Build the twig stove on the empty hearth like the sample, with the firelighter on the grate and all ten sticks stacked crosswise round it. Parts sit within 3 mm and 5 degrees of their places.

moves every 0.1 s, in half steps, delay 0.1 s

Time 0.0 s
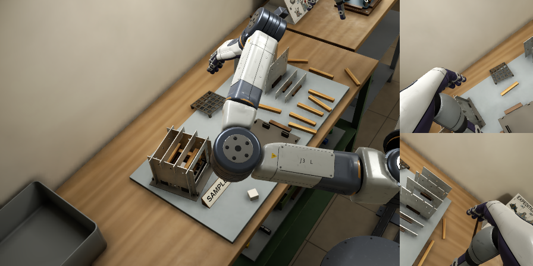C548 R585705563500600500420500560096t515488623i521606624m504606625r487607622l472604602e686645537 L506693479500600500580500440096t515512623i521394624m504394625r487393622l472396602e502670388

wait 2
R499500498495504505500
R499498496487510511500
R498494493478516519500e519514499
R494490492468522527500e523518498
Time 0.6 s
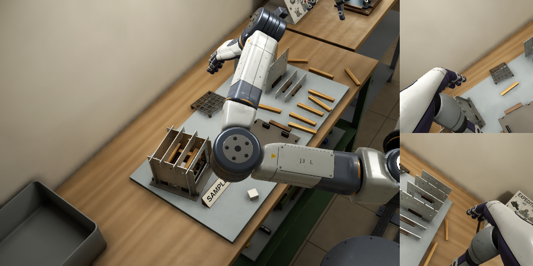C548 R584705562493599492424500565096t515488623i521606624m504606625r487607622l472604602e688647537 L506693479500600500580500440096t515512623i521394624m504394625r487393622l472396602e502670388

R490484489460526535500e529528499
R487478488450532541500e535540501
R482470489438538548500e537548501
R479460493426542553500e536556503
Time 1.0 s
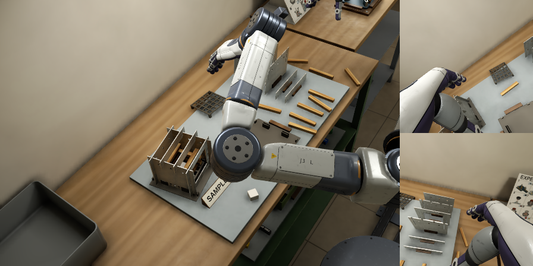C548 R580700558461585464440506580096t515488623i521606624m504606625r487607622l472604602e695655537 L506693479500600500580500440096t515512623i521394624m504394625r487393622l472396602e502670388

R476448496417542557500e536566505
R477438502407544563500e531576506
R476430512394542565500e525584509
R479424524383540569500
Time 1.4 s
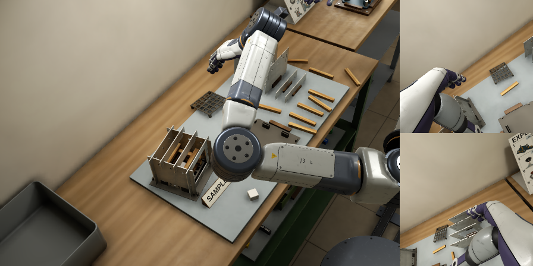C548 R574687558424536446456533583096t515488623i521606624m504606625r487607622l472604602e700665538 L506693479500600500580500440096t515512623i521394624m504394625r487393622l472396602e502670388

R482424537373534566500
R482430545365528566500
R480444555355518565500e472600522
R473462557347510563500e455598523
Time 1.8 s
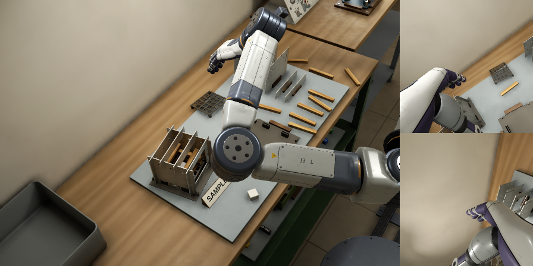C548 R570668568419445479441574533096t515488623i521606624m504606625r487607622l472604602e700689541 L506693479500600500580500440096t515512623i521394624m504394625r487393622l472396602e502670388

R459480553344500559500e440590526
R444502541339488553500
R422520521341480545500
R400536497341472537500
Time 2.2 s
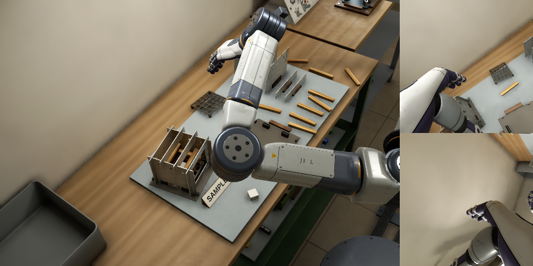C548 R560666580443436552418538457096t515488623i521606624m504606625r487607622l472604602e685706547 L506693479500600500580500440096t515512623i521394624m504394625r487393622l472396602e502670388

R382544469345468530500
R370552443348468518500e379524520
R365558423354470505500e378502518
R374560413367478494500e385482513
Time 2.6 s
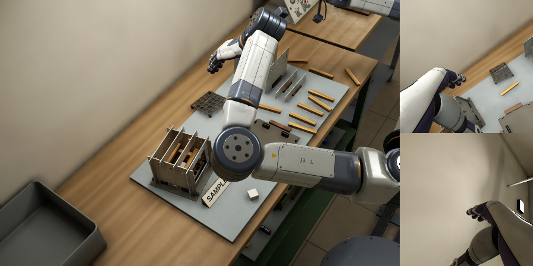C548 R534679571434503575429464439096t515488623i521606624m504606625r487607622l472604602e660712551 L506693479500600500580500440096t515512623i521394624m504394625r487393622l472396602e502670388

R387568411376488482500e390470509
R406572416387500473500e398458504
R427574423399510465500e407448500
R447570434411520460500e414440496
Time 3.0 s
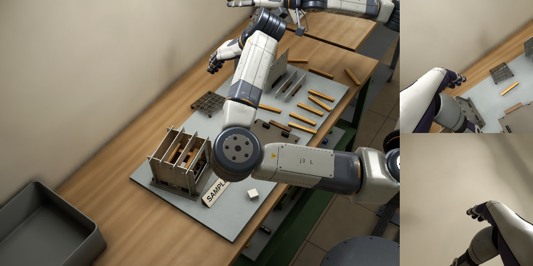C548 R513696552439565545422441479096t515488623i521606624m504606625r487607622l472604602e639705552 L506693479500600500580500440096t515512623i521394624m504394625r487393622l472396602e502670388

R465562445424528457500e423438492
R483552454436534459500e433440489
R496544462448538462500e441438487
R503532472460540465500e450442485 Le500498500
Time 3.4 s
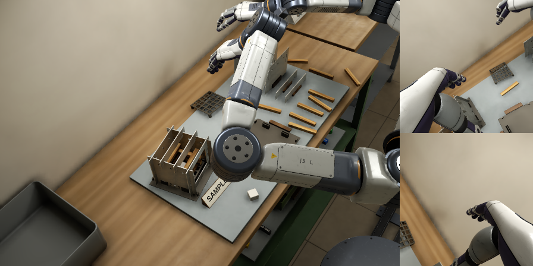C548 R510709541469594517409466522096t515488623i521606624m504606625r487607622l472604602e625692550 L506693479500600500580500440096t515512623i521394624m504394625r487393622l472396602e502670388

R510522478469538467500e457446485 Le500500500
R513514483477536471500e465454485
R514508487483532477500e471458484
R513504491488528482500e475462485
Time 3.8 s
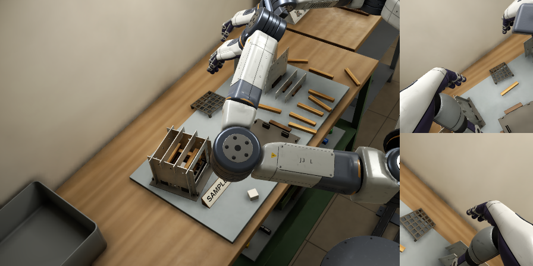C548 R513712537492600504414491550096t515488623i521606624m504606625r487607622l472604602e617682547 L506693479500600500580500440096t515512623i521394624m504394625r487393622l472396602e502670388

R512502495491522485500e484474490
R507496496494516490500e489480493
hold
R502502499
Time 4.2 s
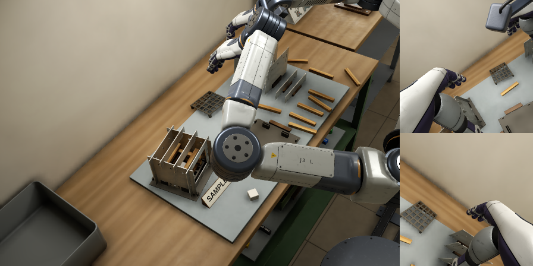C548 R515713536500600500420500560096t515488623i521606624m504606625r487607622l472604602e614678545 L506693479500600500580500440096t515512623i521394624m504394625r487393622l472396602e502670388

hold
hold
Rm500499500
Ri498500500m500485500r500492501l500499501
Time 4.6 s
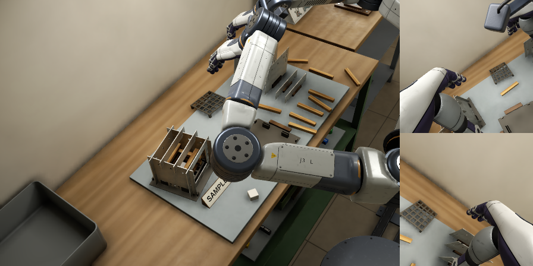C548 R515713536500600500420500560096t515488623i521606624m504606625r487607622l472604602e614678545 L506693479500600500580500440096t515512623i521394624m504394625r487393622l472396602e502670388

Ri496500500m500453485r500462496l502480507
Ri495500500m501445465r502437471l505448499
Rm502457453r502446450l507437471
Ri498500500m502481463r502472451l505457452
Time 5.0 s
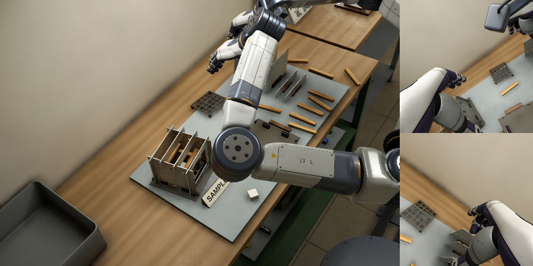C548 R515713536500600500420500560074t515488623i516605624m505549593r489545595l477553601e614678545 L506693479500600500580500440096t515512623i521394624m504394625r487393622l472396602e502670388

Rr501495472l502486460
Rl500500484
Rr500501497l501500498
R494504498t500505501i500496501r500500498l501500497 L494498492
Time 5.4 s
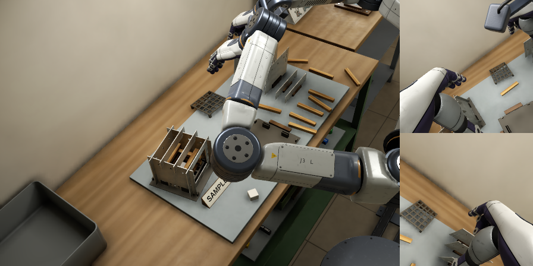C548 R515713536500600500420500560072t515488623i516605624m506543574r490540567l479538563e614678545 L506693479500600500580500440096t515512623i521394624m504394625r487393622l472396602e502670388

R487508495501502498500 L483494479
R472526489499502498500t500506501i500495501 L466492458
R457550485497504497500t500505501i500494501 L447494434
R447572480497506497500t500512502i500487502m500500498r500500498l500501498 L432496418
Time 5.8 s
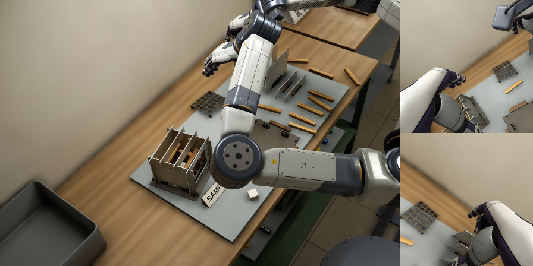C548 R511716534501600499421501561063t515494624i516600625m506543574r490540566l479539560e611679544 L502692474500600500580500440096t515512623i521394624m504394625r487393622l472396602e502671383

R443582479497506495500t500505501i500495501m500500499r501500500l500501500e443532464 L426498412
R442588479495508495500t500510501i500491501m500500498r500500498l500501498e439534457 L424500410
R441590480495508495500t499495499i499506499m500500501r500500501l500500501e437538448 L425500408
R443592481495508495500e438542445 L425504408
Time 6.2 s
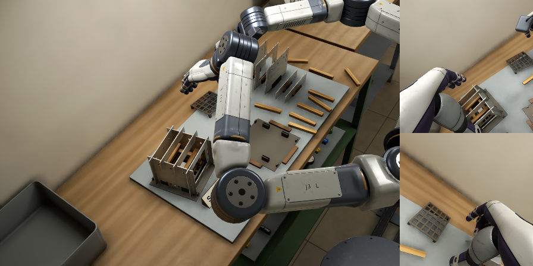C548 R499736530505600495424507565049t515503626i516590627m506543573r490540564l479540558e597688534 L485692453500600500580500440096t515512623i521394624m504394625r487393622l472396602e503675361

R443588481495508495500t500493499e438536436 L424498410e522512423
R449588482495508495500r500500501 L426502410
R453580483497508495500 L424498410
R464572487499504498500 L427504407
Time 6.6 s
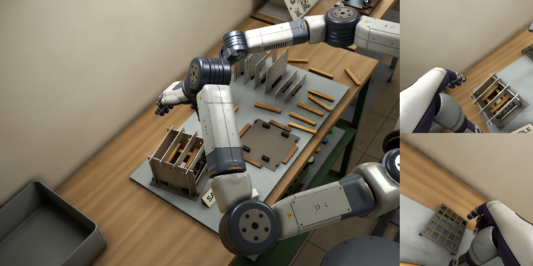C548 R488753526509599491429513569059t515496625i515597626m506543574r490540566l479539560e585696519 L470692435500600500580500440096t515512623i521394624m504394625r487393622l472396602e508678347

R476552490500502500500 L425502408
R488532497 L426502410
L426502412
L428502411
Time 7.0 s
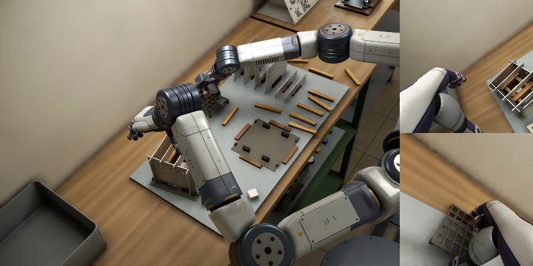C548 R485761524509599491429513569059t515496625i515597626m506543574r490540566l479539560e581700513 L454693416500600500580500440096t515512623i521394624m504394625r487393622l472396602e512681338

R502500501 L425502408e514500477
L426504410e510496484
L431502416
L443502431
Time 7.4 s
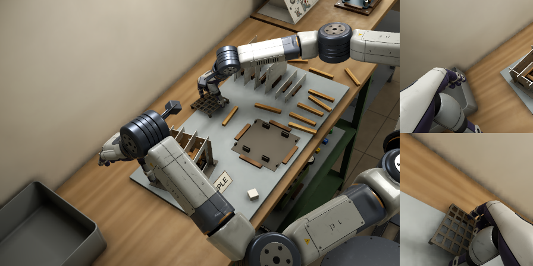C548 R485761524509599491429513569059t515496625i515597626m506543574r490540566l479539560e581700513 L441693400501600500580500440096t515512623i521394624m504394625r487393622l472396602e513681335

L457502450
L475502471
hold
L498498499
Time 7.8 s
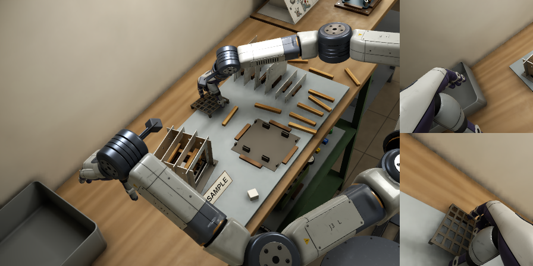C548 R485761525509599491429513569059t515496625i515597626m506543574r490540566l479539560e581700513 L433694390500600500580500440096t515512623i521394624m504394625r487393622l472396602e513681335

hold
L500500500
hold
R500506500498500499500
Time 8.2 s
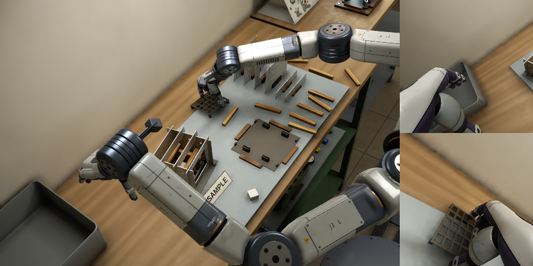C548 R485761525509599491429513569059t515496625i515597626m506543574r490540566l479539560e581700513 L433693391500600500580500440096t515512623i521394624m504394625r487393622l472396602e513681335

R500510500
R500512500
R500512500
R501512498
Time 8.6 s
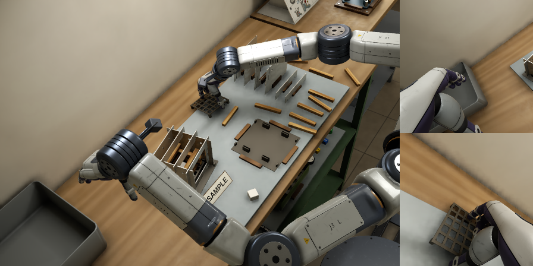C548 R485763525509599490429513569059t515496625i515597626m506543574r490540566l479539560e581701513 L433693391500600500580500440096t515512623i521394624m504394625r487393622l472396602e513681335

R501512498
R501512498
R501510498
hold
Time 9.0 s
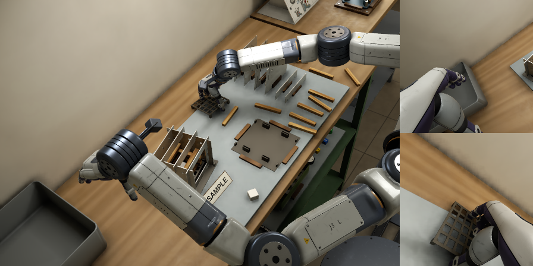C548 R485765524509599490429513569059t515496625i515598626m506543574r490540566l479539560e581702512 L433693390500600500580500440096t515512623i521394624m504394625r487393622l472396602e513681335

R500502500
hold
Ri501499500
Rt500503500i501496500
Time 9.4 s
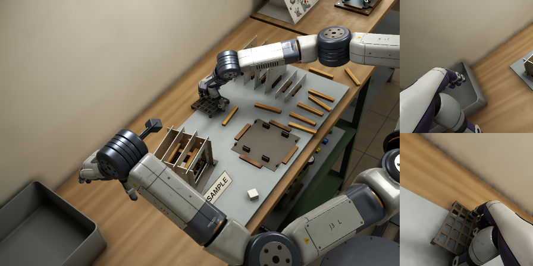C548 R485765524509599491429513569059t515496625i515597626m506543574r490540566l479539560e581702512 L433693390500600500580500440096t515512623i521394624m504394625r487393622l472396602e513681335

Ri500496500
Rt500503500i500496500
Rt500503500i500496500
Rt500503500i500499500
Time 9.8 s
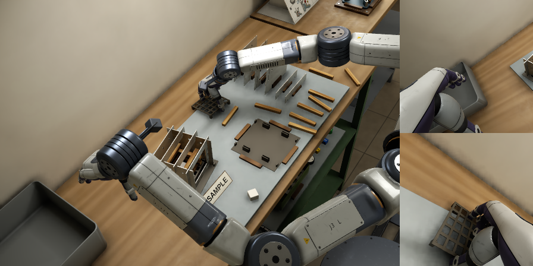C548 R485765524509599490429513569054t515499625i515593626m506543574r490540566l479539560e581703512 L433693391500600500580500440096t515512623i521394624m504394625r487393622l472396602e513681335

Rt500501500i500499500
Rt500505501i500494501m500500498r500500498l500500498
Rt500504501m500500497r500500497
R500498500t500505501m500500497l501500497
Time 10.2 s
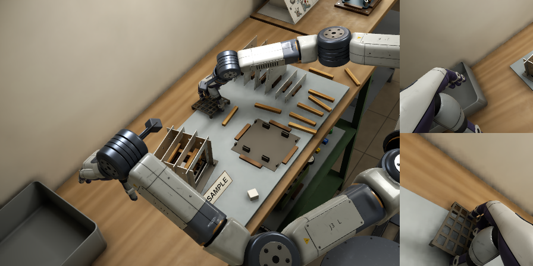C548 R485766524509599490429513569053t515500625i515592626m506543573r490540565l478539559e581703512 L433693391500600500580500440096t515512623i521394624m504394625r487393622l472396602e513681335

R500486500t500505500m500500497r500500497
R500468500m500500497r500500497l501501498
R502442499m500500497l500500498
R505420497502500501500e508458523
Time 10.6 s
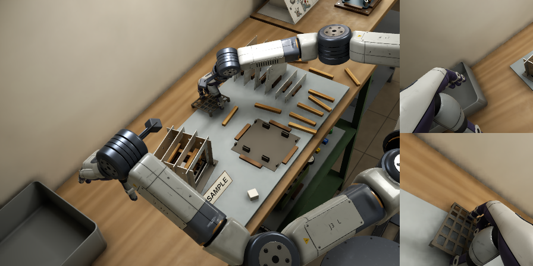C548 R485760524509599491429513569053t515500625i515592626m506543569r490540561l479540555e581700514 L433694391500600500580500440096t515512623i521394624m504394625r487393622l472396602e513681335

R514404487503498503500m500501498r500501498l500501498e515446537
R523400475503496503500
R542420457503494503500
R555446438503494505500
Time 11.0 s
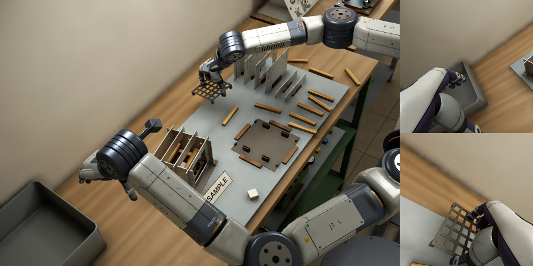C548 R490741519507600493427510568053t515500625i515592626m506544567r490541559l479541554e586690522 L433693390500600500580500440096t515512623i521394624m504394625r487393622l472396602e513681335

R569472425503494505500
R575488418503494505500e537490541
R576500416503494503500e528492528
R576502416505494503500e520494520
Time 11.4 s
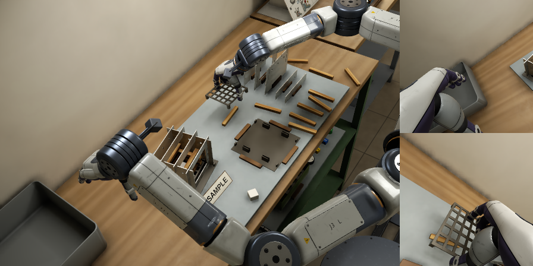C548 R504738503503600497424505565053t515500625i515592626m506544567r490541559l479541554e594688531 L433693391500600500580500440096t515512623i521394624m504394625r487393622l472396602e513681335

R574502416505494505500e515500512
R576504416503494505500e507502506
R576506416501494502500e500500500
R573516420503496503500
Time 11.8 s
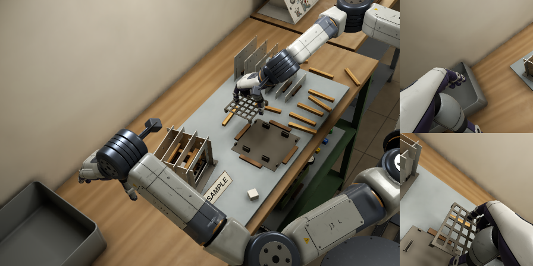C548 R519738487500600500422500562053t515500625i515592626m506544567r490541559l479541554e596688533 L433693391500600500580500440096t515512623i521394624m504394625r487393622l472396602e513681335

R560542429502496501500
R548570444502498501500
R529588466
R515590481e495546488
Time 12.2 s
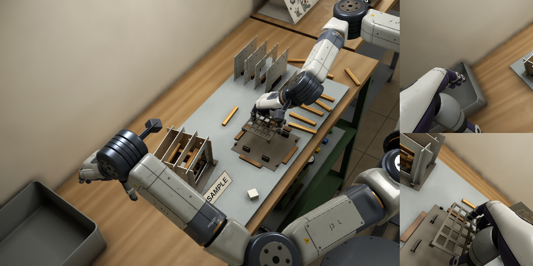C548 R530750475498600502421498561053t515500625i515592626m506544567r490541559l479541554e594695531 L433693390500600500580500440096t515512623i521394624m504394625r487393622l472396602e513681335

R506576493
R502550499
R502526499
hold
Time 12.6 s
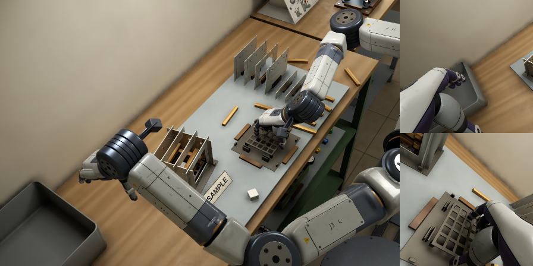C548 R531762474499600501421498561053t515500625i515592626m506544567r490541559l479541554e594701529 L433693391500600500580500440096t515512623i521394624m504394625r487393622l472396602e513681335

hold
hold
R497500503497498503500
R497504505497498505500
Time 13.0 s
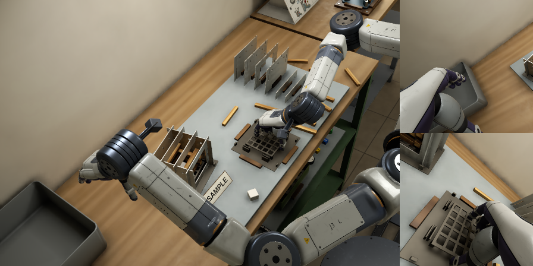C548 R531762474498600501421498561053t515500625i515592626m506544567r490541559l479541554e594701529 L433693390500600500580500440096t515512623i521394624m504394625r487393622l472396602e513681335

R498506506
R499504502
R500504500
hold
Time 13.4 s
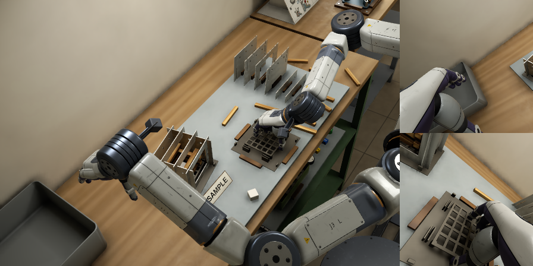C548 R530763475496600500420497560053t515500625i515592626m506544567r490541559l479541554e595702530 L433693391500600500580500440096t515512623i521394624m504394625r487393622l472396602e513681335

hold
hold
Rt500503500i500497500
Rt501500500i500499500
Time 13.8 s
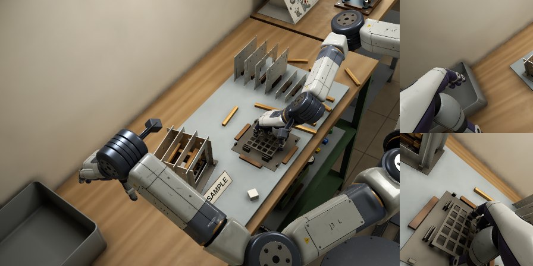C548 R530763475496600500420497560053t515500624i515592626m506544567r490541559l479541554e595702530 L433693391500600500580500440096t515512623i521394624m504394625r487393622l472396602e513681335

R500496500t500499500i500501500
R500486500
R500478500
R500474500
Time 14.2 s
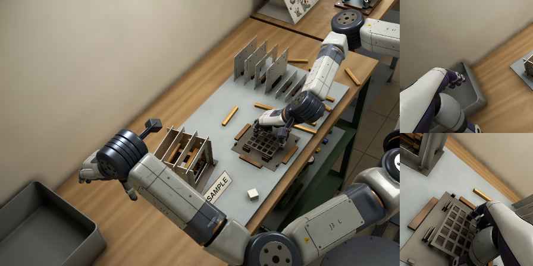C548 R530761475496600500420497560055t515499624i515593626m506544567r490541559l479541554e595701531 L433693391500600500580500440096t515512623i521394624m504394625r487393622l472396602e513681335

R500480500m500500502r500500502l500499501
R500490500i500501500m500499504l500498503
Rm500499505
Rm500500505r500500502l501498503
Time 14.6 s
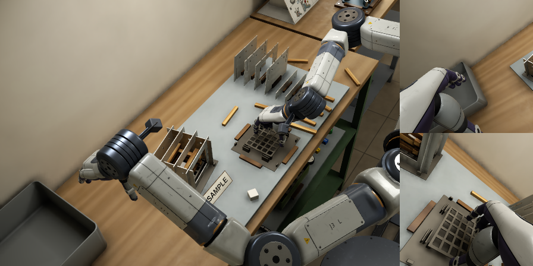C548 R530758475496600500420497560055t515499624i515594626m506543570r490541561l478539556e595700531 L433693391500600500580500440096t515512623i521394624m504394625r487393622l472396602e513681335

Ri500501500r500500502l501499502
R501498498t500506500i500496500m500500503r500500504l500500503
R497492489500498500500t500512500i500490500m500500501
R492484475500494500500t500512500i500490500
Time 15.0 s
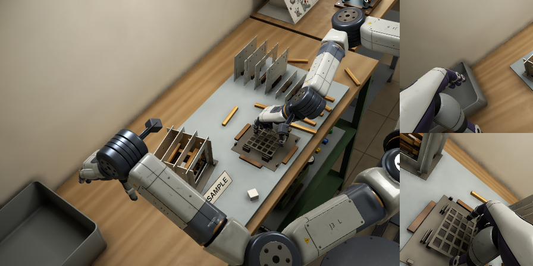C548 R530758474496600500420497560048t515504625i515590626m506544574r490541565l479539559e595700530 L433693391500600500580500440096t515512623i521394624m504394625r487393622l472396602e513681335

R482482450500480500500t500511500i500490500e473482476
R476486427500466500500t500510500i500490500
R471492414502454499500t500510500i500489500
R472494410502446499500t500501500i500498500
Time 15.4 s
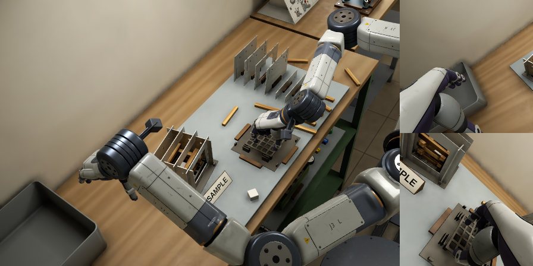C548 R526755463497600499411497546031t515516625i515579626m506544574r490541565l478539560e591698527 L433693391500600500580500440096t515512623i521394624m504394625r487393622l472396602e513681335

R471496412501442498500t500505499i500494499m500500498r500500498l501501498e473488468
R472498416501440498500t500502500i500497500m500500501r500500501l501500500e475488469
R470500416501440498500i500493499m500500499r499500500e474492464
R471502412501442498500t500501500i500499500m500500501r500500502l500500501e475512460
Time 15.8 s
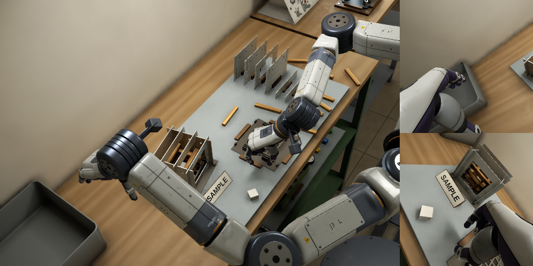C548 R520755443499600500400499501022t515521624i515572626m506544574r490541565l479539559e583695517 L433693391500600500580500440096t515512623i521394624m504394625r487393622l472396602e513681335

R471504412500448500500e479540455
R473510421500456500500e484560452
R480516443498472499500e492562461
R490520466498486499500e497554470
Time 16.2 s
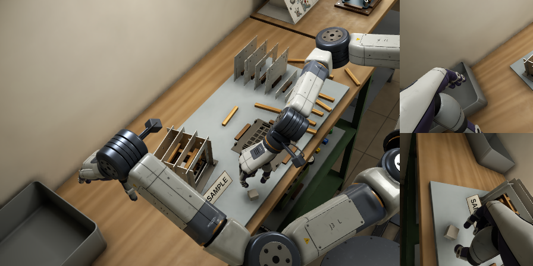C548 R514756427500600500405500470022t516521624i515572625m506544574r490541566l479539560e579705508 L433693390500600500580500440096t515512623i521394624m504394625r487393622l472396602e513681335

R497514489500496500500e502532486
hold
hold
R500500500
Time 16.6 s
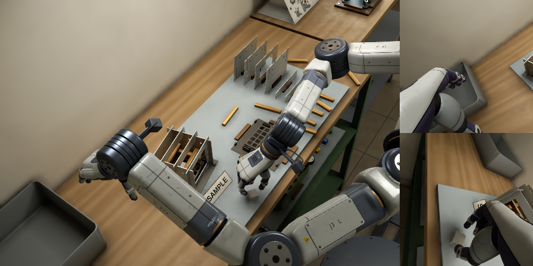C548 R514758426500600500405500468022t516521624i515572625m506544574r490541566l479539560e579709506 L433693391500600500580500440096t515512623i521394624m504394625r487393622l472396602e513681335

hold
hold
R499504504500504500500
R498506506500506500500
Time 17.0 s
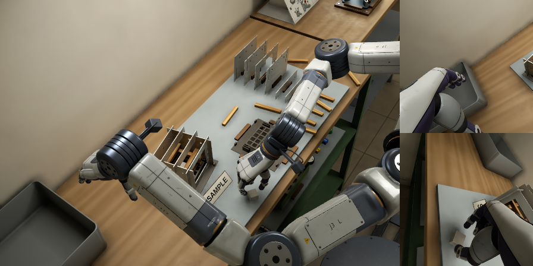C548 R514758426500600500405500469022t516521624i515572625m506544574r490541566l479539560e579709506 L433693391500600500580500440096t515512623i521394624m504394625r487393622l472396602e513681335

R499508504
R500514500
R500522500
R500524500
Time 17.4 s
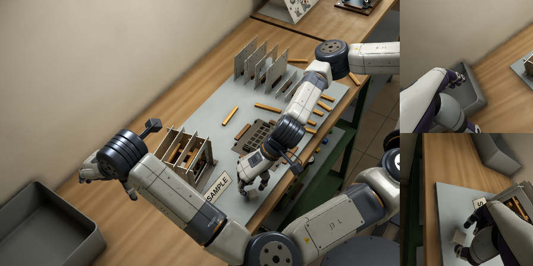C548 R514761426500600500404500471022t516521624i515572625m506544574r490541566l479539560e580711506 L433693390500600500580500440096t515512623i521394624m504394625r487393622l472396602e513681335

R500520500
R500514500
hold
hold
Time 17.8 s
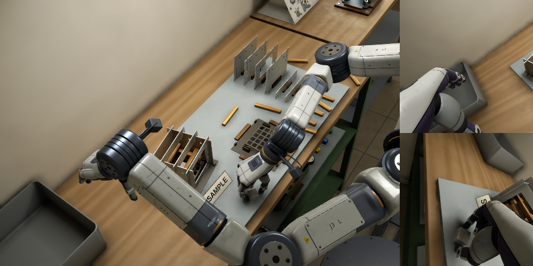C548 R514764426500600500404500471022t516521624i515572625m506544574r490541566l479539560e580712505 L433693391500600500580500440096t515512623i521394624m504394625r487393622l472396602e513681335

hold
Rt500504500i500495500
hold
Ri500495500
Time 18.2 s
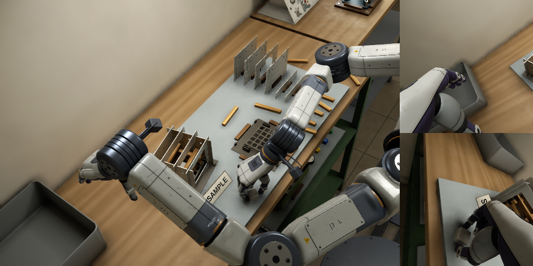C548 R514764426500600500404500471019t516523624i515570625m506544574r490541566l479539560e580712505 L433693391500600500580500440096t515512623i521394624m504394625r487393622l472396602e513681335

Rt500504500i500495500
Ri500495500
Rt499503500i500495500
Rt499500500i500498499
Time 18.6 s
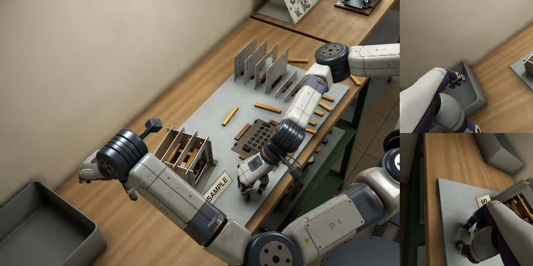C548 R514764426500600500404500471013t515526624i515565626m506544574r490541566l479539560e580712505 L433693391500600500580500440096t515512623i521394624m504394625r487393622l472396602e513681335

Rt500505499i501494498m500500498r500500498l500500499
R500492500m500500497r500500497l500500497
R499478502t501507499
R505466520500496500500i500495499m500500497r500500497
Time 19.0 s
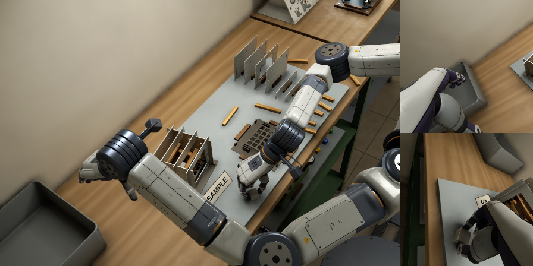C548 R514763426500600500404500471013t515526624i516564625m506544572r491541564l479539558e580712505 L433693391500600500580500440096t515512623i521394624m504394625r487393622l472396602e513681335

R513460547500488500500m500500497r499500497l501501498
R520464575500478500500m500500497l501501498
R525470593500468500500m500500497r500500497l500501498e551470590
R529480603500462500500e561470592
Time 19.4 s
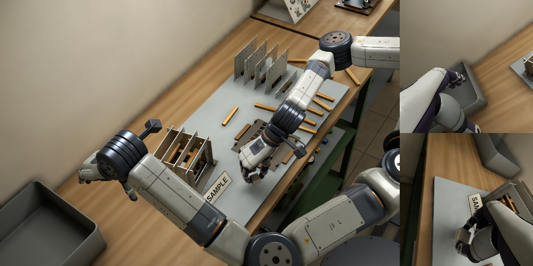C548 R517755440500600500409500458012t515527624i515564625m506544568r490541561l479540555e586707519 L433693390500600500580500440096t515512623i521394624m504394625r487393622l472396602e513681335

R530484605500458500500
R530490605499456498500m500500499r500501499l500500499
R529492603499456498500
R527500604500460500500
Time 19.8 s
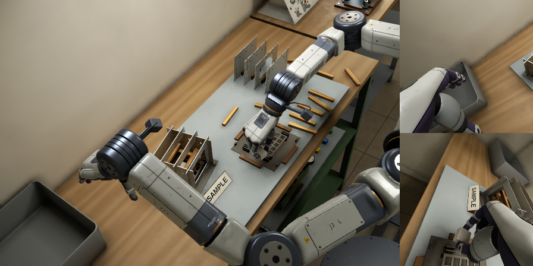C548 R523753458500600500423500436012t515527624i515564625m507544567r490541559l478540554e597703531 L433693391500600500580500440096t515512623i521394624m504394625r487393622l472396602e513681335

R527510596500466500500
R520520573501476498500
R514528543501486498500
R504524518502494501500
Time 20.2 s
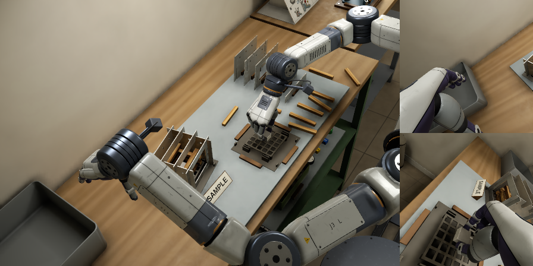C548 R528755476500600500438500421012t515527624i515564625m507544566r490541559l478540554e608705540 L433693391500600500580500440096t515512623i521394624m504394625r487393622l472396602e513681335

R501514504
R500504500
hold
hold
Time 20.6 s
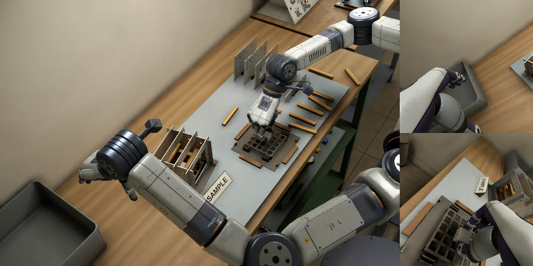C548 R528758477500600500439500420012t515527624i515564625m507544566r490541559l478540554e610707540 L433693390500600500580500440096t515512623i521394624m504394625r487393622l472396602e513681335

R501502498500502500500
R499506496500504500500
R499506496
R501506498
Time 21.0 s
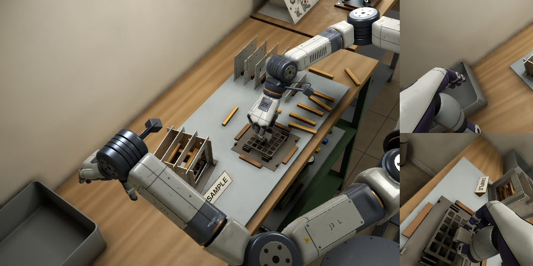C548 R528758476500600500438500421012t515527624i515564625m507544566r490541559l478540554e610707540 L433693391500600500580500440096t515512623i521394624m504394625r487393622l472396602e513681335

hold
R500504500
hold
hold
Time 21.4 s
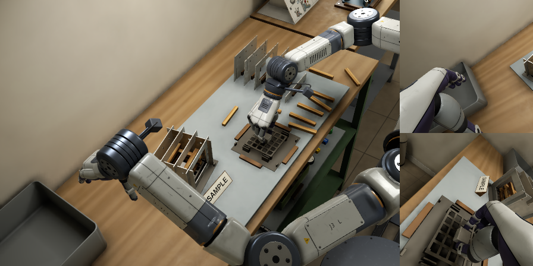C548 R528759476500600500438500422012t515527624i515564625m507544566r490541559l478540554e610707540 L433693391500600500580500440096t515512623i521394624m504394625r487393622l472396602e513681335

hold
Rt500503499i500497499
Rt501500500i500499500
Rt500498500i500502500
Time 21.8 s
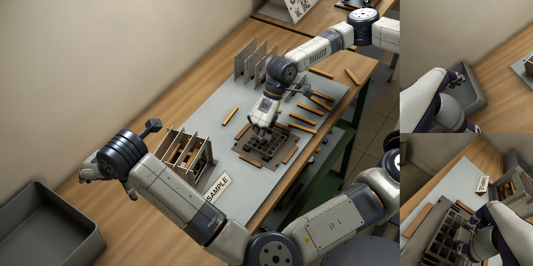C548 R528759476500600500438500422013t515526624i515565625m507544566r490541559l478540554e610707540 L433693391500600500580500440096t515512623i521394624m504394625r487393622l472396602e513681335

Rt500496500i500504500
Rt500494500i500508500m500500502r500500502l500500501
Rt500496500r500498503l500500502
Ri500504500m500500502r500498503
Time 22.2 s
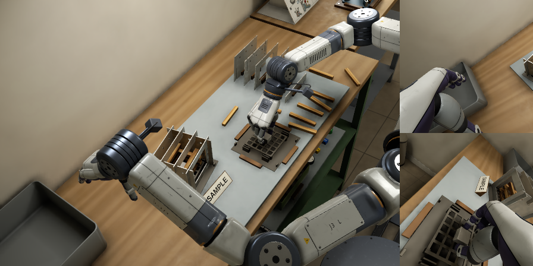C548 R528759476500600500438500422020t515522624i515570625m507544567r490541560l478540554e610707540 L433693391500600500580500440096t515512623i521394624m504394625r487393622l472396602e513681335

Rm500500506r500498503l500500502
R500492500r500500502
R500478500r500500502l500500502
R493468513500506500500r500501503l501499503e500476506
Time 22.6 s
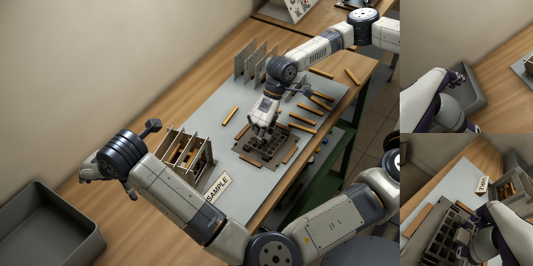C548 R528758476500600500438500422022t515521624i515573625m507544573r490539563l478540556e610707540 L433693391500600500580500440096t515512623i521394624m504394625r487393622l472396602e513681335

R479468532500520500500
R468478552500536500500m500500501l501499502
R464492557500550500500
R464502557500558500500
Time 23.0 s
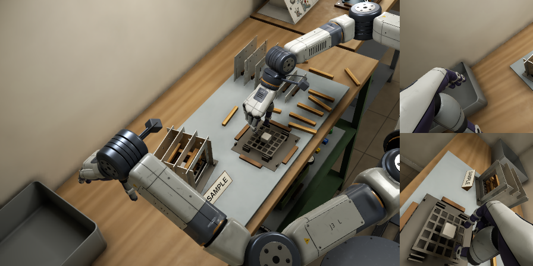C548 R523753483500600500425500433023t515521624i515573625m507544574r490540566l479539559e610703542 L433693390500600500580500440096t515512623i521394624m504394625r487393622l472396602e513681335

R468506552500562500500
R469506548500562500500
R471506546500562500500
R469506546499562502500e491496496
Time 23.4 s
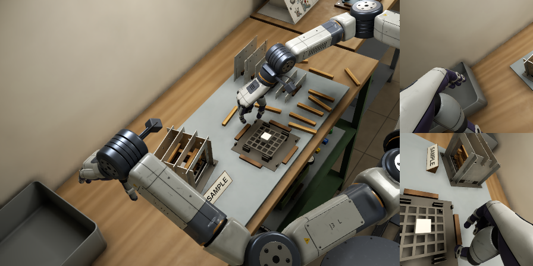C548 R516754495501600500403501476023t515521624i515573625m507544574r490540566l479539559e611702542 L433693390500600500580500440096t515512623i521394624m504394625r487393622l472396602e513681335

R471508546499564502500
R469508546502564501500
R469510546500562500500
R466512549500560500500
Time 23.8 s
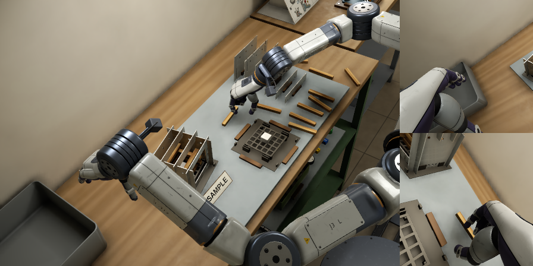C548 R511755503500600500401500515023t515521624i515573625m507544574r490540566l479539559e609702541 L433693391500600500580500440096t515512623i521394624m504394625r487393622l472396602e513681335

R468516552500556500500
R472518544502546501500
R479522532502530501500
R490520516500514500500
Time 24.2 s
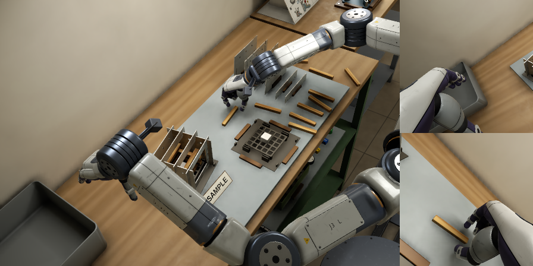C548 R505759513500600500413500549023t515521624i515573625m507544574r490540566l479539559e603704536 L433693391500600500580500440096t515512623i521394624m504394625r487393622l472396602e513681335

R497510505
R499502502
Re499490502
hold
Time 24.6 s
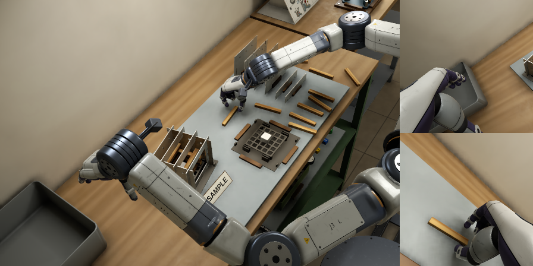C548 R504761514500600500415500552023t515521624i515573625m507544574r490540566l479539559e602706535 L433693391500600500580500440096t515512623i521394624m504394625r487393622l472396602e513681335

hold
Rt500505500i500495500
hold
Rt500505500i500495500
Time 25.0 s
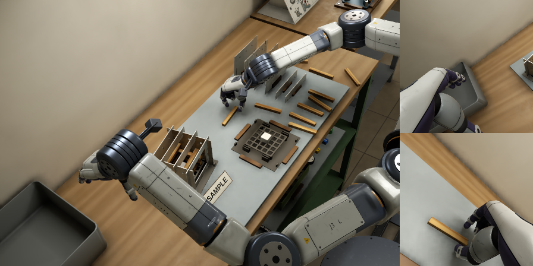C548 R504761514500600500415500552019t516523624i515570626m507544574r490540566l479539559e602705535 L433693391500600500580500440096t515512623i521394624m504394625r487393622l472396602e513681335

Rt500505500i500495500
Rt499502500i500497500
Rt500505499i501494499m500500498r500500498l500500498
Rt500502499i500497499m499500500r499500500l499500500
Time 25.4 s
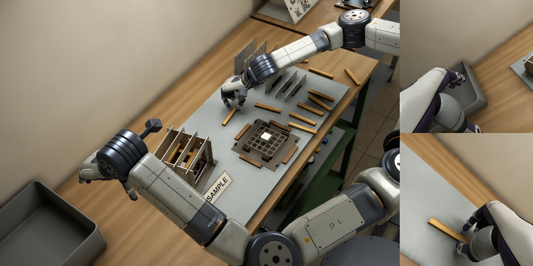C548 R504761514500600500414500552011t515528624i515565625m507544574r490540566l479539559e602705535 L433693390500600500580500440096t515512623i521394624m504394625r487393622l472396602e513681335

Rt500505499i500494499m500500498r500500498l500500499
Rt499500500i499500500m500500501r500500501l500500501
Rt500503499i500497499m500500498r500501498l501500499
Rt500498501i500504501m500500501r500500501l500500501
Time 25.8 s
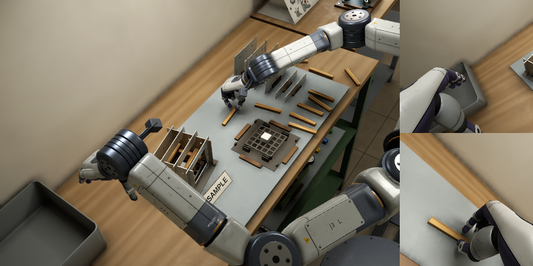C548 R504761514500600500414500552006t515531624i515561625m507544573r490540565l479539559e602705535 L433693390500600500580500440096t515512623i521394624m504394625r487393622l472396602e513681335

Rm500500501
R500502500l500500501
R498506499
R498512499
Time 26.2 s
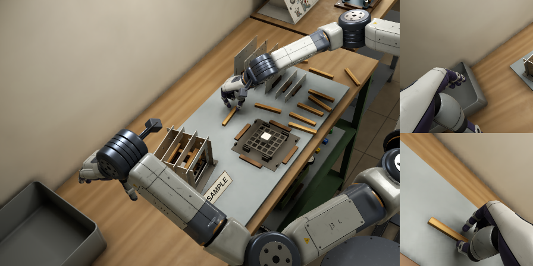C548 R504761514500600500414500552010t515530624i516564626m507544574r490540566l478539559e602705535 L433693391500600500580500440096t515512623i521394624m504394625r487393622l472396602e513681335

R498516499
R500516500
R500514500
R500510500
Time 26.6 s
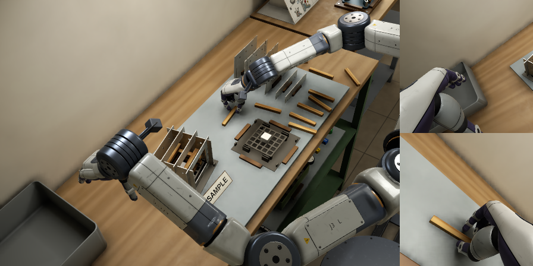C548 R503764514500600500414500552010t515529625i516564626m507544574r490540566l479539559e601707534 L433693391500600500580500440096t515512623i521394624m504394625r487393622l472396602e513681335

hold
hold
hold
Rt500506500i500494500
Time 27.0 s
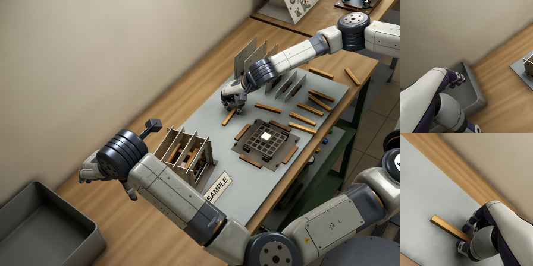C548 R503765514500600500414500552010t515529625i516564626m507544574r490540566l479539559e601707534 L433693391500600500580500440096t515512623i521394624m504394625r487393622l472396602e513681335

hold
Rt500506500i500494500
Rt500505500i501494500
Rt500504498i501495498m500500499
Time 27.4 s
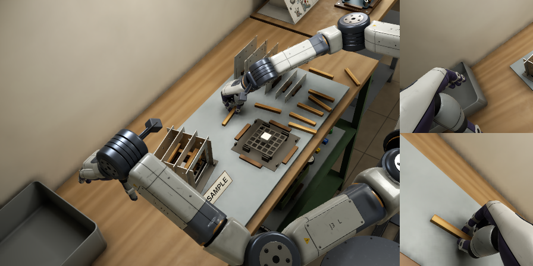C548 R503765514500600500414500552002t515534625i516559626m507544574r490540566l479539559e601707534 L433693391500600500580500440096t515512623i521394624m504394625r487393622l472396602e513681335

Rt500504498i501495498m500500497r500500498l500500498
R502494499r500500497
R503478495m500500497l501500497
R516468477502502501500m500500497r500500497
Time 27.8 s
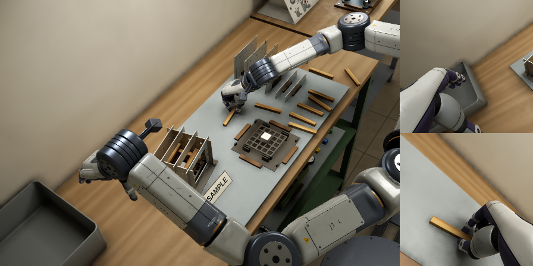C548 R504763514500600500414500552002t515534624i516559626m507544571r490540563l479539557e602706535 L433693391500600500580500440096t515512623i521394624m504394625r487393622l472396602e513681335

R537468452500504500500
R556472430500508500500m500500498r500501498l500501499
R565476416500510500500e501494502
R569484411501510498500e495498497
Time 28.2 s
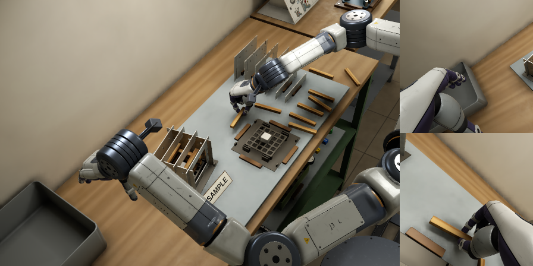C548 R514757501499600500417499556002t515534624i516559626m507544569r490541561l479540556e603705536 L433693391500600500580500440096t515512623i521394624m504394625r487393622l472396602e513681335

R566490412499508498500e490504491
R554502429499508498500e488510489
R535514453
R519518476
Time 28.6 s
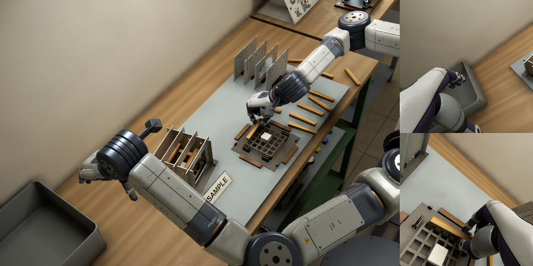C548 R524756488500600500420500560002t515534624i516559626m507544568r490541561l479540555e602706535 L433693390500600500580500440096t515512623i521394624m504394625r487393622l472396602e513681335

hold
hold
R501500498
R501500498t501505499l500500499
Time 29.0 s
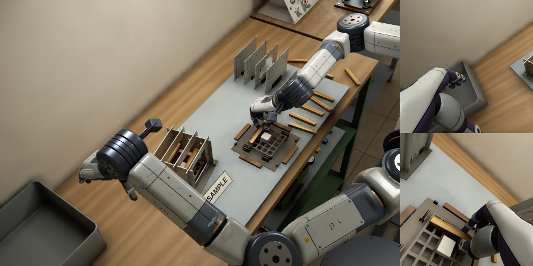C548 R526758486500600500420500560002t515534624i516559626m507544568r490541561l479540555e601708534 L433693391500600500580500440096t515512623i521394624m504394625r487393622l472396602e513681335

hold
hold
R499502502498504501500
R499504504497506503500
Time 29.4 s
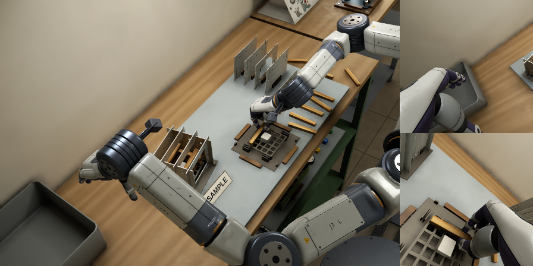C548 R526758486500600499421501561002t515534624i516559626m507544568r490541561l478540555e601708534 L433693391500600500580500440096t515512623i521394624m504394625r487393622l472396602e513681335

R499506504497506503500
R499506502
R500504500
hold
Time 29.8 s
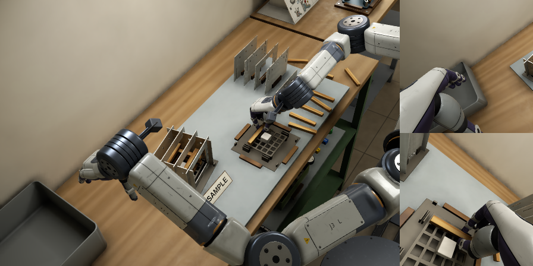C548 R525759486499600498422500563002t515534624i516559626m507544568r490541561l478540555e602709534 L433693391500600500580500440096t515512623i521394624m504394625r487393622l472396602e513681335

R500502500
hold
hold
hold
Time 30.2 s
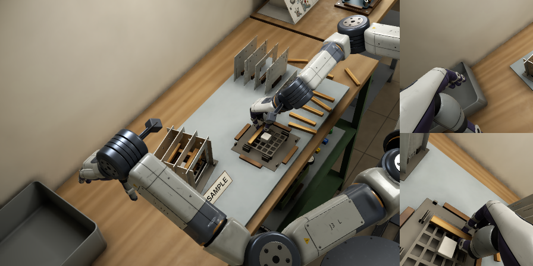C548 R525760486499600498422500563002t515534624i516559626m507544568r490541561l479540555e602709534 L433693391500600500580500440096t515512623i521394624m504394625r487393622l472396602e513681335

Rt501502499i500498499
Rt501500500i500499500
Rt500498500i500502500
Rt500496500i500504500
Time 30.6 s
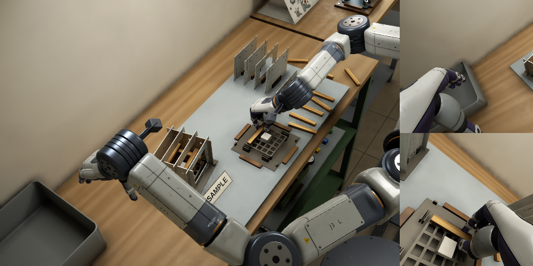C548 R525760486499600498422500563003t516534624i516559626m507544568r490541561l478540555e602709534 L433693390500600500580500440096t515512623i521394624m504394625r487393622l472396602e513681335

Rt500496500i500504500
Ri499504500m500500501r500500501l500500501
Rm500500502r500500502l500500502
Rm500499503l500500503
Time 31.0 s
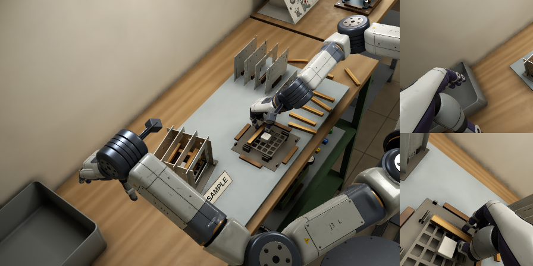C548 R525760486499600498422500563009t516530624i515564626m507544569r490541562l478540555e602709534 L433693391500600500580500440096t515512623i521394624m504394625r487393622l472396602e513681335

R500492500m500499504r500500502l500500502
R502476501r500500502l500500502
R511464507500490500500
R526462517500472500500t499500500m499501502r500500502
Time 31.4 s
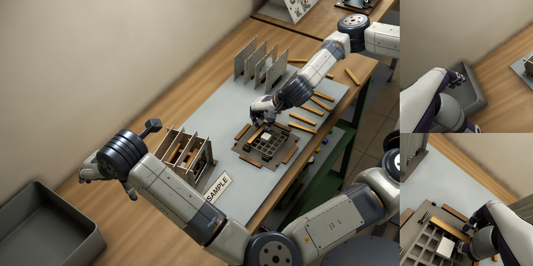C548 R526756487499600498421500561009t516529624i515565626m507543573r490541564l478540558e602707535 L433694390500600500580500440096t515512623i521394624m504394625r487393622l472396602e513681335

R539474527500454500500e568470555
R544486530500440500500l501499501
R542494528502436501500r500499501
R541498525502434501500
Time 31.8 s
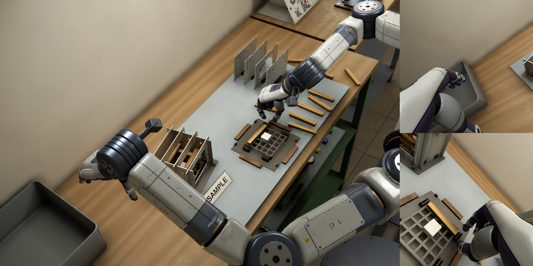C548 R534752492499600499404500527010t515529624i515565626m506544574r490541566l479539559e618702546 L433693391500600500580500440096t515512623i521394624m504394625r487393622l472396602e513681335

R537500524500434500500
R537502526500434500500
R537504526500434500500e566474524
R537506524500434500500
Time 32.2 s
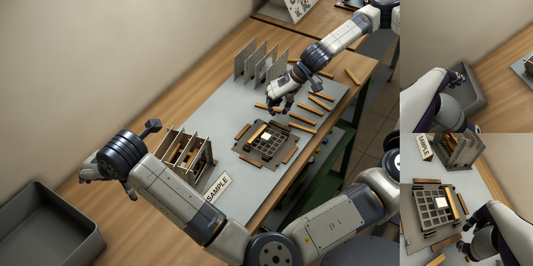C548 R541752496500600499401500487010t515529624i515565626m506544574r490540566l479539559e630700551 L433693390500600500580500440096t515512623i521394624m504394625r487393622l472396602e513681335

R535508524500434500500
R537512524502434501500
R537516526502436501500
R539522525500436500500
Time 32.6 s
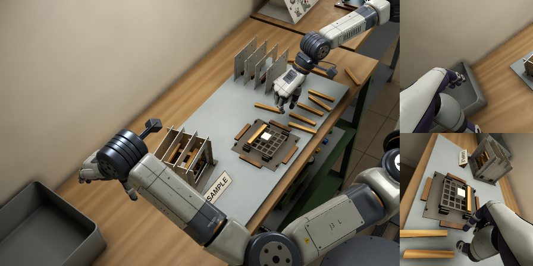C548 R549754502500600500417500444010t515529624i515565626m506544574r490540566l479539559e639696553 L433693390500600500580500440096t515512623i521394624m504394625r487393622l472396602e513681335

R532526521500448500500
R519530513500466500500
R509526504500482500500
hold
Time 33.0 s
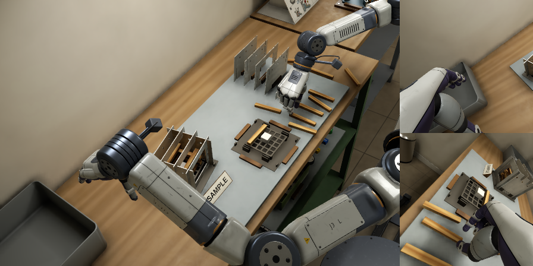C548 R554759505500600500438500421010t515529624i515565626m506544574r490540566l479539559e643700553 L433693391500600500580500440096t515512623i521394624m504394625r487393622l472396602e513681335

hold
hold
hold
R500506500
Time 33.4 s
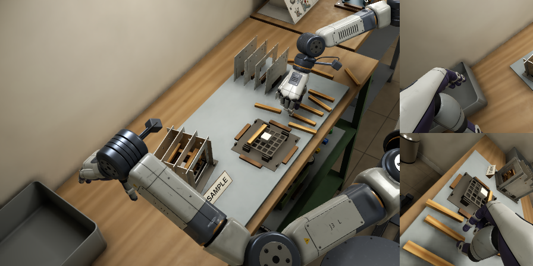C548 R554760505500600500440500420010t515529624i515565626m506544574r490540566l479539559e643701553 L433693390500600500580500440096t515512623i521394624m504394625r487393622l472396602e513681335

R500514500502500501500
R500518500
R500518500
R500516500
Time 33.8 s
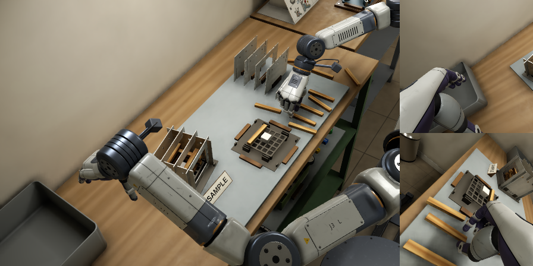C548 R554763505500600500440500420010t515529624i515565626m506544574r490540566l479539559e642702553 L433693390500600500580500440096t515512623i521394624m504394625r487393622l472396602e513681335

R500512500
hold
hold
hold
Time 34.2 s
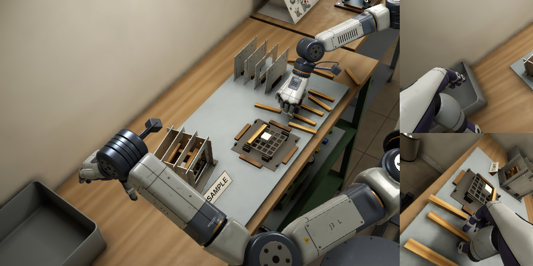C548 R554765505500600500440500420010t515529624i515565626m506544574r490540566l479539559e642703553 L433693391500600500580500440096t515512623i521394624m504394625r487393622l472396602e513681335

Rt500505500i500494500
hold
Rt500505500i500494500
Rt500505500i501494500
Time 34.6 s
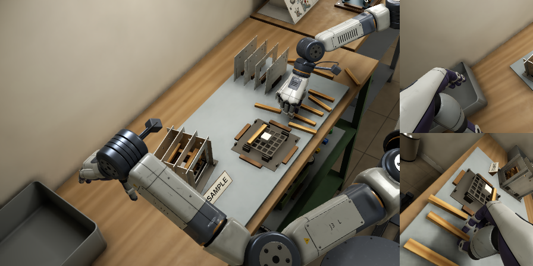C548 R554765505500600500440500420004t515533624i515560626m506544575r490540566l479539559e642703553 L433693391500600500580500440096t515512623i521394624m504394625r487393622l472396602e513681335

R500502500t500501499i500497499
Rt501504499i501494498m500500498r500501498l500500499
R500494500m500500497r500500497l500500498e498490501
R500478500t501507499i501494499l500500497
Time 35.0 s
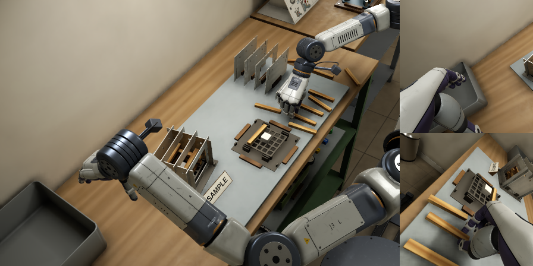C548 R554765505500600500440500420003t515533625i516558626m506544573r490540564l479539558e642702553 L433693390500600500580500440096t515512623i521394624m504394625r487393622l472396602e513681335

R494466492500512500500m500500497r500500497
R489462479500528500500m500500497l500501498
R484466467500546500500
R481474462500556500500i501493498m500500498r499501499l500501499
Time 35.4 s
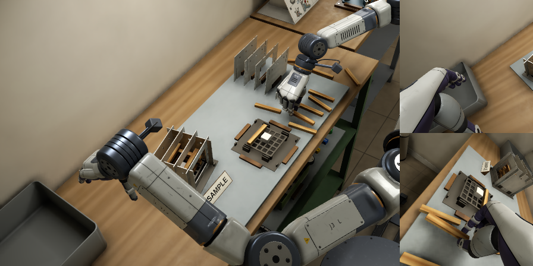C548 R552758502500600501427501432002t515534625i516558626m506544570r491540562l479540556e642698554 L433693391500600500580500440096t515512623i521394624m504394625r487393622l472396602e513681335

R479482461500562500500
R479486463500566500500
R480492464498566499500
R480492466498568499500
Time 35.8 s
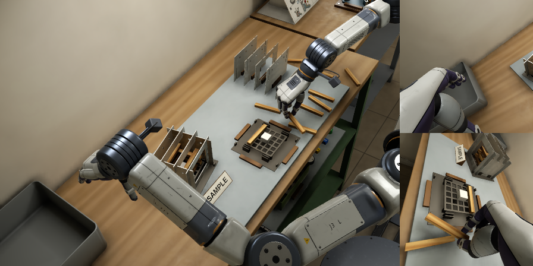C548 R549755495500600501406501465002t515534625i516558626m506544569r490541561l478540555e638697553 L433693391500600500580500440096t515512623i521394624m504394625r487393622l472396602e513681335

R478492465500568500500
R478492465500566500500e428520475
R479496463500564500500e418518466
R479498463500566500500e412520458
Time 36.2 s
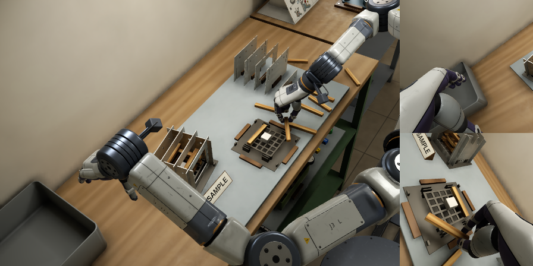C548 R545753488501600500401501511002t515534625i516558626m506544569r490541561l478540555e626701549 L433693391500600500580500440096t515512623i521394624m504394625r487393622l472396602e513681335

R479504461502564501500e408524449
R479512461502560501500e412528442
R481520468500548500500
R489526480500532500500
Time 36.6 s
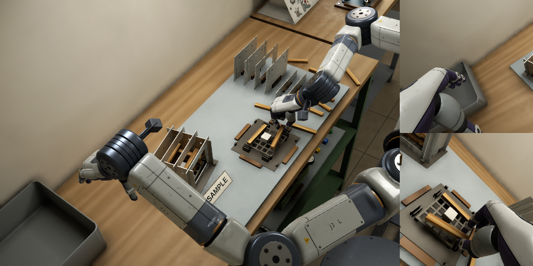C548 R540755480501600500416500554002t515534625i516558626m506544569r490541561l478540555e605708537 L433693390500600500580500440096t515512623i521394624m504394625r487393622l472396602e513681335

R496524493500516500500
hold
R500504500
hold
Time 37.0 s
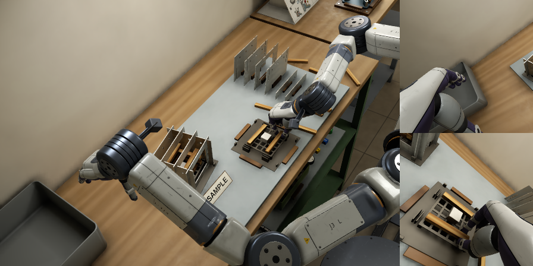C548 R539758479500600500420500560002t515534625i516558626m506544569r490541561l478540555e603710535 L433693391500600500580500440096t515512623i521394624m504394625r487393622l472396602e513681335

hold
R500500500498500501500
R499500502495502505500
R499502502495502505500
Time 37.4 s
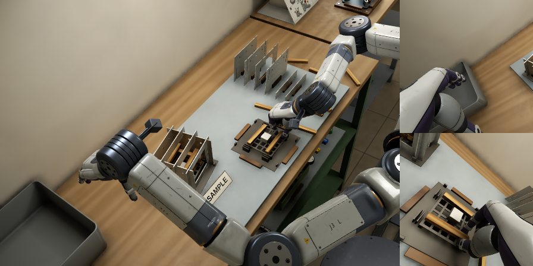C548 R539759478499600498420500561002t515534625i516558626m506544569r490541561l478540555e604711535 L433693390500600500580500440096t515512623i521394624m504394625r487393622l472396602e513681335

R499504502
R500506500
hold
hold
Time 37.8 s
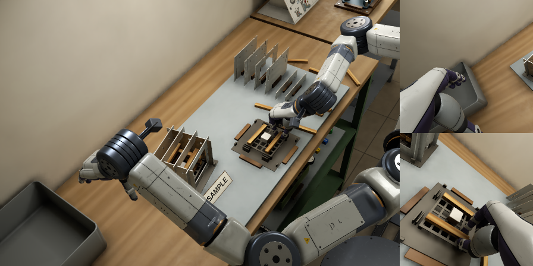C548 R539759479498600497421500561002t515534625i516558626m506544569r490541561l478540555e605712535 L433693391500600500580500440096t515512623i521394624m504394625r487393622l472396602e513681335

hold
Rt500504499i500495499
Rt500501500i500498500
Rt500499500i500501500
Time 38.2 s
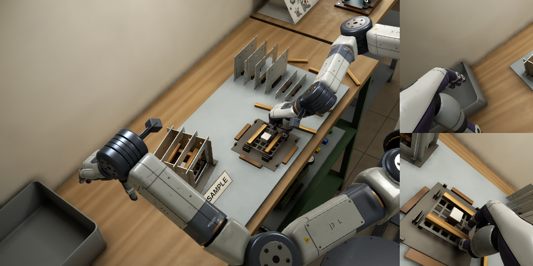C548 R539759479498600497421500561003t515534625i516558627m506544569r490541561l478540555e605712535 L433693391500600500580500440096t515512623i521394624m504394625r487393622l472396602e513681335

Rt500497500i500503500
Rt500495499i499505499
Rt500494499i499508499m500500502r500500502l500500502
Rt500497500i499505499l501499503
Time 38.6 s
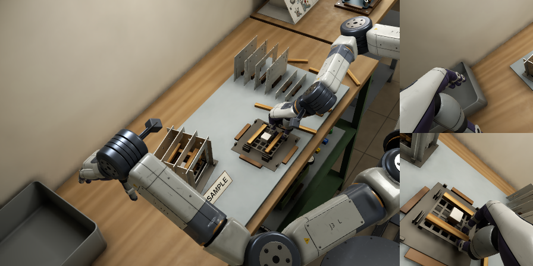C548 R539759479498600497421500561008t515530625i515561626m506544569r490541561l478540555e605712535 L433693390500600500580500440096t515512623i521394624m504394625r487393622l472396602e513681335

Rt500499500m500500502
R500498500t500501500i500499500m500500502r500500502l501499502
R501486502i500499500m500500502r500500502
R506472508500498500500t500501500m500500502r500500502l500500501
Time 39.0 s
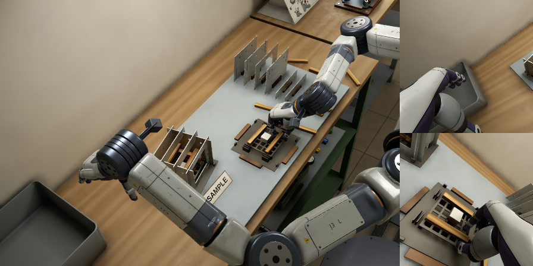C548 R539758479498600497421500561011t515528624i515565626m506544572r490541564l479539559e605711536 L433693391500600500580500440096t515512623i521394624m504394625r487393622l472396602e513681335

R520472528500482500500m500500502l500500501
R533484546500462500500e578470558
R539494556502446501500e603464566
R538498551502440501500m500500501
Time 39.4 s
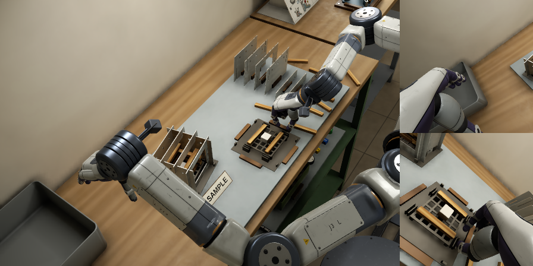C548 R545755486499600497409500541010t515529624i515564626m506544573r490541565l479539560e618706545 L433693390500600500580500440096t515512623i521394624m504394625r487393622l472396602e513681335

R533500548502436501500
R530502545500436500500
R529504541500436500500
R531504541500436500500
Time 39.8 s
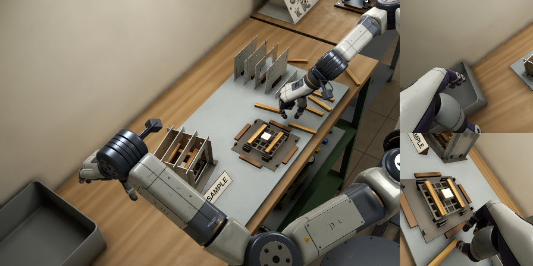C548 R551755495500600498400500498010t515529624i515564626m506544574r490541565l479539560e638700553 L433693390500600500580500440096t515512623i521394624m504394625r487393622l472396602e513681335

R530506543502434501500
R528504544502434501500
R530506543502436501500
R530506545502436501500
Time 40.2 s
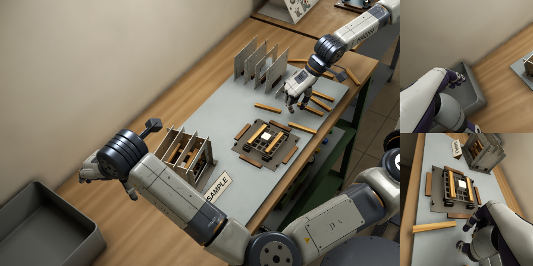C548 R557756504500600499411500454010t515529624i515564626m506544574r490541565l479539560e650695555 L433693391500600500580500440096t515512623i521394624m504394625r487393622l472396602e513681335

R533510548502438501500
R533512546500442500500
R528518536500458500500e513508499
R517520521500476500500e506506500
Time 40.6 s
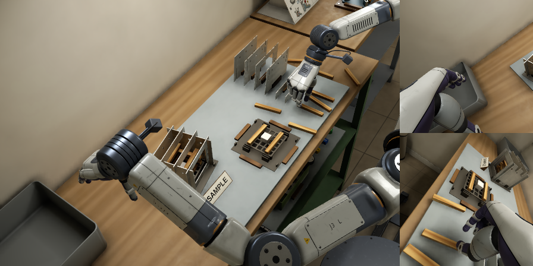C548 R564758513500600500435500424010t515529624i515564626m506544574r490541565l479539560e655696555 L433693391500600500580500440096t515512623i521394624m504394625r487393622l472396602e513681335

R508516510e498502499
R501506502500496500500
hold
R500500500
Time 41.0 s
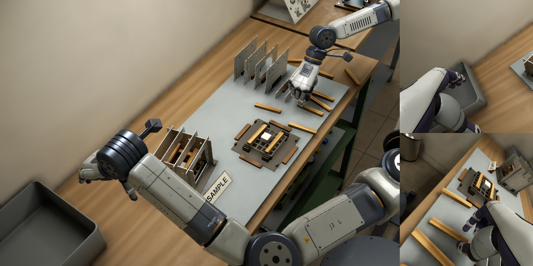C548 R565760515500600500438500421010t515529624i515564626m506544574r490541565l479539560e655696555 L433693390500600500580500440096t515512623i521394624m504394625r487393622l472396602e513681335

hold
R500504500
R499510498
R499514498
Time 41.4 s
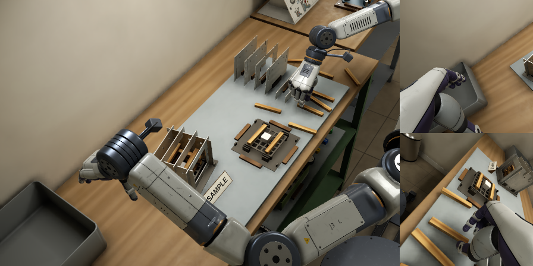C548 R565761515500600500438500421010t515529624i515564626m506544574r490541565l479539560e655696555 L433693391500600500580500440096t515512623i521394624m504394625r487393622l472396602e513681335

R500518500
R500518500
R500514500
R500508500
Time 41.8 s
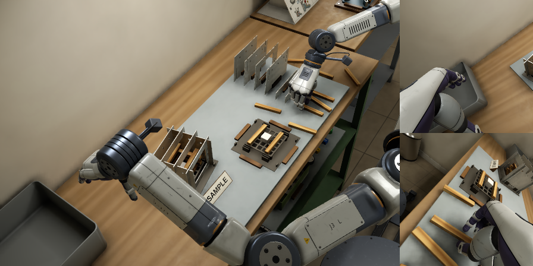C548 R565764514500600500438500421010t515529624i515564626m506544574r490541565l479539560e654698554 L433693391500600500580500440096t515512623i521394624m504394625r487393622l472396602e513681335

hold
hold
hold
R500500500501502498500t500505500i500495500
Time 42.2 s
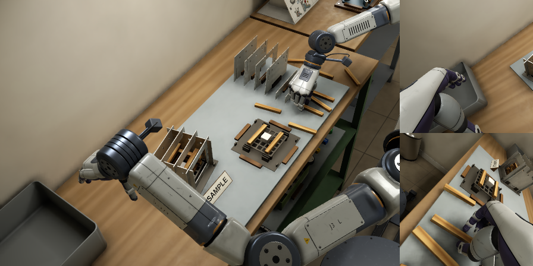C548 R565765514500600500438500421010t515529624i515564626m506544574r490541565l479539560e654698554 L433693391500600500580500440096t515512623i521394624m504394625r487393622l472396602e513681335

hold
Rt500505500i501494500
Rt500505500i501494500
Rt500505500i501494500
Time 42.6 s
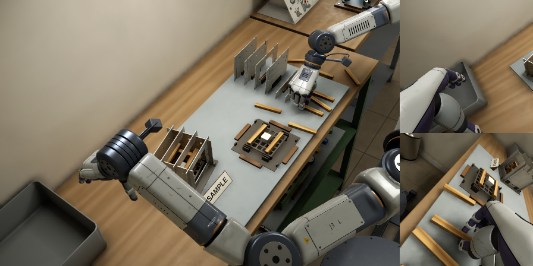C548 R565765514501600500438500422003t515534625i516559626m506544574r490541565l479539560e654698554 L433693390500600500580500440096t515512623i521394624m504394625r487393622l472396602e513681335

Rt500504499i500496499
Rt501504498i501495498m500500497r500500498l500500498
Rr500500497
R500494500m500500497l501500497
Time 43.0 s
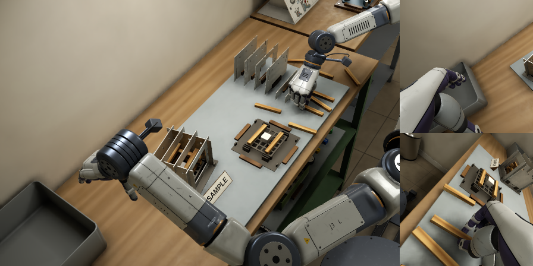C548 R565765514501600500438500422002t515534624i516558626m506544572r490541564l478539558e654698554 L433693390500600500580500440096t515512623i521394624m504394625r487393622l472396602e513681335

R500480500m500500497r500500497
R488464489
R468454471m500500498l500501498
R444456452500498500500
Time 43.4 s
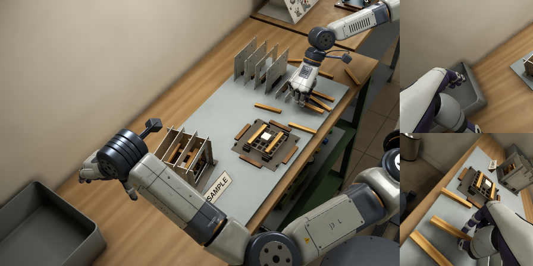C548 R562759512501600500438500422003t515534624i516558626m506544569r490541561l479539556e651696555 L433693391500600500580500440096t515512623i521394624m504394625r487393622l472396602e513681335

R429468440e419484495
R421480430500498500500
R419484429
R418484427
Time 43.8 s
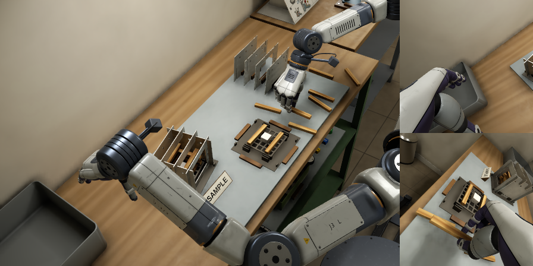C548 R549754501501600500439501421003t515534624i516558626m506544569r490541561l479540555e638694553 L433694390500600500580500440096t515512623i521394624m504394625r487393622l472396602e513681335

R419484429499500502500e403490468
R419486429499498502500
R419486429
R423494430
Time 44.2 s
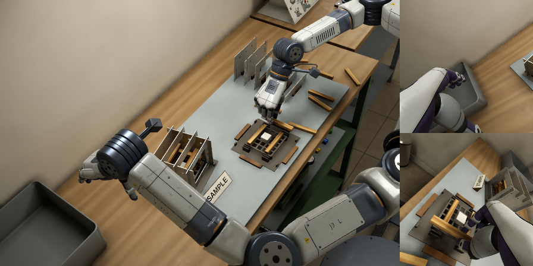C548 R532751486501600500440500420003t515534624i516558626m506544569r490541561l479540555e618693547 L433693391500600500580500440096t515512623i521394624m504394625r487393622l472396602e513681335

R428506436
R448520453e444508461
R472528474
R492526492
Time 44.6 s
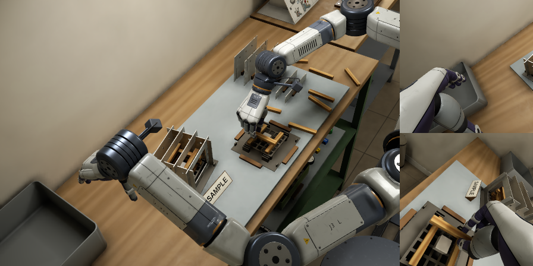C548 R519753474501600500440500420003t515534624i516558626m506544569r490541561l479540555e602694537 L433694390500600500580500440096t515512623i521394624m504394625r487393622l472396602e513681335

R498516499
hold
hold
hold
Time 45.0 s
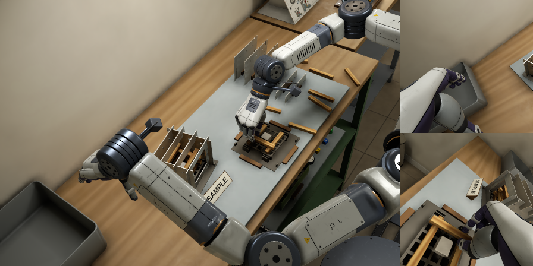C548 R519756474500600500439500420003t515534624i516558626m506544569r490541561l479540555e600696536 L433693391500600500580500440096t515512623i521394624m504394625r487393622l472396602e513681335

R501500498498500499500
R498502499499502498500
R498504499499502498500
hold
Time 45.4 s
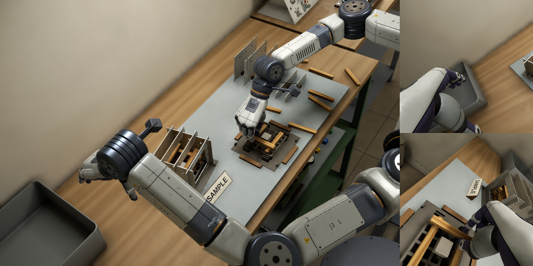C548 R518756474501600499439500421003t515534624i516558626m506544569r490541561l479540555e600696536 L433693391500600500580500440096t515512623i521394624m504394625r487393622l472396602e513681335

R500504500
hold
R500502500
hold
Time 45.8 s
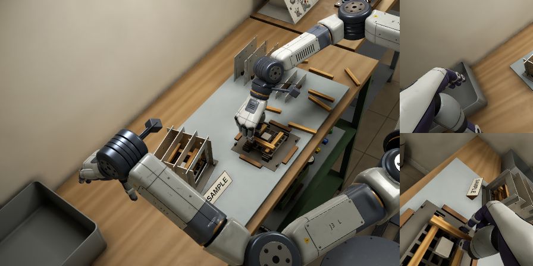C548 R518756474501600499439500421003t515534624i516558626m506544569r490541561l479540555e600697536 L433693390500600500580500440096t515512623i521394624m504394625r487393622l472396602e513681335

hold
Rt500502499i500498499
Rt500499500i500499500
Rt500498500i500502500
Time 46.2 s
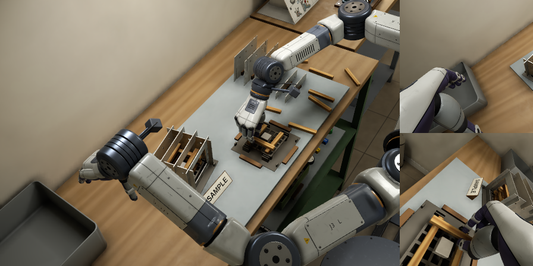C548 R518757474501600499439500421003t515533624i516558626m506544569r490541561l479540555e600697536 L433693390500600500580500440096t515512623i521394624m504394625r487393622l472396602e513681335

Rt500496500i500504500
Rt500496500i499505500
Rt500497500i499505500m500500501r500500501l500500501
Rt500499500m500500502r500500502l500500502
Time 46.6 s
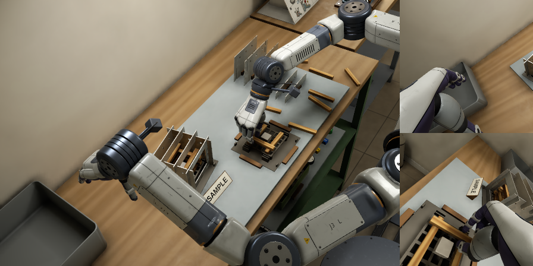C548 R518757474501600499439500421009t515529624i516562626m506544569r490541561l479540555e600697536 L433693391500600500580500440096t515512623i521394624m504394625r487393622l472396602e513681335

Rr500499503l500499503
R502492501m500500502r500499503
R503476503m500500502r500500502l501499502
R516466517m500500502r500500502
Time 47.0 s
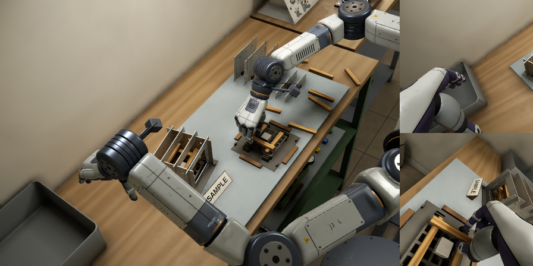C548 R519756474501600499439500421011t515529624i515565626m506544571r490540564l478539558e600697536 L433693391500600500580500440096t515512623i521394624m504394625r487393622l472396602e513681335

R541466542m500500502l501500501
R566478565l500500501e572484550
R579490577e591490555
R584498582m500500501e598496551
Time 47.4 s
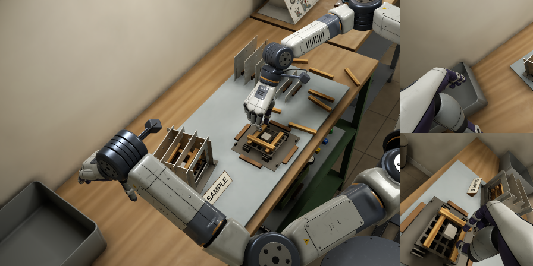C548 R530750485501600499439500421011t515529624i515565626m506544573r490540566l479539559e613693545 L433693391500600500580500440096t515512623i521394624m504394625r487393622l472396602e513681335

R584502582e599504542
R582506581500498500500e601504535
R585508580e604500529
R584510582
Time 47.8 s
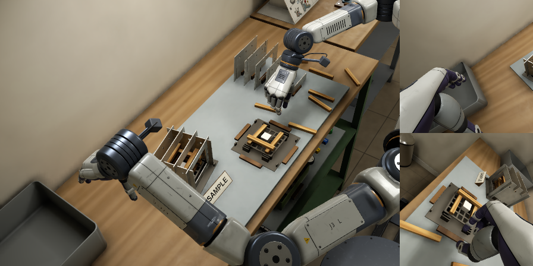C548 R547751502500600499439499421011t515529624i515565626m506544574r490540566l479539559e635693553 L433693390500600500580500440096t515512623i521394624m504394625r487393622l472396602e513680335

R582510581
R582512581502500499500
R582516581
R581520577e590500497
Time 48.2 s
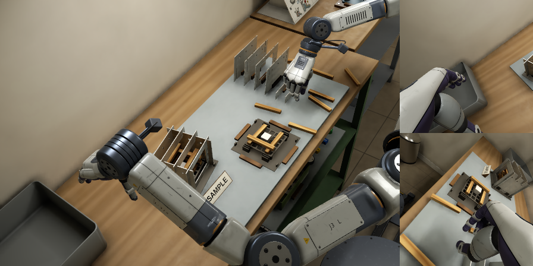C548 R562753517500600500439500421011t515529624i515565626m506544574r490540566l479539559e651694555 L433693391500600500580500440096t515512623i521394624m504394625r487393622l472396602e513681335

R574524573500498500500e578496494
R559530559
R537534539500500500500
R516526517
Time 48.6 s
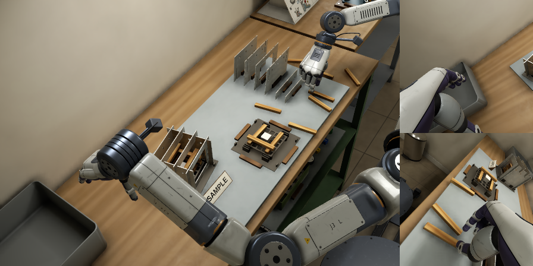C548 R577759531500600500440500420011t515529624i515565626m506544574r490540566l479539559e668695553 L433693391500600500580500440096t515512623i521394624m504394625r487393622l472396602e513681335

R505514505
hold
hold
hold
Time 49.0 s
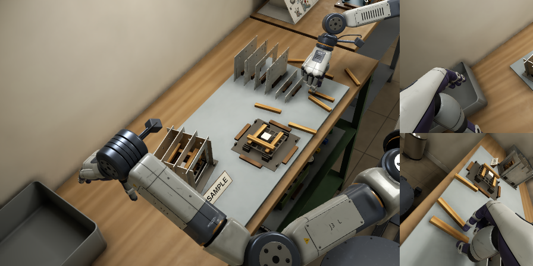C548 R577761531500600500440500420011t515529624i515565626m506544574r490540566l479539559e669695553 L433693390500600500580500440096t515512623i521394624m504394625r487393622l472396602e513681335

R500504500
R500510500
R500516500
R500518500
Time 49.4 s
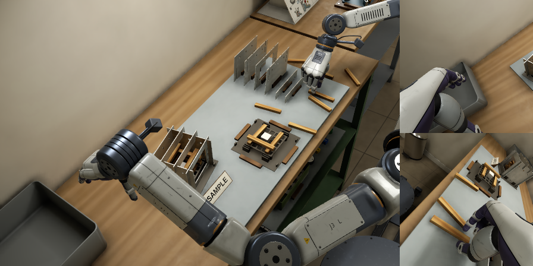C548 R577762531500600500440500420011t515529624i515565626m506544574r490540566l479539559e668696553 L433693391500600500580500440096t515512623i521394624m504394625r487393622l472396602e513681335

R501514502
R501510502
R501506502
R501504502
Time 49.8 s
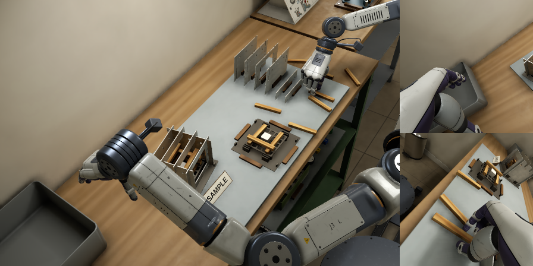C548 R578765532500600500440500420011t515529624i515565626m506544574r490540566l479539559e668697553 L433693391500600500580500440096t515512623i521394624m504394625r487393622l472396602e513681335

R501502502
hold
hold
hold
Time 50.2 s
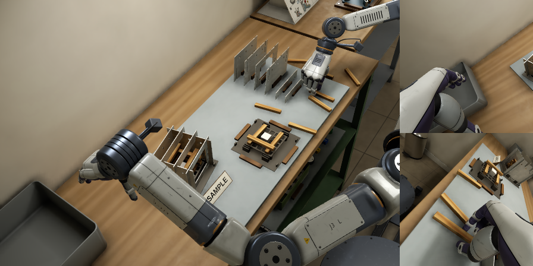C548 R578765532500600500440500420011t515529624i515565626m506544574r490540566l479539559e668697553 L433693391500600500580500440096t515512623i521394624m504394625r487393622l472396602e513681335

Rt500505500i500494500
hold
Ri501493499
Rt500504500i501493499
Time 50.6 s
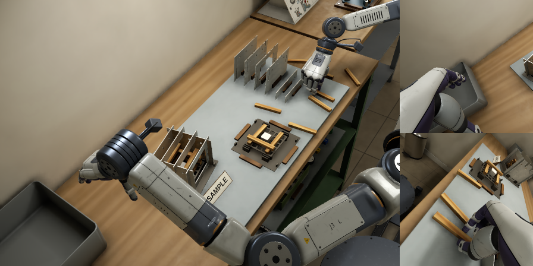C548 R578765532500600500440500420004t515533624i516560626m506544574r490540566l479539559e668697553 L433693391500600500580500440096t515512623i521394624m504394625r487393622l472396602e513681335

Rt500500499i500497500
Rt500504499i500495499m500500498r500501499l500500499
R498492499i501496498m500500497r500501498l501501498
R497478497t501506499i501495498m500500497r500500497l501500497
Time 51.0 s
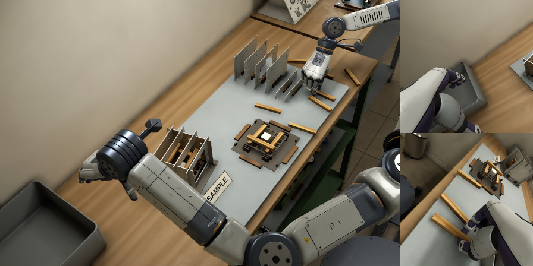C548 R578764532500600500440500420003t515533624i516557626m506544573r490541565l479539559e668697553 L433693391500600500580500440096t515512623i521394624m504394625r487393622l472396602e513681335

R483466485m500500497r500500497l501500497
R462462463m500500497l500500498
R439466443r500501498e440488509
R423474430
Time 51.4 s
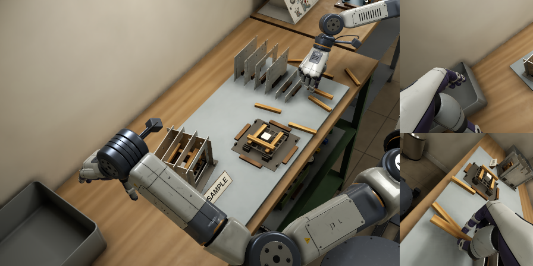C548 R571757525500600500440500420003t515533624i516558626m507544569r490540562l479539556e662695554 L433693391500600500580500440096t515512623i521394624m504394625r487393622l472396602e513681335

R420482427
R418486425
R418488425
R417490422e400494488
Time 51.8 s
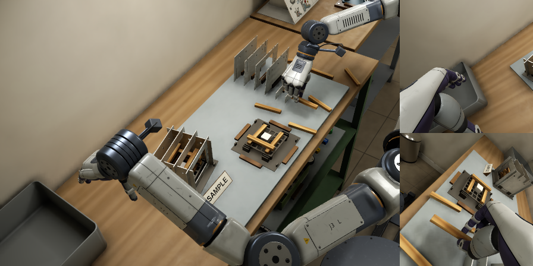C548 R554754510500600500440500420003t515533624i516558626m507544569r490541561l479539556e644695554 L433693391500600500580500440096t515512623i521394624m504394625r487393622l472396602e513681335

R417492422
R416492424
R420494425
R426500429
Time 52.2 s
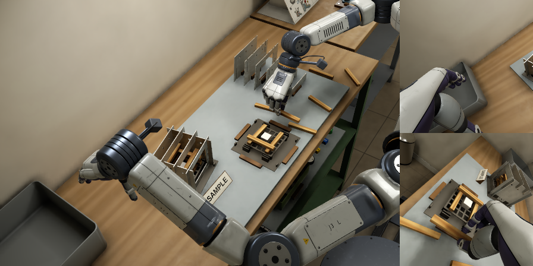C548 R539753497500600500440500420003t515533624i516558626m507544569r490541561l479539556e628694551 L433693391500600500580500440096t515512623i521394624m504394625r487393622l472396602e513681336

R440508445e428502467
R460514463
R482516483
R495510495
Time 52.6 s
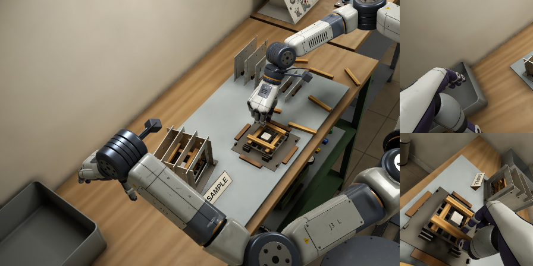C548 R528755486500600500440500420003t515533624i516558626m507544569r490541561l479539556e612696544 L433694390500600500580500440096t515512623i521394624m504394625r487393622l472396602e513681335

hold
hold
hold
R498502499497498497500
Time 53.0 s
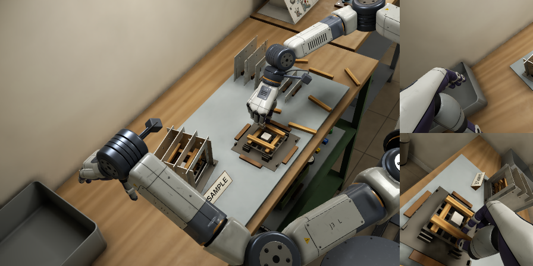C548 R528755486500600500440500420003t515533624i516558626m507544569r490541561l479539556e612696544 L433693391500600500580500440096t515512623i521394624m504394625r487393622l472396602e513681335

R496502499495496495500
R496504499
R498506499499500498500
R500506500
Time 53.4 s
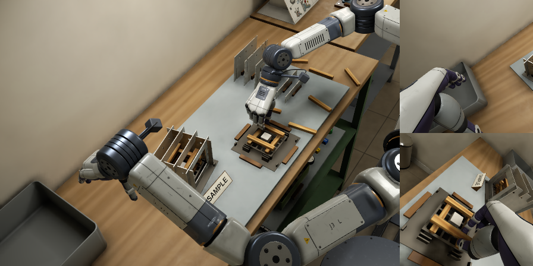C548 R528756486503600498441500419003t515533624i516558626m507544569r490541561l479539556e611697543 L433693391500600500580500440096t515512623i521394624m504394625r487393622l472396602e513681335

hold
hold
Rt501504499i500497499
Rt500501500i500499500
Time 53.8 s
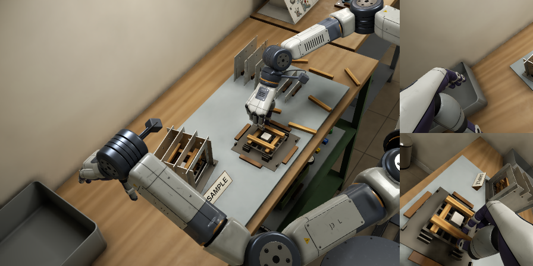C548 R528757486503600498441500420003t515533624i516558626m507544569r490541561l479539556e611698543 L433693391500600500580500440096t515512623i521394624m504394625r487393622l472396602e513681335

Rt500499500i500501500
Rt500497500i500503500
Rt500495500i500504500
hold
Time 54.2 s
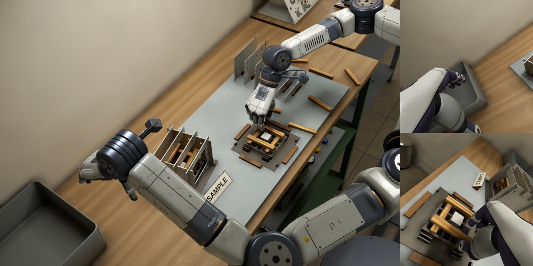C548 R528756486503600498441500420006t515531624i516560626m507544569r490541561l479539556e611697543 L433693391500600500580500440096t515512623i521394624m504394625r487393622l472396602e513681335

Rt500499500i499504500m500500502r500500502l500500502
Rr500499503
R500498500m500500502
R500488500m500500502r500500502l500500502
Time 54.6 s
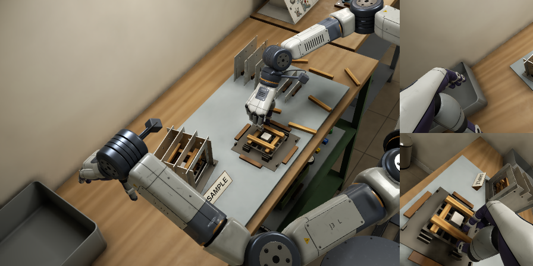C548 R528756486503600498441500420010t515529624i515564626m507544571r490540564l478539557e611697543 L433693391500600500580500440096t515512623i521394624m504394625r487393622l472396602e513681335

R504476501m500500502r500500502
R518462503500498500500
R538462504500496500500m500500502
R566478507501494502500e553478528
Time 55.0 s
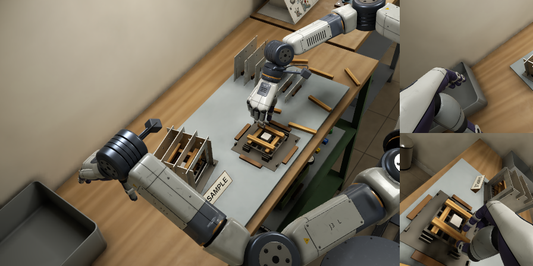C548 R531750486503600498442500419010t515529624i515564626m507544573r490540565l478539559e614694545 L433694390500600500580500440096t515512623i521394624m504394625r487393622l472396602e513681335

R590502511501492502500l501500501
R600518512501490502500
R598522511501488502500
R587532508502490501500
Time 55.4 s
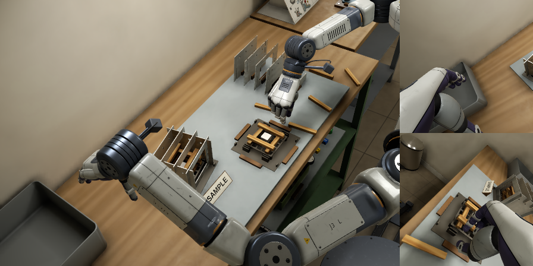C548 R548751488501600499446500416010t515529624i515564626m507544574r490540566l479539560e626693550 L433693391500600500580500440096t515512623i521394624m504394625r487393622l472396602e513681335

R566540507502492501500
R538540504
R516534502
R504520501
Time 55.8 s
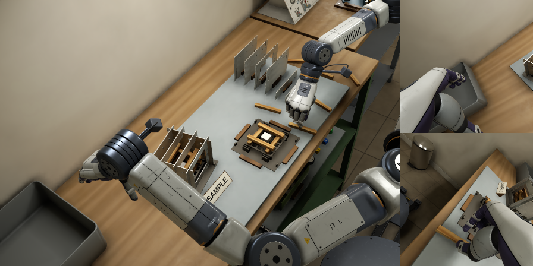C548 R560759490500600500450500413010t515529624i515564626m507544574r490540566l479539560e638698553 L433693390500600500580500440096t515512623i521394624m504394625r487393622l472396602e513681335

R500508500
hold
hold
R498506499
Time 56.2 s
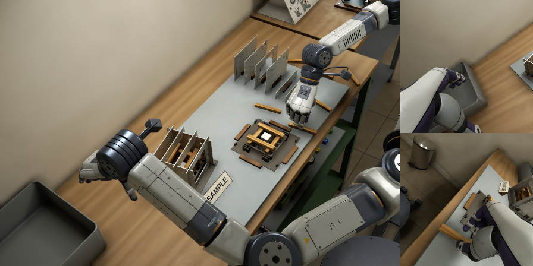C548 R560760490500600500450500413010t515529624i515564626m507544574r490540566l479539560e638698553 L433693390500600500580500440096t515512623i521394624m504394625r487393622l472396602e513681335

R498512499500498500500
R498516499
R500516500e496502499
R501516498e496500499
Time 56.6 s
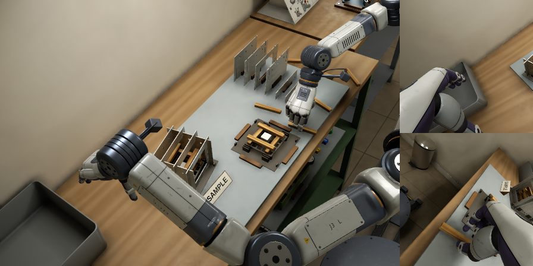C548 R559763490500600500451500413010t515529624i515564626m507544574r490540566l479539560e638699553 L433693391500600500580500440096t515512623i521394624m504394625r487393622l472396602e513681335

R500512500
hold
R500502500
hold
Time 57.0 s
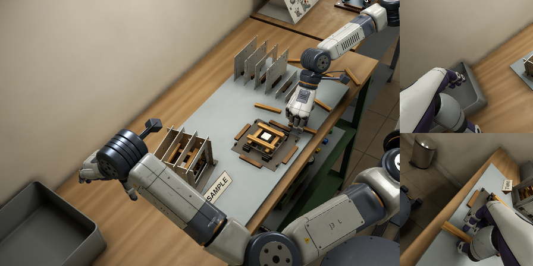C548 R559765490500600500451500413010t515529624i515564626m507544574r490540566l479539560e637699553 L433693391500600500580500440096t515512623i521394624m504394625r487393622l472396602e513681335

hold
Rt500505500i501494500
hold
Rt500505500i501494500
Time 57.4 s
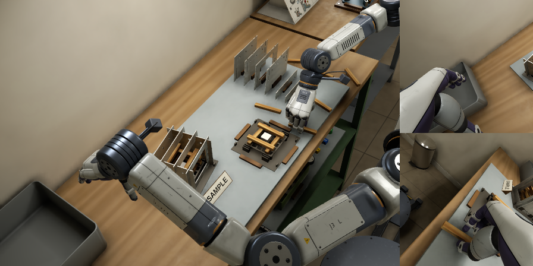C548 R559765489500600500451500413007t515532625i515562626m507544574r490540566l479539560e637699553 L433693390500600500580500440096t515512623i521394624m504394625r487393622l472396602e513681335

Rt500505500i501494500
Rt500502499i500496499
Rt500504498i500495498m500499498r500500498l500500498
R500494500m500500497r500500497
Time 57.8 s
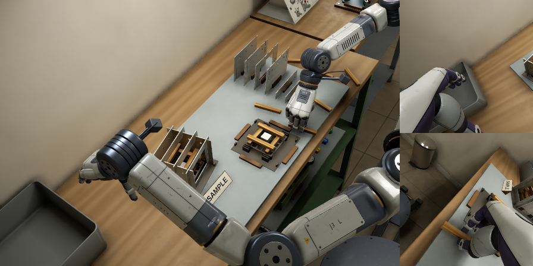C548 R559765489500600500451500413003t515533625i516558626m507544574r490540565l479539559e637699553 L433693390500600500580500440096t515512623i521394624m504394625r487393622l472396602e513681335

R500478500t501507498i501494498l500500497
R494460498500510500500i501494499m500500497r500500497
R486450496500528500500
R477450494500544500500t500506499m500500498r500501498l500501498
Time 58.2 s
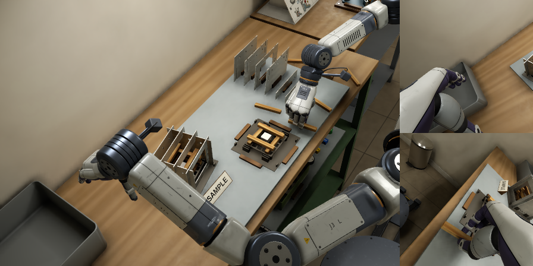C548 R558758489500600500444500417002t515534624i516558626m507544570r490540562l479539557e638696553 L433693391500600500580500440096t515512623i521394624m504394625r487393622l472396602e513681335

R467456493500554500500
R459466491500560500500
R457476489500562500500
R455484488500564500500
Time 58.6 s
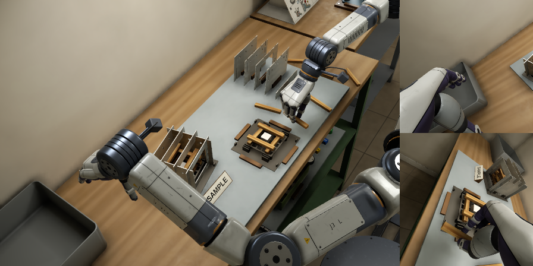C548 R551751488500600500416501446002t515534624i516558626m507544569r491541561l479540555e634691553 L433693391500600500580500440096t515512623i521394624m504394625r487393622l472396602e513681335

R455490490500562500500e452498487
R455494490499562502500
R455494490499562502500
R455496488500562500500
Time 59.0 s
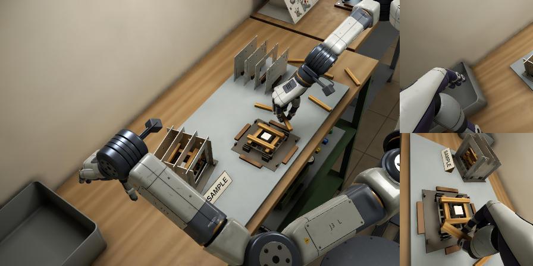C548 R542749486500600500401500487002t515534624i516558626m507544569r491541561l479540555e623693549 L433693391500600500580500440096t515512623i521394624m504394625r487393622l472396602e513681335

R455498488500562500500
R453500490500562500500
R451502489500564500500e419506452
R449504489500560500500
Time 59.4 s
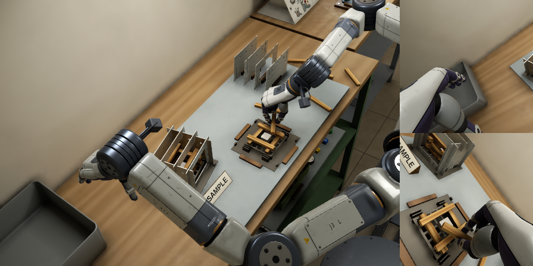C548 R533749484500600500403500525002t515534624i516558626m507544569r491541561l479540555e612695544 L433693391500600500580500440096t515512623i521394624m504394625r487393622l472396602e513681335

R448504486500556500500
R455512488500544500500
R467518491500528500500
R482518497500514500500
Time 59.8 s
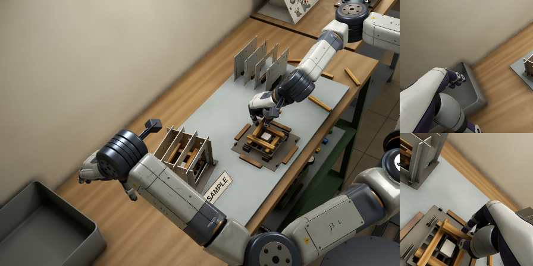C548 R523750481500600500418501557002t515534624i516558626m507544569r491541561l479540555e598697533 L433694390500600500580500440096t515512623i521394624m504394625r487393622l472396602e513681335

R494510500
R500502500
hold
Rt502506499i501493498m500500499
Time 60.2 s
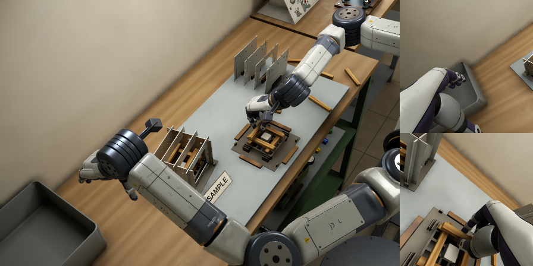C548 R522752481500600499420501560002t515534624i516558626m507544569r491541561l479540555e595699531 L433693391500600500580500440096t515512623i521394624m504394625r487393622l472396602e513681335

hold
R498502499502502501500
R498504499502504501500
R498506499
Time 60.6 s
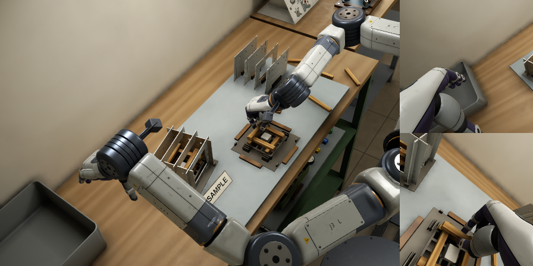C548 R522753481500600500421500561002t516534625i516558626m507544568r491541561l479540555e595699531 L433693391500600500580500440096t515512623i521394624m504394625r487393622l472396602e513681335

hold
R500504500
R500504500
hold
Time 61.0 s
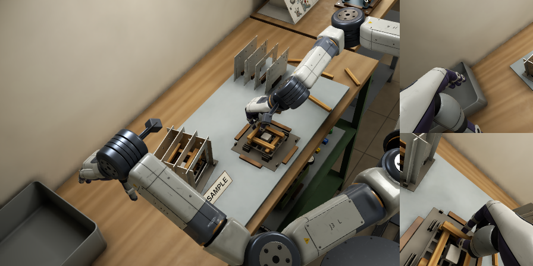C548 R522754481500600500421500562002t516534625i516558626m507544568r491541561l479540555e594700530 L433693391500600500580500440096t515512623i521394624m504394625r487393622l472396602e513681335

hold
hold
Rt500503499i500497499
Rt499500500i500499500
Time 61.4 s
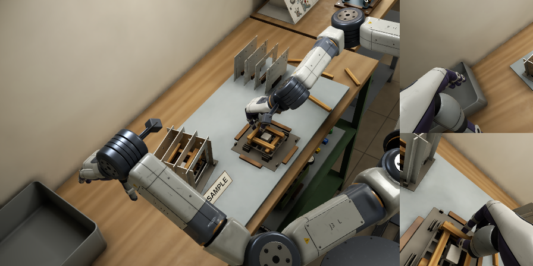C548 R522754481500600500421500562002t516534625i516558626m507544568r491541561l479540555e594700530 L433693391500600500580500440096t515512623i521394624m504394625r487393622l472396602e513681335

Rt500498500i500502500
Rt501496500i500504500
Rt500493499i499508499m500500502r500500501l500500501
Rt500496499i499506499m500499503r500500502l500500502
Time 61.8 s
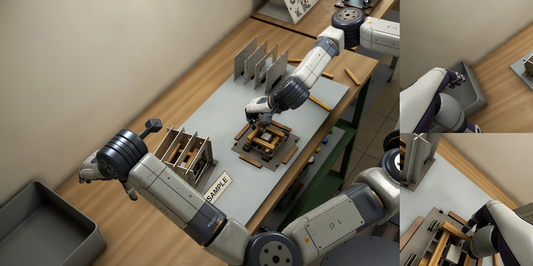C548 R522754481500600500421500562007t516531625i516560626m507544568r491541561l479540555e594700530 L433693391500600500580500440096t515512623i521394624m504394625r487393622l472396602e513681335

Rt499499500m500499504r500499504
Ri499500500m499499503l500500502
R500492500i500499500m499500502
R500478500t500501500m500500502r499500502
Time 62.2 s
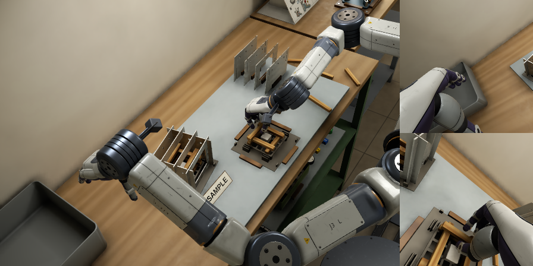C548 R522753481500600500421500562011t515528625i515565626m506543573r491540565l478540558e594700530 L433693391500600500580500440096t515512623i521394624m504394625r487393622l472396602e513681335

R514466508500494500500l501499502e514474518
R537462524500484500500l500499501
R562472541500470500500
R579492552498456499500l500499501
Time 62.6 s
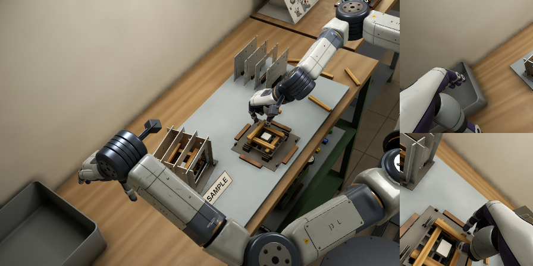C548 R526747484500600501417500556010t515529625i515565625m507543574r490540566l479540559e598696534 L433694390500600500580500440096t515512623i521394624m504394625r487393622l472396602e513681335

R589506556498444499500
R587512556500440500500e639492567
R581512552500440500500e639486553
R578512549500440500500e635484537
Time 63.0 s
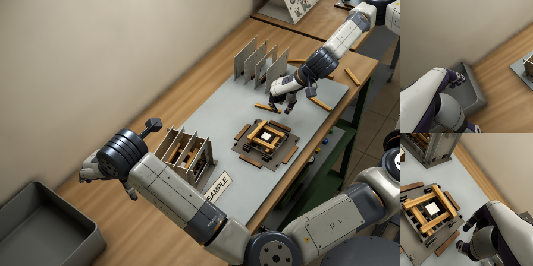C548 R546748496500600501401500515010t515529625i515565625m507543574r490540566l478539560e629693551 L433693391500600500580500440096t515512623i521394624m504394625r487393622l472396602e513681335

R580514550499438498500
R579514552501438498500
R581514552500440500500
R581514552500442500500
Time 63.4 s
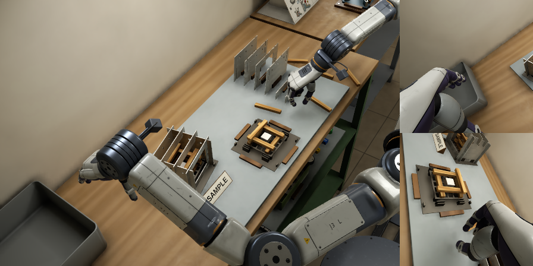C548 R560751505501600501403501477010t515529625i515565625m507543574r490540566l478539560e650691555 L433693391500600500580500440096t515512623i521394624m504394625r487393622l472396602e513681335

R578518551500446500500
R574528548500450500500
R558536538498460499500
R534538521498476499500
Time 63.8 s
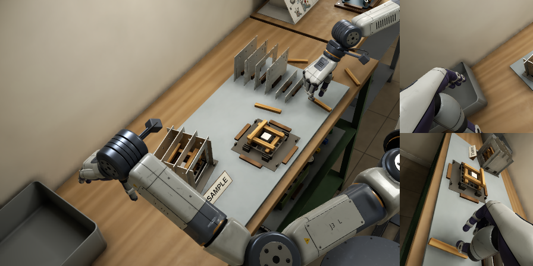C548 R577756516500600500418500442010t515529625i515565625m507543574r490540566l478539560e672691553 L433693390500600500580500440096t515512623i521394624m504394625r487393622l472396602e513681335

R514532510500488500500
hold
R500506500
hold
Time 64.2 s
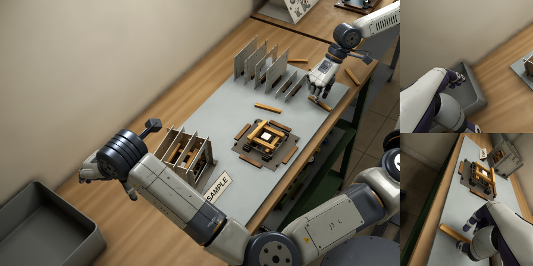C548 R579760517500600500421500438010t515529625i515565625m507543574r490540566l478539560e673692553 L433693390500600500580500440096t515512623i521394624m504394625r487393622l472396602e513681335

hold
R500504500
R501510498501500498500
R501516498
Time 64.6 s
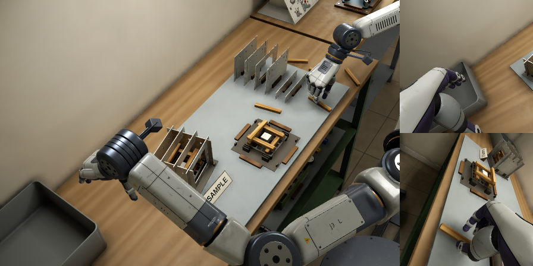C548 R579761517500600500421500438010t515529625i515565625m507543574r490540566l478539560e673692553 L433693391500600500580500440096t515512623i521394624m504394625r487393622l472396602e513681335

R500518500
R500516500
R500512500
hold
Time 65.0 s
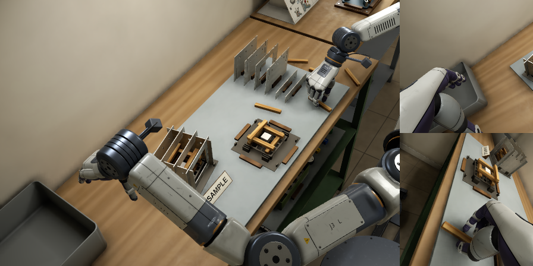C548 R579765517501600500421501438010t515529625i515565625m507543574r490540566l478539560e672693553 L433693391500600500580500440096t515512623i521394624m504394625r487393622l472396602e513681335

R500502500
hold
hold
Rt500506500i501495500
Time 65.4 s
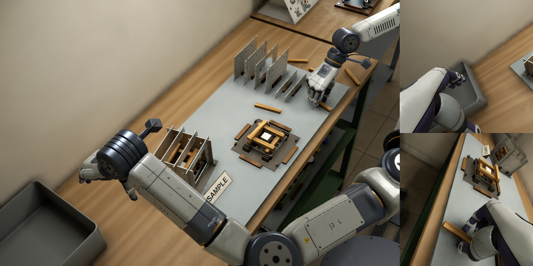C548 R579765517501600500421501438010t515529625i515565625m507543574r490540566l478539560e672694553 L433693391500600500580500440096t515512623i521394624m504394625r487393622l472396602e513681335

hold
Rt500506500i501495500
Rt500506500i500495500
Rt500502499i500498499
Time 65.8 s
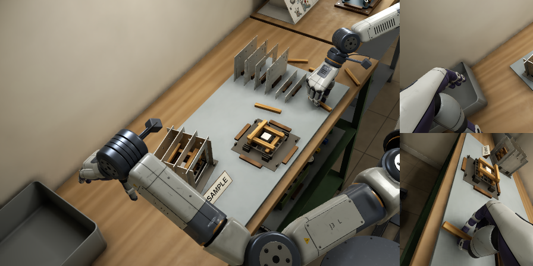C548 R579765517501600500421500438003t515534625i516560626m507543574r490540566l478539560e672694553 L433693391500600500580500440096t515512623i521394624m504394625r487393622l472396602e513681335

Rt500505498i500496498m500500498r500500498l500501498
R498492499m500500497r500500497l501500497
R495476497t500507498i501494499l501500497
R482462481500510500500m500500497r500500497l501500497e484480504
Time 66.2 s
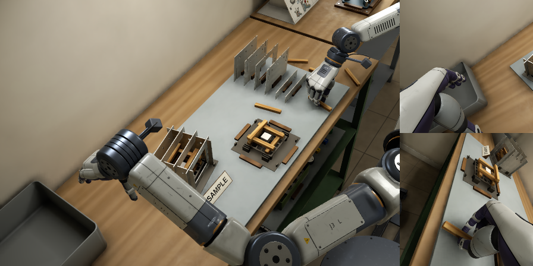C548 R579764517501600500421500438001t515535624i516560625m507543572r490540564l479539558e672693553 L433693391500600500580500440096t515512623i521394624m504394625r487393622l472396602e513681335

R461456459500526500500r500501498l500501498e467482508
R445460442500540500500e444496508
R438468436500550500500t501505499m500501498r500501499
R437476434500556500500
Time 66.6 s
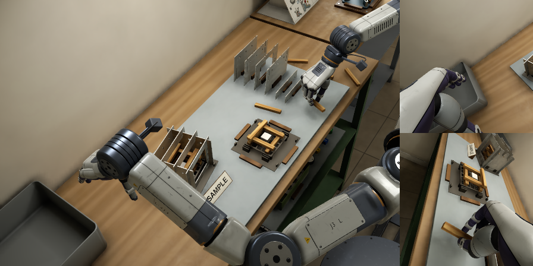C548 R569755507501600500409501459001t515536624i516560626m507544569r490541562l479540555e662691554 L433693390500600500580500440096t515512623i521394624m504394625r487393622l472396602e514680335

R435478433500560500500
R435480433500564500500
R433482433499568502500e359522480
R433482433499568502500e349514467
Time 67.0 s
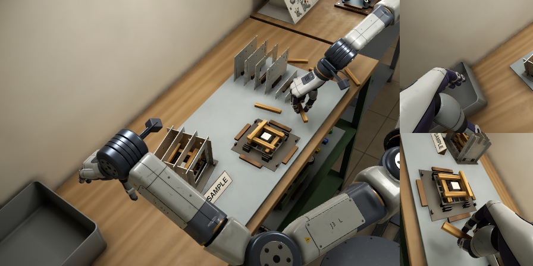C548 R557751495501600500400501496002t515535625i516559626m507544568r490541561l479540555e645695554 L433693391500600500580500440096t515512623i521394624m504394625r487393622l472396602e514680335

R429484430499568502500
R426488427500566500500
R427498423500562500500
R434506429500554500500e373516409
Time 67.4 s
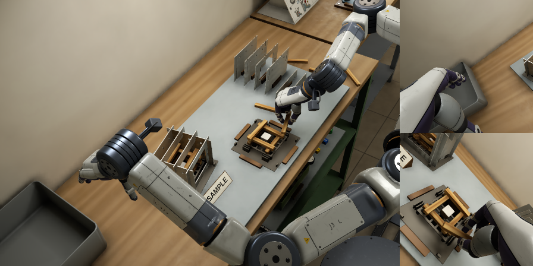C548 R541749479500600499411501546002t515535625i516559626m507544568r490541561l479540555e606700539 L433693391500600500580500440096t515512623i521394624m504394625r487393622l472396602e513681335

R455518451500534500500
R476524475500518500500
R491518494
hold
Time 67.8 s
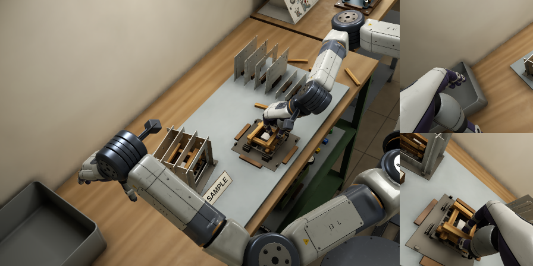C548 R534752472500600499420501561002t515535625i516559626m507544568r490541561l479540555e595702530 L433694390500600500580500440096t515512623i521394624m504394625r487393622l472396602e513681335

hold
hold
hold
R501504498502502501500
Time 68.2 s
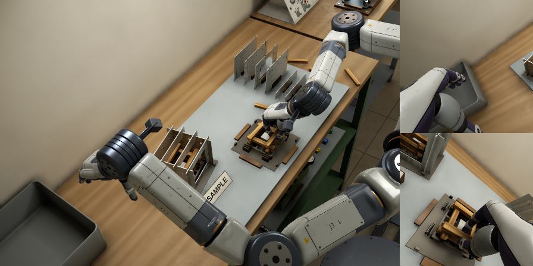C548 R534752472500600499420501560002t515535625i516559626m507544568r490541561l479540555e595702530 L433693390500600500580500440096t515512623i521394624m504394625r487393622l472396602e513681335

R501506498502504499500
R501506498
R500506500
hold
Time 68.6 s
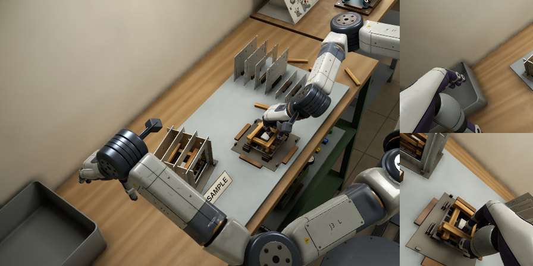C548 R534753471501600500421501562002t515535625i516559626m507544568r490541561l479540555e594703529 L433693391500600500580500440096t515512623i521394624m504394625r487393622l472396602e513681335

R500502500
hold
hold
Rt500503499i500497499
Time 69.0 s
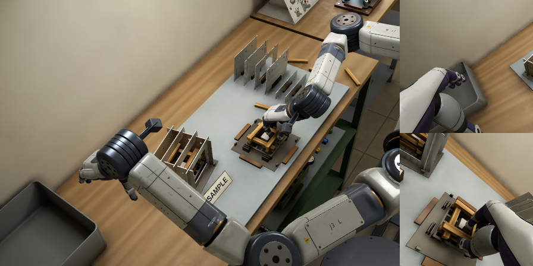C548 R534754471501600500421501562002t515535625i516559626m507544568r490541561l479540555e594703529 L433693391500600500580500440096t515512623i521394624m504394625r487393622l472396602e513681335

Rt499500500i500499500
Rt500498500i500502500
Rt500496500i500504500
Rt500494500i499506500m500500502r500500501l500500501
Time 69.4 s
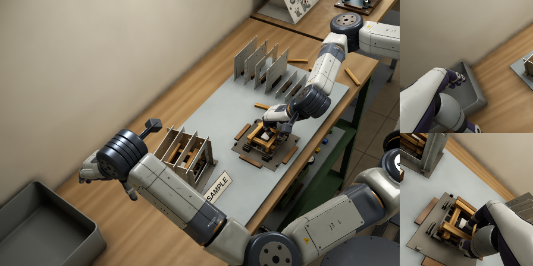C548 R534754471501600500421501562005t515533625i516561626m507544568r490541561l479540555e594703529 L433693391500600500580500440096t515512623i521394624m504394625r487393622l472396602e513681335

Ri499504500m500499503r500500502l500500502
Rt500498500m500499504l501499503
Rm499499503r500500502
R499492502i500499500m499500502r500500502l500500502
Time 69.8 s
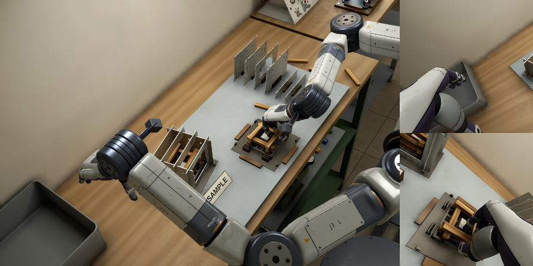C548 R534754471501600500421501562011t514529625i515565626m507543572r490541563l479539558e594703529 L433693390500600500580500440096t515512623i521394624m504394625r487393622l472396602e513681335

R499478502m499500502r500500502l500500502
R500466515500492500500
R501466537500474500500
R499472558500456500500
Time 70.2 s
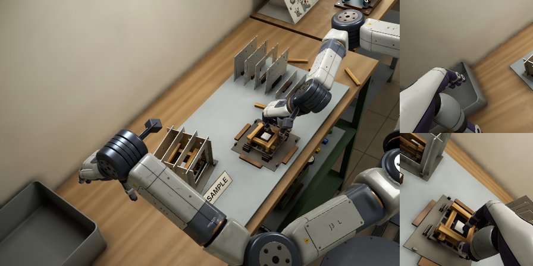C548 R534748474501600500417501556010t514529625i515564626m506543574r490541565l479539560e597700533 L433694390500600500580500440096t515512623i521394624m504394625r487393622l472396602e513681335

R501484566500444500500e585470570
R502494565498438499500
R499498560498436501500
R498500555499436502500
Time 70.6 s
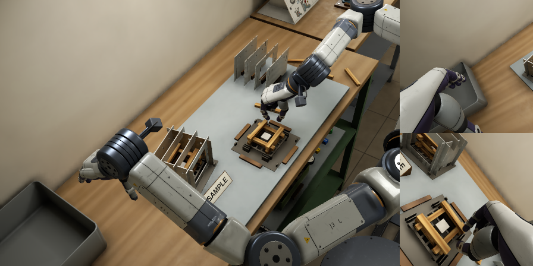C548 R534746486501600500403501522010t514529625i515564626m506543574r490541566l479539560e610696543 L433693391500600500580500440096t515512623i521394624m504394625r487393622l472396602e513681335

R498504553500436500500
R499506551500436500500
R499506551499436502500
R499506551499436502500
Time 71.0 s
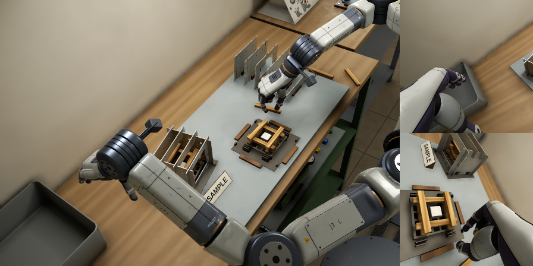C548 R534747498501600500404501472010t514529625i515564626m506543574r490541566l479539560e626694550 L433693391500600500580500440096t515512623i521394624m504394625r487393622l472396602e513681335

R501510552500436500500
R499516551500436500500
R498522553500436500500
R499532549500436500500
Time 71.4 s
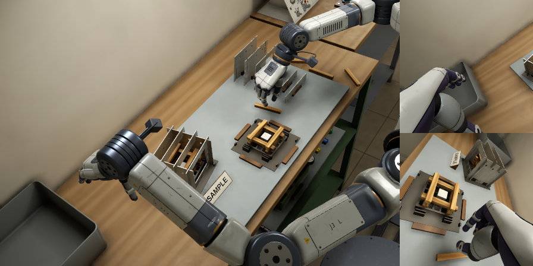C548 R534749507500600500422501438010t514529625i515564626m506543574r490541566l479539560e628696551 L433693390500600500580500440096t515512623i521394624m504394625r487393622l472396602e513681335

R501542542499438502500
R501548529499450502500
R500544516500468500500e476518488
R500530506502484501500
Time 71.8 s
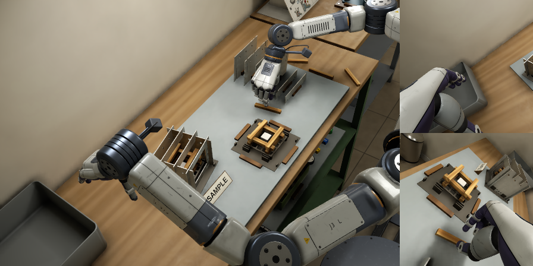C548 R534759515500600499452499412010t514529625i515564626m506543574r490541566l479539560e623704548 L433693391500600500580500440096t515512623i521394624m504394625r487393622l472396602e513681335

R500514500502494501500
hold
R500500500
hold
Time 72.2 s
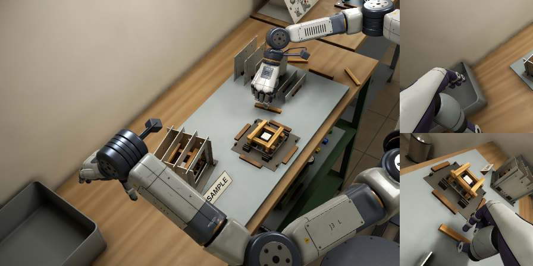C548 R534760515500600500454500411010t514529625i515564626m506543574r490541566l479539560e622704547 L433693390500600500580500440096t515512623i521394624m504394625r487393622l472396602e513681335

hold
R500506500
R500512500
R500516500501500498500
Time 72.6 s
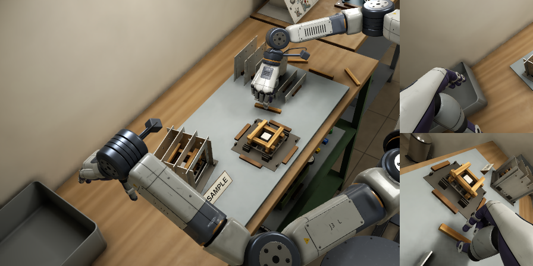C548 R534761516500600500454500411010t514529625i515564626m506543574r490541566l479539560e622704547 L433693390500600500580500440096t515512623i521394624m504394625r487393622l472396602e513681335

R500518500
R500516500
R500512500
hold
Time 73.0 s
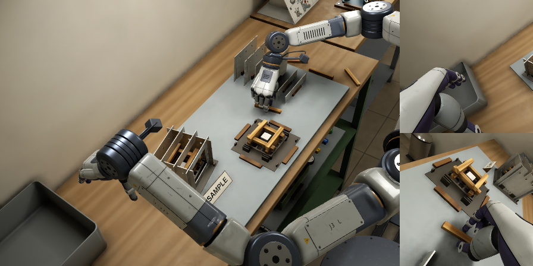C548 R534764516501600500454501411010t514529625i515564626m506543574r490541566l479539560e621706547 L433693391500600500580500440096t515512623i521394624m504394625r487393622l472396602e513681335

hold
hold
Rt501506500i501493500
hold
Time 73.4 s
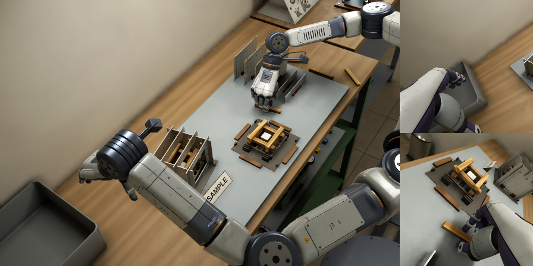C548 R534765516501600500454501411008t515530625i515563626m506543574r490541566l479539560e621706546 L433693391500600500580500440096t515512623i521394624m504394625r487393622l472396602e513681335

Rt501506500i501493500
R500502500t500504500i500494500
Rt500505498i500493498m500500499l500500499
Ri501494497m501500497r500500498l500500497
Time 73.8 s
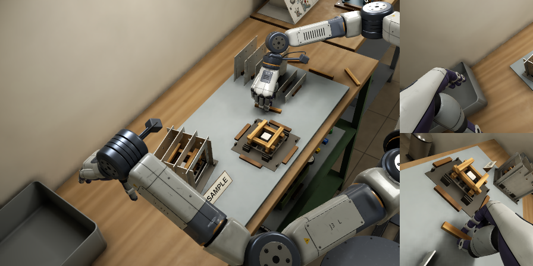C548 R534765515500600500454500411002t515534625i516558627m506543574r490541566l479539560e621706546 L433693390500600500580500440096t515512623i521394624m504394625r487393622l472396602e513681335

R500494500r500500497
R500480500m500500497
R497458487500502500500m500500497r500500497l501501498
R492442467500504500500
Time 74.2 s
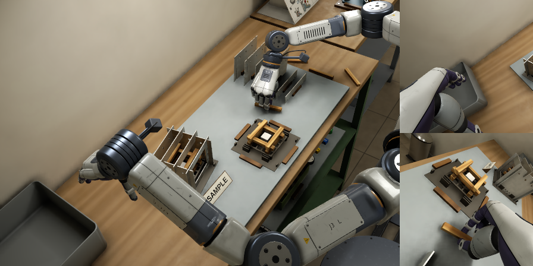C548 R534762515501600500454501411002t515533624i516558625m506543571r490541563l478539557e622706547 L433693391500600500580500440096t515512623i521394624m504394625r487393622l472396602e513681335

R486436445500506500500
R481440423500508500500e476466496
R479450408498510499500e471464492
R478460401500512500500e462472486
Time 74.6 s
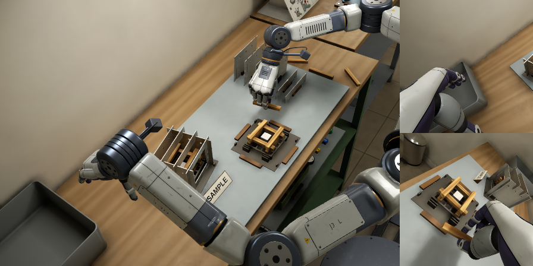C548 R530749500501600500449501414002t515533624i516558625m507543569r490541561l479540555e617698546 L433693391500600500580500440096t515512623i521394624m504394625r487393622l472396602e513681335

R477466397500512500500e458478481
R477474397500512500500e451480475
R478488401500510500500e451482473
R481506408500508500500
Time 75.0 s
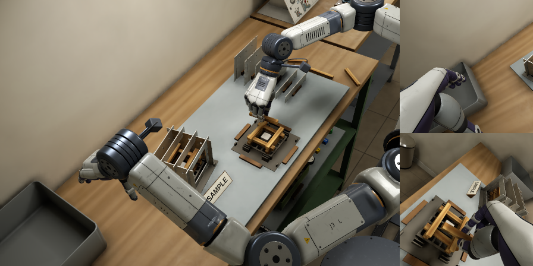C548 R526744482501600501443501418002t515533624i516558625m507543569r490541561l479540555e610695543 L433693391500600500580500440096t515512623i521394624m504394625r487393622l472396602e513681335

R485522432500506500500
R491530463
R497528489
R500516500498502499500
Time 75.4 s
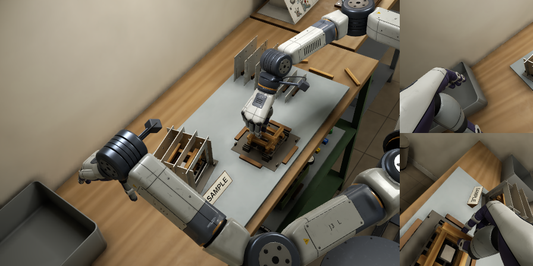C548 R524749470501600501440501420002t515533624i516558625m507543569r490541561l479540555e602696537 L433693390500600500580500440096t515512623i521394624m504394625r487393622l472396602e513681335

hold
hold
hold
R501502498501504502500
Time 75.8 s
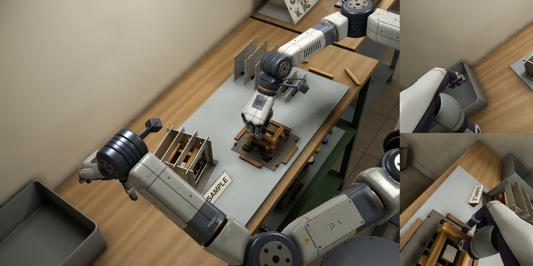C548 R523749470501600500440501420002t515533624i516558625m507543569r490541561l479540555e602696537 L433693390500600500580500440096t515512623i521394624m504394625r487393622l472396602e513681335

R501506498503506505500
R501506498503506505500
R500506500
hold
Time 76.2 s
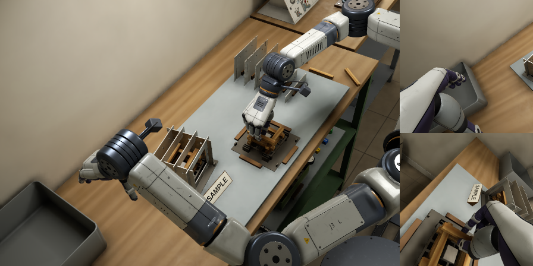C548 R523750470499600502437500423002t515533624i516558625m507543569r490541561l479540555e603696538 L433693391500600500580500440096t515512623i521394624m504394625r487393622l472396602e513681335

R500504500t501505499i500496499r500501499l500500499
hold
R500502500
hold
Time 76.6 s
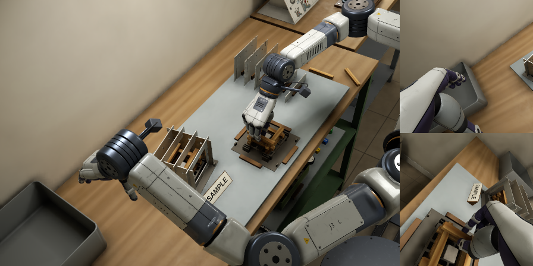C548 R523751470499600502437500423002t515534624i516558626m507543569r490541560l479540555e603696538 L433693391500600500580500440096t515512623i521394624m504394625r487393622l472396602e513681335

hold
Rt501502499i501497499
Rt500499500i500499500
Rt500498500i500502500
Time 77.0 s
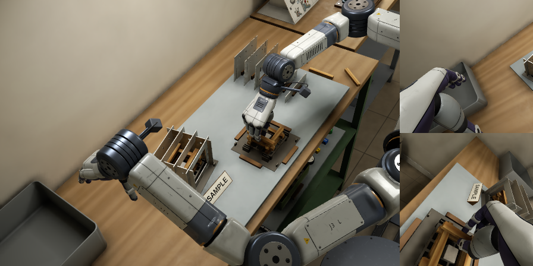C548 R523751470499600502437500423003t515533624i516558626m507543569r490541560l479540555e603696538 L433693391500600500580500440096t515512623i521394624m504394625r487393622l472396602e513681335

Rt500496500i499505500
Rt500496500i499505500
Rt500498500i499505500m500500501r500500501l500500501
Rm500500502r500499503l500500502
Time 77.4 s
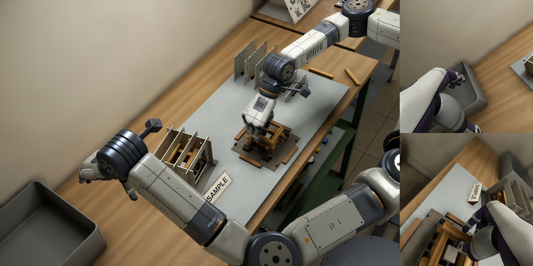C548 R523751470499600502437500423009t515529624i515563626m507543569r490541560l479540555e603696538 L433693391500600500580500440096t515512623i521394624m504394625r487393622l472396602e513681335

Rm500499503r500498503
R500492500m500500502r500499503l500500502
R499476502m500500502r500500502l500500502
R512466518m500500502r500500502
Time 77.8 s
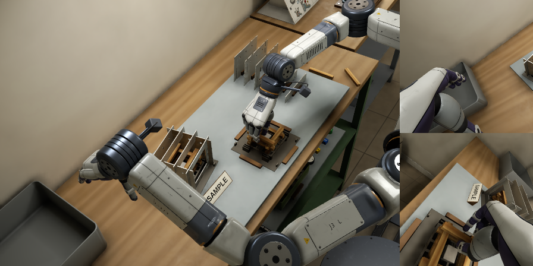C548 R523750470499600502437500423010t515529624i515565626m507543572r490540564l478540557e603696538 L433693391500600500580500440096t515512623i521394624m504394625r487393622l472396602e513681335

R530466543i500499500r500500502e540480529
R550478569m499501502l500500501e564486541
R561494584500498500500e579494545
R565508591l501499501
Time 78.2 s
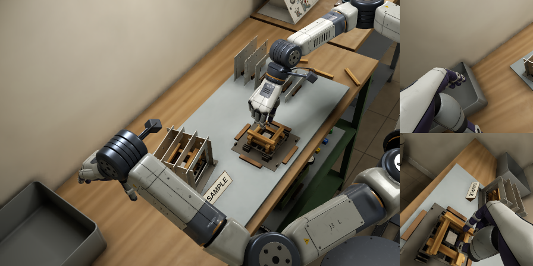C548 R530744480499600502437500423010t515529624i515564626m506543574r490540566l478540558e610693543 L433693390500600500580500440096t515512623i521394624m504394625r487393622l472396602e513681335

R564512593499498498500
R565516591
R565516591e594506527
R565516591
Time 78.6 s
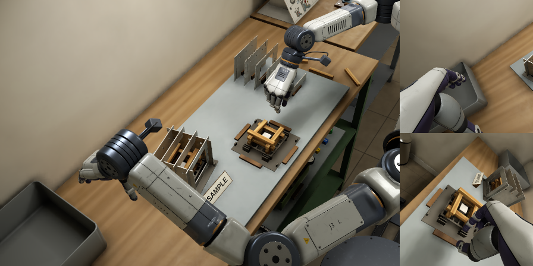C548 R544747499499600501438500422010t515529624i515564626m506544574r490540566l479539559e629695551 L433693391500600500580500440096t515512623i521394624m504394625r487393622l472396602e513681335

R567516592500498500500
R566518589
R564516593501498498500
R565516591e570494502
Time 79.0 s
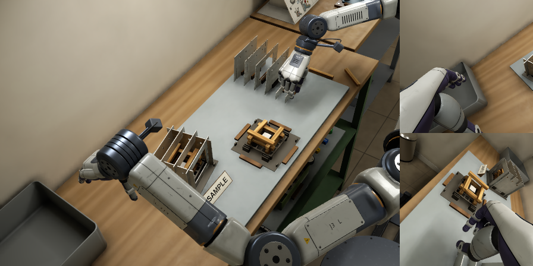C548 R559751520499600501438500421010t515529624i515564626m506544574r490540566l479539559e651697554 L433693391500600500580500440096t515512623i521394624m504394625r487393622l472396602e513681335

R565516591501498498500
R565516591
R565516591498498499500
R565516591
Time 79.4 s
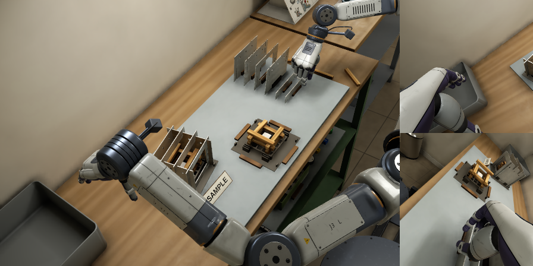C548 R572754538499600500439500420010t515529624i515564626m506544574r490540566l479539559e665696554 L433693390500600500580500440096t515512623i521394624m504394625r487393622l472396602e513681335

R563520591
R560526586e533498494
R557532581501498498500e522498495
R544536561
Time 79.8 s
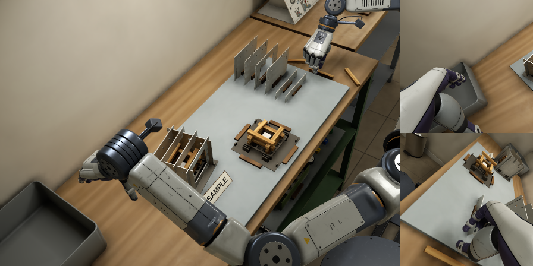C548 R583758554499600500440499420010t515529624i515564626m506544574r490540566l479539559e671696553 L433693391500600500580500440096t515512623i521394624m504394625r487393622l472396602e513681335

R526538536
R511528515
R501514502
R498502499
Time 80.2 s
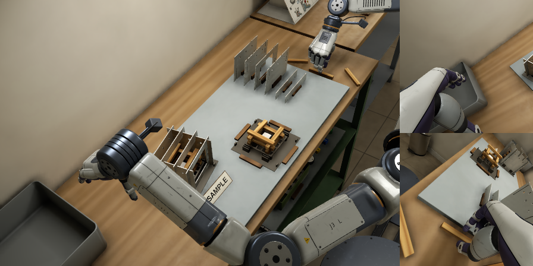C548 R589764561500600500440500420010t515529624i515564626m506544574r490540566l479539559e672698552 L433693391500600500580500440096t515512623i521394624m504394625r487393622l472396602e513681335

hold
hold
R499504498500498500500
R497508497500494500500
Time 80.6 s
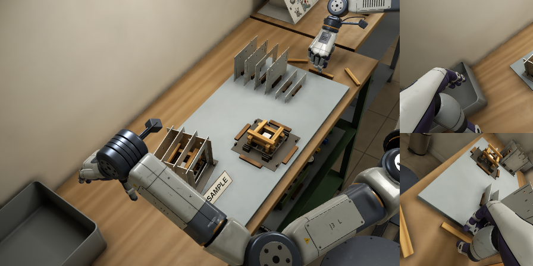C548 R588764561500600500440500420010t515529624i515564626m506544574r490540566l479539559e672698552 L433693390500600500580500440096t515512623i521394624m504394625r487393622l472396602e513681335

R499514498
R500518500
R502516501
R500512500
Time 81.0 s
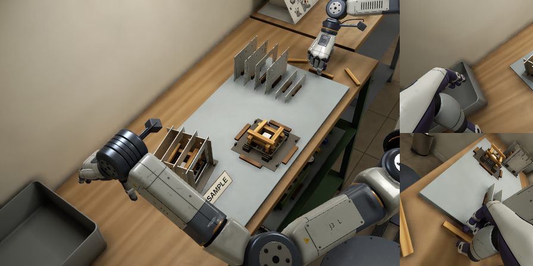C548 R588768561500600500442500418009t515529624i515563626m506544574r490540566l479539559e671699552 L433693391500600500580500440096t515512623i521394624m504394625r487393622l472396602e513681335

R499508502i500502500
R499506502
Ri499504500
R500502500
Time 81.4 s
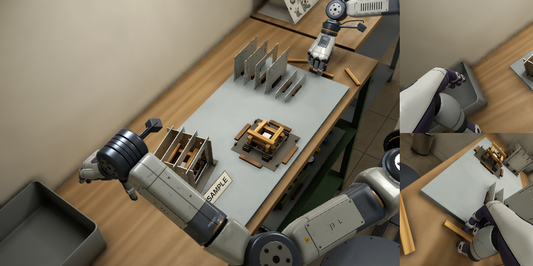C548 R588768561500600500442500418009t515529624i516562625m506544575r490540566l479539559e671700552 L433693391500600500580500440096t515512623i521394624m504394625r487393622l472396602e513681335

hold
Ri499505501
Ri499505501
Rt500505500i500498501
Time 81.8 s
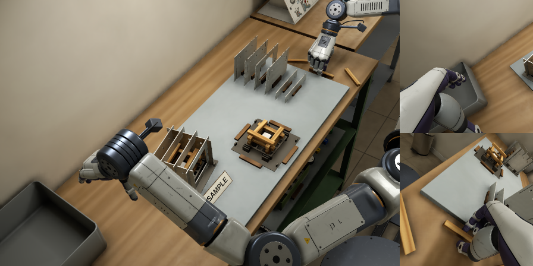C548 R588769561500600500442500418009t515530624i515562625m506544575r490540566l479539559e671700552 L433693391500600500580500440096t515512623i521394624m504394625r487393622l472396602e513681335

hold
Rt500505500i500496500
Rt500505500i501494500
Rt500505500i501494500
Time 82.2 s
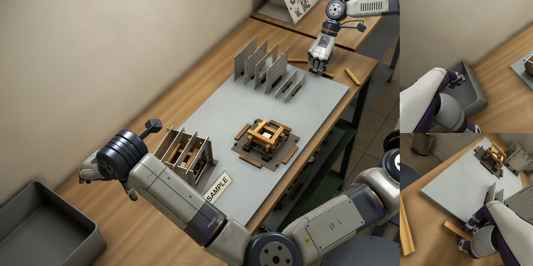C548 R588768561500600500443500418003t515534624i515560626m506544575r490540566l479539559e671700552 L433693390500600500580500440096t515512623i521394624m504394625r487393622l472396602e513681335

Rt500501499i500498499
Rt500504498i500495498m500500498r500500498l500500499
Ri501495498m501500497r500500497l500500498
R502494501t500507499i501493499l500500497
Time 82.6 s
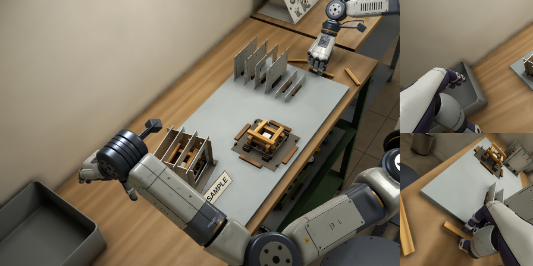C548 R588768561500600500442500418001t515535624i516559626m506544573r490540565l479539558e671700552 L433693390500600500580500440096t515512623i521394624m504394625r487393622l472396602e513681335

R500478500m500500497r500500497
R494456492
R483436477i501494498m500500497r500501498l500501499
R470430457
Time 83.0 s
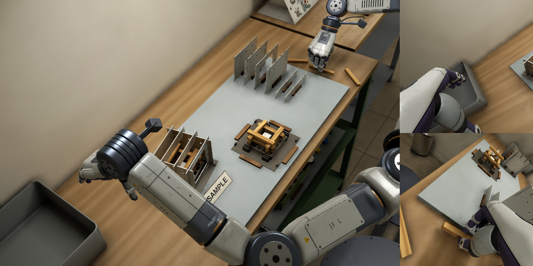C548 R588763560500600500442500418001t515536625i516558627m506544570r490540562l479539556e671698552 L433693391500600500580500440096t515512623i521394624m504394625r487393622l472396602e513681335

R455436436e484480506
R442450421e473482507
R438464413500502500500
R437476409
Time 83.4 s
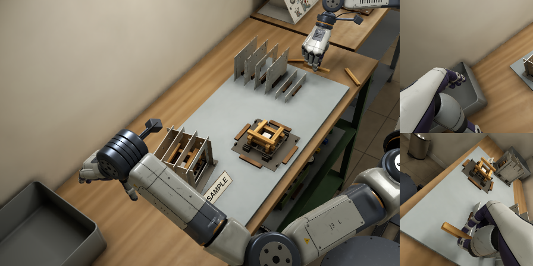C548 R578751547500600500442500418001t515536625i516558626m507544569r490541561l479540555e669695553 L433693390500600500580500440096t515512623i521394624m504394625r487393622l472396602e513681335

R437482409
R437486409500502500500t502506498l500500499
R436490411e439502503
R435494409498502501500e434498501
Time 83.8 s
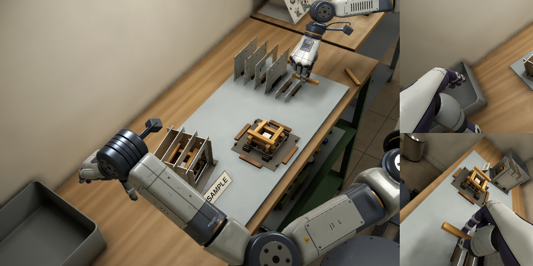C548 R563747526500600501441501419001t515536625i516558626m507544569r490541561l478540555e655695555 L433693391500600500580500440096t515512623i521394624m504394625r487393622l472396602e513681335

R435496409e428500498
R436498407500502500500e421502494
R436498407500502500500e418496491
R436500407
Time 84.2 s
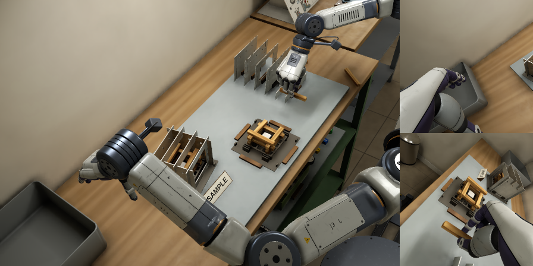C548 R550746507500600500440500420001t516535625i516558626m507544569r490541561l478540555e639695553 L433693391500600500580500440096t515512623i521394624m504394625r487393622l472396602e513681335

R434498411
R436500413499502502500
R441504416
R454510430e433498472
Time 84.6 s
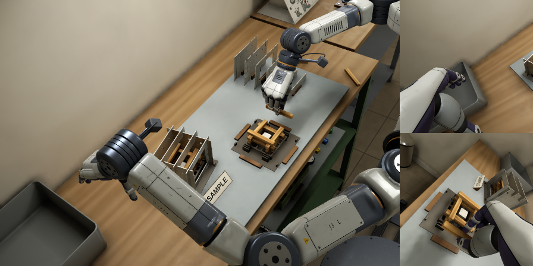C548 R537747489500600500439500420001t516535625i516558626m507544569r490541561l478540555e621695548 L433693391500600500580500440096t515512623i521394624m504394625r487393622l472396602e513681336

R468514455e458500481
R485514479
hold
R500502500
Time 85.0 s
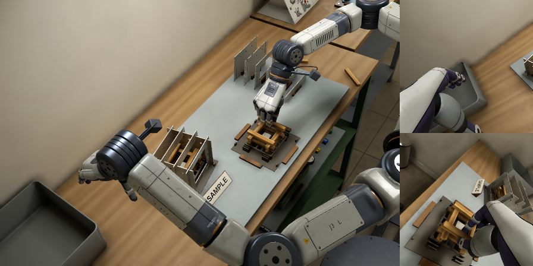C548 R533749482500600500439500420001t516535625i516558626m507544569r490541561l478540555e615695546 L433694390500600500580500440096t515512623i521394624m504394625r487393622l472396602e513681335

hold
R500500500
hold
R499504502500498500500
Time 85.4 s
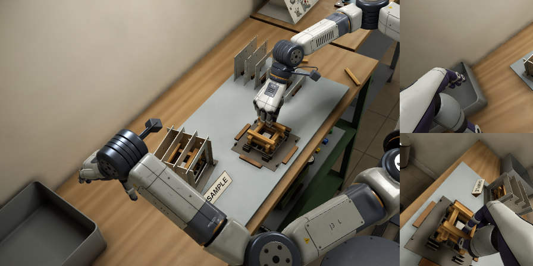C548 R533749482500600500439500420001t516535625i516558626m507544569r490541561l478540555e615695546 L433693390500600500580500440096t515512623i521394624m504394625r487393622l472396602e513681335

R499508502
R500508500500498500500
R500506500
R500506500
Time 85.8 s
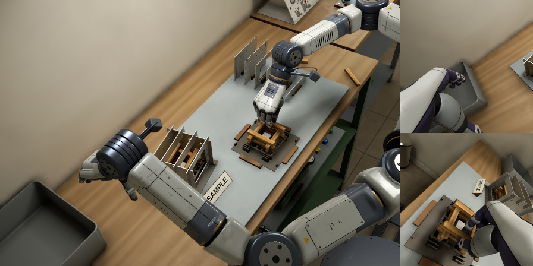C548 R533750483500600500440500420001t516535625i516558626m507544569r490541561l478540555e615696545 L433693391500600500580500440096t515512623i521394624m504394625r487393622l472396602e513681335

hold
hold
hold
hold
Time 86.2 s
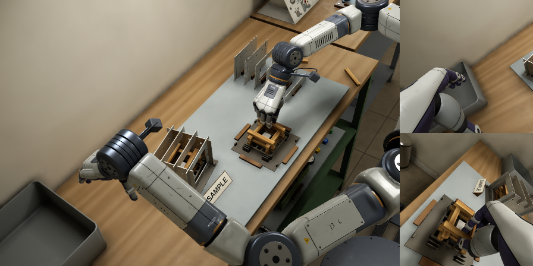C548 R533751483500600500440500420001t516535625i516558626m507544569r490541561l478540555e615697545 L433693391500600500580500440096t515512623i521394624m504394625r487393622l472396602e513681335

R500498500
R500486500
R495474503
R482464520500508500500
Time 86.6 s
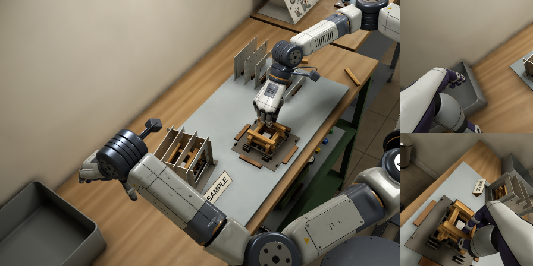C548 R533748483500600500440500420001t516535625i516558626m507544569r490541561l478540555e615696545 L433693391500600500580500440096t515512623i521394624m504394625r487393622l472396602e513681335

R465466540500516500500
R449482561500526500500
R438504571499534502500e491496496
R433522575499540502500e487502493
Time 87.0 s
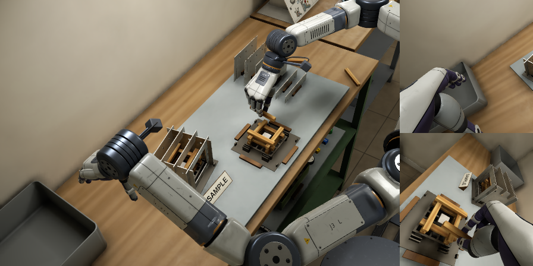C548 R523745494499600500428499431001t516535625i516558626m507544569r490541561l478540555e614694545 L433693390500600500580500440096t515512623i521394624m504394625r487393622l472396602e513681335

R432530577499542502500e487502493
R437540575499542502500
R440546571499540502500
R449554559499536502500
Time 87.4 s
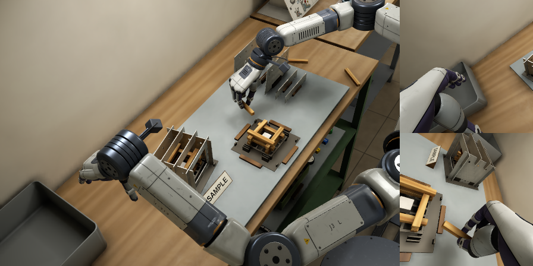C548 R510752509499600499411498454001t516535625i516558626m507544569r490541561l478540555e610696543 L433693390500600500580500440096t515512623i521394624m504394625r487393622l472396602e513681336

R461560548501528502500
R476554527501518502500
R489540510501508502500
R498522501
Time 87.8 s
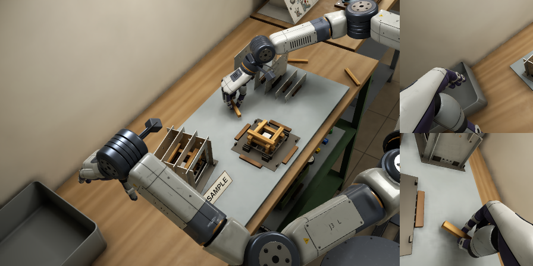C548 R504762515497600499405497467001t516535625i516558626m507544569r490541561l478540555e607701540 L433693391500600500580500440096t515512623i521394624m504394625r487393622l472396602e513681336

hold
hold
R500500500
hold
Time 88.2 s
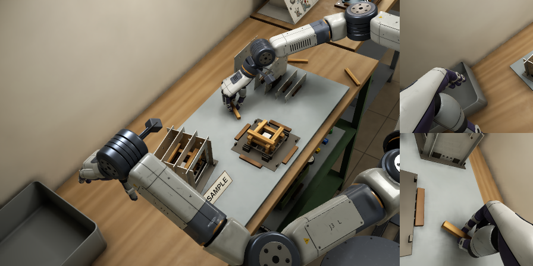C548 R504763515497600500405497468001t516535625i516558626m507544569r490541561l478540555e607702540 L433693391500600500580500440096t515512623i521394624m504394625r487393622l472396602e513681336

R500502500
R500504500500502500500
R500506500
R500506500
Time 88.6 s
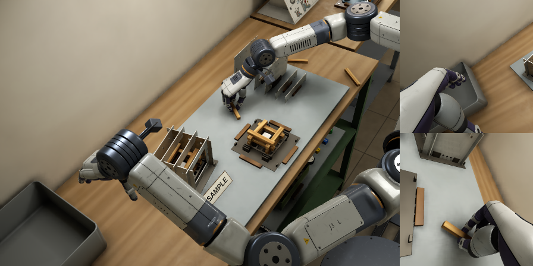C548 R504764516497600500405497468001t516535625i516558626m507544569r490541561l478540555e607702540 L433693390500600500580500440096t515512623i521394624m504394625r487393622l472396602e513681336

R500506500
R500504500
hold
hold
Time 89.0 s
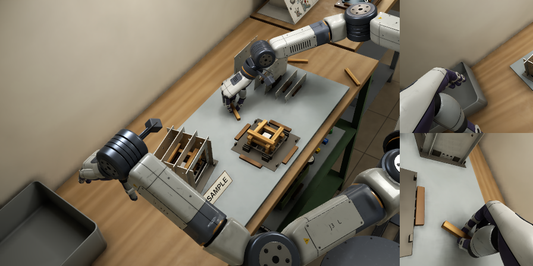C548 R504765515497600500405497468001t516535625i516558626m507544569r490541561l478540555e607702540 L433693391500600500580500440096t515512623i521394624m504394625r487393622l472396602e513681335

R500498500
R500496500
hold
R500498500502500501500
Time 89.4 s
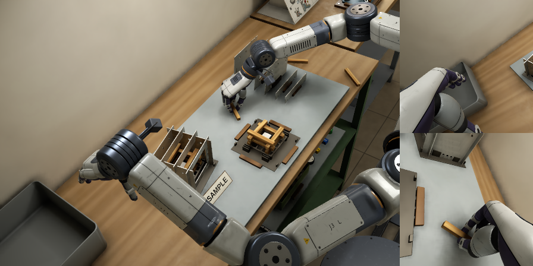C548 R504764515497600500405497468001t516535625i516558626m507544569r490541561l478540555e607702540 L433693391500600500580500440096t515512623i521394624m504394625r487393622l472396602e513681335

R500502500
R500504500
hold
R500504500
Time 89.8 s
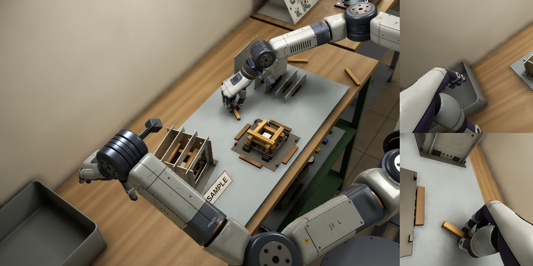C548 R504765515497600501405497468001t516535625i516558626m507544569r490541561l478540555e607702540 L433693390500600500580500440096t515512623i521394624m504394625r487393622l472396602e513681336

hold
hold
R500498500e500492500
R500496500
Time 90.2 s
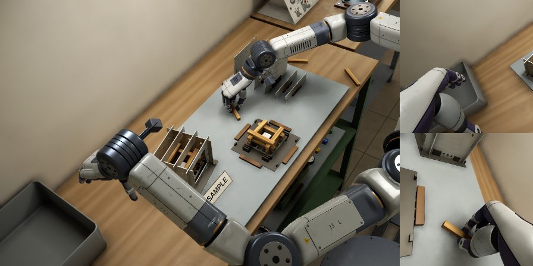C548 R504765515497600501405497468001t516536625i516558626m507544569r490541561l478540555e607702540 L433693391500600500580500440096t515512623i521394624m504394625r487393622l472396602e513681335

R500496500
hold
R502500501
R502504501
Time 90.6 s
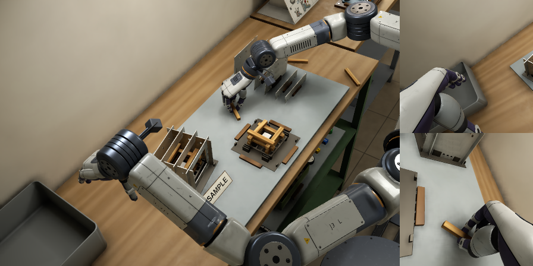C548 R504764515497600501405497468001t516536625i516558626m507544569r490541561l478540555e607701540 L433693390500600500580500440096t515512623i521394624m504394625r487393622l472396602e513681335

hold
R500504500
Rt500505499i501493498
hold
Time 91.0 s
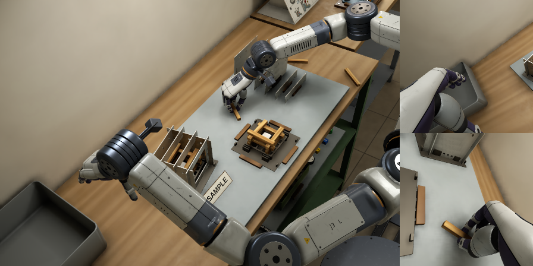C548 R505765515497600501405497468001t516535625i516558626m507544569r490541561l478540555e607701540 L433693390500600500580500440096t515512623i521394624m504394625r487393622l472396602e513681335

hold
R500500500
R500496500
R498496499500498500500
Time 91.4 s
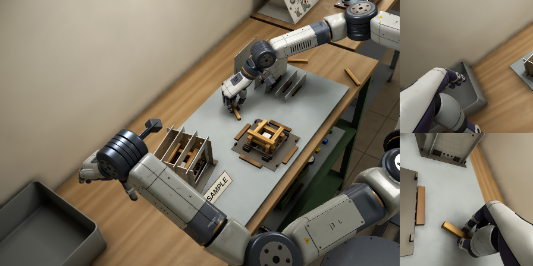C548 R505765515497600501405497468001t515535625i516558626m507544569r490541561l478540555e607701540 L433693390500600500580500440096t515512623i521394624m504394625r487393622l472396602e513681335

hold
R498502499
R500504500
R500504500
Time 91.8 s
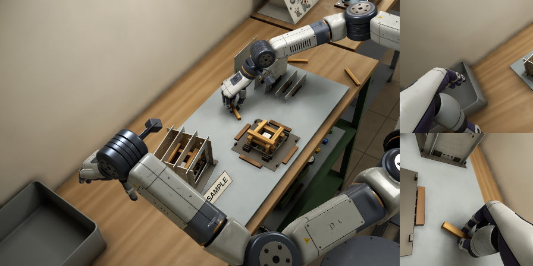C548 R504765515497600501405497468001t515535625i516558626m507544569r490541561l478540555e607701540 L433693390500600500580500440096t515512623i521394624m504394625r487393622l472396602e513681335

R500504500
hold
hold
Rt500503499i500497499
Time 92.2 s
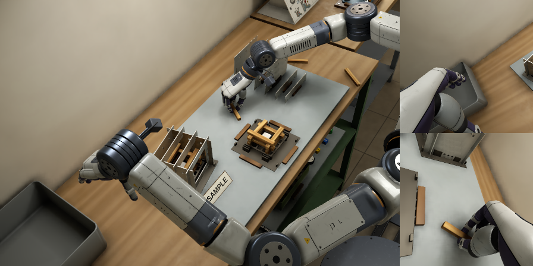C548 R504765515497600501405497468001t515535625i516558626m507544569r490541561l478540555e607702540 L433693390500600500580500440096t515512623i521394624m504394625r487393622l472396602e513681335

Rt501500500i500499500
Rt500498500i500502500
Rt500495500i500504500
Rt500492500i499507499m500500501r500500501l500500501
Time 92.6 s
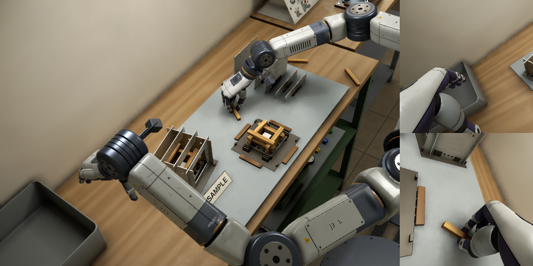C548 R504765515497600501405497468003t515534625i516560626m507544569r490541561l478540555e607702540 L433693390500600500580500440096t515512623i521394624m504394625r487393622l472396602e513681335

Rt500492500m500499503r500500502l500500502
Rt500493500i499503500m500499504r500499503
Rt500495500r500499503l500500502
R500494500t500496500i500499500m500500502l500500502
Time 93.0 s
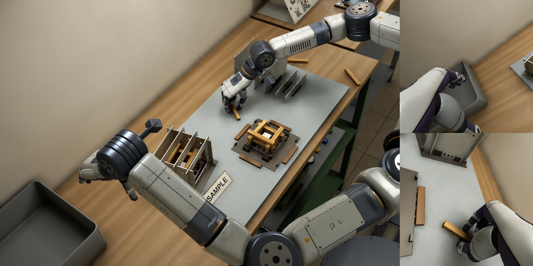C548 R504765515497600501405497468011t515528624i515565626m507543572r491540564l478540557e607702540 L433693390500600500580500440096t515512623i521394624m504394625r487393622l472396602e513681335

R500482500m500501502r500500502l501499503
R499468502t500500501
R499460502t500503500
R500466500
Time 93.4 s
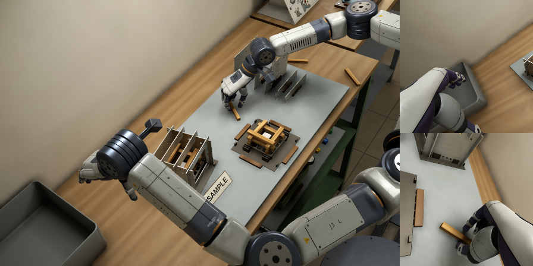C548 R504760516497600501405497468013t515527625i515564626m507544574r491540566l479539559e607699540 L433693391500600500580500440096t515512623i521394624m504394625r487393622l472396602e513681335

R501482498
L500500500
Rt500501500
hold
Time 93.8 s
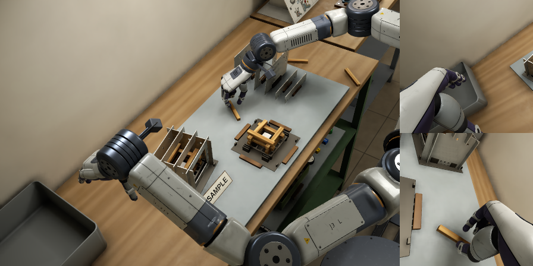C548 R504758515497600501405497468011t515529624i515564626m507544574r491540566l479539560e608698541 L433693391500600500580500440096t515512623i521394624m504394625r487393622l472396602e513681335

hold
Rt500496501i500506501m499499504
Rt499483502i499520502m499504521
Rt500469501i505532501m498526543
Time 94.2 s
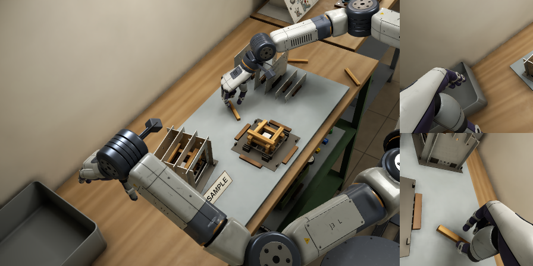C548 R504758515497600501405497468018t515524625i515571627m506543581r491540566l479539560e607698541 L433693390500600500580500440096t515512623i521394624m504394625r487393622l472396602e513681335

Rt500466498i505531498m498554545
Rt501474496i506523496m500552528
Rt500486497i506511497m503539508
Rm502518500
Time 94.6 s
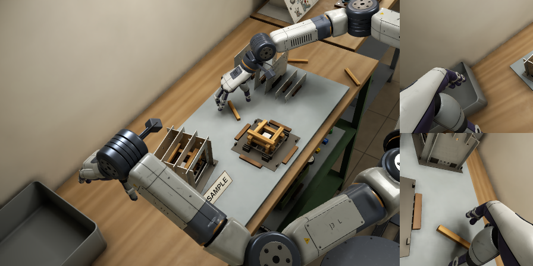C548 R504758515497600501405497468091t515492624i520602626m505594625r491540566l479539560e607698541 L433693390500600500580500440096t515512623i521394624m504394625r487393622l472396602e513681335

hold
hold
hold
hold
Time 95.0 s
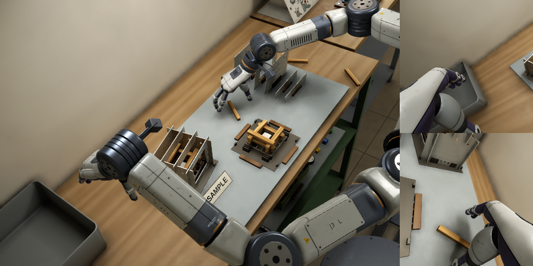C548 R504758515497600501405497468096t515488623i524605625m506606625r491540566l479539560e607698541 L433693390500600500580500440096t515512623i521394624m504394625r487393622l472396602e513681335

hold
hold
hold
hold
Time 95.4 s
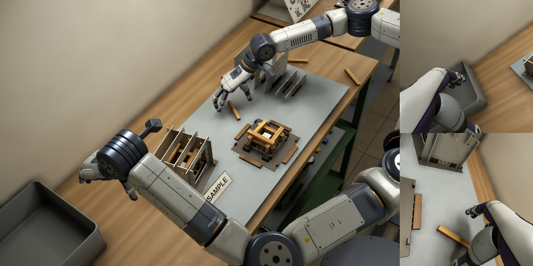C548 R504758515497600501405497468096t515488623i524605625m506606625r491540566l479539560e607698541 L433693390500600500580500440096t515512623i521394624m504394625r487393622l472396602e513681335

hold
hold
R498490499502502501500t500501500i499500500m500498500
R496482499502508501500
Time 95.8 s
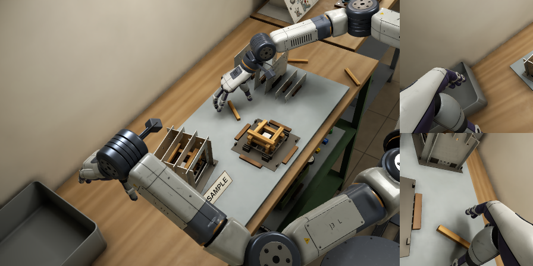C548 R504758515497600501405497468096t515488623i524605625m506606625r491540566l479539560e607698541 L433693390500600500580500440096t515512623i521394624m504394625r487393622l472396602e513681335

R497486497501524498500m500499500e496472501
R497498497501542498500
R497504497502552499500i501500500
R499504498502558499500
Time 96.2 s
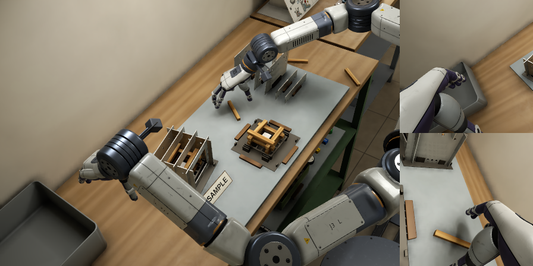C548 R504756515498600502401498488096t515489623i523604625m506605625r491540566l479539560e607694541 L433693390500600500580500440096t515512623i521394624m504394625r487393622l472396602e513681335

R498502499503560497500
R498504499501562496500
R498504499501562498500
R499504498502562499500e464496472
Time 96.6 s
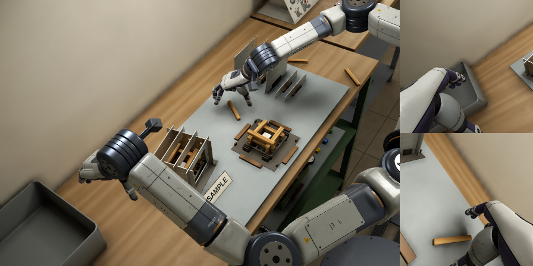C548 R503756515502600504406500535096t515489623i524604625m506605625r491540566l479539560e601692537 L433693390500600500580500440096t515512623i521394624m504394625r487393622l472396602e513681335

R498504499503560497500
R498504499503560497500
R498506499503560497500
R499504498502560499500e456502455
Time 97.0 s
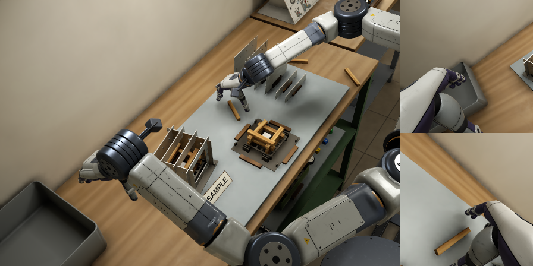C548 R503757515505600504425501566096t515489623i524604625m506605625r491540566l479539560e596692532 L433693390500600500580500440096t515512623i521394624m504394625r487393622l472396602e513681335

R498504499501556498500
R500506500501550496500
R500512500501536496500
R498514499502518499500
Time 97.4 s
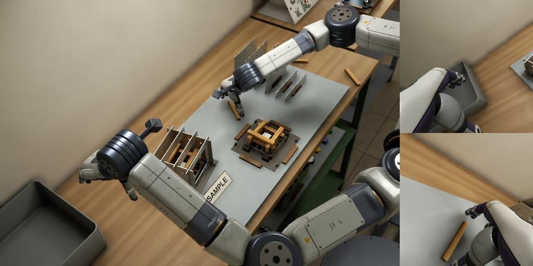C548 R503758515508600503455501589096t515489623i524604625m506605625r491540566l479539560e588693524 L433693390500600500580500440096t515512623i521394624m504394625r487393622l472396602e513680335

R499510502502508501500
hold
R500500500500500500500
hold
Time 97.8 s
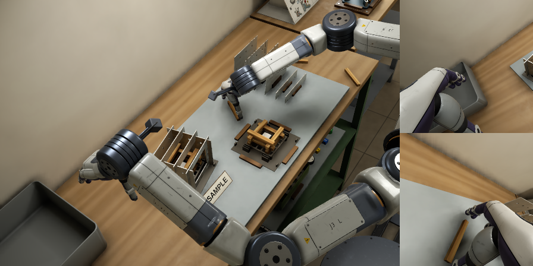C548 R503760515508600503461500592096t515489623i524604625m506605625r491540566l479539560e586695521 L433693391500600500580500440096t515512623i521394624m504394625r487393622l472396602e513680335

hold
hold
R500506500500498500500
R499512502
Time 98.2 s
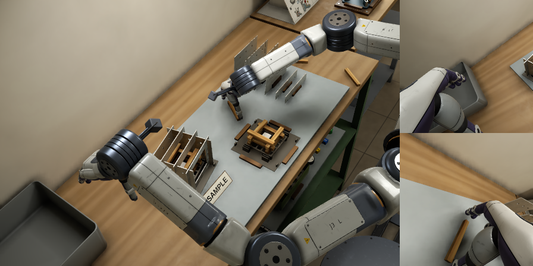C548 R503760515508600503460500592096t515489623i524604625m506605625r491540566l479539560e585695521 L433693390500600500580500440096t515512623i521394624m504394625r487393622l472396602e513680335

R501518502
R499520502
R500518500
R500512500
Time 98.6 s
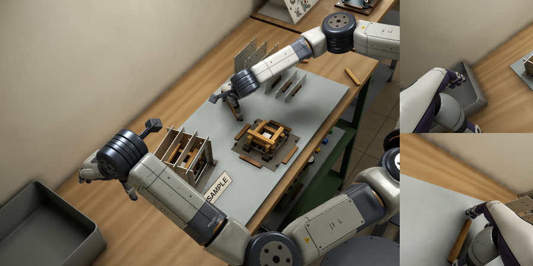C548 R503764515508600503460501591096t515489623i524604625m506605625r491540566l479539560e586697521 L433693391500600500580500440096t515512623i521394624m504394625r487393622l472396602e513680335

R500506500
hold
hold
hold
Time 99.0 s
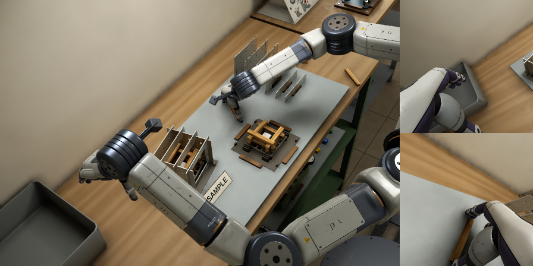C548 R503765515508600503460500591096t515489623i524604625m506605625r491540566l479539560e586698520 L433693390500600500580500440096t515512623i521394624m504394625r487393622l472396602e513680335

Rt500507501i500495500m500495500
Ri500495500
Ri500497500m500495500
Rm500499500
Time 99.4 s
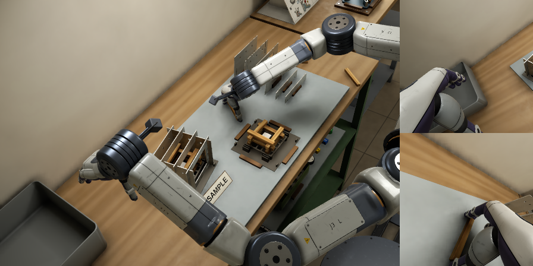C548 R503765515508600503460500591090t515494624i524596627m506602625r491540566l479539560e586698520 L433693390500600500580500440096t515512623i521394624m504394625r487393622l472396602e513680335

Ri500504498
Rt500504501i500507498
Rt500507502m500496501r499500499l500500499
Ri500506499r500500497l500500498
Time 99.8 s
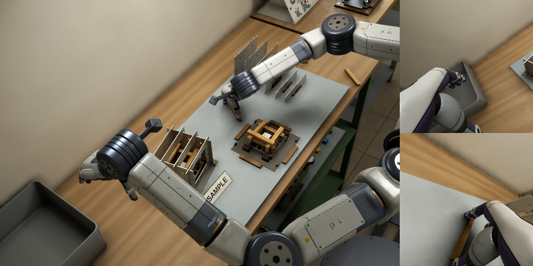C548 R503765515508600503460500591091t515495624i523598627m506603625r490540566l479539559e586698520 L433693390500600500580500440096t515512623i521394624m504394625r487393622l472396602e513680335

R500494500t500506501l500500497
R500480500r500500497
R502472501498500508500r500501498l500501498e510480517
R508472502492500523500
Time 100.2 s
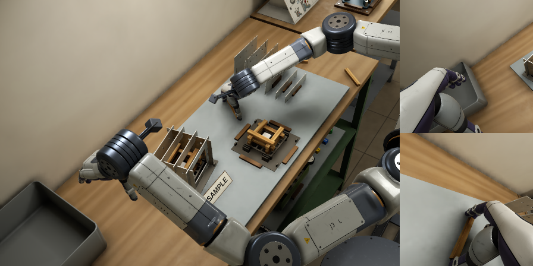C548 R503762515507600503459500591091t515496624i523602625m506603625r490540562l479539556e586696522 L433693390500600500580500440096t515512623i521394624m504394625r487393622l472396602e513680335

R513480505486500538500
R517490506481500549500
R515500506480500555500
R514506504479500558500e583536561
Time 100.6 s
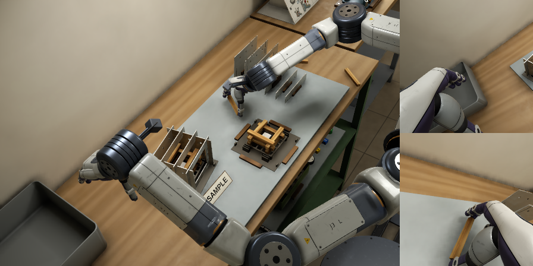C548 R505759516475597492460498592092t515496624i523602625m506603625r490541562l479540556e599698535 L433693391500600500580500440096t515512623i521394624m504394625r487393622l472396602e513680335

R512508503478500560500e582546550
R512510501479498558500e579556537
R510512503479500557500e574566524
R509516504480500555500e569574512
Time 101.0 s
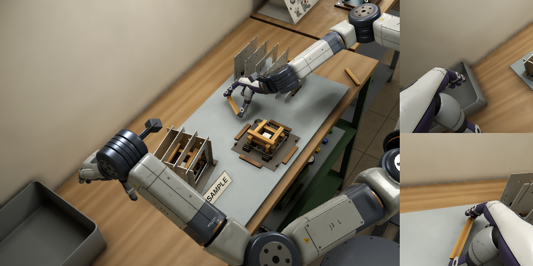C548 R505760516439576478461495592091t515496624i523602625m506603625r490541562l479540556e615709543 L433693390500600500580500440096t515512623i521394624m504394625r487393622l472396602e513681335

R505516503485500543500t499504500r499501499l500500499e553562503
R504518501491500527500
R501516498495500513500
hold
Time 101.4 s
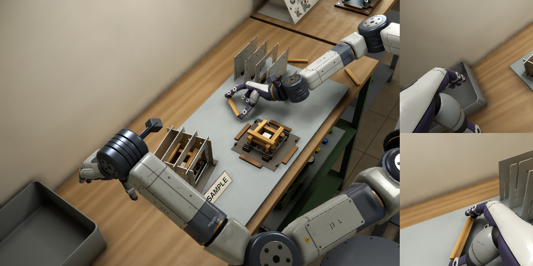C548 R506763516424559473462494592092t515496624i523602625m506603625r490541561l478540555e623718543 L433693391500600500580500440096t515512623i521394624m504394625r487393622l472396602e513681335

hold
hold
hold
R499502502
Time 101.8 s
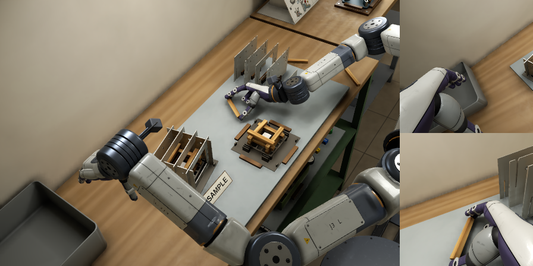C548 R506763516424559472462494592092t515496624i523602625m506603625r490541561l478540555e623719543 L433693390500600500580500440096t515512623i521394624m504394625r487393622l472396602e513681335

R500506500
R500508500
R500506500
R500504500
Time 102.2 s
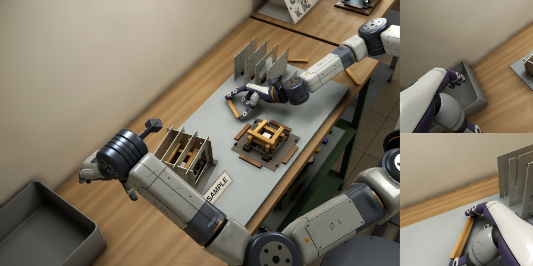C548 R506764516424559473462494592092t515496624i523602625m506603625r490541561l478540555e623719542 L433693390500600500580500440096t515512623i521394624m504394625r487393622l472396602e513681335

hold
hold
Rt500503501m500496500
Rt500501500m500499500
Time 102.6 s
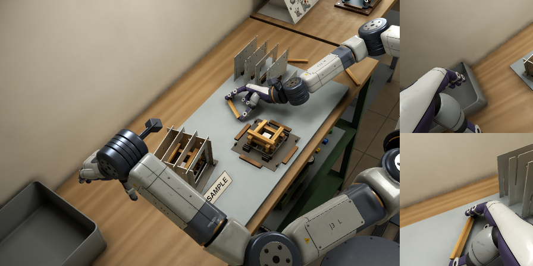C548 R506764516424559473462494592092t515496624i523602625m506603625r490541561l478540555e623720542 L433693390500600500580500440096t515512623i521394624m504394625r487393622l472396602e513681335

Rt500499500i500501500m500501500
Rt500497500i500503499m500503500
Rt500495500i500503499
Ri500501500
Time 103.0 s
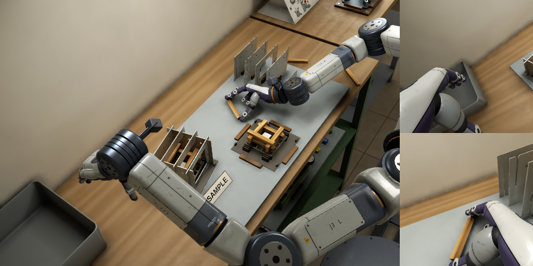C548 R506764516424559473462494592096t515492624i523603625m506606625r490541561l478540555e623720542 L433693390500600500580500440096t515512623i521394624m504394625r487393622l472396602e513681335

hold
Rm500499500
hold
R498490499
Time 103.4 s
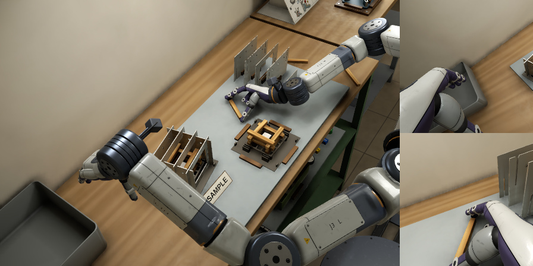C548 R506764516424559473462494592096t515490624i523604625m506605625r490541561l478540555e623720542 L433693390500600500580500440096t515512623i521394624m504394625r487393622l472396602e513681335

R498482499501500496500
R498478501506500485500t500497499r500500501l500500501
R496484499511502472500t500498499r500500502l500499502
R495484497514502460500t500499500l501499503e449436499
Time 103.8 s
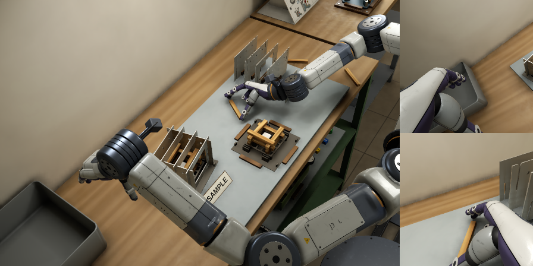C548 R506762516428565474462494592096t515489623i523604625m506605625r490541561l478540555e622717543 L433693391500600500580500440096t515512623i521394624m504394625r487393622l472396602e513681335

R493486496517502453500r500500502l501499503
R492484498518502449500r500500502
R492488498518500447500r500500502l500500502
R492488498518500447500
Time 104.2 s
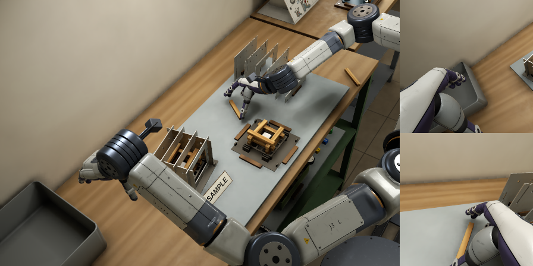C548 R505759516457589485462497592096t515489623i523604625m506605625r490541564l479539559e607702540 L433693390500600500580500440096t515512623i521394624m504394625r487393622l472396602e513681335

R492488498518502449500r500499501e429454455
R493488496517502453500r500499501e434456452
R493490496515502457500
R497494497511502466500
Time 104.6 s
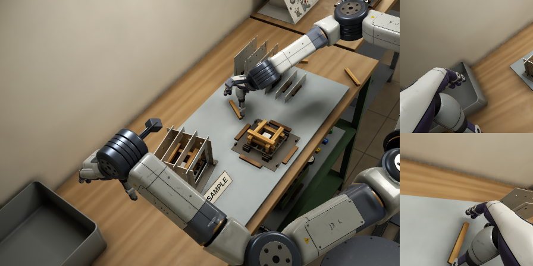C548 R505758516489599497462499592096t515489623i523604625m506605625r490540566l478539560e594694530 L433693390500600500580500440096t515512623i521394624m504394625r487393622l472396602e513681335

R496494499508502477500
R499496502503500488500
R500498500
R500500500500500500500
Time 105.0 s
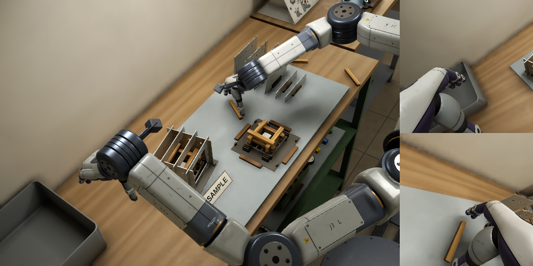C548 R505757516500600500462500592096t515489623i523604625m506605625r490540566l478539560e590692526 L433693390500600500580500440096t515512623i521394624m504394625r487393622l472396602e513681335

hold
hold
Rm500499500
Ri498501500m499485500
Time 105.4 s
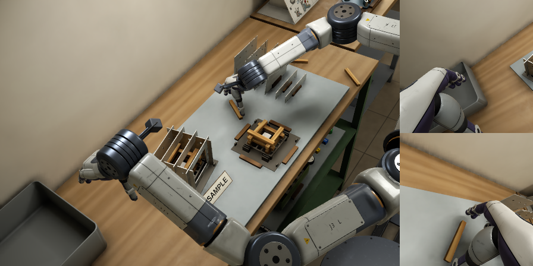C548 R505757515500600500462500593096t515489623i523604625m506605625r490540566l478539560e590692526 L433693390500600500580500440096t515512623i521394624m504394625r487393622l472396602e513681335

Ri495501499m499454485
Rt501499500i493501499m499446465
Ri494501499m501457452
Rm501482464
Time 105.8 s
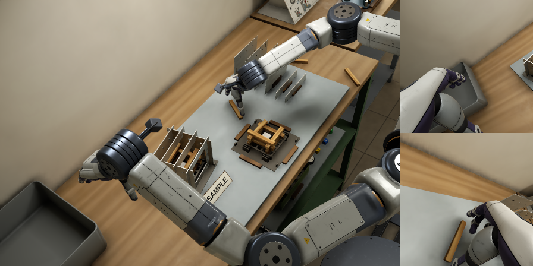C548 R505757516500600500462500593075t515488623i518603625m505554602r490540566l478539560e590692526 L433693390500600500580500440096t515512623i521394624m504394625r487393622l472396602e513681335

Rm501495483
Rm500499495
Rm500500498
R500494500500498500500t499511501i499488500
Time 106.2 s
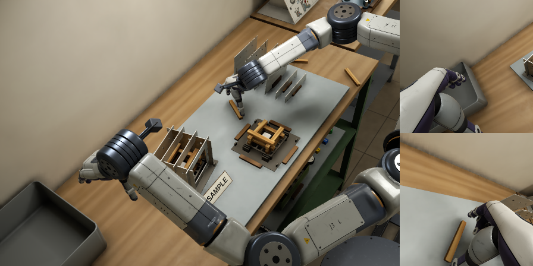C548 R505757516500600500462500593070t516488623i515603625m506544575r490540566l478539560e590692526 L433693390500600500580500440096t515512623i521394624m504394625r487393622l472396602e513681335

R501484502500496500500
R501484502500484500500t500515501i500488500
R501494502500464500500t500512500i500489500
R501502502500450500500t500512500i500487500
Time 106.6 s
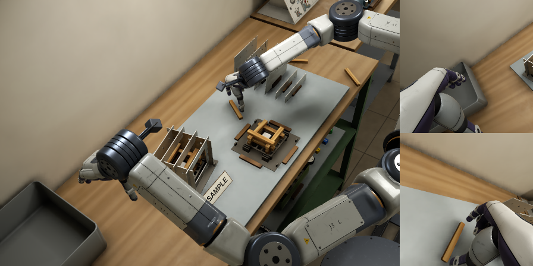C548 R505755516500600500451500587048t515503625i515588625m506544574r490540566l478539560e592691529 L433693390500600500580500440096t515512623i521394624m504394625r487393622l472396602e513681335

R501506502500442500500t500513500i500488500e538496537
R502506501500440500500t500512500i500488500
R500506500500438500500t500510500i500488500
R500506500500438500500t500509500i500488500e534498528
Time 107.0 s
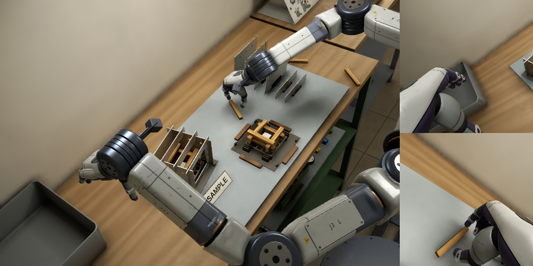C548 R506756516500600500423500564028t515516625i515574625m506544574r490540566l478539560e598691535 L433693391500600500580500440096t515512623i521394624m504394625r487393622l472396602e513681335

R501506502499440502500t500509500i500494500
R501504502499438502500
R502506501498438499500t501503499i501494499m500500499r500500499l501500499
R499506502500438500500t500503500i500498500m500500501r500500501l501500500
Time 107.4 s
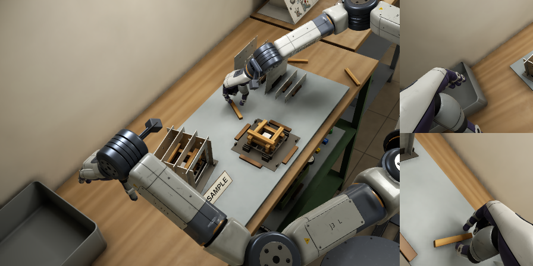C548 R506757516500600500403500525014t515526625i515566626m506544574r490540566l478539560e605691540 L433693390500600500580500440096t515512623i521394624m504394625r487393622l472396602e513681335

R499506502500438500500t500503499i500496499m500500499r501500500
R499506502500442500500t500504499i500497499m500500498r500500498l500500498
R500506500500444500500t500501500i500499500m500500501r500500501l500499500
R500510500499454502500t500502500i500498500m500500499r500500499l500500499e495518497
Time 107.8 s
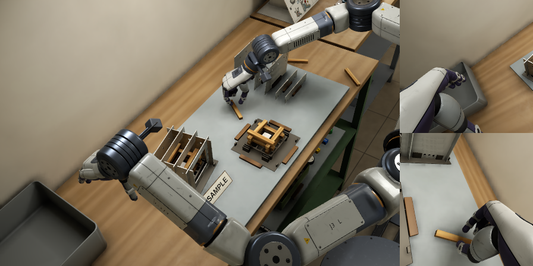C548 R506758516500600500401500484008t515529623i516561624m506544573r490540565l479539558e607693541 L433693390500600500580500440096t515512623i521394624m504394625r487393622l472396602e513681335

R501516498500470500500m500500498r500501498l500501498e497516495
R500512500500486500500t500500501i500503500m500500501r500500501l500500501
R501508498m500500502
Rr500500502l500500502
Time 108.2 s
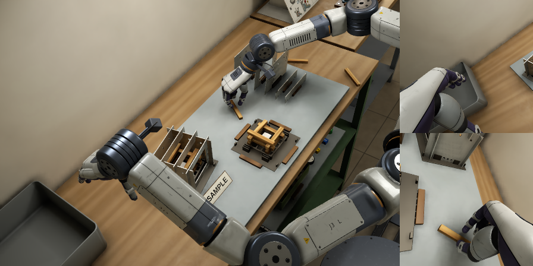C548 R506760516500600500406500466009t515529624i516563625m506544574r490540566l479539559e607697540 L433693390500600500580500440096t515512623i521394624m504394625r487393622l472396602e513681335

hold
hold
R499506502502500501500
R501510502
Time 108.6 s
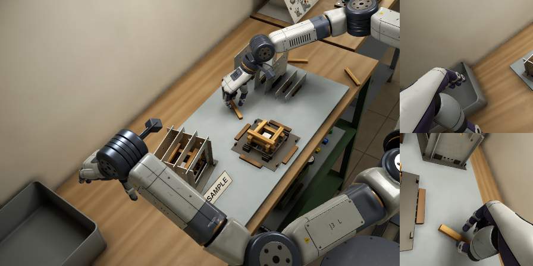C548 R505761516500600500406500466010t515529625i516564625m506544574r490541566l478539559e607698540 L433693390500600500580500440096t515512623i521394624m504394625r487393622l472396602e513681335

R501516502
R499518502
R500516500
R500512500
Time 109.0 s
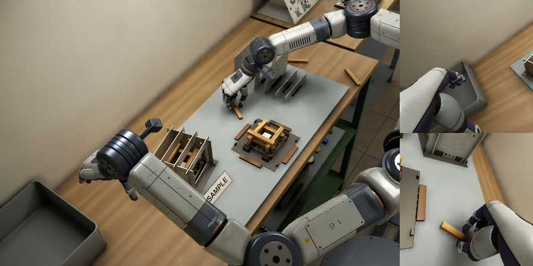C548 R506764517500600500406500466010t515529625i516564625m506544574r490541566l478539559e607699540 L433693390500600500580500440096t515512623i521394624m504394625r487393622l472396602e513681335

hold
hold
hold
Rt500507500i500497501
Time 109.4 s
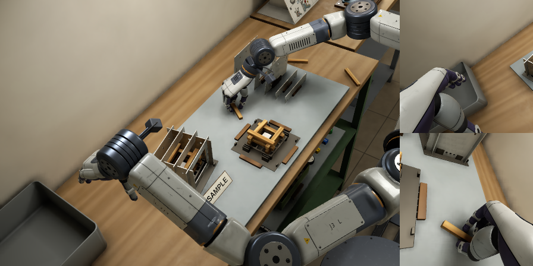C548 R506765517500600500406500466010t515529625i516564625m506544574r490541566l478539559e607700540 L433693390500600500580500440096t515512623i521394624m504394625r487393622l472396602e513681335

hold
Rt500507499i500496500
Rt500506500i501493500
Rt500501499i500497499
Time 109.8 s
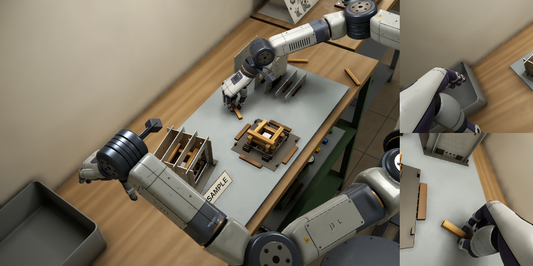C548 R506765517500600500406500466002t515536625i516561626m506544574r490541566l478539559e607700540 L433693390500600500580500440096t515512623i521394624m504394625r487393622l472396602e513681335

Rt500505498i501494498m500500498r500500499l501500499
R500500500m500500497r500500497l501500498
R501488498t500507498i500494498l501500497
R503472497500498500500m500500497r500500497
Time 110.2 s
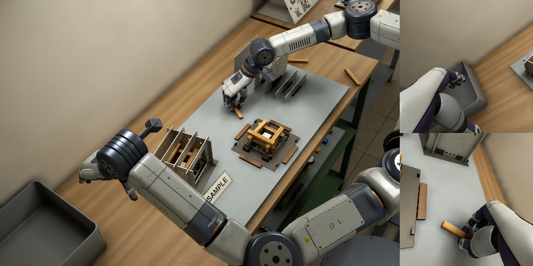C548 R506764517500600500406500466001t515536624i516560625m506544572r490541564l479539558e607700540 L433693391500600500580500440096t515512623i521394624m504394625r487393622l472396602e513681335

R512450485500492500500
R524440471500486500500t501506499m500500497r500501498l500501498
R538436450500476500500e519466515
R550446436501468498500e523468516
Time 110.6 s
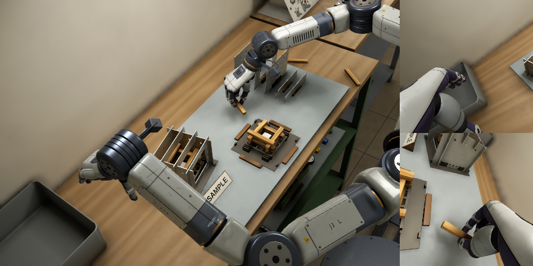C548 R509755512499600501409500459001t515536625i516560625m506544569r490541562l479540556e609696542 L433693391500600500580500440096t515512623i521394624m504394625r487393622l472396602e513681335

R559454426501462498500e519480513
R561464423499460498500e518492511
R562466421498460499500e513488507
R564478420498460499500e513492507
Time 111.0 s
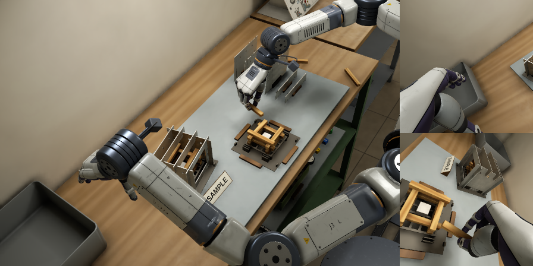C548 R521745498500600501423500437001t515536625i516560625m506544569r490541561l479540555e613691545 L433693391500600500580500440096t515512623i521394624m504394625r487393622l472396602e513681335

R559496426500466500500
R547516438501474498500
R529528460499484498500
R513532483498492499500
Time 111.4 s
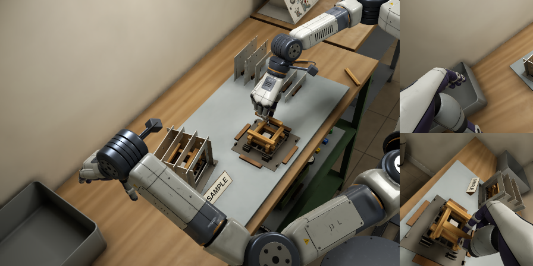C548 R532746484500600501438501421001t515536625i516560625m506544569r490541561l479540555e615691546 L433693390500600500580500440096t515512623i521394624m504394625r487393622l472396602e513682336

R503522497
hold
hold
hold
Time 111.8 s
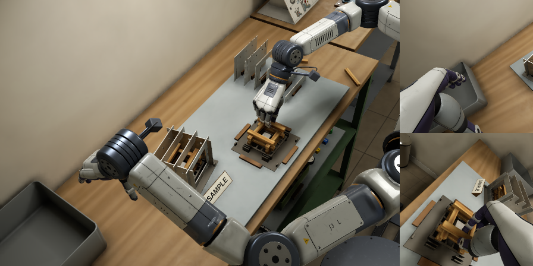C548 R533749483500600500440500420001t515536625i516560625m506544569r490541561l479540555e615694546 L433693391500600500580500440096t515512623i521394624m504394625r487393622l472396602e513681336

R499502502
R501506502499502498500
R501506502
R499506502
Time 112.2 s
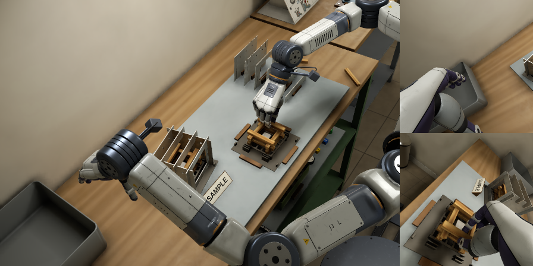C548 R533750483501600500439500421001t515536625i516560625m506544569r490541561l479540555e615694546 L433693390500600500580500440096t515512623i521394624m504394625r487393622l472396602e513681336

R500504500
hold
R500502500
hold
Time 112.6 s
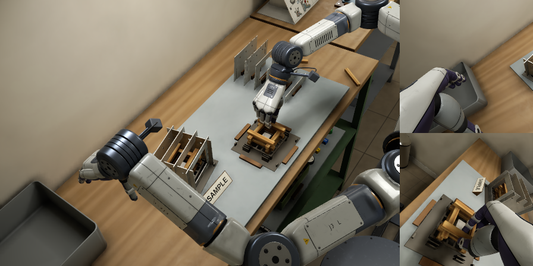C548 R533751483501600500439500421001t515536625i516560625m506544569r490541561l479540555e615695546 L433693390500600500580500440096t515512623i521394624m504394625r487393622l472396602e513681336

hold
hold
Rt500503499i500497499
Rt501500500i500499500
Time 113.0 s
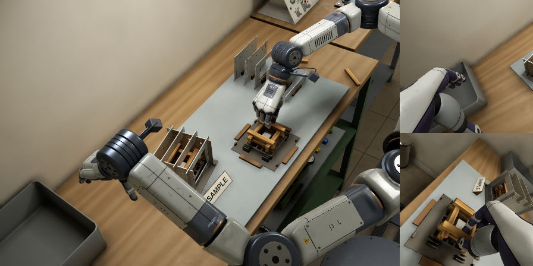C548 R533751483501600500439500421001t515536625i516560625m506544569r490541561l479540555e615695546 L433693390500600500580500440096t515512623i521394624m504394625r487393622l472396602e513681336

Rt500498500i500502500
Rt500496500i499504500
Rt500493500i500506500m500500501r500500501l500500501
Rt500495500m500499503r500500502l500500502
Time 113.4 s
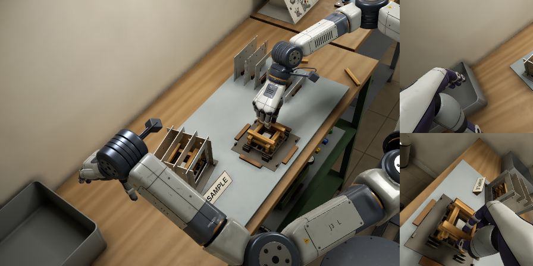C548 R533751483501600500439500421007t515532625i515563625m506544569r490541561l479540555e615695546 L433693390500600500580500440096t515512623i521394624m504394625r487393622l472396602e513681336

Ri500501500m500499504r500499503
Rr500499503l500500502
R502492501m500500502l500500502
R504476501m500501502r500500502
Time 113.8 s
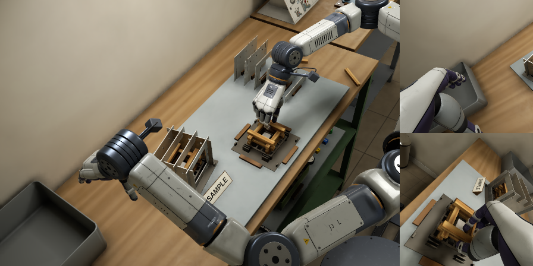C548 R533751483501600500439500421010t515529625i515565626m507543572r491540564l479540557e615695546 L433693390500600500580500440096t515512623i521394624m504394625r487393622l472396602e513681336

R521468516500504500500t500501500l500499501
R547474541500508500500
R573488562500512500500l500499501e590488536
R586498574500514500500e612488538
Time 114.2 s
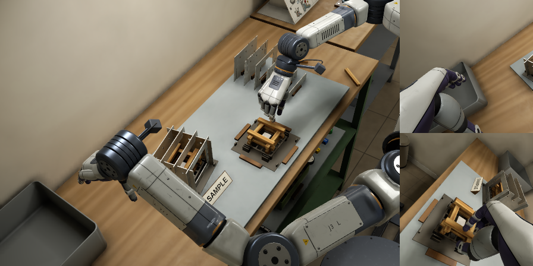C548 R541745490500600500435500424010t515530625i515565626m507544574r491540566l478539559e626692550 L433694390500600500580500440096t515512623i521394624m504394625r487393622l472396602e513682336

R590506575500518500500
R591510578500520500500
R590512575500522500500
R588512575500522500500
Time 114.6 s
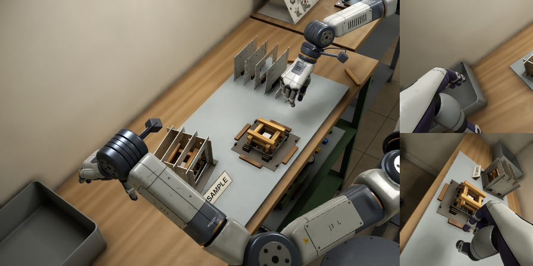C548 R557747504500600500427500432010t515530625i515565626m507544574r491540566l478539559e645691555 L433693391500600500580500440096t515512623i521394624m504394625r487393622l472396602e513682336

R590514575501522498500e620492492
R589516577501524498500
R588518575500524500500
R590520573500524500500
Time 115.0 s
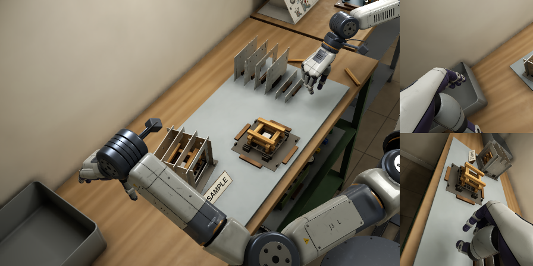C548 R575750519500600500416500445010t515530625i515565626m507544574r491540566l478539559e670691553 L433693390500600500580500440096t515512623i521394624m504394625r487393622l472396602e513681336

R590518575501522498500
R590520575501522498500
R588522575500522500500
R588524575500522500500
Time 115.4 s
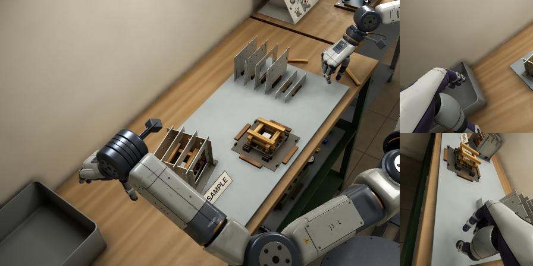C548 R596754536500600500408499461010t515530625i515565626m507544574r491540566l478539559e697690543 L433693390500600500580500440096t515512623i521394624m504394625r487393622l472396602e513681336

R586528574501518498500
R579532568501516498500
R564534556500512500500
R540534535
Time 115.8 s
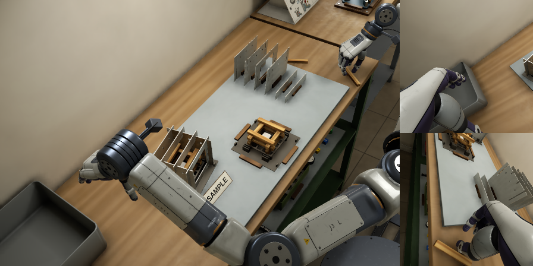C548 R611760549500600500404500472010t515530625i515565626m507544574r491540566l478539559e706688536 L433693390500600500580500440096t515512623i521394624m504394625r487393622l472396602e513681336

R518526517500502500500
hold
hold
R500500500
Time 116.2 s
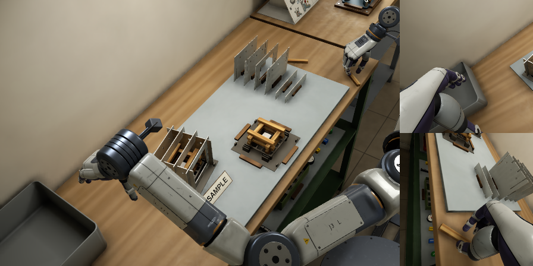C548 R615764552500600500404500473010t515530625i515565626m507544574r491540566l478539559e708687535 L433693390500600500580500440096t515512623i521394624m504394625r487393622l472396602e513681336

hold
hold
R498506499501502498500
R498512499
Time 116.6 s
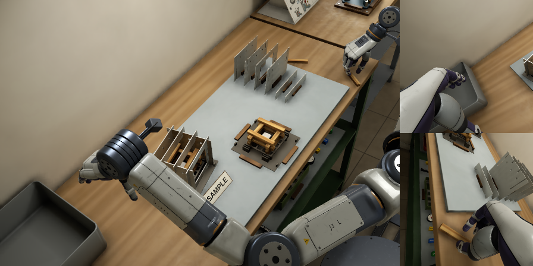C548 R615764552500600500404500474010t515530625i515565626m507544574r491540566l478539559e708687535 L433693390500600500580500440096t515512623i521394624m504394625r487393622l472396602e513681336

R498516499
R500516500
R500516500
R500512500
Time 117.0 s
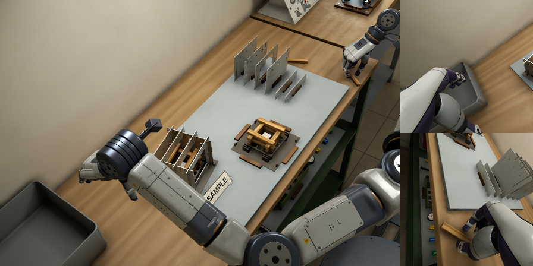C548 R615767552501600500403501474010t515530625i515565626m507544574r491540566l478539559e707688536 L433693390500600500580500440096t515512623i521394624m504394625r487393622l472396602e513681336

R500508500
hold
hold
Rt500506500i500495500
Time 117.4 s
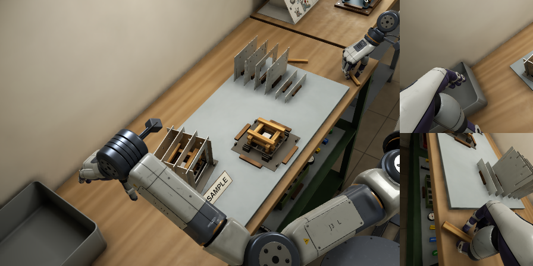C548 R615768552501600500403500474010t515530625i515564626m507544574r491540566l478539559e707688536 L433693390500600500580500440096t515512623i521394624m504394625r487393622l472396602e513681336

hold
Rt500507500i501494500
Rt500506500i501494500
Rt500503499i501497499
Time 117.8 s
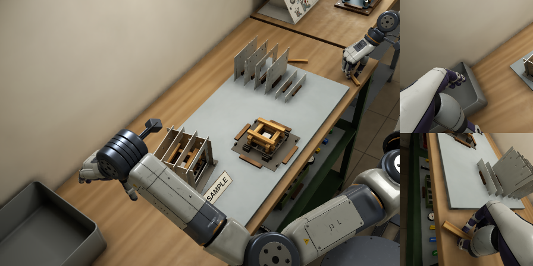C548 R615768552500600500403500474002t515535625i516560626m507544574r491540566l478539559e707688536 L433693390500600500580500440096t515512623i521394624m504394625r487393622l472396602e513681336

Rt500505498i501495498m500500498r499500498l501500499
R500498500m500500497r499500497l501500497
R499484498t500508498i500493498
R491468494502502501500m500500497r500500497
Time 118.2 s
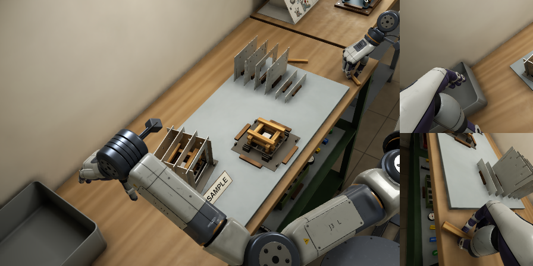C548 R615767552501600500403501474002t515535625i516560626m507544572r490540563l479539557e707687536 L433693391500600500580500440096t515512623i521394624m504394625r487393622l472396602e513681336

R469456475502506501500m500500497r500501498l500501498
R445454457500512500500
R424460441498516499500
R412468434500520500500
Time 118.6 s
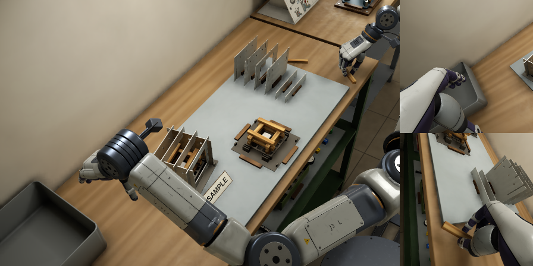C548 R607759546501600500402501479001t515536625i516560626m507544569r490541561l478540555e707687536 L433693390500600500580500440096t515512623i521394624m504394625r487393622l472396602e513681336

R409474431500524500500
R407478430499528502500e423516548
R407478428499530502500e409514549
R407478428500530500500e390508550
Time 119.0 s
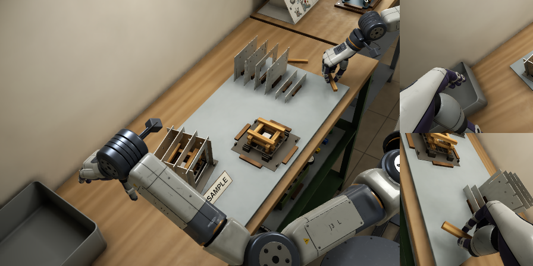C548 R588754532501600501400501496001t515536625i516560626m507544569r490541561l478540555e695691544 L433693390500600500580500440096t515512623i521394624m504394625r487393622l472396602e513681336

R407480428498530499500e375516544
R407480430499530502500e365516535
R407480428499532502500e353516526
R407478428499532502500t502506498r500500499e344508513
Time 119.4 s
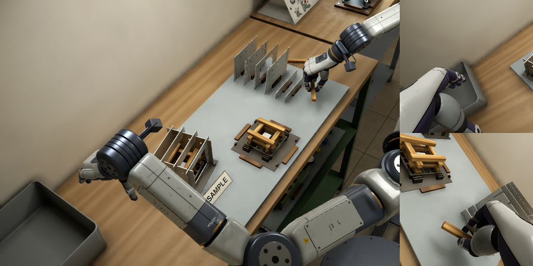C548 R567750516500600500402500519001t515536625i516560626m507544569r490541561l478540555e662694554 L433693391500600500580500440096t515512623i521394624m504394625r487393622l472396602e513682336

R409478431498532499500
R409480429500530500500
R407480428500530500500
R409480429500528500500
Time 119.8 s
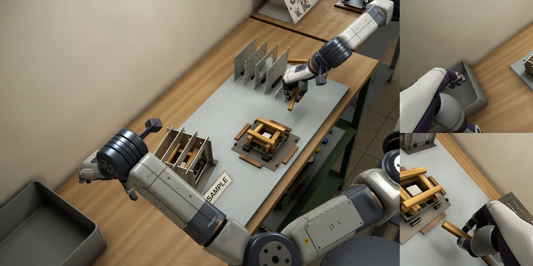C548 R551746503500600500407500538001t516536625i516560626m507544569r490541561l478540555e638695553 L433693391500600500580500440096t515512623i521394624m504394625r487393622l472396602e513681336

R407480428500526500500e360494443
R409484429500524500500e374490436
R412494432500520500500e388496429
R421504438500518500500e407504430
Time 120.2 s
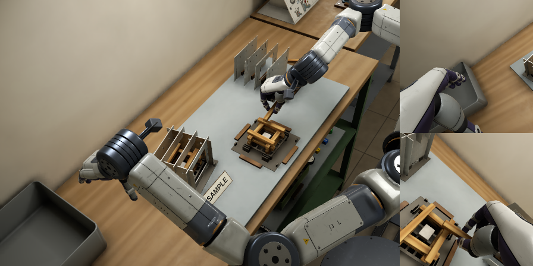C548 R530742487501600499417501556001t516536625i516559626m507544569r490541561l478540555e603695538 L433693390500600500580500440096t515512623i521394624m504394625r487393622l472396602e513682336

R447518457
R473528478499506502500
R491522494
R498508499
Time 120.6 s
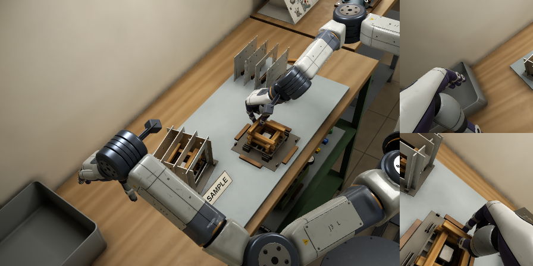C548 R522746481501600499420501560001t516536625i516559626m507544569r490541561l478540555e595697531 L433693390500600500580500440096t515512623i521394624m504394625r487393622l472396602e513682336

hold
hold
R500502500502498499500
R502506501
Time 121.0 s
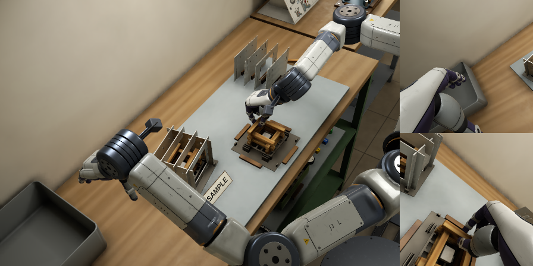C548 R522746481500600499420501560001t516536625i516559626m507544569r490541561l478540555e595697531 L433693390500600500580500440096t515512623i521394624m504394625r487393622l472396602e513682336

R502506501500498500500t500507498
R502506501
R500504500
hold
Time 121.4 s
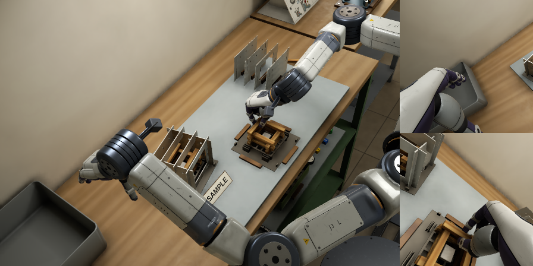C548 R522748481501600500419501559001t515536625i516560626m507544569r490541561l478540555e595698531 L433693391500600500580500440096t515512623i521394624m504394625r487393622l472396602e513682336

hold
hold
Rt500503499i500497499
Rt501500500i500499500
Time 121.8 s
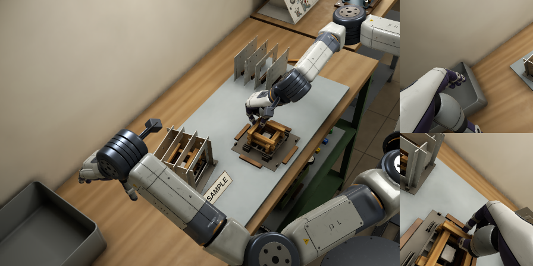C548 R522748481501600500419501559001t515536625i516560626m507544569r490541561l478540555e595698531 L433693390500600500580500440096t515512623i521394624m504394625r487393622l472396602e513682336

Rt500498500i500502500
Rt500496500i499504500
Rt500494500i500506500m500500501r500500501l500500501
Ri500504500m500499503r500500502l500499502
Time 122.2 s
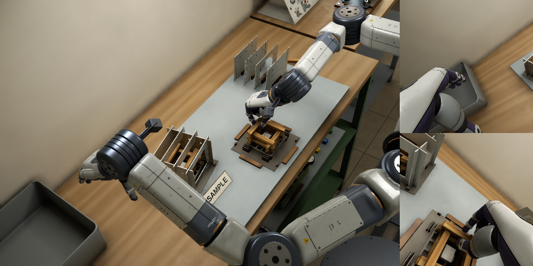C548 R522748481501600500419501559006t515533625i515562626m507544569r490541561l478540555e595698531 L433693390500600500580500440096t515512623i521394624m504394625r487393622l472396602e513682336

Rt500497500i500501500m500499504r500499503l501499503
Rr500499503l501499503
R499494502m500500502r500500502
R501478502m499501502r500500502
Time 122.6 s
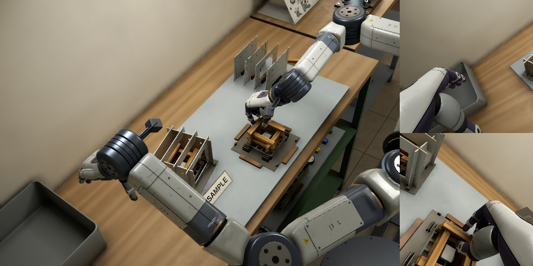C548 R522747481501600500419501559010t515529625i515564626m507543573r490540564l479539559e595698531 L433693390500600500580500440096t515512623i521394624m504394625r487393622l472396602e513682336

R509466521500502500500l500500501
R522464549501506498500t500501500
R535468579500514500500e554478547
R544474594500518500500e564480550
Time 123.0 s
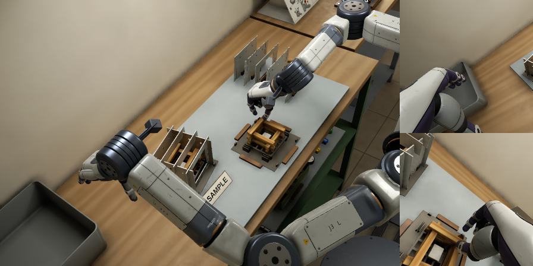C548 R525741487501600500421501561010t516529625i515564626m506544574r490540566l479539559e598695534 L433693390500600500580500440096t515512623i521394624m504394625r487393622l472396602e513682336

R544476600500522500500e566484546
R545478603500524500500e569486543
R546480601500526500500
R546482601501526498500
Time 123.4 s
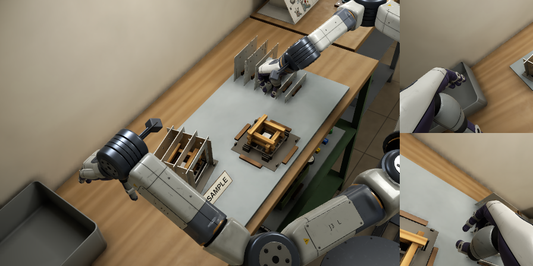C548 R534737508500600500432500573010t516530625i515564626m506544574r490540566l479539559e612692544 L433694390500600500580500440096t515512623i521394624m504394625r487393622l472396602e513682336

R545480603501528498500
R545480603502530501500e566486525
R546480601502532501500
R546480601500532500500
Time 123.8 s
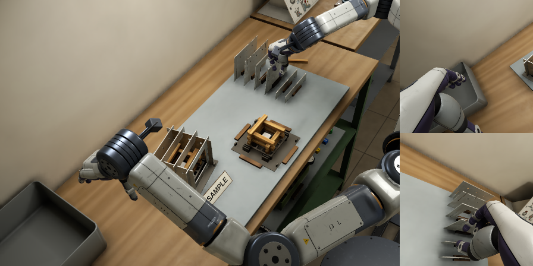C548 R543733529500600500448500585010t516530625i515564626m506544574r490540566l479539559e626690551 L433693391500600500580500440096t515512623i521394624m504394625r487393622l472396602e513682336

R545482603500532500500
R544482602500530500500
R544480600500530500500e547488510
R546480601500532500500e544482505
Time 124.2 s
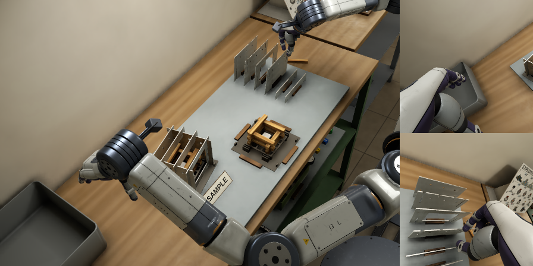C548 R553729549500600499468501595010t516530625i515564626m506544574r490540566l479539559e638689554 L433693391500600500580500440096t515512623i521394624m504394625r487393622l472396602e513682336

R546490601502532499500
R545510598502530499500
R539536589502528501500
R533568573500528500500
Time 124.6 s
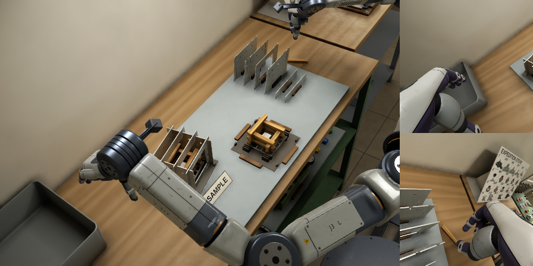C548 R563730572500600500492500600010t516530625i515564626m506544574r490540566l479539559e648688555 L433693390500600500580500440096t515512623i521394624m504394625r487393622l472396602e513682336

R523592554500526500500
R516604535500524500500e494532498
R509604521502522501500
R505602512502520501500
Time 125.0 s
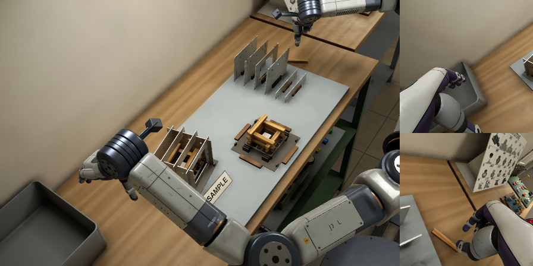C548 R566747580500600499507501600010t516530625i515564626m506544574r490540566l479539559e649694555 L433693391500600500580500440096t515512623i521394624m504394625r487393622l472396602e513682336

R501586504502514501500
R499564502500508500500
R500538500500504500500
R500514500
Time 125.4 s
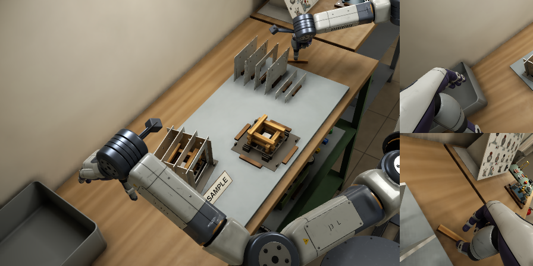C548 R567763581500600500517500599010t516530625i515564626m506544574r490540566l479539559e645701554 L433693391500600500580500440096t515512623i521394624m504394625r487393622l472396602e513682336

hold
hold
hold
R500506500
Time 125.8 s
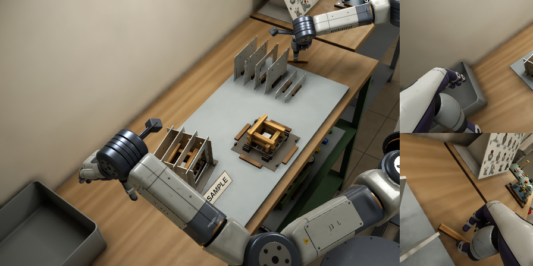C548 R567764581500600500517500599010t516530625i515564626m506544574r490540566l479539559e645702554 L433693390500600500580500440096t515512623i521394624m504394625r487393622l472396602e513682336

R500512500500498500500
R500518500
R502518501
R500516500
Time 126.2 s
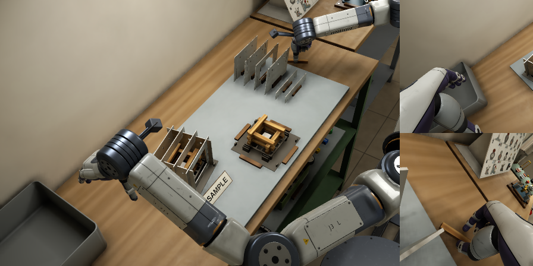C548 R567767581500600500516500599010t516530625i515564626m506544574r490540566l479539559e645703553 L433693390500600500580500440096t515512623i521394624m504394625r487393622l472396602e513682336

R500512500
hold
R500502500
hold
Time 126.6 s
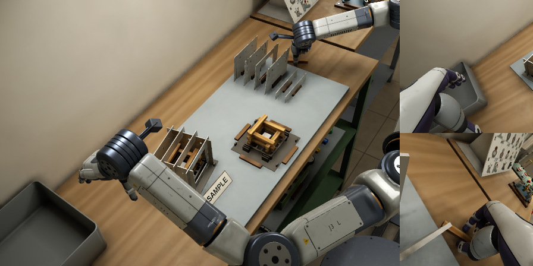C548 R567768581500600500516500599010t516530625i515564626m506544574r490540566l479539559e645704553 L433693390500600500580500440096t515512623i521394624m504394625r487393622l472396602e513682336

hold
Rt499506500i500494500
hold
Rt500506500i501493500
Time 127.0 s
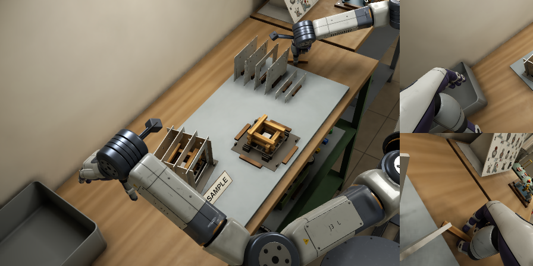C548 R567768581500600500516500599004t515533625i515561626m506544574r490540566l479539559e645704553 L433693390500600500580500440096t515512623i521394624m504394625r487393622l472396602e513682336

Rt500506499i501493499
Rt501505498i501494498
Rt501505498i501494498m500500497r500500498l500501498
R500492500r500500497l501500497
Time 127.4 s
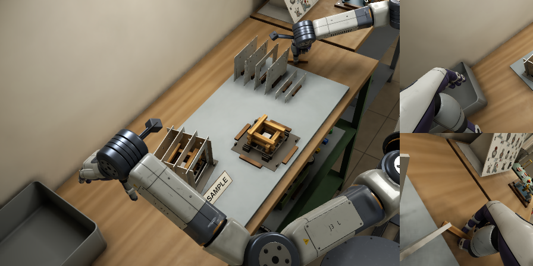C548 R567768581500600500516500599002t515535625i516559626m506544574r490540566l479539559e645704553 L433693390500600500580500440096t515512623i521394624m504394625r487393622l472396602e513682336

R500476500
R500450500500498500500m501500497r500500497l500500498e507474504
R499424496500492500500e513464505
R498404491500486500500e517458506
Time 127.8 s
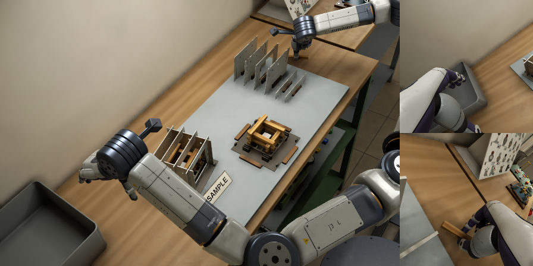C548 R567759581500600500514500599002t515535625i516559626m507544570r490540562l478539556e646699554 L433693391500600500580500440096t515512623i521394624m504394625r487393622l472396602e513681336

R496394484500482500500e515456506
R493392473500478500500
R486394457500476500500
R481414437500474500500
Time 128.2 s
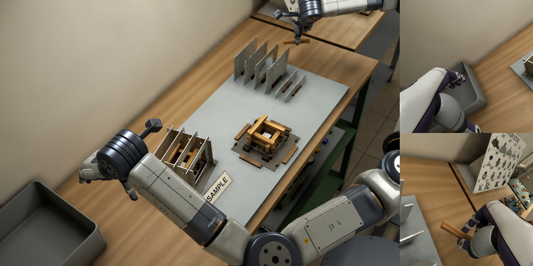C548 R565738576500600500499500600002t515535625i516559626m507544569r490540561l478539556e649691555 L433693391500600500580500440096t515512623i521394624m504394625r487393622l472396602e513682336

R474438417500474500500
R470468401499472498500
R466494392499472498500e467492500
R466512392498470499500
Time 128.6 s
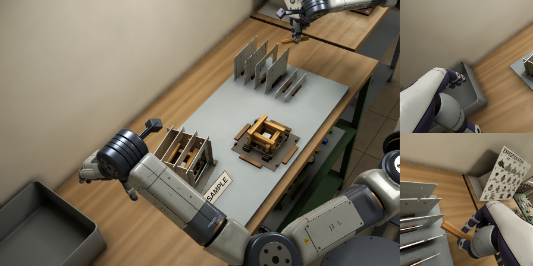C548 R560729556500600500479500598002t515535625i516559626m507544569r490540561l478539556e645688555 L433693390500600500580500440096t515512623i521394624m504394625r487393622l472396602e513682336

R468518392500470500500
R469518391500470500500
R467518388498470499500
R467518390498470499500e441508487
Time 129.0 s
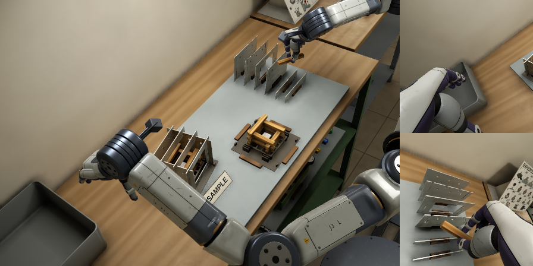C548 R553733534500600500459500591002t515535625i516559626m507544569r490540561l478539556e635690553 L433693390500600500580500440096t515512623i521394624m504394625r487393622l472396602e513682336

R465516390500470500500e436504483
R466516392500470500500e437504481
R467516390498470499500e428506473
R469518391498472499500
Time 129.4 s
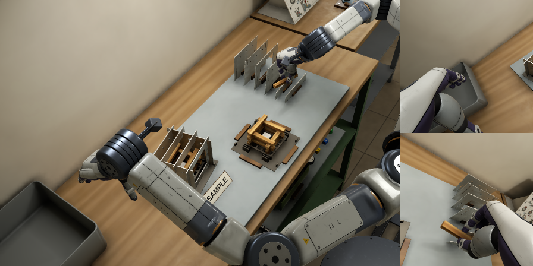C548 R546736512500600500441500581002t515535625i516559626m507544569r490540561l478539556e622691549 L433693390500600500580500440096t515512623i521394624m504394625r487393622l472396602e513681336

R467516390500474500500
R466516392500474500500
R468518392498476499500e424510451
R470520393498478501500e430510451
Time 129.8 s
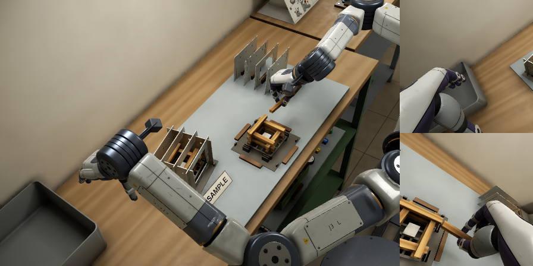C548 R540740489501600500427500568002t515535625i516559626m507544569r490540561l478539556e606694540 L433693391500600500580500440096t515512623i521394624m504394625r487393622l472396602e513682336

R470522401499482502500e433510447
R476526419500486500500
R485530448500492500500
R492522475
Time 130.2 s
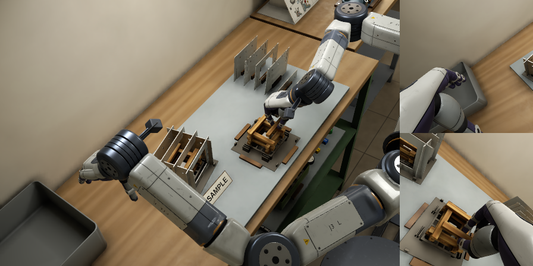C548 R535744474501600500421500561002t515535625i516559626m507544569r490540561l478539556e596696532 L433694390500600500580500440096t515512623i521394624m504394625r487393622l472396602e513682336

hold
R500502500
hold
hold
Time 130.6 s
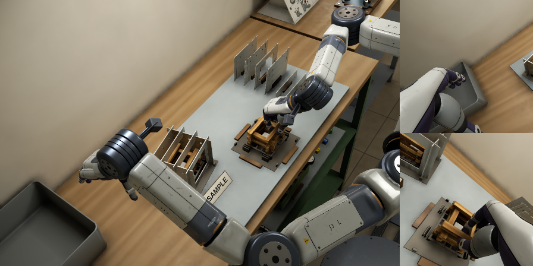C548 R534746472500600500421500561002t515535625i516559626m507544569r490540561l478539556e594698530 L433693391500600500580500440096t515512623i521394624m504394625r487393622l472396602e513682336

R501502502
R501504502
R501506502
R499506502
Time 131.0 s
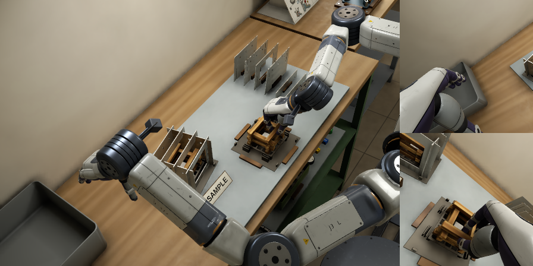C548 R534747472500600500421500561002t515535625i516559626m507544569r490540561l478539556e594698530 L433693390500600500580500440096t515512623i521394624m504394625r487393622l472396602e513682336

hold
R500504500
hold
hold
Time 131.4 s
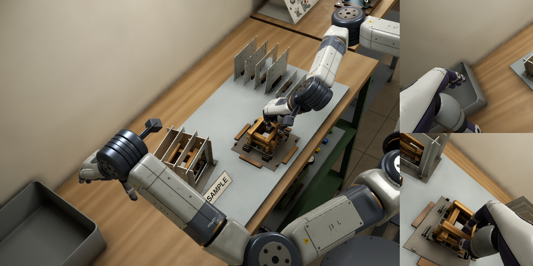C548 R534748472500600500421500561002t515535625i516559626m507544569r490540561l478539556e594699530 L433693390500600500580500440096t515512623i521394624m504394625r487393622l472396602e513682336

hold
Rt500502499i500497499
Rt501500500i500499500
Rt500498500i500502500
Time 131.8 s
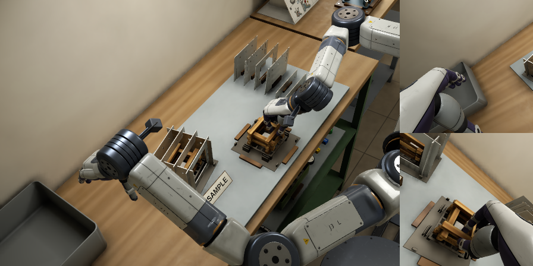C548 R534748472500600500421500561003t515534624i516559626m507544569r490540561l478539556e594699530 L433693390500600500580500440096t515512623i521394624m504394625r487393622l472396602e513682336

Rt500496500i500505500
Rt500495500i500507500m500500501r500500501l500500501
Ri499505500m500500502r500500502l500500502
Rt500499500i499502500m500499503
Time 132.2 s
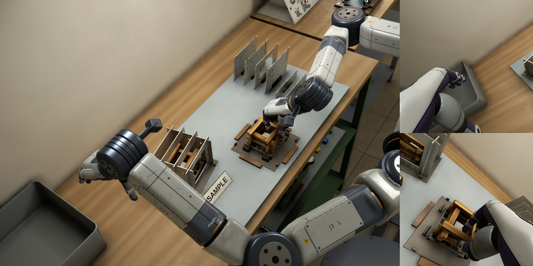C548 R534748472500600500421500561011t515529625i516565626m507544570r490540562l478539557e594699530 L433693390500600500580500440096t515512623i521394624m504394625r487393622l472396602e513682336

Rm499499503r500500502
R500492500m499500502r500500502l501500502
R500480500m499500502r500500502
R500468500r500500502
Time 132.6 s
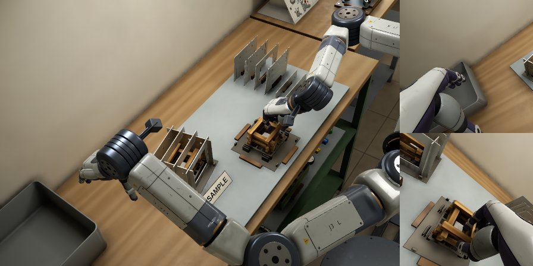C548 R534746472500600500421500561010t515529625i515565626m506544573r490540565l479539559e594698530 L433693390500600500580500440096t515512623i521394624m504394625r487393622l472396602e513682336

R500462500m500500501
R500468500
hold
hold
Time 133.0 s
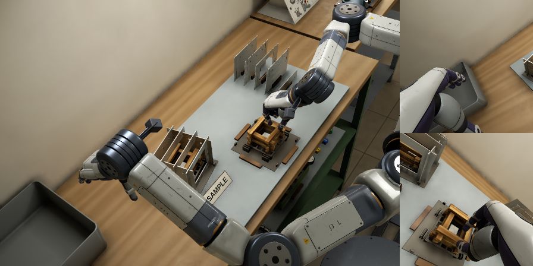C548 R535740472500600500421500561010t515529625i515565626m506543574r490540566l479539559e594695530 L433693390500600500580500440096t515512623i521394624m504394625r487393622l472396602e513682336

hold
Rt500499500i500501500m500500501
Rt499490502i500512502m500501512r500499505l500499501
Rt499476502i502526502m499510532r499502527l501497513
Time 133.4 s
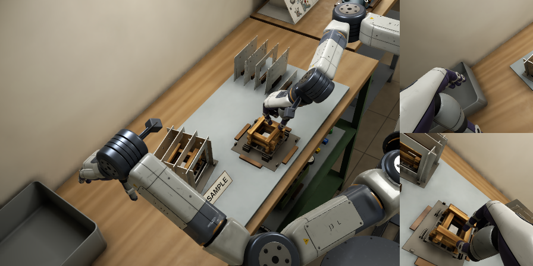C548 R534740472500600500421500561011t515529625i515566626m506543575r490540566l479539559e594695530 L433693390500600500580500440096t515512623i521394624m504394625r487393622l472396602e513682336

Rt500465499i502531499m497538547r497527550l499509538
Rt501468497i506528496m497559538r496560549l495541547
Rm499553518r498559529l491561531
Rm500526502r500542506l494553507
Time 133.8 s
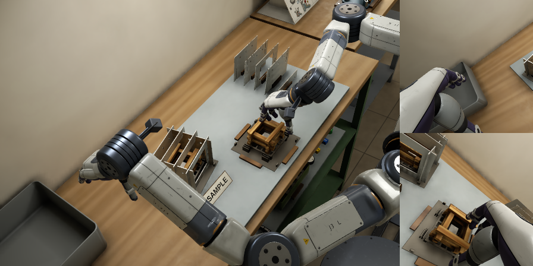C548 R534740472500600500421500561085t515493624i519598626m503588626r487578622l476560606e594695530 L433693390500600500580500440096t515512623i521394624m504394625r487393622l472396602e513682336

Rm501510499r501516498l499527495
Rr500508498l501511495
Ri500503499r500504499l500506497
hold
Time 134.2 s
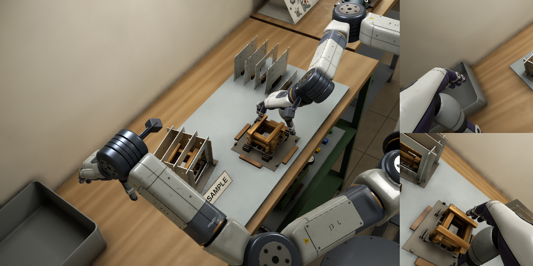C548 R534740472500600500421500561096t515488623i521603625m504606625r487606621l473602604e594695530 L433693390500600500580500440096t515512623i521394624m504394625r487393622l472396602e513682336

hold
hold
hold
R502486509t500514501i500491501m500490500r500490500l500493504
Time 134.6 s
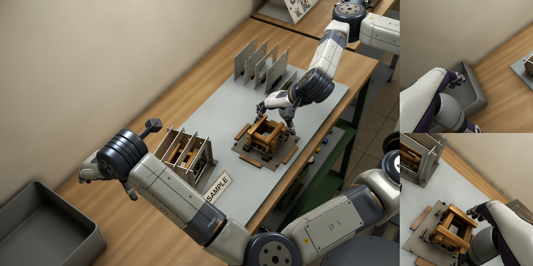C548 R534740472500600500421500561096t515488623i521606624m504606625r487607621l472604602e594695530 L433693390500600500580500440096t515512623i521394624m504394625r487393622l472396602e513682336

R503474521t500516501i500488501m500488500r500488500l500491505
R506468547502498501500t500514500i500486500m500488500r500488500l500491504e536474536
R512470573501498502500t500512500i500489500m500488500r500488500l501490504e557474550
R515474595503498503500t500514500i500488500m500488500r500488500l500492502
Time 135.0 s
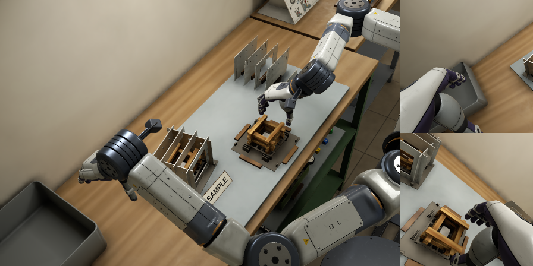C548 R536735481500600501420499560071t515505624i521590625m504592625r487593622l472593608e600691537 L433693390500600500580500440096t515512623i521394624m504394625r487393622l472396602e513681336

R517480602503498505500t500514500i500487500m500488500r500488500l500483502
R516484605503496505500t500512500i500488500m500488500r500488500l500487500
R516486603503496505500t500509500i500488500m500488500r500488500l500489500
R516488605503498505500t500508500i500488500m500488500r500488500l500489500e591492540
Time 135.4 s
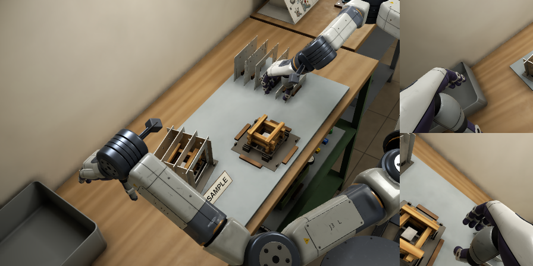C548 R539731502496600503419495558040t515521624i521575625m504576625r487577622l472577609e618690547 L433693391500600500580500440096t515512623i521394624m504394625r487393622l472396602e513681335

R518490606503498505500t500508500i500488500m500488500r500488500l500488500
R518492606505498505500t500509500i500495500m500489500r500489500l500490500
R516494605505496505500t500502500i500495500m500495500r500495500
R515496607t500503500i500497500m500496500r500496500
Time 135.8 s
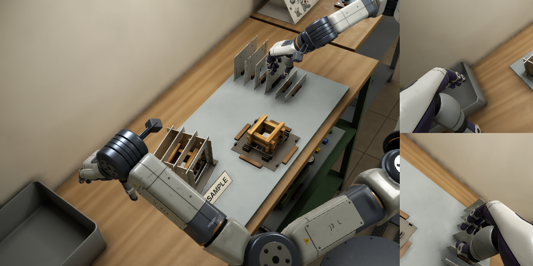C548 R542730521493600505418491557020t515529624i521565625m504564625r487564622l472565609e632689552 L433693390500600500580500440096t515512623i521394624m504394625r487393622l472396602e513681336

R516498605503498503500t500500499i500499500m500499500
R516504597503498505500t500504499i500498499m500498499e563502506
R515512587t500501500m500499500e555504504
R511522561501498502500t500503500i500497500m500499500e539506502
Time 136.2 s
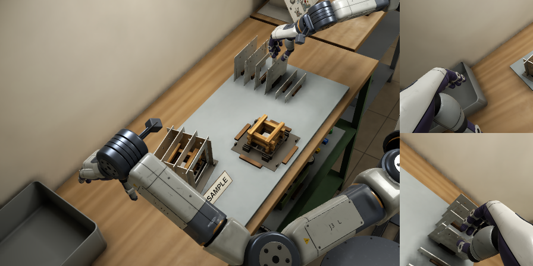C548 R545730542491599507417488555016t515531624i521562625m504561625r487562622l472564609e647690555 L433693391500600500580500440096t515512623i521394624m504394625r487393622l472396602e513681336

R506526533i500498500
R499516510t500501500i500500501
R499506504t500503500i500500499
Rt499500500i500501500m500501500
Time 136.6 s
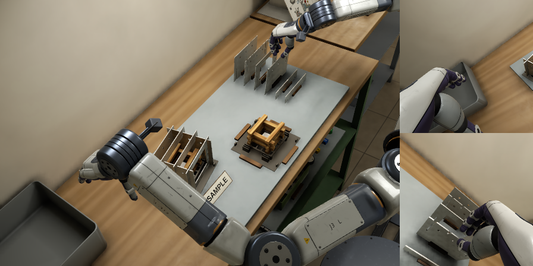C548 R546733548490599507417488554013t516533624i521560625m504561625r487562622l472564609e652691555 L433693391500600500580500440096t515512623i521394624m504394625r487393622l472396602e513681335

hold
hold
R499504496502500501500
R500512494503500503500
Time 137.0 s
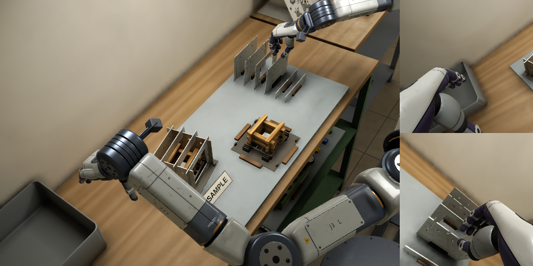C548 R546734548490599508417487554014t515533624i521561625m504562625r487562622l472564609e652692555 L433693391500600500580500440096t515512623i521394624m504394625r487393622l472396602e513681335

R499522496
R500526500
R499526502
R500520500
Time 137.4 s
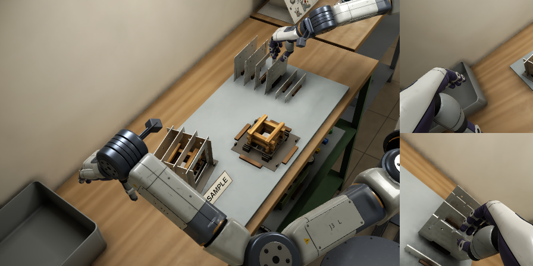C548 R546738548489599509417486554014t515533624i521561625m504562625r487562622l472564609e652693555 L433693390500600500580500440096t515512623i521394624m504394625r487393622l472396602e513681335

R498510499
hold
hold
hold
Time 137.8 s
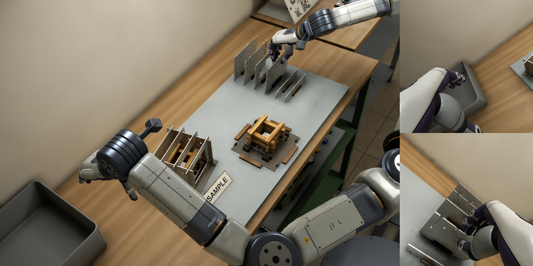C548 R545740548489599509417486554014t515533624i521561625m504562625r487562622l472564609e652695555 L433693390500600500580500440096t515512623i521394624m504394625r487393622l472396602e513681335

Rt500504500i500496500m500495500r500495500l500494500
hold
Ri500496500m500495500r500495500l501494500
Rt500503500i500495500m500495500r500495500l501494500
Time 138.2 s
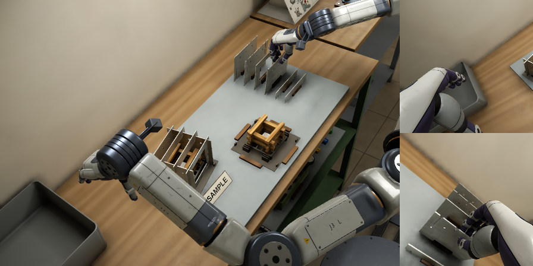C548 R545740548489599509417486554006t515536624i521557625m504557625r487557622l472558609e652695555 L433693390500600500580500440096t515512623i521394624m504394625r487393622l472396602e513681335

Rt500503500m500495500r500495500l500495500
Ri500495500m500495500r500495500
Rt500503501i500496500m500496500
Rt500501500i500499500m500500499r500495500l500497500
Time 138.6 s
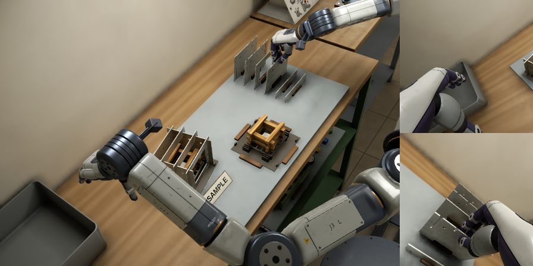C548 R545740548489599509417486554000t515538624i521554626m504553626r487552622l472553609e652695555 L433693390500600500580500440096t515512623i521394624m504394625r487393622l472396602e513681335

Rt501505498i500498499m500499499
Rt501508497i500497498r500498499
Rt501508497m500498499r501497499
Rt501509497i500495498m500497499l501498500
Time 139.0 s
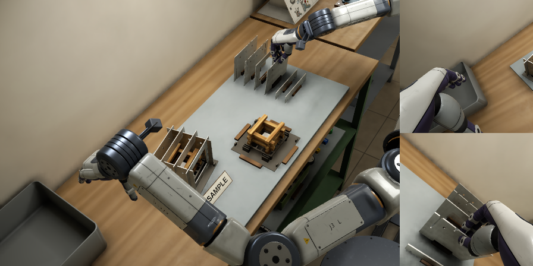C548 R545740548489599509417486554000t515539624i521553625m504552625r487551622l472551610e652695555 L433693390500600500580500440096t515512623i521394624m504394625r487393622l472396602e513681335

hold
Rt500508498
Rr500497498
R502498501
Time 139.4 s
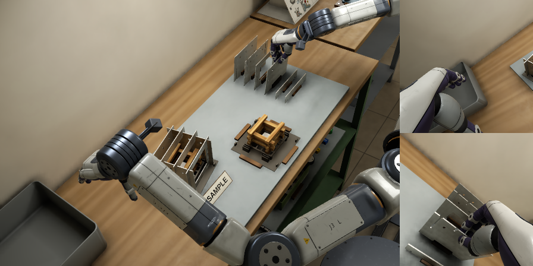C548 R545740548489599509417486554000t515539624i522553625m504552625r487550623l473549610e652695555 L433693390500600500580500440096t515512623i521394624m504394625r487393622l472396602e513681335

R502484501
R501464498
R494436484500492500500
R489422464501482498500e487462503
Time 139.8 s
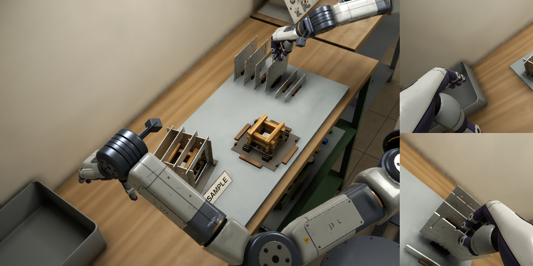C548 R545733547489599508416486553000t515539624i522553625m504551625r487549622l473549610e651692555 L433693391500600500580500440096t515512623i521394624m504394625r487393622l472396602e513681335

R480426435502468499500
R473440412502456499500
R468456403502446499500
R471470406503444497500
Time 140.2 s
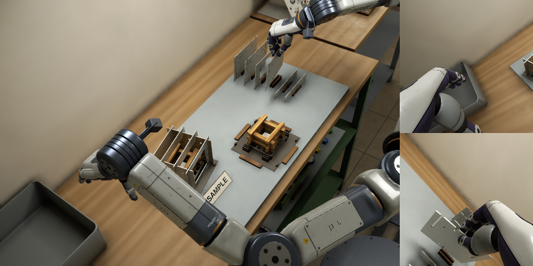C548 R541722533488599507406486531000t515539624i522553625m504551625r487549621l473549610e648687555 L433693391500600500580500440096t515512623i521394624m504394625r487393622l472396602e513682336

R470478408503444497500
R472482410502446499500e453488492
R472486410501444498500
R473486412501444498500
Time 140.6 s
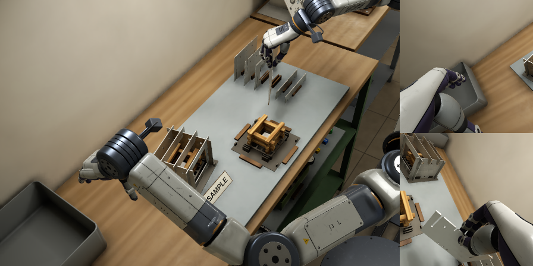C548 R534717512488599504402488487000t515539624i522553625m504551625r487549621l473549610e636685553 L433693391500600500580500440096t515512623i521394624m504394625r487393622l472396602e513682336

R473488414503444497500
R473490414502444499500r501500500
R471492412502444499500
R470492408502444499500
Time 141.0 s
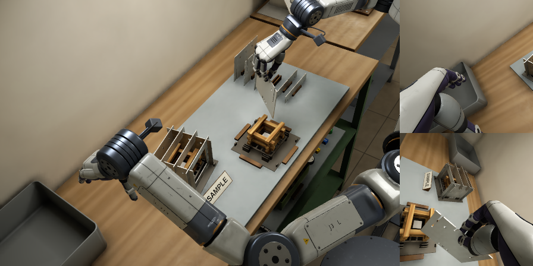C548 R530715497488599501412490454000t515539624i522553625m504551625r487549622l473549610e627685551 L433693391500600500580500440096t515512623i521394624m504394625r487393622l472396602e513682336

R469490403503444497500e417500462
R469490399503446497500e411496452
R467494396502450499500e413498446
R469498403502456499500e420506444
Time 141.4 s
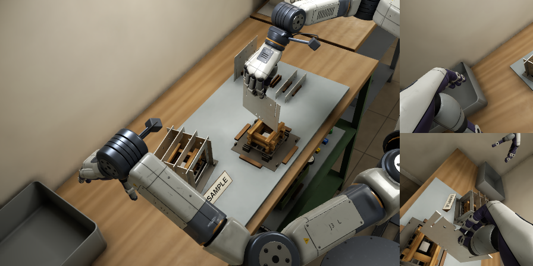C548 R523714476491600499436493424000t515539624i522553625m504551625r488550622l473549610e610685543 L433693391500600500580500440096t515512623i521394624m504394625r487393622l472396602e513681336

R479506430500472500500e441508456
R488512458500486500500e468508473
R496512482e490504491
R499504496500498500500t500509496
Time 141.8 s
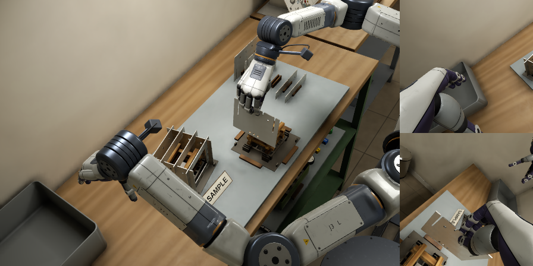C548 R519716463492600498451494413000t515539624i522553625m504551625r488550622l473549610e597687534 L433694390500600500580500440096t515512623i521394624m504394625r487393622l472396602e513682336

hold
hold
R500498500
R502506501
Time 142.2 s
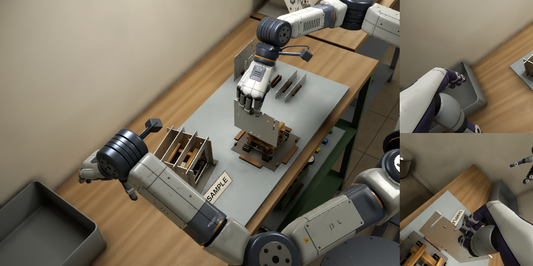C548 R519716463492600498451494413000t515539624i522553625m504551625r488550622l473549610e597686533 L433693390500600500580500440096t515512623i521394624m504394625r487393622l472396602e513681336

R501522502
R503540503502500501500
R501552502502502499500
R501556502502502499500
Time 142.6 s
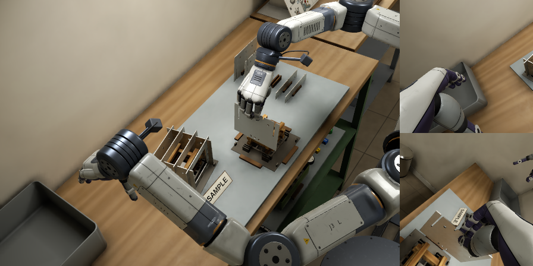C548 R520721463491600499451495413000t515539624i522553625m504551625r488550622l473549610e597689534 L433693391500600500580500440096t515512623i521394624m504394625r487393622l472396602e513681336

R502554501
R502544501502500501500
R500530500
R500518500e500502500
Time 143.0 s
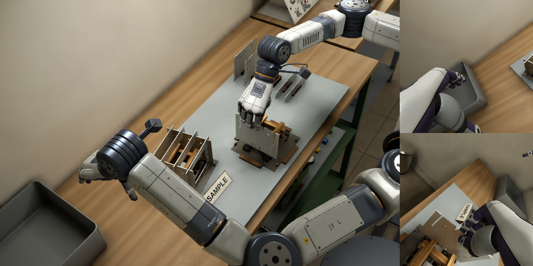C548 R520731464492600500450496413000t515539624i522553625m504551625r488550622l473549610e598694534 L433693390500600500580500440096t515512623i521394624m504394625r487393622l472396602e513681336

hold
hold
hold
hold
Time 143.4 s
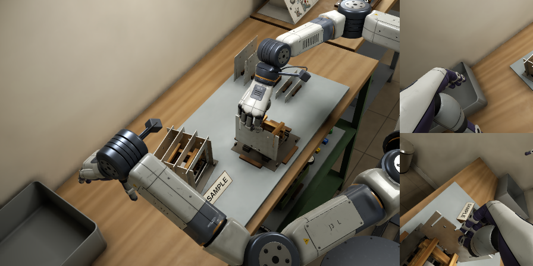C548 R520733464492600500450496413000t515539624i522553625m504551625r488550622l473549610e598695534 L433693390500600500580500440096t515512623i521394624m504394625r487393622l472396602e513681336

R499498502498498501500
R499500502495498503500
R500504500
R502508499
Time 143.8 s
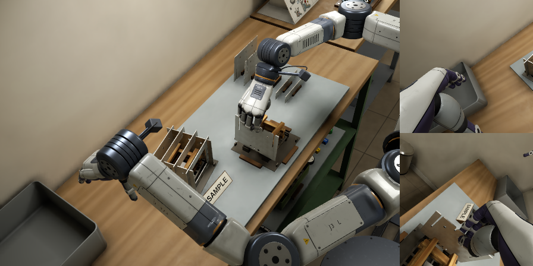C548 R520733464491600498451494413000t515539624i522553625m504551625r488550622l473549610e599696535 L433693391500600500580500440096t515512623i521394624m504394625r487393622l472396602e513681336

R502510499
R502510499
R503510497
R503508497
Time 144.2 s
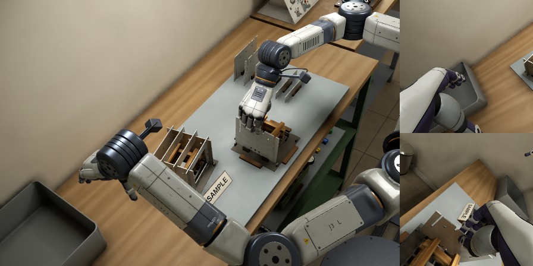C548 R520735463491600498451494413000t515539624i522553625m504551625r488550622l473549610e599697535 L433693390500600500580500440096t515512623i521394624m504394625r487393622l472396602e513681336

R505508497
R502506499501500498500
R498506499499500496500
R494506500498500493500
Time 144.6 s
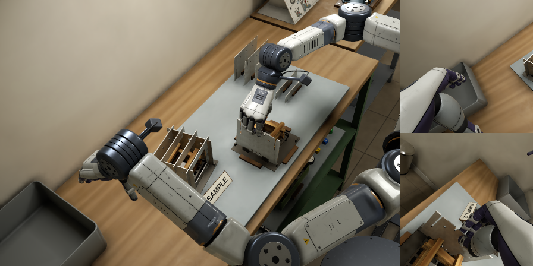C548 R521737463492600498451494413000t515539624i522553625m504551625r488550622l473549610e599698535 L433693391500600500580500440096t515512623i521394624m504394625r487393622l472396602e513681336

R491508502498500493500
R491508502500500492500
R493506502
R496502499
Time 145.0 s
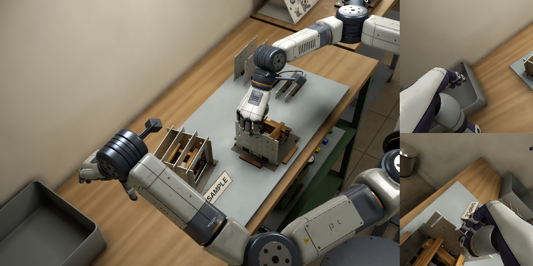C548 R519739463497600497451496413000t515539624i522553625m504551625r488550622l473549610e597699533 L433693391500600500580500440096t515512623i521394624m504394625r487393622l472396602e513681336

hold
hold
Rt501508498m500497499r499500500
R500502500t500504499i499498499m500499499r499500500
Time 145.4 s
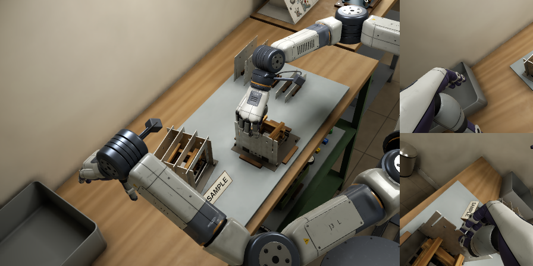C548 R519739463497600497451496413000t515539624i522553625m504551625r488550622l473549610e597699532 L433693391500600500580500440096t515512623i521394624m504394625r487393622l472396602e513681336

Rt500499500i500501500m500501500r501500500
Rt500498500i500503500m500503500r501502500l500503500
Rt500496500i501504500m500505500r501505500l499505500
Rt500493500i500507500m500509500r500511500l499515501
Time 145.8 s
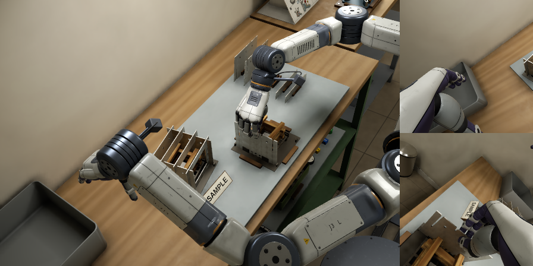C548 R519739463497600497451496413002t515537624i522555625m504553625r488551622l473550609e597699532 L433693390500600500580500440096t515512623i521394624m504394625r487393622l472396602e513681336

R500500500498500499500t500496500r500510500l500511500
Rr499507500
Rl501503499
R500490500
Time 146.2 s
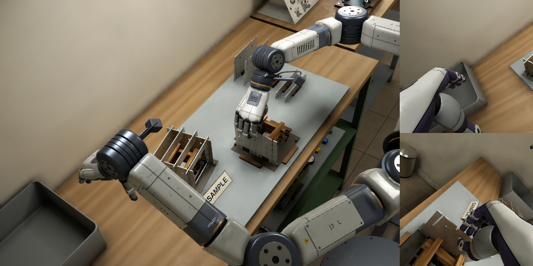C548 R519739463497600497451496413014t515532624i521561625m504561625r487561622l473562609e597699533 L433693390500600500580500440096t515512623i521394624m504394625r487393622l472396602e513681336

R500474500l500502500
R502462517500504500500
R505460545500512500500
R507470576499524502500e542476538
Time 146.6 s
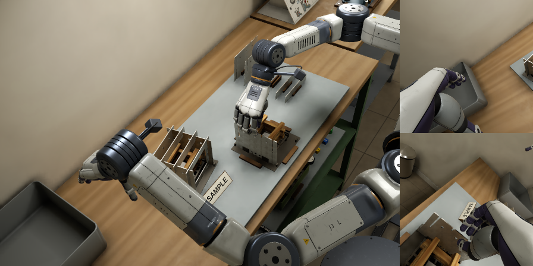C548 R519734465497600497449496414014t515533624i521561625m504561625r487562622l473564609e597697533 L433693390500600500580500440096t515512623i521394624m504394625r487393622l472396602e513681336

R509482600499536502500
R510492610499546502500
R512498613499552502500
R510500610499556504500
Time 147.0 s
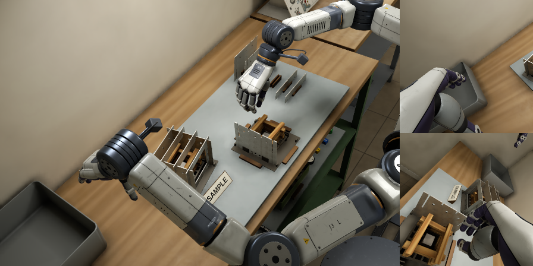C548 R521730485495600497428495431014t515533624i521561625m504561625r487562622l473564609e608694542 L433693391500600500580500440096t515512623i521394624m504394625r487393622l472396602e513681336

R510500610499558504500e571486535
R511498608499560502500e565478529
R511498608501562502500e556484523 Le497508503
R510500606501564504500e549492517 Le500500500
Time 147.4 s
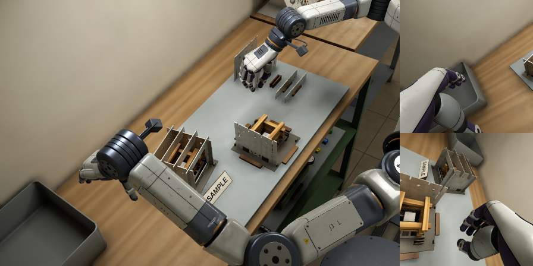C548 R523730511492600500405492471014t515533624i521561625m504561625r487562622l473564609e625690550 L433693390500600500580500440096t515512623i521394624m504394625r487393622l472396602e513683336

R510498606499562504500e544492514
R510502606499560504500
R510500610499562502500
R509502608499558502500
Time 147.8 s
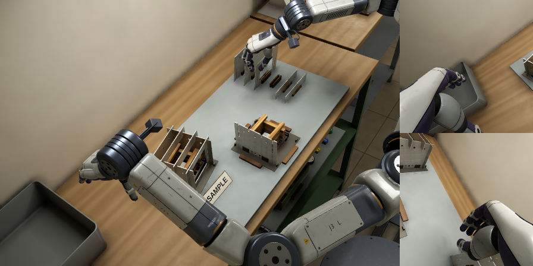C548 R525730533490599503402490514014t515533624i521561625m504561625r487562622l473564609e633690553 L433693390500600500580500440096t515512623i521394624m504394625r487393622l472396602e513682336

R509500610499554502500
R510504606501548502500
R509506600501542502500e506496502
R508514579499530502500
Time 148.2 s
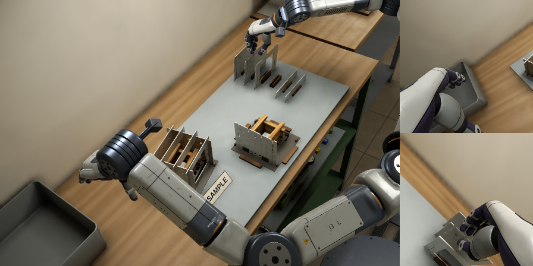C548 R527731555490599507413488547014t515533624i521561625m504561625r487562622l473564609e636690553 L433693390500600500580500440096t515512623i521394624m504394625r487393622l472396602e513682336

R503518550499518502500
R502518523
R500508508502502501500
hold
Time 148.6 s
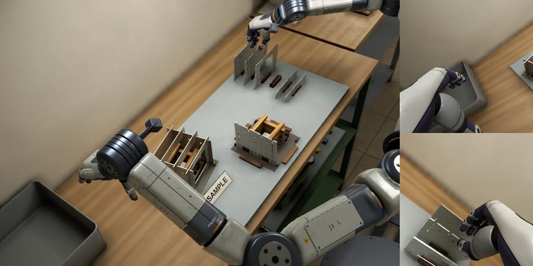C548 R528734562490599507417488554014t515533624i521561625m504561625r487562622l473564609e636691553 L433693391500600500580500440096t515512623i521394624m504394625r487393622l472396602e513682336

hold
R501500498
R501502496502500501500
R502502494501500502500
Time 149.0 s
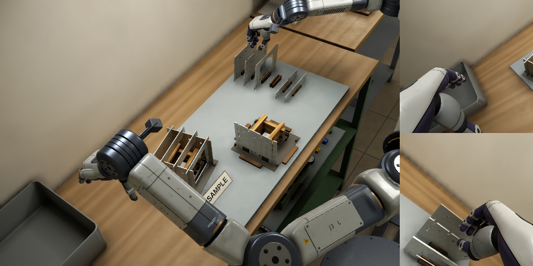C548 R528734562490599508417487554014t515533624i521561625m504561625r487562622l473564609e636691553 L433693390500600500580500440096t515512623i521394624m504394625r487393622l472396602e513682336

R502506494501500502500
R501510498
R500520500
R498526501
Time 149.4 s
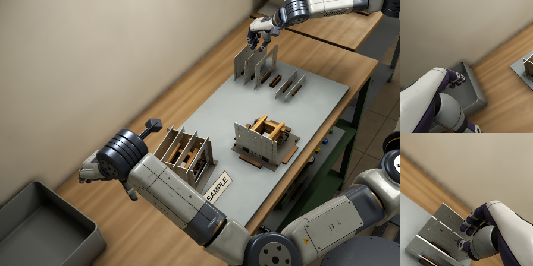C548 R528736561489599508417486554014t515533624i521561625m504561625r487562622l473564609e637692553 L433693390500600500580500440096t515512623i521394624m504394625r487393622l472396602e513682336

R498526501
R499518502
R500510500
hold
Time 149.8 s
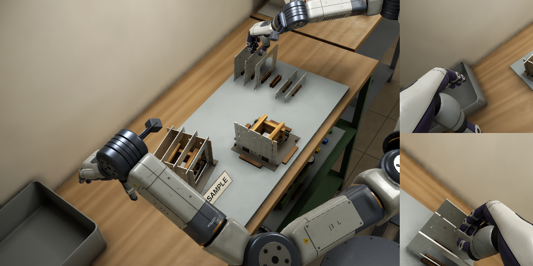C548 R528740561489599508417486554014t515533624i521561625m504561625r487562622l473564609e637694553 L433693391500600500580500440096t515512623i521394624m504394625r487393622l472396602e513682336

hold
hold
Rt500504500i500496500m500495500r500495500l500495500
hold
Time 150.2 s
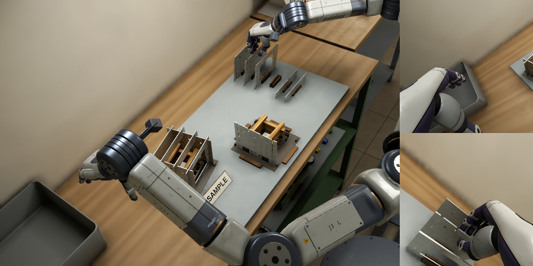C548 R528740561489599508417486554012t515533624i521560625m504560625r487561622l473563609e637694553 L433693390500600500580500440096t515512623i521394624m504394625r487393622l472396602e513682336

Rt500504500i500495500m500495500r500494500l500494500
Rt500504500i500495500m500495500r500494500l500494500
Ri500495500m500495500r500494500l500494500
Rt500503500i499495500m500495500
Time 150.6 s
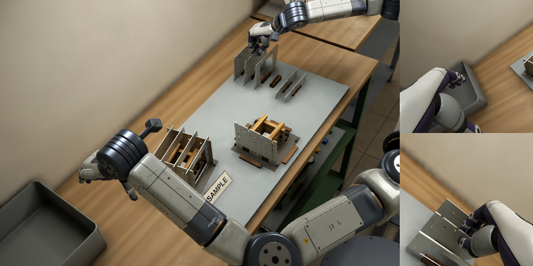C548 R528740561489599508417486554001t515538624i522555626m504554625r487553622l472555610e637694553 L433693390500600500580500440096t515512623i521394624m504394625r487393622l472396602e513682336

Rt500504500
Rt500501499i499498499m500499499l500495500
Rt501505498i500497498m500499499r501498499
Rt501508497i500495498m500498499
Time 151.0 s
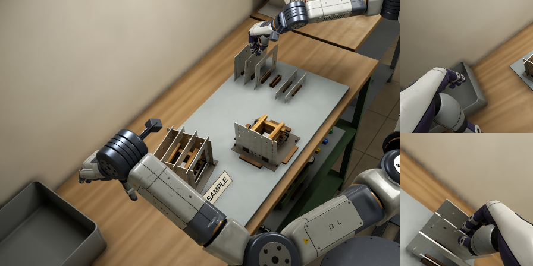C548 R527740561489599508417486554000t515539624i521553626m504553625r487552622l472550610e637694553 L433693390500600500580500440096t515512623i521394624m504394625r487393622l472396602e513682336

hold
Rm501497499
hold
hold
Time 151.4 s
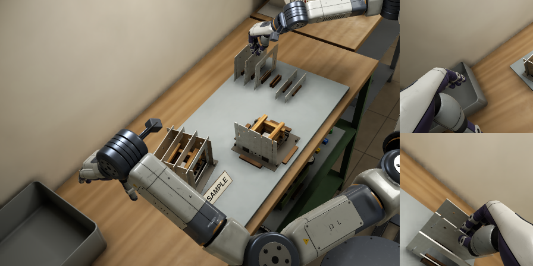C548 R527740561489599508417486554000t515540624i521553626m504552626r488551622l472549610e637694553 L433693391500600500580500440096t515512623i521394624m504394625r487393622l472396602e513682336

R500482500
R502462501500498500500
R501428498500492500500
R501404496500482500500e507458504
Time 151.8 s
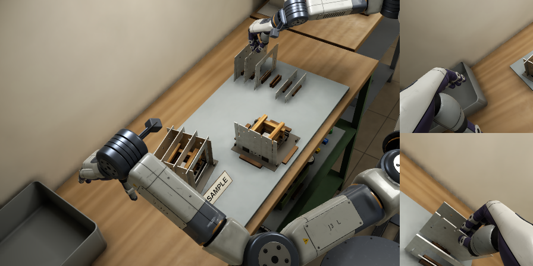C548 R528733561489599508416486552000t516539624i521553626m504552626r488551622l472549610e637691553 L433693391500600500580500440096t515512623i521394624m504394625r487393622l472396602e513682336

R501388490502468499500e508450502 Le500498500
R504384485502456499500e510452501
R507390467503448497500
R509406451503446497500r499500500
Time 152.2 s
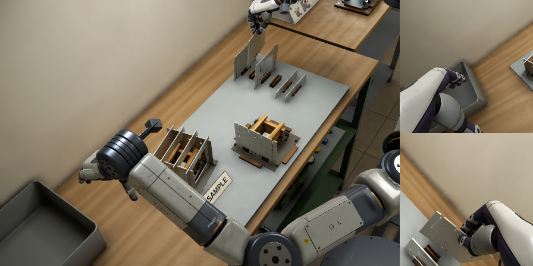C548 R528713559488599507406486531000t516539624i521553626m504552625r488550621l472549610e638684554 L433694390500600500580500440096t515512623i521394624m504394625r487393622l472396602e513682336

R510440428503444497500
R513474412502442499500
R513502404502442499500
R515512405503442497500r501499500
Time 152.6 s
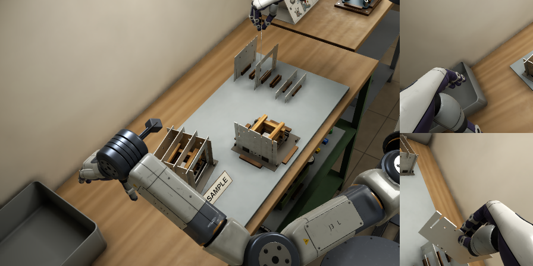C548 R530703543487599504401488492000t516539624i521553626m504552625r487551622l472549610e638681553 L433693390500600500580500440096t515512623i521394624m504394625r487393622l472396602e513682336

R515516405503444497500
R513516402501444496500e478510496
R514518400501444496500e472512495
R514516398503444497500e469510492
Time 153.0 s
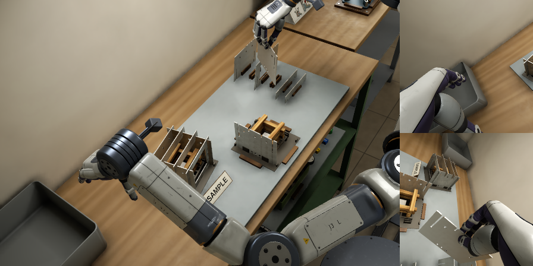C548 R533706521489599501414491449000t516539624i521553626m505552625r488550622l472549610e634684553 L433693391500600500580500440096t515512623i521394624m504394625r487393622l472396602e513681336

R516518392502444499500e461512490 Le500502500
R515518388503444497500e455514488
R514520390501450498500e450514487
R516528401501458496500e454516486
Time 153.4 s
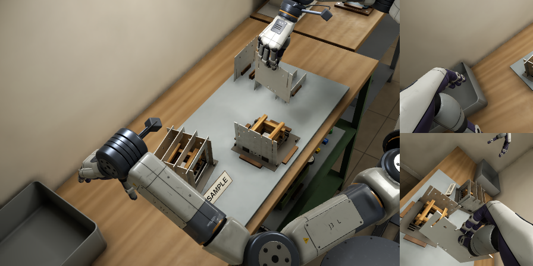C548 R536709501490600499437493423000t516539624i521553626m505552625r488550622l472549610e628686551 L433693391500600500580500440096t515512623i521394624m504394625r487393622l472396602e513681336

R510528430501472498500e466514487
R504526462500486500500e485512494
R502518486
hold
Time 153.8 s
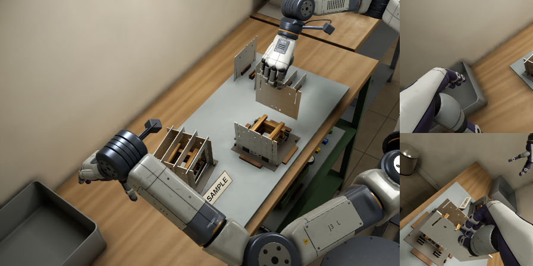C548 R538715488491600498451494413000t516539624i521553626m505552625r488550622l472549610e621689549 L433694390500600500580500440096t515512623i521394624m504394625r487393622l472396602e513682336

R502500501500500500500
hold
hold
R499514498
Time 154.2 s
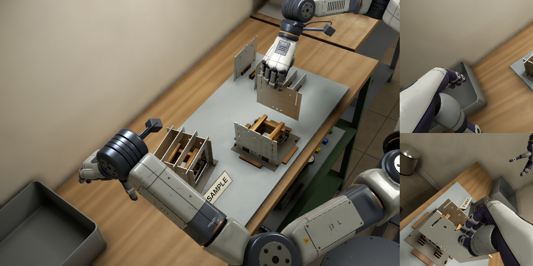C548 R538716488491600498451494413000t516539624i521553626m505552625r488550622l472549610e621689549 L433693390500600500580500440096t515512623i521394624m504394625r487393622l472396602e513682336

R499530496
R501550496
R501556498501502502500
R501556498
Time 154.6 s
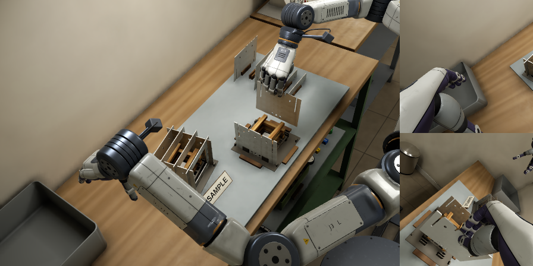C548 R538724488491600498451494413000t516539624i521553626m505552625r488550622l472549610e622694549 L433693390500600500580500440096t515512623i521394624m504394625r487393622l472396602e513682336

R501550498501500502500
R500538500
R500524500
R500510500
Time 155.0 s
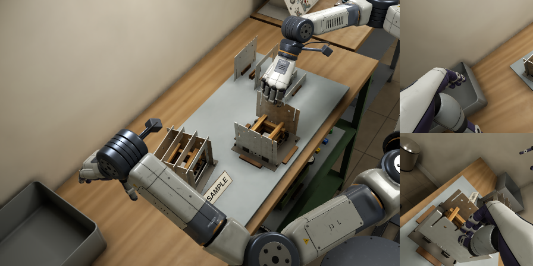C548 R538732487490599499451494413000t516539624i521553626m505552625r488550622l472549610e623698549 L433693390500600500580500440096t515512623i521394624m504394625r487393622l472396602e513682336

hold
hold
hold
hold
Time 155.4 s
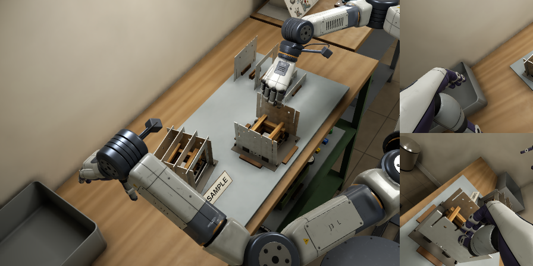C548 R538733487490599499451494413000t516539624i521553626m505552625r488550622l472549610e623699549 L433693390500600500580500440096t515512623i521394624m504394625r487393622l472396602e513682336

R500498500501502502500
R500502500
R500506500
R500508500e500498500
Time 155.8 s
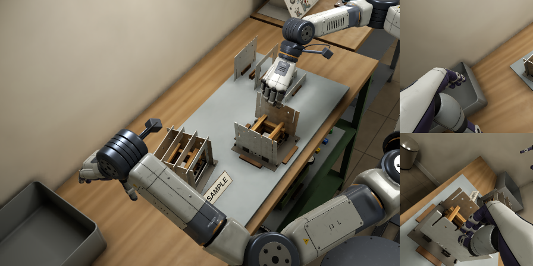C548 R538734487489599500450494414000t516539624i521553626m505552625r488550622l472549610e623699549 L433693390500600500580500440096t515512623i521394624m504394625r487393622l472396602e513682336

R501508498e500498500
R503510497e500498500
R505512495
R500498500
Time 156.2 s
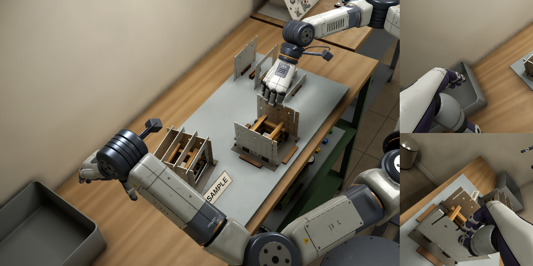C548 R538735487488599500450494414000t515539624i521553626m505552625r488550622l472549610e624698549 L433693390500600500580500440096t515512623i521394624m504394625r487393622l472396602e513682336

hold
hold
R500500500
hold
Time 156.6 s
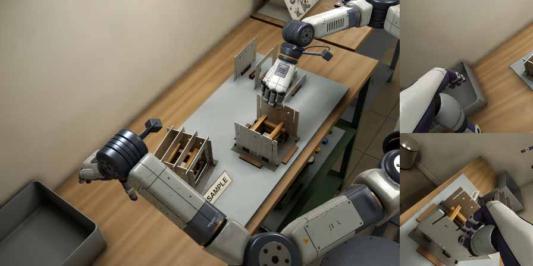C548 R538735487489599500450494414000t515539624i521553626m505552625r488550622l472549610e623698549 L433693391500600500580500440096t515512623i521394624m504394625r487393622l472396602e513682336

hold
hold
R501496502501500502500
R501492504502498507500
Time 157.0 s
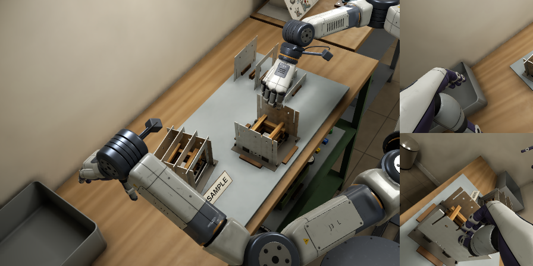C548 R538735487489599500450494414000t515539624i521553626m505552625r488550622l472549610e623698549 L433693391500600500580500440096t515512623i521394624m504394625r487393622l472396602e513682336

R501492502504498509500
R502496499504500507500
R503502497
R502504499
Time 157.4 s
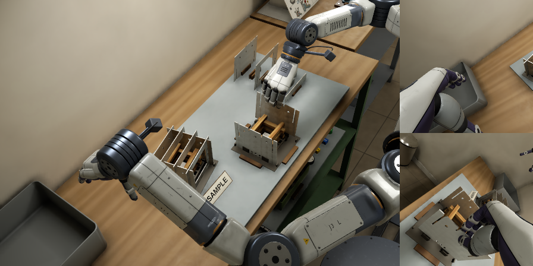C548 R538734487483599502451494413000t515539624i521553626m505552625r488550622l472549610e625698550 L433693391500600500580500440096t515512623i521394624m504394625r487393622l472396602e513682336

R502508501
R502510501
R502510499
R503508497
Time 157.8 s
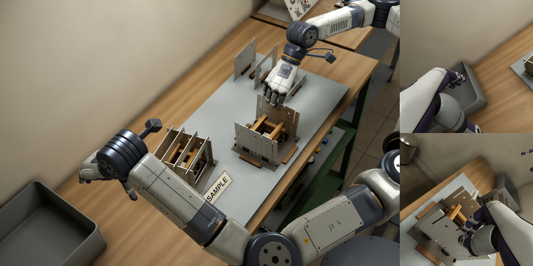C548 R539736487484599502451494413000t515539624i521553626m505552625r488550622l472549610e626699550 L433693391500600500580500440096t515512623i521394624m504394625r487393622l472396602e513682336

R505508495
R505506497
R501506498499500498500
R496508501497500495500
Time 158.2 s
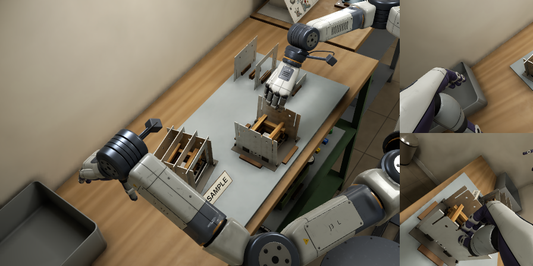C548 R539737487484599502451494413000t515539624i521553626m505552625r488550622l472549610e626700550 L433693390500600500580500440096t515512623i521394624m504394625r487393622l472396602e513682336

R492510500498500493500
R491508502500500492500
R492506500500500492500t500507498r500499499
R494504500
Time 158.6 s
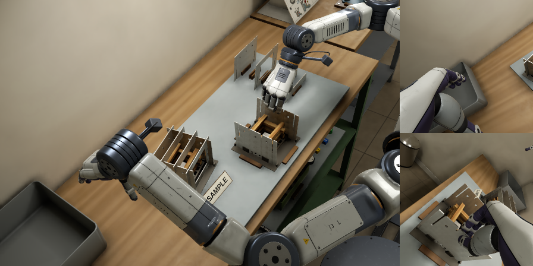C548 R538739487489599501451495413000t515539624i521553626m505552625r488550622l472549610e624700549 L433693391500600500580500440096t515512623i521394624m504394625r487393622l472396602e513682336

R498502499
hold
hold
hold
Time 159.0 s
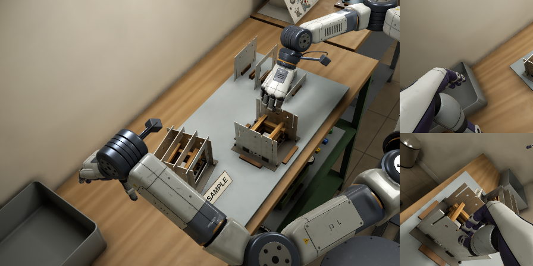C548 R537740487490599501450496413000t515539624i521553626m505552625r488550621l472549610e622700548 L433693391500600500580500440096t515512623i521394624m504394625r487393622l472396602e513682336

Rt500503499i500498499m500499499r499500500
Rt500499500i500500501m500499500r500500501
Rt500498500i500502500m500502500r500502500l500502500
Rt500496500i500504500m500505500r501504500l500505500
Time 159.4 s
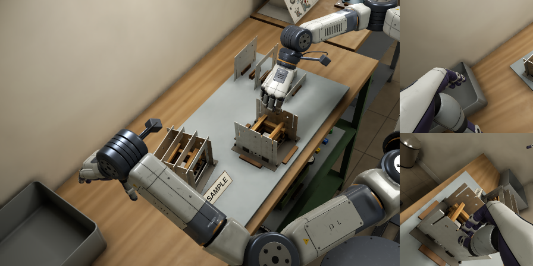C548 R537740487490599501450496413000t515538624i521554627m504552626r487550622l472549610e623700548 L433693390500600500580500440096t515512623i521394624m504394625r487393622l472396602e513682336

Rt500493500i500510500m500510500r500508500l500511500
Rt500493500i500509499m500508500r500508500l500513500
Rt500497500i500507498r500508500
Ri500502499
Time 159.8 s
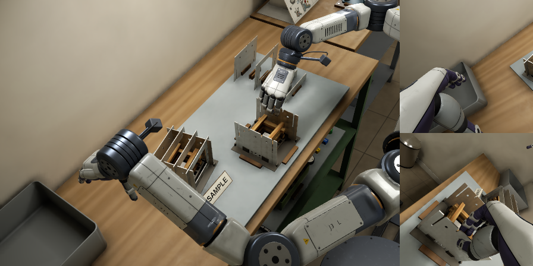C548 R538740487490599501450496413015t515531624i521561626m504561625r488559621l472562609e623700548 L433693390500600500580500440096t515512623i521394624m504394625r487393622l472396602e513682336

Rl500502500
Rt500501500
R500492500i500499500
R500476500
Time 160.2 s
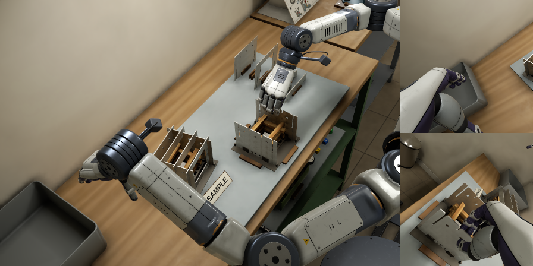C548 R538739487490599501450496413015t515532624i521562626m504561625r488562622l472564609e623700548 L433693390500600500580500440096t515512623i521394624m504394625r487393622l472396602e513682336

R497456512500504500500
R492440531498514499500
R486442562498528501500
R481462590497544503500
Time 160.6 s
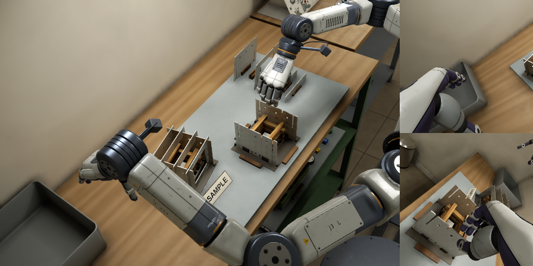C548 R536729493490599501442495418014t515532624i521561626m504561625r488562622l472564609e624696550 L433693390500600500580500440096t515512623i521394624m504394625r487393622l472396602e513682336

R476484607497556503500e543480515
R476496609495562503500e544486514
R475498605495564503500e535490509
R476500601497564503500e529490508 Le500500500
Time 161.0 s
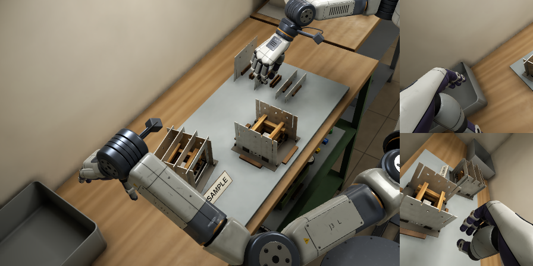C548 R531727515489599502414492449014t515532624i521561626m504561625r488562622l472564609e633693552 L433693391500600500580500440096t515512623i521394624m504394625r487393622l472396602e513681335

R477500597497564503500e523490506
R479502596497564503500e514494504
R477498597497564503500e506494502
R476500599497566503500e498494499
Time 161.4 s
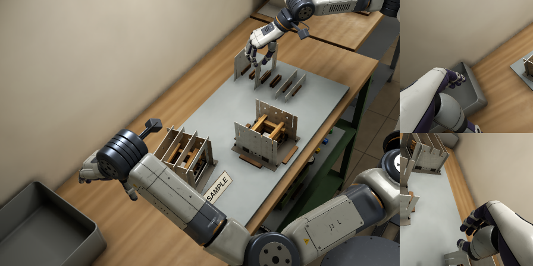C548 R526727535488599505401489492014t515532624i521561626m504561625r488562622l472564609e636691553 L433693390500600500580500440096t515512623i521394624m504394625r487393622l472396602e513681336

R476500601497566503500e488494497
R475502605497564503500e481494495 Le502502499
R475508605497560503500
R474516601497552503500
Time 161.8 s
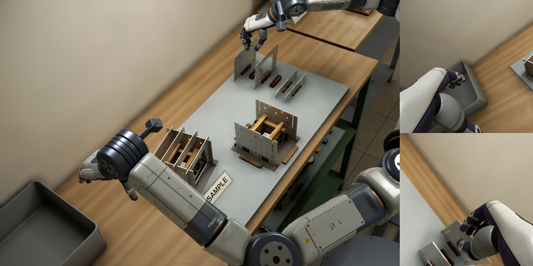C548 R522727556489599507408487536014t515532624i521561626m504561625r488562622l472564609e632690552 L433694390500600500580500440096t515512623i521394624m504394625r487393622l472396602e513682335

R479526579498540501500
R488536546500524500500
R495530517502510501500
R499516504
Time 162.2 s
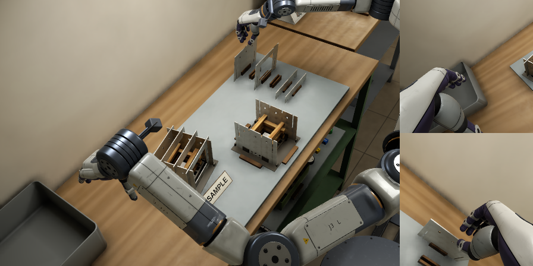C548 R519733568489599508417487554014t515532624i521561626m504561625r488562622l472564609e628693551 L433693391500600500580500440096t515512623i521394624m504394625r487393622l472396602e513681336

hold
hold
hold
R500506500498500499500
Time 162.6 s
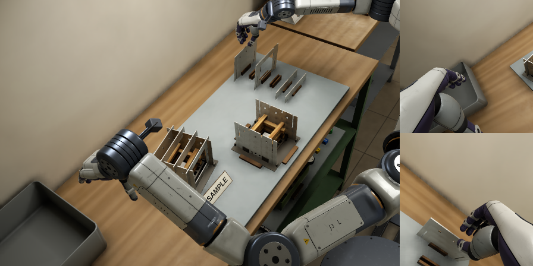C548 R519733568489599509417486554014t515532624i521561626m504561625r488562622l472564609e628693551 L433693390500600500580500440096t515512623i521394624m504394625r487393622l472396602e513681336

R501514502
R499524502
R499528502
R498526499
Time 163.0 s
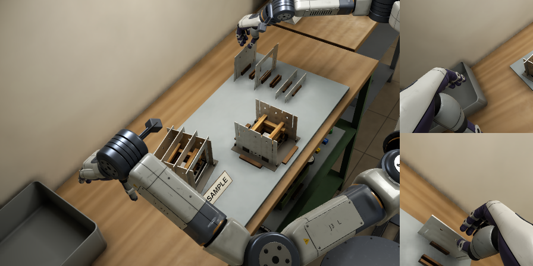C548 R519737568489599508417487554014t515532624i521561626m504561625r488562622l472564609e628695551 L433693390500600500580500440096t515512623i521394624m504394625r487393622l472396602e513681336

R500520500
R500510500
hold
hold
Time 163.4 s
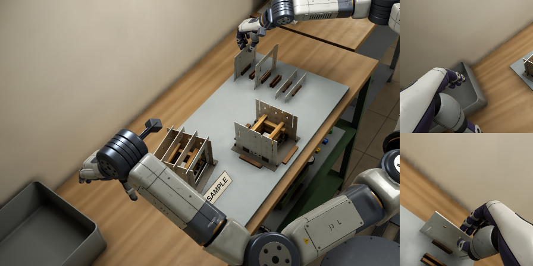C548 R519740568489599508417487554014t515532624i521561626m504561625r488562622l472564609e628696551 L433693390500600500580500440096t515512623i521394624m504394625r487393622l472396602e513681336

Rt500505500i500494500m500495500r500495500l500494500
hold
Ri500494500m500495500r500495500l500494500
Rt500504500i500493500m500495500r500495500l500494500
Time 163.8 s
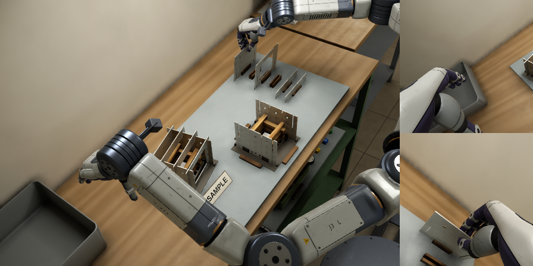C548 R519740568489599508417487554006t515536624i521556626m504557625r488558622l472559610e628696551 L433693390500600500580500440096t515512623i521394624m504394625r487393622l472396602e513681336

Rt500504500m500495500r500495500l500495500
Rt500504500m500495500r500495500
Rt500502499i500495498m500500499r500492500l501494500
Rt501506498i499494498m500500499
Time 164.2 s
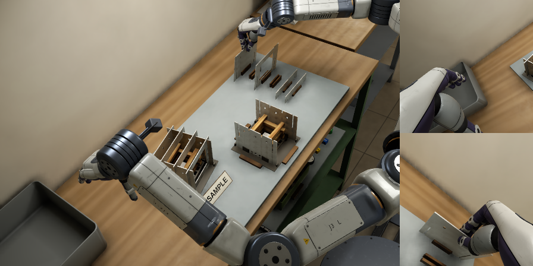C548 R519740568489599508417487554000t515538625i521553626m504552626r488552622l472553610e628696551 L433693390500600500580500440096t515512623i521394624m504394625r487393622l472396602e513681336

Rt501509497i499493498m500499499r500496500
Ri499495498r500498499
Rr500497499
hold
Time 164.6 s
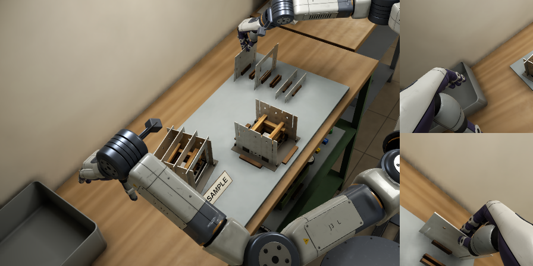C548 R519740568489599508417487554000t515539624i521552626m504552625r487550623l473549610e628696551 L433693390500600500580500440096t515512623i521394624m504394625r487393622l472396602e513681336

Ri500494498r501496498
R500492500
R500476500e498484501
R492454490e492472500
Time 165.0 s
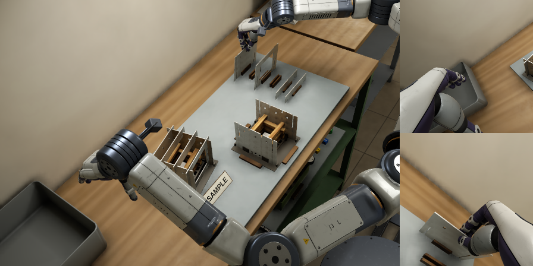C548 R518739568490599508417487554000t515539624i522552626m504552625r487549623l473549610e627695551 L433693391500600500580500440096t515512623i521394624m504394625r487393622l472396602e513682336

R480436472
R466430448
R455438428
R457448412498500499500
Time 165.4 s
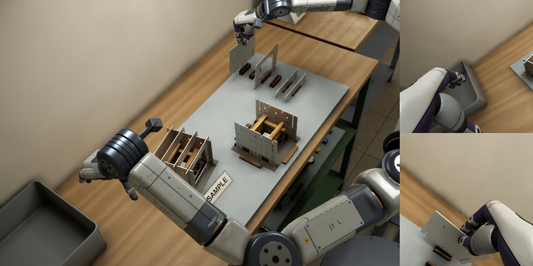C548 R514727561489599508417487554000t515539625i522552626m504552625r487548622l473549610e624691550 L433693391500600500580500440096t515512623i521394624m504394625r487393622l472396602e513682336

R471456399499498498500
R489460394e469472484
R502462391499496498500e474470487 Le500500500
R508466390e475472485
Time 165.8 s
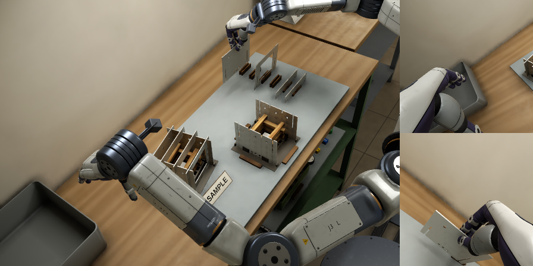C548 R509718538491599507416488553000t516539625i522552626m504552625r487548622l473549610e614685545 L433694390500600500580500440096t515512623i521394624m504394625r487393622l472396602e513683336

R510466389499496498500e473476485 Le503488495
R516474391499496496500e472482482
R514468390497496495500e468478479
R517472389e463476474
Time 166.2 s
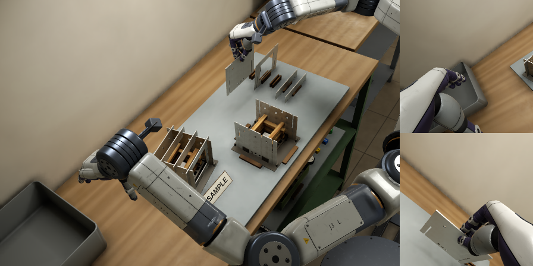C548 R511712519492599506415490551000t516539625i522552626m504552625r487548622l473549610e610681543 L433693390500600500580500440096t515512623i521394624m504394625r487393622l472396602e513681336

R515470388499498496500t499509497e459476469
R514476390499496496500e456476464
R515480396e460478465
R513490417499498498500e465486468
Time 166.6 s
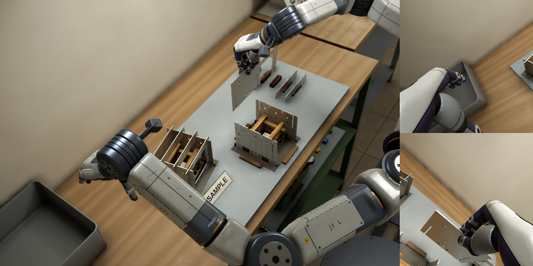C548 R515707493494600505413492549000t515539624i522552626m504552625r487548622l473549610e600675535 L433693390500600500580500440096t515512623i521394624m504394625r487393622l472396602e513681336

R508502444e478492480
R503508472e487500488
R501506490e497500497
Re500500500
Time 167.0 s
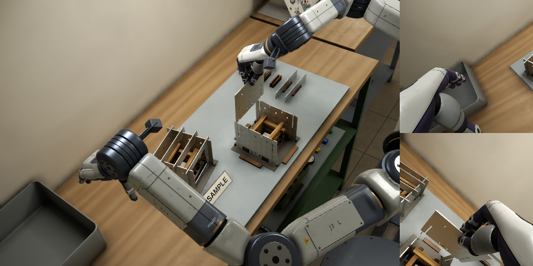C548 R516707486495600505413493549000t515539624i522552626m504552625r487548622l473549610e596674532 L433693390500600500580500440096t515512623i521394624m504394625r487393622l472396602e513681336

hold
hold
R500498500498498501500
R498500499495496503500
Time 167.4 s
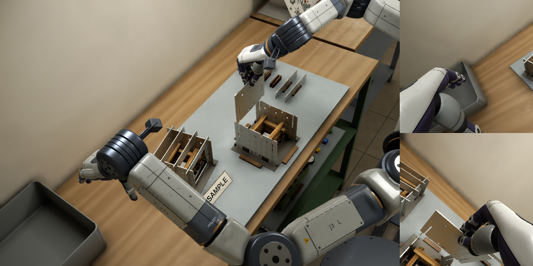C548 R516707485495600504413493549000t515539624i522552626m504552625r487548622l473549610e597674532 L433693390500600500580500440096t515512623i521394624m504394625r487393622l472396602e513681336

R498502501
R500506500
R500506500
R501508498
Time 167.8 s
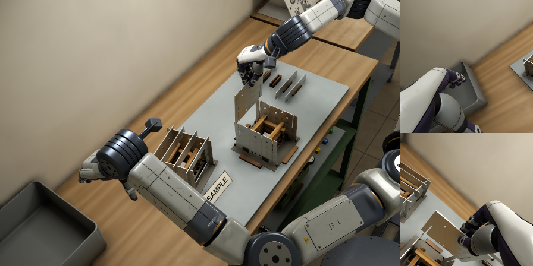C548 R516708486494600502412493548000t515539624i522552626m504552625r487548622l473549610e597676533 L433693391500600500580500440096t515512623i521394624m504394625r487393622l472396602e513681336

R500512500
R500518500
R500530500
R500544500
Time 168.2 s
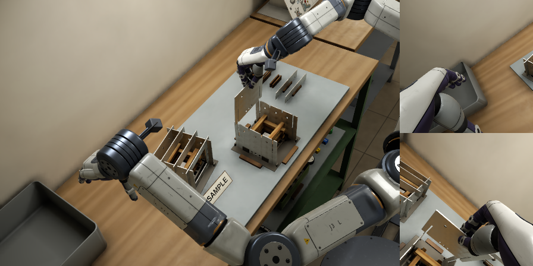C548 R516710485493600502412493548000t515539624i522552626m504552625r487548622l473549610e597677533 L433693390500600500580500440096t515512623i521394624m504394625r487393622l472396602e513681336

R499550502
R499550502
R502544501
R502536501
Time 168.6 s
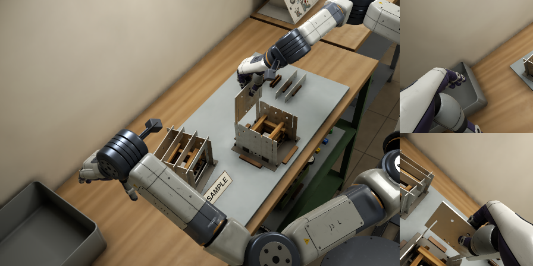C548 R516719485493600502412493548000t515539624i522552626m504552625r487548622l473549610e597681534 L433693390500600500580500440096t515512623i521394624m504394625r487393622l472396602e513681336

R500526500
R500518500
R500512500
hold
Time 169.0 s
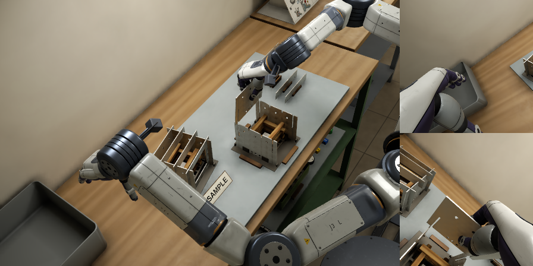C548 R516722485493600502412493548000t515539624i522552626m504552625r487548622l473549610e597684534 L433693390500600500580500440096t515512623i521394624m504394625r487393622l472396602e513681336

hold
R499504502
R499500502
R499496502
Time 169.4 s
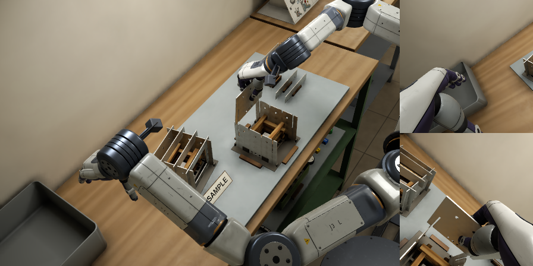C548 R516722485493600502412493548000t515539624i522552626m504552625r487548622l473549610e597684534 L433693390500600500580500440096t515512623i521394624m504394625r487393622l472396602e513681336

R500494500
R495494495495500495500
R490494489491500487500
R490496491492500490500
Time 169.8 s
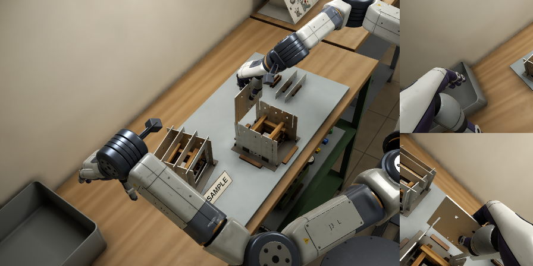C548 R515721485498600499412498548000t515539624i522552626m504552625r487548622l473549610e596684533 L433693391500600500580500440096t515512623i521394624m504394625r487393622l472396602e513681336

hold
R500500500498500499500
hold
hold
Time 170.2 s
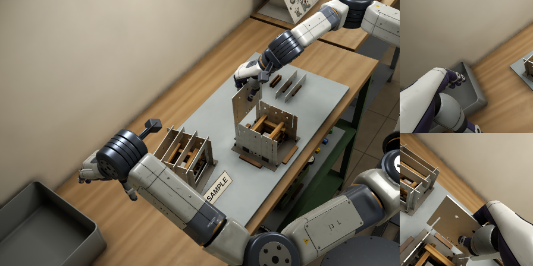C548 R514721484500600497412501548000t515539624i522552626m504552625r487548622l473549610e595684532 L433693390500600500580500440096t515512623i521394624m504394625r487393622l472396602e513681336

R500498500501500502500
R502498499504500507500e503494503
R502498499504500507500
hold
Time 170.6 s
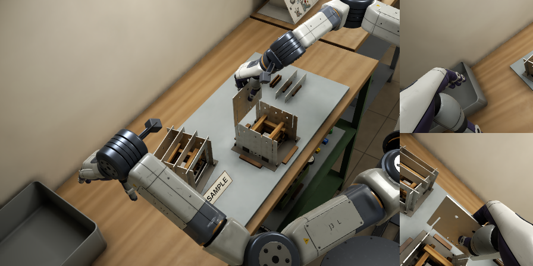C548 R515721484497600499412498548000t515539624i522552626m504552625r487548622l473549610e596683532 L433693390500600500580500440096t515512623i521394624m504394625r487393622l472396602e513681336

R502502501
R500506500
R500508500
R500510500
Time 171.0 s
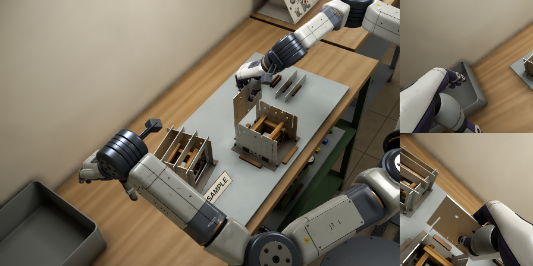C548 R515722484496600499412497548000t515539624i522552626m504552625r487548622l473549610e596683533 L433693390500600500580500440096t515512623i521394624m504394625r487393622l472396602e513681335

R500510500
R500512500
R500512500
R500512500
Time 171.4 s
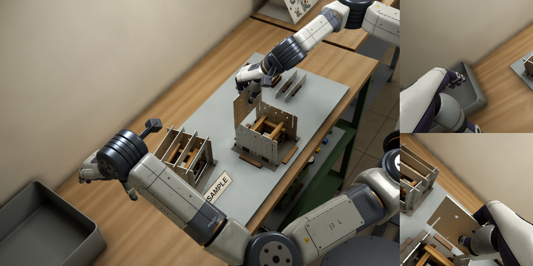C548 R515725484496600499412497548000t515539624i522552626m504552625r487548622l473549610e596685533 L433693390500600500580500440096t515512623i521394624m504394625r487393622l472396602e513681335

R500510500
R501510498
R501510498
R500512500
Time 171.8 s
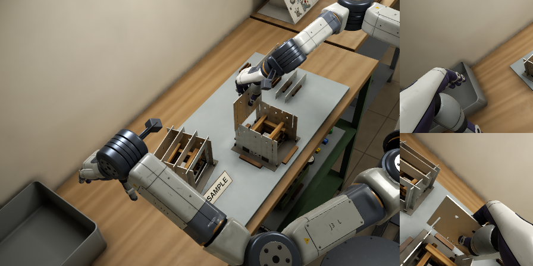C548 R515727484496600499412497548000t515539624i522552626m504552625r487548622l473549610e596686533 L433693390500600500580500440096t515512623i521394624m504394625r487393622l472396602e513681335

R502512501
R502512501
R500510500
R500510500
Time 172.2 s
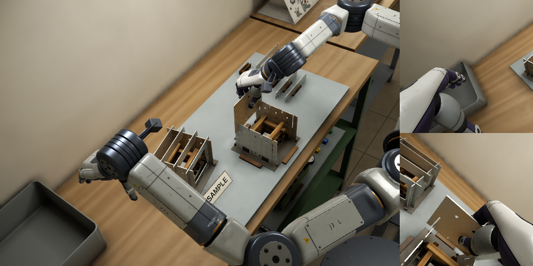C548 R515730484496600499412497548000t515539624i522552626m504552625r487548622l473549610e596688533 L433693391500600500580500440096t515512623i521394624m504394625r487393622l472396602e513681335

R500512500
R500512500
R500512500
R500510500e500500500
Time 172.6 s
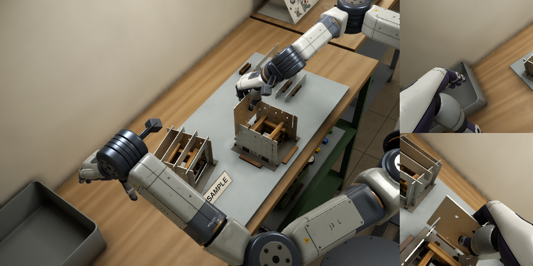C548 R515732484496600499412497548000t515539624i522552626m504552625r487548622l473549610e596689533 L433693390500600500580500440096t515512623i521394624m504394625r487393622l472396602e513681335

R500510500e500500500
R500510500
R500512500
R500512500
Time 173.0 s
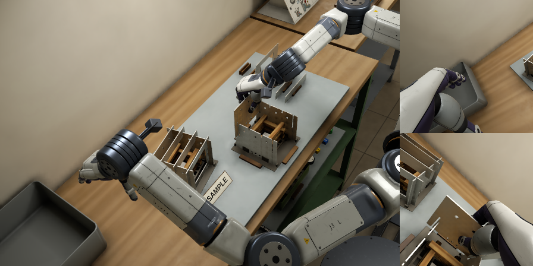C548 R515734484496600499412497548000t515539624i522552626m504552625r487548622l473549610e596690533 L433693390500600500580500440096t515512623i521394624m504394625r487393622l472396602e513681335

R500512500
R500510500
R500508500
R500506500
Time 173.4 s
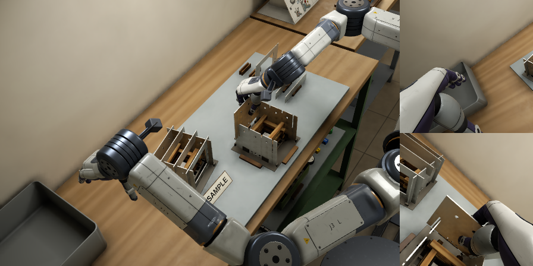C548 R515737484496600499412497548000t515539624i522552626m504552625r487548622l473549610e596692533 L433693390500600500580500440096t515512623i521394624m504394625r487393622l472396602e513681335

hold
hold
hold
hold
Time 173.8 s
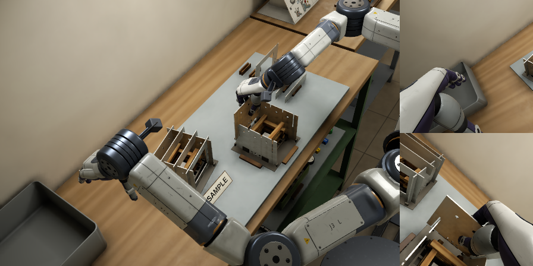C548 R515737484496600499412497548000t515539624i522552626m504552625r487548622l473549610e596692533 L433693391500600500580500440096t515512623i521394624m504394625r487393622l472396602e513681335

hold
R500502500t501507498
Rt500503499i499497499r500499500
Rt500499500i500501500m500501500r500501500l500501500
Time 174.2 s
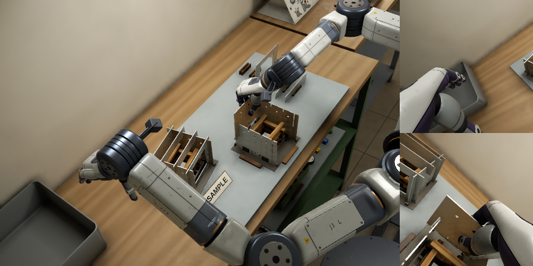C548 R515737484496600499412497548000t515539624i522552626m504552625r487548622l473549610e596692533 L433693390500600500580500440096t515512623i521394624m504394625r487393622l472396602e513681335

Rt500497500i500503500m500503500r500503500l500503500
Rt500496500i501507501m500505500r500505500l500505500
Rt500492499i500513500m500508500r500511500l500514501
Rt500496500i500508499r500509500l500510500
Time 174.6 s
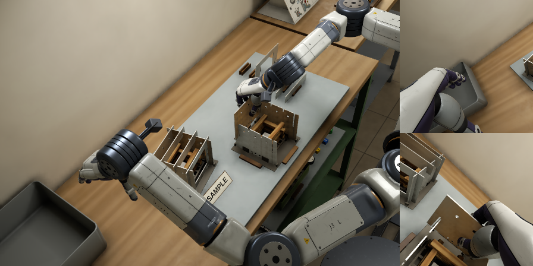C548 R515737484496600499412497548009t515534624i522559627m504556625r487553622l473555610e596692533 L433693390500600500580500440096t515512623i521394624m504394625r487393622l472396602e513681335

Ri499503499m500505501r500509500l500506500
Rl500504499
R500496500t500501500i500498500
R501488498502502501500
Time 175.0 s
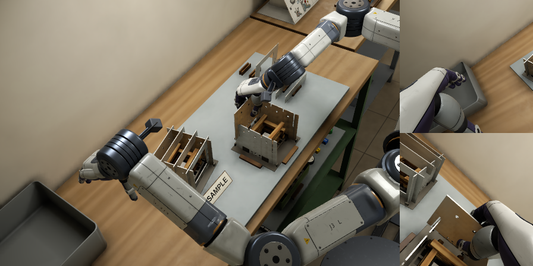C548 R515737484496600499412497548015t515532624i521562626m504561626r487562622l473563609e596692533 L433693390500600500580500440096t515512623i521394624m504394625r487393622l472396602e513681335

R502474499504506501500
R503462497504508501500
R501454498503508503500e491468494 Le500498500
R501454498503508503500
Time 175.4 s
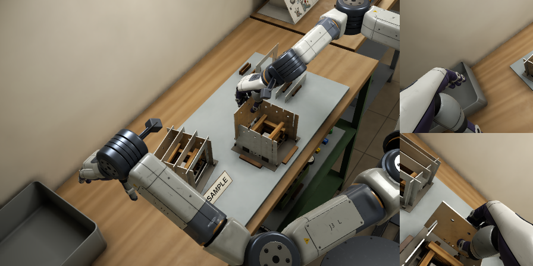C548 R515732484495600502414495551014t515532624i521561626m504561626r487562622l473564609e595689532 L433693390500600500580500440096t515512623i521394624m504394625r487393622l472396602e513681335

R500464500504506501500
R501478498502504501500
R500488500502504501500
hold
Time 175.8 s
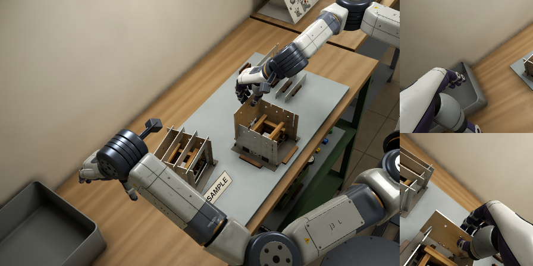C548 R515725484494600504416493555014t515532624i521561626m504561626r487562622l473564609e594684531 L433693390500600500580500440096t515512623i521394624m504394625r487393622l472396602e513681335

hold
hold
Rt500505500i500494500m500494500r500494500l500495500
hold
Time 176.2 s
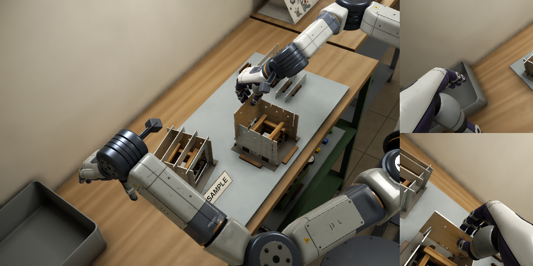C548 R515725484494600504417493555012t515533624i522560626m504560626r487561622l472563609e594684531 L433693390500600500580500440096t515512623i521394624m504394625r487393622l472396602e513681335

Rt500505500i499493500m500494500r500494500l500495500
Rt500505500i499493499m500494499r500494500l500495500
Rt500504500m500495500r500494500l500495500
Ri500497500l500495500
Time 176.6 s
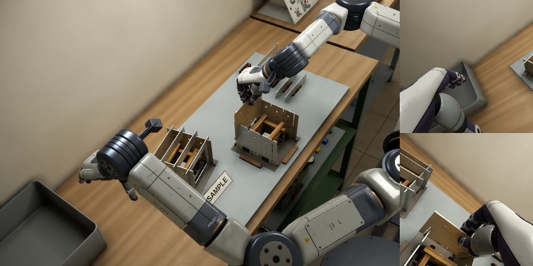C548 R515725484494600504417493555000t515538625i521553626m504553625r487553622l472556609e594684531 L433693390500600500580500440096t515512623i521394624m504394625r487393622l472396602e513681335

Rt500504498i500497499m500500499r500494499l500493500
Rt501508497i500495498m500499499
Rt501509496m500499498r501498499
Rt501510497i500494498m500498499r501498499
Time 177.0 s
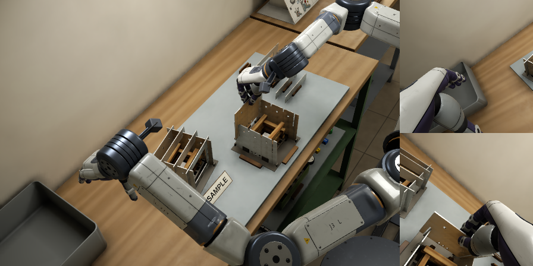C548 R515725484494600504417493555000t515539624i521552626m504552625r487550622l472549609e594684531 L433693390500600500580500440096t515512623i521394624m504394625r487393622l472396602e513681335

hold
Rr500498499
hold
hold
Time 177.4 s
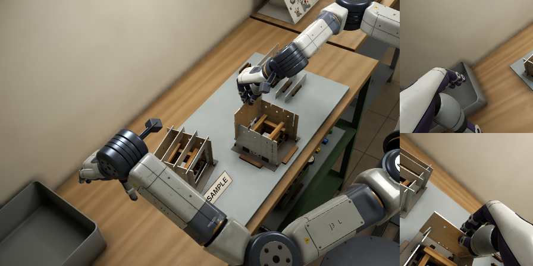C548 R515725484494600504417493555000t515539624i522552626m504552625r487550622l472549609e594684531 L433693390500600500580500440096t515512623i521394624m504394625r487393622l472396602e513681335

R500496500
R500492500
R502490507496500499500
R507492514492498500500
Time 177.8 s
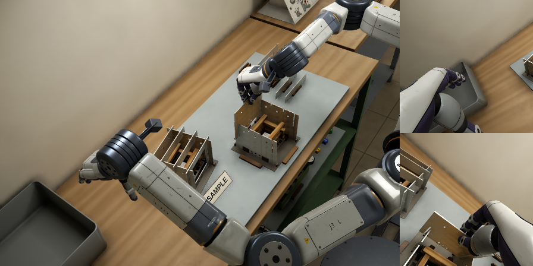C548 R515724484494600504417493555000t515539624i522552626m504552625r487550622l472549609e594684531 L433693391500600500580500440096t515512623i521394624m504394625r487393622l472396602e513681335

R511494520491500502500
R514494518493500504500
R509496513
R503498505498500501500
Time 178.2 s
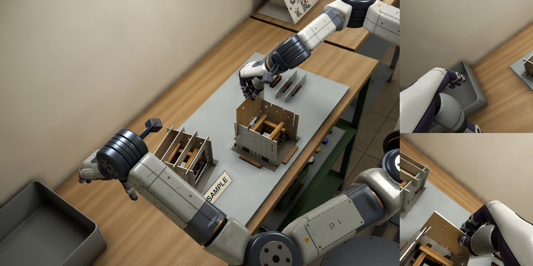C548 R517723487493600498417495555000t515539624i522552626m504552625r487550622l472549609e599685535 L433693391500600500580500440096t515512623i521394624m504394625r487393622l472396602e513681335

hold
hold
hold
R501500502499496502500
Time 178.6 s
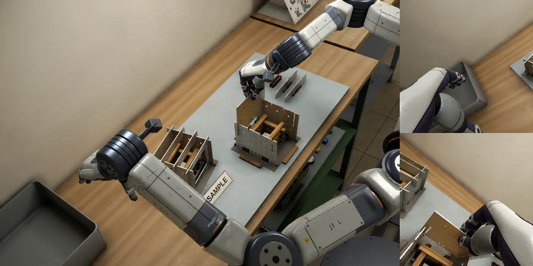C548 R517723487493600498417495555000t515539624i522552626m504552625r487550622l472549609e599685535 L433693390500600500580500440096t515512623i521394624m504394625r487393622l472396602e513681335

R503502503499494504500
R503504503
R502506501
R500508500
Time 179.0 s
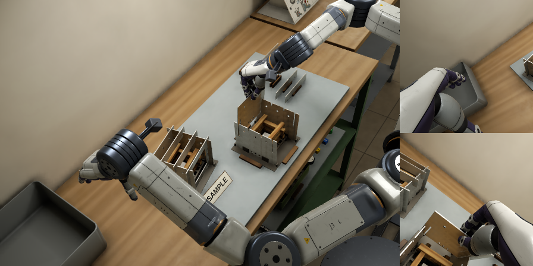C548 R518724488491600497415494553000t515539624i522552626m504552625r487550622l472549609e600686537 L433693391500600500580500440096t515512623i521394624m504394625r487393622l472396602e513681335

R499508498
R497506497
R495502495
R497502495
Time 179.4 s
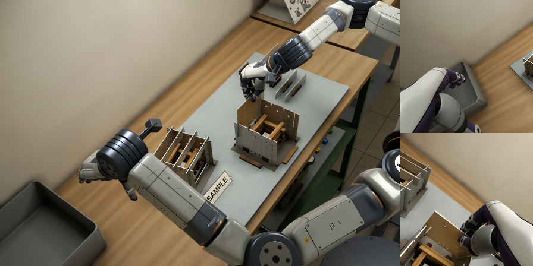C548 R517725487491600497415494553000t515539624i522552626m504552625r487550622l472549609e600687536 L433693391500600500580500440096t515512623i521394624m504394625r487393622l472396602e513681335

R499504498
R500508500
R500512500
R501518498502500499500
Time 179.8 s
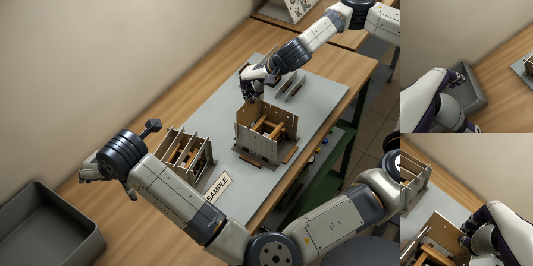C548 R517727487491600497415494553000t515539624i522552626m504552625r487550622l472549609e599688536 L433693390500600500580500440096t515512623i521394624m504394625r487393622l472396602e513681335

R497524495505500495500
R496530493508500494500e485500488
R496536493507500496500
R497536497
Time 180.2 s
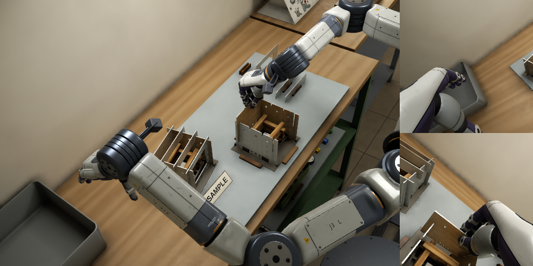C548 R516733486494600502415494553000t515539624i522552626m504552625r487550622l472549609e597689534 L433694390500600500580500440096t515512623i521394624m504394625r487393622l472396602e513681336

R500532500
R502526501
R502520501
R500512500i499493497m500499500
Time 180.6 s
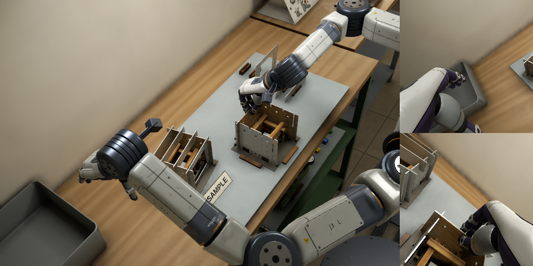C548 R516739486494600502415494553000t515539624i522552626m504552625r487550622l472549609e597693534 L433693391500600500580500440096t515512623i521394624m504394625r487393622l472396602e513681336

R500508500501500498500
hold
R501500498
hold
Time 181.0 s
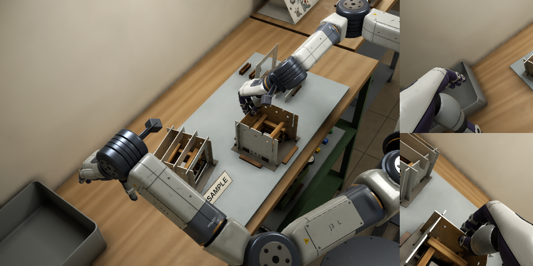C548 R516740486495600502415495553000t515539624i522552626m504552625r487550622l472549609e597693533 L433693390500600500580500440096t515512623i521394624m504394625r487393622l472396602e513681336

hold
hold
R500502500t500505499i499497499r500499500
Rt501500500i500501500m500499500r500499500
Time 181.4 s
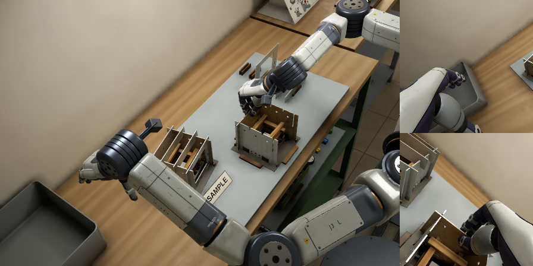C548 R516740486495600502415495553000t515539624i521552626m504552625r487550622l472549609e597693533 L433693390500600500580500440096t515512623i521394624m504394625r487393622l472396602e513681336

Rt500498500i500502500m500502500r500502500l500502500
Rt500496500i500504500m500505500r500505500l500505500
Rt500493499i500511500m500510500r500510500l500511500
Ri500508500m500508500r501508499l500513500
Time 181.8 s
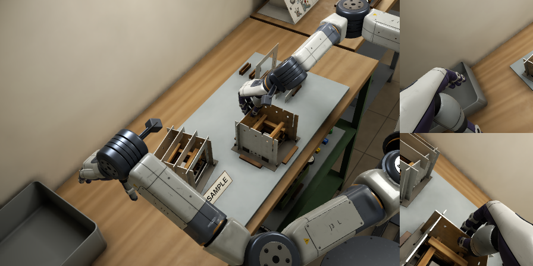C548 R516740486495600502415495553007t515535624i521557626m504556625r487554622l472554609e597693533 L433693390500600500580500440096t515512623i521394624m504394625r487393622l472396602e513681336

Rt500497500i500505500r500508500
Rr500504500
R500490500
R500476500i500499500
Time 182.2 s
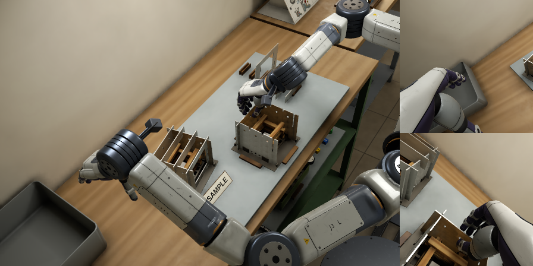C548 R516740486495600502415495553015t515531624i521562626m504561625r487562621l472564609e597693533 L433693390500600500580500440096t515512623i521394624m504394625r487393622l472396602e513681336

R503462511
R510452532e522468520
R518454558501500502500
R525466585
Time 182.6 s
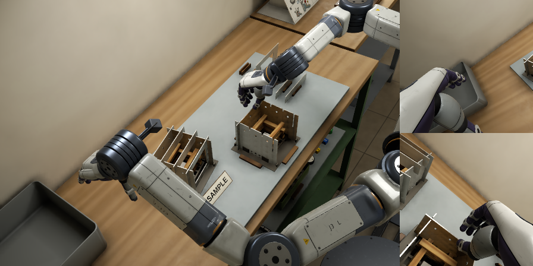C548 R518731492494600503415494553015t516532624i521561626m504561625r487562622l472564609e601688537 L433693390500600500580500440096t515512623i521394624m504394625r487393622l472396602e513681336

R529482601501502502500
R530488605
R531492603503502503500e576496541
R531494601e579494537
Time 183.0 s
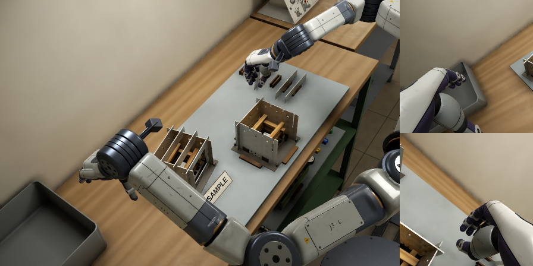C548 R524728513493600504416492553015t515532624i521561626m504561625r487562622l472564609e616688547 L433693391500600500580500440096t515512623i521394624m504394625r487393622l472396602e513681336

R531496601503500503500e578500533
R531500603503500503500e573506527
R532502606503502503500e571504523
R533504604504502501500e568504518
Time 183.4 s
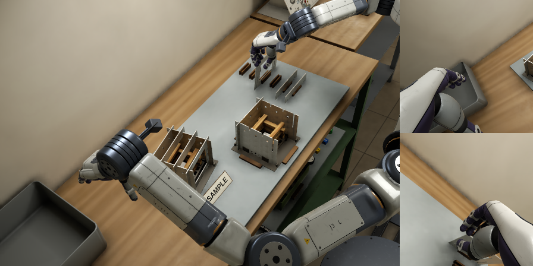C548 R530728534491599506416489554015t515532624i521561626m504561625r487562622l472564609e632688552 L433693390500600500580500440096t515512623i521394624m504394625r487393622l472396602e513681335

R530508599e560504514
R528516592501502502500e553506510
R521522572e542510507 Le500502500
R513526545502500501500
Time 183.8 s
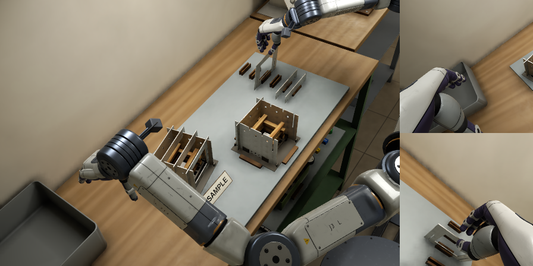C548 R536730552490599507417488554015t515532624i521561626m504561625r487562622l472564609e643689554 L433693390500600500580500440096t515512623i521394624m504394625r487393622l472396602e513682336

R506522518
R503514505
hold
hold
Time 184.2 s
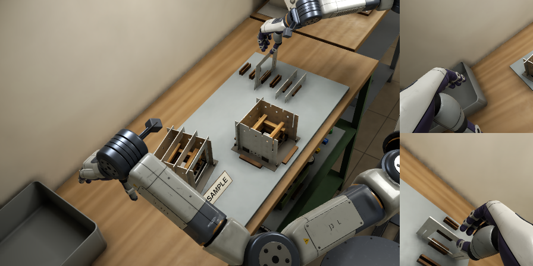C548 R537733555490599508417487554015t515532624i521561626m504561625r487562622l472564609e644690555 L433693390500600500580500440096t515512623i521394624m504394625r487393622l472396602e513681336

hold
R498506499499500502500
R496514499
R498524499499502502500
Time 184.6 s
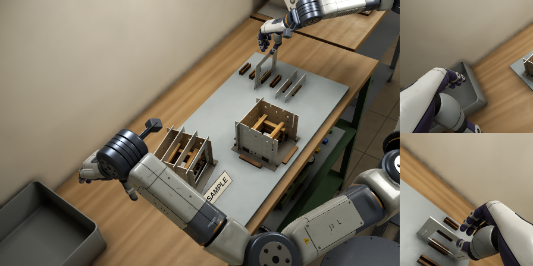C548 R537734555489599508417487554015t515532624i521561626m504561625r487562622l472564609e644691555 L433693390500600500580500440096t515512623i521394624m504394625r487393622l472396602e513681336

R498528499
R500526500
R499520502
hold
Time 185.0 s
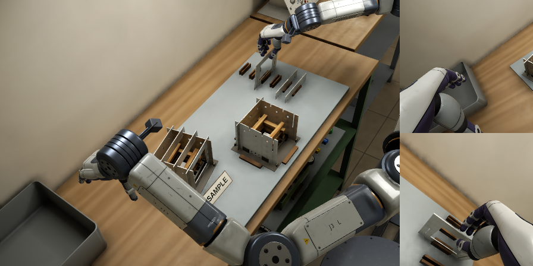C548 R536740555489599508417487555015t515532624i521561626m504561625r487562622l472564609e644694554 L433693390500600500580500440096t515512623i521394624m504394625r487393622l472396602e513681336

hold
hold
Rt500505500i500494500m500495500r500495500l500494500
hold
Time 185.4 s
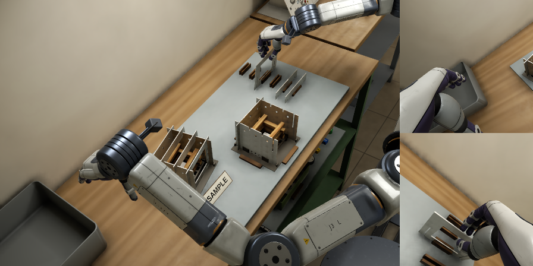C548 R536740555489599508417487555015t515532624i521561626m504561625r487562622l472564609e644694554 L433693390500600500580500440096t515512623i521394624m504394625r487393622l472396602e513681336

Rt500505500i500493500m500495500r500495500l500494500
Rt499505500i500493500m500495500r500495500l500494500
Rt499505500m500495500r500495500l500495500
Rt500505500m500495500r500495500
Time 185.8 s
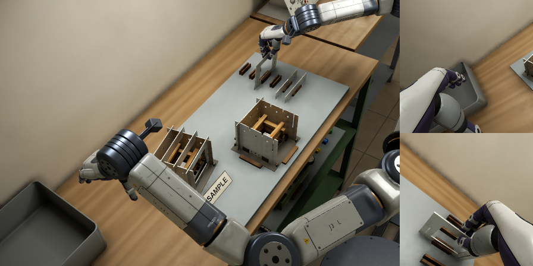C548 R536740555489599508417487555001t515538625i522553626m504555625r487555622l472556610e644694554 L433693390500600500580500440096t515512623i521394624m504394625r487393622l472396602e513681336

Rt500504498i499496498m500500499r500493500l500495500
Rt501508497i499494498m500500499
Rt501509496i499494497r501498499
Rt501510497i499494498m500499500r501497499l501498500
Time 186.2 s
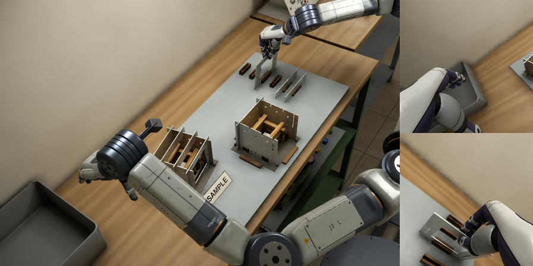C548 R536740555489599508417487555000t515538625i521552626m504553625r487550623l472550610e644694554 L433693390500600500580500440096t515512623i521394624m504394625r487393622l472396602e513681336

hold
Rr500498499
Rr501497499
hold
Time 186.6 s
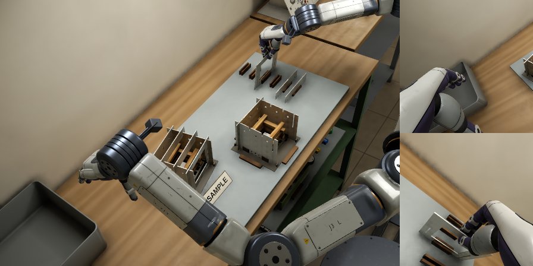C548 R536740555489599508417487555000t515539625i521552626m504552625r487550622l473549610e644694554 L433693390500600500580500440096t515512623i521394624m504394625r487393622l472396602e513681336

R500492500
R500476500
R499450498
R500424492
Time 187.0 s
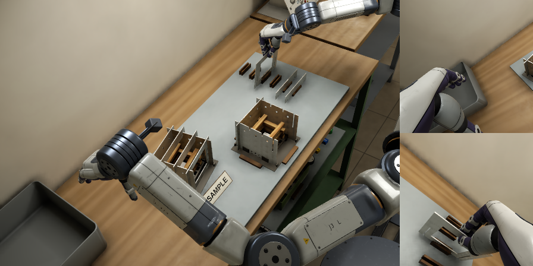C548 R536737555489599508417486555000t515539625i521552626m504552625r488550623l473549610e644693554 L433693391500600500580500440096t515512623i521394624m504394625r487393622l472396602e513681336

R501406480500498500500e494458500 Le500500500
R502402461e486454498
R502408438499498498500e480454497 Le502500499
R502424420499498498500
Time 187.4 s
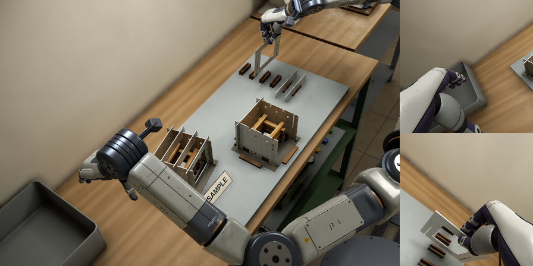C548 R537716548489599507417487554000t515539625i520552626m504552625r488549622l473549610e642683554 L433693391500600500580500440096t515512623i521394624m504394625r487393622l472396602e513681335

R504442406499498496500
R502454397499498498500
R504468389499496498500
R505478388499496498500e450474485
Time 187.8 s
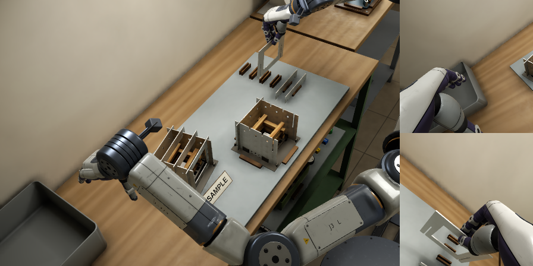C548 R537707530490599507416488553000t515539625i520552626m504552625r488549622l473549610e636679553 L433693391500600500580500440096t515512623i521394624m504394625r487393622l472396602e513681336

R505486388499498496500e440470478
R503492385499498496500e436470475
R503496385
R503496387499498498500
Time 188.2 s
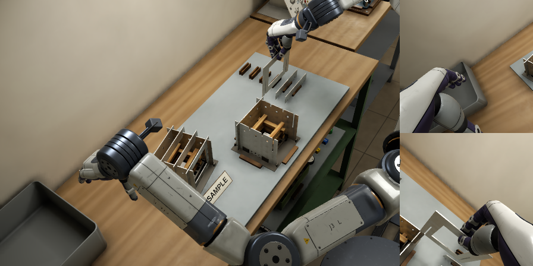C548 R538704504493600506415491551000t515539625i520552626m504552625r488549622l473549610e621672547 L433693390500600500580500440096t515512623i521394624m504394625r487393622l472396602e513681336

R505498388497496497500
R505498386
R504502389499498498500
R503504395e428476442
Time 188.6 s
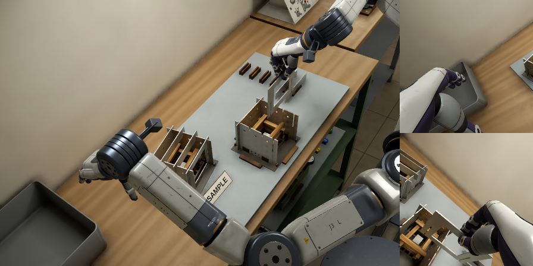C548 R539704481494600505414492550000t515539625i520552626m504552625r488549622l473549610e606668538 L433693391500600500580500440096t515512623i521394624m504394625r487393622l472396602e513681336

R504510414499498498500
R503514443e465486466
R503516474e486488482
R502508492
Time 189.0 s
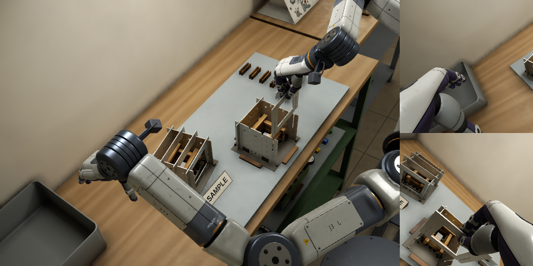C548 R540707468495600505413493549000t515539625i520552626m504552625r488549622l473549610e598666531 L433693390500600500580500440096t515512623i521394624m504394625r487393622l472396602e513681336

hold
hold
hold
R498500501499500502500
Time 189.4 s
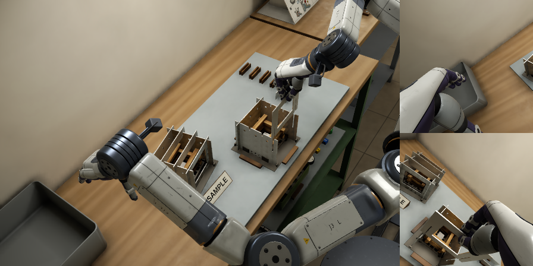C548 R540707467495600504413493549000t515539625i520552626m504552625r488549622l473549610e597665530 L433693390500600500580500440096t515512623i521394624m504394625r487393622l472396602e513681336

R498500501499500504500
R499502502499500504500
R499506502
R500508500
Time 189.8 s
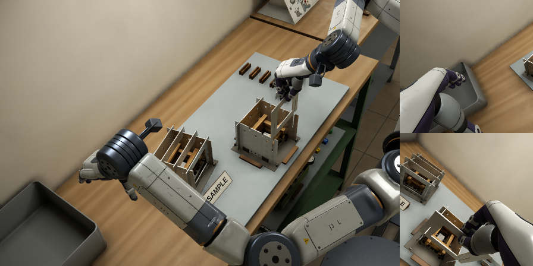C548 R540708468493600504413492549000t515539625i520552626m504552625r488549622l473549610e598665530 L433693391500600500580500440096t515512623i521394624m504394625r487393622l472396602e513681336

R500510500
R500512500
R500518500
R500528500
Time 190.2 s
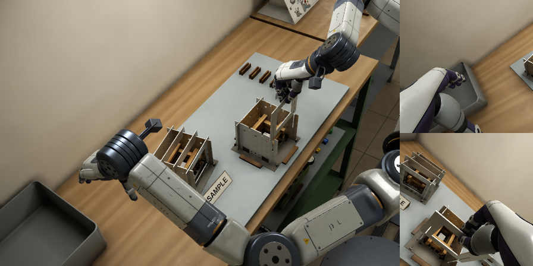C548 R540711468493600504413492549000t515539625i520552626m504552625r488549622l473549610e597667531 L433693390500600500580500440096t515512623i521394624m504394625r487393622l472396602e513681336

R500536500
R500542500
R500542500
R502536499
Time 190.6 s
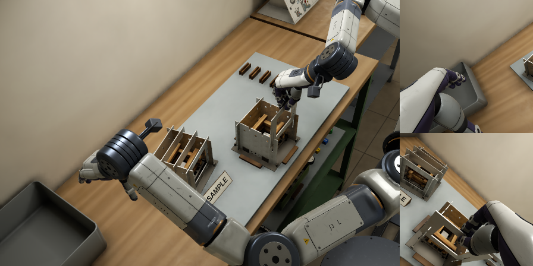C548 R540719468493600504413492549000t515539625i520552626m504552625r488549622l473549610e596672531 L433693390500600500580500440096t515512623i521394624m504394625r487393622l472396602e513681336

R502528499
R500516500
R500510500
hold
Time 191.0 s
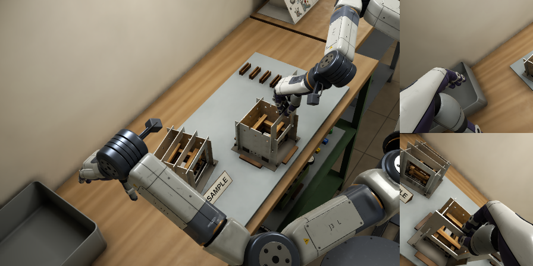C548 R540723468493600504413492549000t515539625i520552626m504552625r488549622l473549610e596674531 L433693390500600500580500440096t515512623i521394624m504394625r487393622l472396602e513681336

hold
hold
R499500502
R499502502
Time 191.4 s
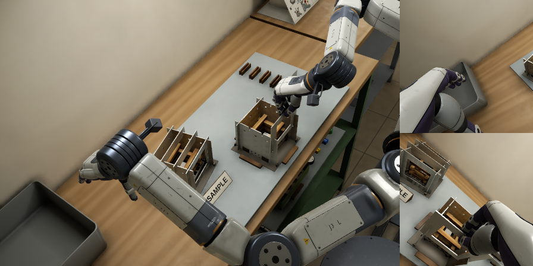C548 R540723468493600504413492549000t515539625i520552626m504552625r488549622l473549610e596674531 L433693390500600500580500440096t515512623i521394624m504394625r487393622l472396602e513681336

R499504502
R500506500e500496500
R500510500
R501514498
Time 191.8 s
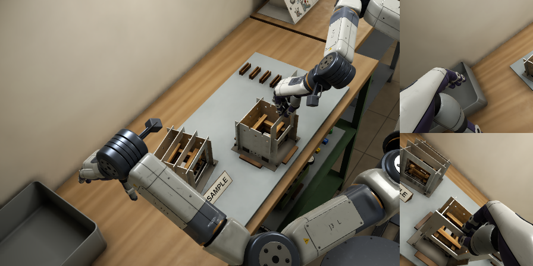C548 R540724468493600504413492549000t515539625i520552626m504552625r488549622l473549610e596674531 L433693391500600500580500440096t515512623i521394624m504394625r487393622l472396602e513681336

R501522498
R500528500
R500534500
R502538501
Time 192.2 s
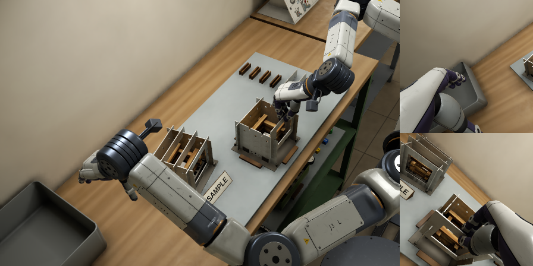C548 R540730468493600504413492549000t515539625i520552626m504552625r488549622l473549610e595678531 L433693390500600500580500440096t515512623i521394624m504394625r487393622l472396602e513681336

R500538500
R500534500
R500526500
R500518500
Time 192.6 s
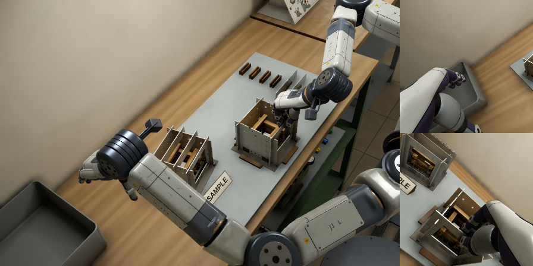C548 R540737468493600504413492549000t515539625i520552626m504552625r488549622l473549610e595682531 L433693390500600500580500440096t515512623i521394624m504394625r487393622l472396602e513681336

R500512500
R500508500
R500504500
Re500496500
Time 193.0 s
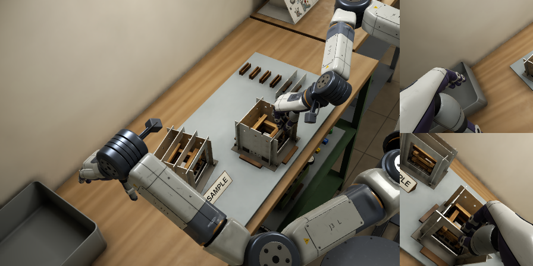C548 R540739468493600504413492549000t515539625i520552626m504552625r488549622l473549610e594683531 L433693390500600500580500440096t515512623i521394624m504394625r487393622l472396602e513681336

hold
hold
Rt500506498i500495498r500499499
Rt500502500i500498500
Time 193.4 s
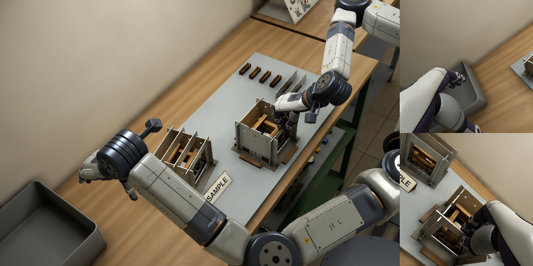C548 R540739468493600504413492549000t515539625i521552626m504552625r488549622l473549610e594683531 L433693390500600500580500440096t515512623i521394624m504394625r487393622l472396602e513681335

Rt500499500i500501500m500501500r500501500l500501500
Rt500497500i500503500m500504500r500503500l500504500
Rt500495500i500505500m500506500r500505500l500505500
Rt500492499i500513500m500508500r500513500l500513500
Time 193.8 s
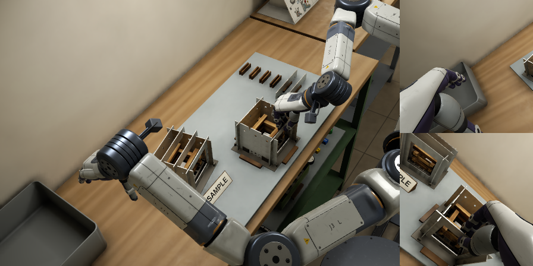C548 R540739468493600504413492549003t515537625i521554626m504554625r488551622l473551610e594683531 L433693390500600500580500440096t515512623i521394624m504394625r487393622l472396602e513681335

Rt500496500i500508500r500511500l499512500
Ri500504500l499508500
R500498500i500499499l500504500
R500482500t500501500
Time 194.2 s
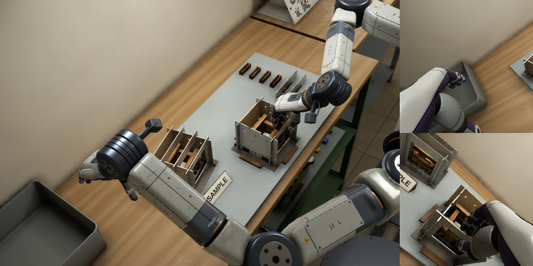C548 R540739468493600504413492549015t515532625i521563626m504561625r488562622l472563610e594683531 L433693390500600500580500440096t515512623i521394624m504394625r487393622l472396602e513681335

R501464502
R505444520i500499500
R514440543500502500500e543460532
R523466576
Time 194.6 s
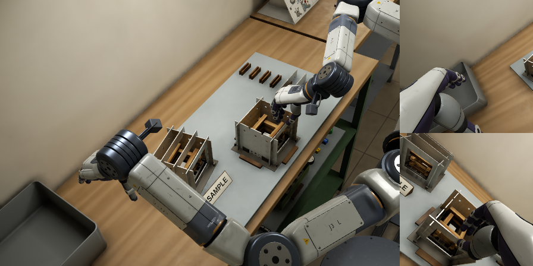C548 R541730472493600504414492550014t515532625i521561625m504561625r488562622l473564610e599677534 L433694390500600500580500440096t515512623i521394624m504394625r487393622l472396602e513681336

R530500599498502499500
R533524612499502498500
R533530610501504498500e607522559
R533534610e611520550
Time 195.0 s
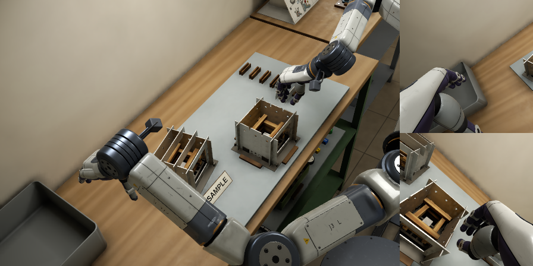C548 R547732493494600503414493551014t515532625i521561625m504561625r488562622l473564610e619680547 L433693391500600500580500440096t515512623i521394624m504394625r487393622l472396602e513681336

R534532608e616516541
R533534610500504500500
R533534610
R533536610
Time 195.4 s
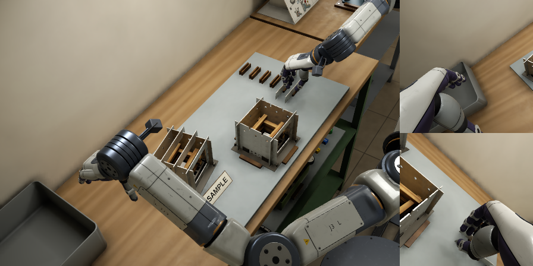C548 R554739515494600503415493553014t515532625i521561625m504561625r488562622l473564610e642684554 L433693390500600500580500440096t515512623i521394624m504394625r487393622l472396602e513682336

R532538606502502499500e593516508
R528550592502504499500e570516502 Le500502500
R522562574e552518499
R513562545
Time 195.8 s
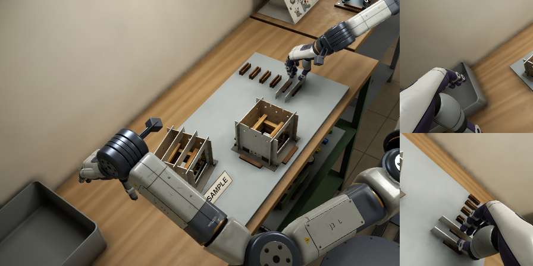C548 R560747533495600504416493554014t515532625i521561625m504561625r488562622l473564610e655687555 L433693390500600500580500440096t515512623i521394624m504394625r487393622l472396602e513681335

R503544519
R501528504
hold
hold
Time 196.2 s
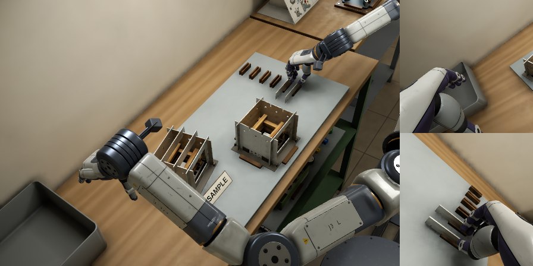C548 R561755537495600504416493554014t515532625i521561625m504561625r488562622l473564610e659691555 L433693391500600500580500440096t515512623i521394624m504394625r487393622l472396602e513682336

hold
hold
R499506498
R499514498499502502500
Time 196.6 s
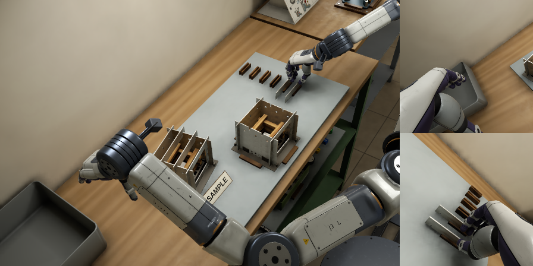C548 R561755537495600504416493554014t515532625i521561625m504561625r488562622l473564610e659691555 L433693391500600500580500440096t515512623i521394624m504394625r487393622l472396602e513682336

R499522498
R500526500
R500522500
R500518500
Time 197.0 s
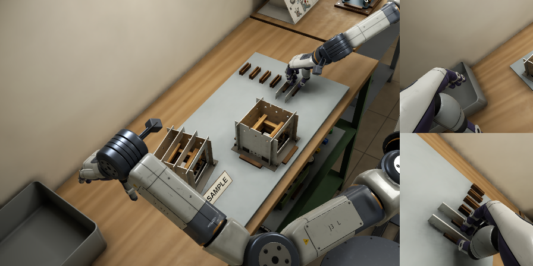C548 R561760537494600504417493555014t515532625i521561625m504561625r488562622l473564610e658693555 L433693390500600500580500440096t515512623i521394624m504394625r487393622l472396602e513682336

hold
hold
hold
Rt500506500i500495500m500496501r500494500l500494500
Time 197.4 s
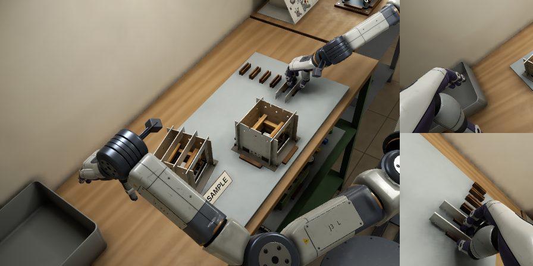C548 R560761536494600504417493555014t515532625i521561625m504561625r488562622l473564610e658694555 L433693390500600500580500440096t515512623i521394624m504394625r487393622l472396602e513682336

hold
Ri500495500m500496500r500494500l500494499
Rt500505500i500495500m500494500r500494499l500494499
Rt500505500i500495500m500494500r500494500l500494500
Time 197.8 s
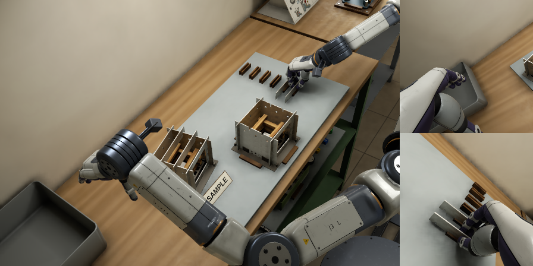C548 R560761537494600504417493555004t515538625i521556625m504557625r488556622l473558609e658694555 L433693390500600500580500440096t515512623i521394624m504394625r487393622l472396602e513682336

Rt500505500i500495500m500495500l500496500
Rt500504498i500498499m500500499r500496500l500496500
Rt501509497i500496498m500500499
Rt501511496
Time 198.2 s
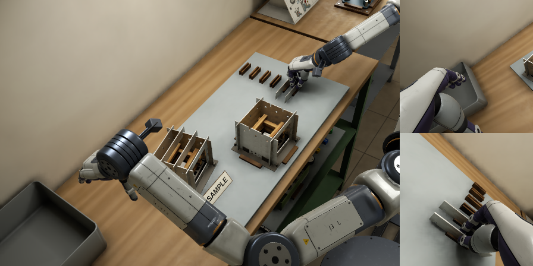C548 R560761537494600504417493555000t515539625i521553626m504553625r487551622l472552609e658694555 L433693390500600500580500440096t515512623i521394624m504394625r487393622l472396602e513682336

Ri500494498m500498499l500498500
hold
Rr501497499
hold
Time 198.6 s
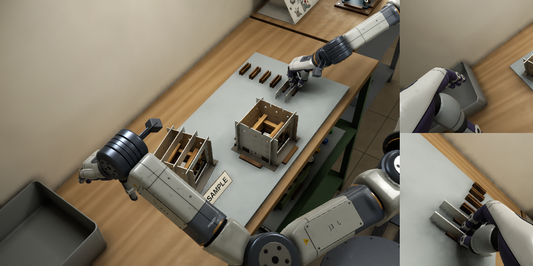C548 R561761537494600504417493555000t515540625i521553626m504553625r487551622l472550609e658694555 L433693390500600500580500440096t515512623i521394624m504394625r487393622l472396602e513682336

hold
R500486500
R500468500
R499442496
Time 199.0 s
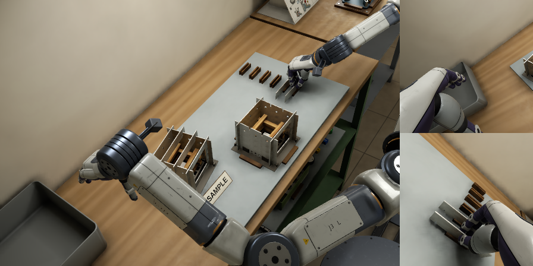C548 R561759537494600504417493555000t515540625i522553626m504553625r488550622l472549609e658693555 L433693391500600500580500440096t515512623i521394624m504394625r487393622l472396602e513682336

R496422491500498500500e499462502
R489408479
R482404464
R475412444501498498500
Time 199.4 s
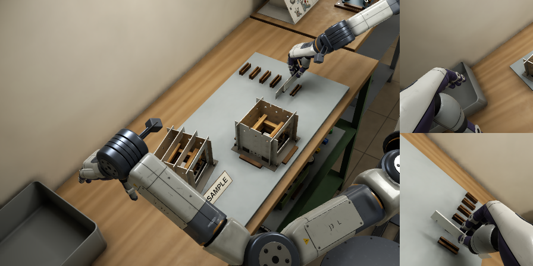C548 R559741533494600504416492554000t516540625i522554626m504553625r488550622l472549609e657685555 L433693390500600500580500440096t515512623i521394624m504394625r487393622l472396602e513682336

R468424432501496498500
R464442418e419466493
R461458411500498500500e412466489
R459472404500496500500e400470480
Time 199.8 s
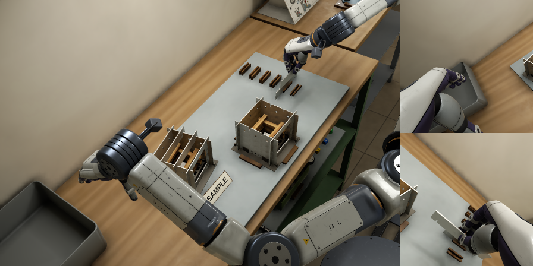C548 R553729519494600504415493553000t516540625i522554626m504553625r488550622l472549609e646680554 L433693390500600500580500440096t515512623i521394624m504394625r487393622l472396602e513682336

R455484402e395480475
R455490402e391484465
R455496402500498500500e393486458
R456498400500496500500e395488450
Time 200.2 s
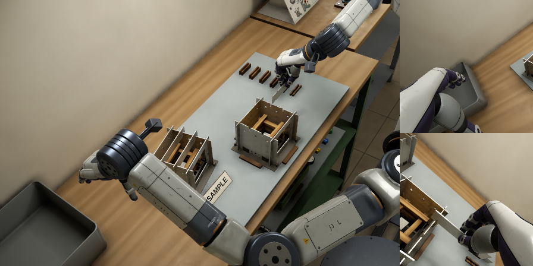C548 R543726497494600505414493551000t516540625i522554626m504553625r488550622l472549609e620675547 L433693391500600500580500440096t515512623i521394624m504394625r487393622l472396602e513682336

R456500400e399492445
R458502406500498500500e408494441
R464506418500498500500e423500445
R474512442e447506459
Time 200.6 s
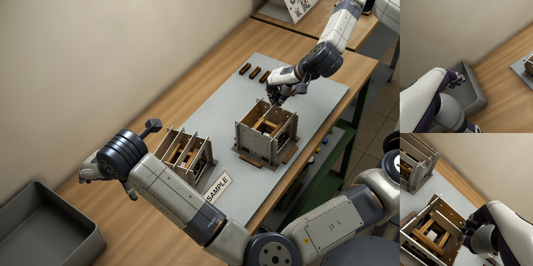C548 R535726480495600505413493550000t516540625i522554626m504553625r488550622l472549609e605673538 L433693390500600500580500440096t515512623i521394624m504394625r487393622l472396602e513682336

R486518467e469508475
R495514486
hold
hold
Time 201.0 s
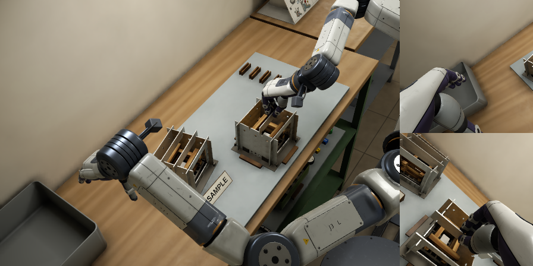C548 R532729473495600505413493549000t516540625i522554626m504553625r488550622l472549609e596674532 L433693391500600500580500440096t515512623i521394624m504394625r487393622l472396602e513682336

hold
hold
R499502502499500498500
R499506502497500497500
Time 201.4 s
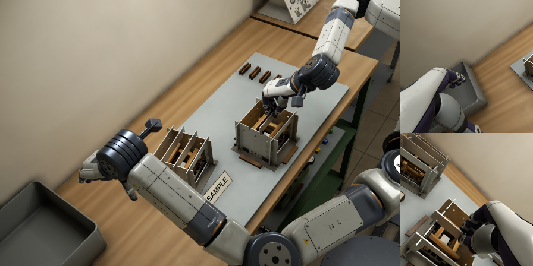C548 R532729473495600504413494549000t516540625i522554626m504553625r488550622l472549609e597675532 L433693390500600500580500440096t515512623i521394624m504394625r487393622l472396602e513682336

R499506502497500497500
R499506502m500499500
R500508500
R500512500
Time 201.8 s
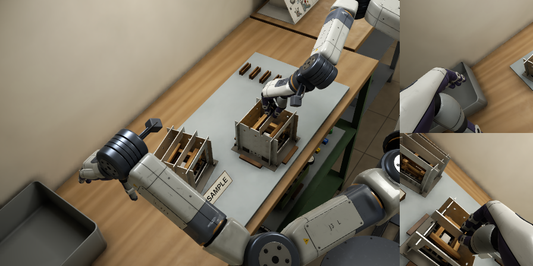C548 R532731473496600503413495549000t516540625i522554626m504553625r488550622l472549609e597676533 L433693390500600500580500440096t515512623i521394624m504394625r487393622l472396602e513682336

R500514500
R500516500
R500516500
R501514498
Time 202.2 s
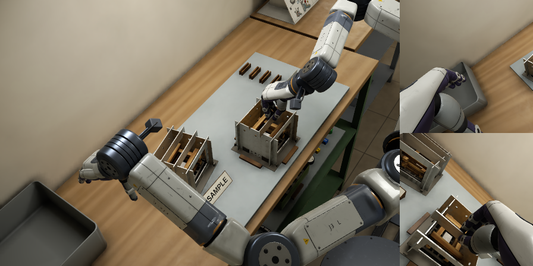C548 R532734473496600503413495549000t516540625i522554626m504553625r488550622l472549609e597678533 L433693390500600500580500440096t515512623i521394624m504394625r487393622l472396602e513682336

R500512500
R500510500
hold
hold
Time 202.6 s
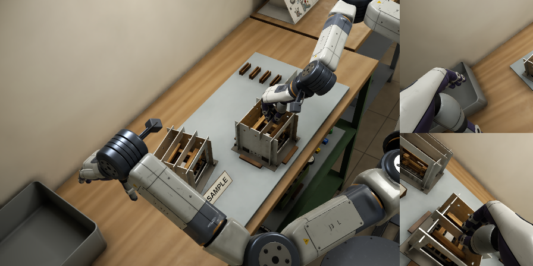C548 R532736473496600503413495549000t516540625i522554626m504553625r488550622l472549609e596679533 L433693390500600500580500440096t515512623i521394624m504394625r487393622l472396602e513682336

hold
R500502500t500505499i499497499m500500499
Rt500499500i500499500m500499500r500499500
Rt500498500i500502500m500502500r500502500l500502500
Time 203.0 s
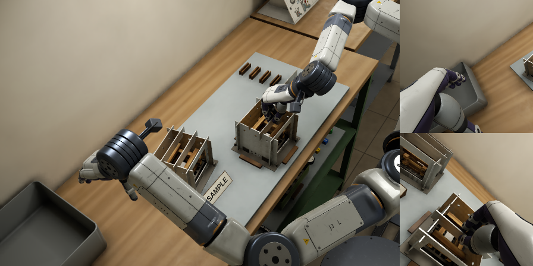C548 R532736473496600503413495549000t515539625i521554626m504553625r488550622l472549609e596679533 L433693390500600500580500440096t515512623i521394624m504394625r487393622l472396602e513682336

Rt500496500i500504500m500505501r500505500l500505500
Rt500493499i500510499m500509500r501509500l500512500
Ri500508499m500507500r500508499
Ri500504500r500508500l500506500
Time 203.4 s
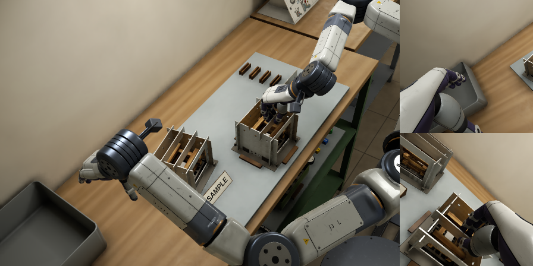C548 R532736473496600503413495549013t515533624i521562625m504560625r488557622l472559609e596679533 L433693390500600500580500440096t515512623i521394624m504394625r487393622l472396602e513682336

Rt500499500l500505500
R500492500l500503500
R500478500i500499500
R502458509
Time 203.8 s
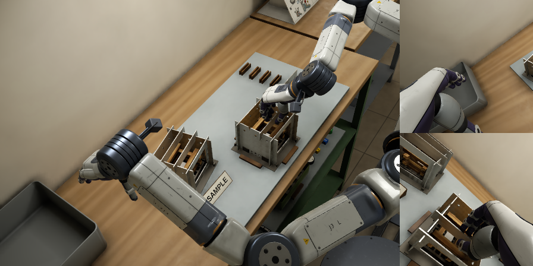C548 R532734473496600503413495549015t516532624i521562626m504561625r488562622l472564609e596678533 L433693391500600500580500440096t515512623i521394624m504394625r487393622l472396602e513682336

R507442522e525464515
R516446548
R523470576500502500500
R528494598
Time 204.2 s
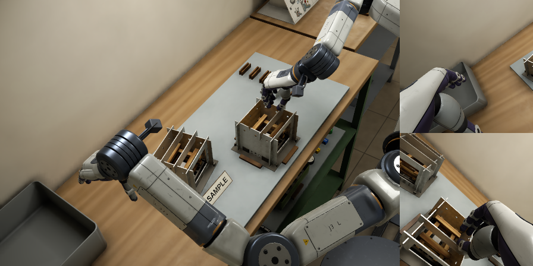C548 R535725480496600503413495549014t516532624i521562626m504561625r488562622l472564609e601673536 L433694390500600500580500440096t515512623i521394624m504394625r487393622l472396602e513682336

R530512605500502500500e591514557
R531522603500502500500e591516549
R530528599502504501500e588518542
R531532597
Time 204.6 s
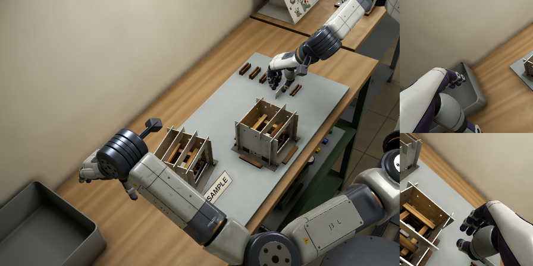C548 R541728503496600503414495551014t516532624i521562626m504561625r488562622l472564609e623677549 L433693391500600500580500440096t515512623i521394624m504394625r487393622l472396602e513682336

R530534599
R528538598499502502500
R529542596499504502500e578526516
R528548592502504501500e573524513
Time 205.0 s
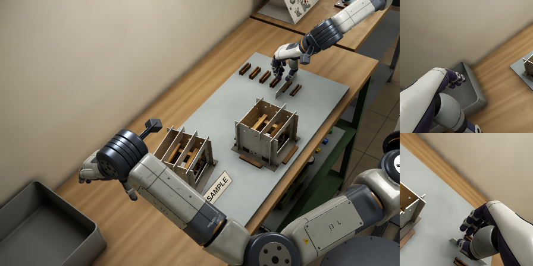C548 R547736523495600503415494553014t516532624i521562626m504561625r488562622l472564609e641683554 L433693391500600500580500440096t515512623i521394624m504394625r487393622l472396602e513682336

R527552588e563522506
R523560576502502501500e553526503 Le500500500
R518564565e540526504
R513560545499502502500
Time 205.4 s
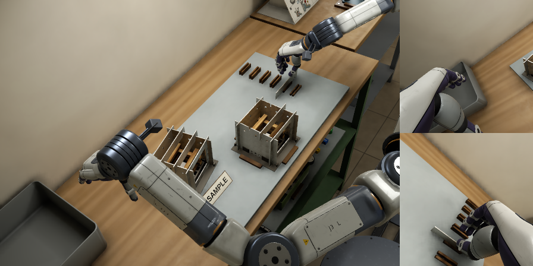C548 R552746538495600504416494554014t516532624i521562626m504561625r488562622l472564609e650686555 L433693390500600500580500440096t515512623i521394624m504394625r487393622l472396602e513682336

R508554523
R502532509
hold
R500504500
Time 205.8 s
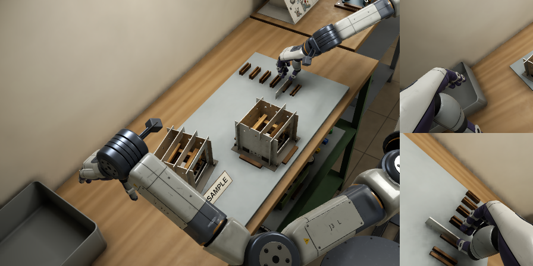C548 R553755543495600504416493554014t516532624i521562626m504561625r488562622l472564609e654691555 L433693390500600500580500440096t515512623i521394624m504394625r487393622l472396602e513682336

hold
hold
R499506498
R499512498
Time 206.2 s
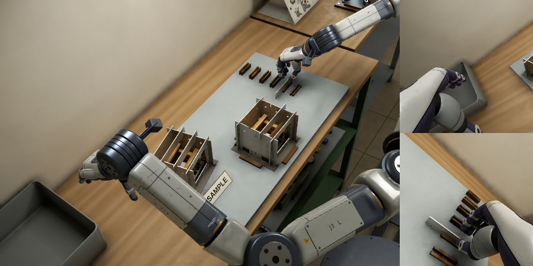C548 R553756542495600504416493554014t516532624i521562626m504561625r488562622l472564609e653691555 L433693390500600500580500440096t515512623i521394624m504394625r487393622l472396602e513682336

R499520498
R500524500
R500524500
R500518500
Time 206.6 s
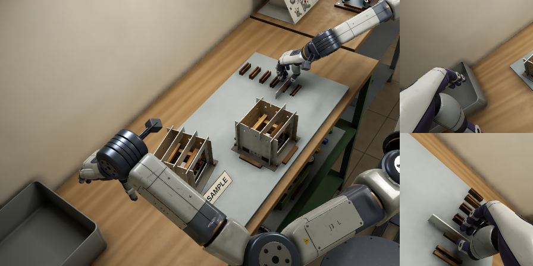C548 R553760542495600504416493555014t516532624i521562626m504561625r488562622l472564609e653693555 L433693390500600500580500440096t515512623i521394624m504394625r487393622l472396602e513682336

R498510499
R500504500
hold
hold
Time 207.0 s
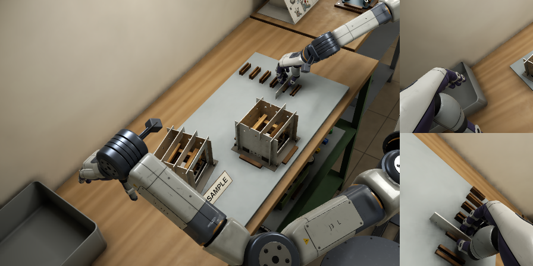C548 R553761542495600504416493554014t516532624i521562626m504561625r488562622l472564609e652694555 L433693390500600500580500440096t515512623i521394624m504394625r487393622l472396602e513682336

Rt499505500i500494500m500495500r500494500l500495500
hold
Rt500505500i500493500m500495500r500494499l500495500
Rt500505500i500493499m500495500r500494499l500495500
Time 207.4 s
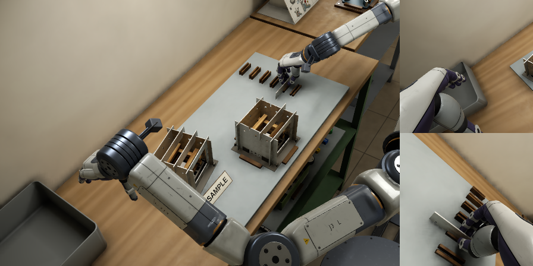C548 R553761542495600504416493554006t515536624i521557626m504557625r488557622l472560609e653694555 L433693391500600500580500440096t515512623i521394624m504394625r487393622l472396602e513682336

Rt500504500m500495500r500494500l500495500
Rt500505500m500495500l500495500
Rt500504498i499497499m500500499r500495500l500494500
Rt501508497i499495498m500500499
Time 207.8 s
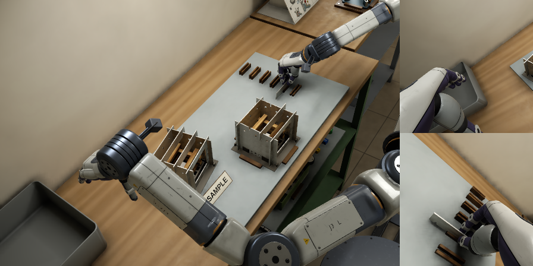C548 R553761542495600504416493555000t515539625i521553626m504552626r488551622l472553609e653694555 L433693390500600500580500440096t515512623i521394624m504394625r487393622l472396602e513682336

Rt501509496r500498499
Rt501510497i500494498m500499499r500498499l500498500
Rt501509497
hold
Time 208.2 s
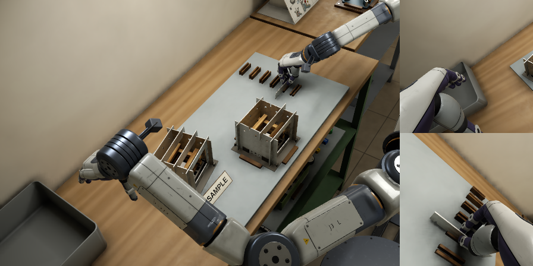C548 R553761542495600504416493554000t515539624i522553626m504553624r487550622l472549609e653694555 L433693390500600500580500440096t515512623i521394624m504394625r487393622l472396602e513682336

Rm500499500
R500498500i499494498
R500484500
R500468500
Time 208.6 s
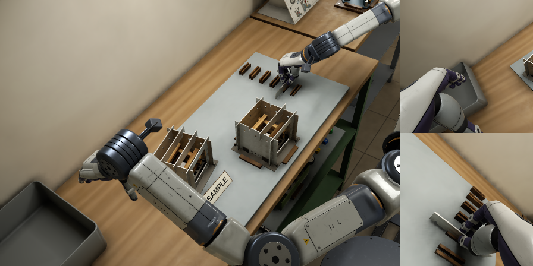C548 R553761542495600504416494554000t515539624i522553626m504552625r487550622l472549609e653694555 L433693390500600500580500440096t515512623i521394624m504394625r487393622l472396602e513682336

R497442497e501468502
R494422490
R489406479
R484404465501498498500
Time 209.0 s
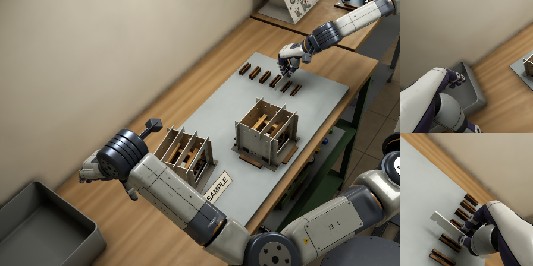C548 R552746540494600504417493555000t515539624i521553626m504552625r487550622l472549609e653687555 L433693391500600500580500440096t515512623i521394624m504394625r487393622l472396602e513682336

R476412448
R468424432500496500500
R461442420e428464490
R459458413500498500500e417466485
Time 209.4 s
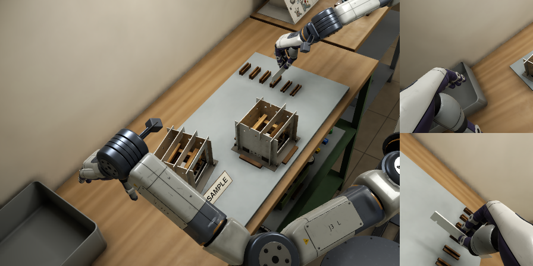C548 R547732530495600504415493553000t515539624i521553626m504552625r487550622l472549609e646682554 L433693391500600500580500440096t515512623i521394624m504394625r487393622l472396602e513682336

R456472406500498500500e412476481
R455484402500496500500e406484473
R453492403500496500500e403488466
R453494403e403490460
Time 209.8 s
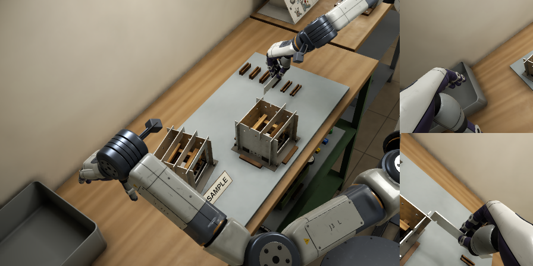C548 R537726508495600504414493551000t515539624i521553626m504552625r487550622l472549609e624676549 L433693390500600500580500440096t515512623i521394624m504394625r487393622l472396602e513681336

R453498403500498500500e403490452
R454500401500496500500e406492447
R458504406e415494445
R464506418
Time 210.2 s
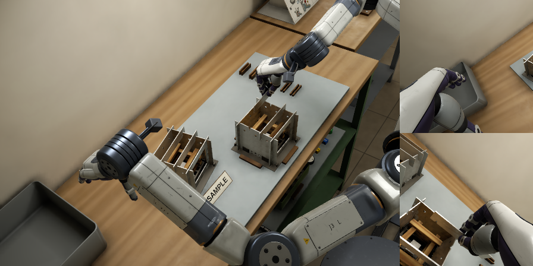C548 R529726490495600504413493550000t515539624i521553626m504552625r487550622l472549609e609674541 L433693390500600500580500440096t515512623i521394624m504394625r487393622l472396602e513681336

R473512443
R485516469t500509497i499493498
R495514488
hold
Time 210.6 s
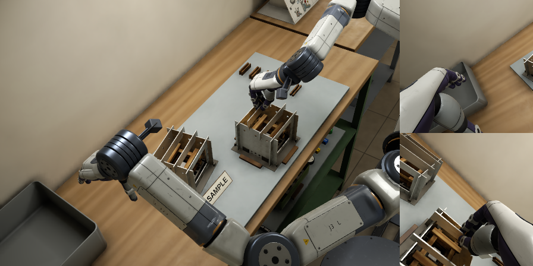C548 R524729480495600504413493549000t515539624i521553626m504552625r487550622l472549609e597675533 L433693390500600500580500440096t515512623i521394624m504394625r487393622l472396602e513681336

hold
hold
R498502499498502501500
R498504501495502503500
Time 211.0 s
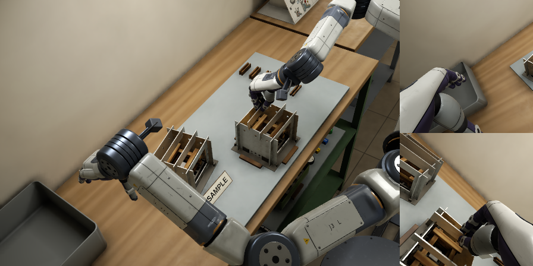C548 R524729480495600504413493549000t515539624i521552626m504552625r487550622l472549609e597676533 L433693390500600500580500440096t515512623i521394624m504394625r487393622l472396602e513681336

R499506502497502503500
R501506502
R500508500
R500510500
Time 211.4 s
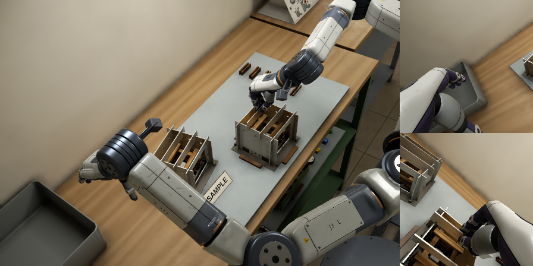C548 R524731480493600503414493551000t515539624i521552626m504552625r487550622l472549609e598677534 L433693391500600500580500440096t515512623i521394624m504394625r487393622l472396602e513681336

R500514500
R500516500
R500516500
R500514500
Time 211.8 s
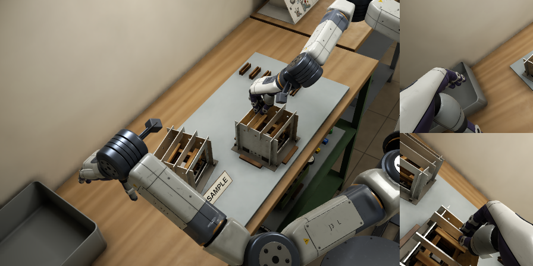C548 R524734480493600502414493551000t515539624i521552626m504552625r487550622l472549609e598679534 L433693391500600500580500440096t515512623i521394624m504394625r487393622l472396602e513681336

R500512500
R500510500
R500506500
Rt499508497
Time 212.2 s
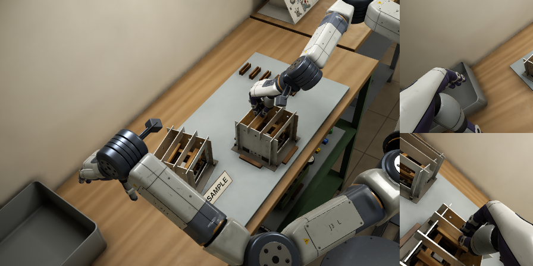C548 R524736480493600503414493551000t515539624i521552626m504552625r487550622l472549609e597680534 L433693390500600500580500440096t515512623i521394624m504394625r487393622l472396602e513681336

hold
hold
Rt500505499i500497499r500499500
Rt501500500i500501500r500501500
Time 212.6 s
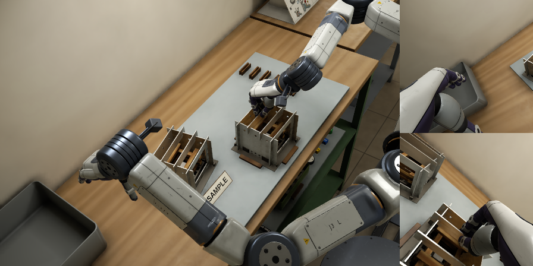C548 R523736480493600503414493551000t514539624i521552626m504552624r487550622l472549609e597680534 L433693390500600500580500440096t515512623i521394624m504394625r487393622l472396602e513681336

Rt500498500i500502500m500502500r500502500l500502500
Rt500496500i500504500m500505500r500505500l499504500
Rt500490500i500514500m500511501r500511500l500513500
Rt500486500i500515499m500514501r500516500l499518500
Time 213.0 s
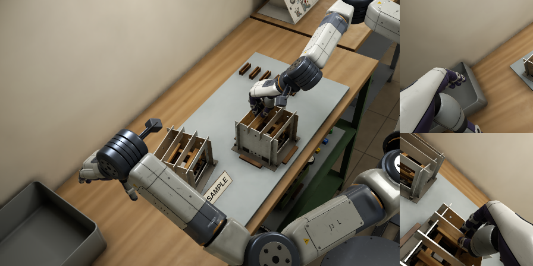C548 R524736480493600503414493551008t515534625i521557626m504557625r487555622l472554609e597680534 L433693390500600500580500440096t515512623i521394624m504394625r487393622l472396602e513681336

Rt500490500i500513500m500512501r500512500l500516500
Ri500506500m500507500r500510500
Ri500502500l501505500
Rl501503500
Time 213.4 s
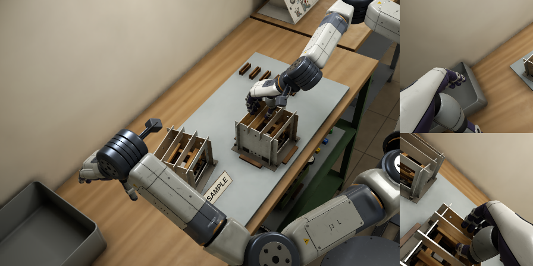C548 R524736480493600503414493551030t515524625i521570626m504569625r487569622l472570609e597680534 L433693390500600500580500440096t515512623i521394624m504394625r487393622l472396602e513681336

hold
hold
R500494500
R500480500
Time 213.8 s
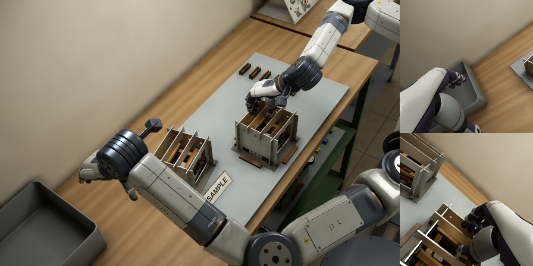C548 R524736480493600503414493551031t515524625i521570626m504569625r487570622l473572609e597680534 L433693390500600500580500440096t515512623i521394624m504394625r487393622l472396602e513681336

R508464510e511474505
R523456529498502499500e532470521
R541454550499504498500e551472534
R555458566499504498500e571478545
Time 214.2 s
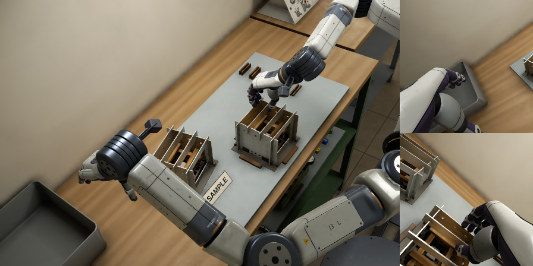C548 R528727485494600502415494552031t515524625i521570626m504569625r487570622l473572609e603675538 L433694390500600500580500440096t515512623i521394624m504394625r487393622l472396602e513681336

R561462576499506496500
R563466576499508496500
R563468576500508494500
R563468576500508494500
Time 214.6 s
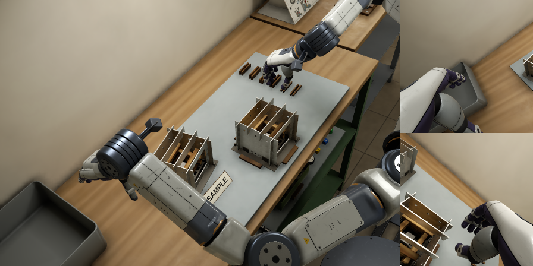C548 R539721499496600502417496555031t515524625i521570626m504569625r487570622l473572609e616673545 L433693391500600500580500440096t515512623i521394624m504394625r487393622l472396602e513681336

R561470576497506495500e592490528
R558472571499506496500
R548478560499504496500
R534484542499504498500
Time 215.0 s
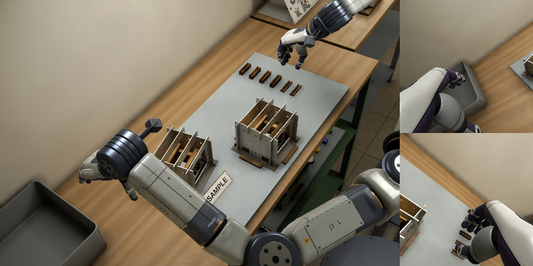C548 R552714515499600501420499559031t515524625i521570626m504569625r487570622l473572609e638671552 L433693391500600500580500440096t515512623i521394624m504394625r487393622l472396602e513681336

R518490525
R508496510
hold
hold
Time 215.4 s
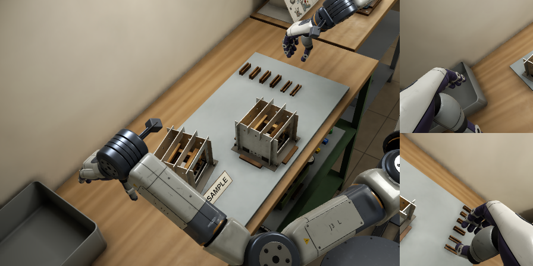C548 R555713518500600500420500560031t515524625i521570626m504569625r487570622l473572609e642672553 L433693390500600500580500440096t515512623i521394624m504394625r487393622l472396602e513681336

hold
hold
hold
hold
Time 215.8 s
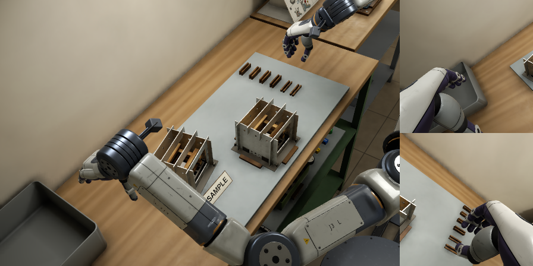C548 R555713518500600500420500560031t515524625i521570626m504569625r487570622l473572609e642672553 L433693390500600500580500440096t515512623i521394624m504394625r487393622l472396602e513681336

hold
hold
hold
hold
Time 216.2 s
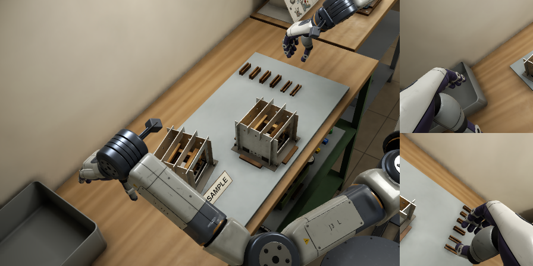C548 R555713518500600500420500560031t515524625i521570626m504569625r487570622l473572609e642672553 L433693390500600500580500440096t515512623i521394624m504394625r487393622l472396602e513681336

hold
hold
hold
hold
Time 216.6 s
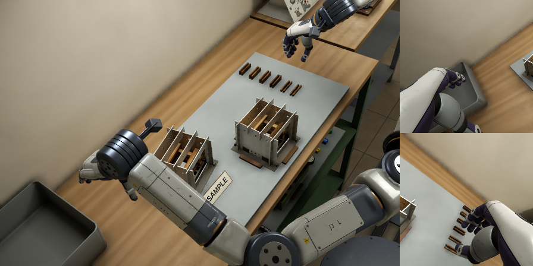C548 R555713518500600500420500560031t515524625i521570626m504569625r487570622l473572609e642672553 L433693390500600500580500440096t515512623i521394624m504394625r487393622l472396602e513681336

hold
hold
hold
hold
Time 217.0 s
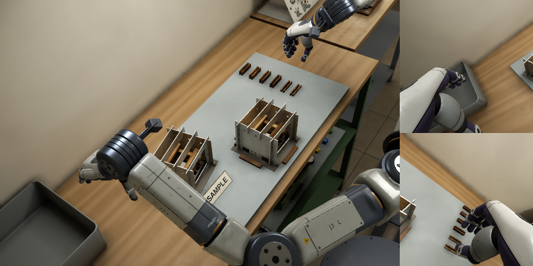C548 R555713518500600500420500560031t515524625i521570626m504569625r487570622l473572609e642672553 L433693390500600500580500440096t515512623i521394624m504394625r487393622l472396602e513681336

done
